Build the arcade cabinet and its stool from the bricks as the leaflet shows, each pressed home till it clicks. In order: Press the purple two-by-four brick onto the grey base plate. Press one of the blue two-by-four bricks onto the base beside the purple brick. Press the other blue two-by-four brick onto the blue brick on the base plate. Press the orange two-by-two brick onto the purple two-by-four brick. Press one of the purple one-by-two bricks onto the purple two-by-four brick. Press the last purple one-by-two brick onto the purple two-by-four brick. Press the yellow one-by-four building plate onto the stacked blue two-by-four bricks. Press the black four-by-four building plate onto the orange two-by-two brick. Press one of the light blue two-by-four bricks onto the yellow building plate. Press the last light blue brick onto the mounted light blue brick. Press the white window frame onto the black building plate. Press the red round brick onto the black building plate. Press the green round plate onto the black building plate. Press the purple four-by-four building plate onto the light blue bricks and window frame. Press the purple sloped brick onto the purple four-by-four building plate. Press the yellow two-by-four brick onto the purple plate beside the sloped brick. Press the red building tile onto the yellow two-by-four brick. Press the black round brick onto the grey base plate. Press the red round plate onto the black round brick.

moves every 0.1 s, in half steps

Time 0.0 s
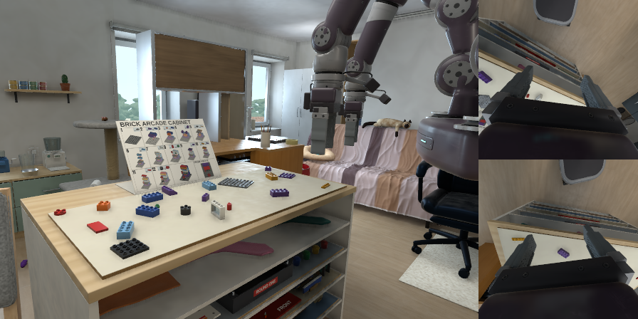C511 R587529488500600500457500410094e611410466 L545523414500600500456500410094e571410383

R501498499 L501498499
B500500503
B501500509
B503499518
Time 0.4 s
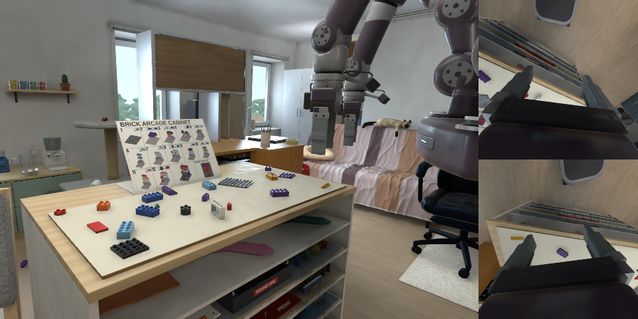C511 R586528487500600500458500409094e611410466 L545523413500600500457500410094e571410383

B504499528
B505499538
B506499547
B507499555
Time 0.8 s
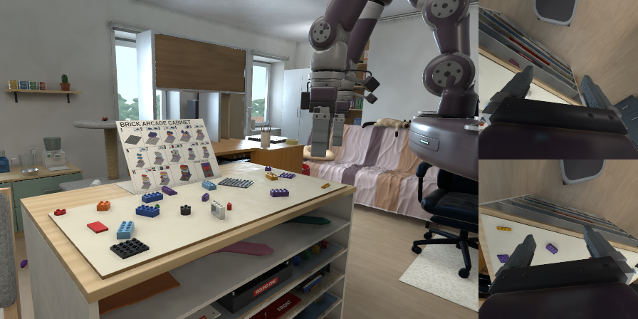C511 R573529483500600500469500405094e602410465 L541523404500600500468500405094e571410378

B508499562
B510499569
B510498574
B511498579
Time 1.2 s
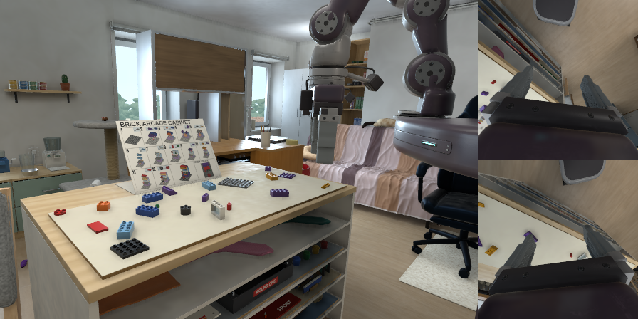C511 R553529472500600500489500401094e585410460 L537523388500600500488500401094e572410369

B511498582
B511499585
B511499586
B512498586
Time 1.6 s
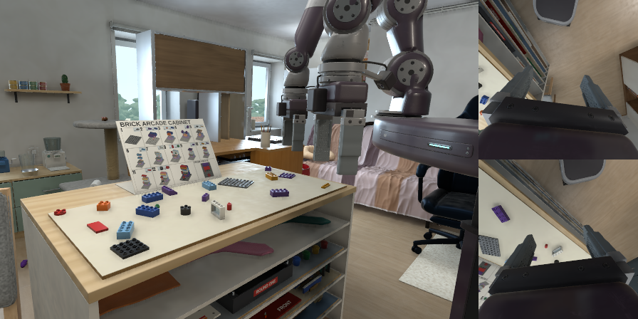C511 R532529454500600500513500401094e566410450 L537523369500600500512500401094e575410359

B512498584
B511499582
B510499579
B510498574
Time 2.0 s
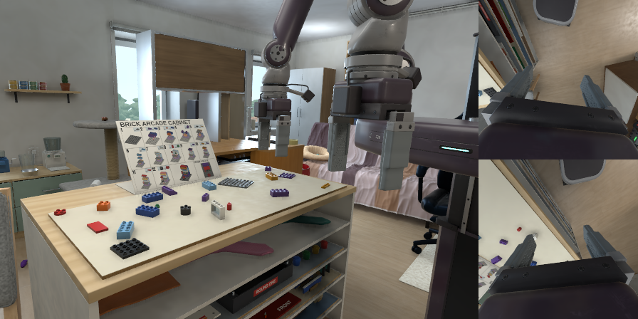C511 R516529432500600500536500407094e551410436 L541523350500600500535500406094e581410349

B509498568
B508499562
B507499555
B507499546
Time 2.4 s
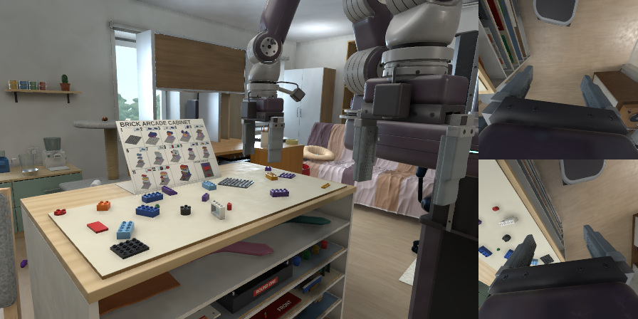C511 R509529414500600500552500414094e541410423 L547523338500600500550501414094e587410343

B505499537
B504499528
B502499519
B501500509
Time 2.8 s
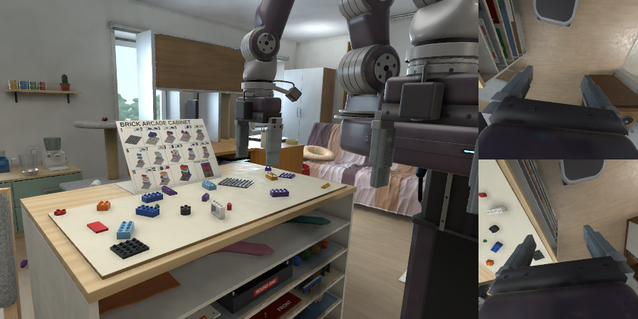C511 R506529406500600500558500418094e538410416 L550523333500600500557500418094e590410341

hold
hold
hold
hold
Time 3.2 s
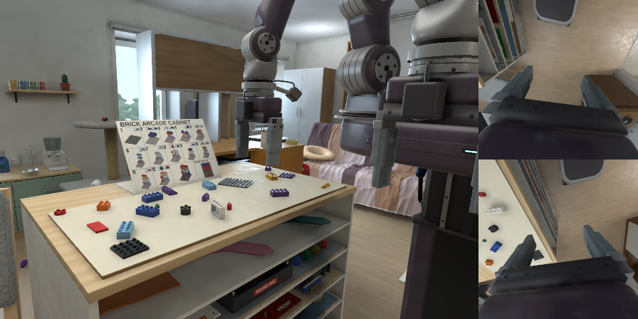C511 R507529406500600500558500418094e538410416 L551523333500600500557500418094e590410341

R502502501 L502502501
R502514501e500514500 L502514501e500514500
R502528501e502532501 L504530501e502532501
R502540501e504542501 L504540501e504544501
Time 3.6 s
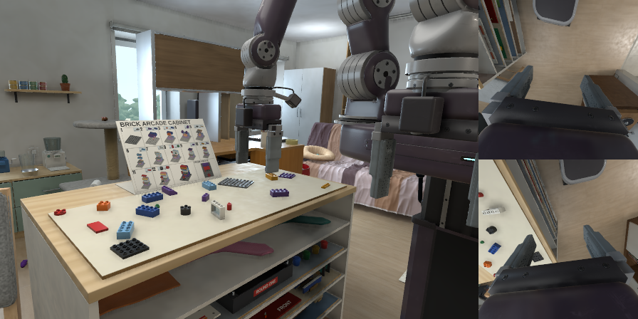C511 R506533406500600500558500418094e537413416 L551528333500600500557500418094e590413341

R502538501e504540501 L502538501e504542501
R504528501e502530501 L502528501e500530500
hold
hold
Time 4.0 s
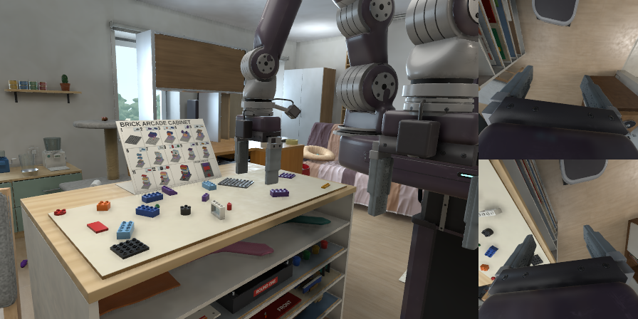C511 R507538406500600500558500418094e538419416 L551532333500600500557500418094e590419341

hold
hold
hold
E489501
E465504
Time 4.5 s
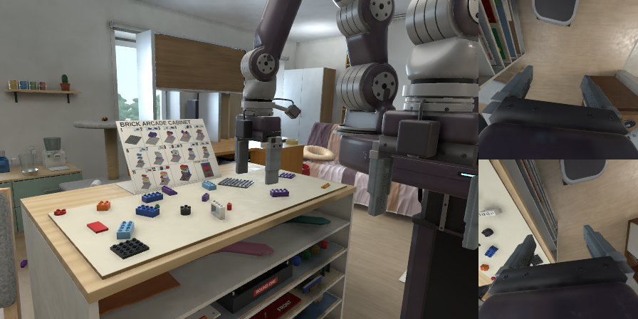C511 R507538406500600500558500418094e538419416 L551532333500600500557500418094e590419341

E431508
E398513
E372516
E359517
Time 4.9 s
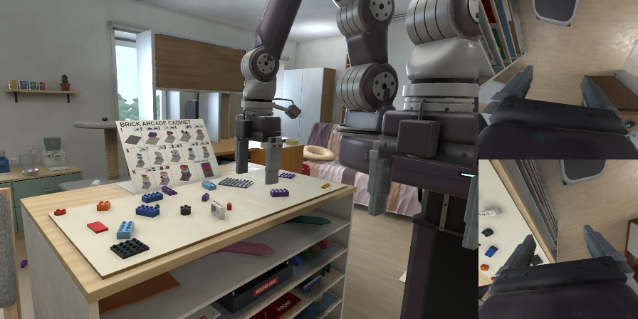C511 R507538406500600500558500418094e538419416 L551532333500600500557500418094e590419341

E361517
E378514
E408511
E445507
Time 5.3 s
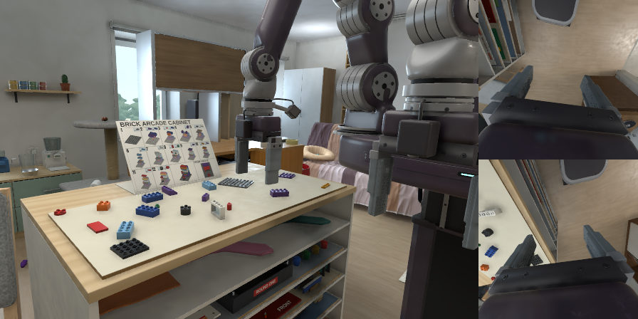C511 R507538406500600500558500418094e538419416 L551532333500600500557500418094e590419341

hold
hold
hold
hold
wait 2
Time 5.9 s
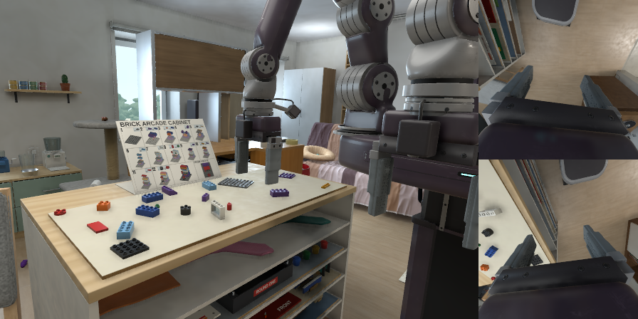C511 R507538406500600500558500418094e538419416 L551532333500600500557500418094e590419341

R500504516500508500486
R498510531500518500500
R497516551500528500500
R496518565500532500500
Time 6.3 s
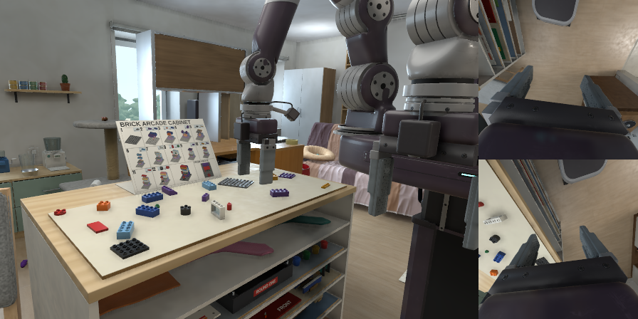C511 R506540411500600500548500412080e535420419 L551532333500600500557500418094e590419341

R496520575501536502500
R496520578501536502500
R502520581501538502500
R504520584503538500500
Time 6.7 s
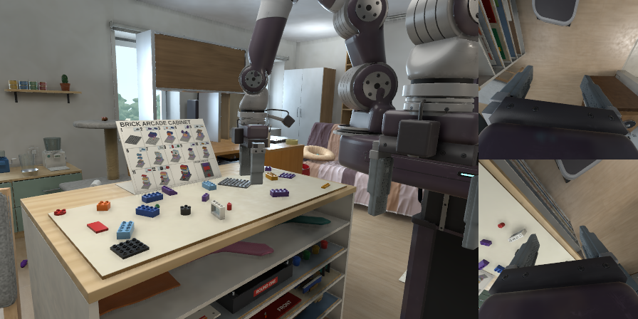C511 R505544427500600499524499403080e531423428 L551532333500600500557500418094e590419341

R507522587503536500500
R508520591503536500500
R511520594503538500500
R512520596503538500500
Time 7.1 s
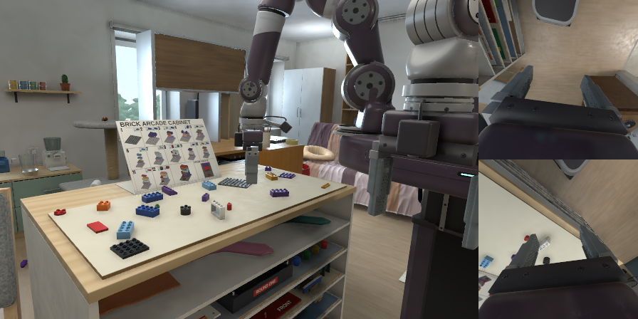C511 R505549446500600499498499400080e528426440 L551532333500600500557500418094e590419341

R515522593502536499500
R519520592503536500500
R527520588503536500500
R531520584503536500500
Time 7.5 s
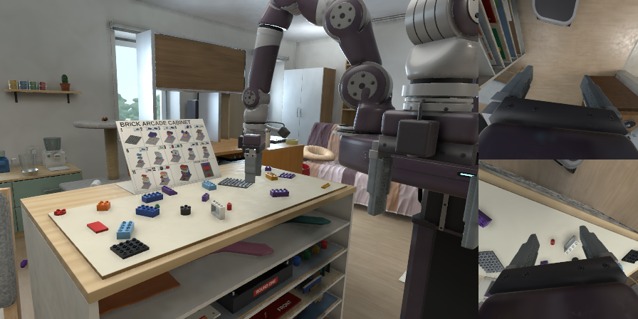C511 R509554465500600499472499404080e529431453 L551532333500600500557500418094e590419341

R536520580502538499500
R539520578502538499500
R541520574503536500500
R542520569503536500500
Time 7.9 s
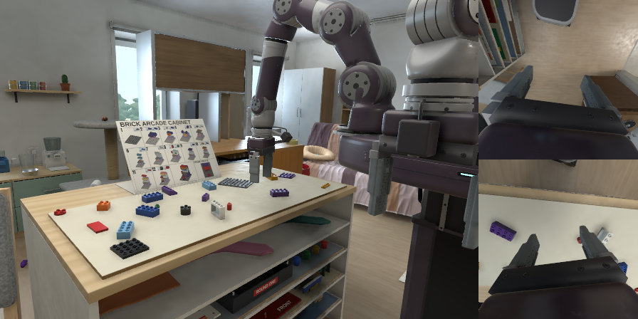C511 R516558481500600499448499415080e533436466 L551532333500600500557500418094e590419341

R541520565502538499500
R541522562502538499500
R541522562502536499500
R538522562502536499500
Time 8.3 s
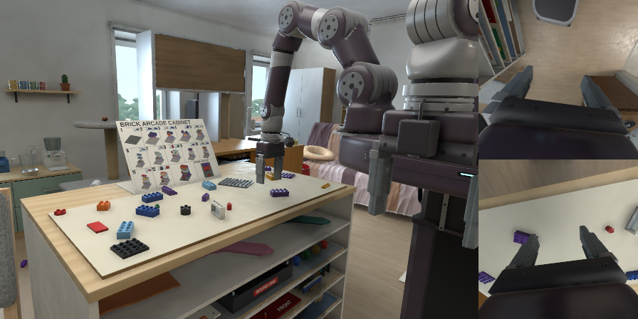C511 R524563495500600499427499431080e538441476 L551532333500600500557500418094e590419341

R536520562503538500500
R534520558503538500500
R533520559502538499500
R532522557502538499500
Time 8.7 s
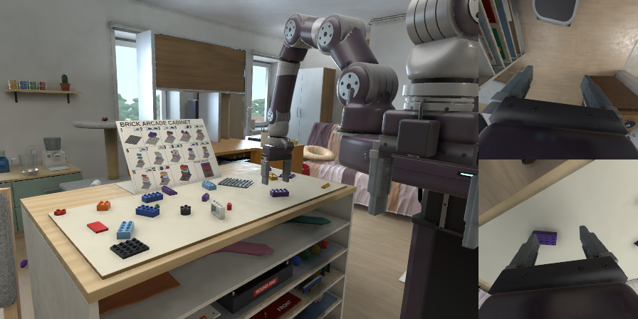C511 R531568507500600499411499453080e543446484 L551532333500600500557500418094e590419341

R529520552502534499500
R524516546502530499500
R518510532502522499500
R511506519503514500500
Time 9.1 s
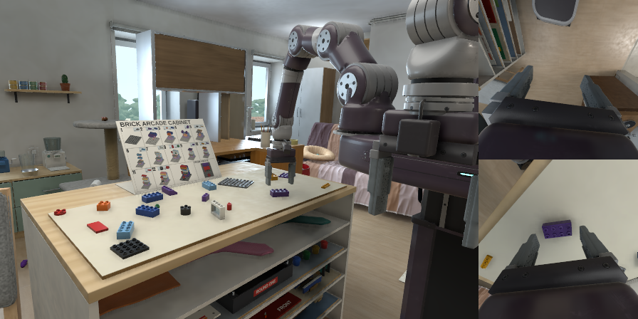C511 R536572517500600499404500473080e547452489 L551532333500600500557500418094e590419341

R505502509503508500500
hold
hold
hold
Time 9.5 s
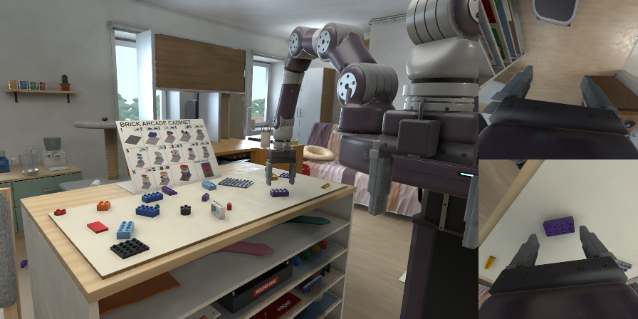C511 R536572518500600500403500477080e548452490 L551532333500600500557500418094e590419341

hold
hold
hold
R502498496
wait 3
R500508494
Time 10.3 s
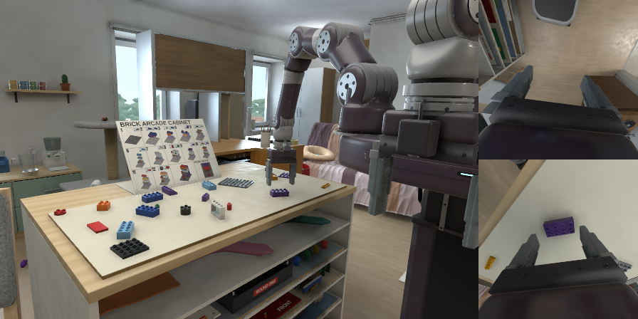C511 R536572518500600500403500477080e548452490 L551532333500600500557500418094e590419341

R501518489
R499522487498498501500
R499520493
R500524497500500500500
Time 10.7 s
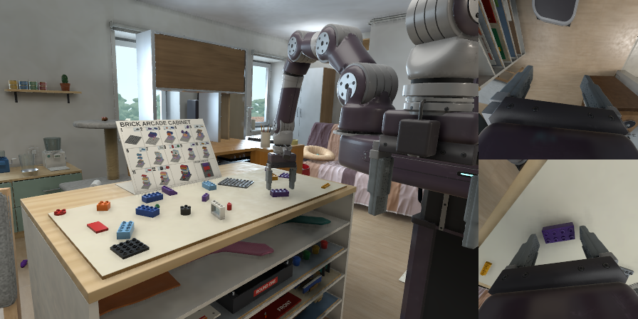C511 R536577516500600499403500476080e547455491 L551532333500600500557500418094e590419341

R502526499
R500518497
hold
hold
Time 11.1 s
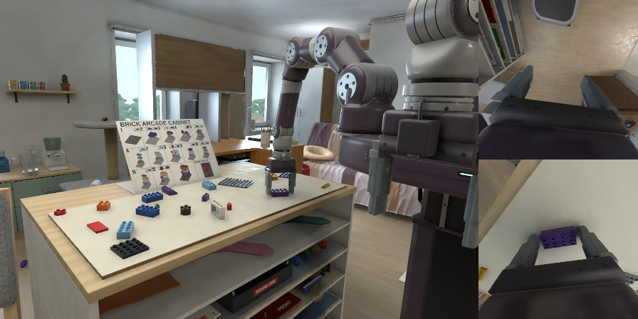C511 R536581516500600500403500476080e546459492 L551532333500600500557500418094e590419341

R502498499
R502498499500500500460
R502498499500500500460
R500498500500500500460
R502498499500500500490
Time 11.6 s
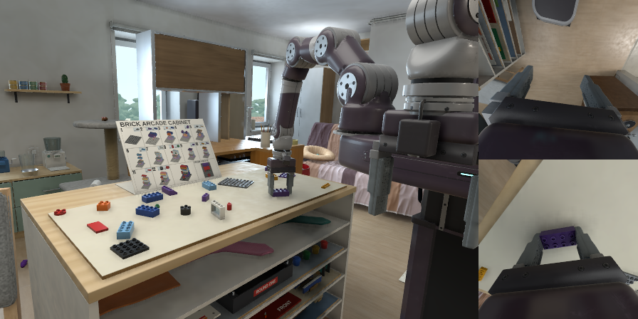C511 R536581516500600499403500476062e546459492 L551532333500600500557500418094e590419341

R502498499500500500490
R502498499500500500490
hold
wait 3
R500482497
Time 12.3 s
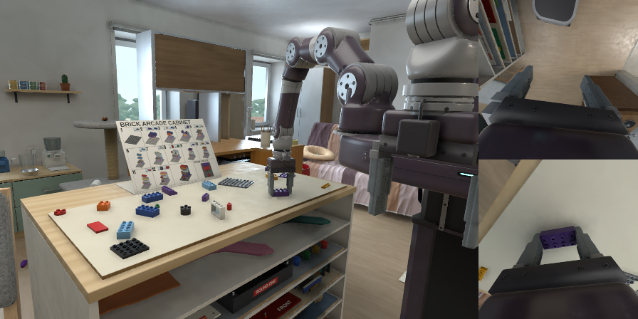C511 R536580516500600499403500476062e546459492 L551532333500600500557500418094e590419341

R500466497
R502452499
R502450499
R502464499
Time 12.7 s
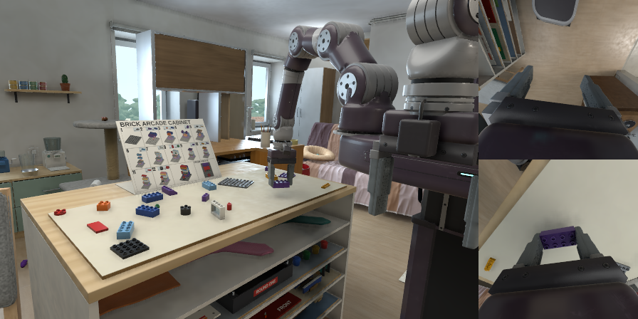C511 R536571516500600500403500476062e547452489 L551532333500600500557500418094e590419341

hold
hold
hold
hold
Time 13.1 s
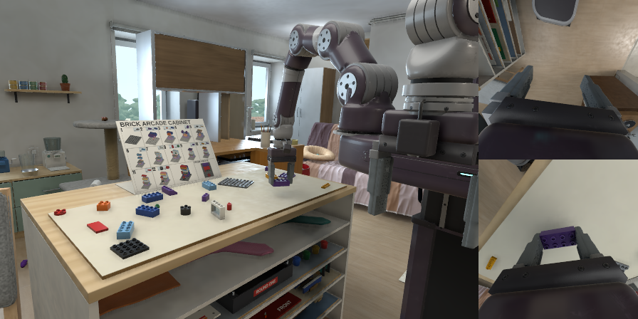C511 R536571516500600499403500476062e547451489 L551532333500600500557500418094e590419341

hold
B506495500
B515485500
B525474500
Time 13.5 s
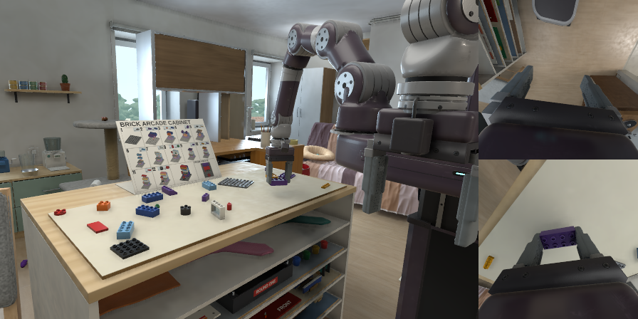C511 R532570517499600499403499476062e544451489 L547532334499600500557501418094e587419341

B534466500
B541460500
B544456500
B544456500
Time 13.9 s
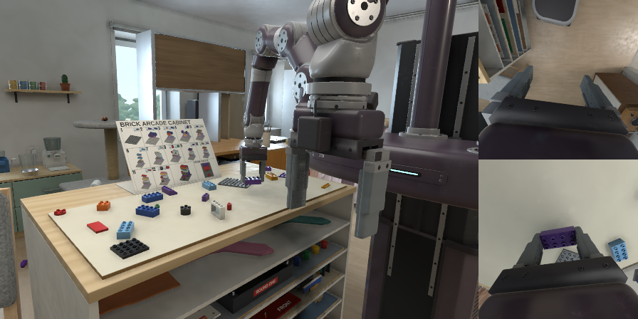C511 R507571521500600499403500476062e522451493 L522532338500600500557500418094e564419345

B542459500
B536465500
B528472500
B518482500
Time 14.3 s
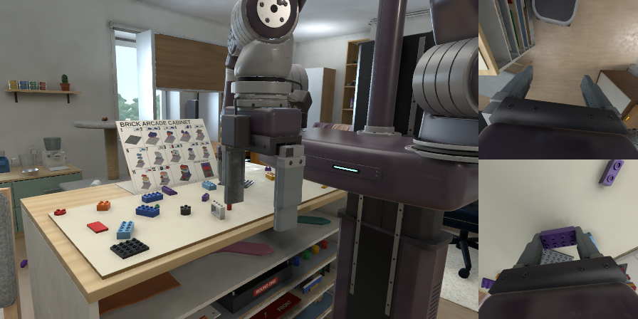C511 R488571525501600499403501476062e501451497 L502532341500600500557500418094e544419349

R507496499
hold
hold
hold
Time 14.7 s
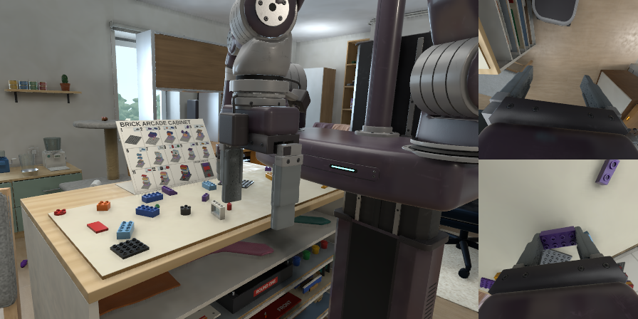C511 R488570525500600499403500476062e499450497 L503532341499600500557501418094e541419349

hold
hold
hold
hold
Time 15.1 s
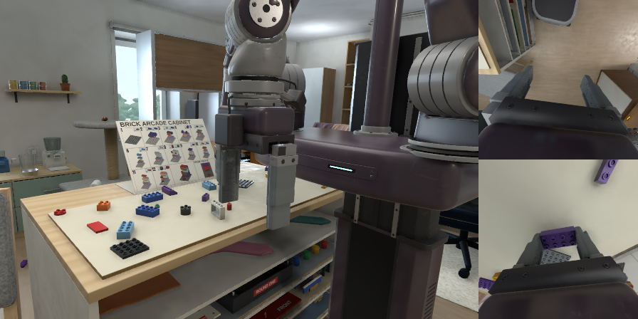C511 R487571525500600499403500476062e498451497 L501532342500600500557500418094e541419349

hold
hold
R500498500500498500500
R501498507500492500500
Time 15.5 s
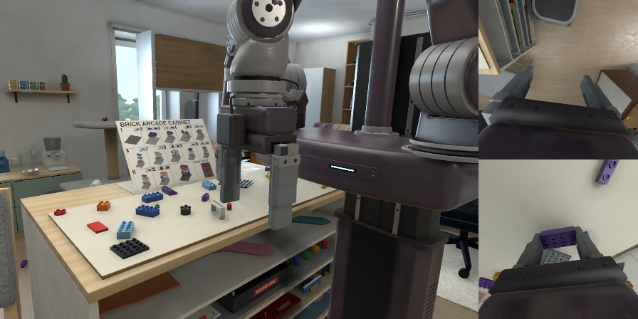C511 R487571525500600499403500475062e498451497 L502532342500600500557500418094e541419349

R503498516500484500500
R505498524500476500500
R509498532500468500500
R509498535501466502500
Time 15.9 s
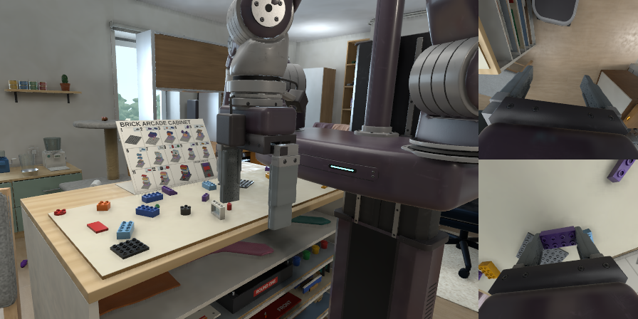C511 R488571531500600499410500457062e500452499 L502532342500600500557500418094e541419349

R506498537503466500500
R508500536502464499500
R508498536500464500500
R508498536501466502500
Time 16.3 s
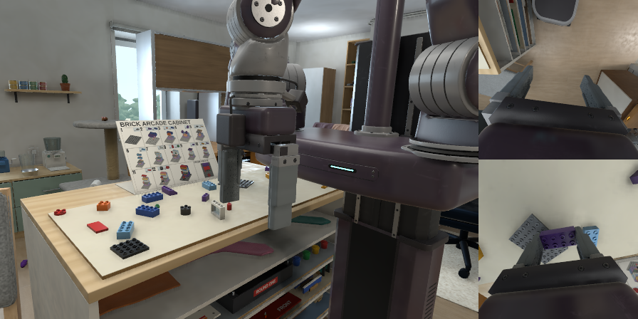C511 R490571539500600499423500436062e501456502 L502532342500600500557500418094e541419349

R508498536501466502500
R508498536503466500500
R508498536502464499500
R506498534500464500500
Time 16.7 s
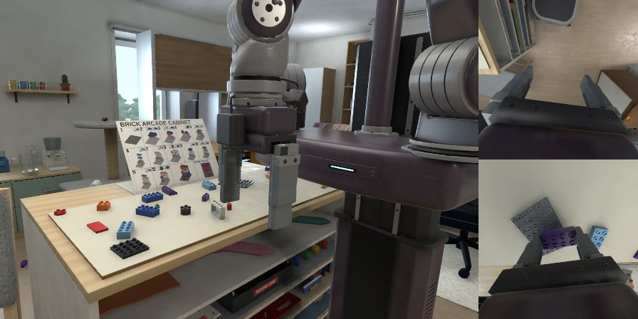C511 R491571547500600500442500418062e503459504 L502532342500600500557500418094e541419349

R506498534500466500500
R506500534501468502500
R506504532503472500500
R504516520501480502500
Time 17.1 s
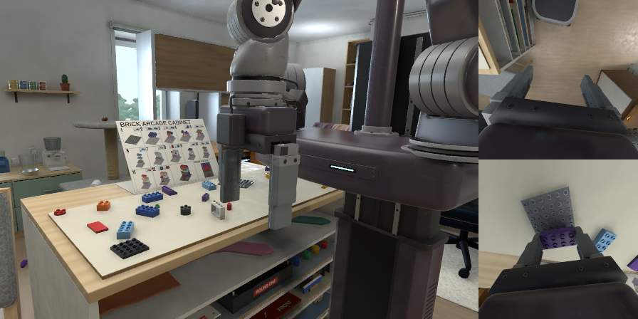C511 R492572554500600500462500408062e504464507 L502532342500600500557500418094e541419349

R502524511500488500500
R501518504502494499500
hold
hold
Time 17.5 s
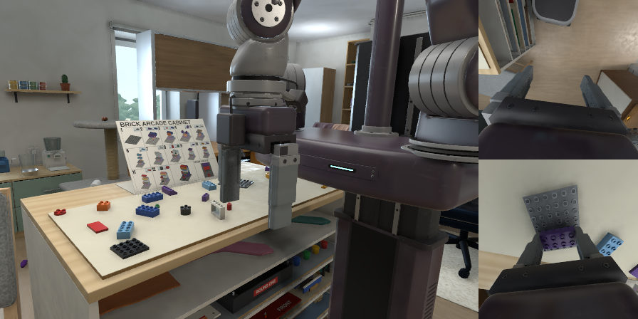C511 R492575555500600500465500406062e504467508 L502532342500600500557500418094e541419349

hold
hold
hold
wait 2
R500506500
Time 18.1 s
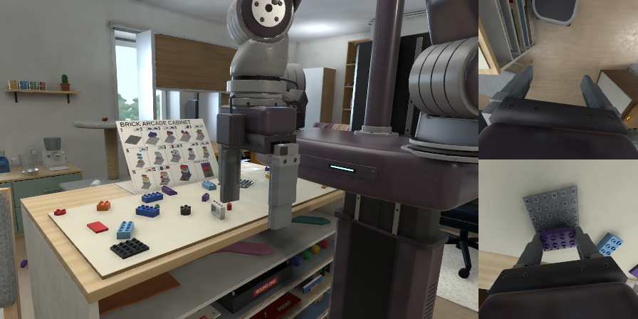C511 R492575555500600500465500406062e504467508 L502532342500600500557500418094e541419349

R501514502500498503500
R500514500
R500508500
R499504498
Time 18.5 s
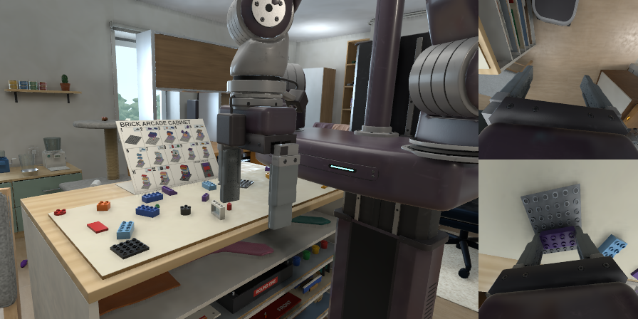C511 R492578555499600500466499406062e504470509 L502532342500600500557500418094e541419349

R500502497
hold
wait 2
R500516497
R500528497
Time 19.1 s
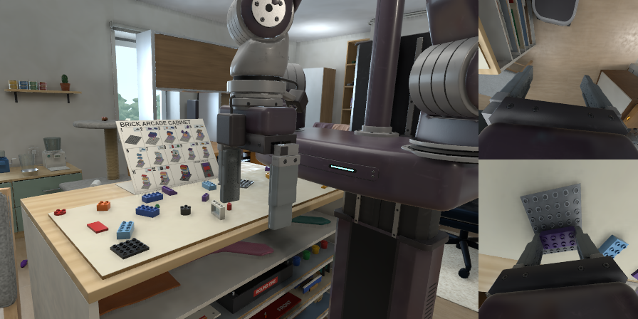C511 R492578555499600500466500406062e504471509 L502532342500600500557500418094e541419349

R500530497
R500524497
R500512497
R500502497
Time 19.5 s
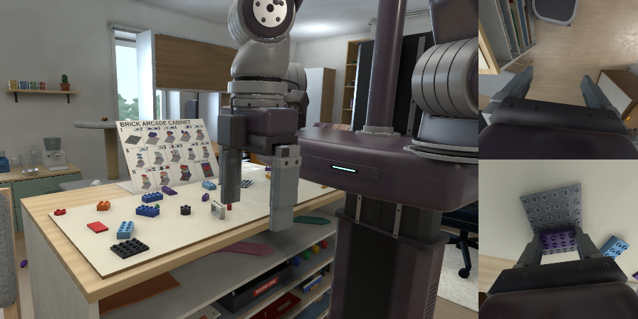C511 R492579555499600501466500406062e504472509 L502532341500600500557501418094e541419349

R500498497
R500498497499500498511
hold
hold
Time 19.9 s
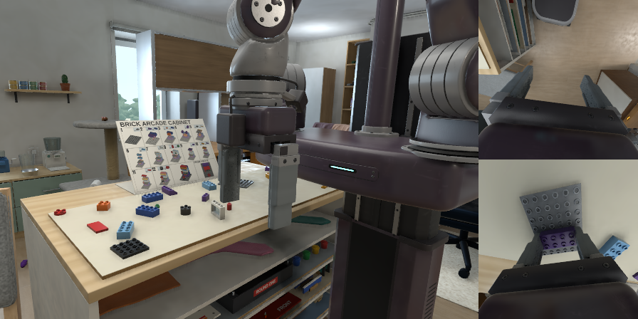C511 R492579555500600500466500406062e504471509 L502532342500600500557500418094e541419349

hold
hold
hold
hold
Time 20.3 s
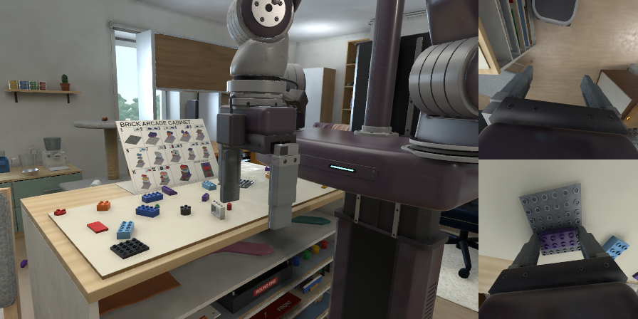C511 R492579555500600500466500406073e504471509 L502532342500600500557500418094e541419349

R502496499
hold
hold
hold
R500480497
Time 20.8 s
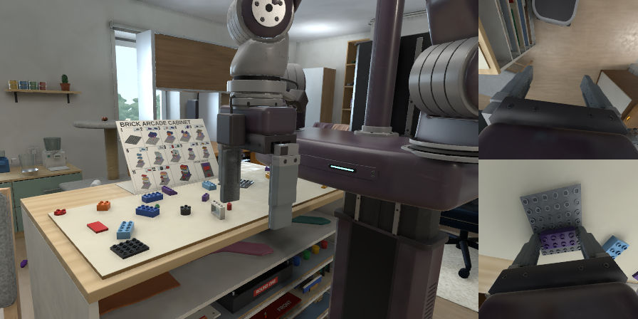C511 R492579555500600500466500406073e504471509 L502532342500600500557500418094e541419349

R496462495
R487456488500502500500
R476466476500504500506
R455480457500508500500
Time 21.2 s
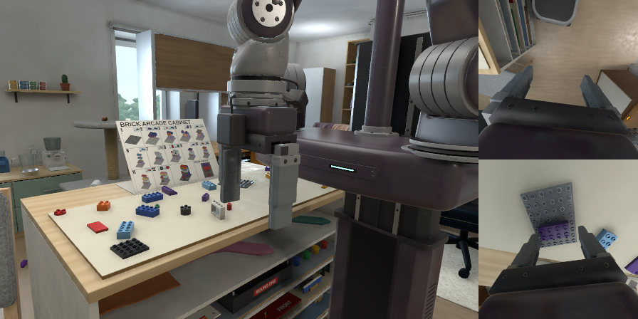C511 R489572553500600500465500406079e503464507 L502532342500600500557500418094e541419349

R434492443498512501500
R424498431498514501500
R421498428500514500500
R420500427500512500500
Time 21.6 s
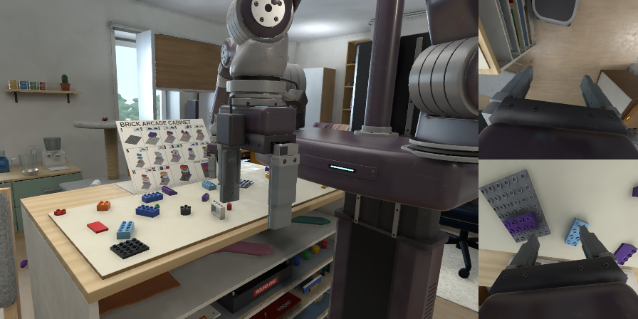C511 R475571540500600500456500410079e493459501 L502532342500600500557500418094e541419349

R420500430498512501500
R420502430498514501500
R420502430498514501500
R420502427498514501500
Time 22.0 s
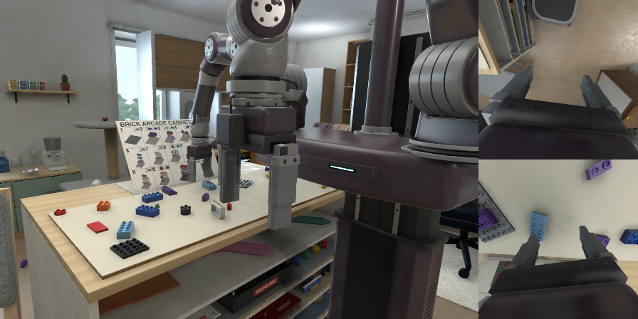C511 R458572526500600500448500415079e481457493 L502532342500600500557500418094e541419349

R420502427498514501500
R420502430500514500500
R420500430500514500500
R420500430500514503500
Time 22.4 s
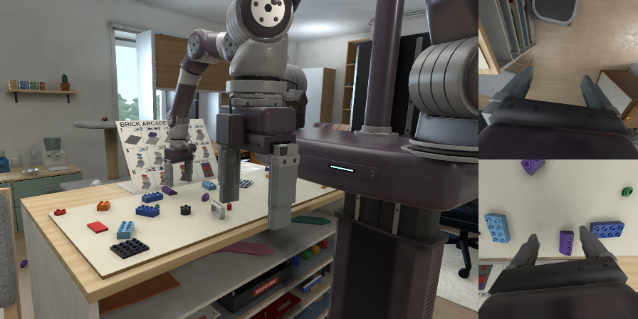C511 R441572511501600500439501421079e470458484 L502532342500600500557500418094e541419349

R421502431500514503500
R430504439498512501500
R445504450498508501500
R463506466498506501500
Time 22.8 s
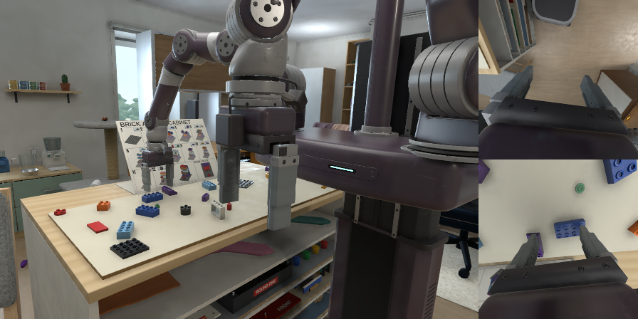C511 R427573498500600500433500426079e462460475 L502532341500600500557500418094e541419349

R479508479
R491506489500502503500
R496500495
hold
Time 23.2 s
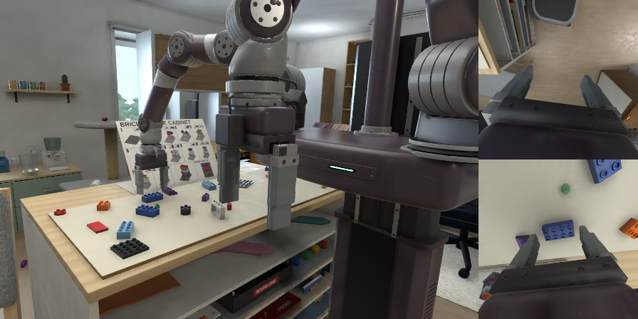C511 R423575495499600500431500427079e460462473 L502532342500600500557500418094e541419349

R502498499500500500500
R503498500
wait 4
R506498500
hold
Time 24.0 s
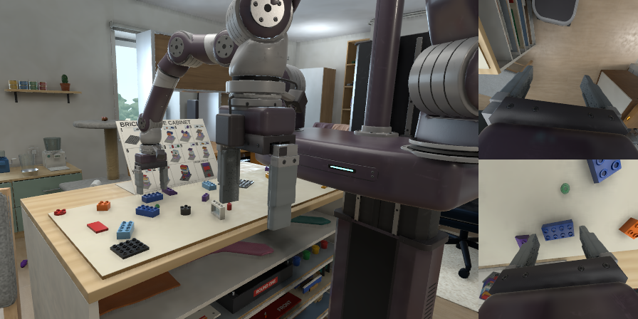C511 R423575495500600500431500427079e460462473 L502532341500600500557500418094e541419349

R503496500
hold
hold
R503510497
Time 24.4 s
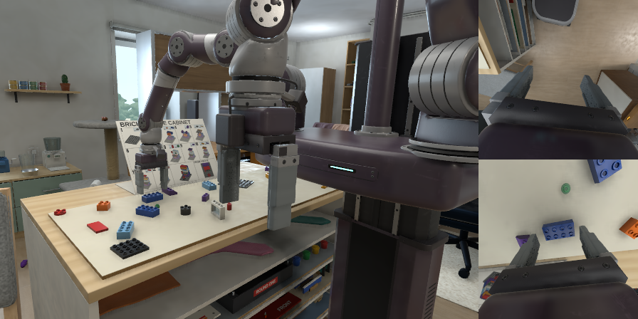C511 R424574495500600500431500427079e460462474 L502532342500600500557500418094e541419349

R505522496
R505528496500498500500
R503522497
R503514497500500500500
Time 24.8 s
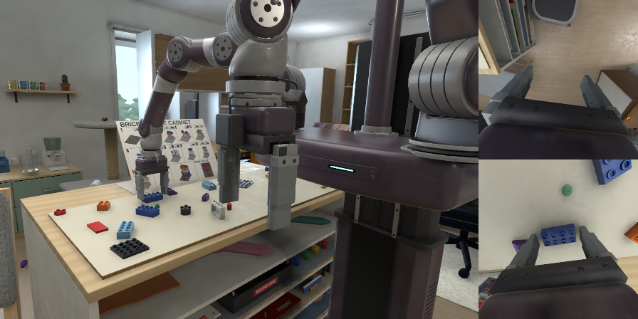C511 R424580495500600500432500427079e459466474 L502532342500600500557500418094e541419349

hold
hold
R503498500500500500460
R503498500500500500460
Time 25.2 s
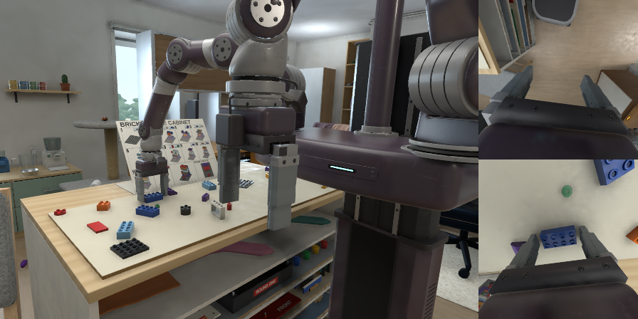C511 R424581495500600500431500427078e459466474 L502532341500600500557500418094e541419349

R502498499500500500460
R503498500500500500490
R503498500500500500490
R503498500500500500490
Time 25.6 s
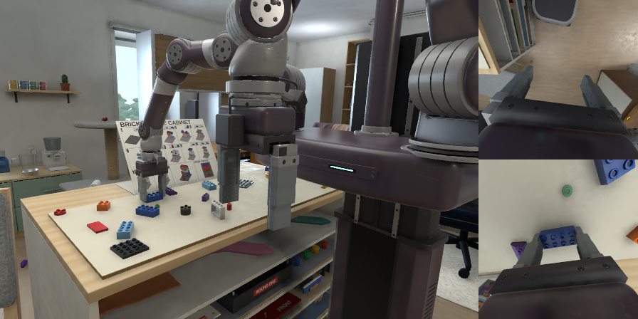C511 R424581495500600500431500427062e459467474 L502532342500600500557500418094e541419349

hold
R502496499
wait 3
R503476500
R504454502
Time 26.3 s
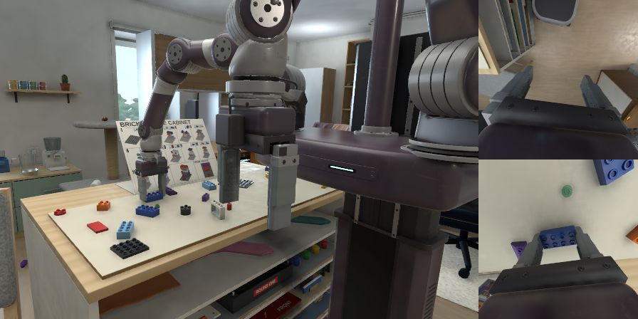C511 R424579495500600500432500427062e459465474 L502532342500600500557500418094e541419349

R511448509500498500500
R523458520500496500500
R541472541500492500500
R560486559500490500500
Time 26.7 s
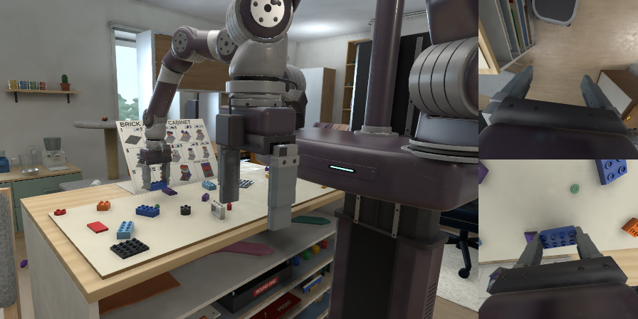C511 R428571499500600500434500425062e463458476 L502532341500600500557500418094e541419349

R572494573500488500500
R577496576500486500500
R579496577502484499500
R579496577502486499500
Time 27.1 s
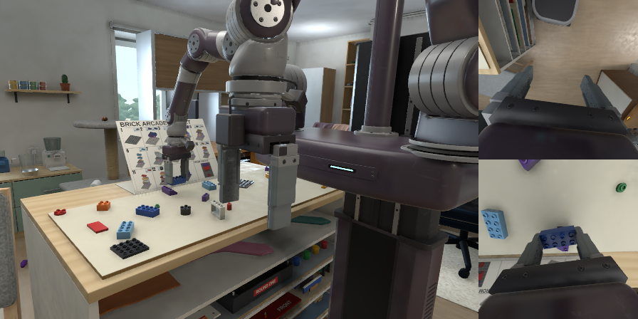C511 R443570515499600499442499419062e473457486 L502532342500600500557500418094e541419349

R577496579502486499500
R577496579502486499500
R578496580502484499500
R578496580502484499500
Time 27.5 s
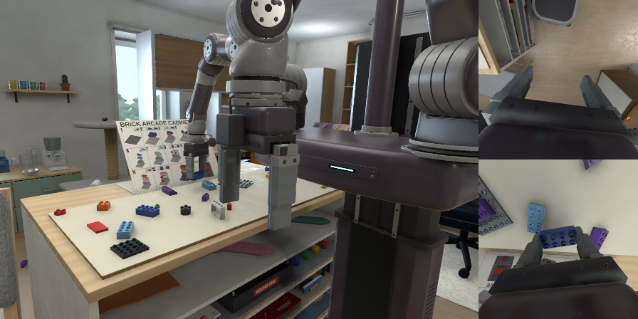C511 R458570531500600499451499413062e483458495 L502532342500600500557500418094e541419349

R580496579502486499500
R579496577503486500500
R577496579501486502500
R574498576502486499500
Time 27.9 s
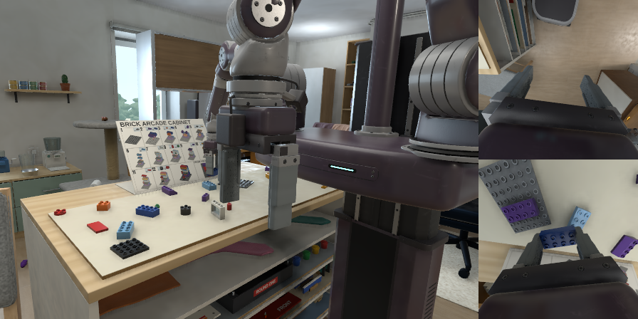C511 R474569548499600499460499408062e494463503 L502532342500600500557500418094e541419349

R561506564502488499500
R545512545502492499500
R524508524
R508502506502498499500
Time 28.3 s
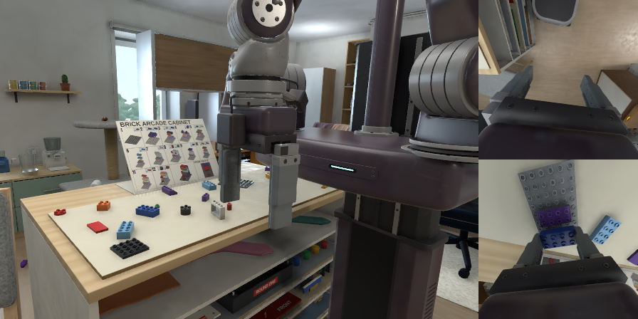C511 R484571558500600499465499406062e500469508 L502532342500600500557500418094e541419349

hold
hold
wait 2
R499498498
R497498497
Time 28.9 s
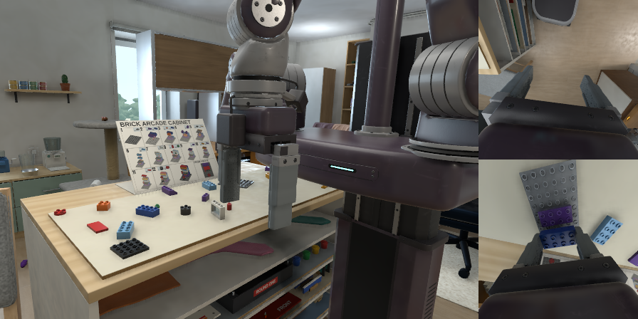C511 R484571558500600500466500406062e500469508 L502532342500600500557500418094e541419349

hold
hold
hold
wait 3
R502522499501500502500
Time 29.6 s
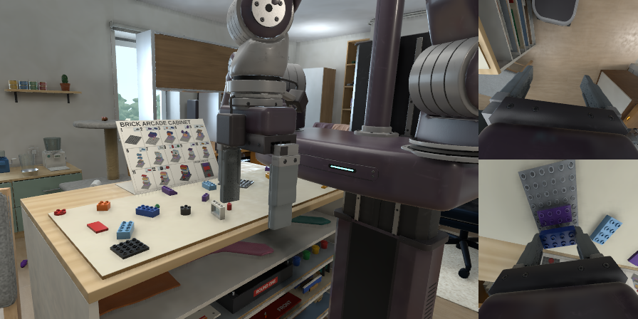C511 R484571558500600500466500406062e500469508 L502532342500600500557500418094e541419349

R502544499
R503538497
R503514497
R503504497
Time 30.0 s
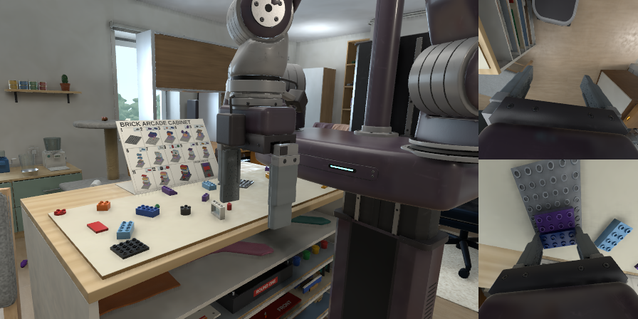C511 R484578558499600500466500406062e500474509 L502532342500600500557500418094e541419349

R502504496
hold
hold
hold
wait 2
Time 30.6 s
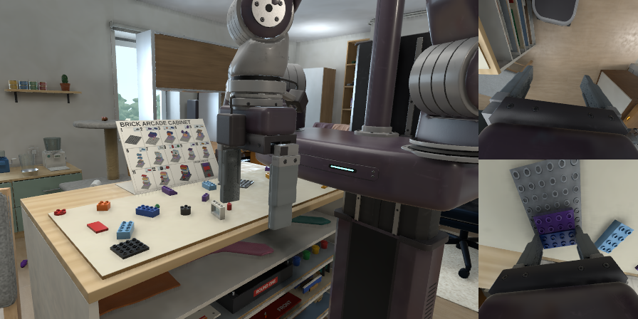C511 R484578558499600500466500406062e500474509 L502532342500600500557500418094e541419349

R502516499
R502530499
R500532497
R500526497
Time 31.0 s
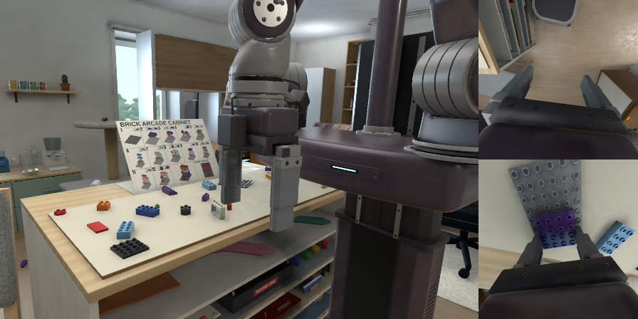C511 R484579558499600501466500406062e500477509 L502532341500600501557501418094e541419349

R500512497
R502502499
R502498499
R502498499500500500511
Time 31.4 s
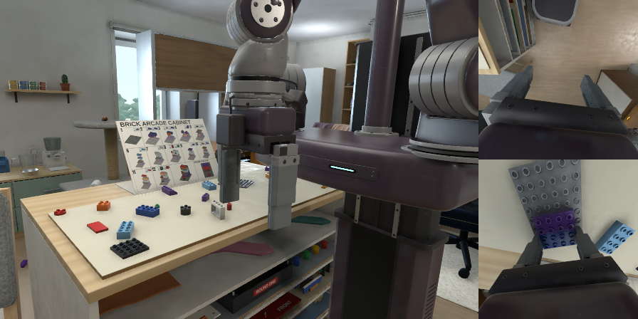C511 R484579558499600500466500406062e500475509 L502532342500600500557500418094e541419349

hold
hold
hold
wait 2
R500478497
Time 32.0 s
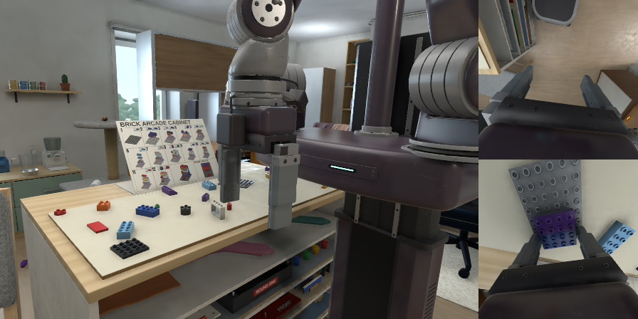C511 R484579558499600500466500406073e500475509 L502532342500600500557500418094e541419349

R498460494500498500500
R492456485500494500500
R485466471499488498506
R471478448499478498500
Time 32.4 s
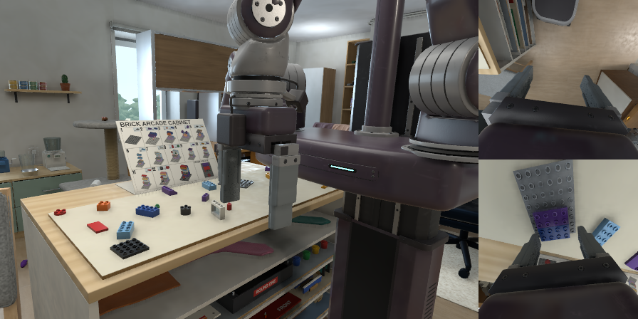C511 R483572555500600500470500405073e499467507 L502532342500600500557500418094e541419349

R461490431500468500500
R456498419500464500500
R453498416498464501500
R453498416497462500500
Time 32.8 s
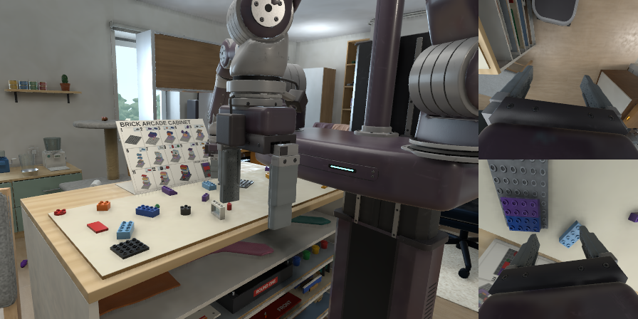C511 R474571540500600501494501400079e492459500 L502532342500600500557500418094e541419349

R454500418497462500500
R454500418500462500500
R453500416500464500500
R455500415498464501500
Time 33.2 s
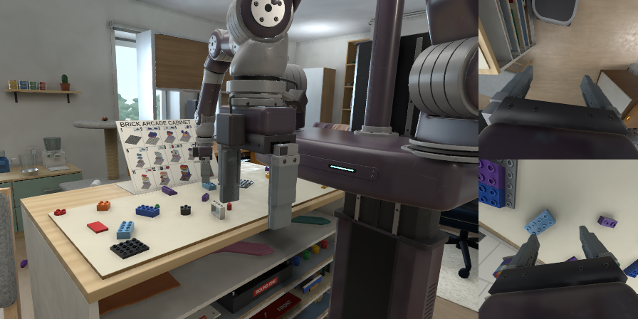C511 R464571523500600501521501402079e484455492 L502532342500600500557500418094e541419349

R453500416498462501500
R454500418498462501500e456488464 Le500502500
R454500418497462500500
R454502418497462500500
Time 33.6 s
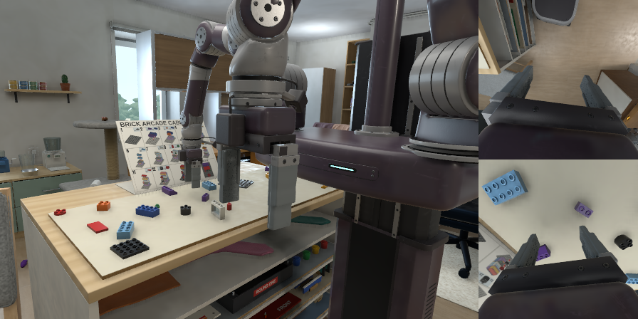C511 R454572506500600500546500411079e476452484 L502532342500600500557500418094e541419349

R453500419500462500500
R453500416500462500500
R453500416498464501500
R453500419498464501500
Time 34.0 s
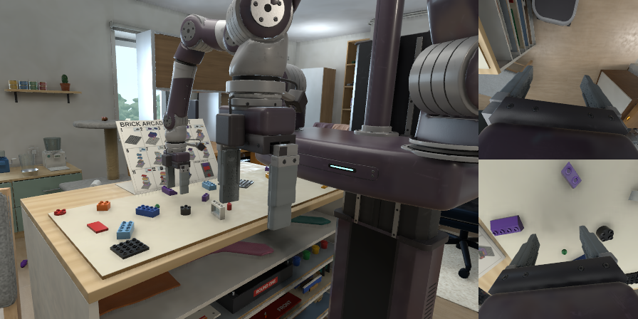C511 R445572489501600501568500427079e467451473 L502532341500600500557500418094e541419349

R453500419498462501500
R453500419498462501500
R454500420498464501500
R459502429498468501500
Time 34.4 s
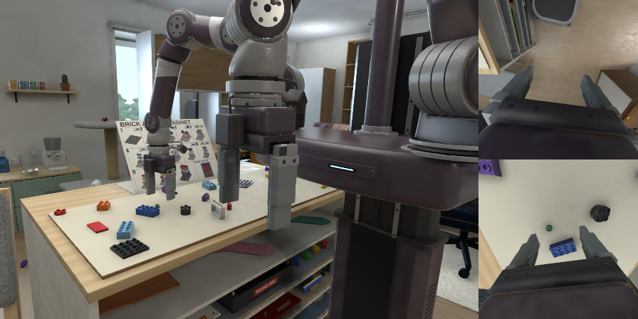C511 R435572472501600501585500448079e461451461 L502532342500600500557500418094e541419349

R468502443498474501500
R479506460498482501500
R486508475498488501500
R494506487
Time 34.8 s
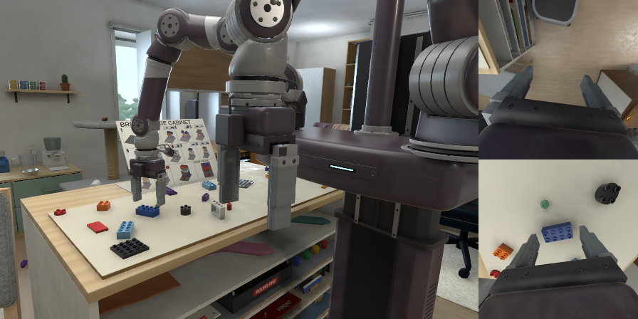C511 R430574463500600500592500461079e457453455 L502532341500600500557500418094e541419349

hold
hold
R502498499500500500500
hold
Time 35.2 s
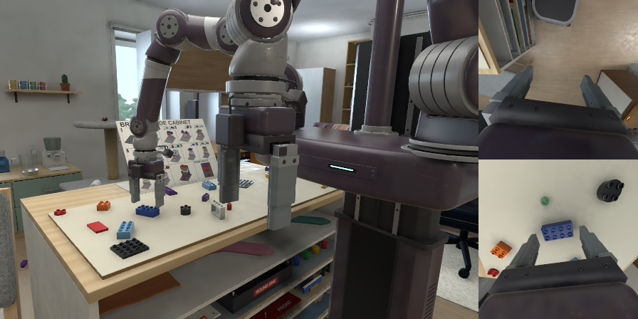C511 R429574462500600500592500462079e457454455 L502532341500600500557500418094e541419349

hold
hold
hold
R504496502
hold
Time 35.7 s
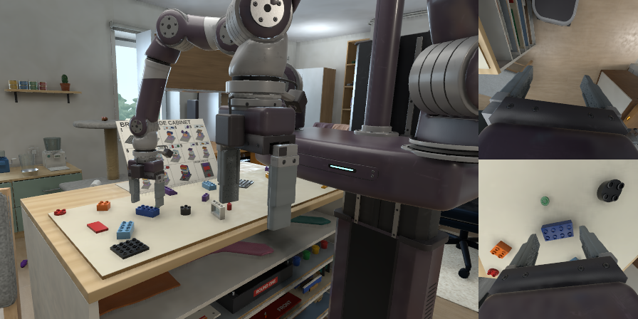C511 R429574462500600500592500462079e457454455 L502532341500600500557500418094e541419349

R504498502
hold
hold
hold
R503512500500498500500
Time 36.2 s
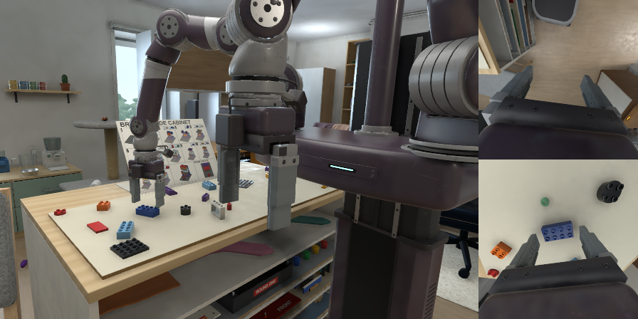C511 R429574463500600500592500462079e457454455 L502532341500600500557500418094e541419349

R503526500
R503532500
R503526500
R503516500
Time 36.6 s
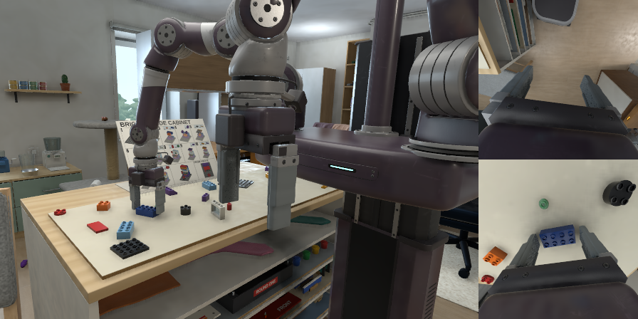C511 R429580463501600500593499462079e455459456 L501532342500600500557500418094e541419349

hold
hold
R502498499500500503460
R502498499500500503460
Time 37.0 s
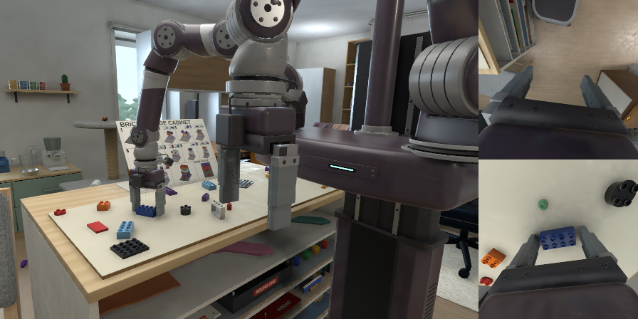C511 R429581463500600500593500462068e454459456 L502532341500600500557500418094e541419349

R503498500500500500460
R503498500500500500490
R503498500500500500490
R503498500500500500490
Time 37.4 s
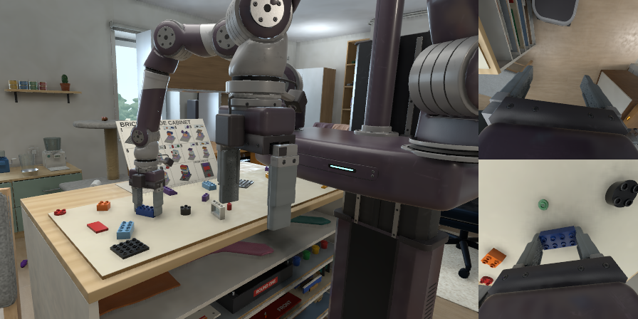C511 R429582463500600500593500462062e455460456 L502532341500600500557500418094e541419349

hold
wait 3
R502474499
R503450500
R509446511500504500500
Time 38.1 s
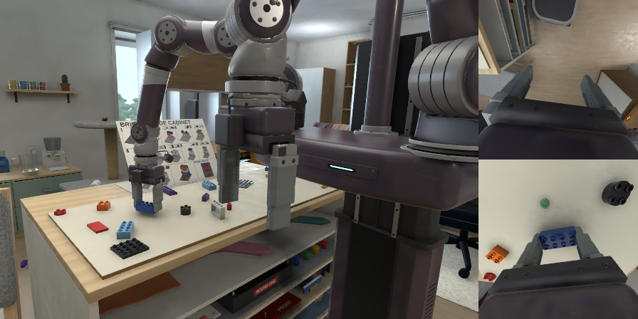C511 R429577463500600500593500462062e456455455 L501532342500600500557500418094e541419349

R518456524500512500500
R530474546500522500500
R542488567500530500500
R549496580500536500500
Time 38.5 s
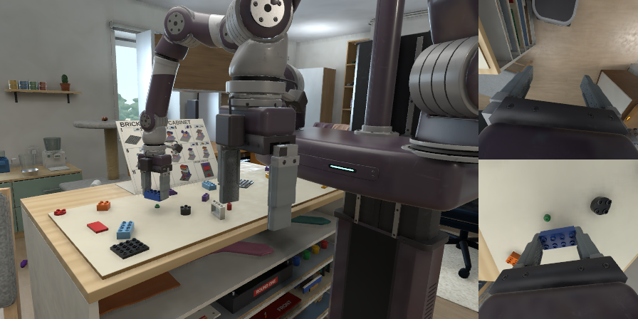C511 R435571472499600500586500450062e461450461 L502532341500600500557500418094e541419349

R551496583502540499500
R553496584502540499500
R553496584502540499500
R553496584502540499500
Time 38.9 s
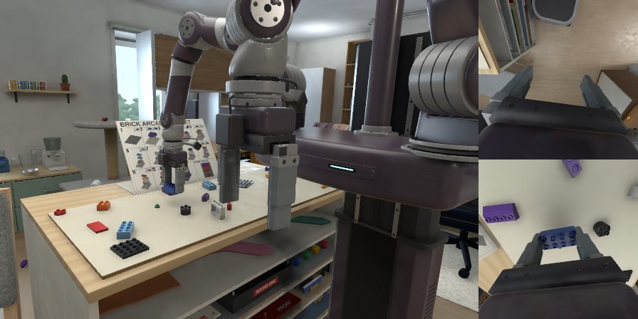C511 R445571489499600499569500427062e469450473 L502532341500600500557500418094e541419349

R553496584502540499500
R553496584502540499500
R551496586502538499500
R551496586502538499500
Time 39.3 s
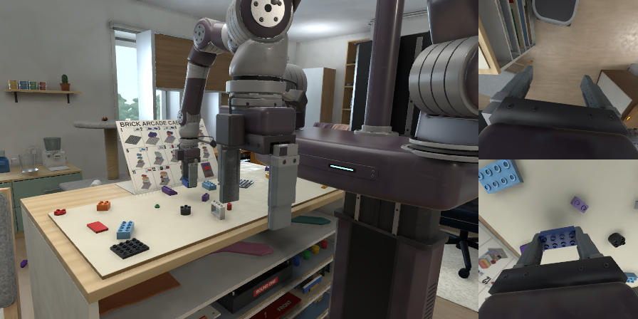C511 R455570507500600499546500411062e477451484 L502532342500600500557500418094e541419349

R553498584502540499500
R553498584502540499500
R551496586503540500500
R551496586503540500500
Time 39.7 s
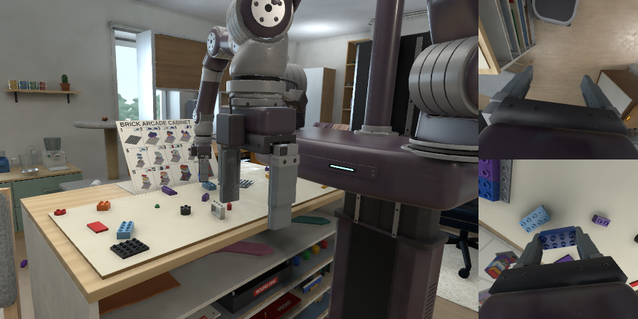C511 R465570525500600499519499402062e486454494 L502532342500600500557500418094e541419349

R551496586502540499500
R550496584502538499500
R550498584502538499500
R551498586502540499500
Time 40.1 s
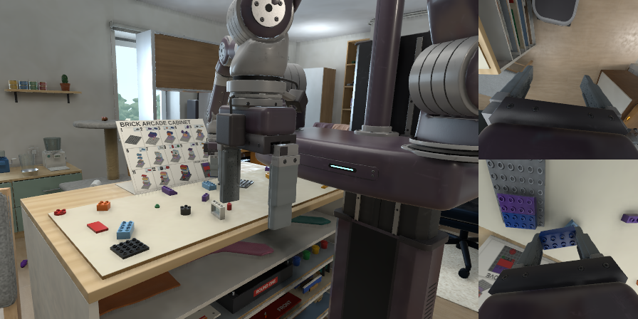C511 R475569542500600499491499400062e494459501 L502532342500600500557500418094e541419349

R550500581502538499500
R541506568503532500500
R531512550503524500500
R517510528503514500500
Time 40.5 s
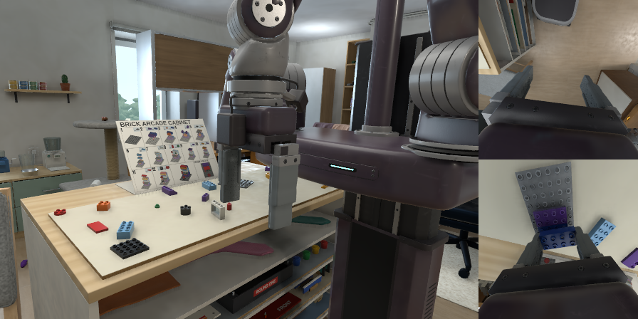C511 R484571557500600499468499405062e500468507 L502532342500600500557500418094e541419349

hold
hold
hold
hold
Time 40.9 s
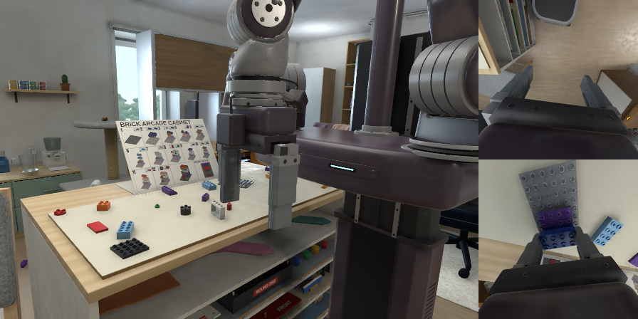C511 R484571558500600500466500406062e500469508 L502532342500600500557500418094e541419349

hold
R497498497
R497498497
hold
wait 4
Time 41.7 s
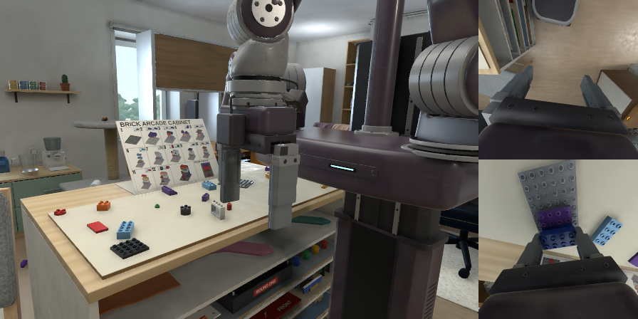C511 R484572558500600500466500406062e500469508 L502532342500600500557500418094e541419349

R502504499
R502510499499500498500
R502510499
R500506500
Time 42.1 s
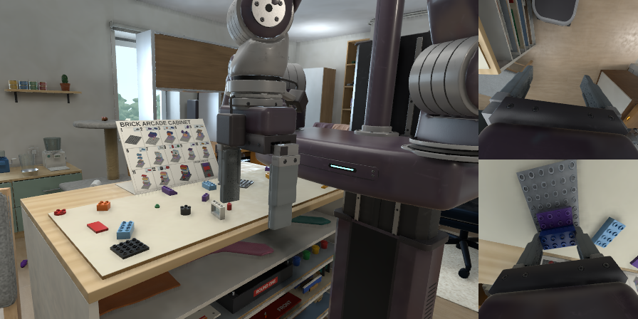C511 R484573558500600500466500406062e500471508 L502532342500600500557500418094e541419349

R500504497
R500502497
R500500497
hold
hold
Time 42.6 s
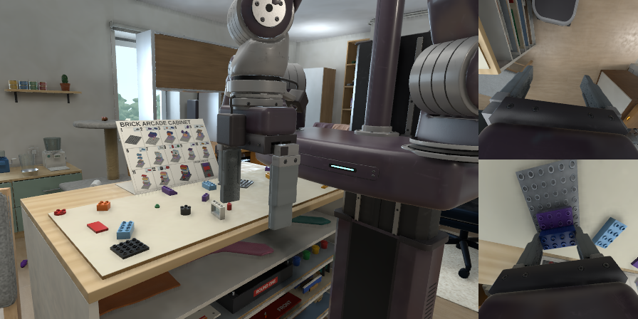C511 R484574558500600500466500406062e500471508 L502532342500600500557500418094e541419349

R500516497
R500528497
R500530497
R500524497
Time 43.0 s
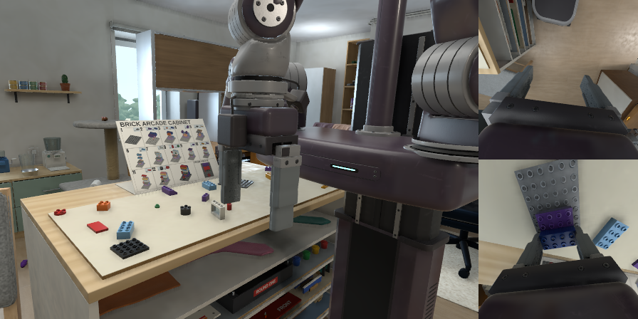C511 R484575558500600500466500406062e500473509 L502532341500600500557501418094e541419349

R500512497
R500500497
R500498497
R500498497500500500511
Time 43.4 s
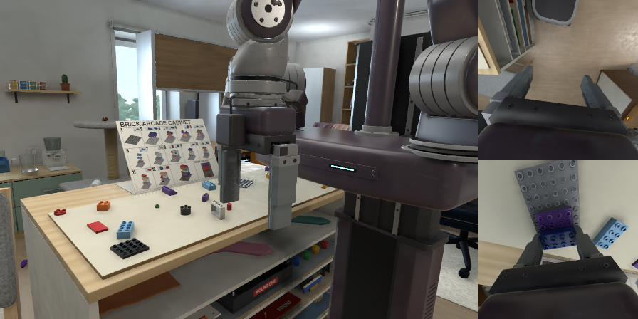C511 R484575558501600500466500406062e500472508 L502532342500600500557500418094e541419349

hold
hold
hold
R502496499
hold
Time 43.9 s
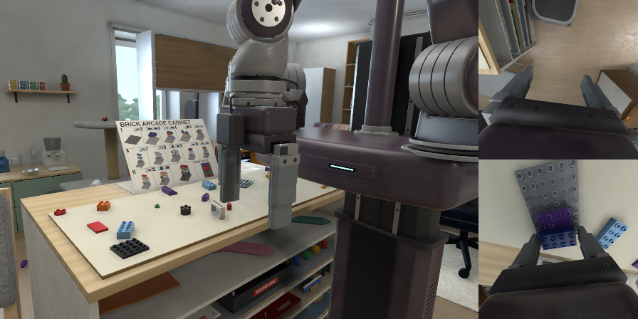C511 R484575558500600500466500406073e500472508 L502532342500600500557500418094e541419349

hold
hold
R499478498
R497458497
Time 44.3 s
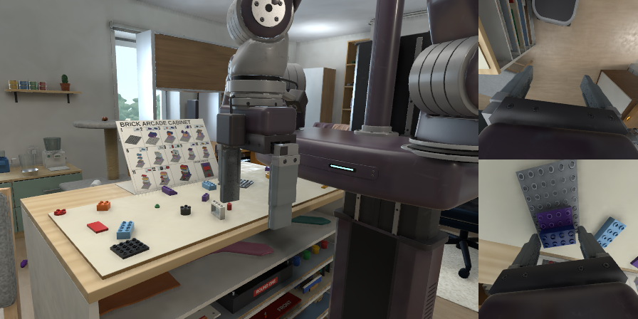C511 R484572558500600500466500406073e500471508 L502532342500600500557500418094e541419349

R489452488500498500500
R478462474500496500474
R456478456500494500500
R439492439500492500500
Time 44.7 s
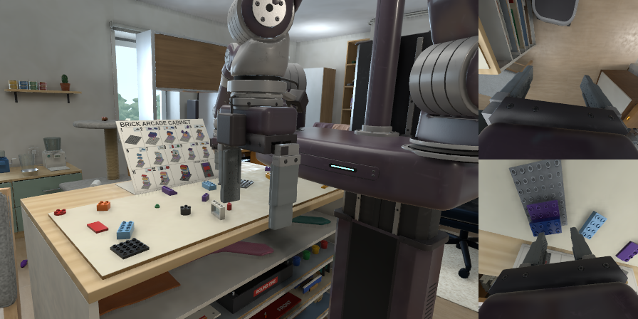C511 R477566552500600500469500405047e497463505 L502532342500600500557500418094e541419349

R427498429499488498500
R421500425497488500500
R421502425498488501500
R423504424498488501500
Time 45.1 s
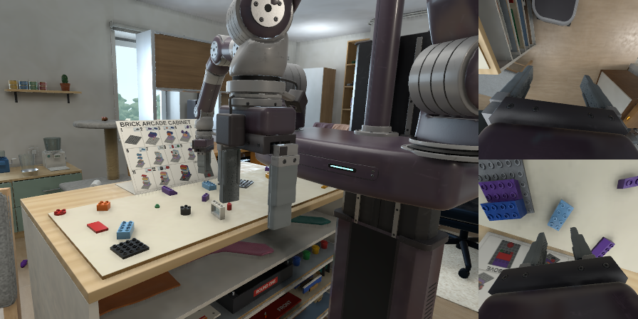C511 R461567537500600500477500403047e487458498 L502532342500600500557500418094e541419349

R423504424500488500500
R421506423500488500500
R421506423498488501500
R420506424498490501500
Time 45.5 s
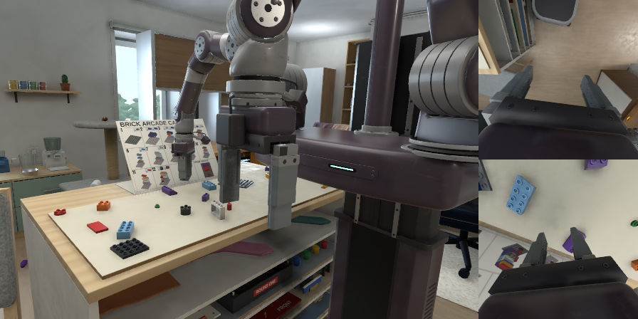C511 R445568521501600500485500401047e476457489 L502532342500600500557500418094e541419349

R421504425498490501500
R421506425498488501500
R423506424500488503500
R421506423500488503500
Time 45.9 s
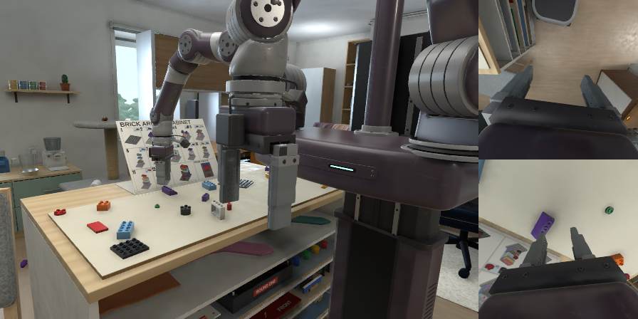C511 R428570505501600500493500400047e466459480 L502532342500600500557500418094e541419349

R420504424498488501500
R421504425498488501500
R420506427498488501500
R421506425498488501500
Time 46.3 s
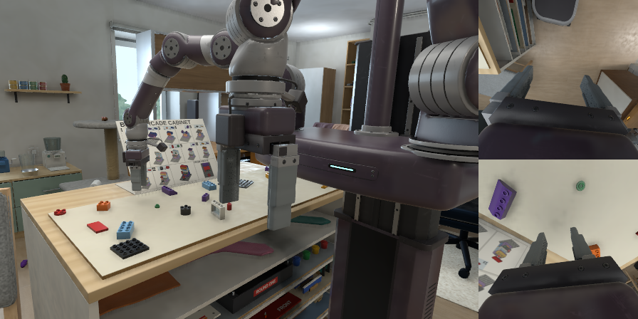C511 R412571490501600500502500400047e456463470 L502532341500600500557500418094e541419349

R421504425500488503500
R424506426500488503500
R433506436498490501500
R447506448498492501500
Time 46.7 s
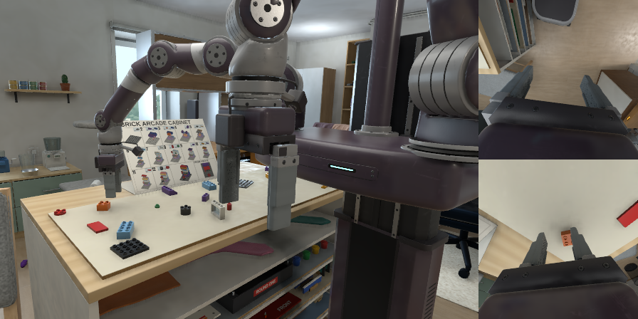C511 R397573475501600500510500400047e449471460 L502532341500600500557500418094e541419349

R464508465
R479508479500498503500
R489504491
R496500495501498502500
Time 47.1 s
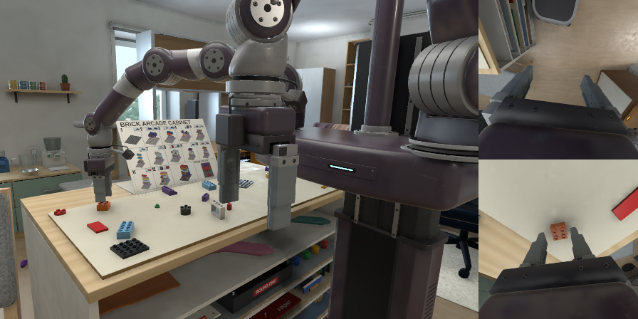C511 R392574471500600500511500401047e447476457 L502532342500600500557500418094e541419349

hold
hold
R503498500
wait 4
R506496500
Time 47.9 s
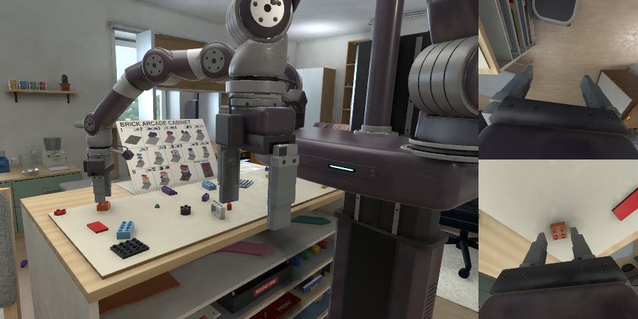C511 R392574471500600500512500401047e447476456 L502532341500600500557500418094e541419349

hold
hold
hold
R503510497
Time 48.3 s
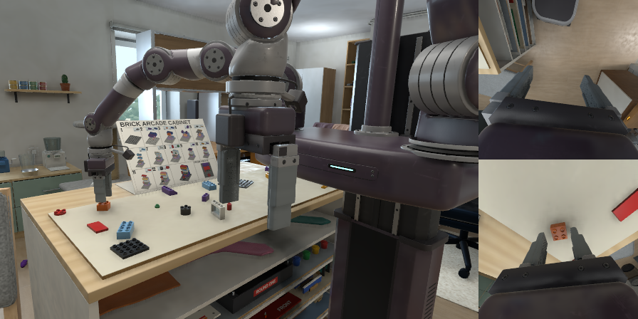C511 R393574471500600500512500401047e447476456 L502532341500600500557500418094e541419349

R503524497498498501500
R504528499
R504524499
R503512500500500500500
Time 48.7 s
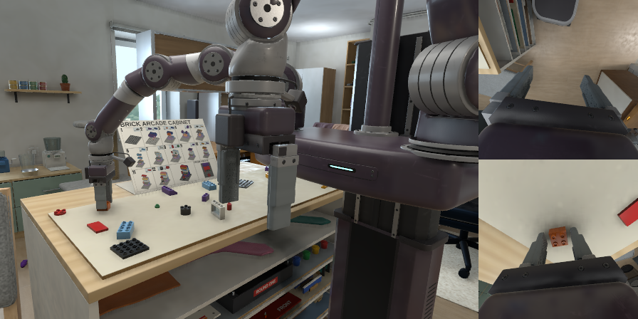C511 R393580471500600499513499401047e446480457 L502532342500600500557500418094e541419349

R503504500
hold
hold
R503498497500500500460
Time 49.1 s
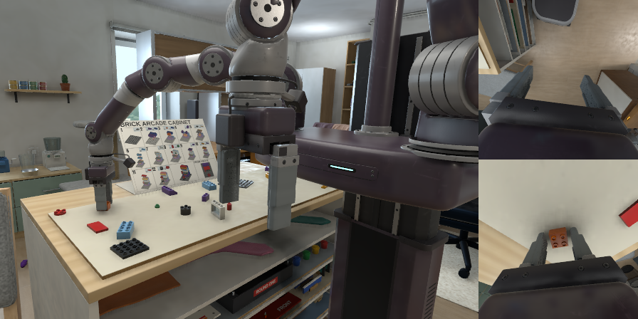C511 R393581471500600499513499401046e446481457 L502532341500600500557500418094e541419349

R502498499500500500460
R503498500500500500467
hold
hold
hold
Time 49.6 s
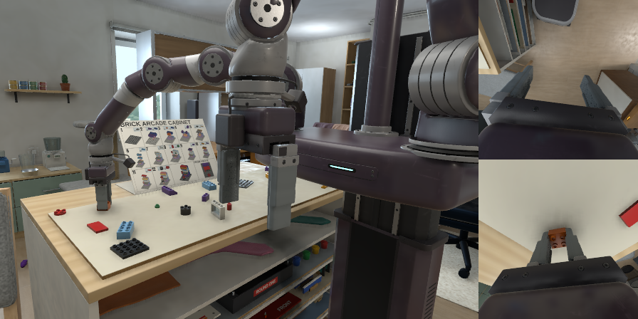C511 R393581471500600499513499401030e446481457 L502532341500600500557500418094e541419349

R502480499
R502464499
R502450499
R504448499
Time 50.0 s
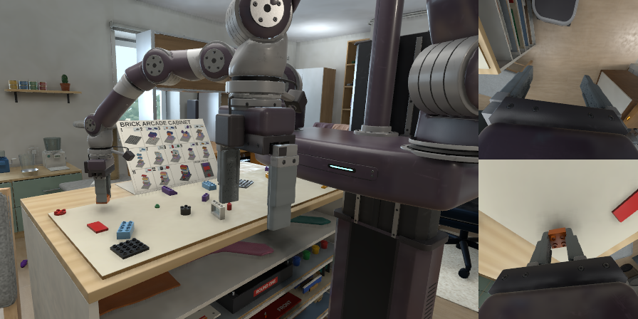C511 R393574471500600499513500401030e447476457 L502532341500600500557500418094e541419349

R504464499
R503484500
hold
hold
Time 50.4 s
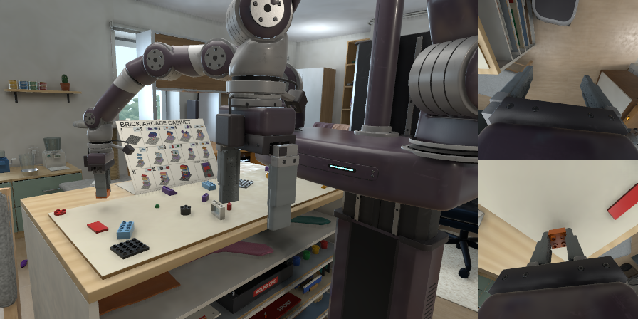C511 R393571471500600499513499401030e447473456 L502532341500600500557500418094e541419349

hold
B495499500
B485497500
B473496500
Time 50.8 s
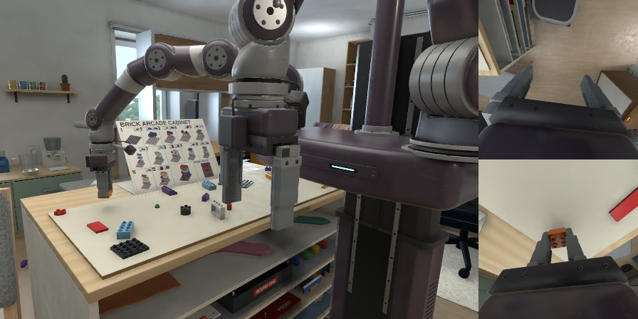C511 R395571473501600500513500401030e449473458 L504533343500600501557500418094e543419351

B463494500
B453493500
B445491500
B439490500
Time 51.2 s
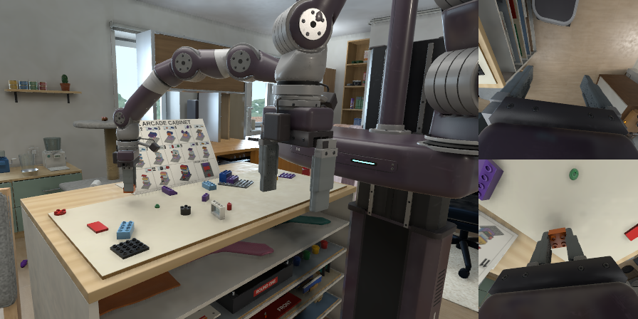C511 R410570488500600499513499401030e463472471 L519532358500600500557500418094e557419364

B435489499
B432489499
B431489500
B432489500
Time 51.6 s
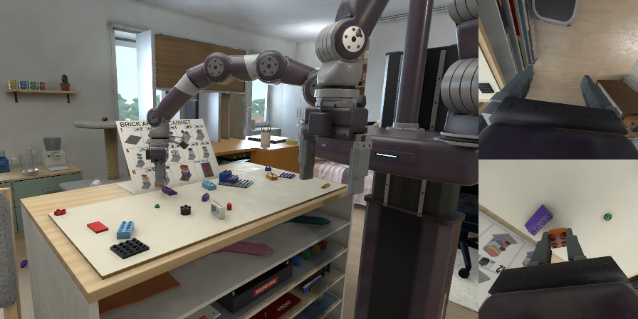C511 R431571508500600499513499401030e483473491 L540532378500600500557500418094e577419383

B435490500
B440491499
B446492500
B455492500
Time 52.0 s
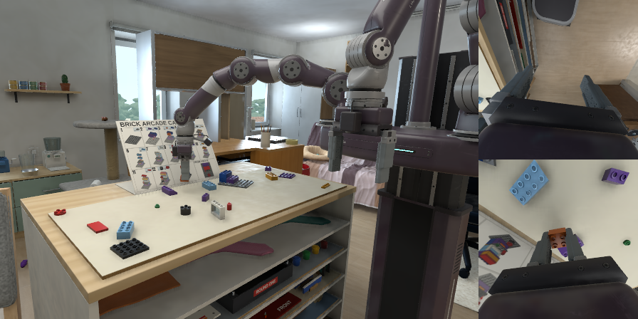C511 R449570525500600499513499401030e501473508 L558532395500600500557500418094e595419401

B464494500
B475496499
B486498500
hold
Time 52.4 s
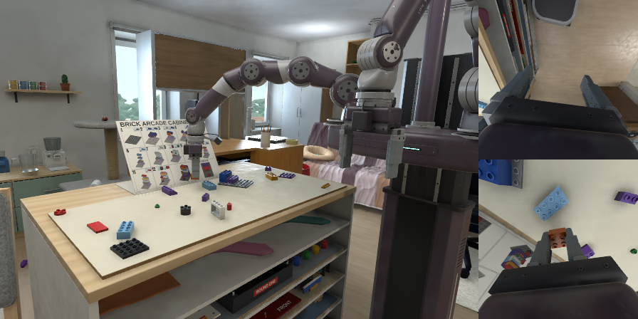C511 R456570532500600499513499401030e510473517 L564532402499600500556500417094e603419409

hold
hold
hold
hold
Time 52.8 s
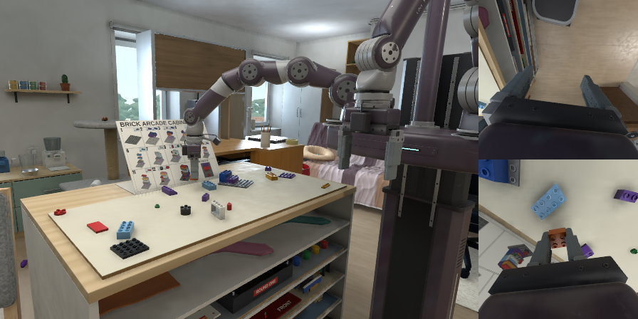C511 R455571531500600499513499401030e509473516 L563532401500600500557500418094e603419409

hold
hold
hold
R522492510500508500500
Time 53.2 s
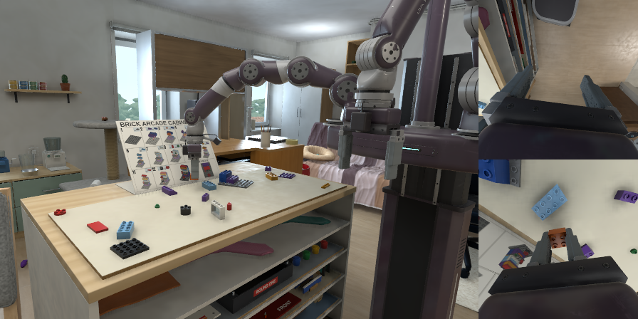C511 R455571531500600499512499401030e509473516 L564532401500600500557500418094e603419409

R545484527500516500500
R570476543500524500500
R586472552500528500500
R593472554500530500500
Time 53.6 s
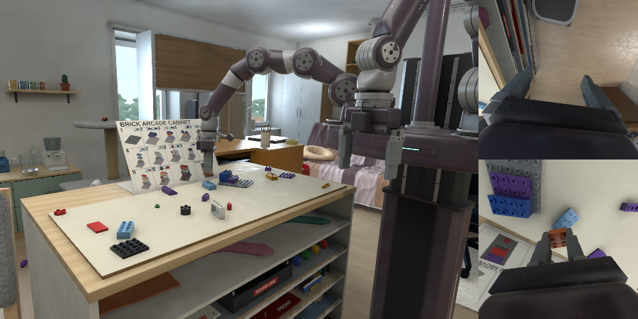C511 R470566541499600499495499400030e515462522 L564532401500600500557500417094e603419409

R590476554502532499500
R590486554500532497500
R589494552500532497500
R575504543502526499500
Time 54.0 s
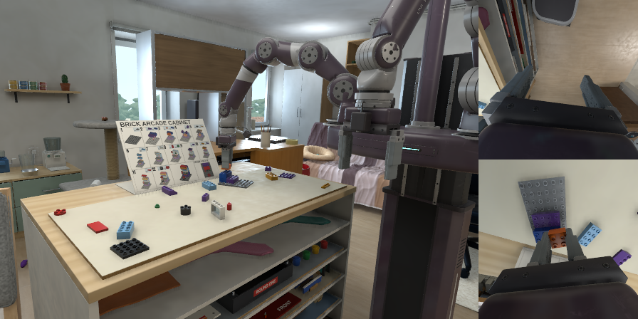C511 R487564552499600499472499404030e524453529 L564532401500600500557500418094e603419409

R556510533502520499500
R531508518
R512504505
hold
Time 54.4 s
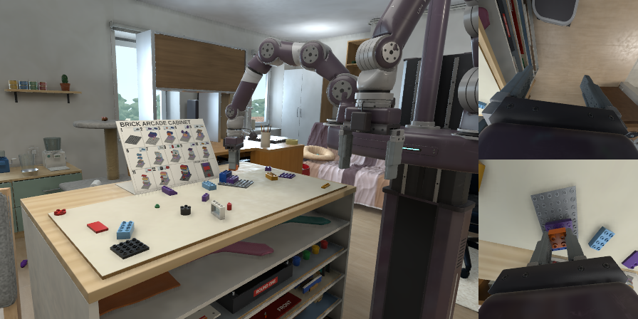C511 R493566555500600500466500406030e527453533 L564532401500600500557500418094e603419409

hold
hold
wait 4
R503504497500502500500
R503514497
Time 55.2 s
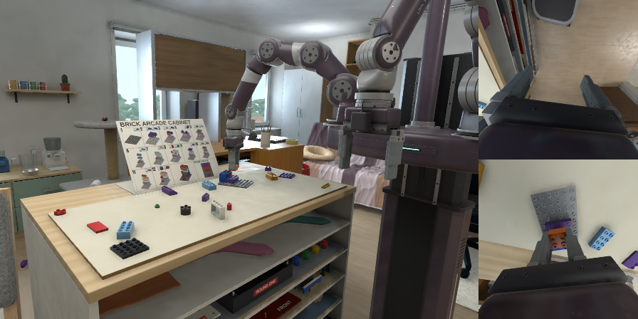C511 R493567555500600500466500406030e527453533 L564532401500600500557500418094e603419409

R503528497
R502534499
R500526500
R498510501
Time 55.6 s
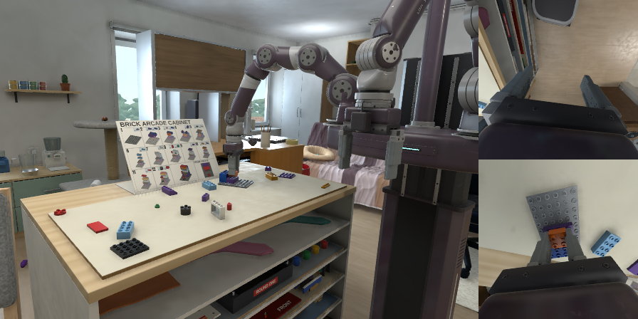C511 R492573555500600500466500406030e525458534 L564532401500600500557500418094e603419409

R500502500
R502502499
R502502499
hold
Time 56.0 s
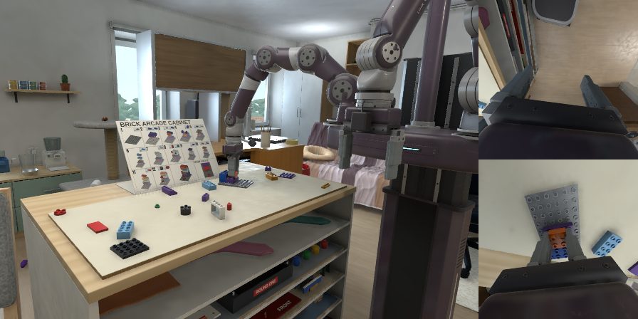C511 R492574555500600500466500406030e525459534 L564532401500600500557500418094e603419409

hold
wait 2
R502514499
R502524499
R502522499
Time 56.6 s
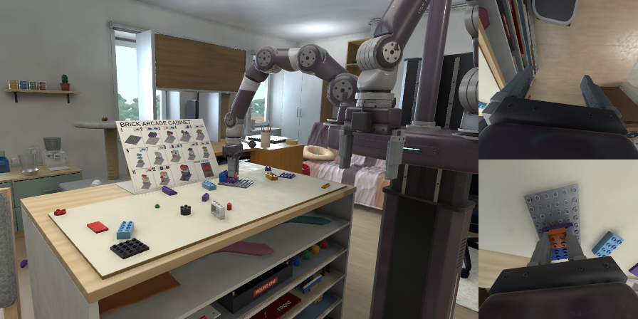C511 R492575555500600500466500406030e525460534 L564532401500600500557501418094e603419409

hold
R503510497
R503500497
R503498497
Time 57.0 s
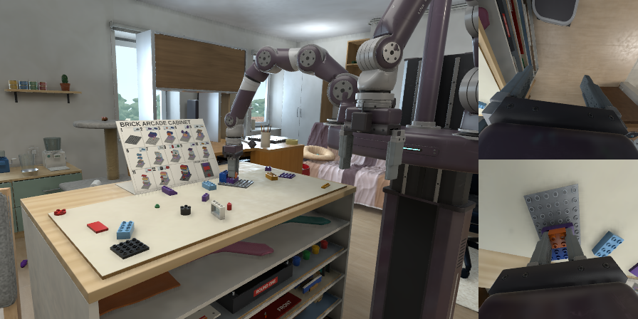C511 R492574555500600500466500406030e525460534 L564532402500600500557500418094e603419409

R502498499500500500511
hold
hold
hold
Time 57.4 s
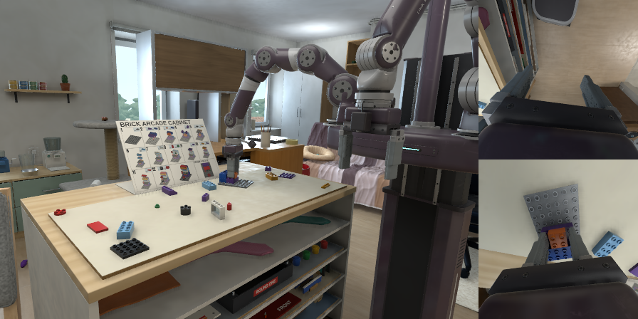C511 R492575555500600500466500406041e525460534 L564532401500600500557500418094e603419409

R503496500
hold
hold
hold
R503478497
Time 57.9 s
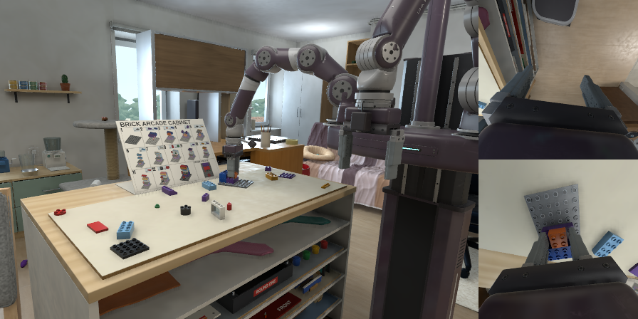C511 R492574555500600500466500406041e525459534 L564532401500600500557500418094e603419409

R502458496500502500500
R498456489500508500500
R494468481500514500500
R489482467500524500500
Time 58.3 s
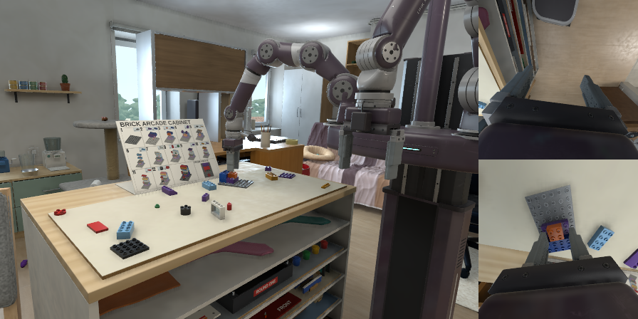C511 R491567553500600500461500408041e526453531 L564532401500600500557500418094e603419409

R483492456500534500500
R482498449500538500500
R482500449500538500500
R483500451500536500500
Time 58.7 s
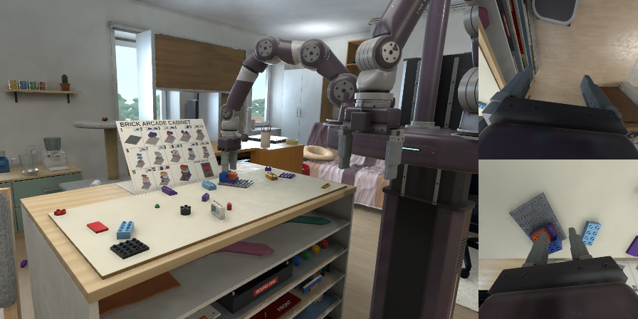C511 R487566543500600501439501421041e524452525 L564532401500600500557500418094e603419409

R483502451498536501500
R483504451498536501500
R483506451500538500500
R482506449500538500500
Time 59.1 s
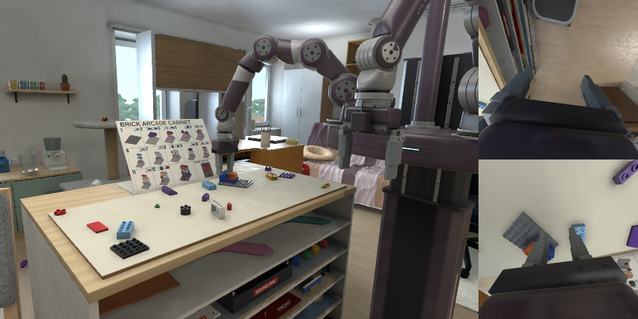C511 R483568533500600501420501440041e521453519 L564532401500600500557500418094e603419409

R482506449498538501500
R482504449498536501500
R482504449500536500500
R482504449500538500500
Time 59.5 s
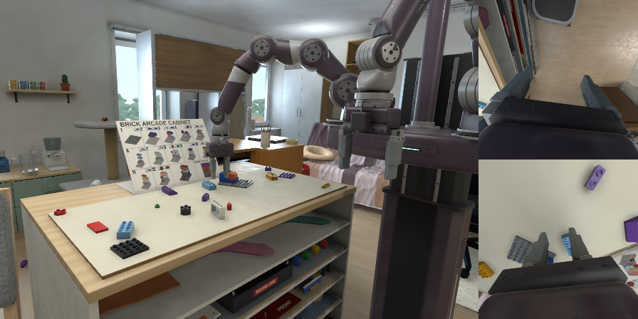C511 R479569522501600500407501464041e517455512 L564532401500600500557500418094e603419409

R483506451498538501500
R483506451500538503500
R480504451501538502500
R480504451500538500500
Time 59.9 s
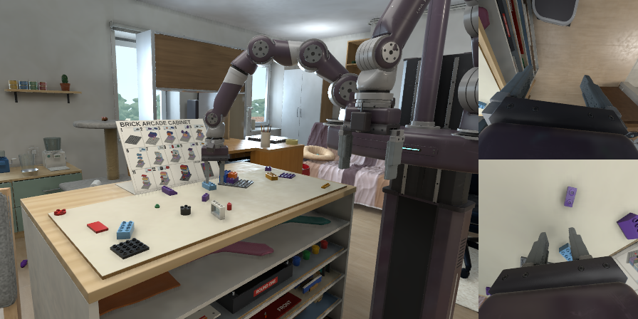C511 R475571512500600501400500491041e515457506 L564532401500600500557500418094e603419409

R482504449498536501500
R482506449498536501500
R485506452500536500500
R488514462500528500500
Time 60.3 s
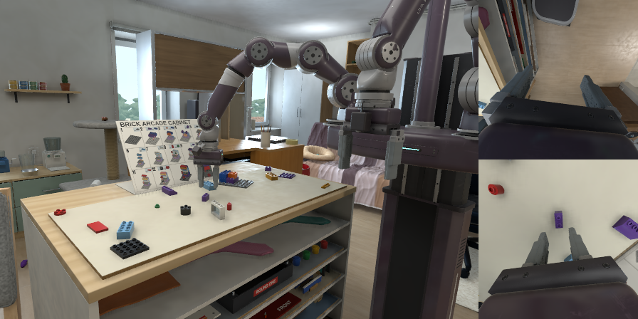C511 R471572502501600500402501517041e513460499 L564532401500600500557500418094e603419409

R492518475500518503500
R497512487500510503500
R502502496
hold
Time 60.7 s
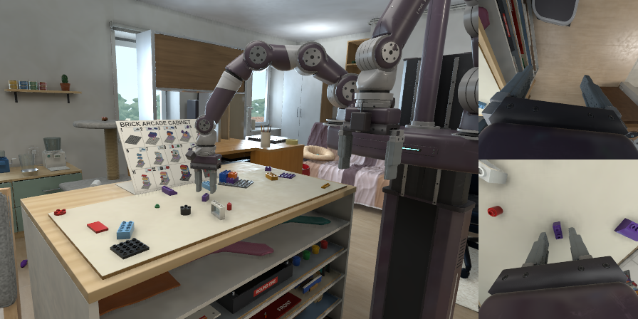C511 R469575498500600501404500526041e512462497 L564532401500600500557500418094e603419409

R503498500
hold
hold
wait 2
R502502496500498500481
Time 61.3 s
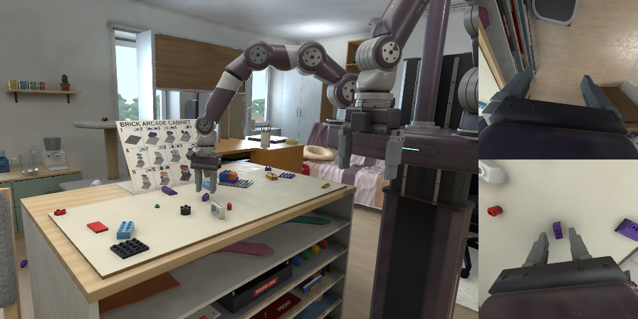C511 R469575498500600500403500526041e512462497 L564532401500600500557500418094e603419409

R500506494499496498471
R500504494
hold
hold
R503498500
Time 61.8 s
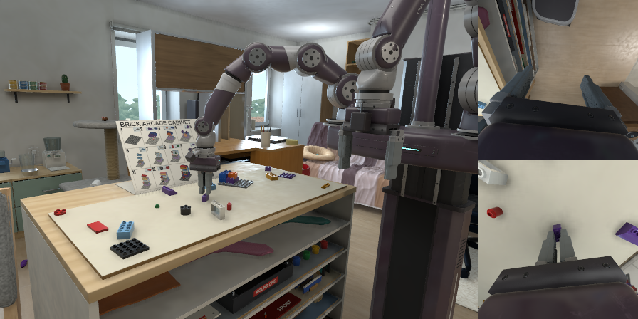C511 R469576497501600500403501525012e511464497 L564532401500600500557500418094e603419409

R503504500
R502508499
R502508499
R503504500
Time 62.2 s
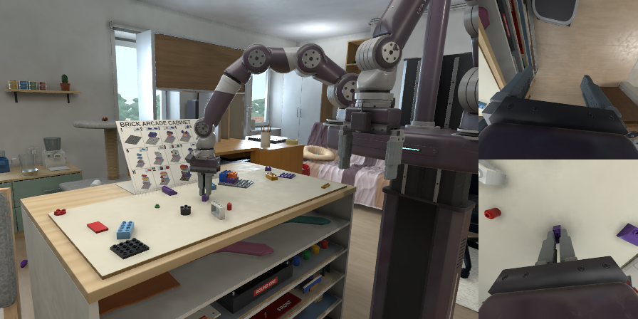C511 R469578497501600500403501525012e511465497 L564532401500600500557500418094e603419409

R503502500
hold
hold
R503502500500500500488
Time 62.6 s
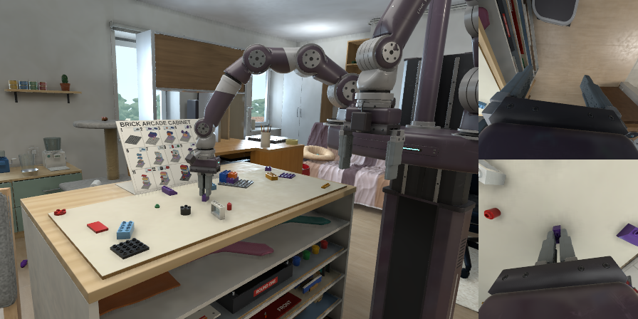C511 R469578497500600500403501525012e511465497 L564532401500600500557500418094e603419409

hold
hold
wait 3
R503480500
R504456502
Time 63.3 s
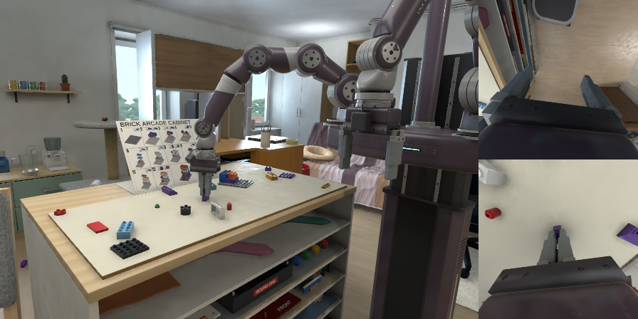C511 R469577497501600500403501525008e511464497 L564532401500600500557500418094e603419409

R505444506500496500500
R509450513500488500500
R514468525500478500500
R519484537500470500500
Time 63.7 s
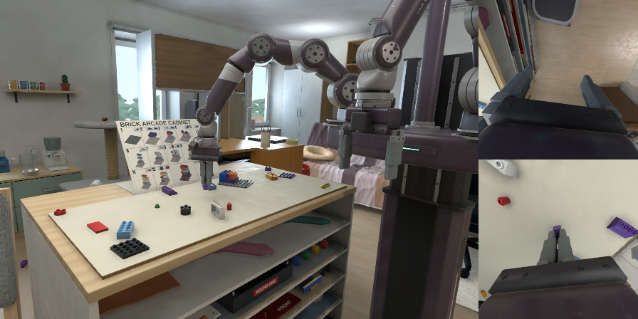C511 R470568500500600500401500516008e514456499 L564532401500600500557500418094e603419409

R520490544500466500500
R521492545500464500500
R521490545500462500500
R523492544502462499500
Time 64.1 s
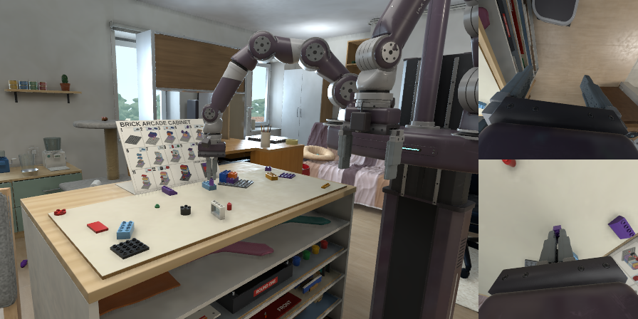C511 R474566510500600499400500490008e516454505 L564532401500600500557500417094e603419409

R521490545502462499500
R521492545500462500500
R523492544500462500500
R523492544500464500500
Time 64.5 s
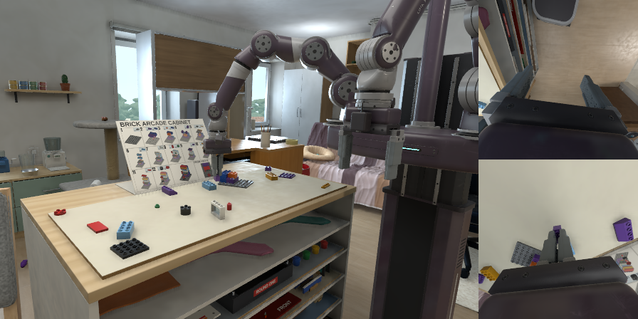C511 R478565519500600499407500463008e519452510 L564532401500600500557500418094e603419409

R521490545500464500500
R521490545502462499500
R521492545503462500500
R521492545501462502500
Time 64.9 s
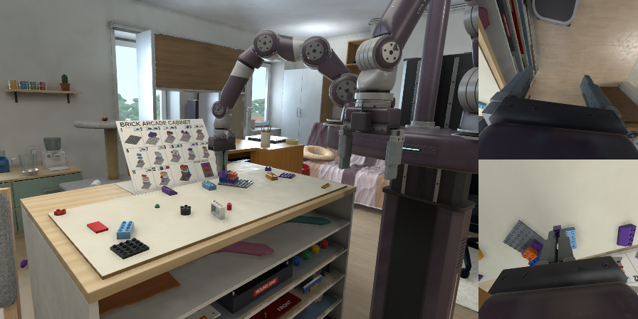C511 R482563529500600500420500440008e521450516 L564532401500600500557500418094e603419409

R523492544500464500500
R523490544500462500500
R521490545500462500500
R521492545502462499500
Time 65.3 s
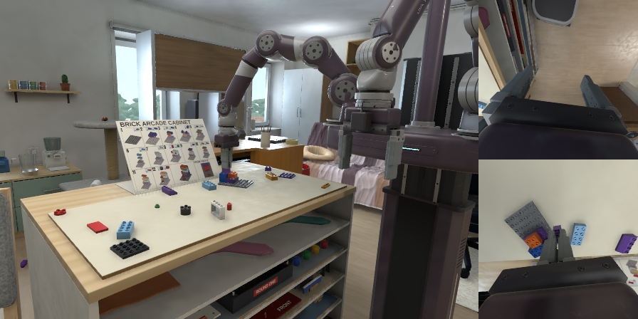C511 R486562538500600499440499420008e524449522 L564532401500600500557500418094e603419409

R521494545502464499500
R521496542500466500500
R518504535500470500500
R514510525500478500500
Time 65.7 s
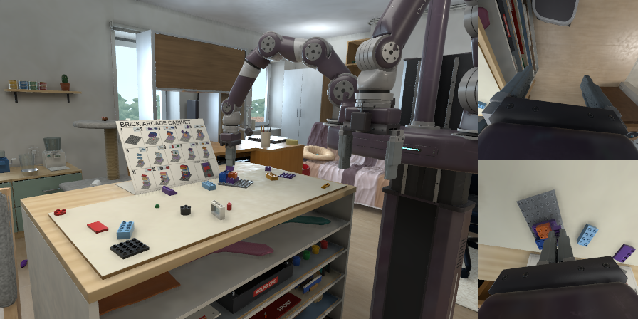C511 R489562547500600499461500408008e526449527 L564532401500600500557500418094e603419409

R509508513501488502500
R504502505
hold
hold
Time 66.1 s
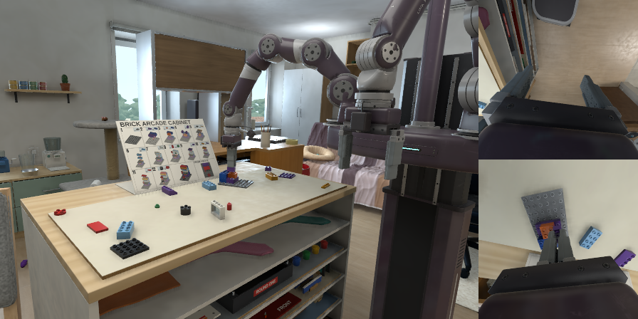C511 R490563549500600500466500406008e527450528 L564532401500600500557500418094e603419409

hold
R502498499
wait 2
R502506499
R502514499
R502526499
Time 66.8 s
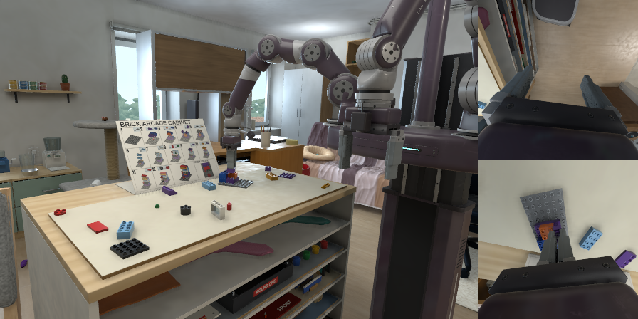C511 R490565549500600500466500406008e526452529 L564532401500600500557500418094e603419409

R500532500
R500524503
R501510504
R500502503
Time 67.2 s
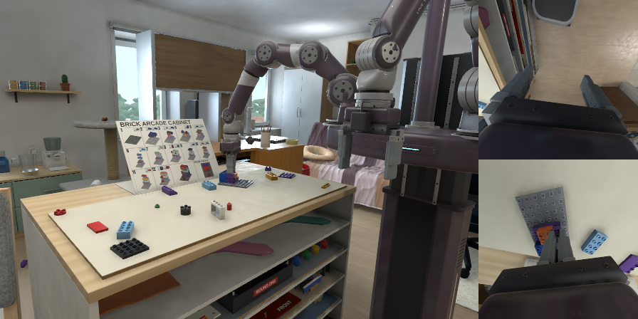C511 R490570549500600500466500406008e524456530 L564532401500600500557500417094e603419409

R503502500
R503502500
hold
hold
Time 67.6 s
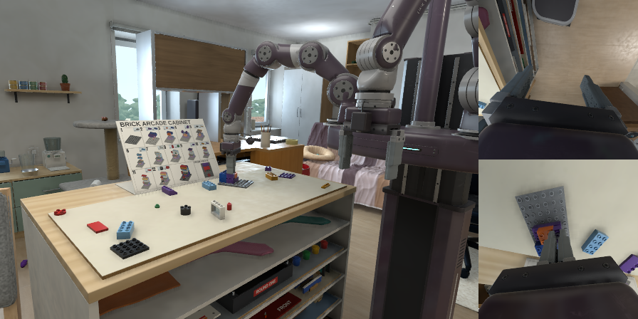C511 R490570549500600500466500406008e524456530 L564532401500600500557500418094e603419409

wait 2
R502500499
R502498499499500498510
R502498499499500498506
hold
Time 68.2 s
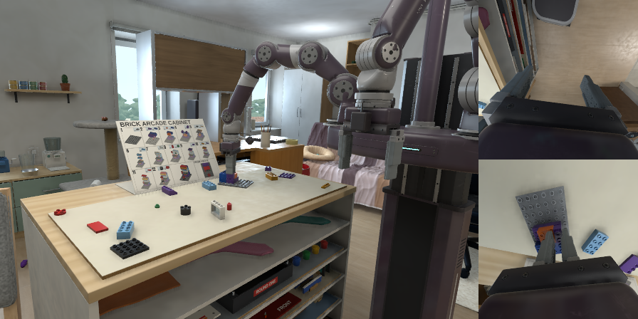C511 R489570550501600500466500406014e524456530 L564532401500600500556500417094e603419409

hold
hold
R504492499
R504486499
R502486499
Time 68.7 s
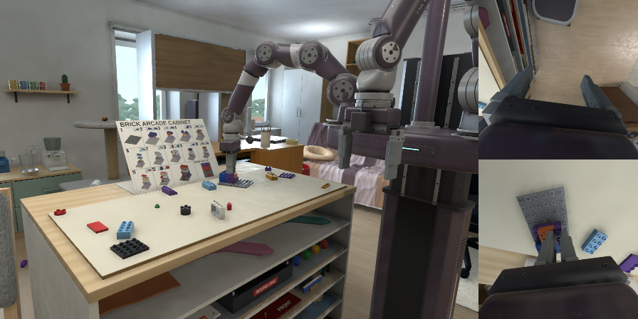C511 R490569549500600500466500406014e525455530 L564532401500600500557500418094e603419409

hold
hold
R502498499501500502486
hold
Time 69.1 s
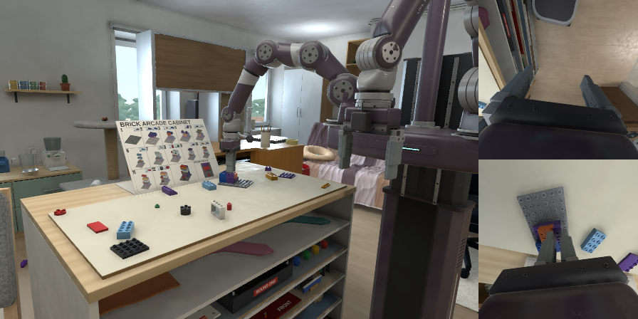C511 R489569549500600500466500406006e525455529 L564532401500600500557500418094e603419409

hold
hold
R503500500
R503516500
R503532500
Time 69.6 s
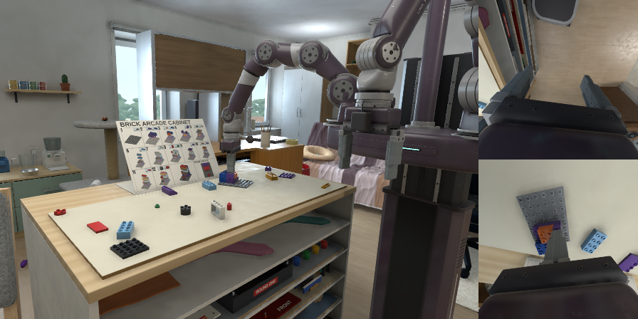C511 R489570549500600500466500406000e524456530 L564532401500600500557500418094e603419409

R503526500
R503520500
R503506500
R503492500
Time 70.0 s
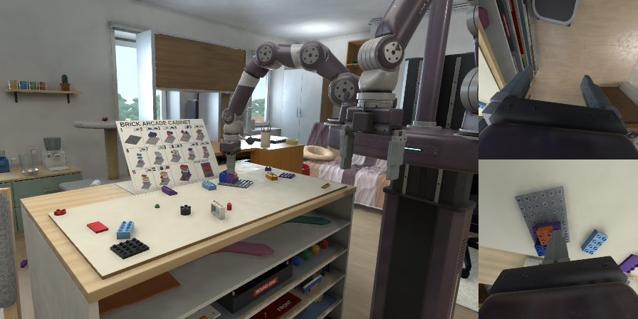C511 R489570549500600500466500406000e524457530 L564532401500600500557501418094e603419409

R503486500
R504484499500500500540
R505488496500500500540
R503494497500500500527
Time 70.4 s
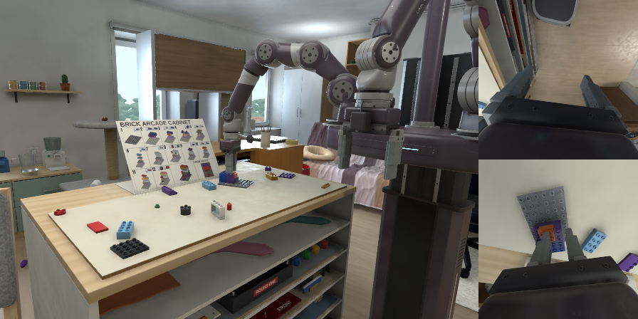C511 R490569549500600500466500406040e525455529 L564532401500600500556500417094e603419409

hold
hold
hold
hold
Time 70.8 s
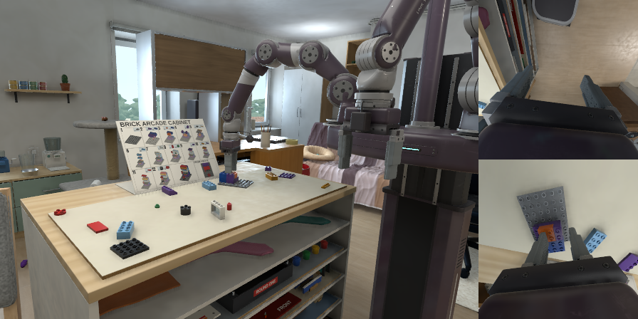C511 R489569549500600500466500406042e525455529 L564532402500600500557500417094e603419409

hold
R511490512
R521484527500498500500
R536486550500494500500
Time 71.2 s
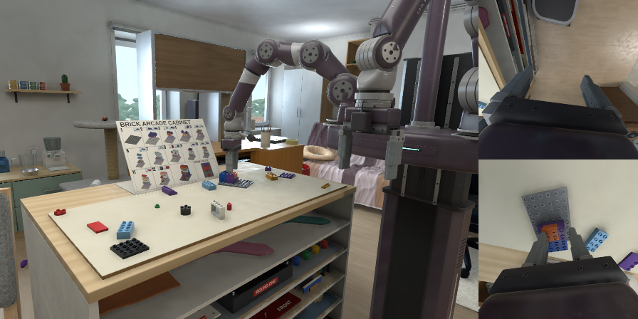C511 R491567552500600500466500406042e526454531 L564532401500600500557500418094e603419409

R550494568500492500500
R557498580500492500500
R560500583500492500500
R560504583502492499500
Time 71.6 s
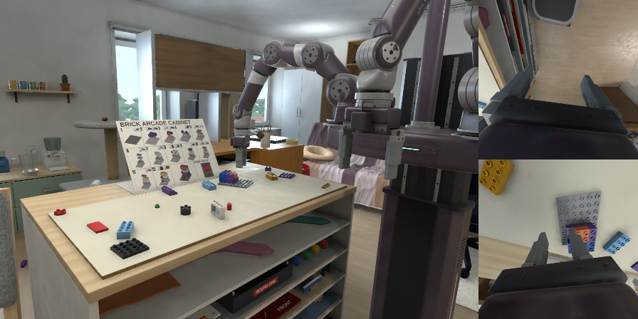C511 R502567568500600499472499404042e533454540 L564532401500600500557500418094e603419409

R561508585502492499500
R560508586503490500500
R561508587501490502500
R561508587502492499500
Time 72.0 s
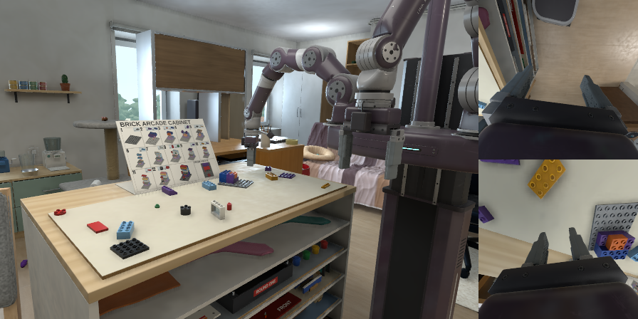C511 R513569585500600499478499402042e541458551 L564532401500600500557500418094e603419409

R561510587502492499500
R561510587503490500500
R560510586503490500500
R560508586502492499500
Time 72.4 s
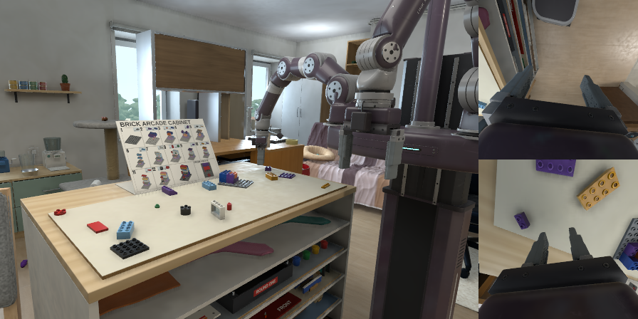C511 R526571604500600499485499401042e550465560 L564532402500600500557500418094e603419409

R557510580502492499500
R546516564503494500500
R530520543503496500500
R516514521
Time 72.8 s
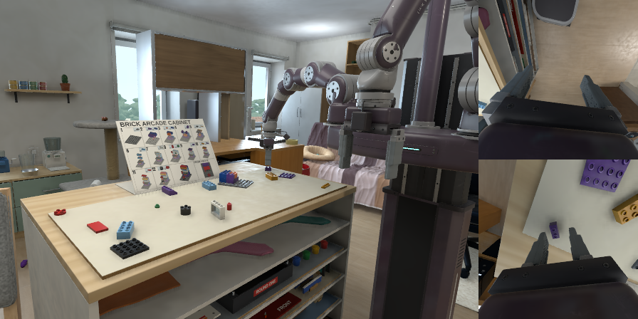C511 R535574618500600499489499401042e556475567 L564532402500600500557500418094e603419409

hold
hold
R500498497
hold
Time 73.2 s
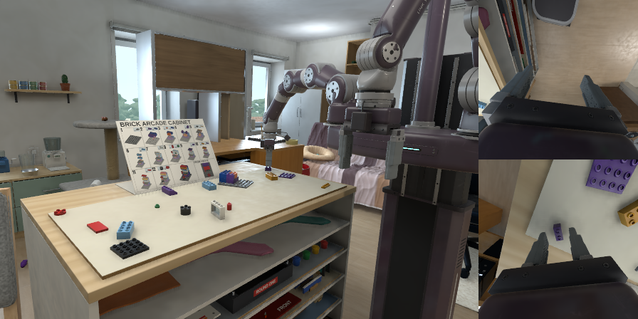C511 R536575619500600500489500401042e556476567 L564532402500600500557500418094e603419409

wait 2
R499500498
hold
R500498497
hold
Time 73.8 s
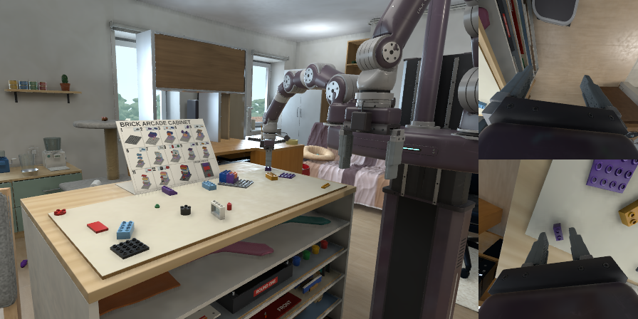C511 R535575619500600500489500401042e556476567 L564532402500600500557500418094e603419409

hold
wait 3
R500502497498498501480
R500504497498496501470
R502504499
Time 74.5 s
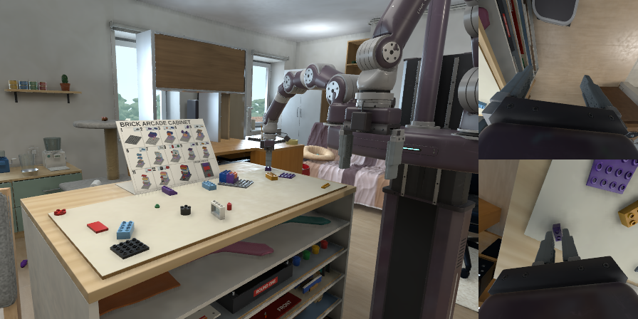C511 R535576618500600499491499400012e556477567 L564532402500600500557500418094e603419409

hold
R502504499
R500508497
R500508497
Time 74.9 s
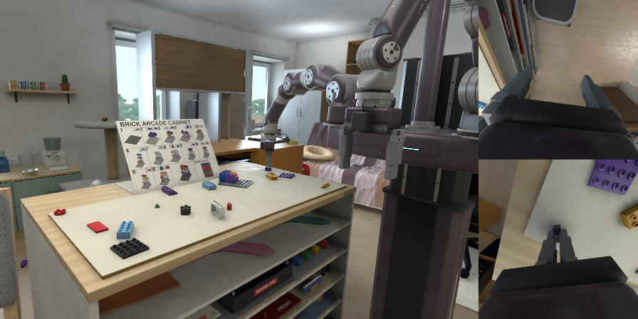C511 R535577618500600499491499400012e556478567 L564532402500600500557500418094e603419409

R500504497
R502502499
R502502499500500500488
hold
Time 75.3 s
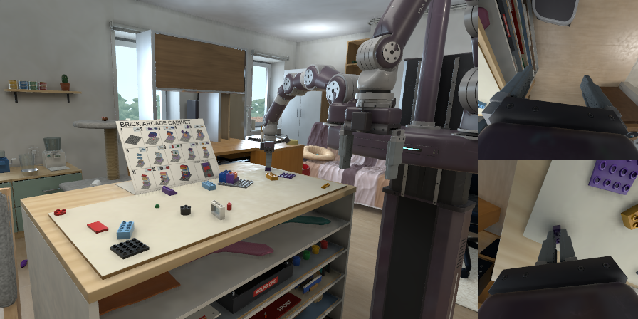C511 R535578618500600500491500400011e556479567 L564532401500600500557500418094e603419409

hold
hold
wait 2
R500480497
R499458496
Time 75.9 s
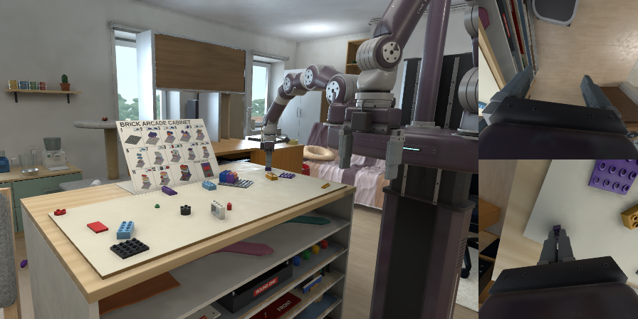C511 R535577618500600500491500400008e556478567 L564532402500600500557500418094e603419409

R494446490
R489452478500502500500
R473466457500506500500
R457478439500508500500
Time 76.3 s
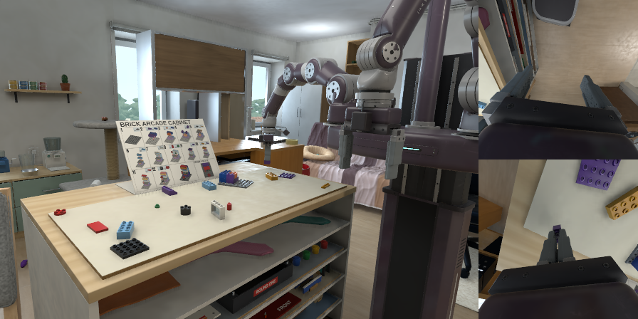C511 R532568614499600500489500401008e555467564 L564532402500600500557500418094e603419409

R447486424499508498500
R440488417499510498500
R437488414497512500500
R439488413498512501500
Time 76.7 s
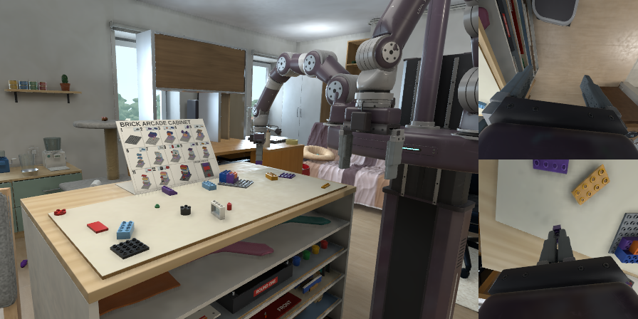C511 R520566598500600500482500402008e547459556 L564532402500600500557500418094e603419409

R440488414498510501500
R440488414498510501500
R439490415498512501500
R437490414498512501500
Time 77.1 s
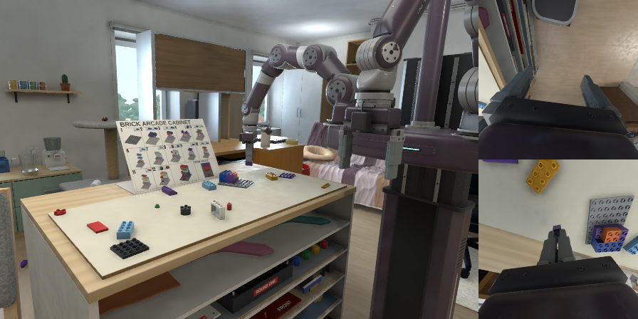C511 R508563580500600501474500403008e539454546 L564532401500600500557500418094e603419409

R440490414497510500500
R441490418500510500500
R452500433500508500500
R466508453498506501500
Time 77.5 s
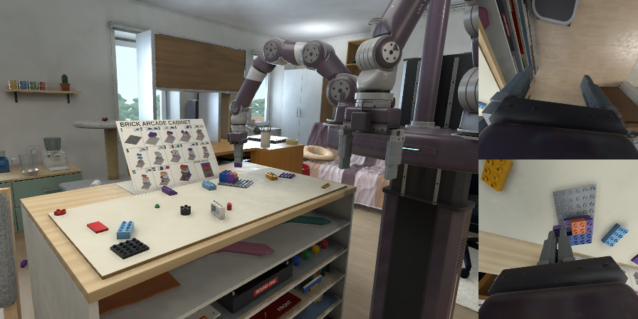C511 R496562564501600501467501406008e531452537 L564532401500600500557500418094e603419409

R483508475
hold
hold
R503498500
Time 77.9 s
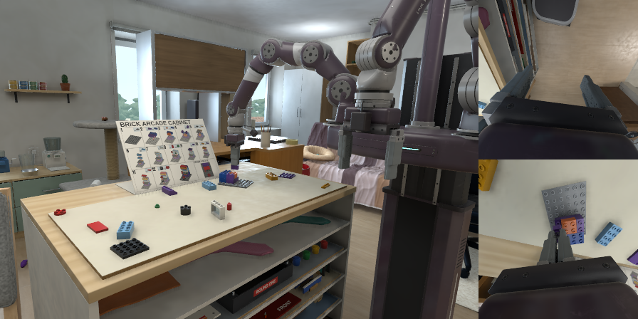C511 R494564561500600500466500406008e530453535 L564532401500600500556500417094e603419409

hold
hold
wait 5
R504496499
hold
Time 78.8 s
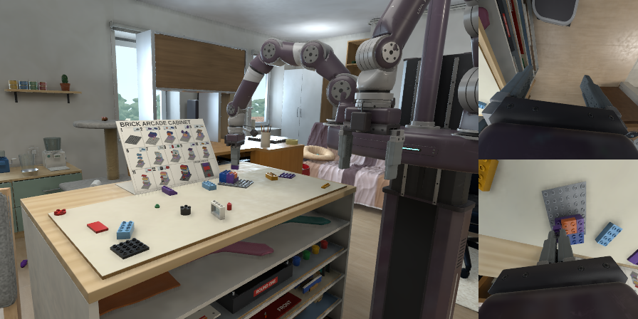C511 R494564561500600500466500406008e530453535 L564532401500600500557500418094e603419409

hold
hold
R503504500500502500500
R506512500
R506526498
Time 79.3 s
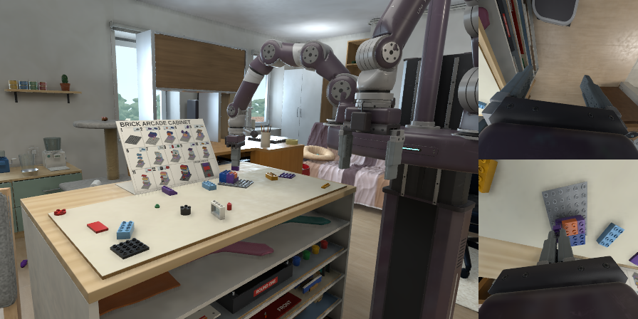C511 R494566561500600500465500406008e530454536 L564532401500600500557500418094e603419409

R503532497
R500522497
R497510497
R497502497
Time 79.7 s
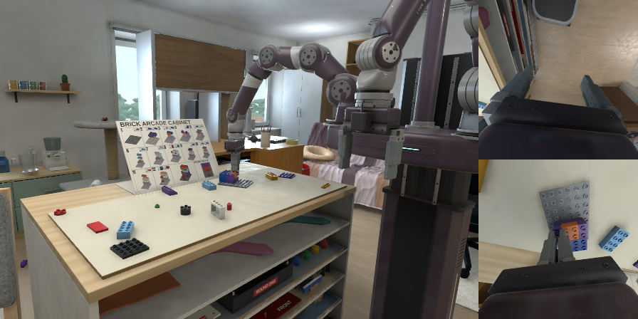C511 R494570561500600500465500406008e528457536 L564532401500600500557500418094e603419409

R500502497
R502502499
hold
hold
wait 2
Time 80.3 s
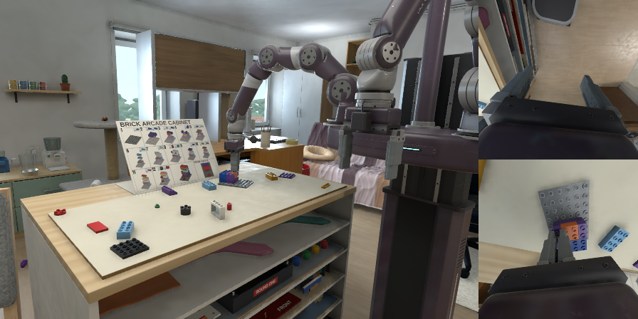C511 R494570561500600500465500406008e528458536 L564532401500600500557500418094e603419409

hold
R502498499500500500510
R502498499500500500506
hold
hold
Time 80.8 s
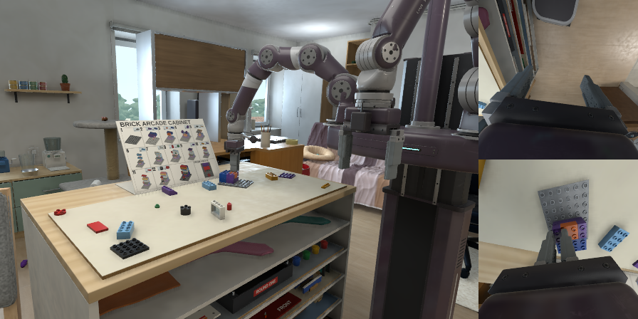C511 R493570560500600499465499406014e528458536 L564532401500600500557500417094e603419409

hold
R503492500
R503486500
R503486500
hold
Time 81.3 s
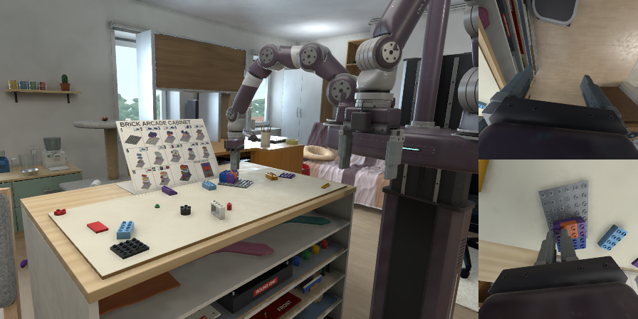C511 R494569561500600500465500406014e528456536 L564532401500600500557500418094e603419409

hold
R502498499500500500486
hold
hold
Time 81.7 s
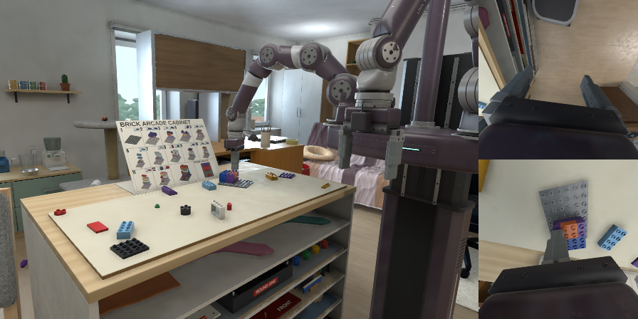C511 R493569560500600499465500406000e528456536 L564532401500600500557500418094e603419409

hold
R503502500
R503516500
R503530500
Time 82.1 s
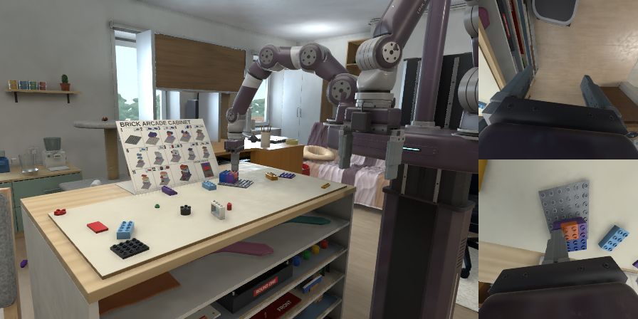C511 R494570561500600500465500406000e528457536 L564532401500600500557500418094e603419409

R502526499
R502520499
R502506499
R502492499
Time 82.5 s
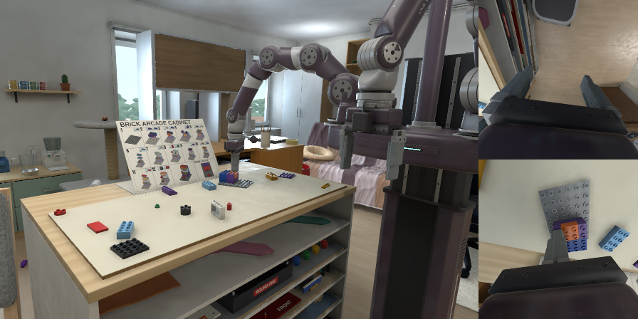C511 R493570561500600500465500406000e528458536 L564532401500600500557500418094e603419409

R502486499
R503484497501500502540
R505488496501500502540
R504494499500500500540
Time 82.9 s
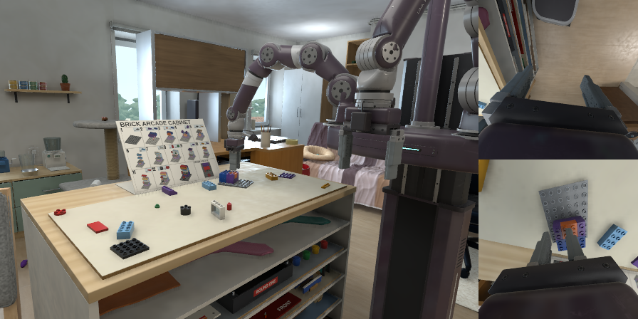C511 R493568560500600500465500406040e528456536 L564532401500600500557500417094e603419409

R503498500500500500511
hold
R502498499500500500500
hold
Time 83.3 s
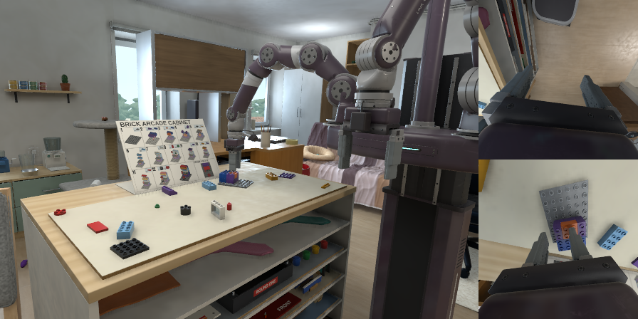C511 R493569561500600500465500406041e528456536 L564532402500600500556500417094e603419409

hold
hold
R503490500
R503484500
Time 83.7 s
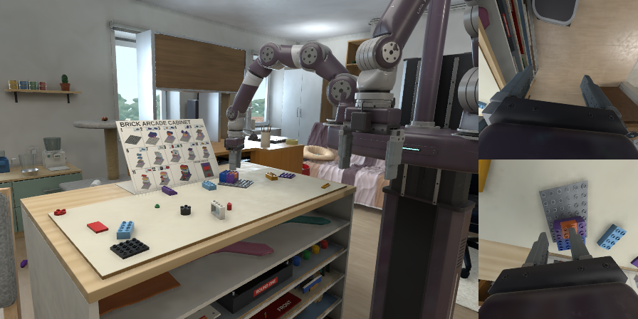C511 R494567561500600500465500406041e528456536 L564532401500600500557500418094e603419409

R502486499
hold
hold
hold
B501504500
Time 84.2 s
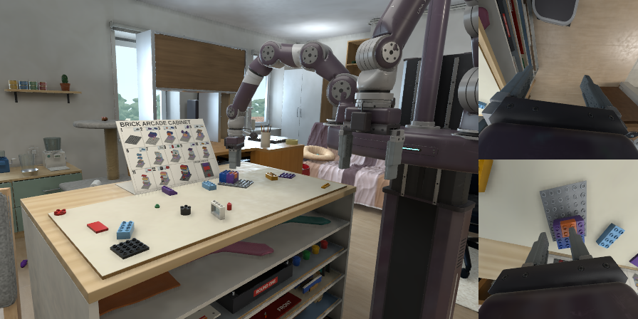C511 R493567560500600500465500406041e529455535 L564532401500600500557500418094e603419409

B503514500
R503496497 B507528500
B510542500
B512552500
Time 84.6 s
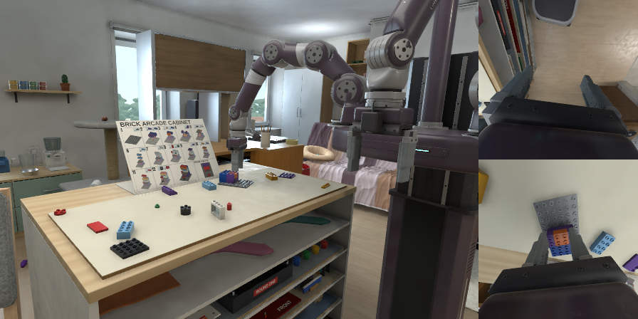C511 R497567552500600499465499406041e533454525 L567532393500600500557500418094e607419399

B513558500
B514558499
B513553499
B511544500
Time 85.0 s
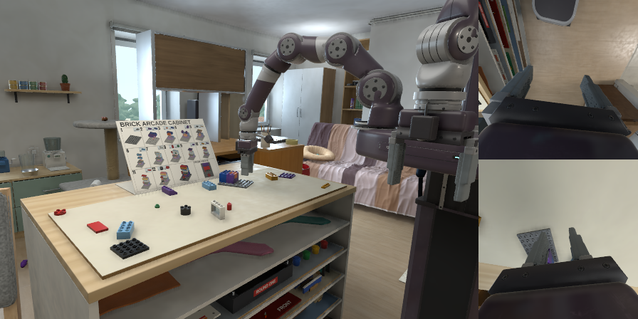C511 R506566528500600500465500406041e541455504 L577532369500600501556501417094e616419377

B507532500
B504516500
hold
hold
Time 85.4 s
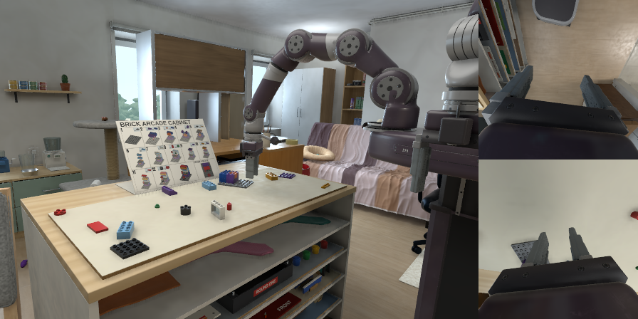C511 R510566520500600500465500406041e545455495 L580532360499600501556501417094e619419369

hold
hold
hold
hold
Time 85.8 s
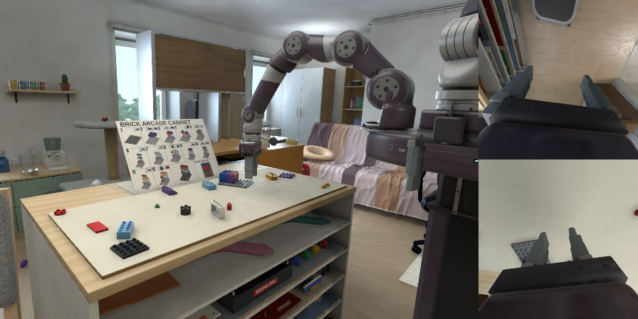C511 R509567521500600500465500406041e545455495 L579532361500600500556500417094e619419369

hold
hold
hold
hold
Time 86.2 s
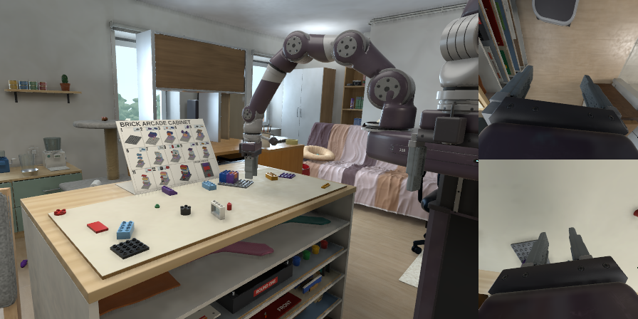C511 R509567521500600500465500406041e544455495 L579532362500600500556500417094e619419369

R524498506500502500532
R550500514500504500500
R575502525500508500500
R592504531500510500500
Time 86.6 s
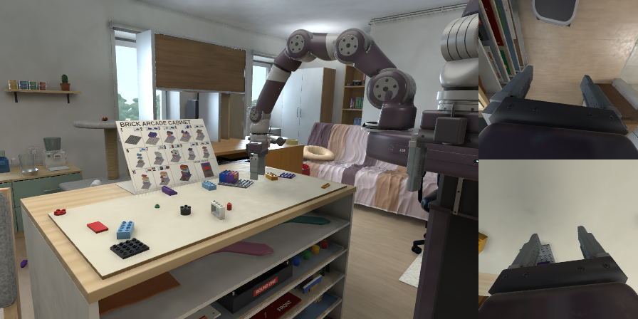C511 R518567524500600500462500407073e549453498 L579532361500600500556500417094e619419369

R600506535500510500500
R600506535500510500500
R600506535501510499500
R601506533501510499500
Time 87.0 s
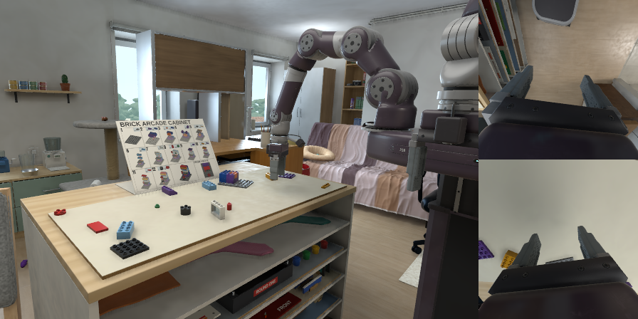C511 R538569531499600500456499410073e560451505 L579532361500600500556500417094e619419369

R601504533501510499500
R601506533500510497500
R600506535500510497500
R600506535500510500500
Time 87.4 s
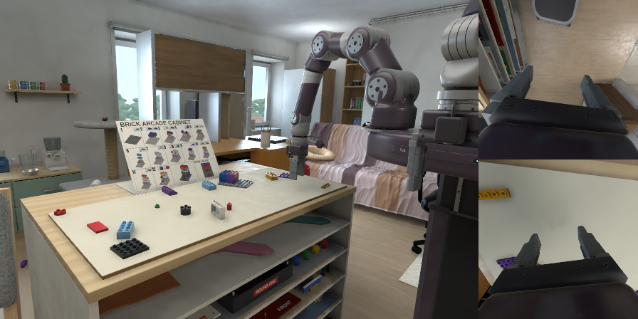C511 R558570539499600500449500414073e572450512 L579532361500600500556500417094e619419369

R600504535500510500500
R600504535501510499500
R599506533500510497500
R594508531500508497500
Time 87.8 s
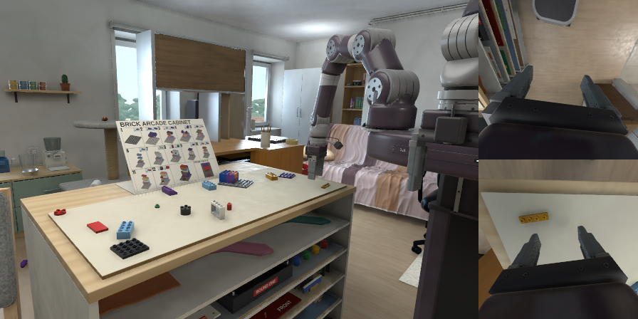C511 R578572546499600500443499418073e586451517 L579532361500600500556500417094e619419369

R575514525501506499500
R550518517501506499500
R525514507
hold
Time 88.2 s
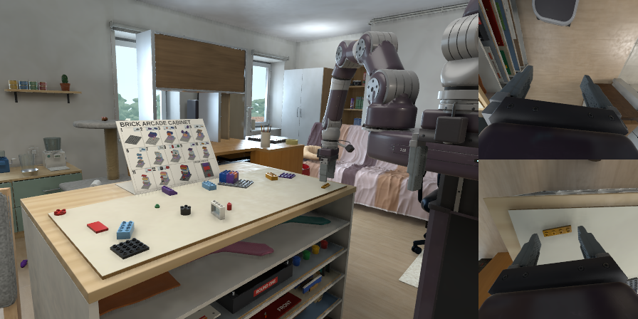C511 R590575550499600499440499420073e594455520 L580532362500600500556500417094e619419369

hold
hold
hold
hold
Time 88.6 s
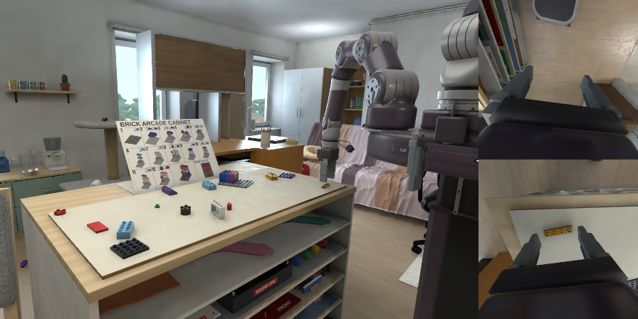C511 R590575550500600500440500420073e594455520 L579532361500600500556500417094e619419369

R499500499
hold
hold
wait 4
R500514500500498500487
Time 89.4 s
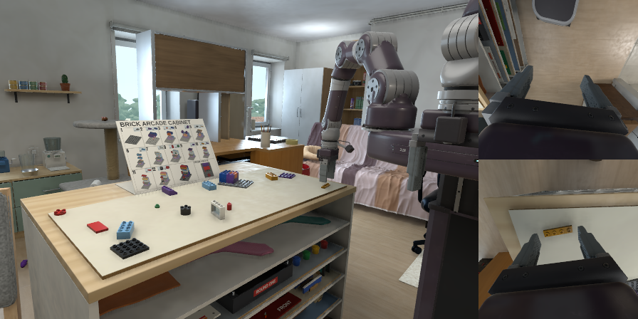C511 R590575550500600500440500420073e593455520 L579532361500600500556500417094e619419369

R500530500
R500530500501498499500
R500518500
R500508497
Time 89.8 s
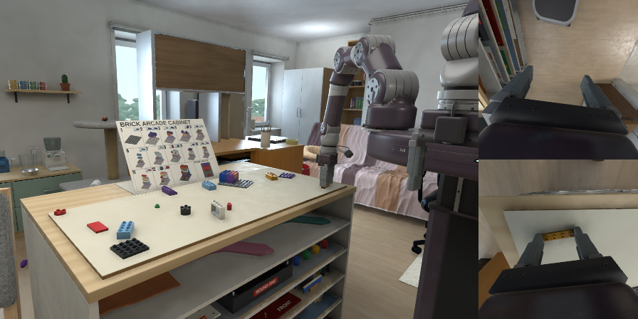C511 R590581551500600500441500419060e593460522 L579532362500600500556500417094e619419369

R500504497
hold
hold
hold
R500502497500500500460
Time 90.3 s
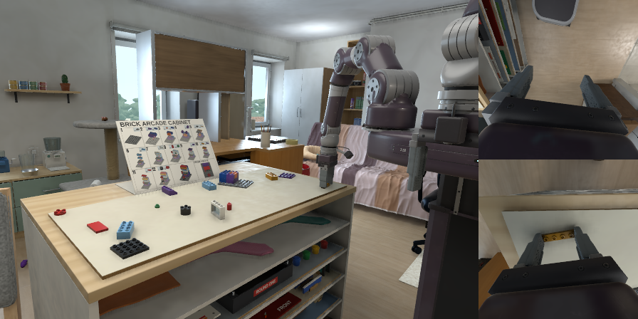C511 R590581551500600500441500419060e593460523 L579532361500600500556500417094e619419369

R500502497500500500460
R500502497500500500460
R501502499500500500490
R501502499500500500490
R501502499500500500490
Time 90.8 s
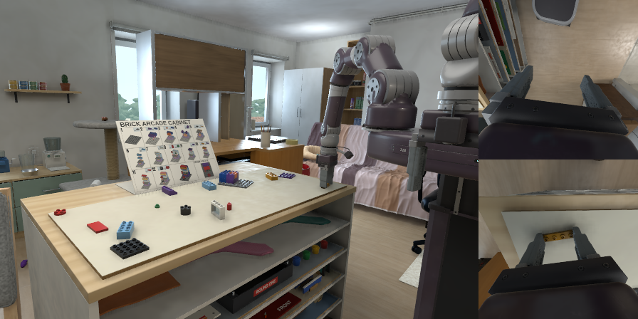C511 R589581550500600501441501419056e593460523 L579532361500600500556500417094e619419369

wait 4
R501484499
R501466499
R501448499
R500444497
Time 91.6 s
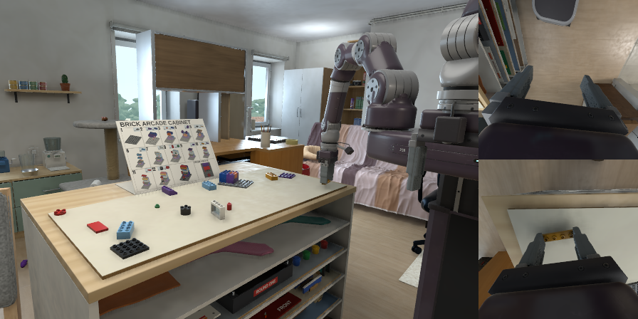C511 R590576551500600501441501419056e593455520 L579532362500600500556500417094e619419369

R500462497
hold
hold
hold
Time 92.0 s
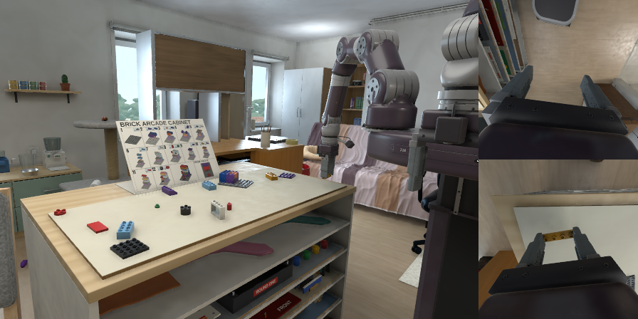C511 R590571551500600500441500419056e593452519 L579532361500600500556500417094e619419369

hold
B506495500
B516487500
B527478500
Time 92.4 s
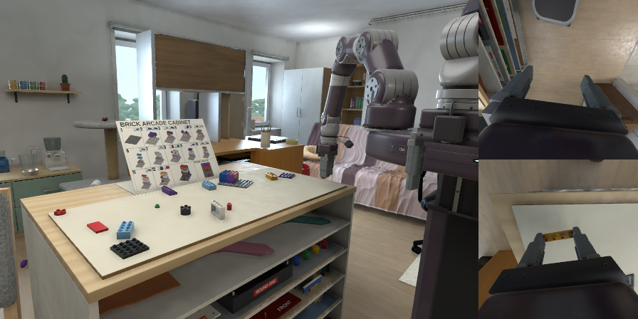C511 R587571551499600500441500419056e590452519 L578532362499600500556501417094e615419369

B536470500
B543464500
B547461500
B549460500
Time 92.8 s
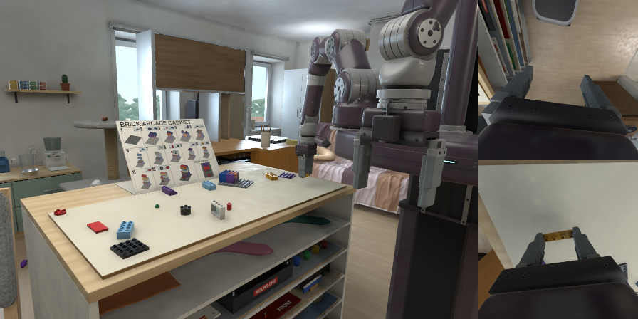C511 R564571553500600500441501419056e568452521 L554532364500600500556500417094e594419371

B547461500
B542464500
B536470500
B527478500
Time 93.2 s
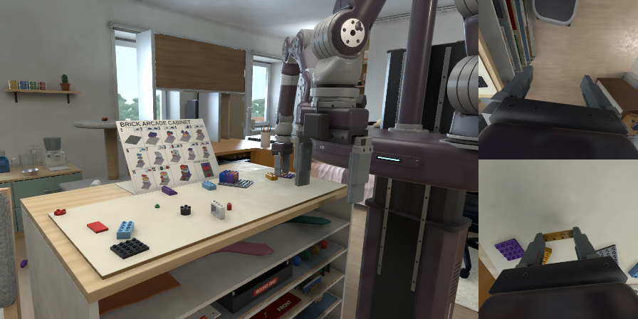C511 R541571555501600500441501419056e545452523 L530532366500600500556500417094e571419373

B515487500
hold
hold
hold
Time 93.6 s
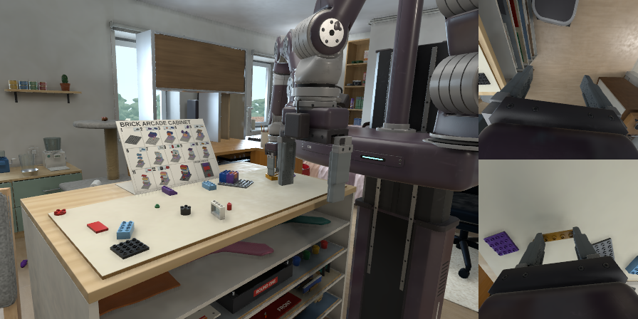C511 R536571555500600500441501419056e540451524 L526532366500600500556500417094e566419374

hold
hold
hold
hold
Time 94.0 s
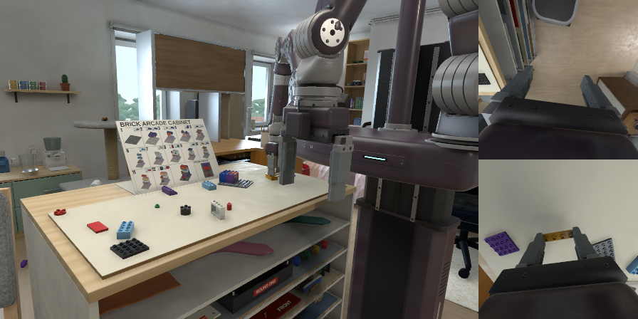C511 R536571556500600500441501419056e540452524 L526532367500600500556500417094e566419374

hold
R480494499500496500500
R453490501500492500500
R423484504500488500500
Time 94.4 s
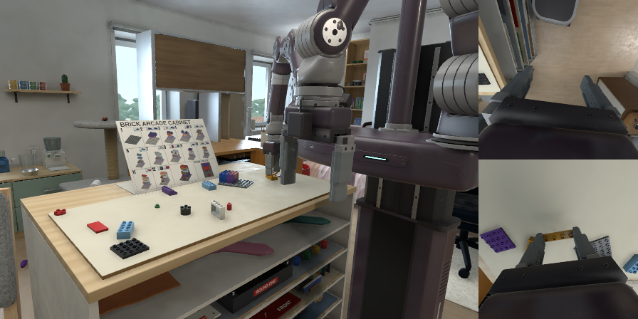C511 R532570556501600500443501418056e537451523 L527532366500600500556500417094e566419374

R405482504500486500500
R396480503500486500500
R396480503500484503500
R399482504500484503500
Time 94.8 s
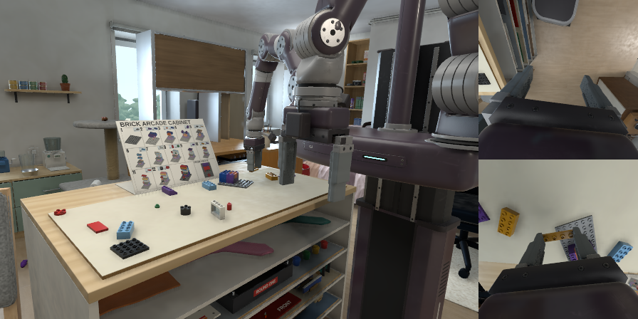C511 R511567557501600500452501412056e524451521 L526532366500600500556500417094e566419374

R402486504500486503500
R400490505500486503500
R400496505500484503500
R418506503500486503500
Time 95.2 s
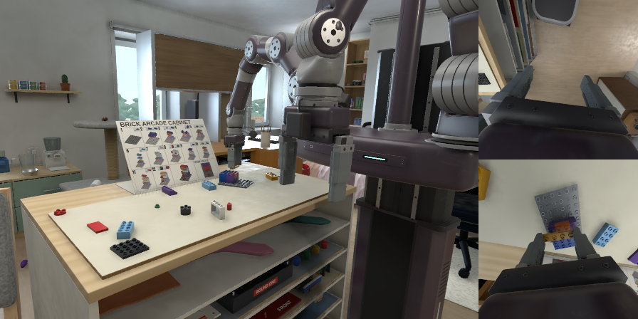C511 R491565558501600500462500407056e513454519 L526532366500600500556500417094e566419374

R440512502501490501500
R470510500
hold
R501498499
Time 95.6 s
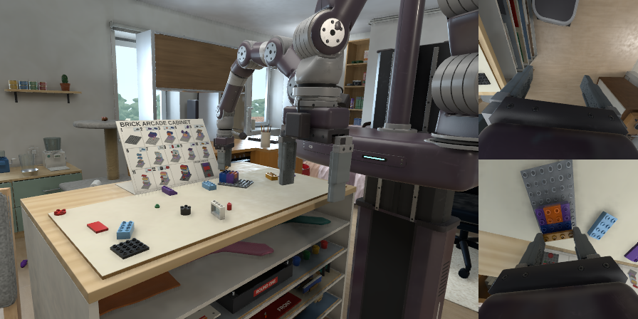C511 R482567558500600501466501406056e508458519 L526532366500600500556500417094e566419374

hold
hold
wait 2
R503498500
hold
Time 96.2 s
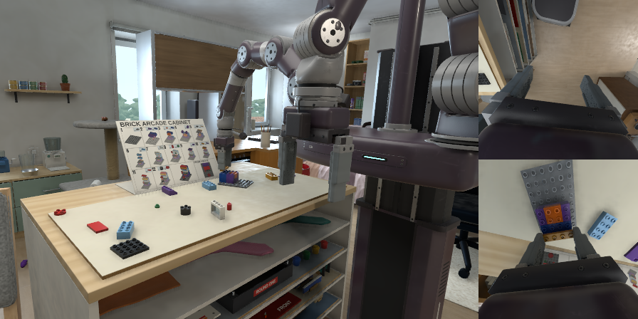C511 R483567558500600501466501406056e508458519 L526532366500600500556500417094e566419374

hold
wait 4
R499504501
R497510503499500501500
R497510503
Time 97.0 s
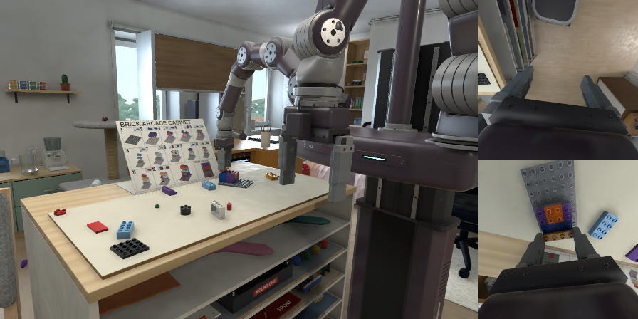C511 R482568559500600500466500406056e508459519 L526532366500600500556500417094e566419374

R500506500
R501504499
hold
hold
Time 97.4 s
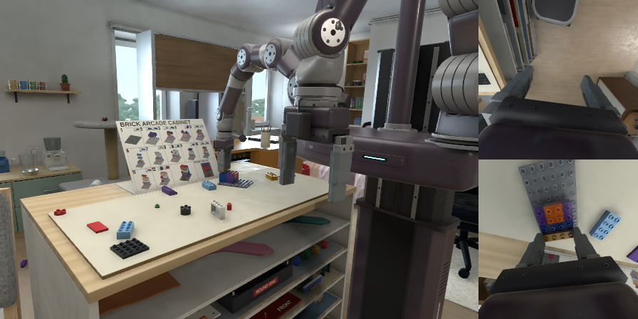C511 R482569559499600500466500406056e508460520 L526532366500600500556500417094e566419374

R501502499
hold
hold
R501514499
R501526499
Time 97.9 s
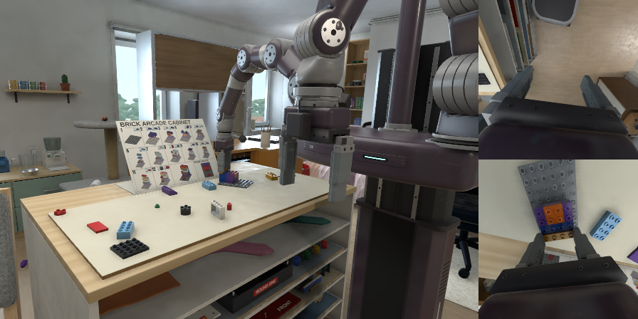C511 R482570559499600500466500406056e508461520 L526532366500600500556500417094e566419374

R501524499
R501520499
R501512499
R503502497
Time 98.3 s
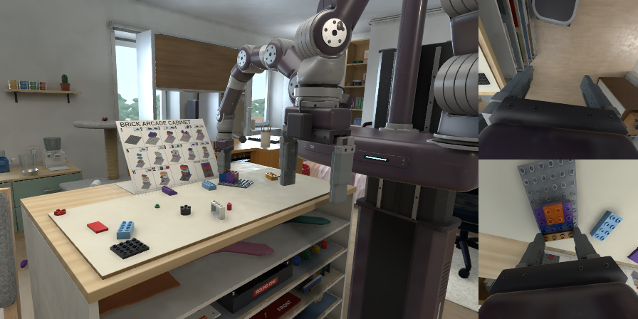C511 R482570559499600500466500406056e508462520 L526532366500600500556500417094e566419374

R503500497499500499500
R501498499499500499511
hold
hold
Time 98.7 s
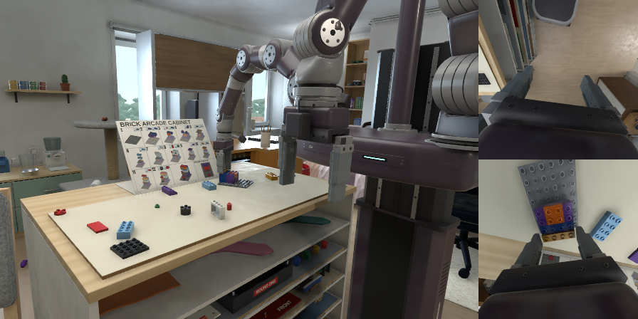C511 R482570559500600500466500406067e508461520 L526532366500600500556500417094e566419374

R501498499
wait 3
R500484494
R498472489500502500500
R492470467
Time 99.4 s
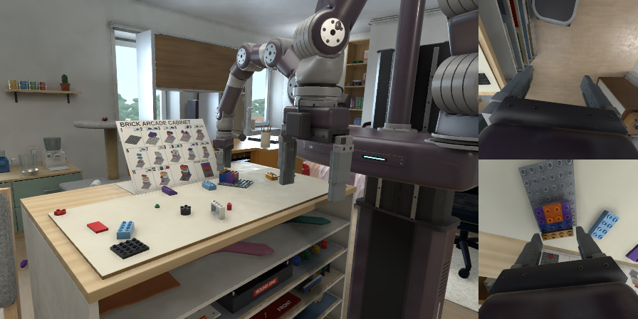C511 R482567558500600500466500406067e508459519 L526532366500600500556500417094e566419374

R485478444500504500506
R477488416500506500500
R469496399500508500500
R467500390500508500500
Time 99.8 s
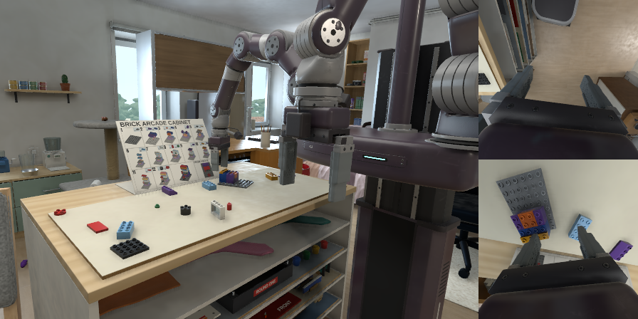C511 R477565543500600501462500408073e504452511 L526532366500600500556500417094e566419374

R467502387499508501500
R467504387497508500500
R467504387497508500500
R467504387499508501500
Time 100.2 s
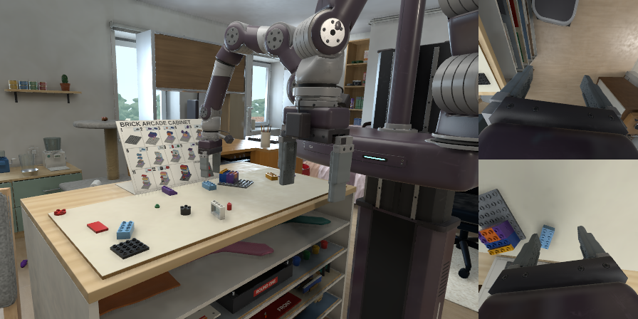C511 R470566520500600500456500410073e497448498 L526532366500600500556500417094e566419374

R467506387499508501500
R467506387499508501500
R467506387497508500500
R466504389499508501500
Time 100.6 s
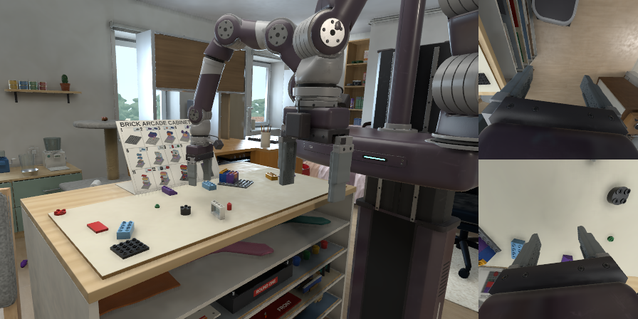C511 R463567496500600501451500413073e490447485 L526532366500600500556500417094e566419374

R467504387499508501500
R467506387499508501500
R467506387497508500500
R466504386497508500500
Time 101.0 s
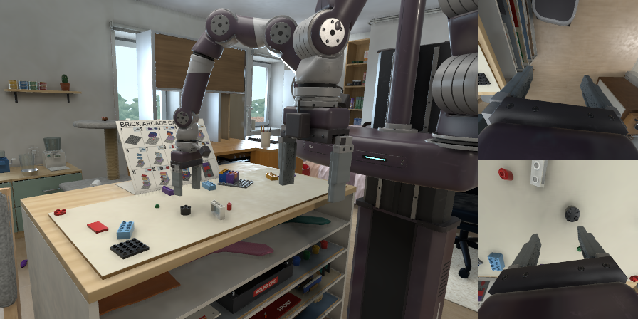C511 R456569473500600501446501416073e485448469 L526532366500600500556500417094e566419374

R466504386499508501500
R466506389499508501500
R467506387499508501500
R466504386499508501500
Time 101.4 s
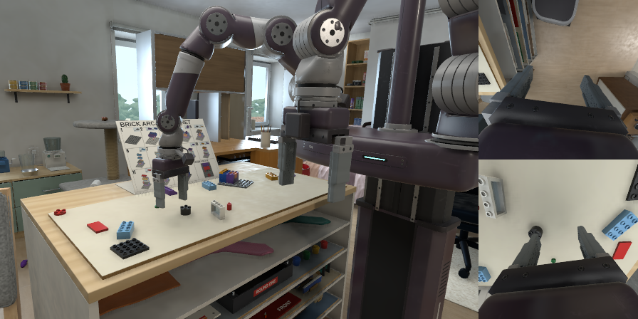C511 R449570450500600501441501419073e482452453 L526532366500600500556500417094e566419374

R466504386499508501500
R467506387499508501500
R467506387497508503500
R464506387497508503500
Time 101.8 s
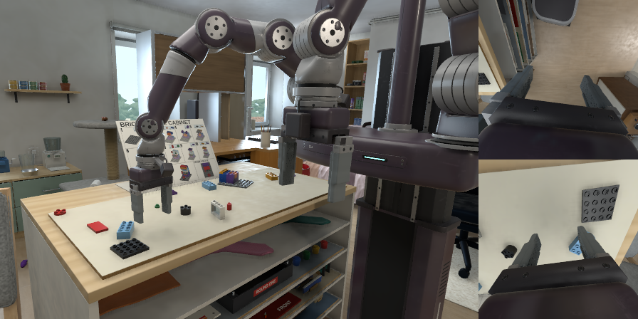C511 R442572427500600501436501423073e480457439 L526532366500600500556500417094e566419374

R466506392497506500500
R474512413497506500500
R482518441499504501500
R492514470
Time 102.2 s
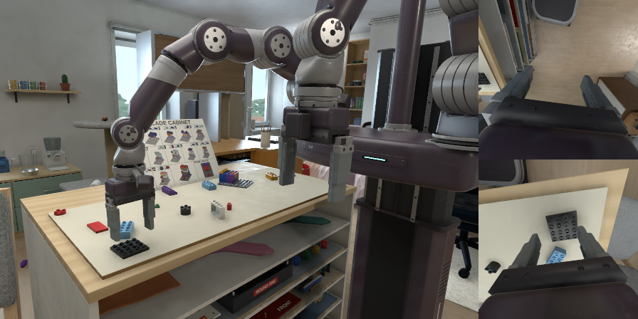C511 R437574409501600501433501426073e479466429 L526532366500600500556500417094e566419374

hold
R501500499
hold
hold
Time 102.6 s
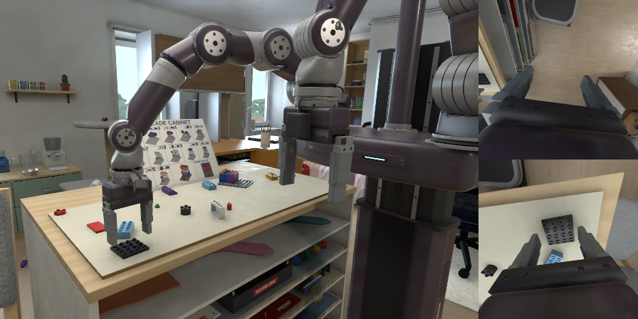C511 R436575407500600500433500426073e479467428 L526532366500600500556500417094e566419374

hold
hold
hold
R497514503500500500488
R491528505
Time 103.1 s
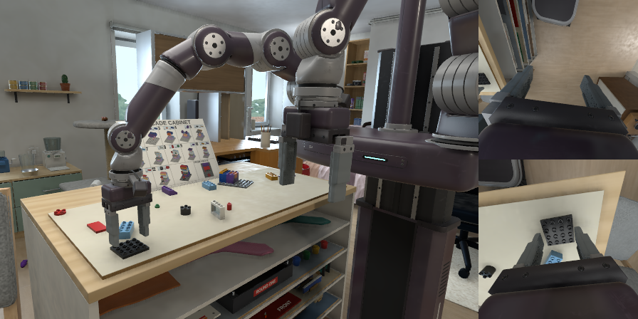C511 R436577408500600500433500426061e479468428 L526532366500600500556500417094e566419374

R494528505
R499518501499500501500
R503508500
R503504500
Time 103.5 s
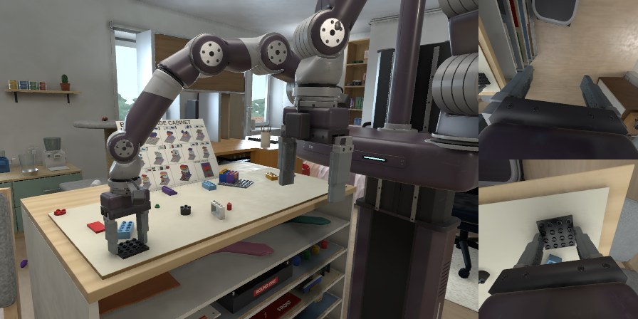C511 R435581408500600500433500426061e478472428 L526532366500600500556500417094e566419374

hold
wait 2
R503502500500500500460
R503502500500500500460
R503500500500500500460
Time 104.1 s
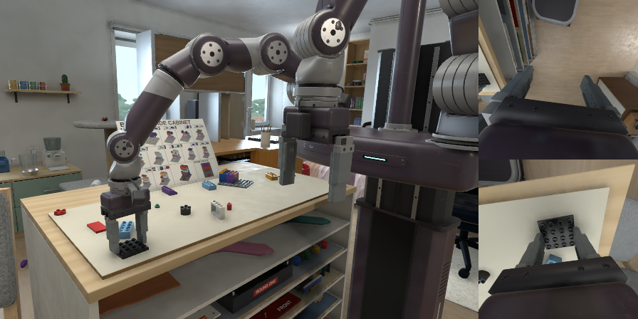C511 R435581408500600500433500426056e477473428 L526532366500600500556500417094e566419374

R503502500500500500490
R503502500499500501490
R503502500500500500490
hold
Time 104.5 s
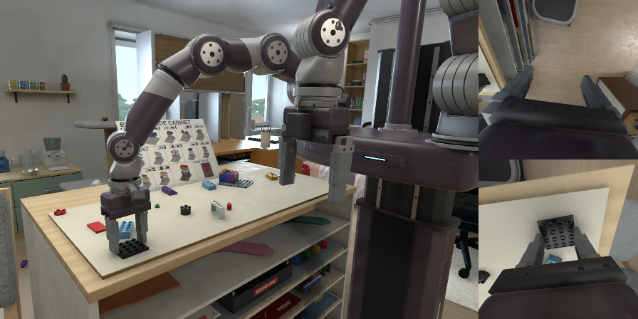C511 R435581408500600500433500426056e477473428 L526532366500600500556500417094e566419374

hold
R501478501
R503456503
R505444512
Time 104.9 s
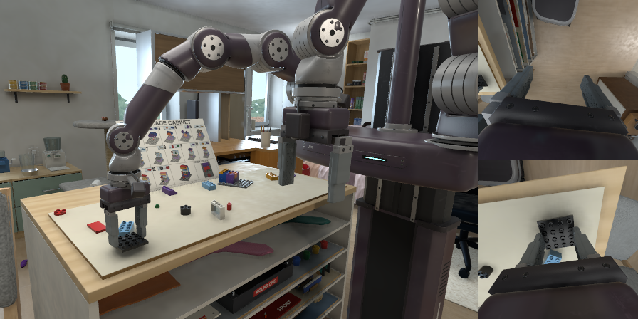C511 R435576408500600500433500426056e478469429 L526532366500600500556500417094e566419374

R515452526500498500500
R525468553500496500500
R533482577500494500500
R538490594500494500500
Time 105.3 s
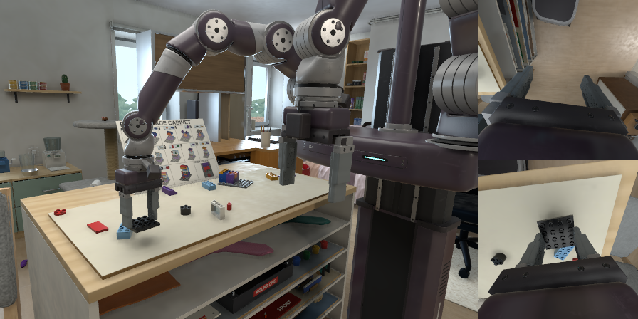C511 R440570421499600499436499424056e480459435 L526532366500600500556500417094e566419374

R540492603501494499500
R542492605501492499500
R543492603501492499500
R543492603501492499500
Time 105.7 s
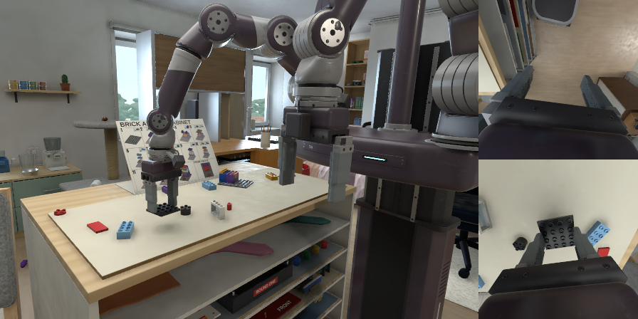C511 R448569442499600499440499420056e482452447 L526532366500600500556500417094e566419374

R543492603501492499500
R543492603501492499500
R544492605503492500500
R543490606503492500500
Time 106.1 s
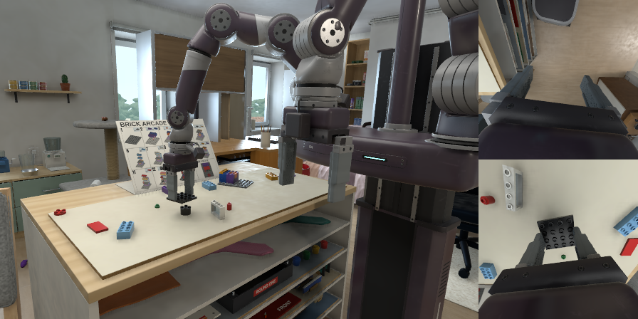C511 R456568464499600499445499417056e485448461 L526532366500600500556500417094e566419374

R542490605501492499500
R542492605501492499500
R543492603501492499500
R543492603503492500500
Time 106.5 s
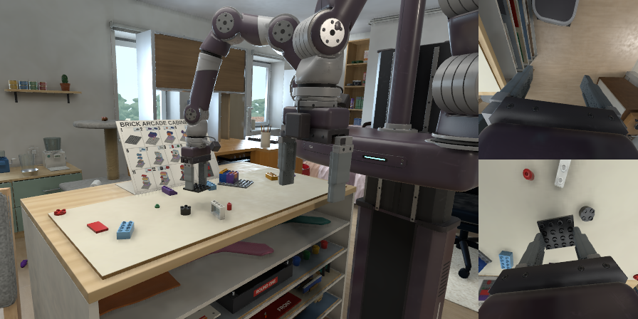C511 R464566485500600498449498414056e490445476 L526532366500600500556500417094e566419374

R543492603503492500500
R544492605501492499500
R543492606501492499500
R543492606501492499500
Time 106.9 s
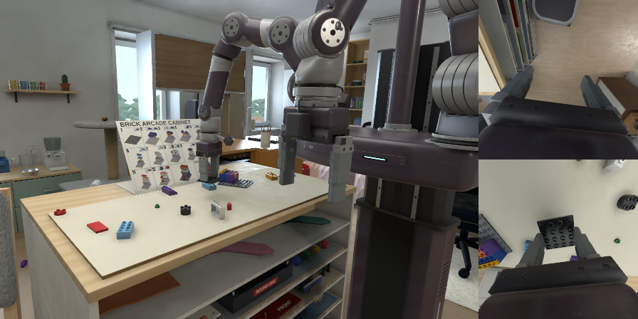C511 R473565507500600498454498411056e496444491 L526532366500600500556500417094e566419374

R542492605503492500500
R542492605503492500500
R542492605501494499500
R542492605501494499500
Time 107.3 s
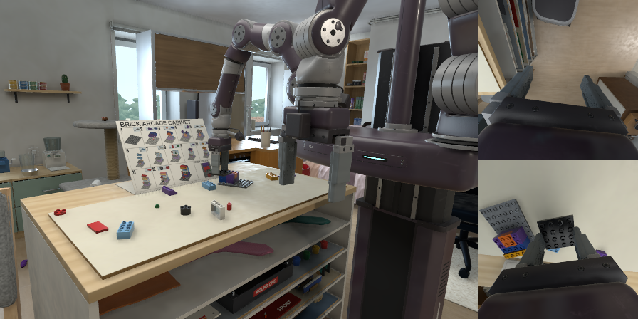C511 R481564529499600498459498409056e504446503 L526532366500600500556500417094e566419374

R542494605503492500500
R542496605503492500500
R541498600503492500500
R534504584501494499500
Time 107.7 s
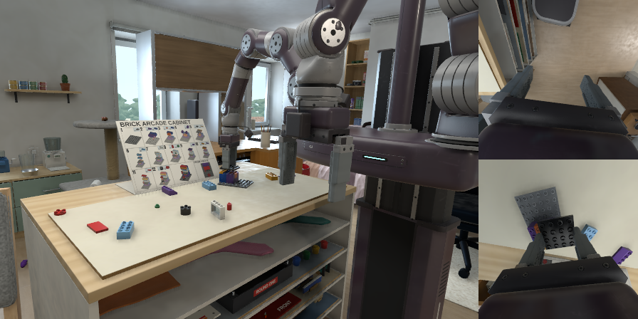C511 R489563549499600499464498407056e511450514 L526532366500600500556500417094e566419374

R526512563501496499500
R514510533
hold
R500498500503498500500
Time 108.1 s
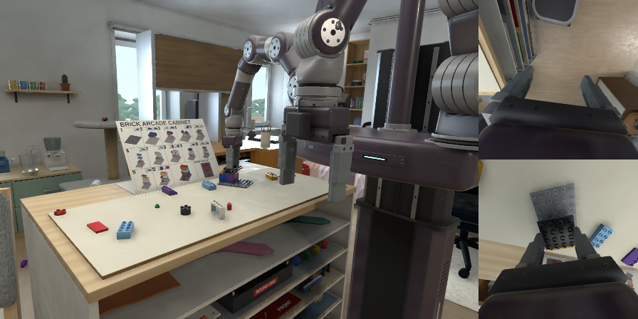C511 R491565556500600499465499406056e513454518 L526532366500600500556500417094e566419374

hold
R500498500
hold
hold
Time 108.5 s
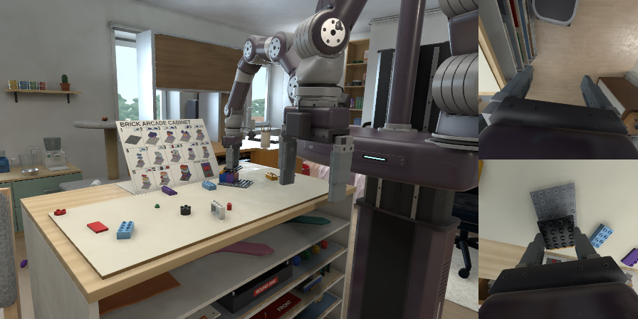C511 R491565556500600499466499406056e513454518 L526532366500600500556500417094e566419374

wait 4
R500496497
hold
hold
hold
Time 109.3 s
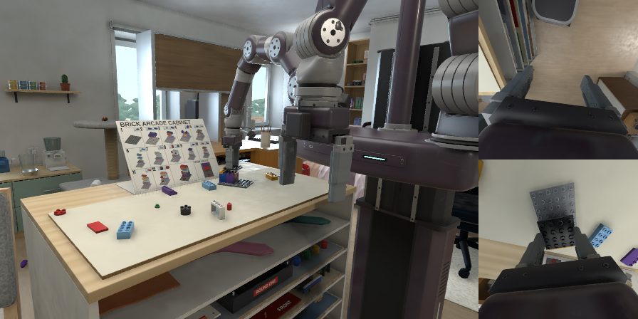C511 R491565556500600499466499406056e513454518 L526532366500600500556500417094e566419374

R501510499
R501520499
R499518499
R499508499
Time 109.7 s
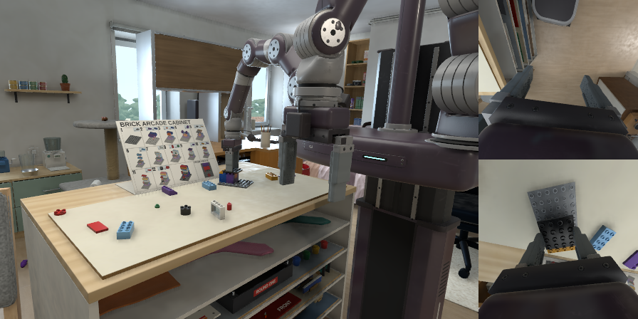C511 R490568556500600499466499406056e513456519 L526532366500600500556500417094e566419374

R499504499503502500500
R501504499
R501502499500500500500
hold
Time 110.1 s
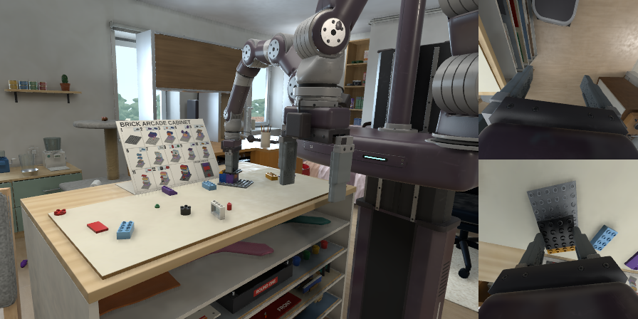C511 R490569556500600500466500406056e512457519 L526532366500600500556500417094e566419374

hold
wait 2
R501518499
R501532499
R503534497
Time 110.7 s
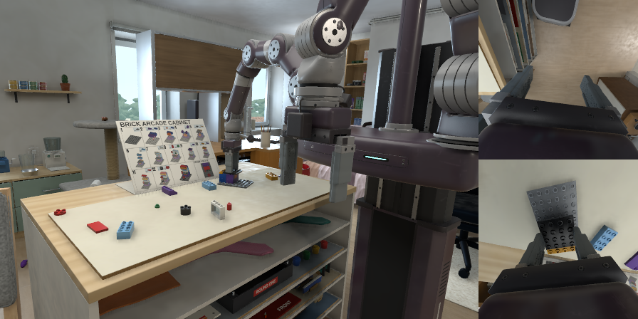C511 R490569556499600500465500406056e512458520 L527532366500600500556501417094e566419374

R501530499
R503514497
R503502497
R503498497
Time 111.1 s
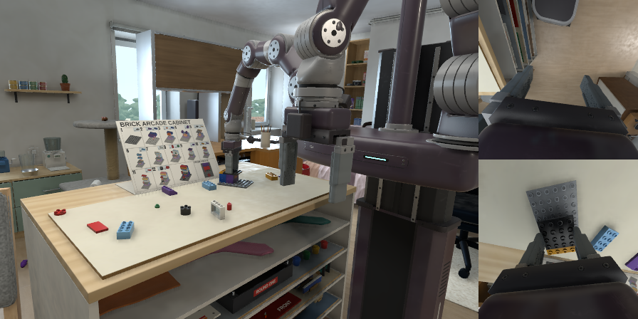C511 R490570556499600500465500406056e512457519 L526532366500600500556500417094e566419374

R501498499499500499511
hold
hold
hold
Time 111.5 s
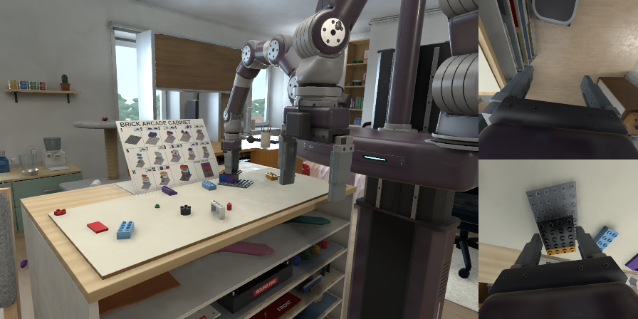C511 R490570556500600500465500406067e512458519 L526532366500600500556500417094e566419374

hold
hold
R500480497500498500500
R498466494500494500500
R489470488500486500500
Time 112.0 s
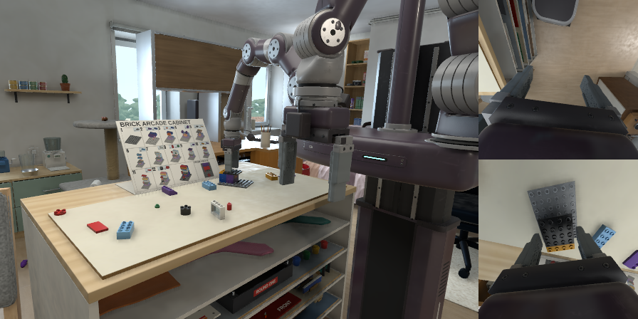C511 R490567555500600500467500406067e512455518 L526532366500600500556500417094e566419374

R483484481500478500512
R475492474500468500500
R471496470500462500500
R469498468500460500500
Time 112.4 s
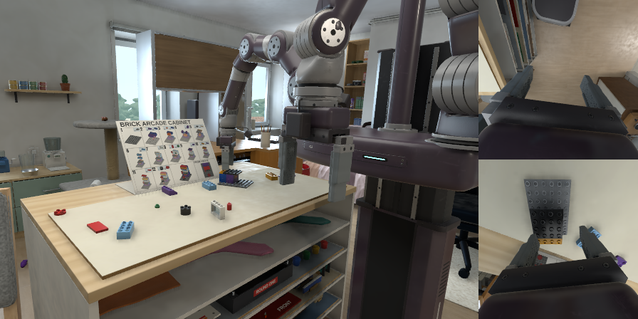C511 R485565551500600500488500401079e509453515 L526532366500600500556500417094e566419374

R469498468499460501500
R469498468499460501500
R471500470500462500500
R472502471500462500500
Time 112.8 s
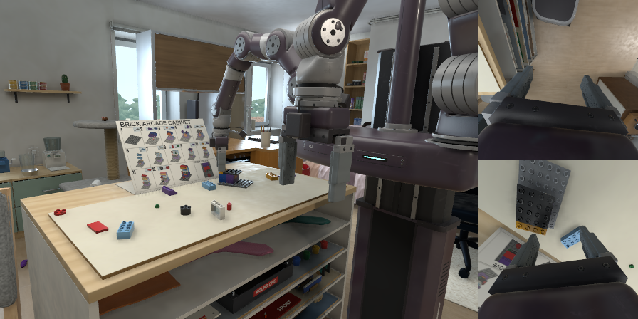C511 R479565544500600500516500401079e505452512 L526532366500600500556500417094e566419374

R472508471499464501500
R472518471499464501500
R471526470501464501500
R475528474501468501500
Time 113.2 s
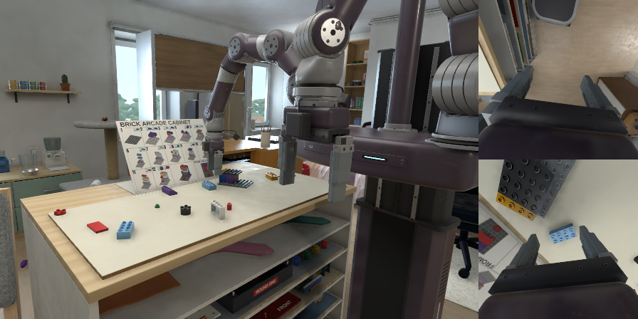C511 R472568539500600500542500409079e500455509 L526532366500600500556500417094e566419374

R480526478500472500500
R487522485499480501500
R494518490499488501500
R496510496
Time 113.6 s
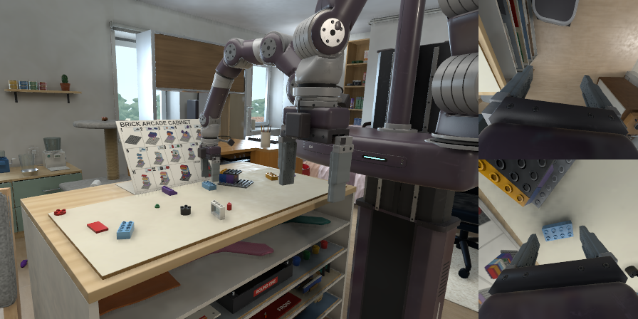C511 R469574535500600499555499417079e497459508 L526532366500600500556500417094e566419374

R500502497501498501500
R501498499
hold
hold
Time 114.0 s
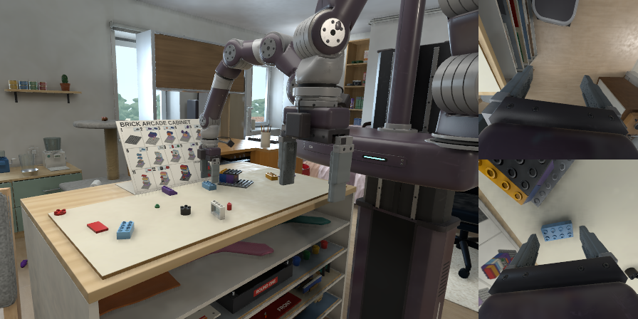C511 R469574535500600500556500417079e497459508 L526532366500600500556500417094e566419374

hold
R501512501
R501526501500498500500
R501532499
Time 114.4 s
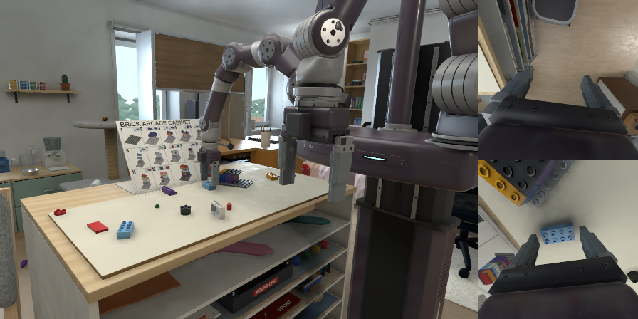C511 R469578535500600500557500418079e496462509 L526532366500600500556500417094e566419374

R501526499
R501516499
hold
hold
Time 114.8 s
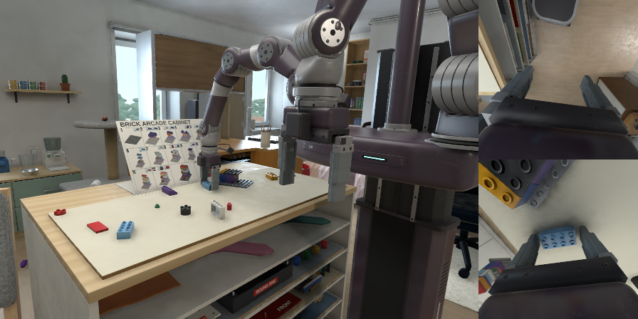C511 R468581535500600500557500418079e496465510 L526532366500600500556500417094e566419374

R501498499500500500460
R501498499500500500460
R501498499500500500460
R503498500500500500490
R503498500500500500490
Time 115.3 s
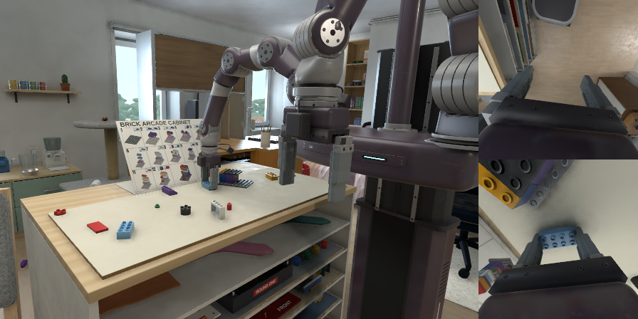C511 R469581535500600500557500418062e496465510 L526532366500600500556500417094e566419374

R501498499500500500490
R501498499
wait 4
R501474499
R503450500500502500500
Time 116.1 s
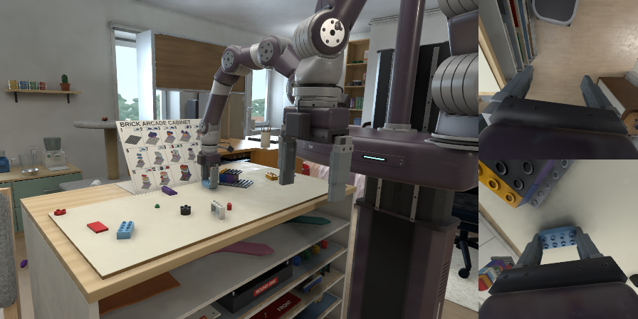C511 R468578535500600500557500418062e496464509 L526532366500600500556500417094e566419374

R505440506500508500500
R511446512500514500500
R516456521500524500500
R520464528500534500500
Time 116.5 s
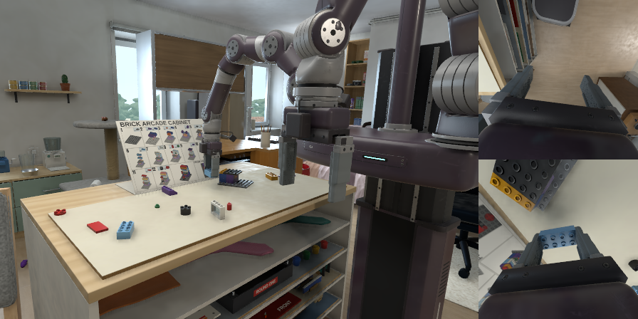C511 R471568539500600500545500411062e499456509 L526532366500600500556500417094e566419374

R524470530500538500500
R524472530500538500500
R522480528499536499500
R521488530500536500500
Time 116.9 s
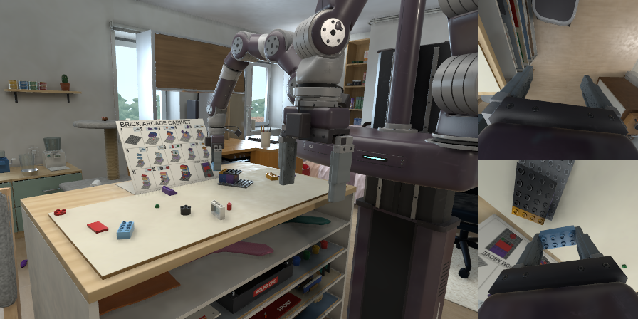C511 R475564545500600499520499402062e504453511 L526532366500600500556500417094e566419374

R521496530501536499500
R522498531501538499500
R524498530500538500500
R525498531500538500500
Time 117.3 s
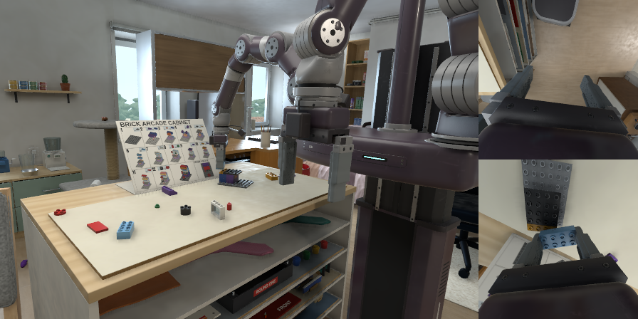C511 R479563552500600499492499400062e506454514 L526532366500600500556500417094e566419374

R524498530500538500500
R524498530501538499500
R518504524503530500500
R513512518501522501500
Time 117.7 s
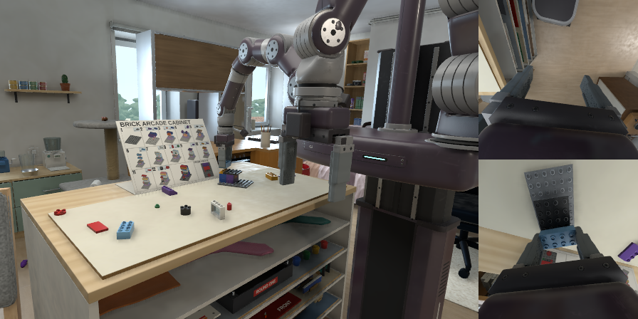C511 R483564558500600500469500405062e509456518 L526532366500600500556500417094e566419374

R508510509500512500500
hold
R501498499
hold
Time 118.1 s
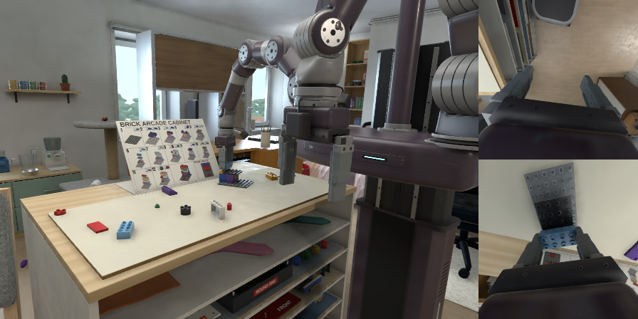C511 R484565558500600500465500406062e510457519 L526532366500600500556500417094e566419374

hold
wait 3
R501504499
R501508499
R501508499
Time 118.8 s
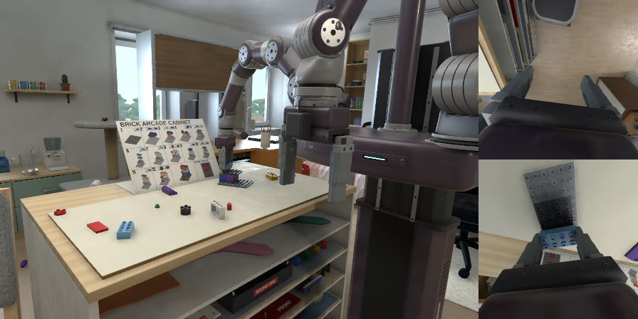C511 R484566558500600500465500406062e509458519 L526532366500600500556500417094e566419374

R500506497
R500504497
R501502499
R501502499
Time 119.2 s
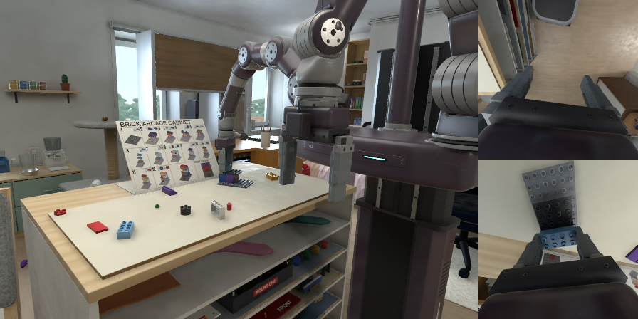C511 R484568558500600500465500406062e509459519 L526532366500600500556500417094e566419374

hold
hold
R501516499
R501530499
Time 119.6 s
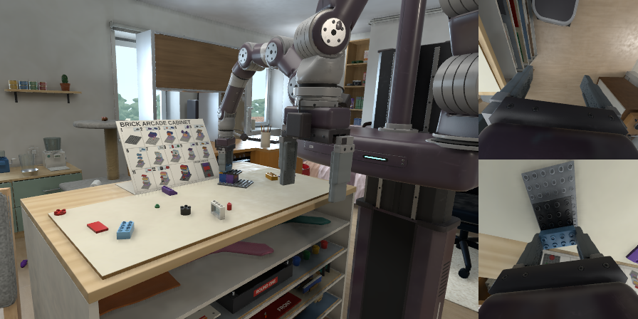C511 R484568558500600500465500406062e509459519 L526532366500600500556500417094e566419374

R501530499
R501524499
R501512499
R501502499
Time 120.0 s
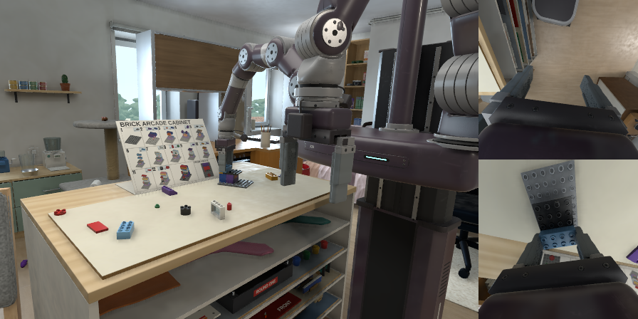C511 R484569558500600500465500406062e509460520 L526532366500600500556500417094e566419374

R501498499
R501498499500500500511
hold
hold
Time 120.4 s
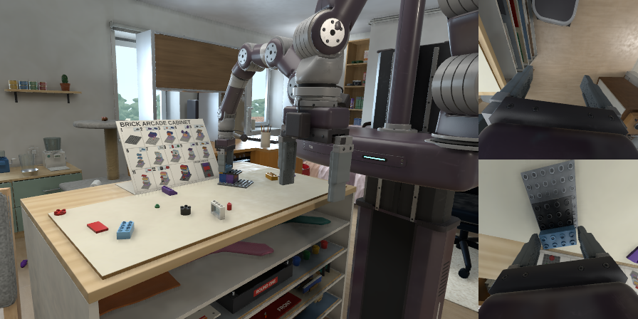C511 R484569558500600500465500406073e509460519 L526532366500600500556500417094e566419374

hold
hold
hold
R500478497
R500458494
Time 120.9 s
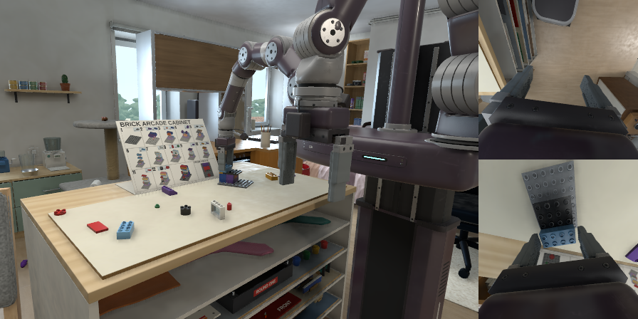C511 R483566558500600500465500406073e509459519 L526532366500600500556500417094e566419374

R495452483
R488464465500496500506
R473480439500492500500
R463492416499490499500
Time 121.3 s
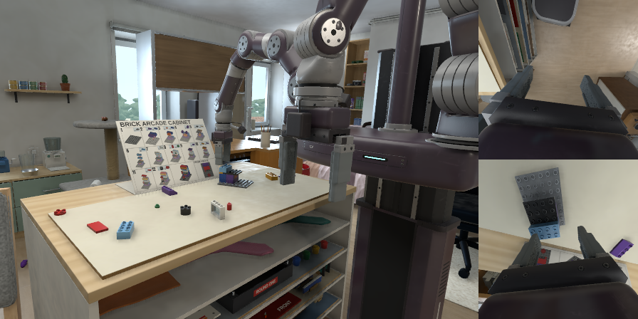C511 R480560549500600500469500405073e508451514 L526532366500600500556500417094e566419374

R456498402499488499500
R455502398500488500500
R455506398500488500500
R455508398499488501500
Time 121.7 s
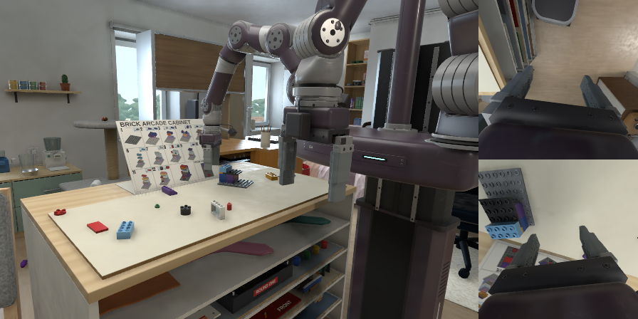C511 R470561529500600501477501403079e501447503 L526532366500600500556500417094e566419374

R457510397499488501500
R455510398499488501500
R455512395497488500500
R454510397497488500500
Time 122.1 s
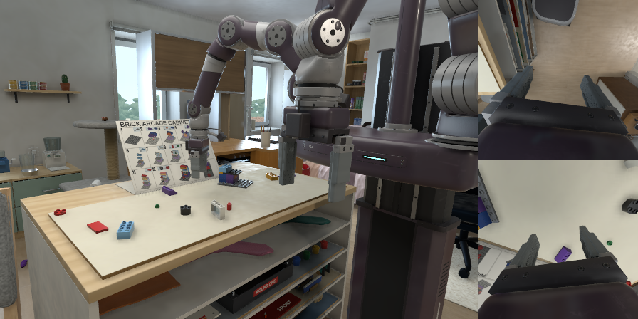C511 R461563507501600501485501401079e494447491 L526532366500600500556500417094e566419374

R455510395499488501500
R455510395499488501500
R457512397499488501500
R455512398499486501500
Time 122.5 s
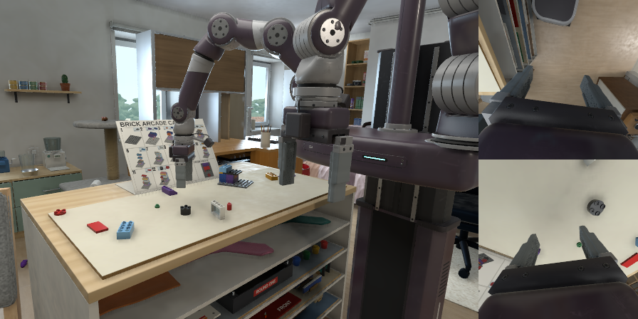C511 R452566486501600501494501400079e487448478 L526532366500600500556500417094e566419374

R454510397499486501500
R454510397499488501500
R454510397499488501500
R454512397499488501500
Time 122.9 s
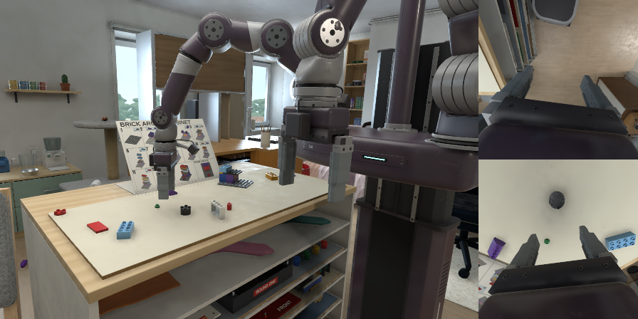C511 R442569465501600501503501400079e481453464 L526532366500600500556500417094e566419374

R454512397499488501500
R454510397499488501500
R454510397499488501500
R455510398499488501500
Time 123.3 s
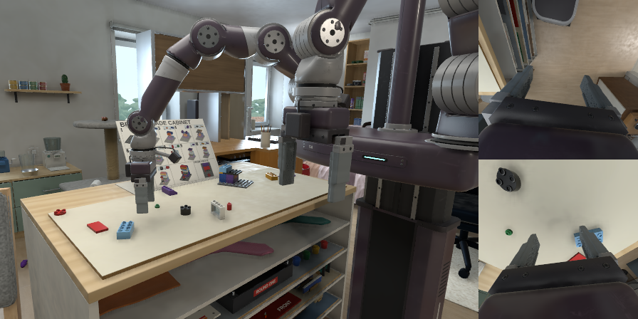C511 R432571443501600501511501401079e477459451 L526532366500600500556500417094e566419374

R462510411497490503500
R469510429497492503500
R479510452499494501500
R486510469499496501500
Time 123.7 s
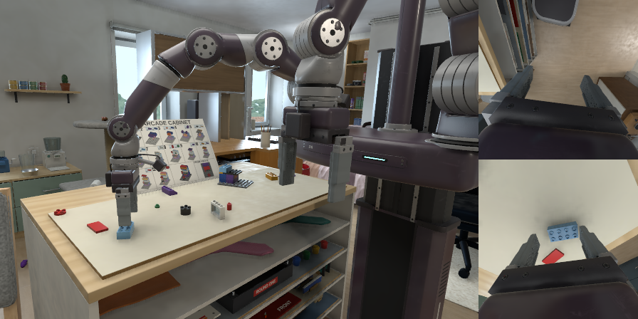C511 R427574430501600501517501401079e474467443 L526532366500600500556500417094e566419374

R494506484499498501500
R499502493
hold
hold
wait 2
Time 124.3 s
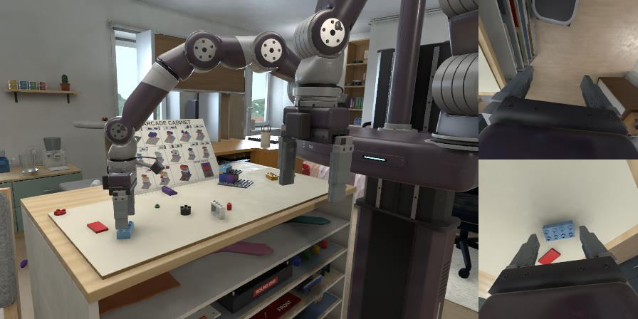C511 R426574429500600500517500402079e474469441 L526532366500600500556500417094e566419374

hold
R504498502
hold
hold
hold
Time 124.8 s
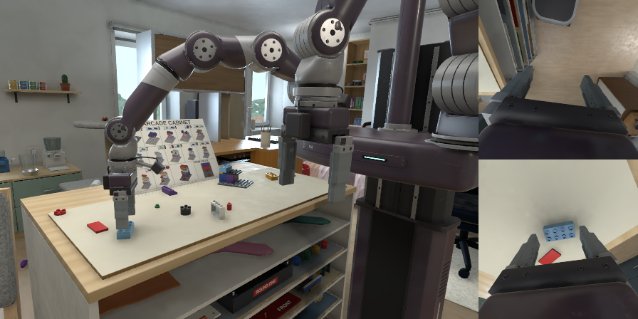C511 R426574429500600500517500401079e474468442 L526532366500600500556500417094e566419374

R503512500500498500500
R503526497
R503530497500498500500
R501524499
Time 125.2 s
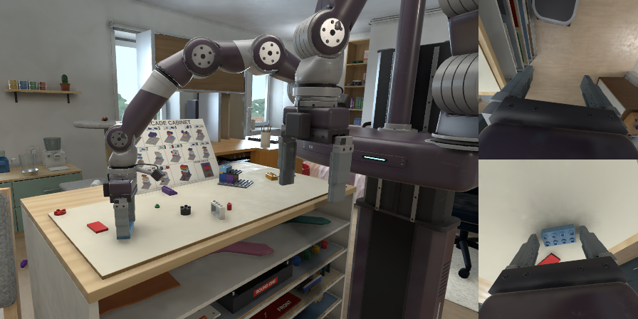C511 R426580429501600500519500402079e473472441 L526532366500600500556500417094e566419374

R503516500
hold
hold
hold
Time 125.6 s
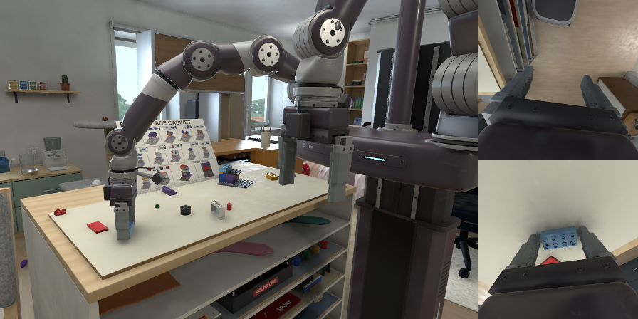C511 R426581429500600500519500402079e473474441 L526532366500600500556500417094e566419374

R503498500500500500460
R503498500500500500460
R503498500500500500460
R503498500500500500490
R501498499500500500490
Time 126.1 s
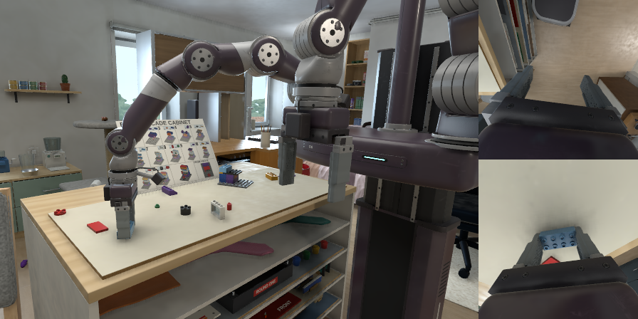C511 R426581429501600500519500402062e473474441 L526532366500600500556500417094e566419374

R501496499500500500490
hold
R503498500
hold
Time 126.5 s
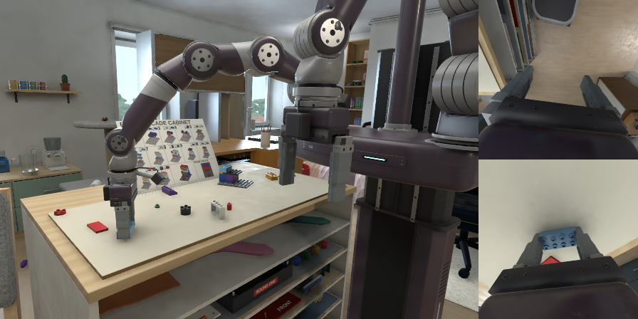C511 R426581429501600500519500402062e473474441 L526532366500600500556500417094e566419374

R503498500
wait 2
R503482500
R503464500
R503450500
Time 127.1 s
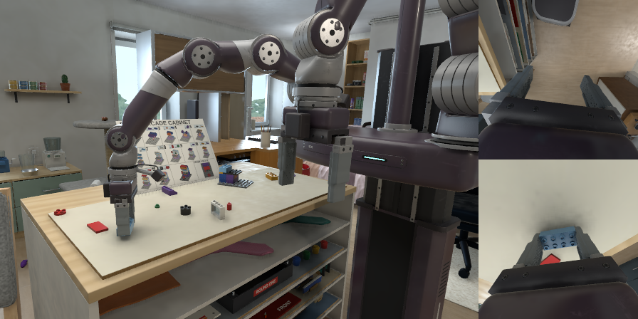C511 R426578429500600500519500402062e473471441 L526532366500600500556500417094e566419374

R503448500
R501464499
R501486499500500500500
hold
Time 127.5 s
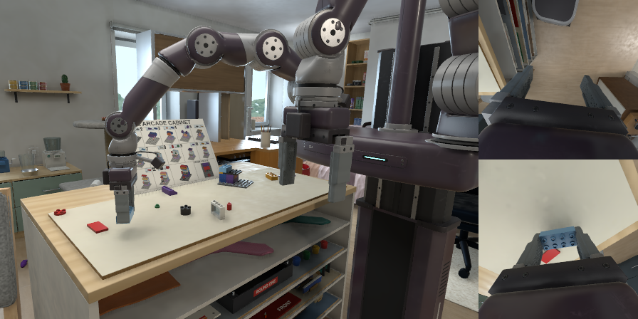C511 R426571429500600500519500402062e475466442 L526532366500600500556500417094e566419374

hold
B499500500
B493499500
B481497500
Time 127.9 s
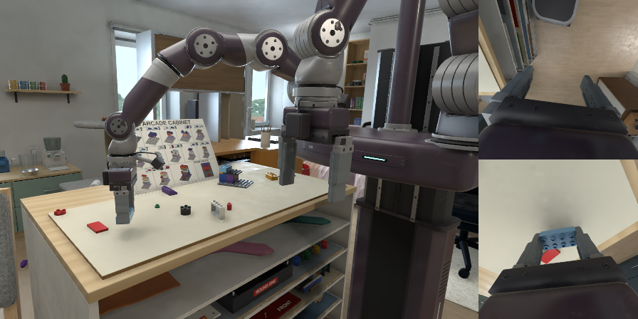C511 R426572429500600500519500402062e475466442 L526533366500600500556500417094e567419375

B467495500
B455493500
B445491500
B439490500
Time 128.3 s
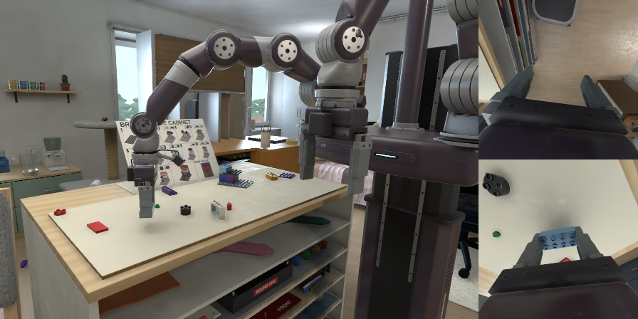C511 R440571441500600500519500402062e488465454 L540532379500600500556500417094e580419387

B437490500
B438490500
R500498497 B443491501
B451492501
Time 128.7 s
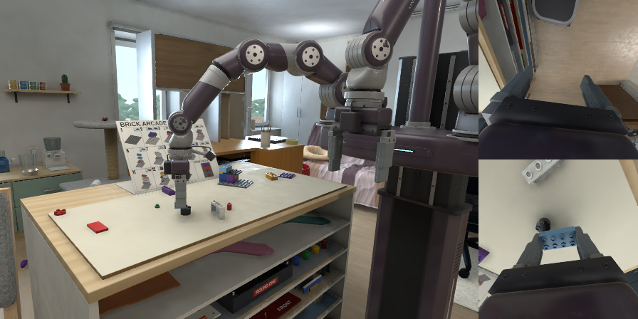C511 R458571459500600500519500402062e506466472 L558532397500600500556500417094e598419404

B461494500
B475496500
B489498500
hold
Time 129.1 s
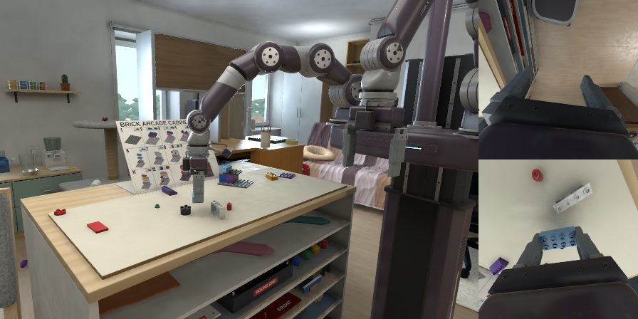C511 R467571467500600499519500402062e515466480 L567532405499600500557500418094e606419412

hold
hold
hold
hold
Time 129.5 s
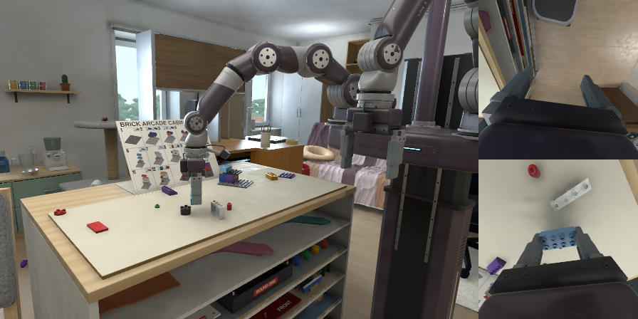C511 R466571466500600500519500402062e515466480 L566532404500600500557500418094e606419412

hold
hold
hold
R507494523500504500500
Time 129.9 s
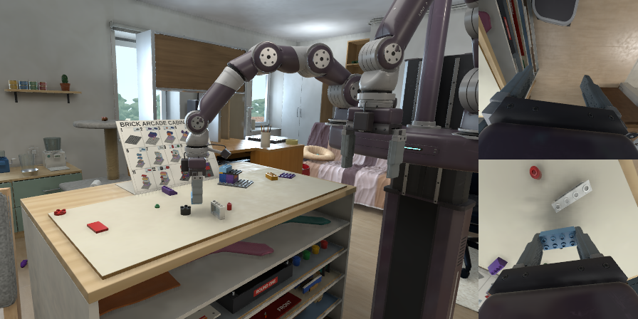C511 R466571467500600500519500402062e515466480 L566532404500600500557500417094e606419412

R514488552500508500500
R520482581500514500500
R523480599500518500500
R526478608500518500500
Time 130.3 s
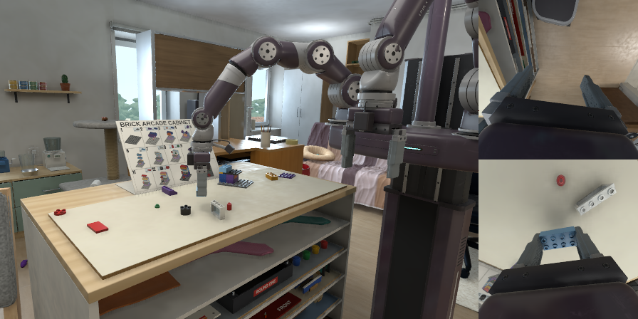C511 R469569482500600499510499400062e516460489 L566532404500600500556500417094e606419412

R524478609502518499500
R524478609503518500500
R524480609503520500500
R526480611502520499500
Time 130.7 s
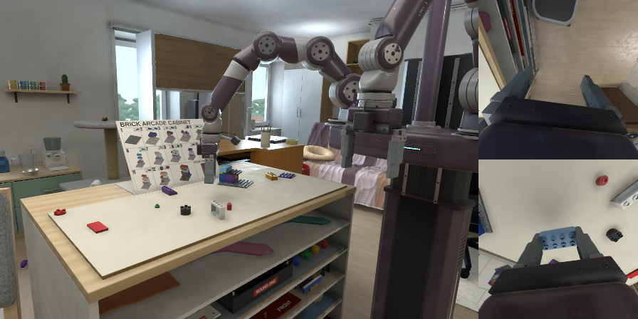C511 R474565504500600499496499400062e519454502 L566532404500600500557500418094e606419412

R524478609502518499500
R524478609502518499500
R524480609503518500500
R524480609503518500500
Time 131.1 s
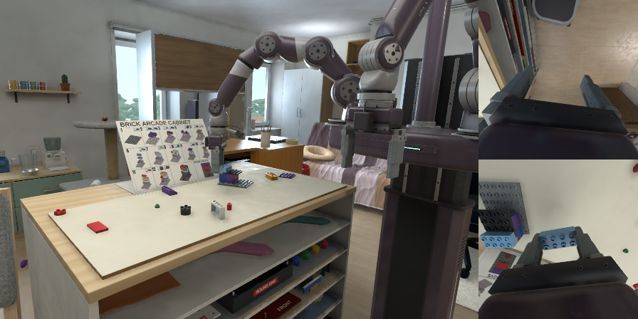C511 R478561527500600499483499401062e523451516 L566532404500600500557500418094e606419412

R524482606503518500500
R523488605502518499500
R523494602502518499500
R519504588501516502500
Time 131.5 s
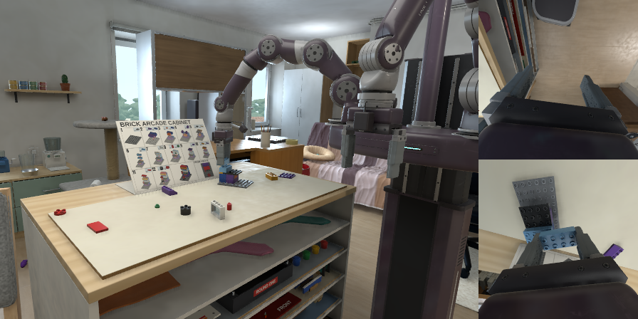C511 R482559549500600499471500404062e526452528 L566532404500600500557500418094e606419412

R516512566501512502500
R509508535
R503502513
hold
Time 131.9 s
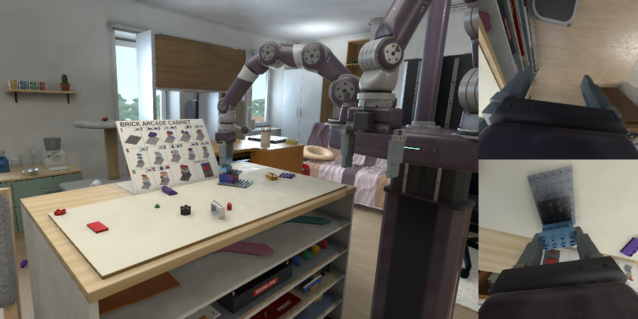C511 R484561558500600500466500406062e527455533 L566532405500600500557500418094e606419412

hold
hold
hold
hold
R503502497
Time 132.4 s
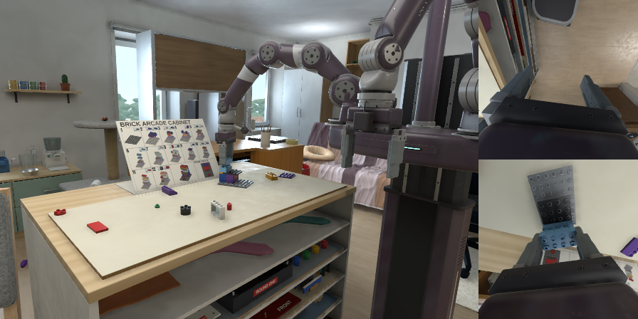C511 R484561558500600500466500406062e527455533 L566532405500600500557500417094e606419412

R502506496500502500500
R503508497
R502506499
R503504500
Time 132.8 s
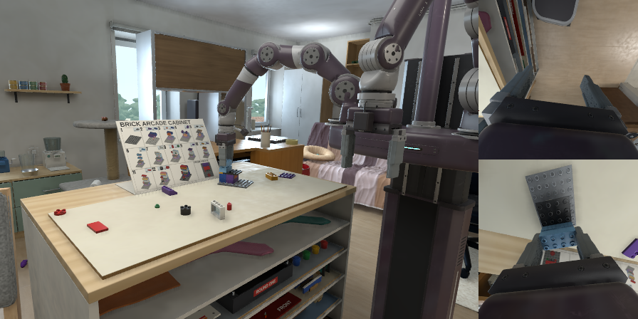C511 R484563558500600500465500406062e527456533 L566532404500600500557500418094e606419412

hold
R502502499500500500500
hold
hold
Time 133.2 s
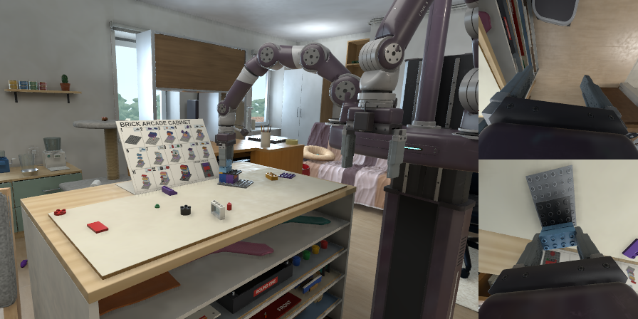C511 R484563558500600500465500406062e527457533 L566532404500600500557500418094e606419412

R502516499
R502528499
R502530499
R502524499
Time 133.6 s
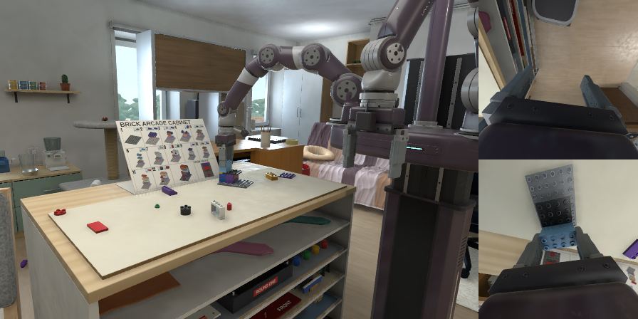C511 R484564558500600500465500406062e526458534 L567532404499600500557501418094e606419412

R502512499
R502502499
R502498499
R502498499500500500511
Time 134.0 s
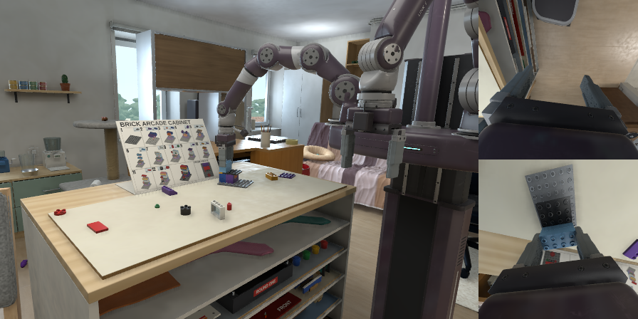C511 R484564558500600500465500406062e526457533 L566532405500600500557500418094e606419412

hold
hold
hold
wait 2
R503476497
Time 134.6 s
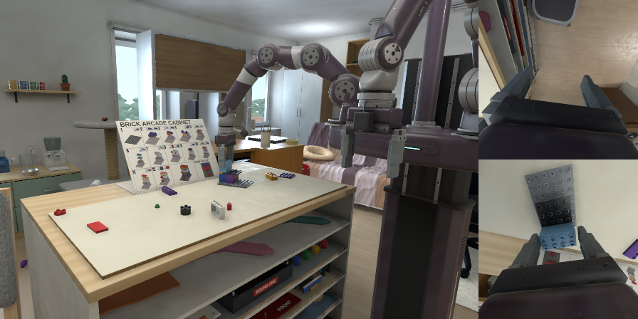C511 R484564558500600500465500406073e526457533 L566532404500600500557500418094e606419412

R503456495500498500500
R503452482500494500500
R503464460500490500506
R502480429500482500500
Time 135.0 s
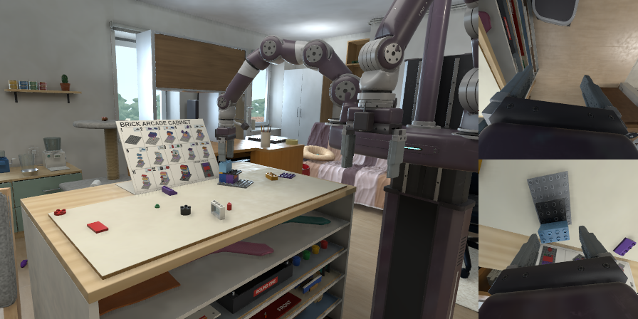C511 R484556554500600500469500405079e528450530 L566532404500600500557500418094e606419412

R502492402500474500500
R503500391500470500500
R503504388499470498500
R503512388499468498500
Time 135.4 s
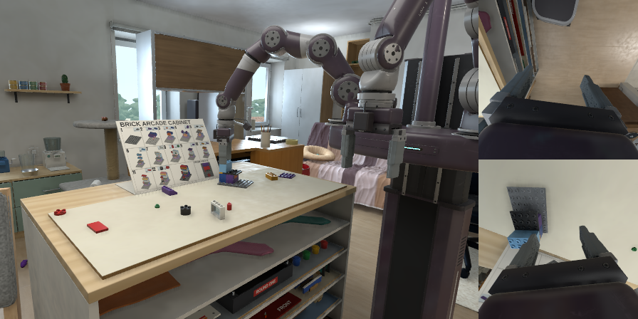C511 R484556533500600501488501401079e527446518 L566532404500600500557500418094e606419412

R503518388499468498500
R502518387498468501500
R502518384498468501500
R503518383497468500500
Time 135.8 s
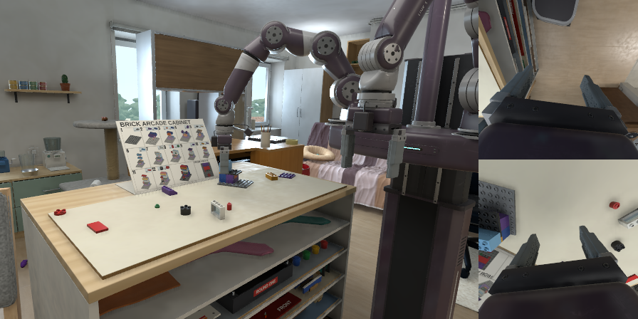C511 R484560509500600501511501401079e525446505 L566532404500600500557500418094e606419412

R505520384497468500500
R503520385498468501500
R500520385498470501500
R502520384497470500500
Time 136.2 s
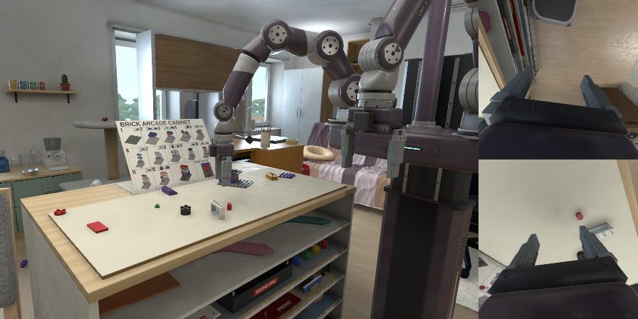C511 R484564485500600501532501405079e523449490 L566532404500600500557500418094e606419412

R502520387497470500500
R503522404498472501500
R501522425498478501500
R501514456
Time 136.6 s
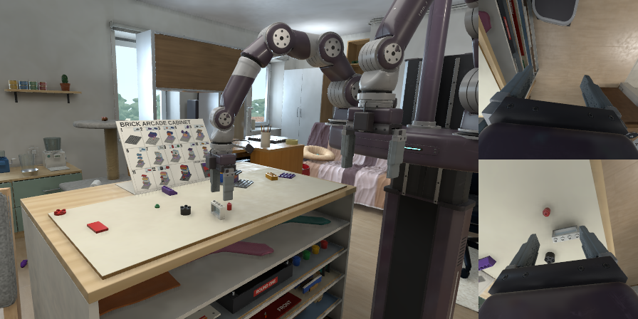C511 R485569466500600501550501413079e523454478 L566532404500600500557500418094e606419412

hold
hold
hold
hold
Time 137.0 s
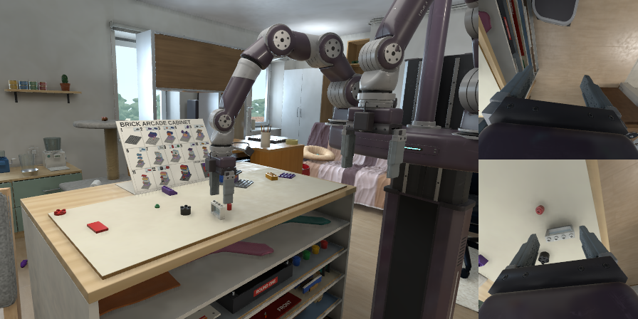C511 R485569464500600500551500414079e523455477 L566532404500600500557500417094e606419412

hold
hold
hold
R503516497500498500500
R502534496500496500500
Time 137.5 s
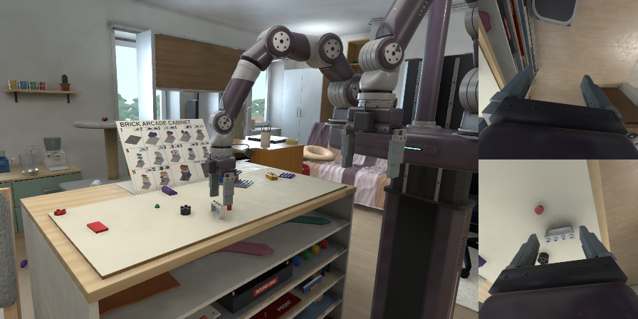C511 R485572463500600500552500414079e522456476 L566532404500600500557500418094e606419412

R503540497
R502530499
R503518500
hold
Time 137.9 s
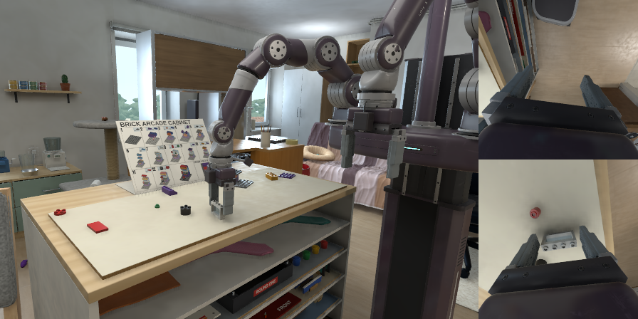C511 R485578463500600500552500415079e520462475 L566532404500600500557500418094e606419412

hold
hold
R503498500500500500460
R503498500500500500460
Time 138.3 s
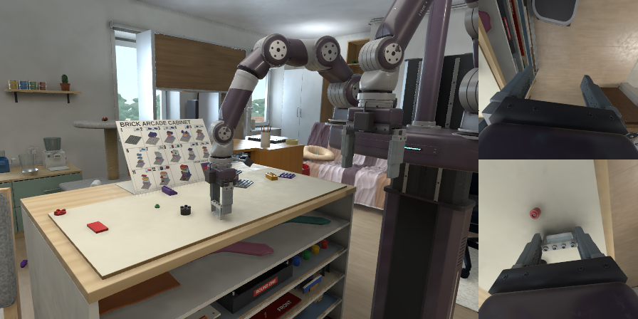C511 R485578463500600500552500415063e520462476 L566532404500600500557500418094e606419412

R503498500500500500460
R502498499500500500490
R502498499500500500490
R503498500500500500490
hold
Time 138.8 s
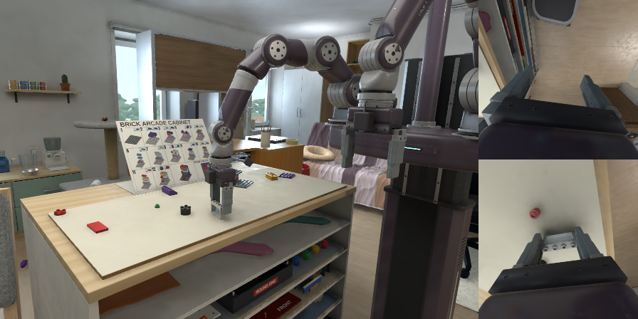C511 R485578463501600500552500415063e520462475 L566532404500600500557500418094e606419412

hold
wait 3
R500474500
R503450503
R503442516500504500500
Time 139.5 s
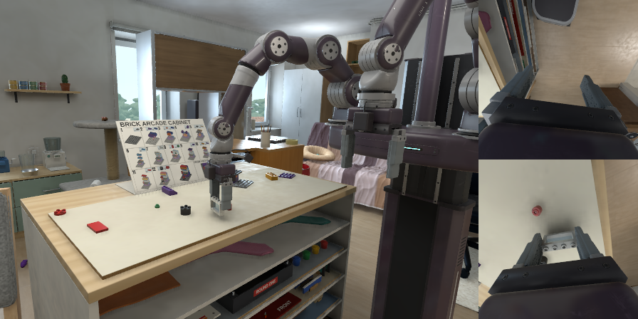C511 R485573463500600500552500415063e521458476 L566532404500600500557500418094e606419412

R506450534500510500500
R507462566500518500500
R510470593500526500500
R513474609502530499500
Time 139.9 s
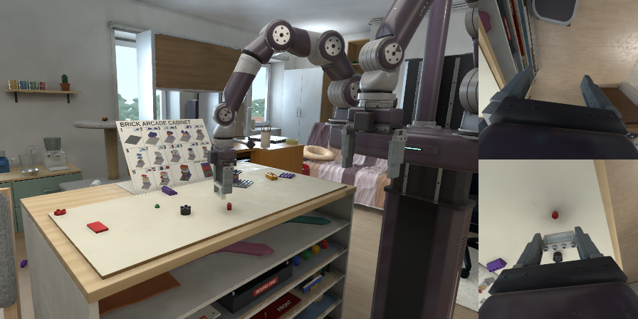C511 R486565475500600499542499409063e524450485 L566532404500600500556500417094e606419412

R513474614502532499500
R513474614503532500500
R513474614503534500500
R513474614503534500500
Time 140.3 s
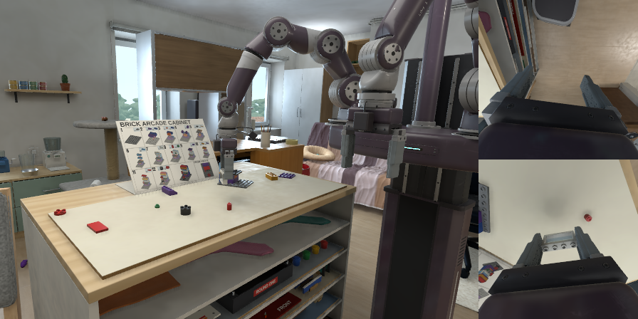C511 R487560499499600499520499402063e526445499 L566532404500600500557500418094e606419412

R513474614502532499500
R513474614502532499500
R513474614503532500500
R514474616503534500500
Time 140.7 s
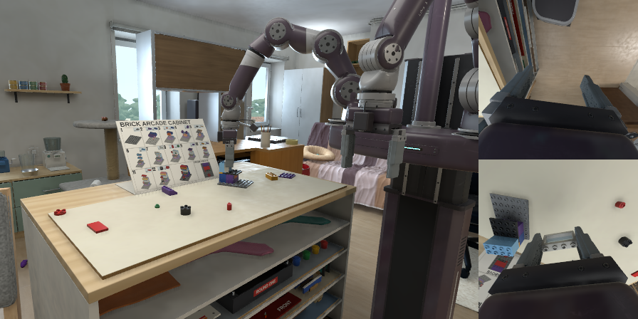C511 R489555523500600499497499400063e530442513 L566532404500600500557500418094e606419412

R513474614502532499500
R511478613502532499500
R512484607503530500500
R510498590503526500500
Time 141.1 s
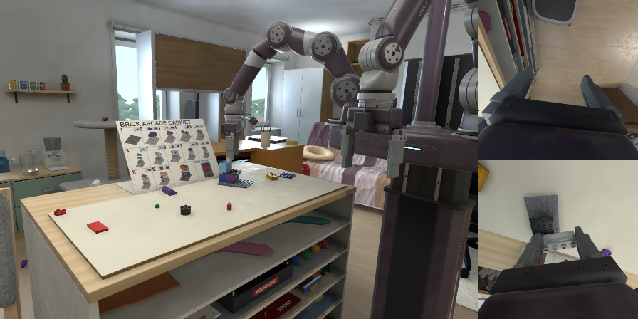C511 R491551546500600499474499403063e533442525 L566532404500600500557500418094e606419412

R508510567503518500500
R505510536503510500500
hold
R503498500
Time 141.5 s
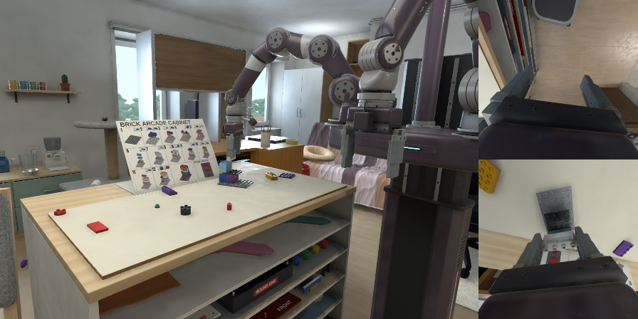C511 R492552555500600500466500406063e533445530 L566532405500600500557500418094e606419412

R503498500500500500500
R503498500
hold
hold
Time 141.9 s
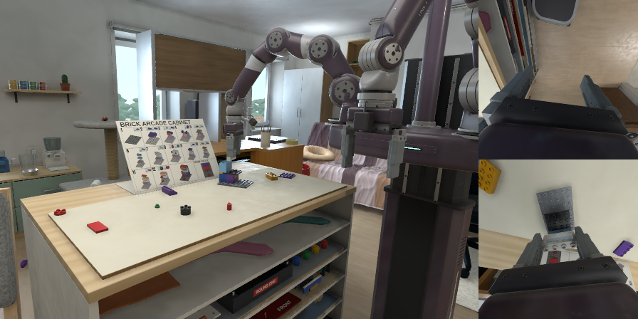C511 R492552555500600500466500406063e533445530 L566532404500600500557500418094e606419412

hold
hold
R502512499
R502530499
R504550499
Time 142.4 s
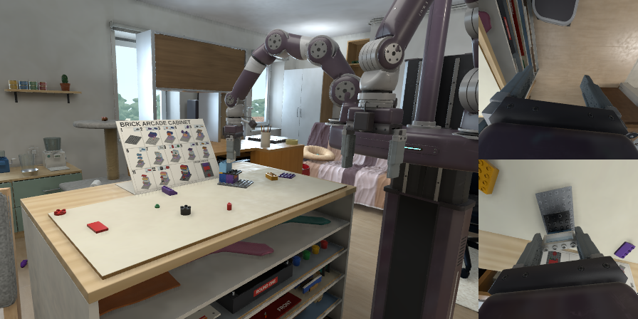C511 R492555555500600500466500406063e532447531 L566532404500600500557500418094e606419412

R503554500
R500538500
R500516500
R502504499
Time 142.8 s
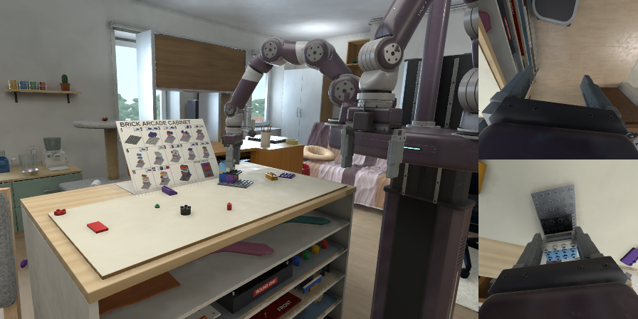C511 R492564555500600500466500406063e530453532 L566532405500600500557500417094e606419412

R502504499
hold
hold
hold
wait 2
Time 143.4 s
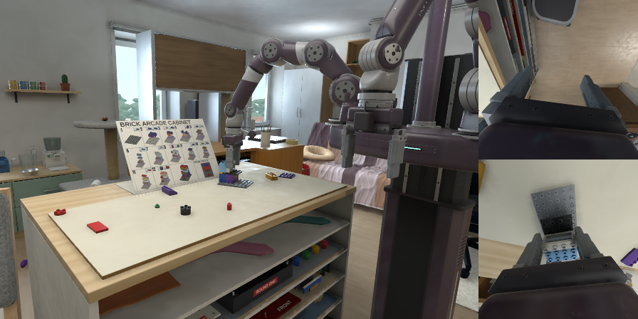C511 R492564555500600500466500406063e529453532 L566532404500600500557500418094e606419412

R502514499
R502526499
R502524499
R502520499
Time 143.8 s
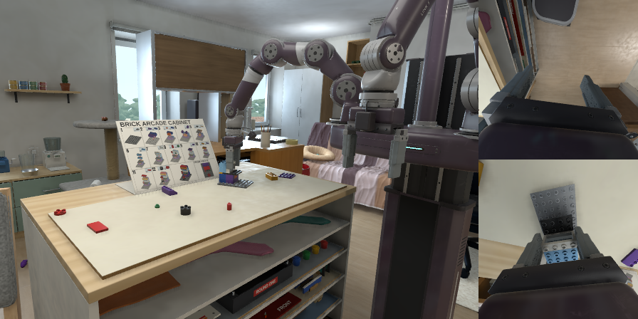C511 R492565555499600501466500406063e529454533 L567532404499600500557501418094e606419412

R502510499
R503500497
R503498497
R502498499499500498511
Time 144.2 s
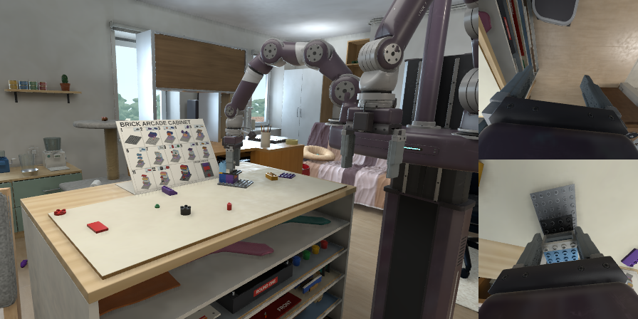C511 R491565555500600500466500406063e529453532 L566532405500600500557500418094e606419412

hold
hold
hold
hold
hold
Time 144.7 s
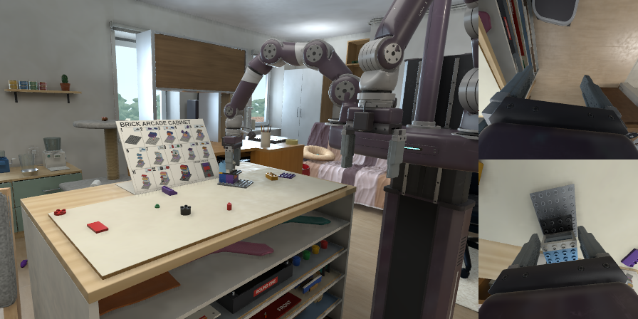C511 R491565555500600500466500406074e529454533 L566532404500600500557500418094e606419412

R503474497
R503454497
R502448487
R503458473500502500500
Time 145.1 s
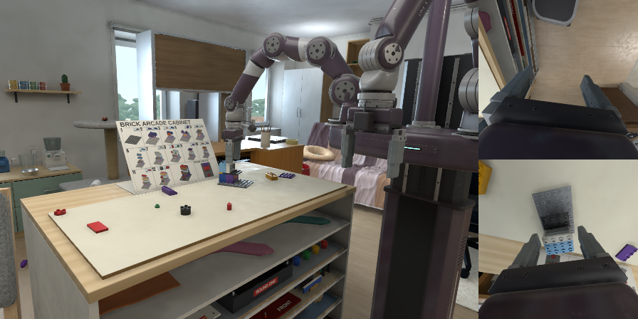C511 R491557553500600500465500406074e531449531 L566532404500600500557500418094e606419412

R502474448
R501490425500504500468
R500502412
R502508408499504498500
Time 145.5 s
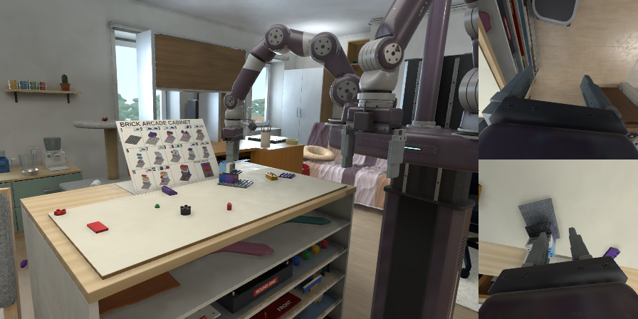C511 R491556538500600501463501407042e531444522 L566532404500600500557500418094e606419412

R502516402
R501524401498504501500
R501528398498504501500
R501526398498504501500
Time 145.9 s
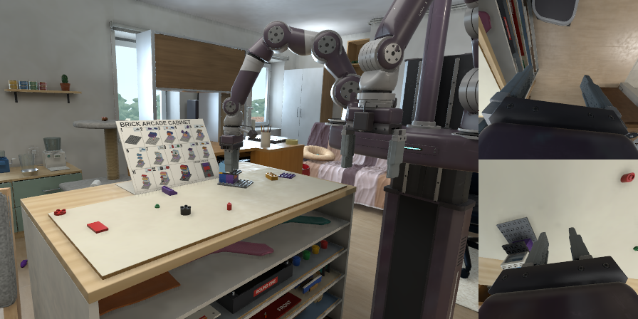C511 R491561517500600501460501408042e528445511 L566532404500600500557500418094e606419412

R501526398
R501526398498504501500
R501528398
R501528398498504501500
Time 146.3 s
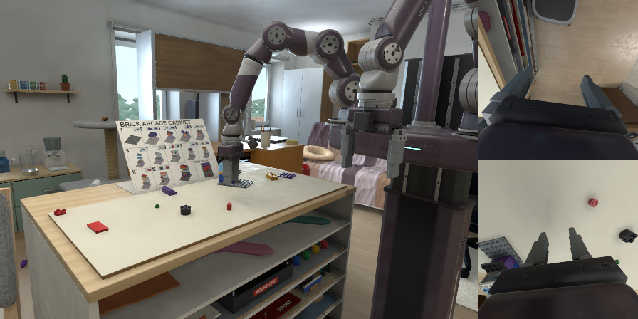C511 R491567496500600501458501409042e525448499 L566532404500600500557500418094e606419412

R501528398498504501500
R502528402497504500500
R502530424
R502530448498502501500
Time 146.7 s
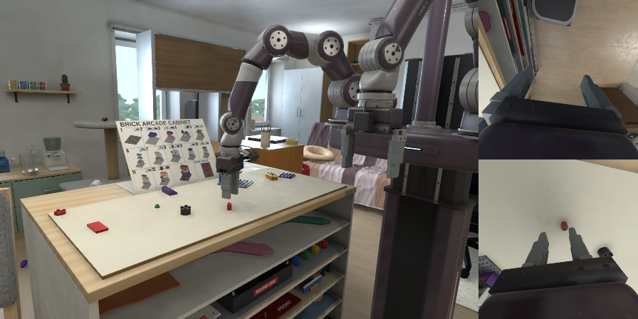C511 R491573479500600500456501410042e523453486 L566532404500600500557500417094e606419412

R500518473
R502506490
hold
hold
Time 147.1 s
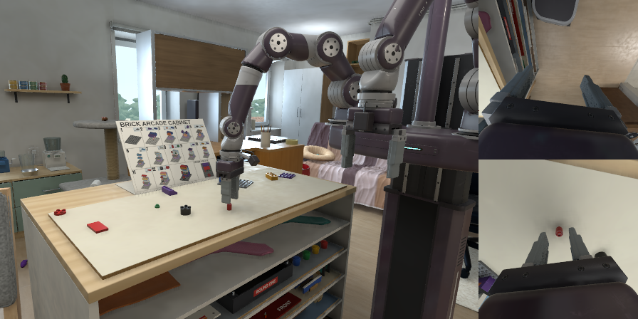C511 R491575476500600500456500410042e522456484 L566532404500600500557500417094e606419412

hold
hold
hold
R500502497500500500480
R500506497499500498471
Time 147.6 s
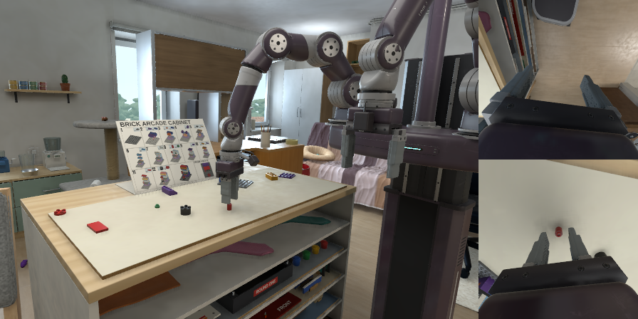C511 R491576476500600500456500410024e522456484 L566532404500600500557500418094e606419412

hold
R502500499500500500500
hold
hold
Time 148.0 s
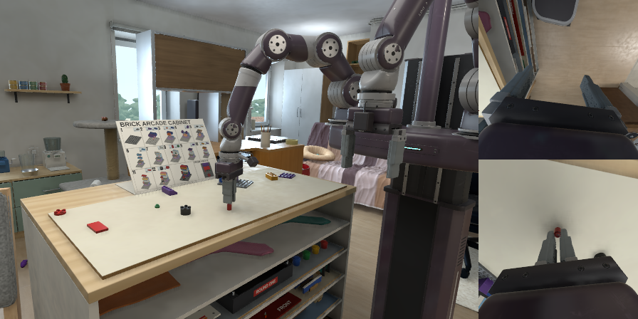C511 R491576476500600500456500410013e521457483 L566532404500600500557500418094e606419412

R503504500
R503508500
R503510500
R503506500
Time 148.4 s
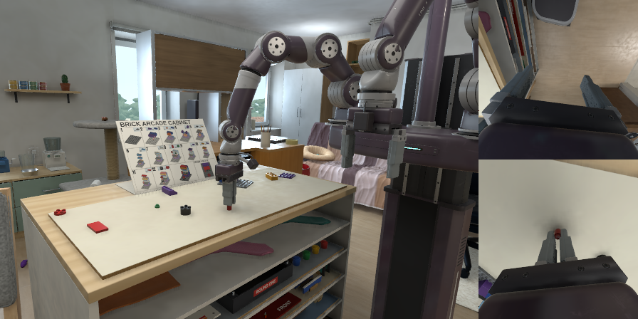C511 R491578476500600500456500410013e521458483 L566532404500600500557500418094e606419412

hold
hold
R503500500500500500487
hold
hold
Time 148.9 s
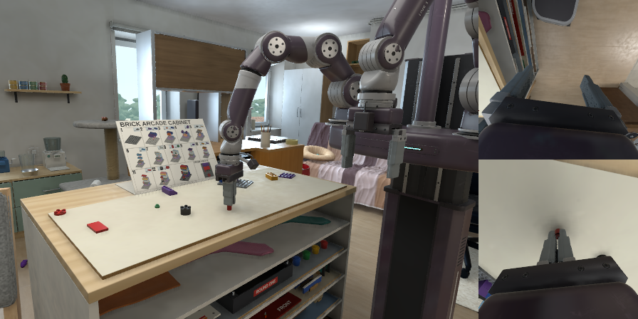C511 R491578476500600500456500410008e521458483 L566532404500600500557500418094e606419412

hold
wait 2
R503476500
R503452503
R502442514
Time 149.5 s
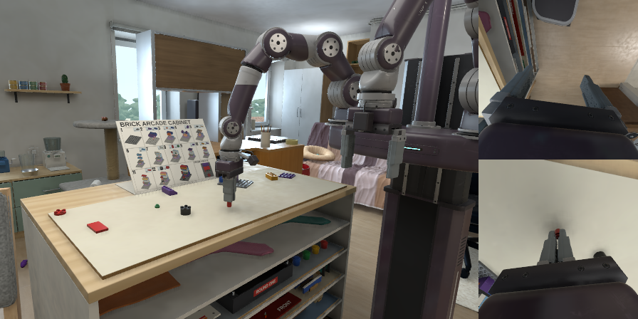C511 R491574476500600500456500410008e523454484 L566532404500600500557500418094e606419412

R504450531500498500500
R507462563
R508474591502496499500
R507478608502496499500
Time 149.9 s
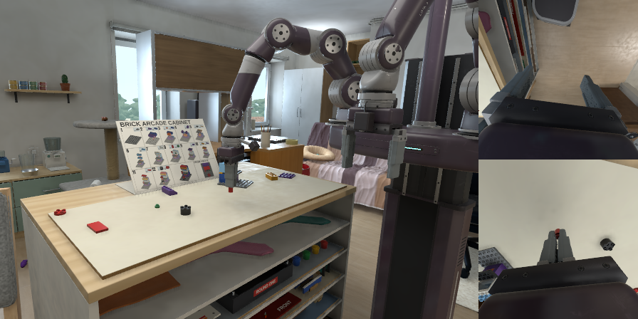C511 R492566488500600499457499410008e525447492 L566532404500600500557500417094e606419412

R507478614502494499500
R510478617
R511478615503496500500
R511478615503496500500
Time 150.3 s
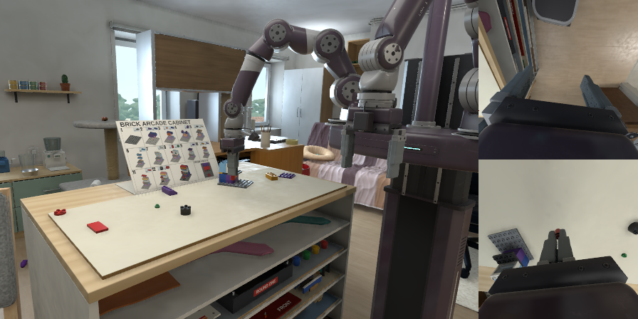C511 R493561512500600499460499408008e528444507 L566532404500600500557500418094e606419412

R508478615503494500500
R507478617501494502500
R508480612
R509488598502496499500
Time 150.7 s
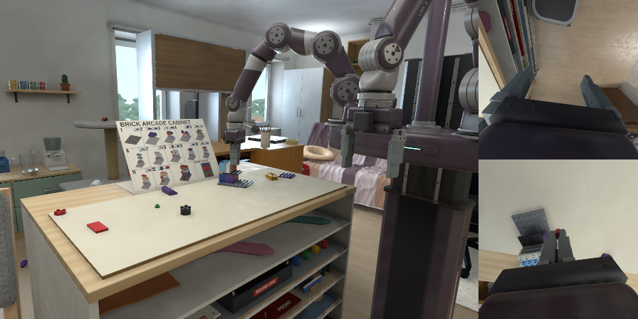C511 R494557535499600499464498407008e532443521 L566532404500600500557500417094e606419412

R508498578
R505518549503498500500
R501532523
R501526507
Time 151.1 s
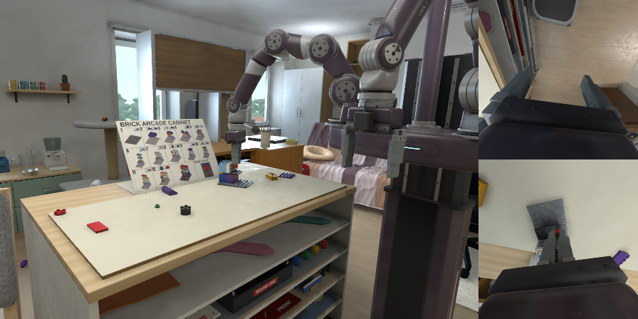C511 R495561547500600499465499406008e531447528 L566532405500600500557500418094e606419412

R501510502
hold
hold
hold
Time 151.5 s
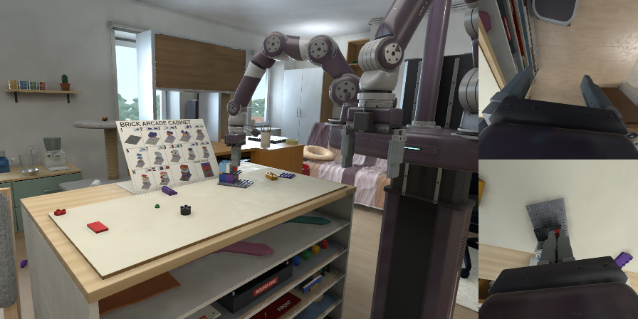C511 R495562547500600500465500406008e531448528 L566532404500600500557500418094e606419412

hold
hold
R503502500
R503506500
R504508499
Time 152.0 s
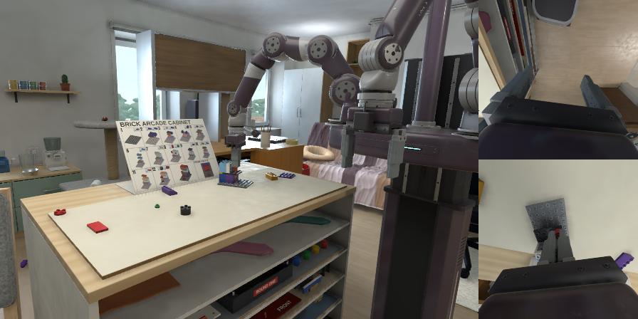C511 R495563547500600500465500406008e531449528 L566532404500600500557500418094e606419412

R503506497
R502504499
R502502499
hold
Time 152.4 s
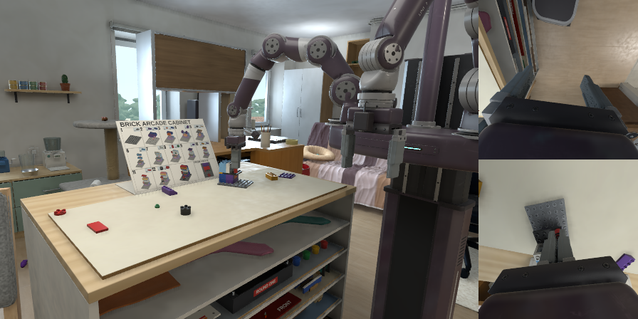C511 R495564547500600500465500406008e530450529 L566532404500600500557500418094e606419412

hold
hold
R503508500
R502516499
R502514499
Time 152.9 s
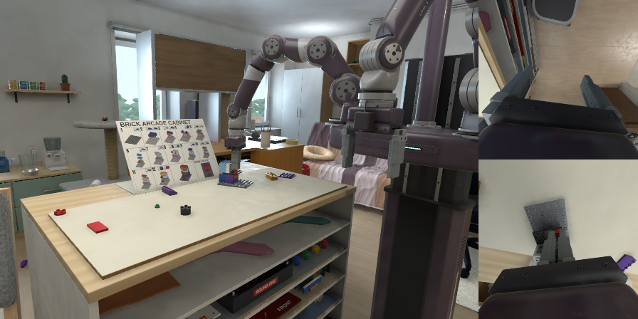C511 R495565547500600500465500406008e530451529 L567532404500600500557500418094e606419412

R502510499
R502504499
R502500499
R502498499
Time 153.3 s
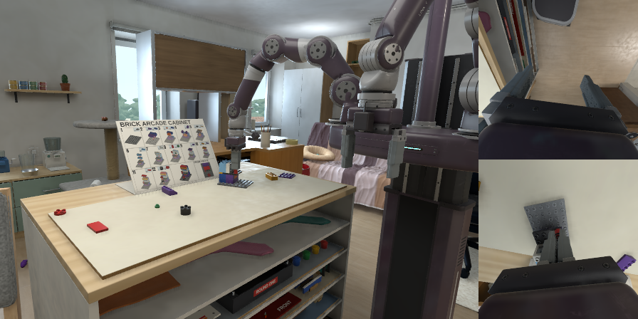C511 R495565547500600500465500406008e530451529 L566532405500600500557500418094e606419412

R502498499500500500512
hold
hold
hold
hold
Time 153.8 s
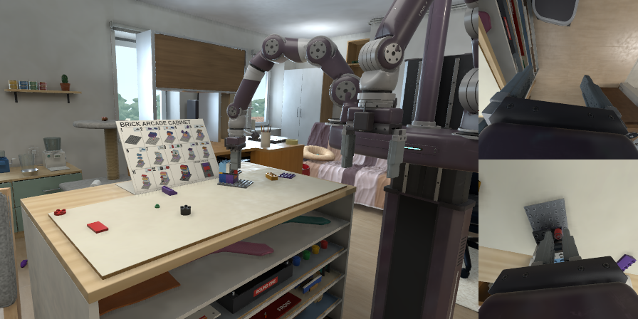C511 R495565547500600500465500406020e530451529 L566532404500600500557500418094e606419412

hold
R503496500
R503496500
hold
hold
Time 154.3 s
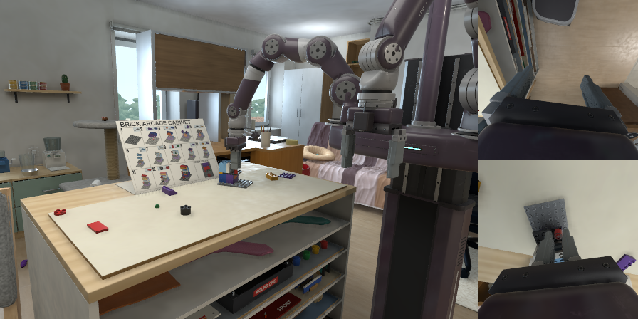C511 R495565547500600500465500406020e530451529 L566532404500600500557500418094e606419412

R502482499
R502464499
R503450500
R504450499
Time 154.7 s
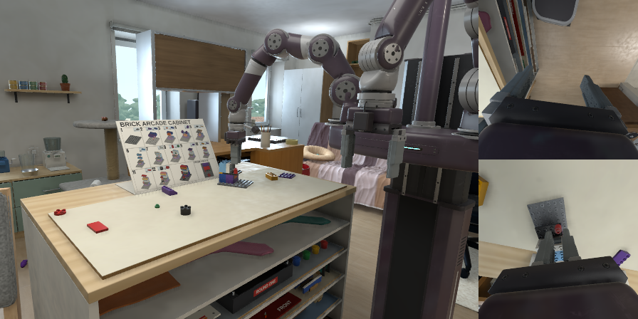C511 R495558547500600500465500406020e532446527 L566532404500600500557500418094e606419412

R503464500
hold
hold
hold
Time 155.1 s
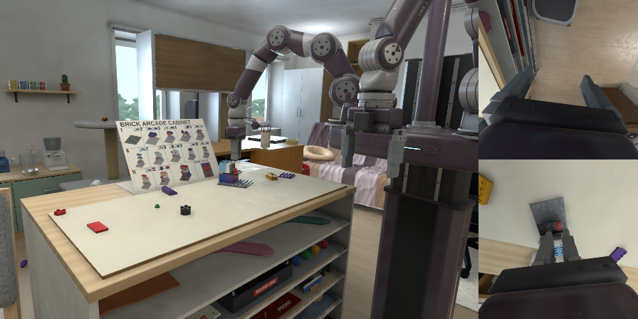C511 R494555547500600500465500406020e533444527 L566532405500600500557500418094e606419412

B501500500
B508501500
B522504500
B537507500
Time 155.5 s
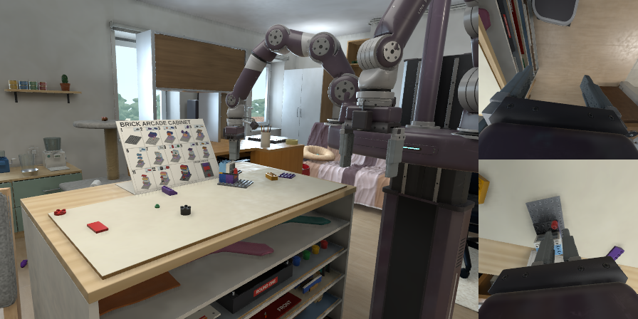C511 R492555544499600499465499406020e531444524 L564532402499600500556500417094e603419409

B549508499
B556509499
B558510500
B554509500
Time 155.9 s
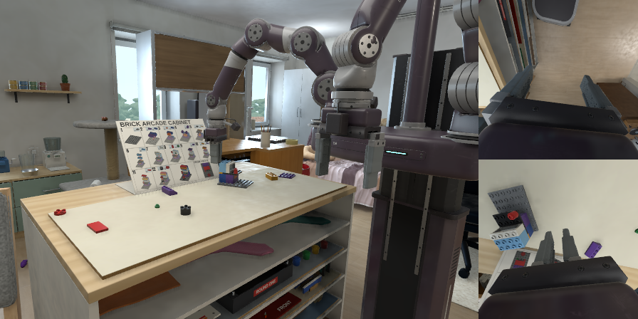C511 R473555527500600500465500406020e515444509 L545533384500600500556500417094e587419394

B545507500
B531505500
B515503500
hold
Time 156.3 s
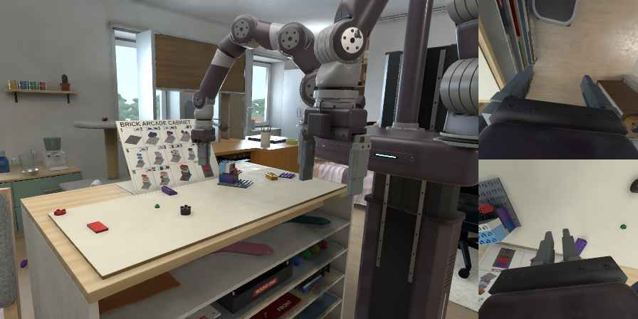C511 R465555519500600500465500406020e505444499 L537533376500600501556500417094e578419385

hold
hold
hold
hold
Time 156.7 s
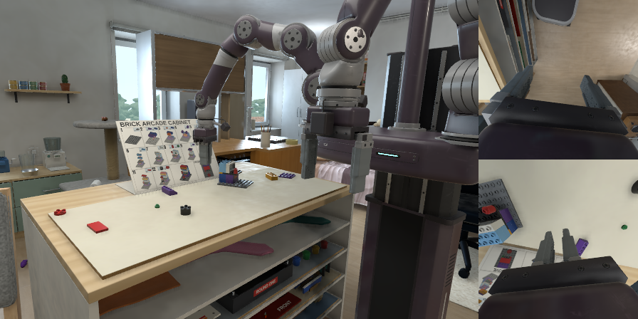C511 R466555520500600500465500406020e505444499 L538532377500600500556500417094e577419384

hold
hold
hold
R490506482500502500522
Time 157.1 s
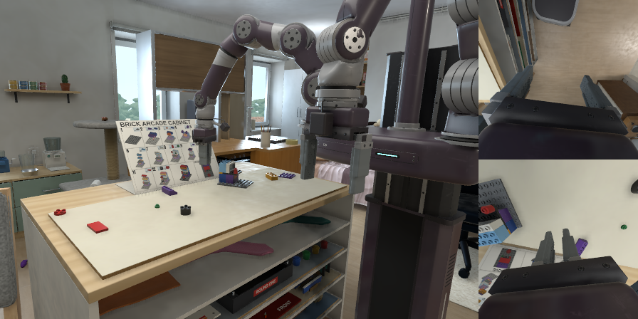C511 R466555519500600500465500406020e505444499 L538532377500600500556500417094e577419384

R471514461
R453524438500504500500
R442528426
R437532420501506501500
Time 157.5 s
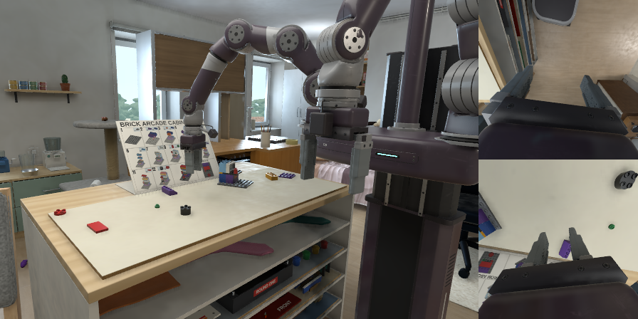C511 R456561506501600500462500407042e498449493 L537532377500600500556500417094e577419384

R437532420500506503500
R437532420500506503500
R437532420499504501500
R437532420499504501500
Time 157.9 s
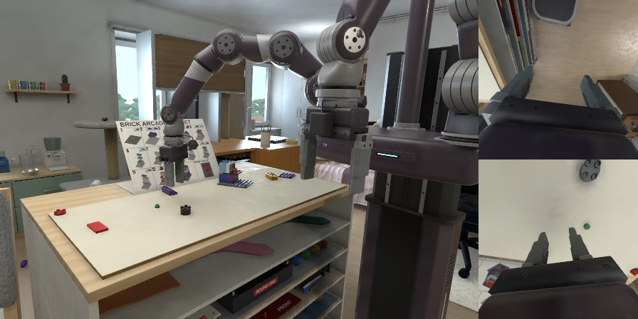C511 R442568490501600500459501409042e489458483 L538532377500600500556500417094e577419384

R440532423500506503500
R453532438
R469532456
R486520478
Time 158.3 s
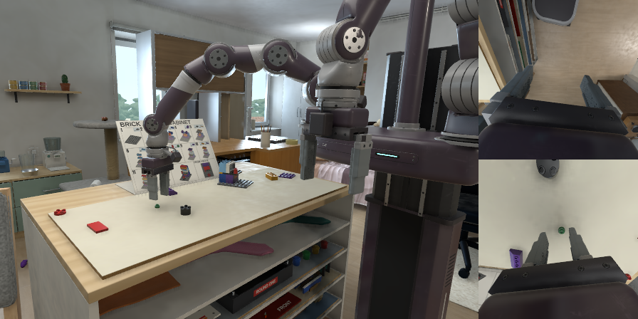C511 R433575478501600501457501410042e484469475 L537532377500600500556500417094e577419384

R495504494499502501500
hold
hold
R503498500
hold
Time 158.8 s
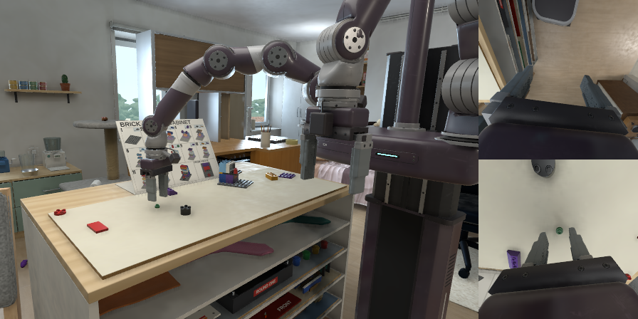C511 R433575478500600500456500410042e483470475 L538532377500600500556500417094e577419384

hold
hold
R501514499500500503480
R500528497500500503471
R502522496
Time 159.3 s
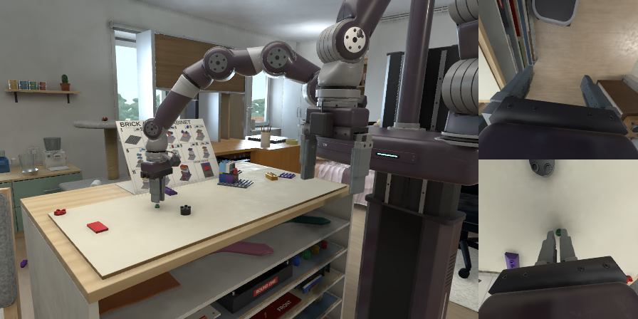C511 R433578477499600500456500410013e483472475 L538532377500600500556500417094e577419384

hold
R501504499
R503508500
R503508500
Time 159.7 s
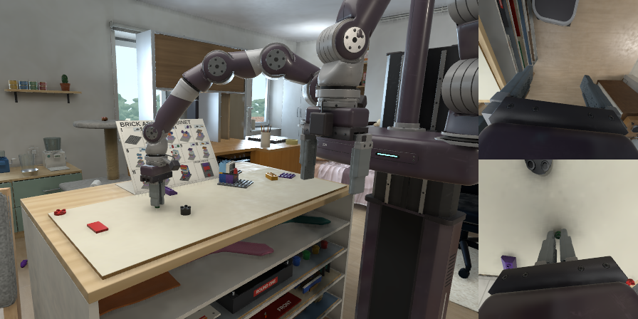C511 R433581477499600500456500410013e482474475 L538532377500600500556500417094e577419384

R503504500
hold
R503502500500500500487
hold
hold
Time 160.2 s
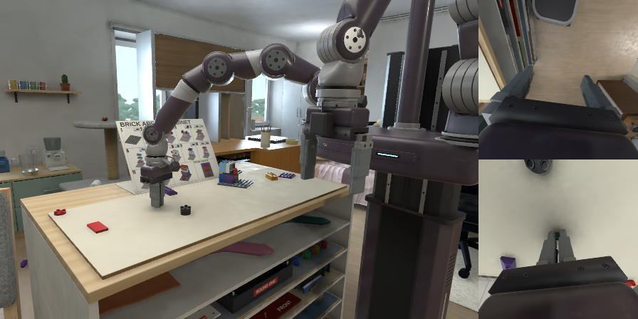C511 R433581477499600500456500410010e482475475 L538532377500600500556500417094e577419384

hold
R503502497
hold
hold
R503478497
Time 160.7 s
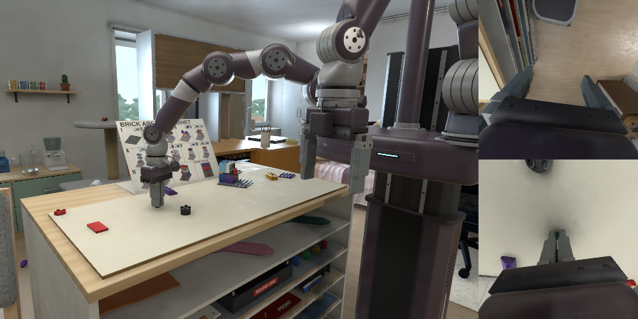C511 R433581478499600500456500410008e482475475 L538532377500600500556500417094e577419384

R504456499
R509442508
R521448521500498500500
R538458543
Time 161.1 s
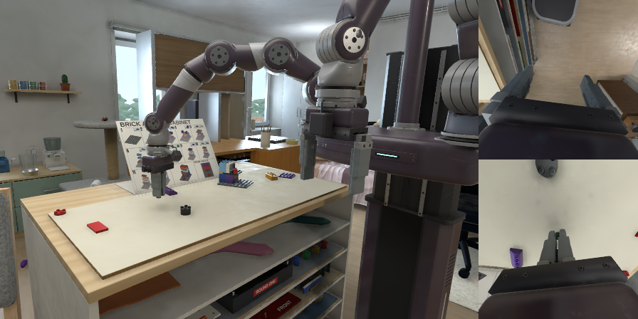C511 R434572479499600500456499410008e485466476 L538532377500600500556500417094e577419384

R554470561500498497500
R563476575500498497500
R570476579501496499500
R572476581
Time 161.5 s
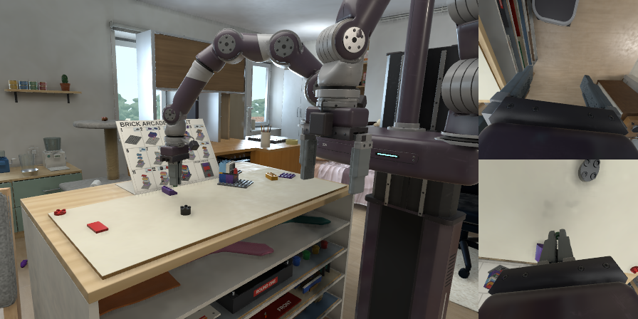C511 R446567494499600500458499409008e491456485 L537532377500600500556500417094e577419384

R573476582501498499500
R571476584500498497500
R571476584500496497500
R572476581501496499500
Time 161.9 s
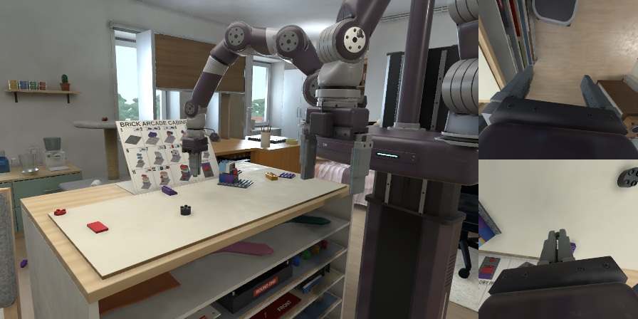C511 R460562511499600499460499408008e499449495 L538532377500600500556500417094e577419384

R571476581
R571476584501496499500
R571476584
R571476584
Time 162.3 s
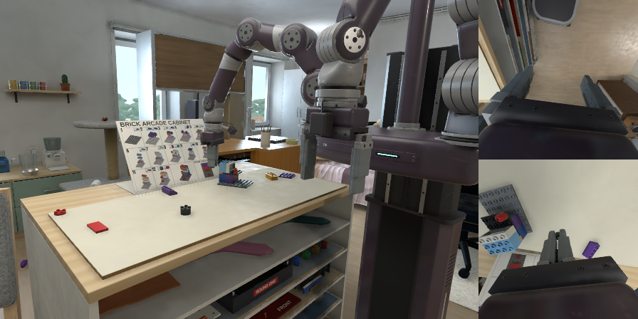C511 R474558528499600499462499408008e509444505 L538532377500600500556500417094e577419384

R571476584501498499500
R569480581501496499500
R569484578501496499500
R568492576
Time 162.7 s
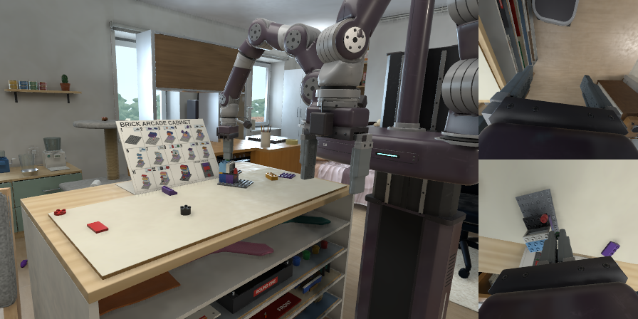C511 R488554545499600499464499407008e518442514 L538532377500600500556500417094e577419384

R563500575501498499500
R550516560
R536530540501498499500
R519548521
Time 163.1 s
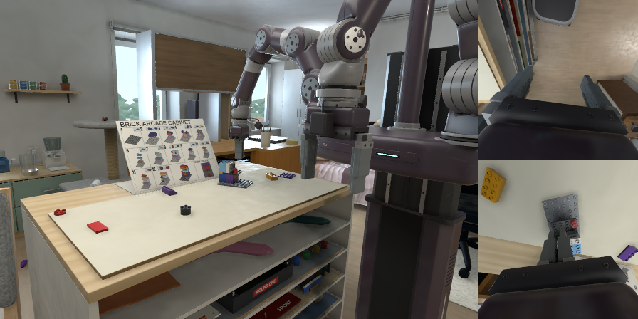C511 R498557557500600499465499406008e524446521 L538532377500600500556500417094e577419384

R508556506
R503540500
R501514499501500501500
hold
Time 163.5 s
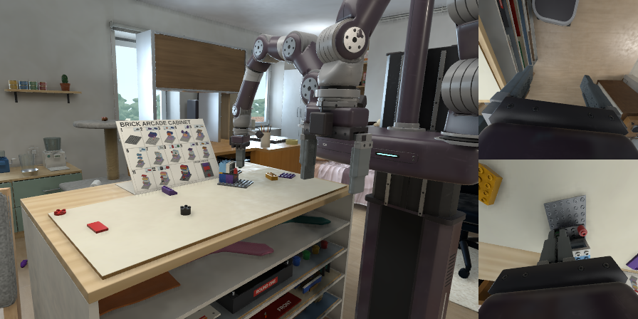C511 R499565558500600500465500406008e522451524 L538532377500600500556500417094e577419384

hold
hold
hold
R500500500
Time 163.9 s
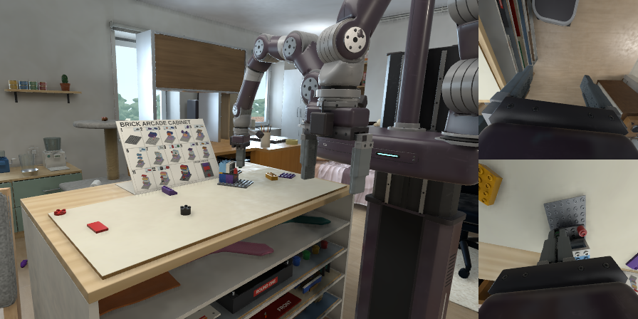C511 R499565558499600500465500406008e523451524 L538532377500600500556500417094e577419384

hold
R500498497
hold
hold
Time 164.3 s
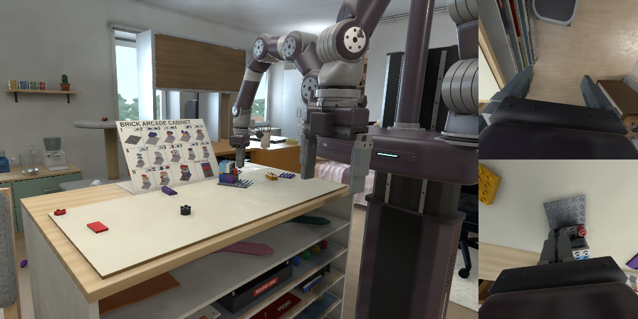C511 R499565558500600500465500406008e522451524 L538532377500600500556500417094e577419384

hold
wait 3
R501504501
R501510501
R501510501
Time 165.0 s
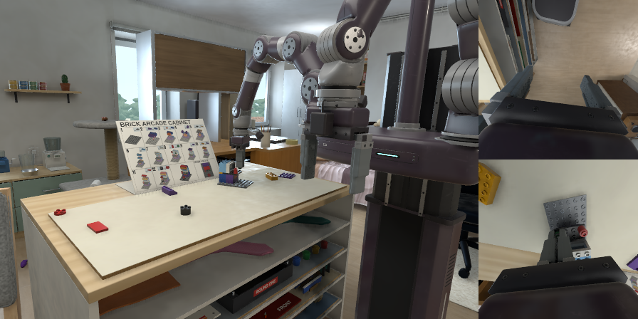C511 R499566559500600500465500406008e522452525 L538532377500600500556500417094e577419384

R501506499
R501504499
R501504499
hold
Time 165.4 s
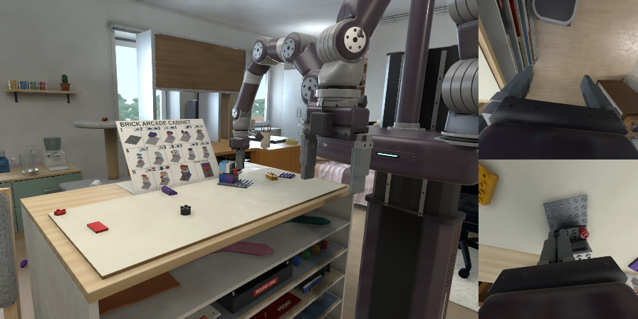C511 R499567559499600500465500406008e522454525 L538532377500600500556500417094e577419384

hold
hold
R501498499
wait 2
R502498496
R503500497
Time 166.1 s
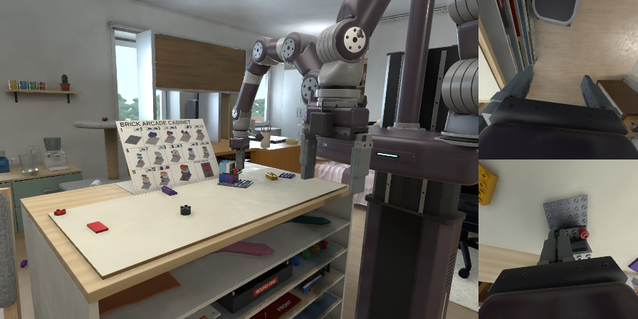C511 R499568559499600500465500406008e522453525 L538532377500600500556500417094e577419384

hold
R501500499
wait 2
R501510499
R501516499
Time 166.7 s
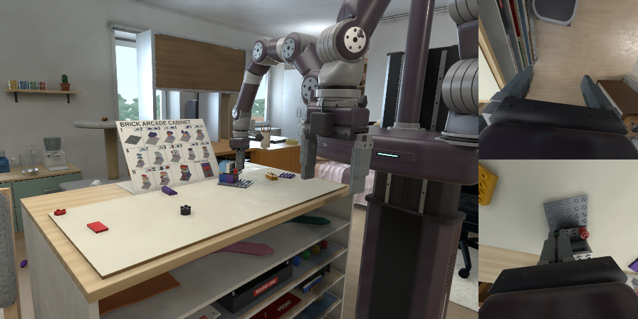C511 R499568559499600500465500406008e522454526 L538532377500600500556500417094e577419384

R501514499
hold
R501506499
R501500499
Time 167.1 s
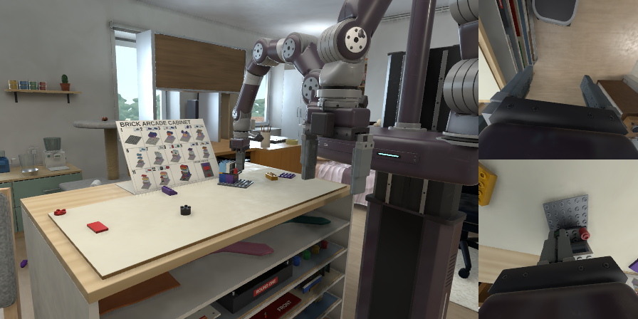C511 R499568559499600500465500406008e522454526 L538532377500600500556500417094e577419384

hold
R501498499500500500512
hold
hold
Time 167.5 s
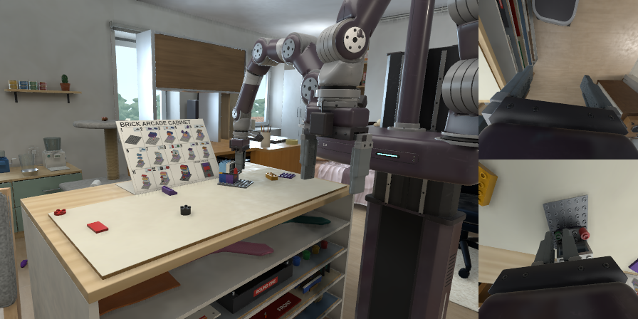C511 R499568559499600500465500406020e522454526 L538532377500600500556500417094e577419384

hold
hold
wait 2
R501476499
R503452500
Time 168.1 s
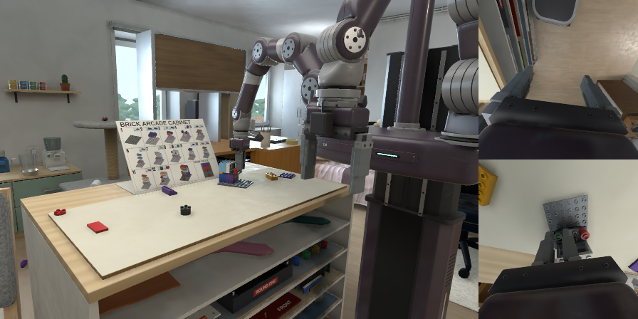C511 R499567559499600500465500406020e522453525 L538532377500600500556500417094e577419384

R507440502
R514446507499500499540
R529468515499502499540
R547492526500502500540
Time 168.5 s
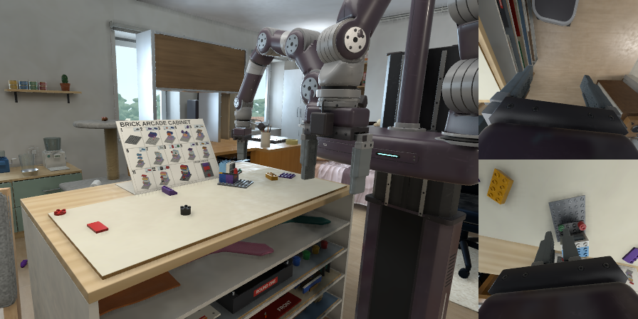C511 R502557560500600500465500406020e526446523 L538532377500600500556500417094e577419384

R567512537500504500540
R581522546500506500540
R588526548500506500540
R591526548501506499540
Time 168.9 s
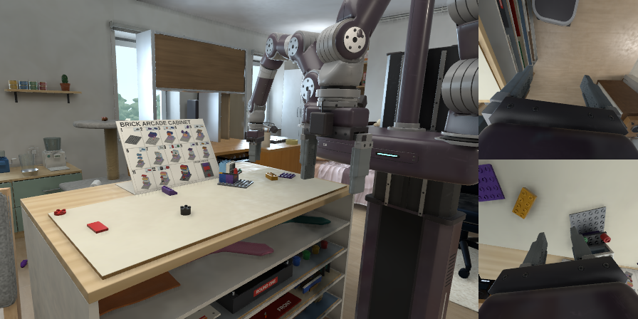C511 R517561569499600499461499408060e534449530 L538532377500600500556500417094e577419384

R591526548501506499513
R589526549501506499500
R589526549501506499500
R589526549501506499500
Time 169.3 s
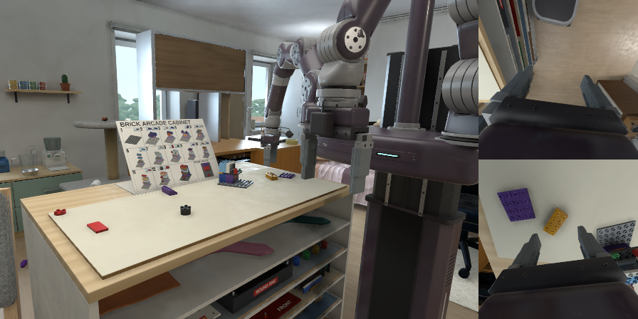C511 R535567580499600499457499409073e545456537 L538532377500600500556500417094e577419384

R589526549501506499500
R584526546501506499500
R567530537
R545530524501504499500
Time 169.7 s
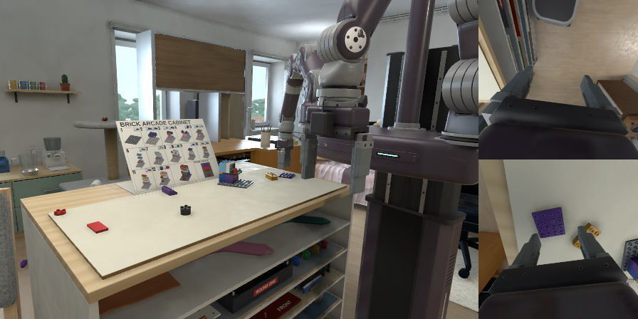C511 R552573590499600499454499411073e555465542 L538532377500600500556500417094e577419384

R522520513
hold
hold
hold
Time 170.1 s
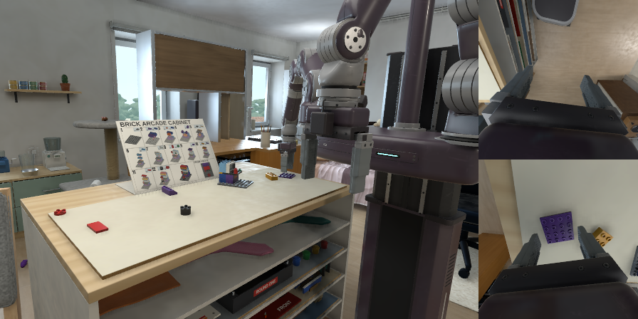C511 R555575592500600499453499412073e557468543 L538532377500600500556500417094e577419384

R500498497
R500498497
hold
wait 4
R500514497501498499487
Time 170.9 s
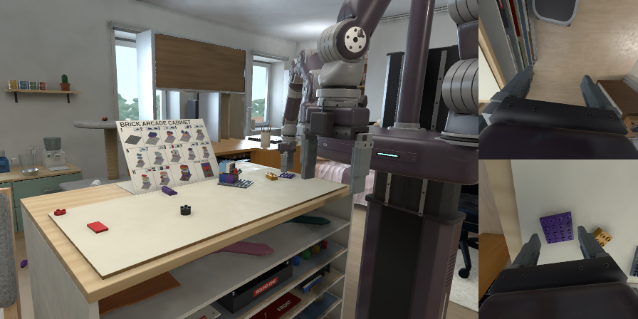C511 R554575591500600500453500412073e556468543 L538532377500600500556500417094e577419384

R499528499
R499528499500498500500
R499516499
R500508497
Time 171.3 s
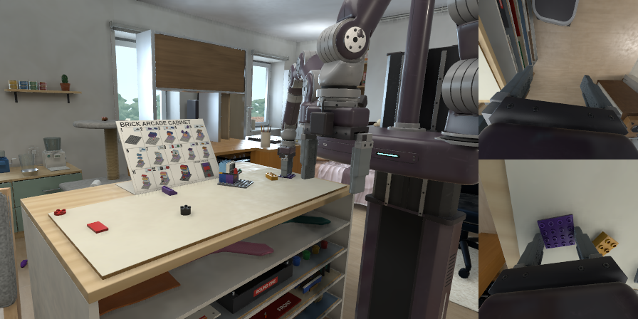C511 R554581591500600500454500411060e556472544 L538532377500600500556500417094e577419384

R500504497
hold
hold
R500500497500500500460
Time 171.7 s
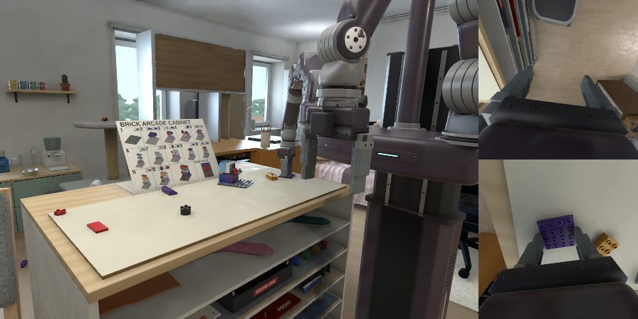C511 R554581591500600500454500411060e556473545 L538532377500600500556500417094e577419384

R500500497500500500460
R502502496500500500460
R502502496500500500490
R502502496500500500490
R502502496500500500490
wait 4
R500478497
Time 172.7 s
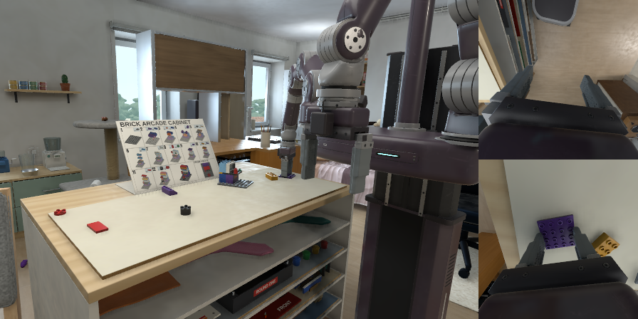C511 R554581592500600500454500411056e556472544 L538532377500600500556500417094e577419384

R499454496
R488440492
R471444483
R445454471499496499500
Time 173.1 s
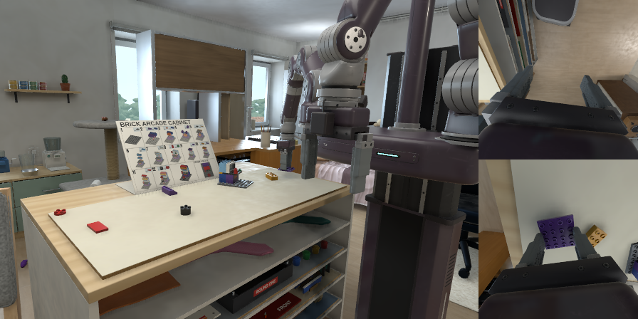C511 R552571590500600501454501411056e555463542 L538532377500600500556500417094e577419384

R422462460
R407464452499494501500
R402464450499494501500
R401464449499494501500
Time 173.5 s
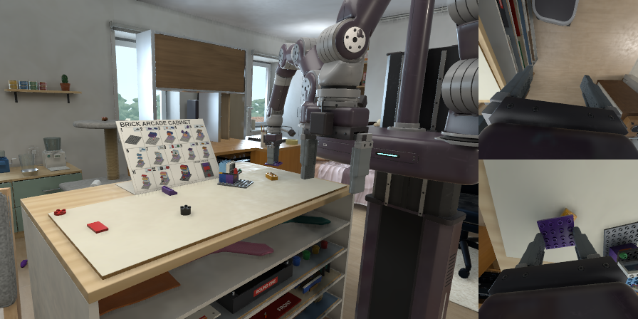C511 R534564581501600501458501409056e544454536 L538532377500600500556500417094e577419384

R403464447499496501500
R403464447499496501500
R402464450499494501500
R407468452499494501500
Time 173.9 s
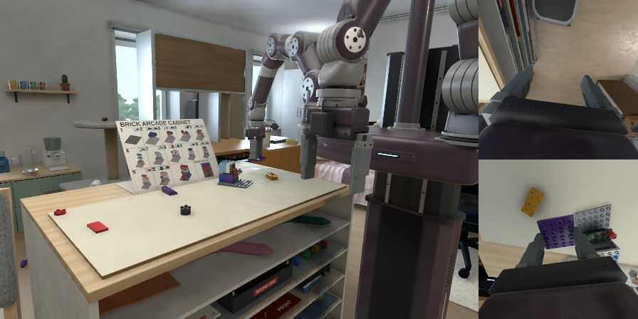C511 R514557571501600500461501408056e533448528 L538532377500600500556500417094e577419384

R408474453499494501500
R407486452
R405496450499496501500
R418506458499496501500
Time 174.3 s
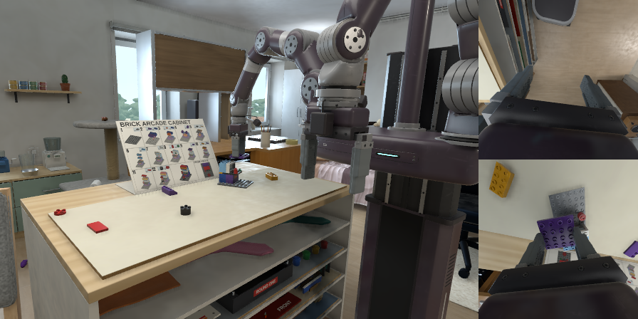C511 R495554561501600500464500407056e522446522 L538532377500600500556500417094e577419384

R439510471501496501500
R468510482
hold
hold
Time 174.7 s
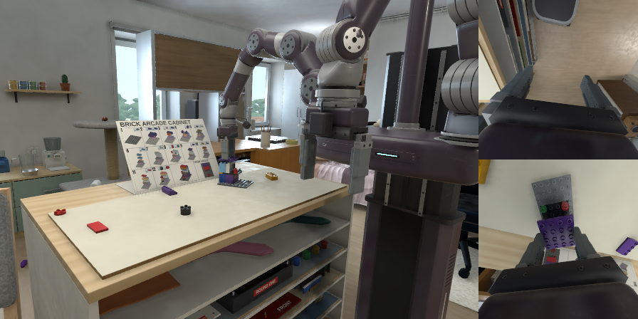C511 R486556556501600500465501406056e517448520 L538532377500600500556500417094e577419384

hold
hold
R500498500
hold
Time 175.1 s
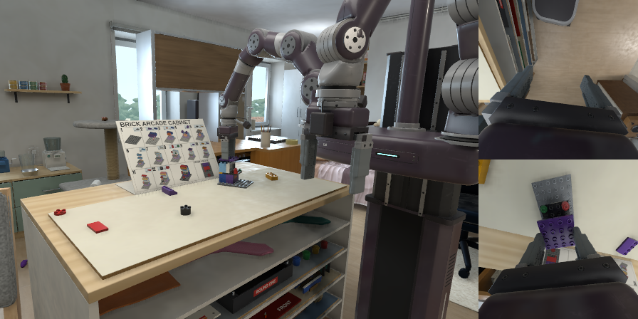C511 R486556557500600500465500406056e517448520 L538532377500600500556500417094e577419384

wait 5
R503498500
hold
hold
hold
R504502499
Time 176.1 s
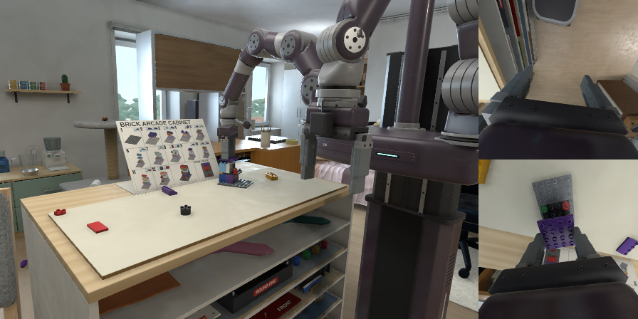C511 R486556557500600500465500406056e517448520 L538532377500600500556500417094e577419384

R504508499499500501500
R503508500
R503506500
R501504499
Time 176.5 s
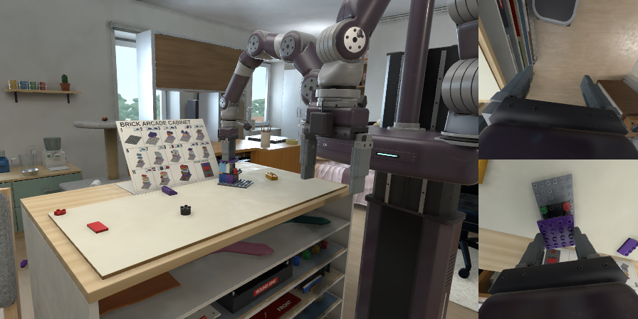C511 R487558557500600500465500406056e517449521 L538532377500600500556500417094e577419384

R501504499
hold
hold
hold
R503500497
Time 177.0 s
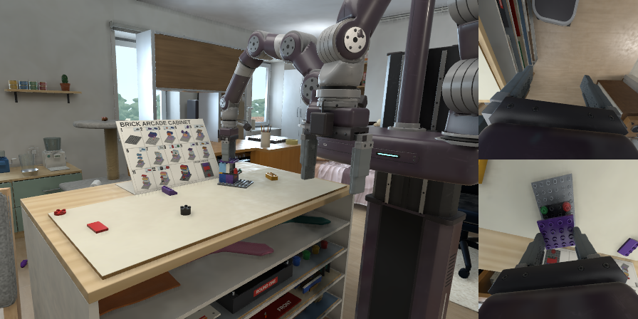C511 R487558557500600500465500406056e517450521 L538532377500600500556500417094e577419384

hold
R502498496
hold
R500500497
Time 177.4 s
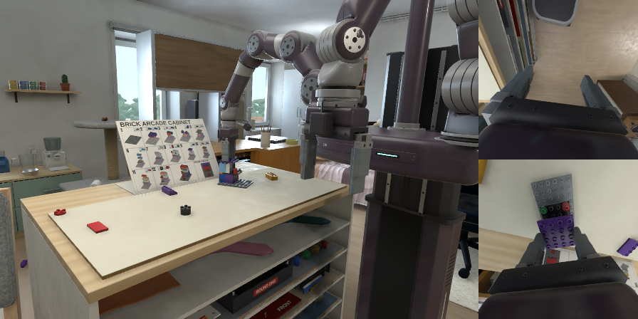C511 R486558557500600500465500406056e517449520 L538532377500600500556500417094e577419384

hold
hold
R501500499
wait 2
R501516499
R501532499
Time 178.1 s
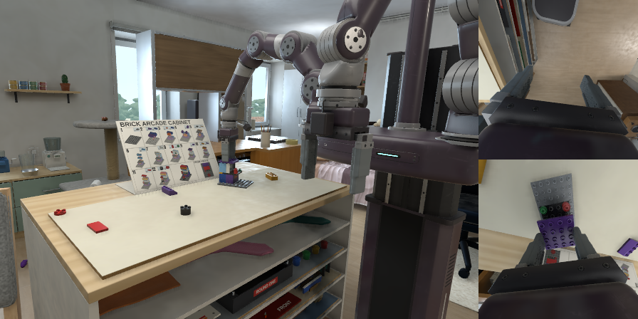C511 R486558557500600500465500406056e517450521 L538532377500600500556501417094e577419384

R501532499
R501528499
R501512499
R501500499
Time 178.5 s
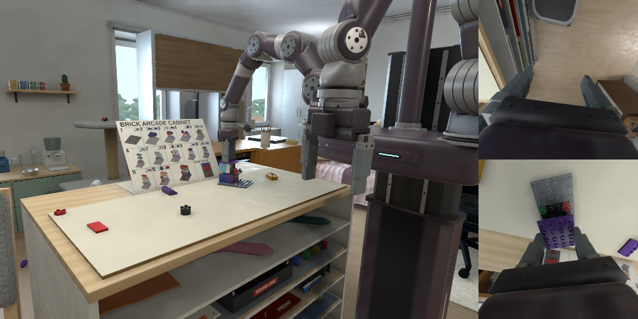C511 R486559557499600500465500406056e517451521 L538532377500600500556500417094e577419384

R501498499
R503496497499498499511
hold
hold
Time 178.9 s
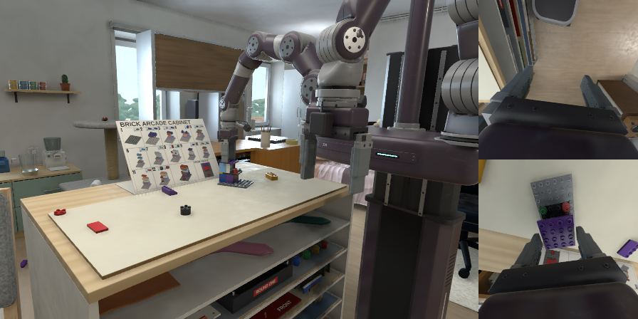C511 R487559557500600500466500406067e517450521 L538532377500600500556500417094e577419384

hold
hold
hold
R499482499500504500500
R496468496500506500500
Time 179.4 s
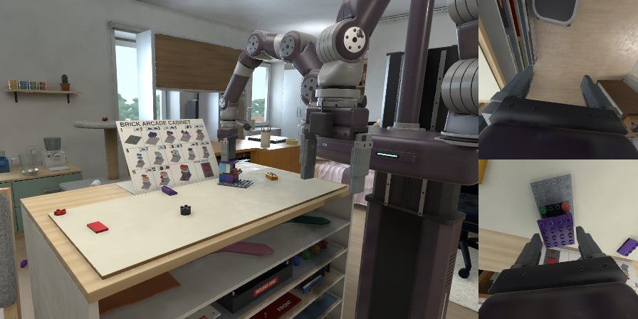C511 R486556557500600500464500407067e517449520 L538532377500600500556500417094e577419384

R489470491501514501500
R483484483500522500512
R473492478500530500500
R468498475500536500500
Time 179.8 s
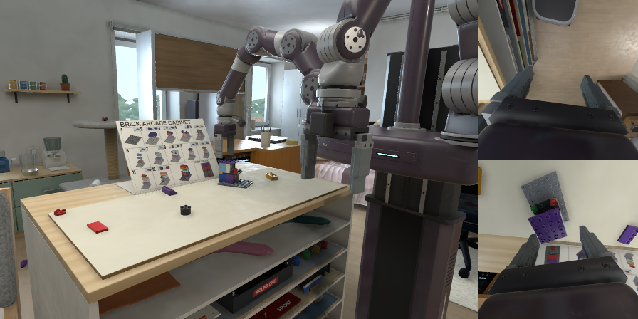C511 R482553553500600500449500414079e516447518 L538532377500600500556500417094e577419384

R466498474500540500500
R468498472500540500500
R468498472500538500500
R468498472500538500500
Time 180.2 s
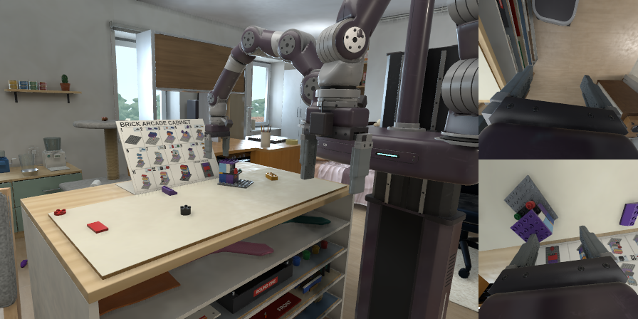C511 R474553548501600500427500432079e512448515 L538532377500600500556500417094e577419384

R468498472501540501500
R468498472500540503500
R468500472499538501500
R469504474500536500500
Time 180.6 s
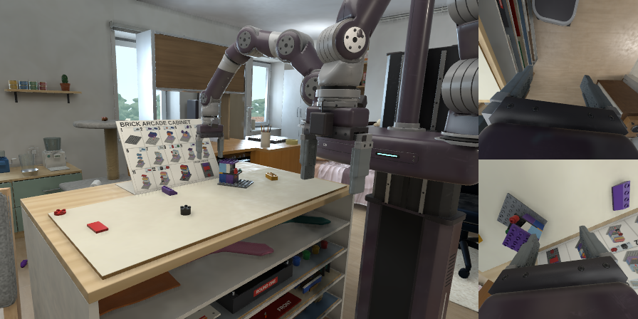C511 R467554542500600500411500455079e508449511 L538532377500600500556500417094e577419384

R468510475500538500500
R466516474501538501500
R468518472501538501500
R468518472501538501500
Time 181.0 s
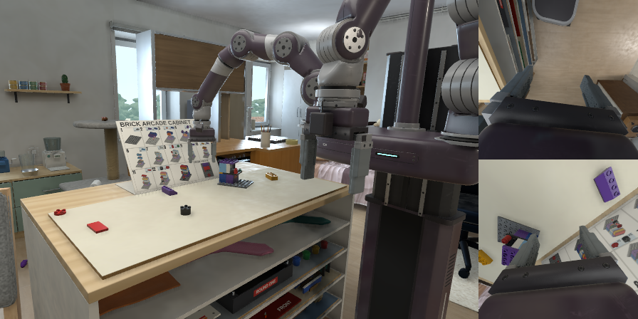C511 R460557537500600501402501482079e503452509 L538532377500600500556500417094e577419384

R466518474499540501500
R468518472499540501500
R469518474501538501500
R468516472501538501500
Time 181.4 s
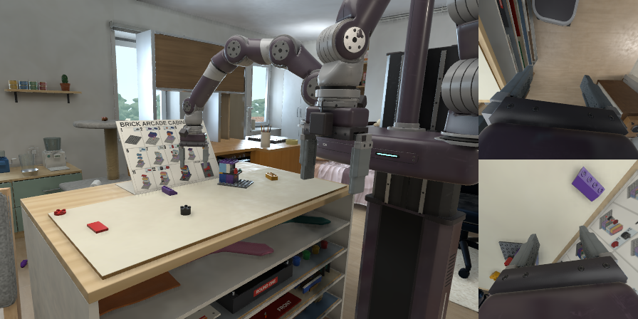C511 R453562531500600501401500510079e498457506 L538532377500600500556500417094e577419384

R466516474500540500500
R466518474499540501500
R469520474500538503500
R468518472501538501500
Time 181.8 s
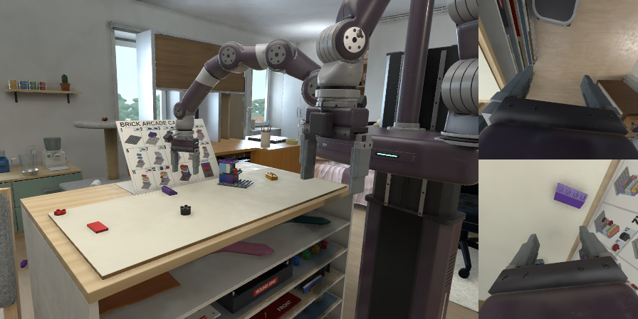C511 R446566526500600500407500538079e493463503 L537532377500600500556500417094e577419384

R468516472501538501500
R468518472501540501500
R468518475501540501500
R468518475500538500500
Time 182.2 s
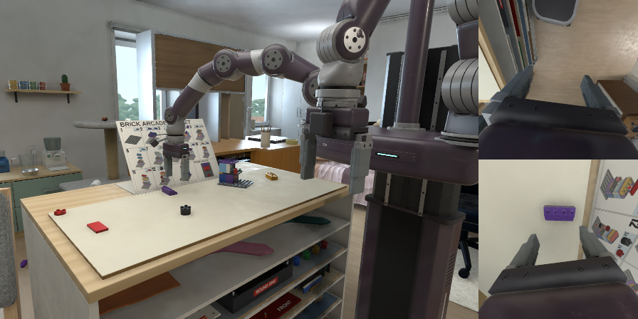C511 R438570520501600501422500563079e489469500 L538532377500600500556500417094e577419384

R473516478499532501500
R478514482500526503500
R488512487501518501500
R492512491501512501500
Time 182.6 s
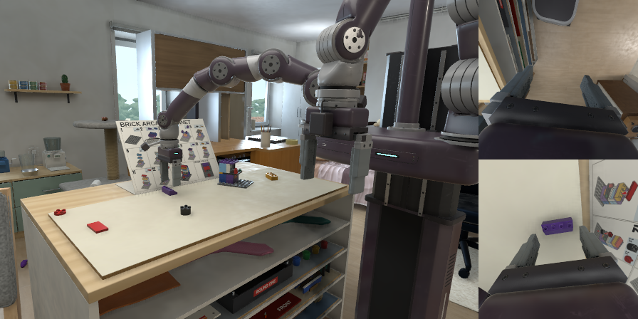C511 R434573517501600501434500575079e486475498 L538532377500600500556500417094e577419384

hold
R499502499499502501500
hold
hold
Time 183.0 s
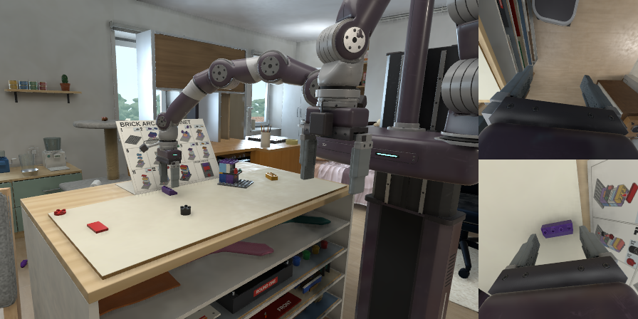C511 R433574517500600500435500576079e486476497 L538532377500600500556500417094e577419384

R504498499
hold
R503500500
R501512499
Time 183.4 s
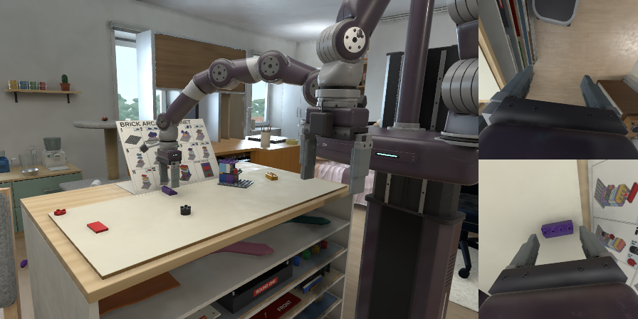C511 R433575517500600500435500576079e486476497 L538532377500600500556500417094e577419384

R502528496500498500500
R502534496
R501528499501498501500
R503516500
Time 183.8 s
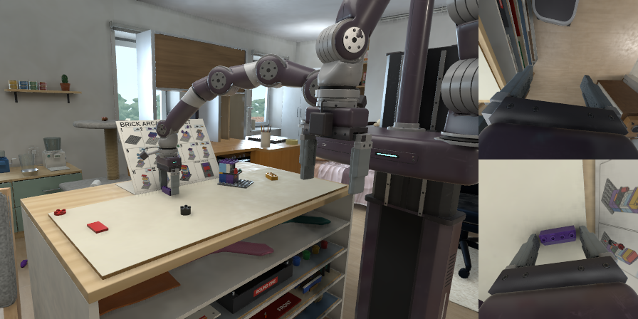C511 R433582516500600500434500575079e485482497 L537532377500600500556500417094e577419384

R503506500
hold
hold
R503496500500500500460
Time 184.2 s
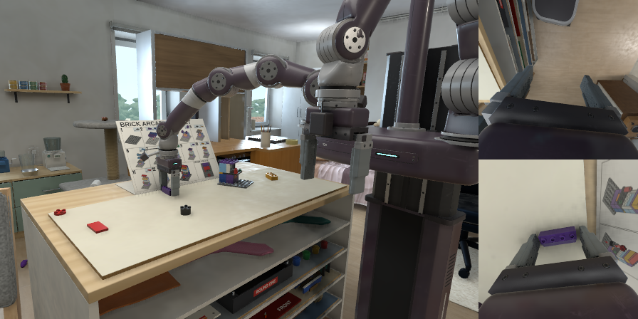C511 R433582516500600500434500575079e485483497 L538532377500600500556500417094e577419384

R503496500500500500460
R501496499500500500460
R501498499500500500490
R503498500500500500490
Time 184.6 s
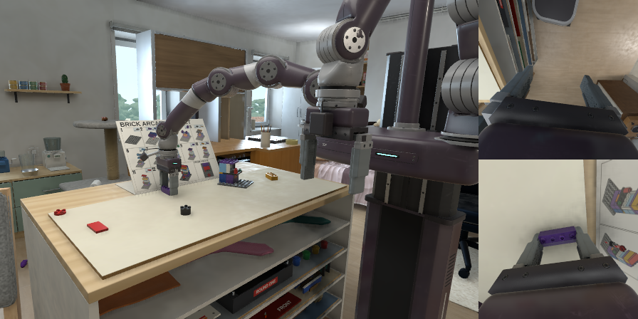C511 R433582516500600500434500575063e485483497 L538532377500600500556500417094e577419384

R504498499500500500490
hold
hold
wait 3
R503472500
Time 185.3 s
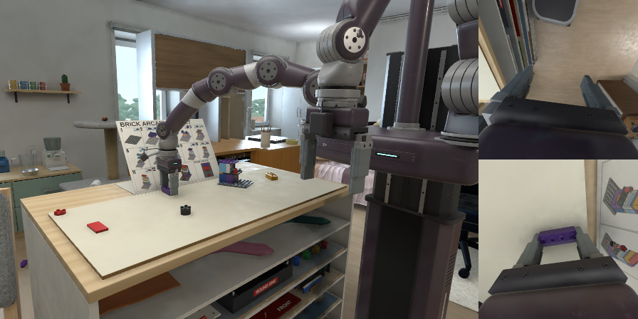C511 R433582516500600500434500575063e485483497 L538532377500600500556500417094e577419384

R504450502
R507442505500494500500
R515452508500486500500
R525462516500476500500
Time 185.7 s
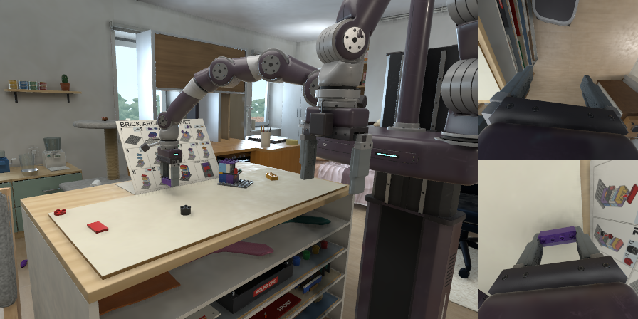C511 R434573517500600501431499572063e487474498 L538532377500600500556500417094e577419384

R531474523500466500500
R535480525499462499500
R537480526499462499500
R535480525500462500500
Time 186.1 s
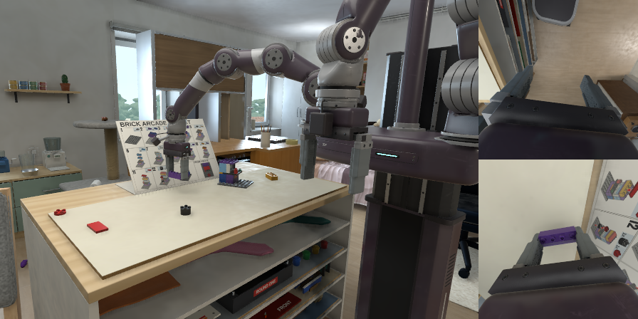C511 R441568522500600500415500552063e490467501 L538532377500600500556500417094e577419384

R535480525500462500500
R535478525500462500500
R537478526500462500500
R535478528500462500500
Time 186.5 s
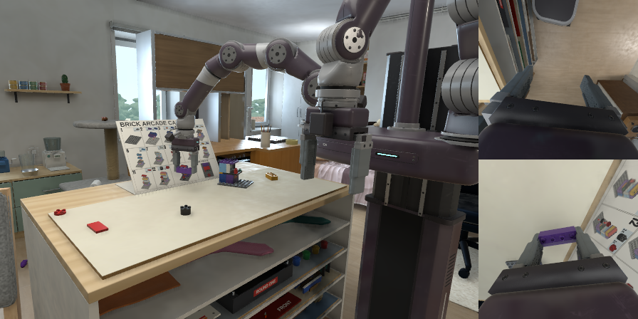C511 R447564528499600500404499527063e494461504 L538532377500600500556500417094e577419384

R537480526500462497500
R535482525500462497500
R535480525500462500500
R535480525500462500500
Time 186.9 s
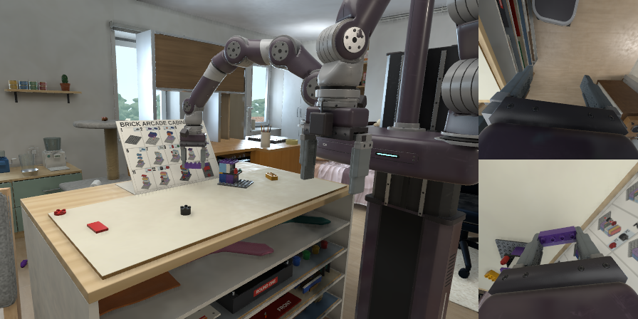C511 R454561533499600500400499499063e499457507 L538532377500600500556500417094e577419384

R537478526500462500500
R535478528500462500500
R537480526500462500500
R535480525501462499500
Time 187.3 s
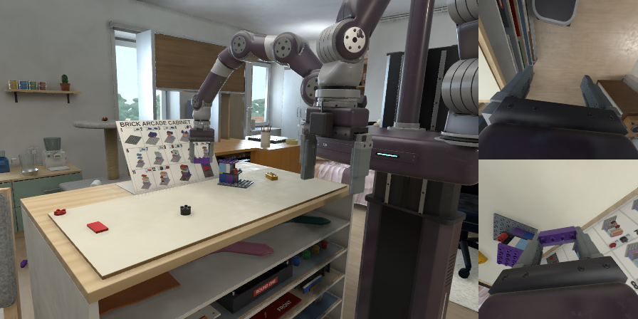C511 R461557539499600500404499472063e503452510 L538532377500600500556500417094e577419384

R535482525500462497500
R534482526499462499500
R534482526500464500500
R535486525500464500500
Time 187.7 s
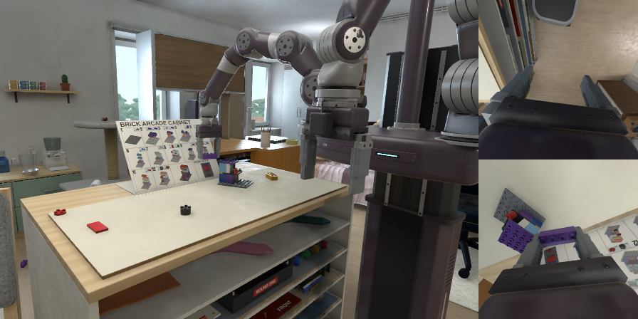C511 R468553545500600500415499447063e508449512 L538532377500600500556500417094e577419384

R534492523500464500500
R532496525500462500500
R534498526500462500500
R535498525500462500500
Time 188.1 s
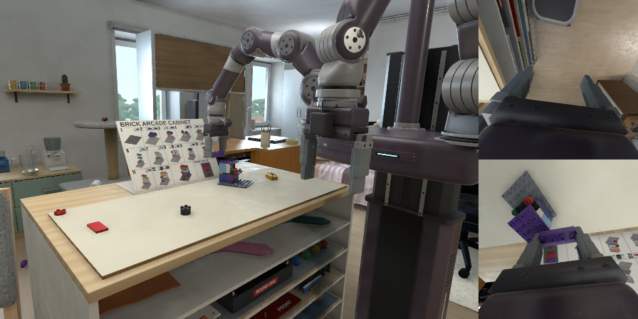C511 R474553550500600499433499426063e512448515 L538532377500600500556500417094e577419384

R535498525501462499500
R535498525501462499500
R534500523500464500500
R529506520500470500500
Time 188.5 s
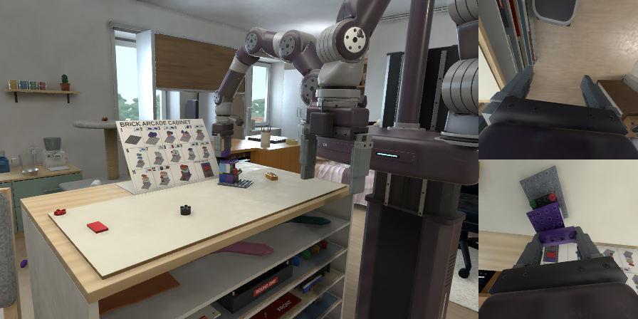C511 R481553556500600499456499410063e515448518 L538532377500600500556500417094e577419384

R522512516500478500500
R512508508500488500500
hold
hold
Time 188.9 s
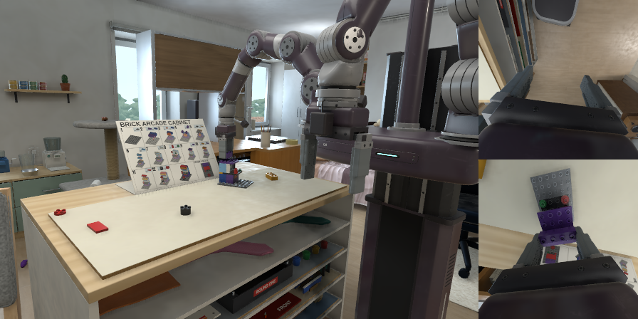C511 R484555558500600499465499406063e516449520 L538532377500600500556500417094e577419384

R503498497
hold
hold
hold
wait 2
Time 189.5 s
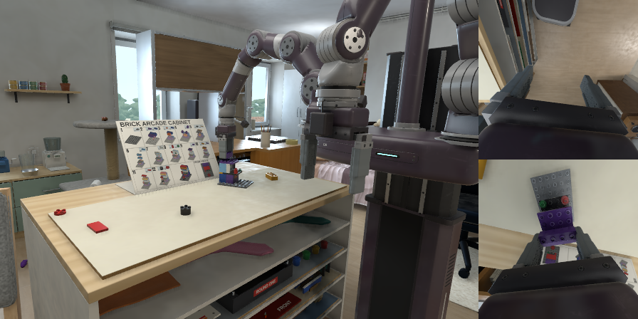C511 R484555558500600499465499406063e516449520 L538532377500600500556500417094e577419384

R500504500
R500510500503500500500
R499510499
R500508497
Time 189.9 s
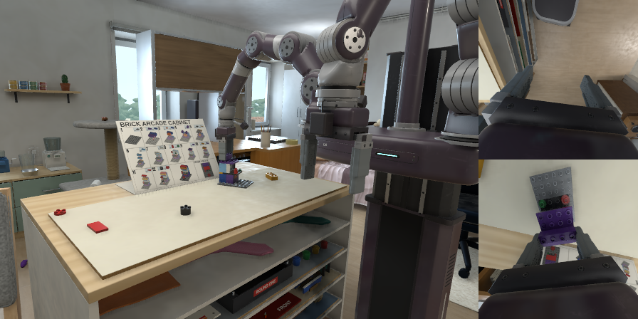C511 R484557558500600500465500406063e516450520 L538532377500600500556500417094e577419384

R501504499
R501502499
R501500499
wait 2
R501516499
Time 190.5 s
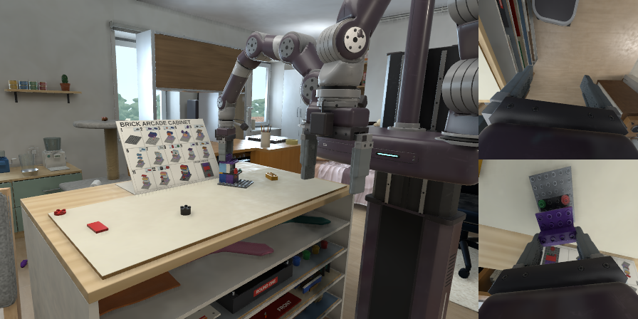C511 R484557558500600500465500406063e516451521 L538532377500600500556500417094e577419384

R501530499
R503532497
R501524499
R501512499
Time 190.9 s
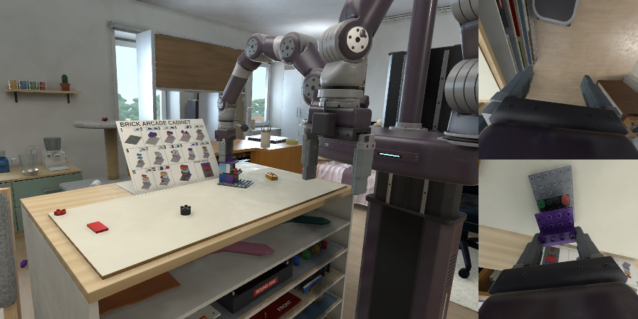C511 R484558558499600501465500406063e515452521 L538532376499600500556501417094e577419384

R501500499
R501498499
R501496499499500499511
hold
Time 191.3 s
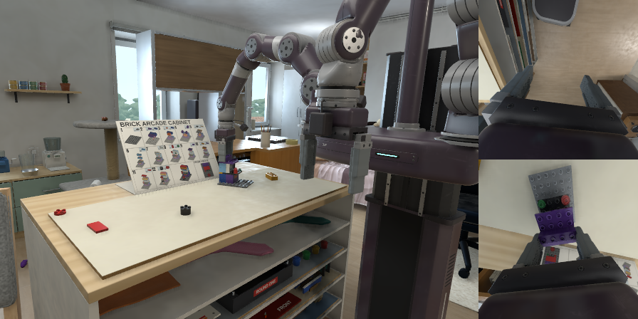C511 R483558558500600500465500406073e515451521 L537532377500600500556500417094e577419384

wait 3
R501498499
hold
hold
R501478499
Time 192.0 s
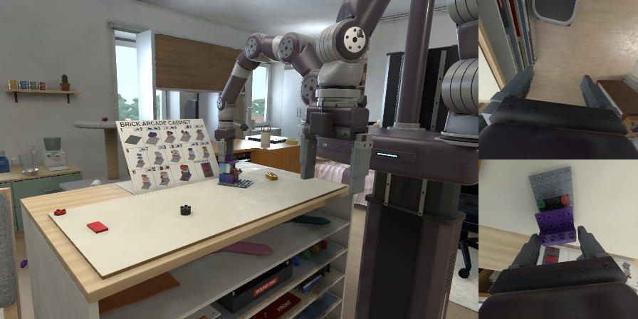C511 R484558558500600500465500406074e515451521 L538532377500600500556500417094e577419384

R504458499
R513452502500496500500
R526460509500490500506
R546476518500482500500
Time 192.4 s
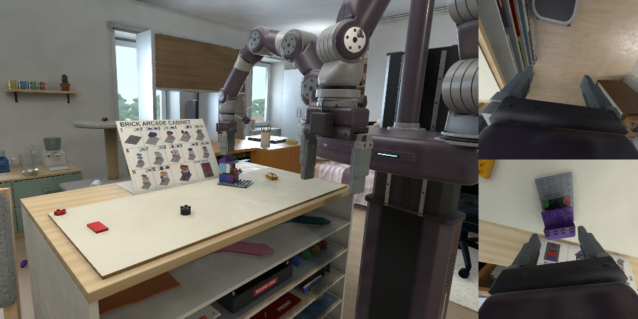C511 R486550559500600500468500405080e518446519 L538532377500600500556500417094e577419384

R564494524500476500500
R574512526500472500500
R578526527500472500500
R580538530500470500500
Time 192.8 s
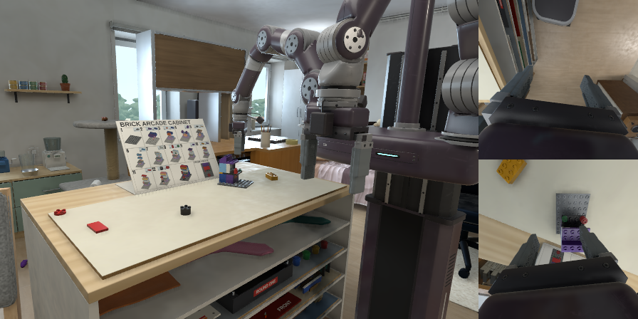C511 R500552564500600500487500401080e526445523 L538532377500600500556500417094e577419384

R583544531500470500500
R586548531501468499500
R586548531501468499500
R586548531501468499500
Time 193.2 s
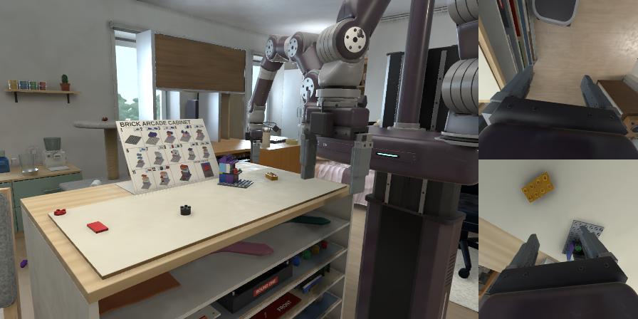C511 R517562571500600500509500400080e534451531 L538532377500600500556500417094e577419384

R583548531500468500500
R573544526501472499500
R558538521501478499500
R540528515501486499500
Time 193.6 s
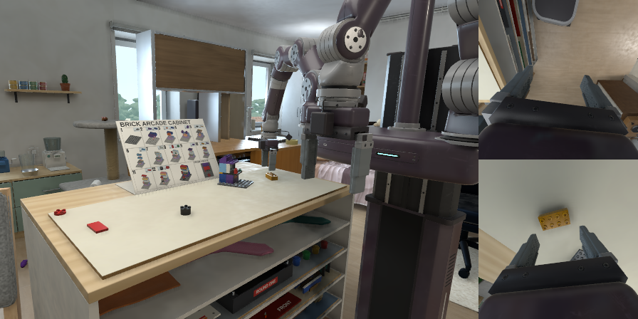C511 R532571577500600499529499404080e542458537 L538532377500600500556500417094e577419384

R526520509501490499500
R514512504
hold
hold
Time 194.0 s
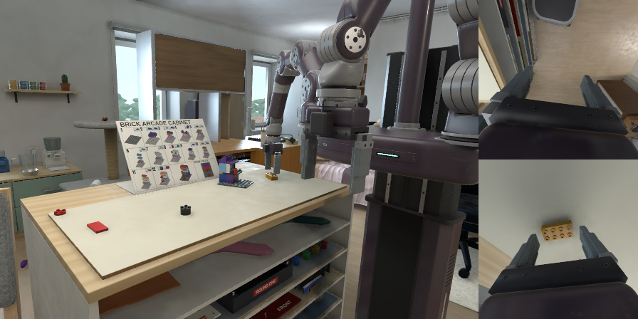C511 R536574579500600500533500406080e544461538 L538532377500600500556500417094e577419384

R500498497
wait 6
R500498497
hold
hold
hold
R500512500501498501500
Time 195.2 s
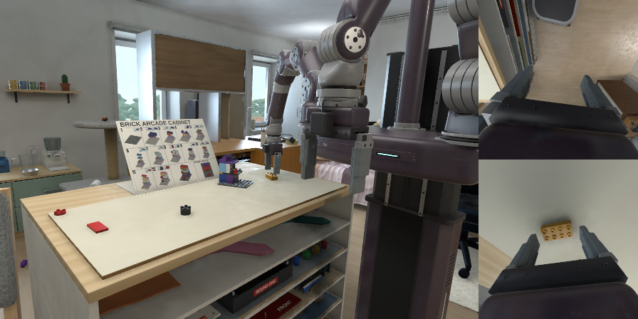C511 R535574579500600500533500406080e544461538 L538532377500600500556500417094e577419384

R499526501
R500532500
R500526500
R500516497
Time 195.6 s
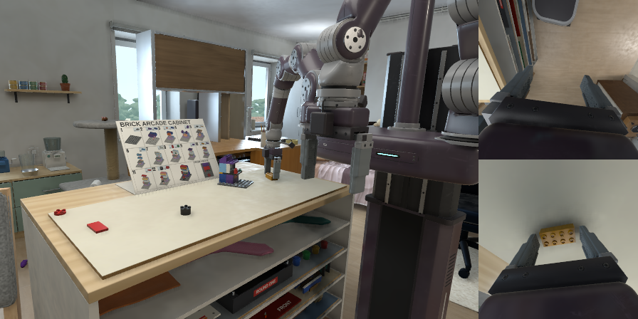C511 R535580579500600500534500406080e544466540 L538532377500600500556500417094e577419384

R500506497
hold
hold
R501498499500500500460
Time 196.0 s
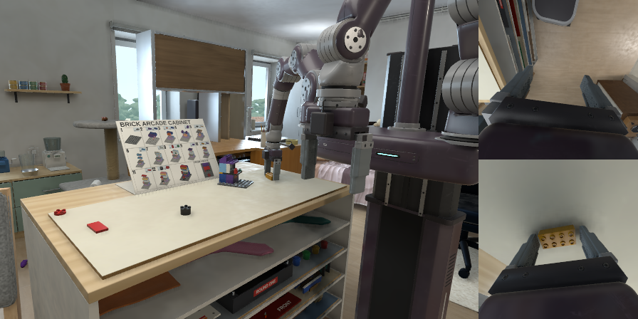C511 R535581579500600500534500406080e544467540 L538532377500600500556500417094e577419384

R501498499500500500460
R500498500500500500460
R500498497500500500490
R500496497500500500490
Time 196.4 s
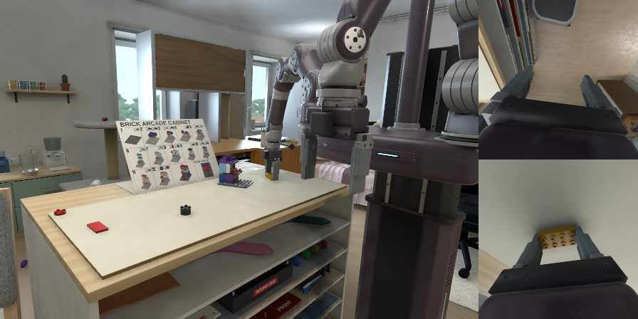C511 R535581579500600500534500406063e544467540 L538532377500600500556500417094e577419384

R500496497500500500490
hold
hold
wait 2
R501478499
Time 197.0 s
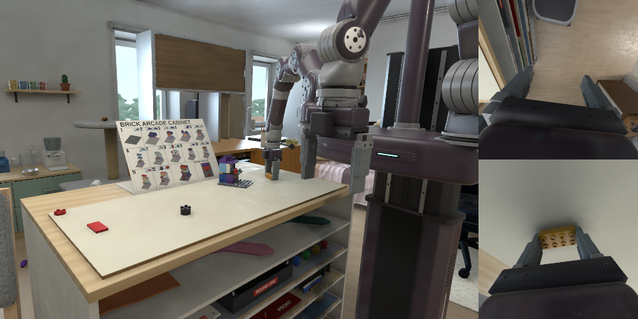C511 R535581579500600500534500406063e544467540 L538532377500600500556500417094e577419384

R499456499
R491442492500504500500
R478444484500510500500
R459448475500520500500
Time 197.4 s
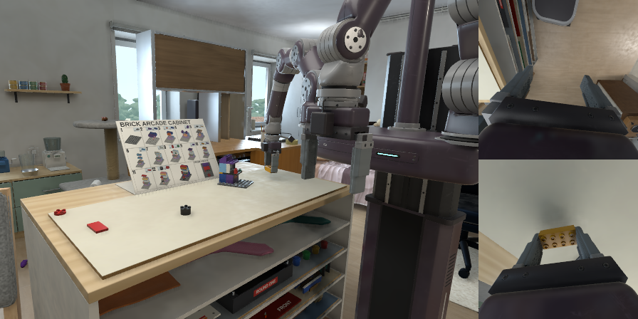C511 R533571578500600501531501405063e543458537 L538532377500600500556500417094e577419384

R441454467497528500500
R429456462497532500500
R425454460499534501500
R425452457500536500500
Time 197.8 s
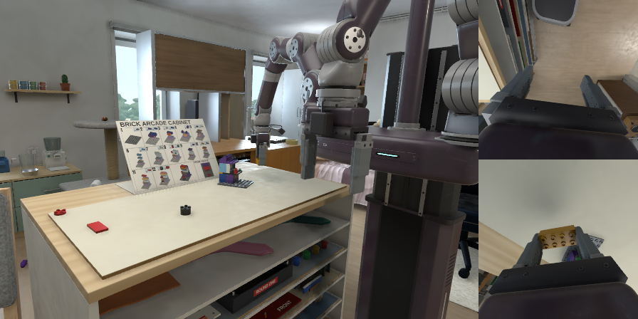C511 R520562571500600500510500400063e535450530 L538532377500600500556500417094e577419384

R423452456500536500500
R425454457499534501500
R425456457499534501500
R427460460499534501500
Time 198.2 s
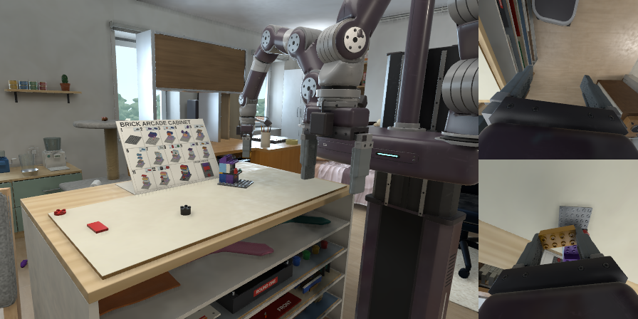C511 R504553562500600501485501401063e528443522 L538532377500600500556500417094e577419384

R432466462499532501500
R447484470499526501500
R463498479499518501500
R482504489
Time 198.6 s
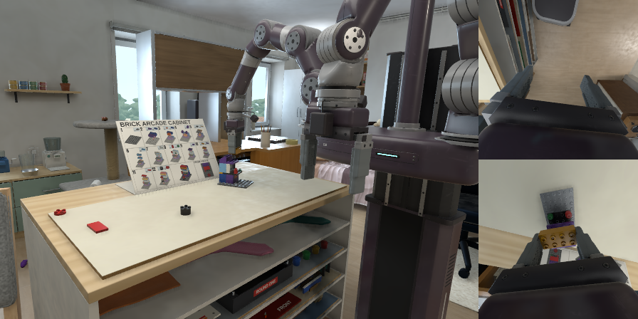C511 R492549555500600500466500406063e522442517 L538532377500600500556500417094e577419384

R493502495
hold
hold
hold
hold
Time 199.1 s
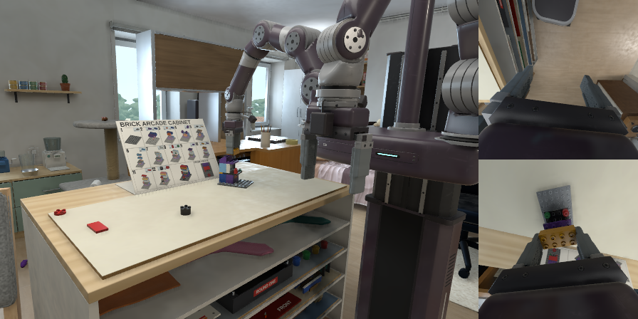C511 R491550555500600500466500406063e521442517 L538532377500600500556500417094e577419384

hold
R503522500501502499500
R504542499
R501534499
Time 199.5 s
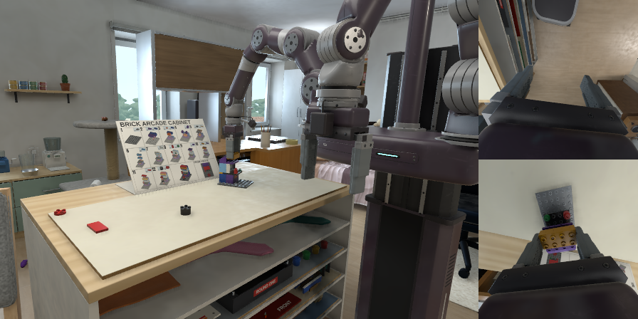C511 R492555555501600500465500406063e520445519 L538532377500600500556500417094e577419384

R497514500
R499504499
R501504499
hold
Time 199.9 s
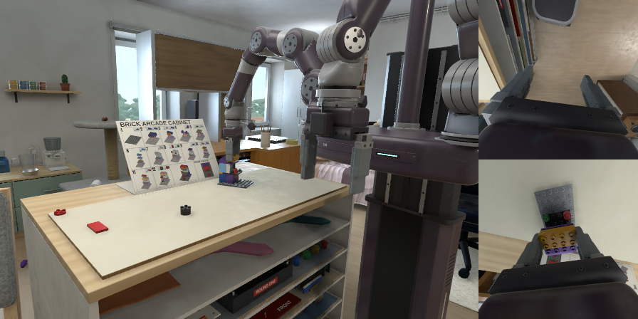C511 R491557555500600500465501406063e519447519 L538532377500600500556500417094e577419384

hold
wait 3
R501516499
R501530499
R501530499
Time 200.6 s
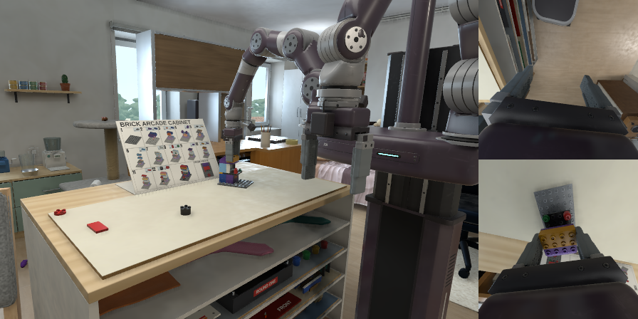C511 R491558555500600501465500406063e519448520 L538532376500600500556501417094e577419384

R501524499
R501512499
R501502499
R501498499
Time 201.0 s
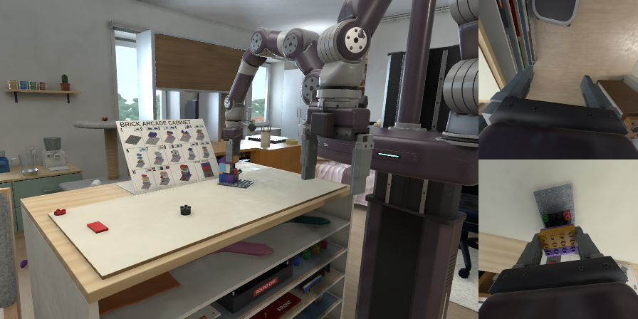C511 R491558555500600501465500406063e519448520 L538532377500600500556500417094e577419384

R501498499499500499511
hold
hold
hold
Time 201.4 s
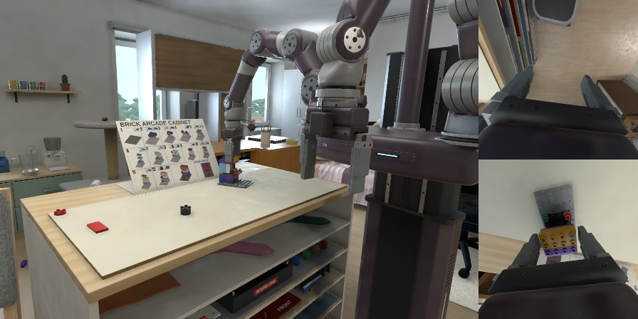C511 R491558555500600500465500406074e519448520 L538532377500600500556500417094e577419384

hold
hold
R501484499
R501468499
R501456499
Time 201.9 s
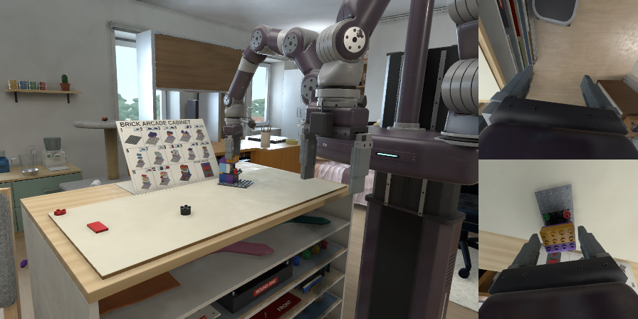C511 R491554555500600500465500406074e520446519 L538532377500600500556500417094e577419384

R501454499
R501470499
R503488500
hold
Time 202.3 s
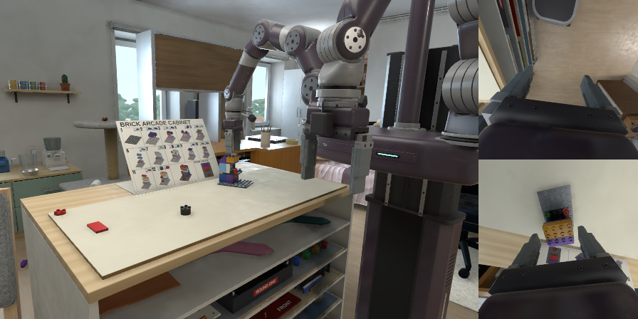C511 R491549555500600500465500406074e521442517 L538532377500600500556500417094e577419384

hold
hold
hold
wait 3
B503501500
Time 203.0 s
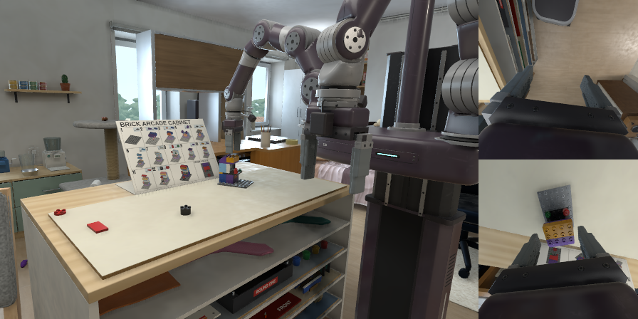C511 R491549555500600500465500406074e521442517 L538532377500600500556500417094e577419384

B513505500
B527511500
B540516500
B550520500
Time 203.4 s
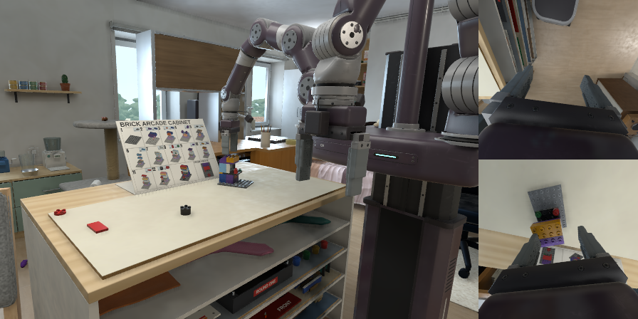C511 R486549548500600499465499406074e516442508 L533532369499600500556500417094e571419375

B555523500
B557523499
B554522499
B547519500
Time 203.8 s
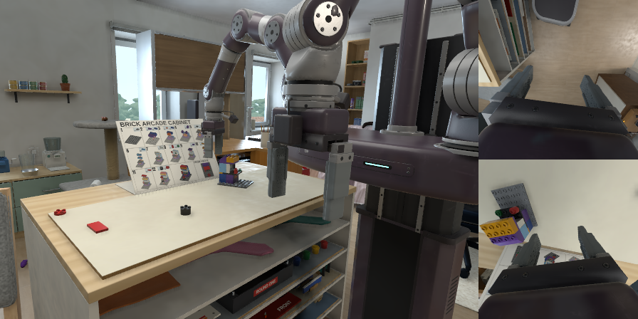C511 R472549526500600500465500406074e502442488 L518532347500600500556500417094e558419355

B535515500
B522509500
B509504500
hold
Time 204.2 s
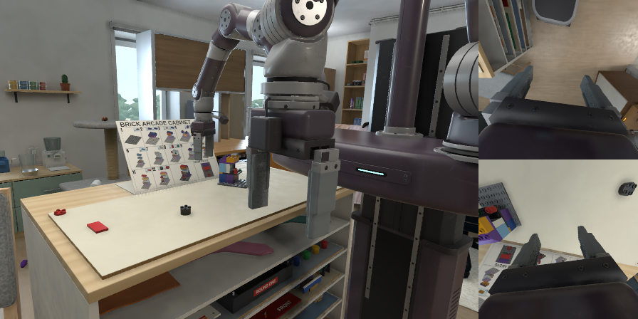C511 R465549516500600500465500406074e496442479 L512533337500600501556501417094e552419346

hold
hold
hold
hold
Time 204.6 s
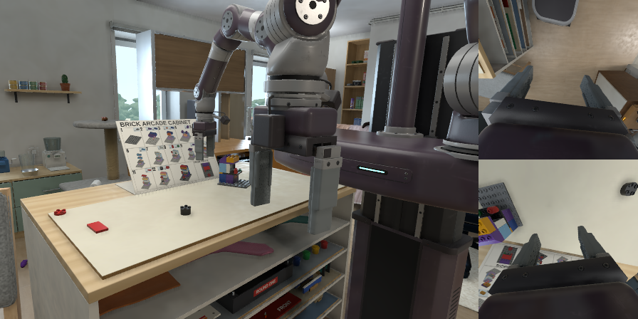C511 R466549517500600500465500406074e496442479 L512532339500600500556500417094e552419346

hold
hold
R488504481500492500506
R471510459500482500500
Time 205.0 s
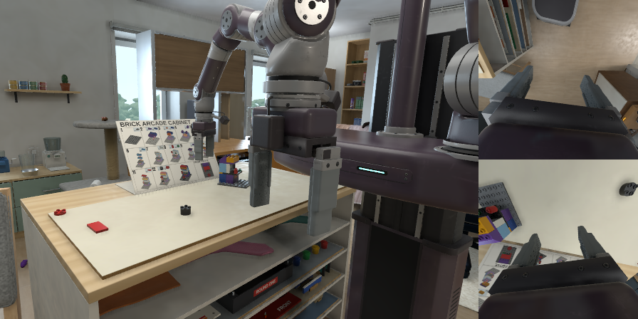C511 R465549516500600500467500406079e495442478 L512532338500600500556500417094e552419346

R452516433500474500500
R440520420500468500500
R436524413500464500500
R436524413500464503500
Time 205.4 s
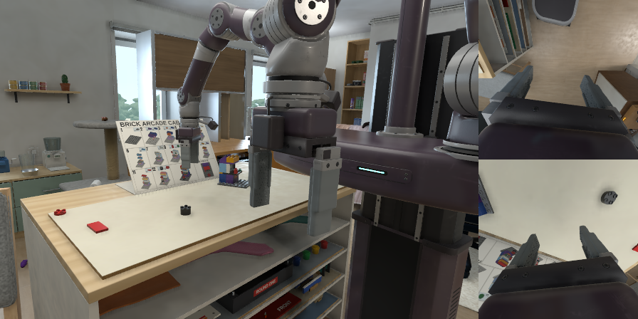C511 R453554500501600500488501401080e487443471 L512532338500600500556500417094e552419346

R436524413499464501500
R434524414499464501500
R433524412499464501500
R435524411500464503500
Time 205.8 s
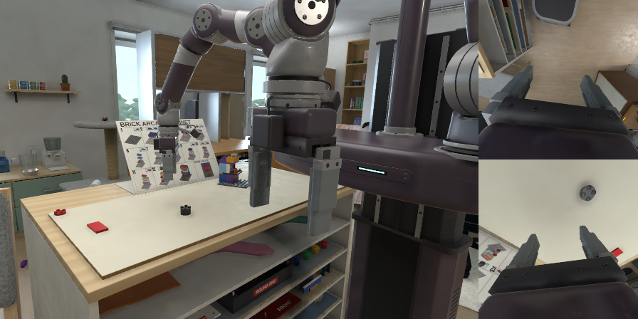C511 R440559482501600500513500401080e478448462 L512532338500600500556500417094e552419346

R436522413500462503500
R434522414499462501500
R434524414499464501500
R434524414499464501500
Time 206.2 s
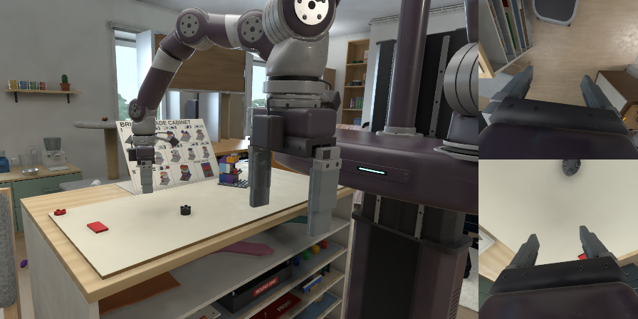C511 R426565464501600501539500408080e469454451 L512532338500600500556500417094e552419346

R433524412497464503500
R433524412497464503500
R434524414500464503500
R437524417500466503500
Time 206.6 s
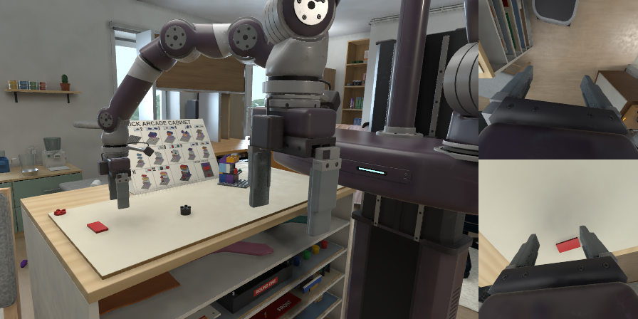C511 R412570446501600500561500421080e461464440 L512532338500600500556500417094e552419346

R452526433499472501500
R467526454499480501500
R483518478
hold
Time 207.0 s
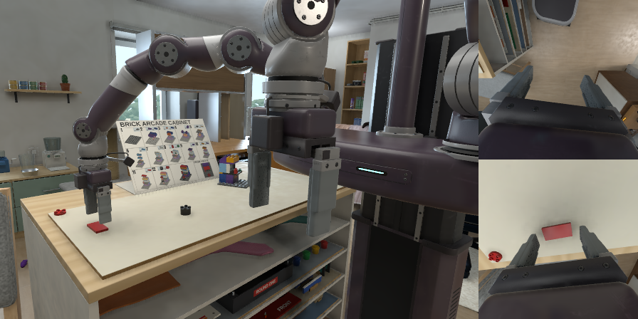C511 R404575436501600500572499431080e457473434 L512532338500600500556500417094e552419346

hold
hold
hold
hold
hold
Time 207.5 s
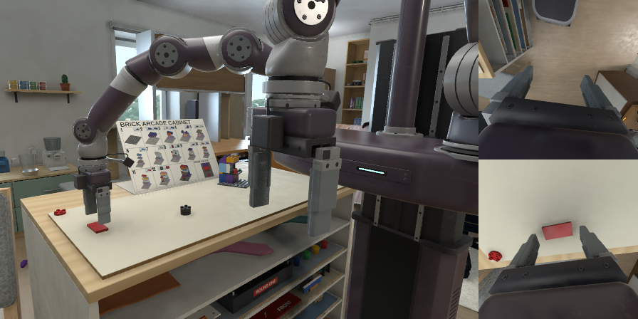C511 R404576436500600500572500431080e457473434 L512532338500600500556500417094e552419346

R501496501
hold
hold
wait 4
R503512500500498500500
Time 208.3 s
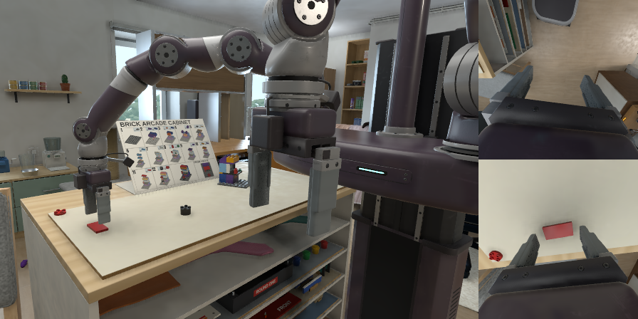C511 R404575436500600500572500431080e457473435 L512532338500600500556500417094e552419346

R501526499499496501489
R501532499
R501526499501500501500
R503516500
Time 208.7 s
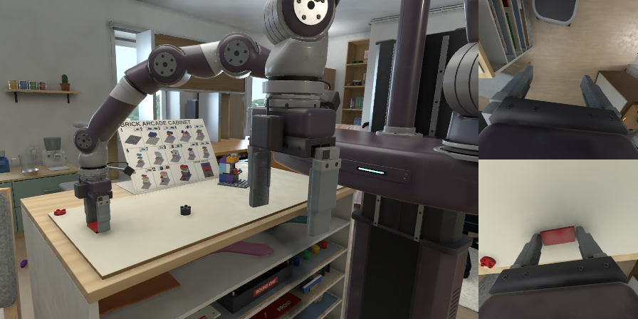C511 R404582436500600500573500432069e456478435 L512532338500600500556500417094e552419346

hold
hold
R501498499500500500493
R501498499
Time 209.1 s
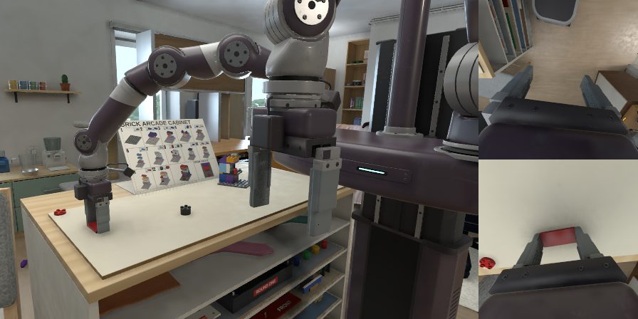C511 R404582436500600500573500432063e456479435 L512532338500600500556500417094e552419346

hold
hold
R503498500499500501490
R503498500499500501490
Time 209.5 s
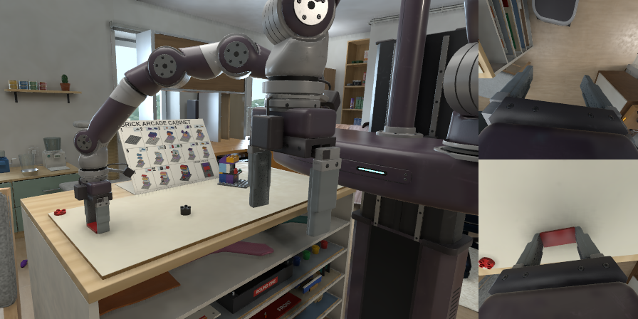C511 R404582436500600499573500432063e456479435 L512532338500600500556500417094e552419346

R503498500500500500490
hold
hold
hold
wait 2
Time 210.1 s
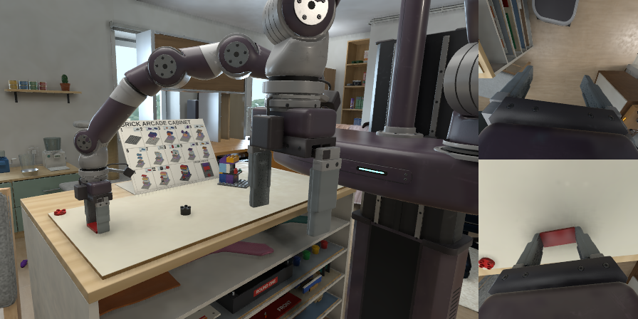C511 R404582436500600500573500432063e456479435 L512532338500600500556500417094e552419346

R503482500
R503464500
R503448500
R504448499
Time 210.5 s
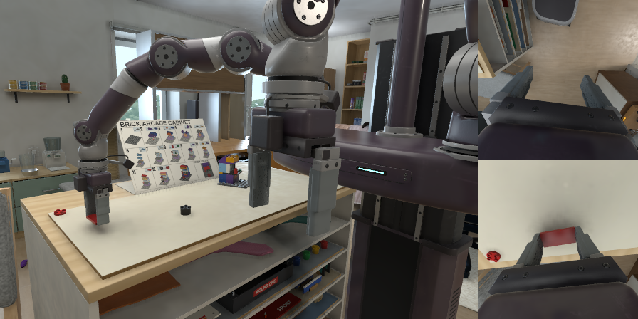C511 R404575436500600500573500432063e457474435 L512532338500600500556500417094e552419346

R501464499
hold
hold
R503498500
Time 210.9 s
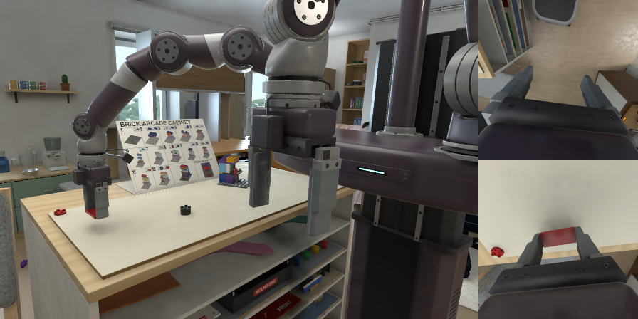C511 R404573436500600500573500432063e457471435 L512532338500600500556500417094e552419346

B499500500
B491499500
B477496500
B462493500
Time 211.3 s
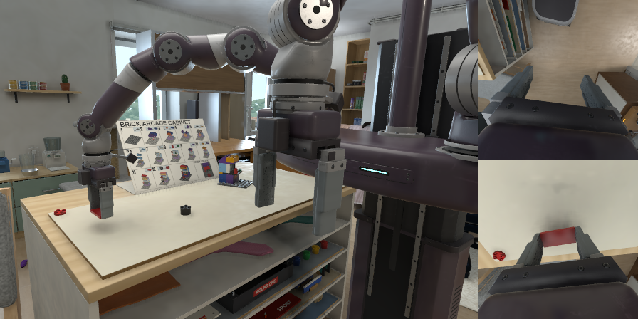C511 R407573439500600500573500432063e460470437 L516533341500600501556501417094e555419349

B451491500
B445490500
B446491500
B454492500
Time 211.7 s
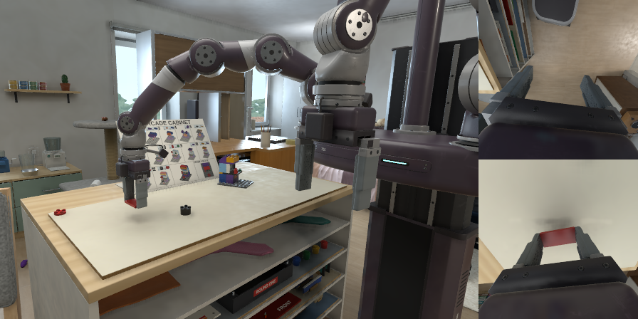C511 R425572456500600499573500432063e476470453 L533532359499600500556500417094e571419364

B467494500
B483497500
hold
hold
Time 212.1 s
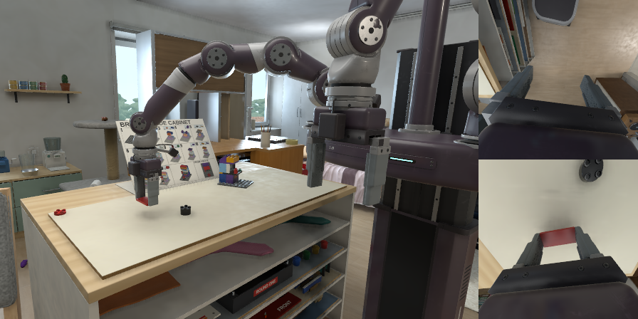C511 R429572460500600499573500432063e482471459 L537532363500600500556500417094e577419370

hold
hold
hold
hold
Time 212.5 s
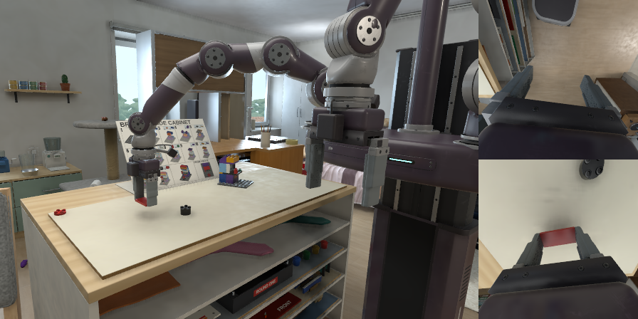C511 R429572460500600500573500432063e482471459 L537532363500600500556500417094e577419370

hold
hold
hold
hold
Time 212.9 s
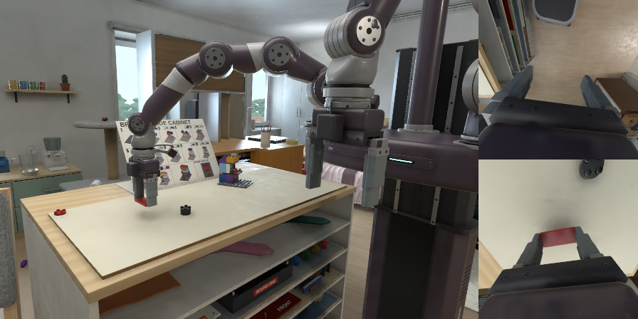C511 R429573460500600500573500432063e482471459 L537532362500600500556500417094e577419370

R517490519500508500500
R533484543500516500500
R548476567500524500500
R559472581500528500500
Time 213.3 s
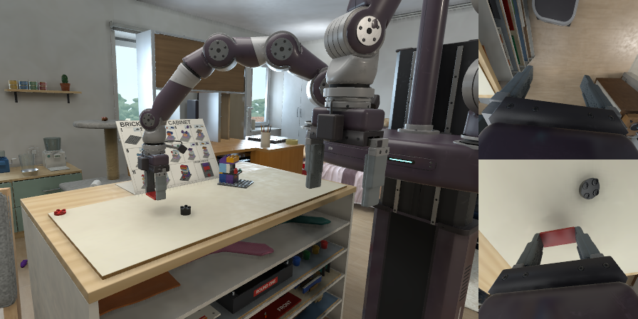C511 R435569470499600499564500423063e485465464 L537532362500600500556500417094e577419370

R563468589501532499500
R565468592501532499500
R564470590501532499500
R565470589500532497500
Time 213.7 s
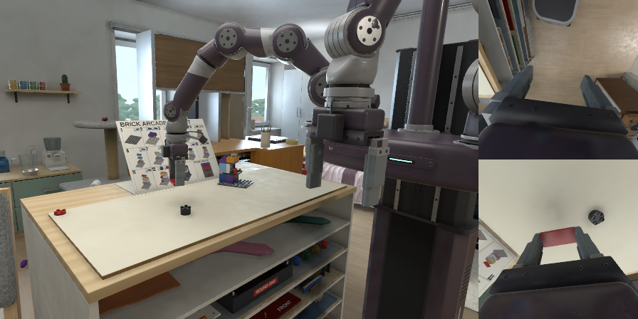C511 R448564489499600499544500410063e492455475 L537532362500600500556500417094e577419370

R564470590500532497500
R565470592501534499500
R565470592501534499500
R565468592501532499500
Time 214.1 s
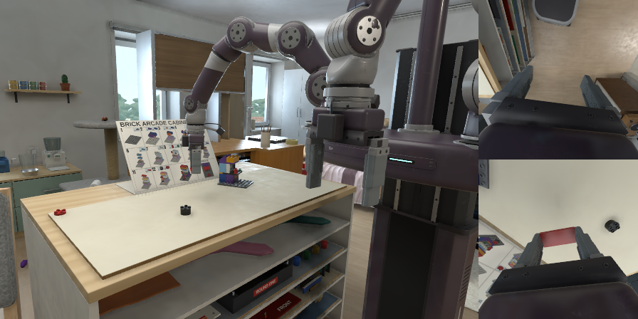C511 R461558508499600499522499402063e501449485 L537532362500600500556500417094e577419370

R564468590501532499500
R562470592501532499500
R562470592501532499500
R562470592501532499500
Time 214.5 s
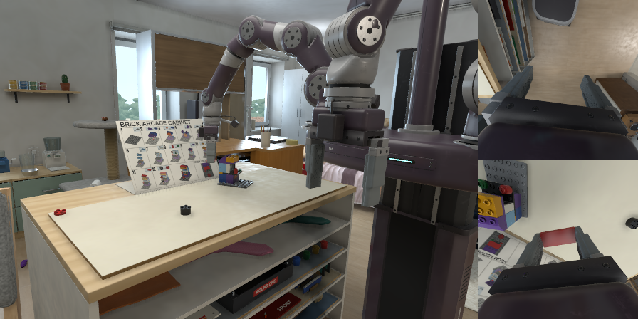C511 R473552527499600499499499400063e510445495 L537532362500600500556500417094e577419370

R563472589501532499500
R561478587501532499500
R560486589501532499500
R561496587501532499500
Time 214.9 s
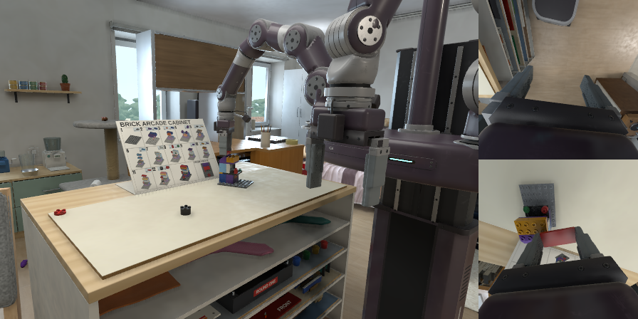C511 R485548545500600499476499403063e518445504 L537532362500600500556500417094e577419370

R552506574501526499500
R538512555501520499500
R521508530
R509502510
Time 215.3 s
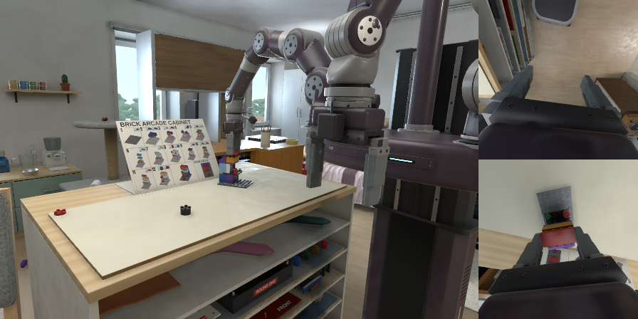C511 R492550555500600500465500406063e522449511 L537532363500600500556500417094e577419370

hold
R500498497
hold
hold
hold
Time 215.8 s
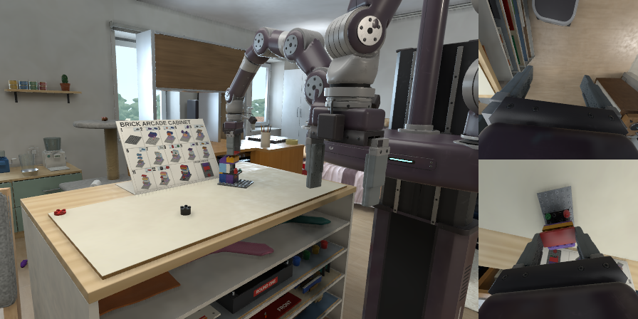C511 R492551555500600500465500406063e522449511 L537532363500600500556500417094e577419370

hold
hold
R501504499
R499510499500502500500
R499510499
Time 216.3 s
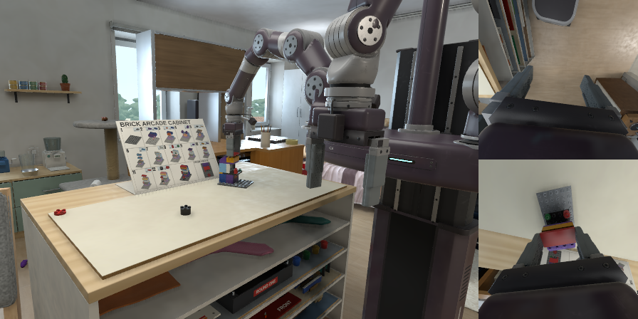C511 R491552555500600500464500407063e521450511 L537532362500600500556500417094e577419370

R499506499
R501504499
R501502499
R501502499501500501500
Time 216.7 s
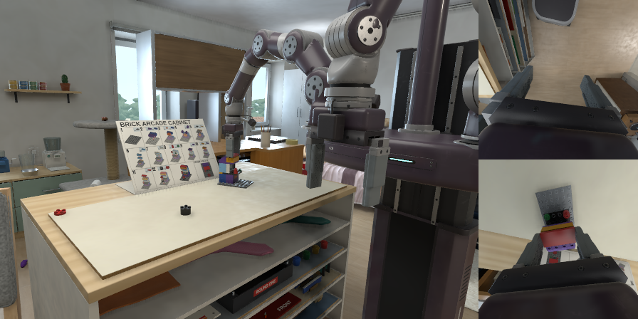C511 R491553555500600500465500406063e521451511 L537532362500600500556500417094e577419370

hold
hold
R501518499
R503530497
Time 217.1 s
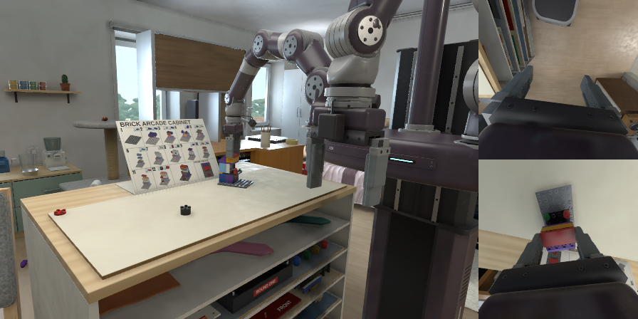C511 R491554555499600501465500406063e521451511 L537532362500600500556501417094e577419370

R503532497
R501526499
R501514499
R501500499
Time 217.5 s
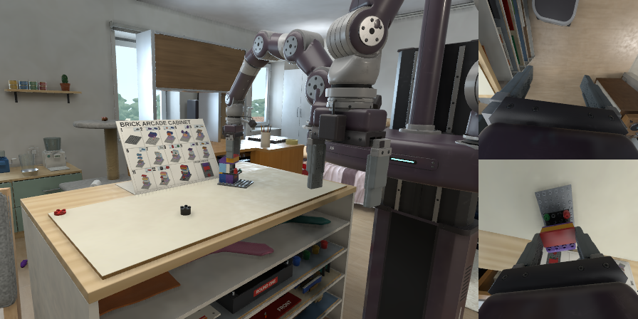C511 R491554555499600500465500406063e521452512 L537532362500600500556500417094e576419370

R501498499
R503498497500500500511
R503498497
hold
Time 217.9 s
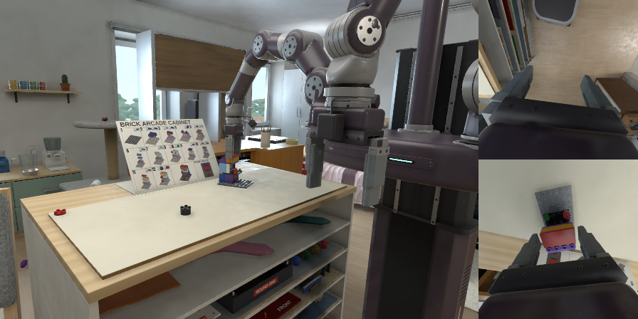C511 R491554555499600500465500406074e521451511 L537532363500600500556500417094e577419370

hold
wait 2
R502484496
R499470490500502500500
R493468477
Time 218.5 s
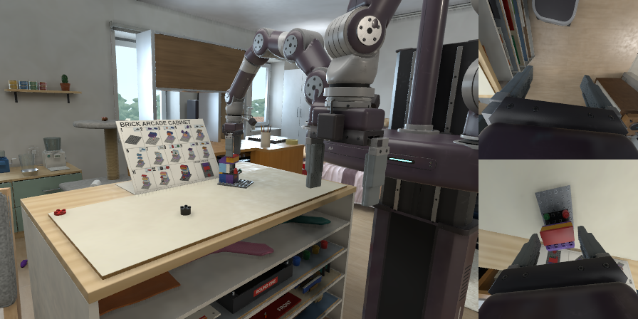C511 R491551554499600500464500407074e521449510 L537532363500600500556500417094e577419370

R487476458500504500474
R477486432499508499500
R469494410499510499500
R466502404500510500500
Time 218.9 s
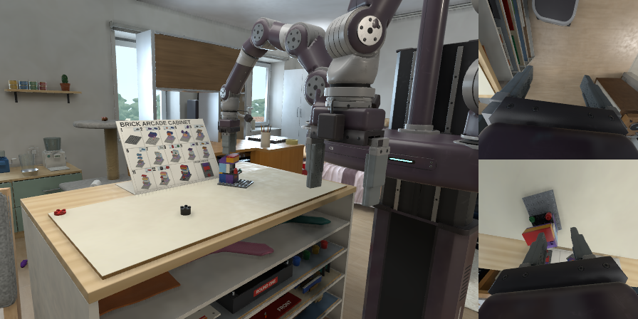C511 R487548542500600500460500408048e519443503 L537532363500600500556500417094e577419370

R467510406500510500500
R469520407500510500500
R467528406499510501500
R467532406499510501500
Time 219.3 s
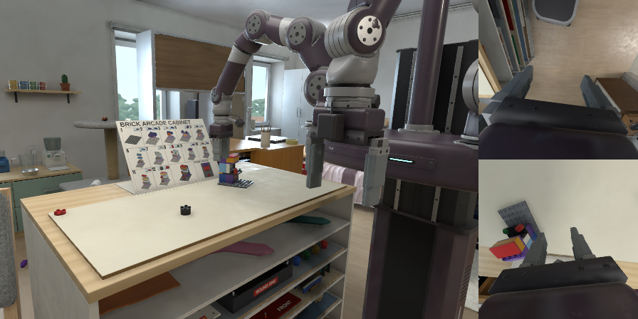C511 R480552522500600501453501412048e513441493 L537532362500600500556500417094e577419370

R466532404499512501500
R466532402499512501500
R466532402497510500500
R466532402499510501500
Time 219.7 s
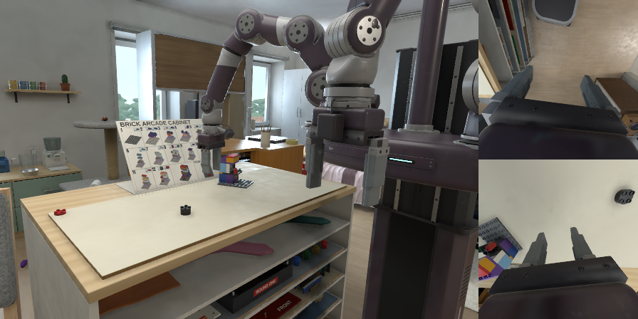C511 R472559502500600501446501416048e506444484 L537532362500600500556500417094e577419370

R468532403499510501500
R468534403499510501500
R465534403499510501500
R465532403499512501500
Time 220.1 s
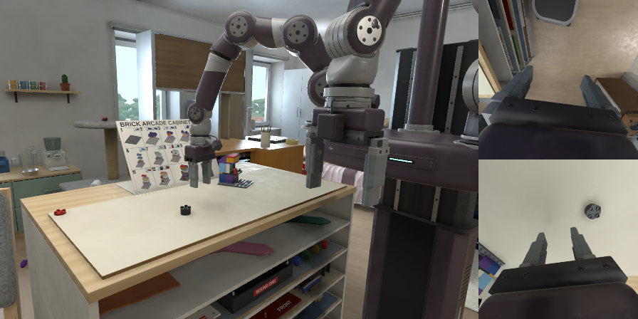C511 R465566482501600501440501420048e498449473 L537532362500600500556500417094e577419370

R467532406499510501500
R474534419499508501500
R479530441499506501500
R489518467499504501500
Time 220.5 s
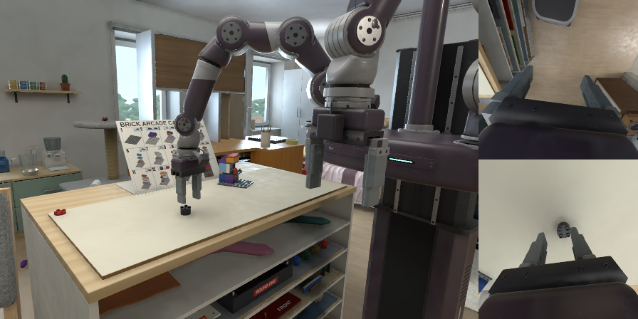C511 R459573466501600501435501424048e492455463 L537532362500600500556500417094e577419370

hold
hold
hold
hold
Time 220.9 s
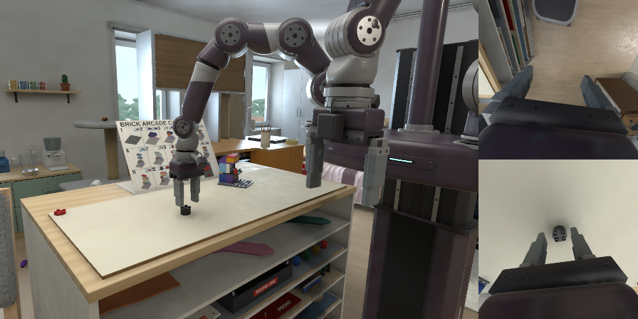C511 R459574465500600500434500425048e492456462 L537532362500600500556500417094e577419370

hold
hold
hold
R501512499
R499524499
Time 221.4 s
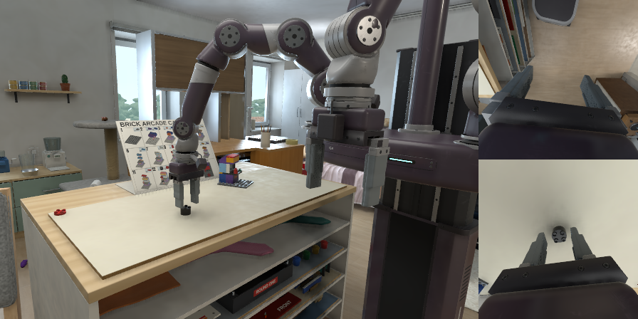C511 R459576464500600500434500425048e492457462 L537532362500600500556500417094e577419370

R500528497
R501524499
R503514500
R503504500
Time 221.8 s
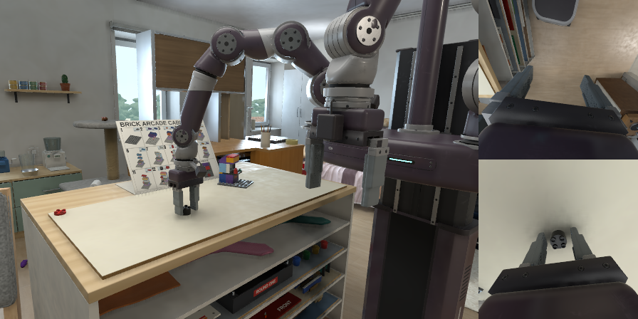C511 R458581464501600500434500425048e490461462 L537532362500600500556500417094e577419370

hold
hold
R503498500500500500460
R503498500500500500460
R501498499499500501460
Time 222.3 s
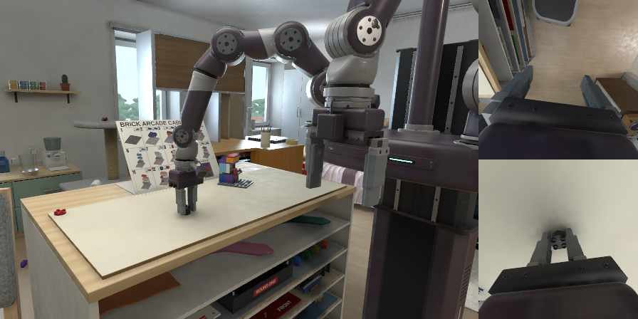C511 R458581464501600500434500425030e490461462 L537532362500600500556500417094e577419370

hold
R503498500501500501500
hold
hold
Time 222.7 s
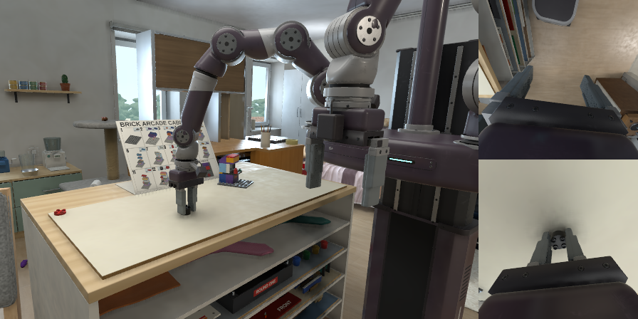C511 R458581464500600500434500425030e490461462 L537532362500600500556500417094e577419370

hold
R503474500
R504452502
R511444512500498500500
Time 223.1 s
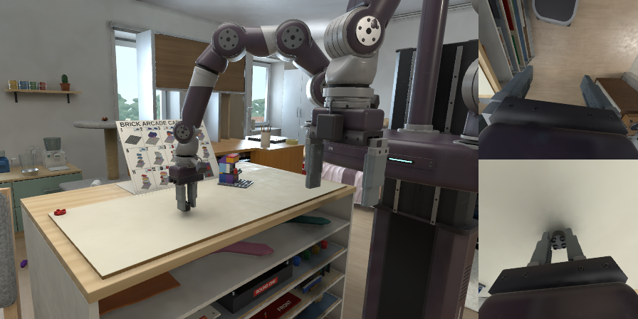C511 R458576465499600500434500424030e491457462 L537532362500600500556500417094e577419370

R520454525499496499500
R534466553499494499500
R546478576500492500500
R556482590501490499500
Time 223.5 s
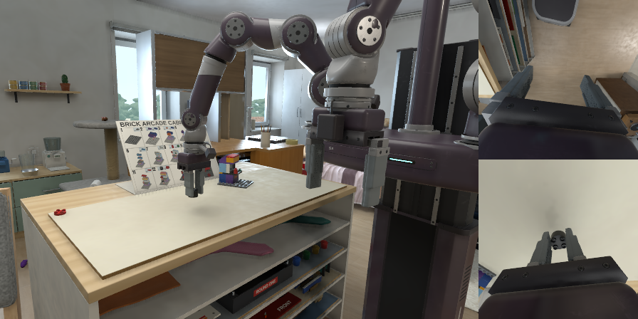C511 R464569475499600499438499422030e497450469 L537532362500600500556500417094e577419370

R559482594501488499500
R561482596501488499500
R561484596501488499500
R559484597501488499500
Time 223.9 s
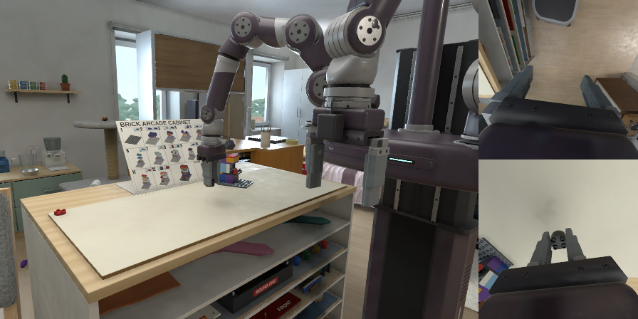C511 R476566494499600499445499417030e504446482 L537532362500600500556500417094e577419370

R561484599501488499500
R562484597501490499500
R561482596501490499500
R559482597501488499500
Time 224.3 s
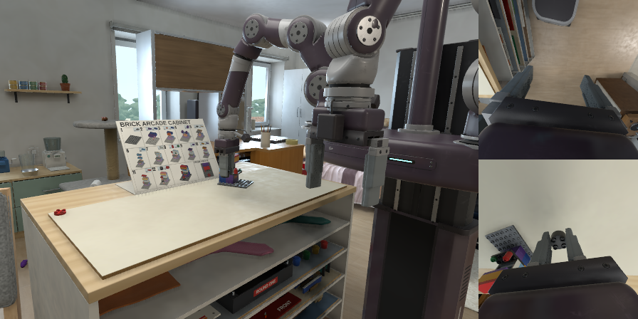C511 R488563515499600499451498413030e514444494 L537532362500600500556500417094e577419370

R561482599501488499500
R559484597501488499500
R557486594504488499500
R550498584504490499500
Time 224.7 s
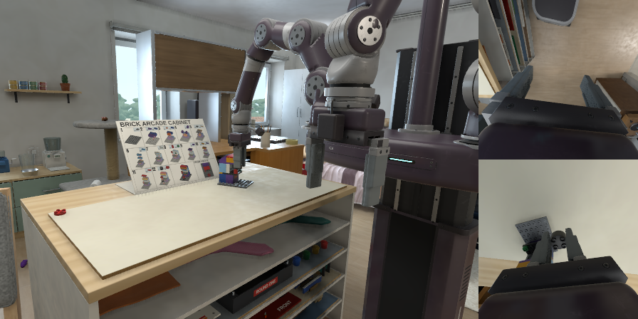C511 R500560535500600499459499409030e523444504 L537532363500600500556500417094e577419370

R543512569501492499500
R533536556501494499500
R527558543501496499500
R517570528503496500500
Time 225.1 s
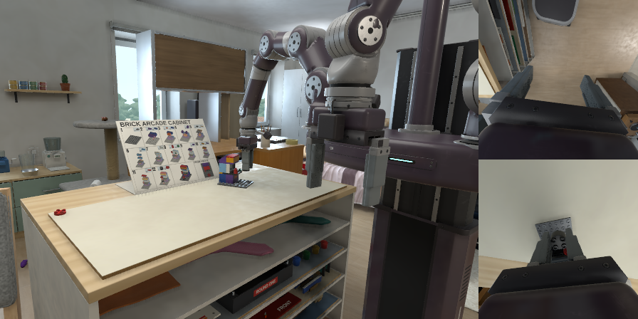C511 R507566547500600499464499407030e526452513 L537532363500600500556500417094e577419370

R509568513
R504542504
R501514499
R500500497
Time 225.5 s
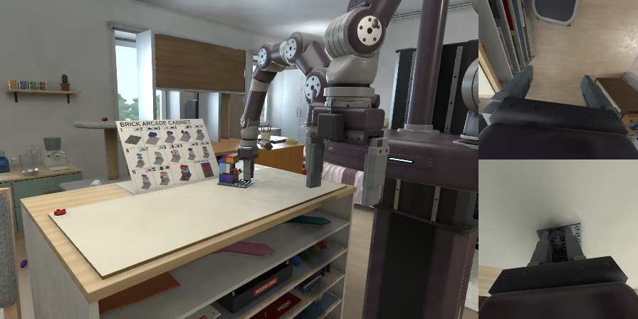C511 R508576549500600500465500406030e526460516 L537532363500600500556500417094e577419370

hold
hold
hold
hold
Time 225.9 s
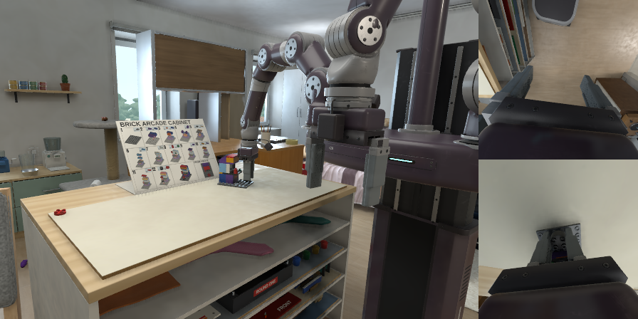C511 R508576549500600500465500406030e526460516 L537532363500600500556500417094e577419370

R500500500
hold
hold
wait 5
R500504497
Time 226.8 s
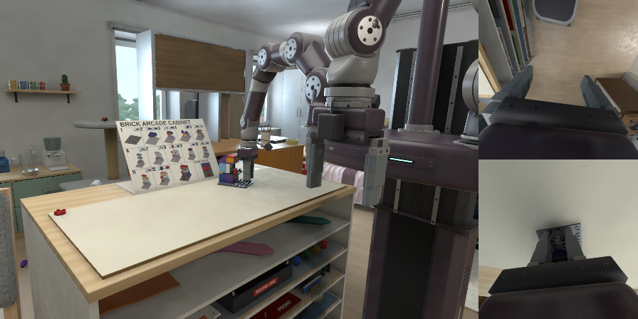C511 R508576549500600500465500406030e526460516 L537532363500600500556500417094e577419370

R500508497
R500510497
R500506497
R500504497
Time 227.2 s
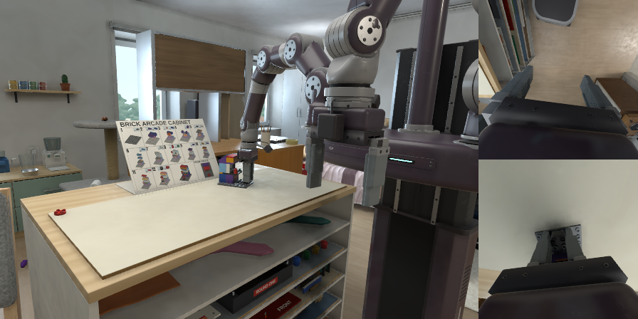C511 R507578549500600500465500406030e525462517 L537532363500600500556500417094e577419370

R501502499
hold
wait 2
R501500499500502500500
hold
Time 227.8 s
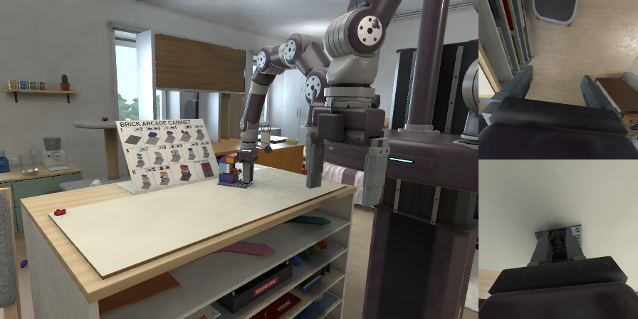C511 R507579549500600500464500407030e525462517 L537532362500600500556500417094e577419370

hold
R501500501
hold
R500502500
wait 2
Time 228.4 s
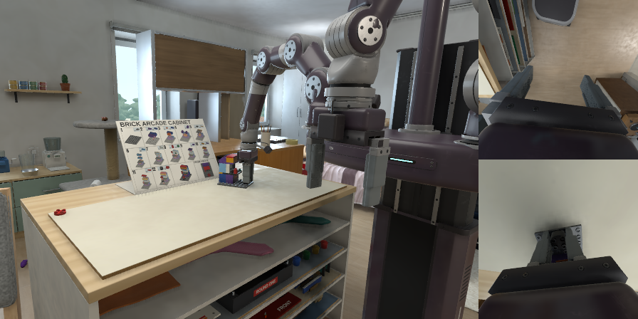C511 R507579549500600500464500407030e525462517 L537532362500600500556500417094e577419370

hold
R501514499
R501524499
R500522497
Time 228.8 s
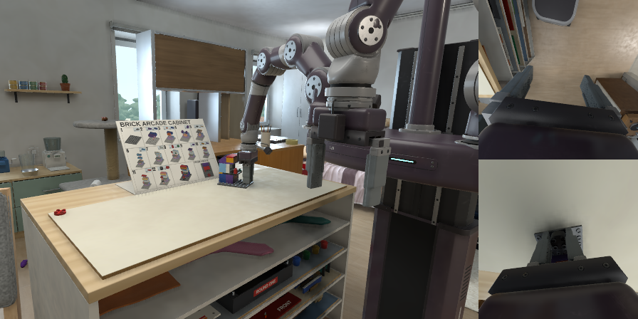C511 R507579549500600500464500407030e525463517 L537532362500600500556501417094e577419370

hold
R500510497
R500500497
R500498497
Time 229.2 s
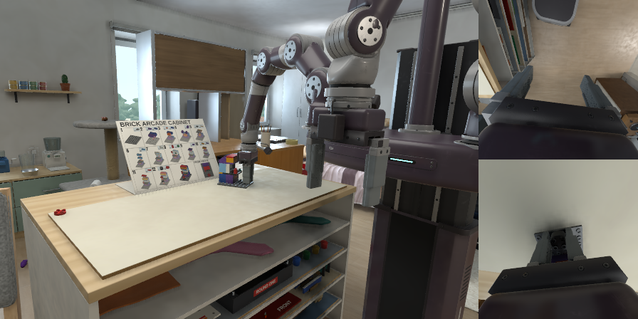C511 R507579549500600500464500407030e525463517 L537532363500600500556500417094e577419370

R500498497499500499512
R501498499500500500500
hold
hold
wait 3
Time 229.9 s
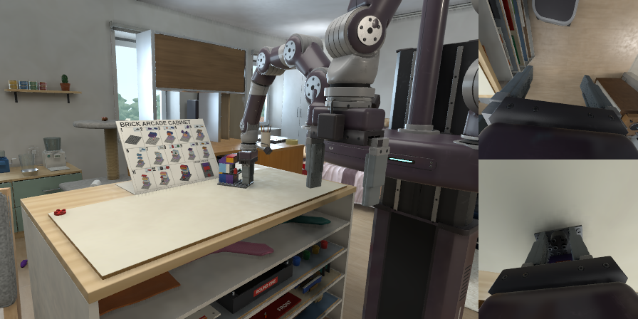C511 R507579549500600500464500407042e525463517 L537532363500600500556500417094e577419370

hold
R502496496
hold
hold
hold
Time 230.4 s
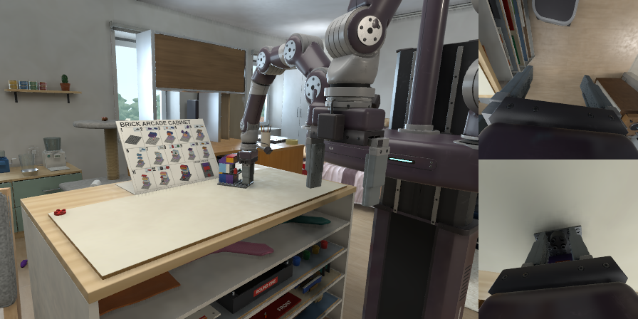C511 R507579548500600500464500407042e525462517 L537532362500600500556500417094e577419370

R501480499
R501456499
R501432499
R501418499
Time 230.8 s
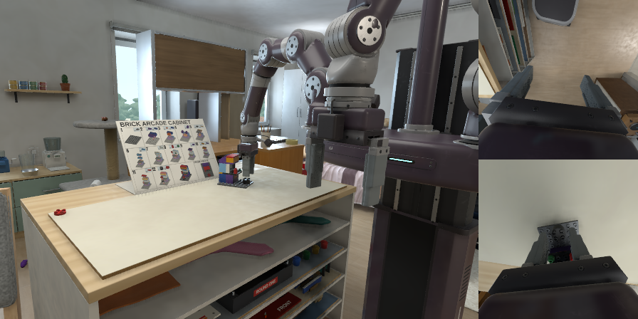C511 R507569548500600500464500407042e526456515 L537532363500600500556500417094e577419370

R501410499
R500408500
R500416500
R500428500
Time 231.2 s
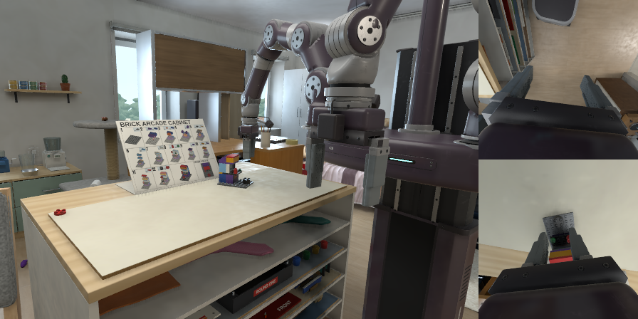C511 R507552548500600500464500407042e529443509 L537532362500600500556500417094e577419370

R501456499
hold
hold
hold
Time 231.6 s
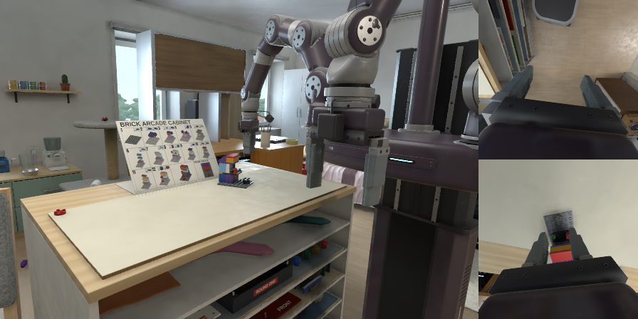C511 R507548548500600500464500407042e530440507 L537532363500600500556500417094e577419370

hold
hold
B505500500
B514501500
B525502500
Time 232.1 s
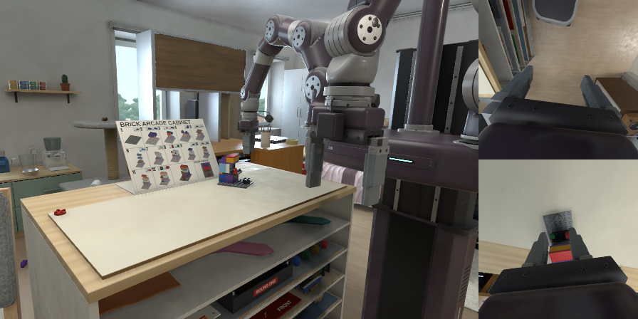C511 R506548548500600500464499407042e528440505 L536532362499600500556500417094e575419368

B536502500
R493496493 B545502499
B553503499
B559504500
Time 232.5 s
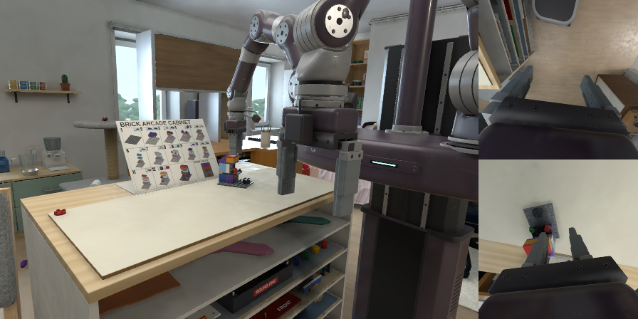C511 R492548536500600500464500407042e515440495 L521532350500600500556500417094e560419358

B565504500
B569504499
B571505499
B571505500
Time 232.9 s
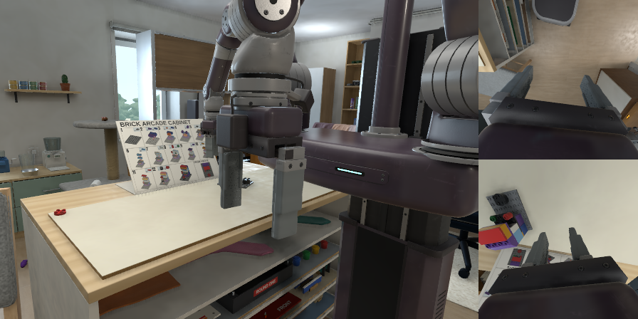C511 R470548519500600500463500407042e493440478 L499532333500600500556500417094e539419340

B570504500
B566504499
B562504499
B555503500
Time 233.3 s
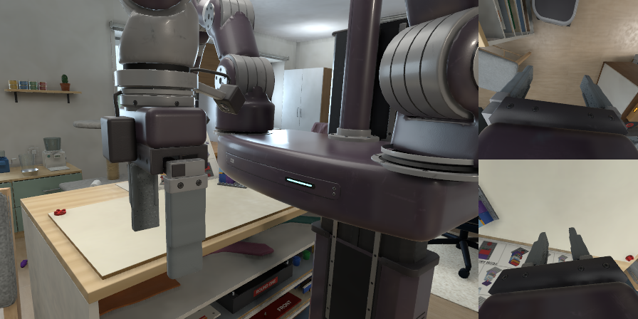C511 R448548502500600500463500407042e471440461 L477532316500600500556500417094e517419323

B548502500
B539502500
B529502500
B518502500
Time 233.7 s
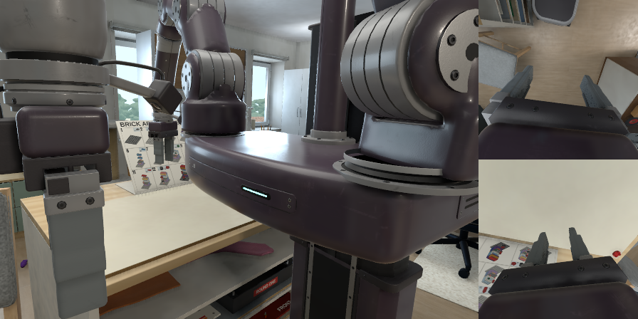C511 R434548492500600500463500407042e458440450 L463533306500600500556500417094e503419313

R507498502
hold
hold
hold
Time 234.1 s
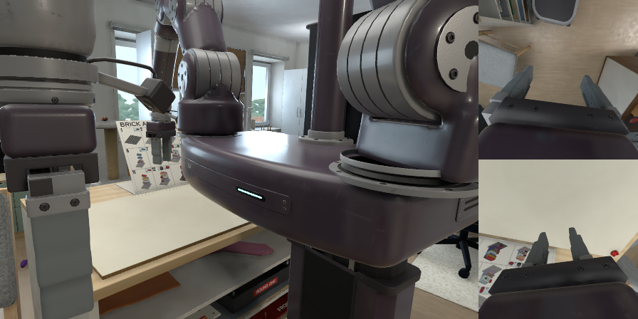C511 R434548491500600500463500407042e456440449 L463532305500600500556500417094e502419312

hold
hold
hold
hold
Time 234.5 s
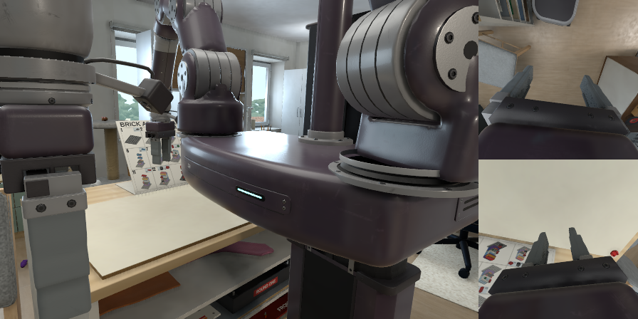C511 R433548491500600500463500407042e456440449 L462532305500600500556500417094e502419312

hold
hold
hold
R481506488500494500500
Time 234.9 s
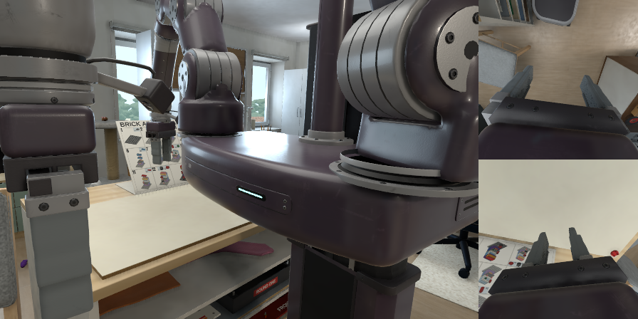C511 R433548491500600500463500407042e456440449 L462532305500600500556500417094e502419312

R457514476500490500500
R432524467500484500500
R416530460500480500500
R408532457500476500500
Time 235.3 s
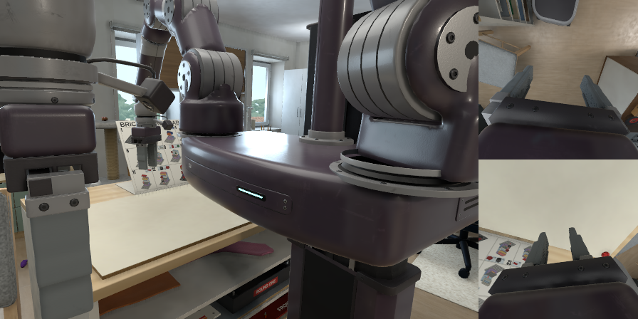C511 R421553485501600500473500404042e448444447 L462532305500600500556500417094e502419312

R406532455501476501500
R409532455500478503500
R409532455500478503500
R406532455500476503500
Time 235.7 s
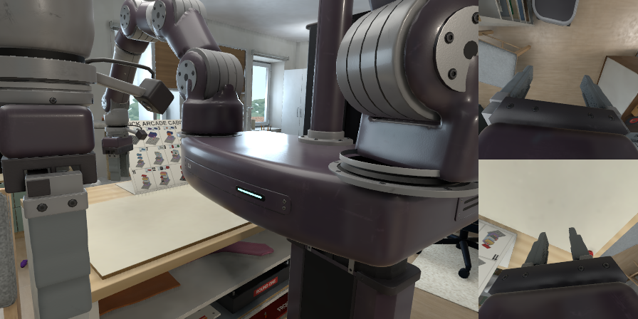C511 R401560476501600500489500401042e436452444 L462532305500600500556500417094e502419312

R406532455501476501500
R408532457501478501500
R408532457499478501500
R408532457500476503500
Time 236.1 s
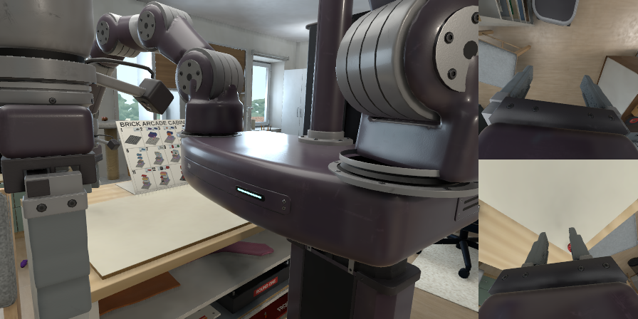C511 R382567467501600500506500400042e424462439 L462532305500600500556500417094e502419312

R412532458500478503500
R430534466500482503500
R453532478500488503500
R478520490
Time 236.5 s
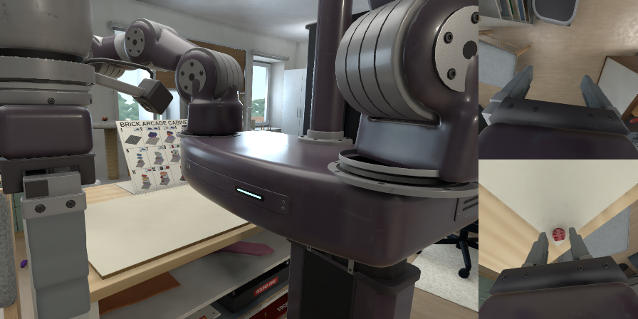C511 R367574460501600500519500402042e416475434 L462532305500600500556500417094e502419312

R495506497
hold
hold
hold
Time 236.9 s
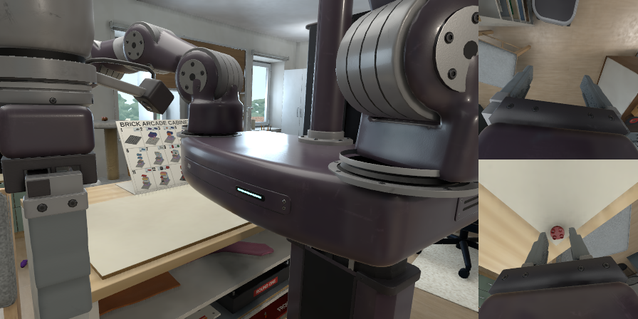C511 R366575459500600500519500402042e415476434 L462532305500600500556500417094e502419312

hold
hold
R503496500
hold
R503496500
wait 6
R501514501500498500487
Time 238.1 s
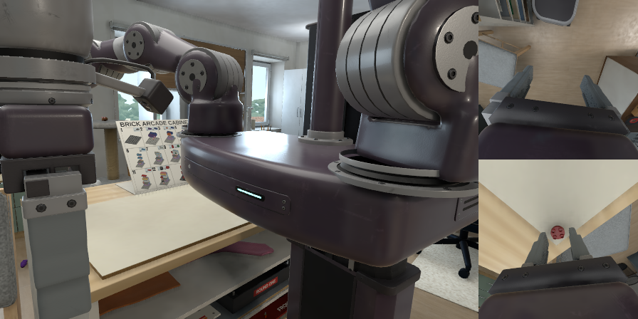C511 R366575459500600500519500402042e415476434 L462532305500600500556500417094e502419312

R501528504500496500500
R503528503
R501516501
R501508499
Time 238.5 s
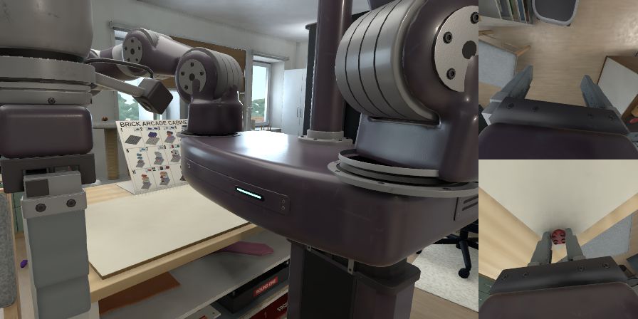C511 R365581460500600500521500402029e415481435 L462532305500600500556500417094e502419312

R503504497
hold
R504502499
R503502500500500500471
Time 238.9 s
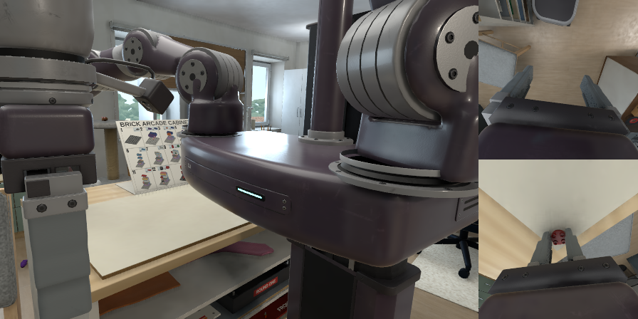C511 R365581460500600500521500402029e415482435 L462532305500600500556500417094e502419312

hold
hold
hold
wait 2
R503484497
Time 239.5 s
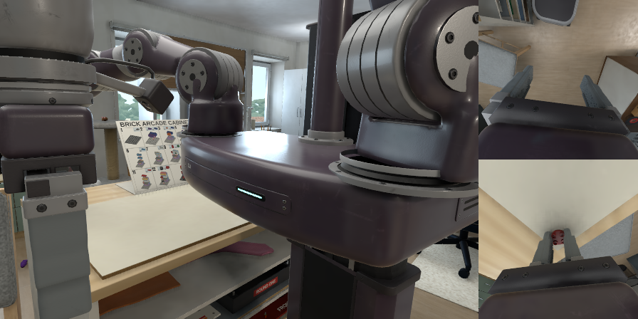C511 R365581460500600500521500402024e415482435 L462532305500600500556500417094e502419312

R503466497
R503448500
R504446499
R504462499
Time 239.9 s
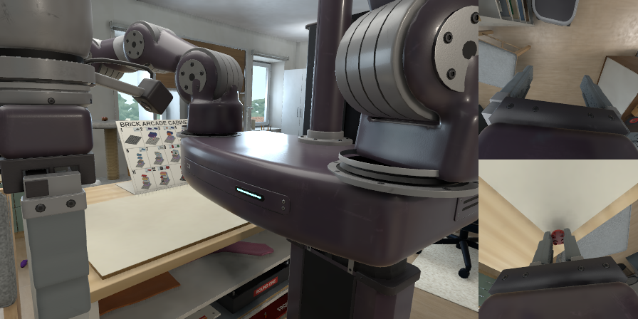C511 R366573460500600500521500402024e416474434 L462532305500600500556500417094e502419312

hold
hold
hold
hold
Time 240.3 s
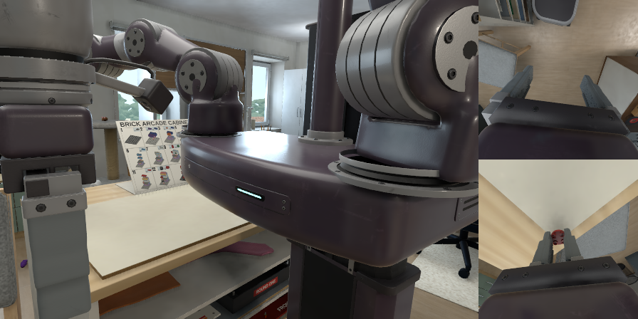C511 R366571460500600500521500402024e416473434 L462532305500600500556500417094e502419312

R503496500 B499500500
B492499500
R503496500 B480497500
B465494500
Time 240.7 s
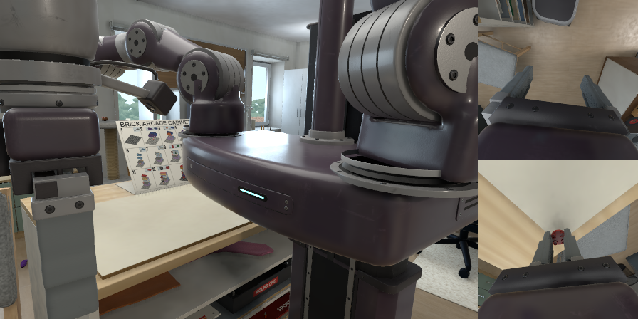C511 R367571462500600501521500402024e419473436 L464533306500600501556500417094e505419314

B453492500
B444491500
B439490500
B438490500
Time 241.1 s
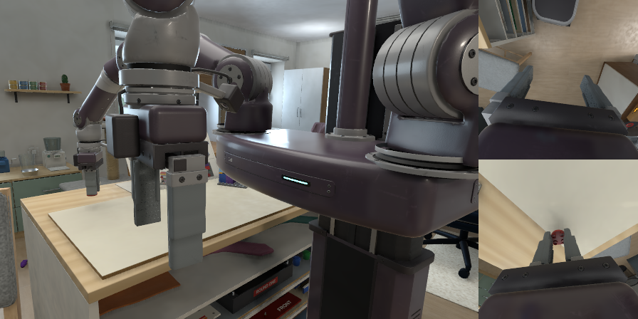C511 R385571478500600500521500402024e435473452 L481532323500600500556500417094e521419330

B443491500
B451492499
B462494499
B476496500
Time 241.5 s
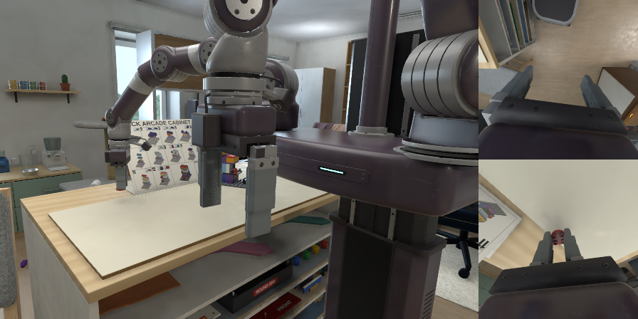C511 R400571493500600500521500402024e450473466 L497532337499600500556500417094e536419344

hold
hold
hold
hold
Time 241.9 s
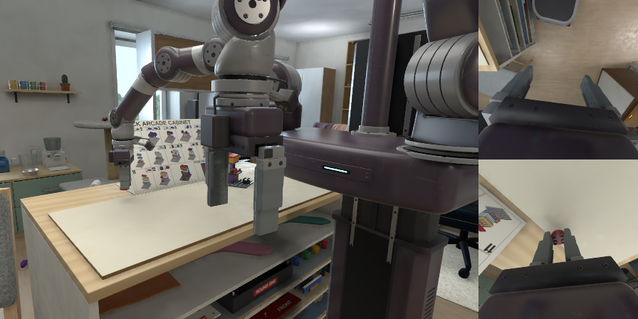C511 R401571493500600500521500402024e451473468 L497533338500600500556500417094e537419346

hold
hold
hold
hold
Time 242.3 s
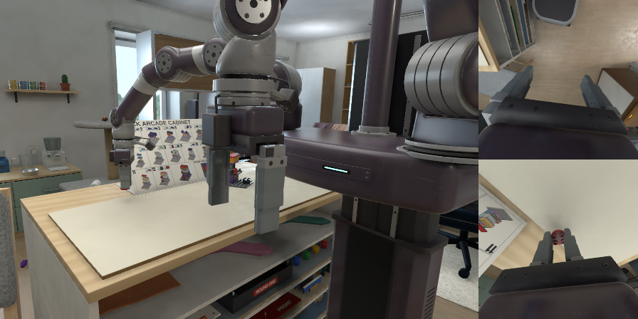C511 R402571494500600500521500402024e452473468 L498532339500600500556500417094e538419346

R524492508500504500500
R550484523500508500500
R577476538500510500500
R594470545500514500500
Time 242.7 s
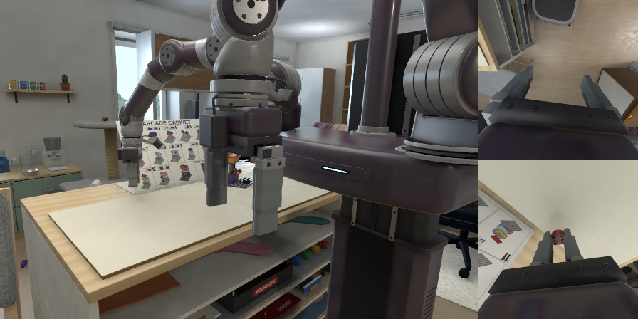C511 R410569498499600500516500401024e456467471 L497532338500600500556500417094e537419346

R602468548499516499500
R602468548500516497500
R602470548500514497500
R602470551500514497500
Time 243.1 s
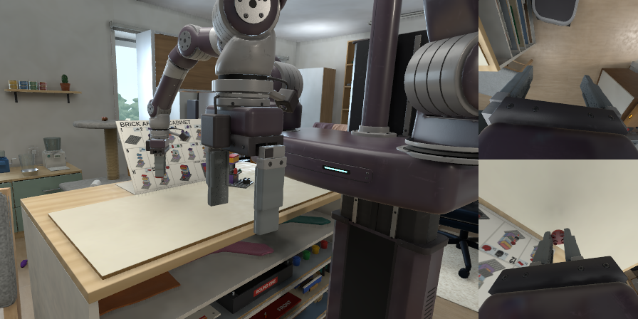C511 R430563509499600500505500400024e467456477 L498532338500600500556500417094e537419346

R604470550499516499500
R602470551500516500500
R604470550501516499500
R604470550500516497500
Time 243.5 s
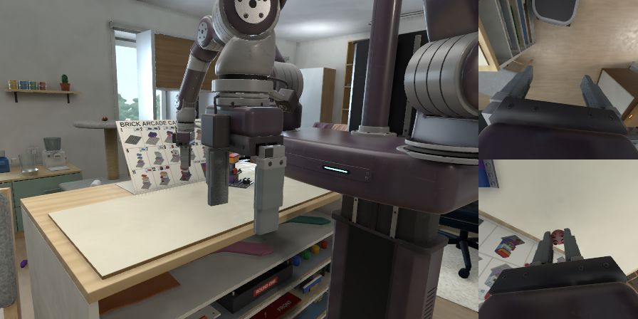C511 R451557519499600500494500400024e480448482 L498532338500600500556500417094e537419346

R601470549500514497500
R601470549500514497500
R601470549500516497500
R601470549501516499500
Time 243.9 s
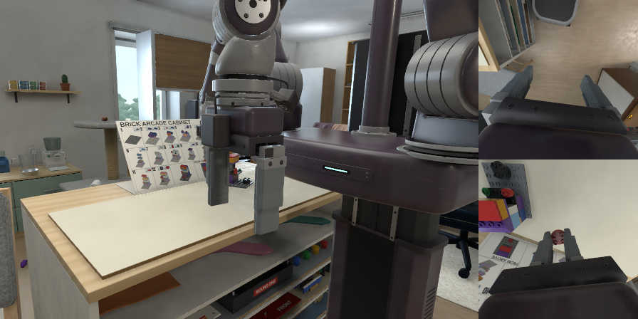C511 R471551530499600500483500401024e493444487 L498532339500600500556500417094e537419346

R601472549501516499500
R599474548499514499500
R594482548499514499500
R587496543501512499500
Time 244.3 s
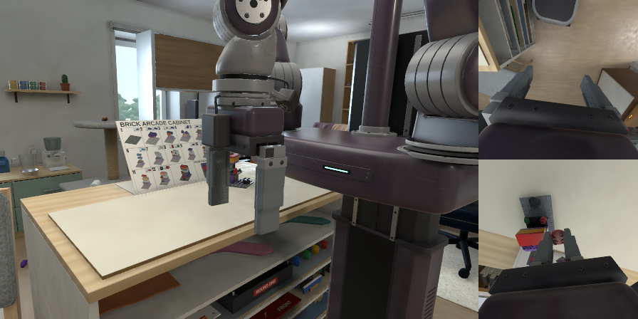C511 R491547540499600499473499404024e505443491 L498532338500600500556500417094e537419346

R569518532501510499500
R551540524501508499500
R537570518500506497500
R532590514501504499500
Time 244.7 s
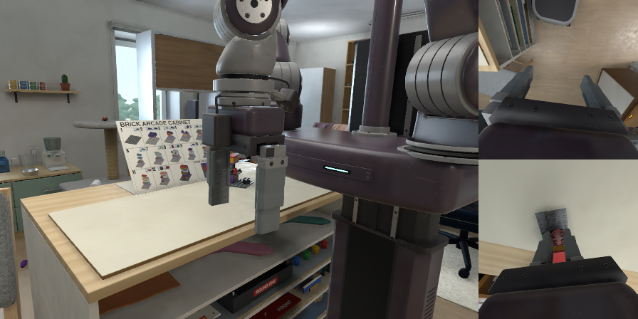C511 R503555546500600499467499406024e510450497 L498532339500600500556500417094e537419346

R526594511501504499500
R519582507
R510548502503502500500
R503516500
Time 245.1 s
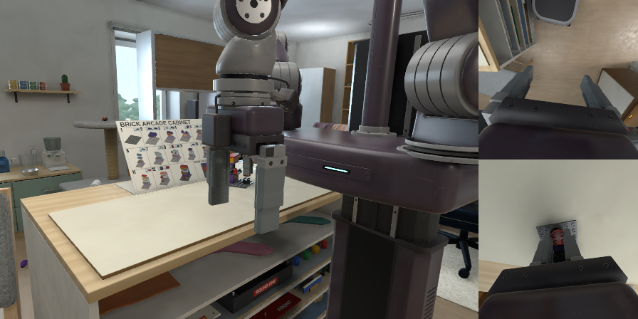C511 R507571548500600500465500406024e512462502 L498532339500600500556500417094e537419346

hold
hold
hold
hold
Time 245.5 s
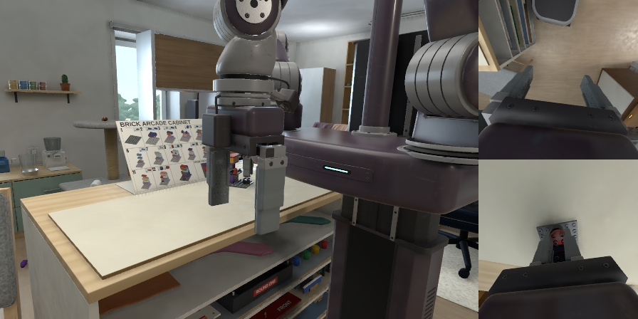C511 R507571548500600500465500406024e512462502 L498532339500600500556500417094e537419346

R499500499
hold
hold
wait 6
R500496497
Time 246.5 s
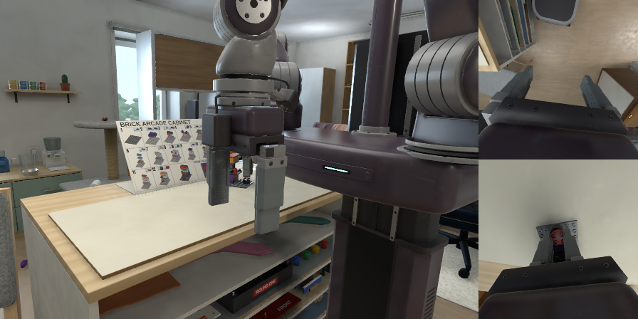C511 R507571548500600500465500406024e512462502 L498532339500600500556500417094e537419346

hold
R502498496
hold
R500498497
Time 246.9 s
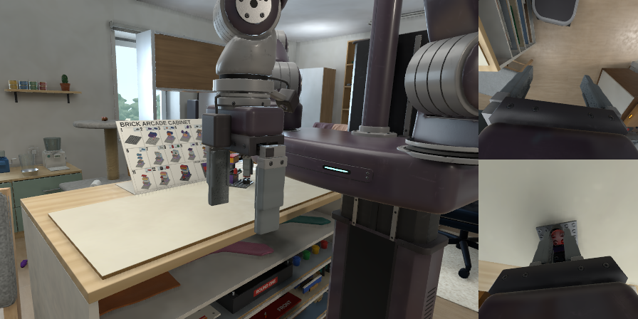C511 R507571548500600500465500406024e512462502 L498532339500600500556500417094e537419346

R499498499
R499504501
R501510504
R501512501
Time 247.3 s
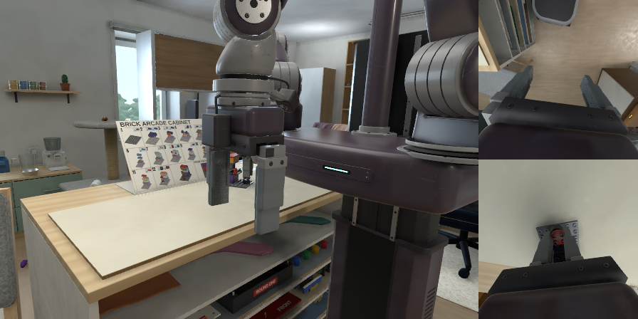C511 R507573549500600500465500406024e512463503 L498532339500600500556500417094e537419346

R500508500
R500504497
R500502497
hold
hold
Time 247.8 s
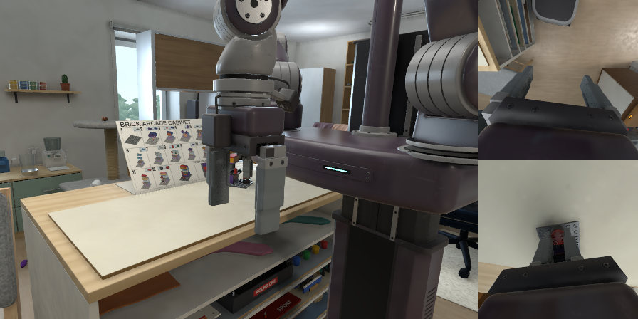C511 R507574549500600501465500406024e512464503 L498532339500600500556500417094e537419346

hold
R500498497
R500494497499502499500
hold
R500496500
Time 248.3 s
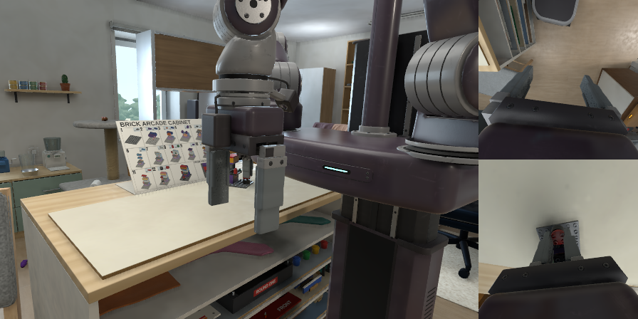C511 R507573549500600500464500407024e512464503 L498532339500600500556500417094e537419346

R500498500
R500500500
R501502499
R500502497
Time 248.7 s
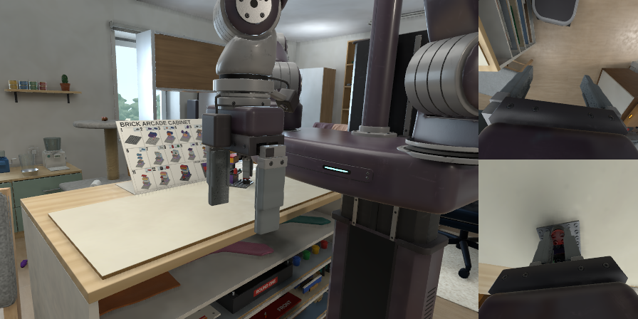C511 R507574549500600500464500407024e512465503 L498532339500600500556500417094e537419346

R500500497
R500500497
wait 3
R500512497
R500524497
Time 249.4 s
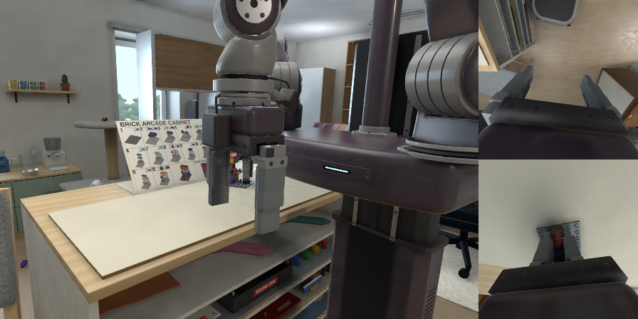C511 R507575549500600500464500407024e512465503 L498532338500600500556500417094e537419346

R500522497
R500518497500500500500
R500510497
R500500497
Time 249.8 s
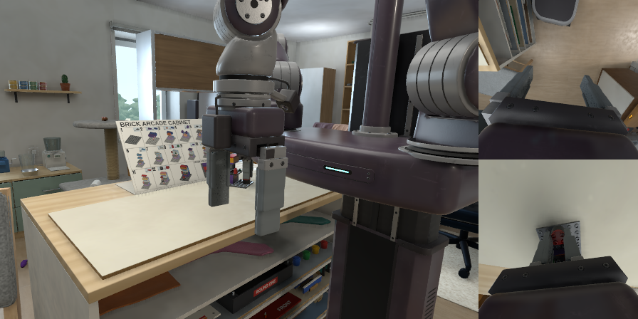C511 R507575549500600500464500407024e512466504 L498532338500600500556500417094e537419346

R500498497
R500498497500500500511
hold
hold
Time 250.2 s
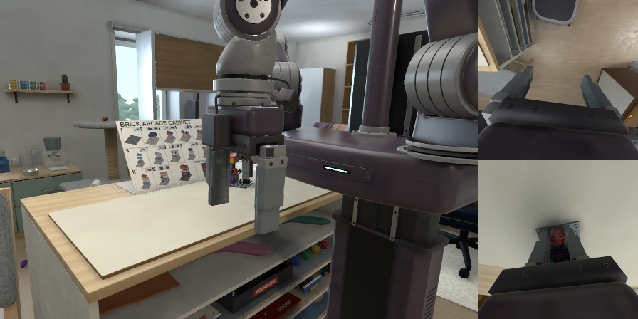C511 R507575549500600500464500407035e512465503 L498532339500600500556500417094e537419346

hold
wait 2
R500476497
R503452497
R507428496
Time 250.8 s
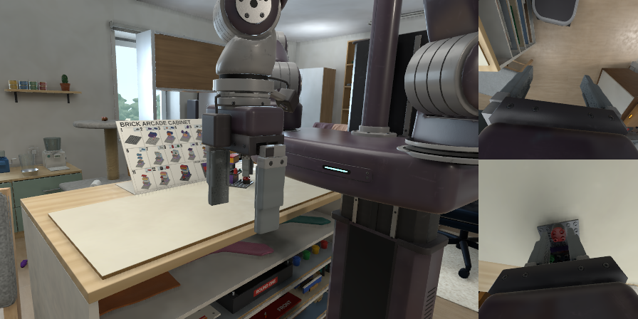C511 R507570549500600500464500407035e512462502 L498532339500600500556500417094e537419346

R512412495500500500540
R512402495500500500540
R513400494497500500540
R514402495
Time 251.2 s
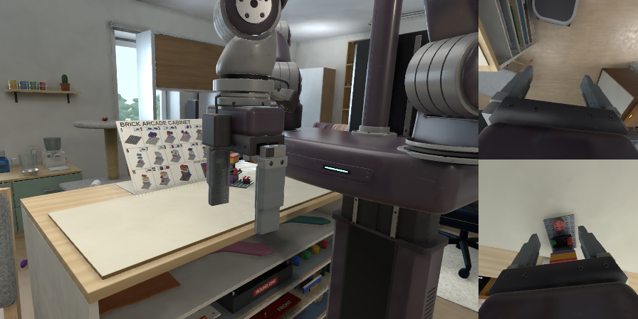C511 R509552548500600501464500407081e514448496 L498532339500600500556500417094e537419346

R514402495
R513410494
R512420495
R507452496
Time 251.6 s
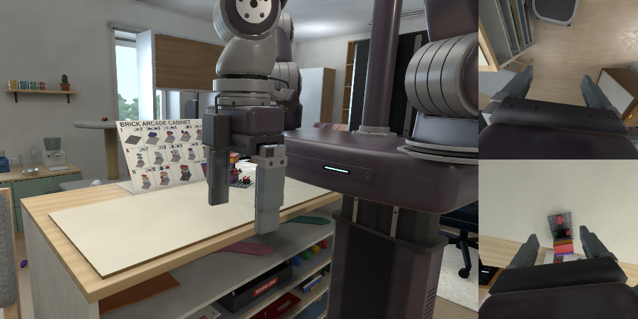C511 R512534548500600500464500407080e516438490 L498532339500600500556500417094e537419346

hold
hold
R501498499500500500500
R500498497
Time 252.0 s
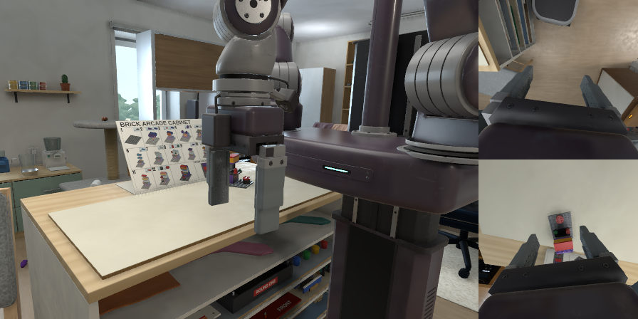C511 R512531548500600500464500407080e516437489 L498532339500600500556500417094e537419346

hold
hold
hold
hold
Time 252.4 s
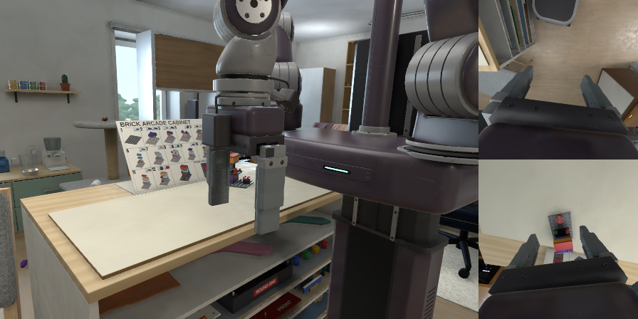C511 R512531547500600500464500407080e516437489 L498532339500600500556500417094e537419346

hold
hold
hold
hold
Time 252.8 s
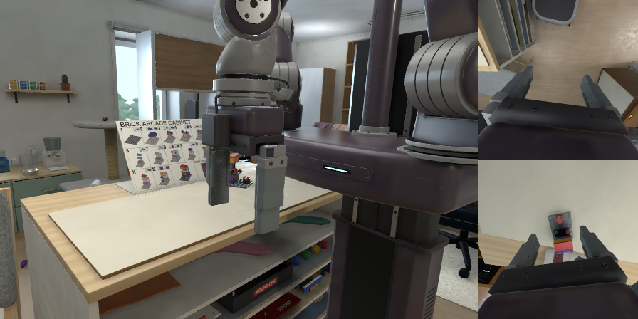C511 R512531548500600500464500407080e516437489 L498532339500600500556500417094e537419346

hold
hold
hold
hold
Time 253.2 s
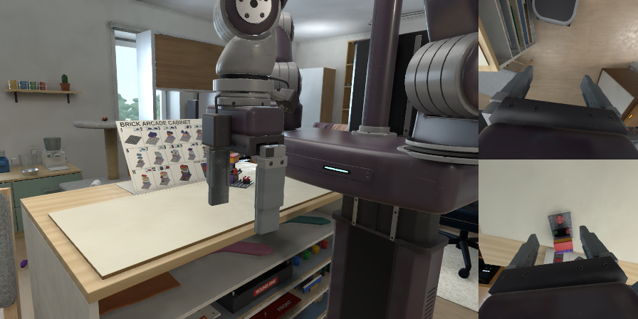C511 R512531548500600500464500407080e516437489 L498532339500600500556500417094e537419346

done
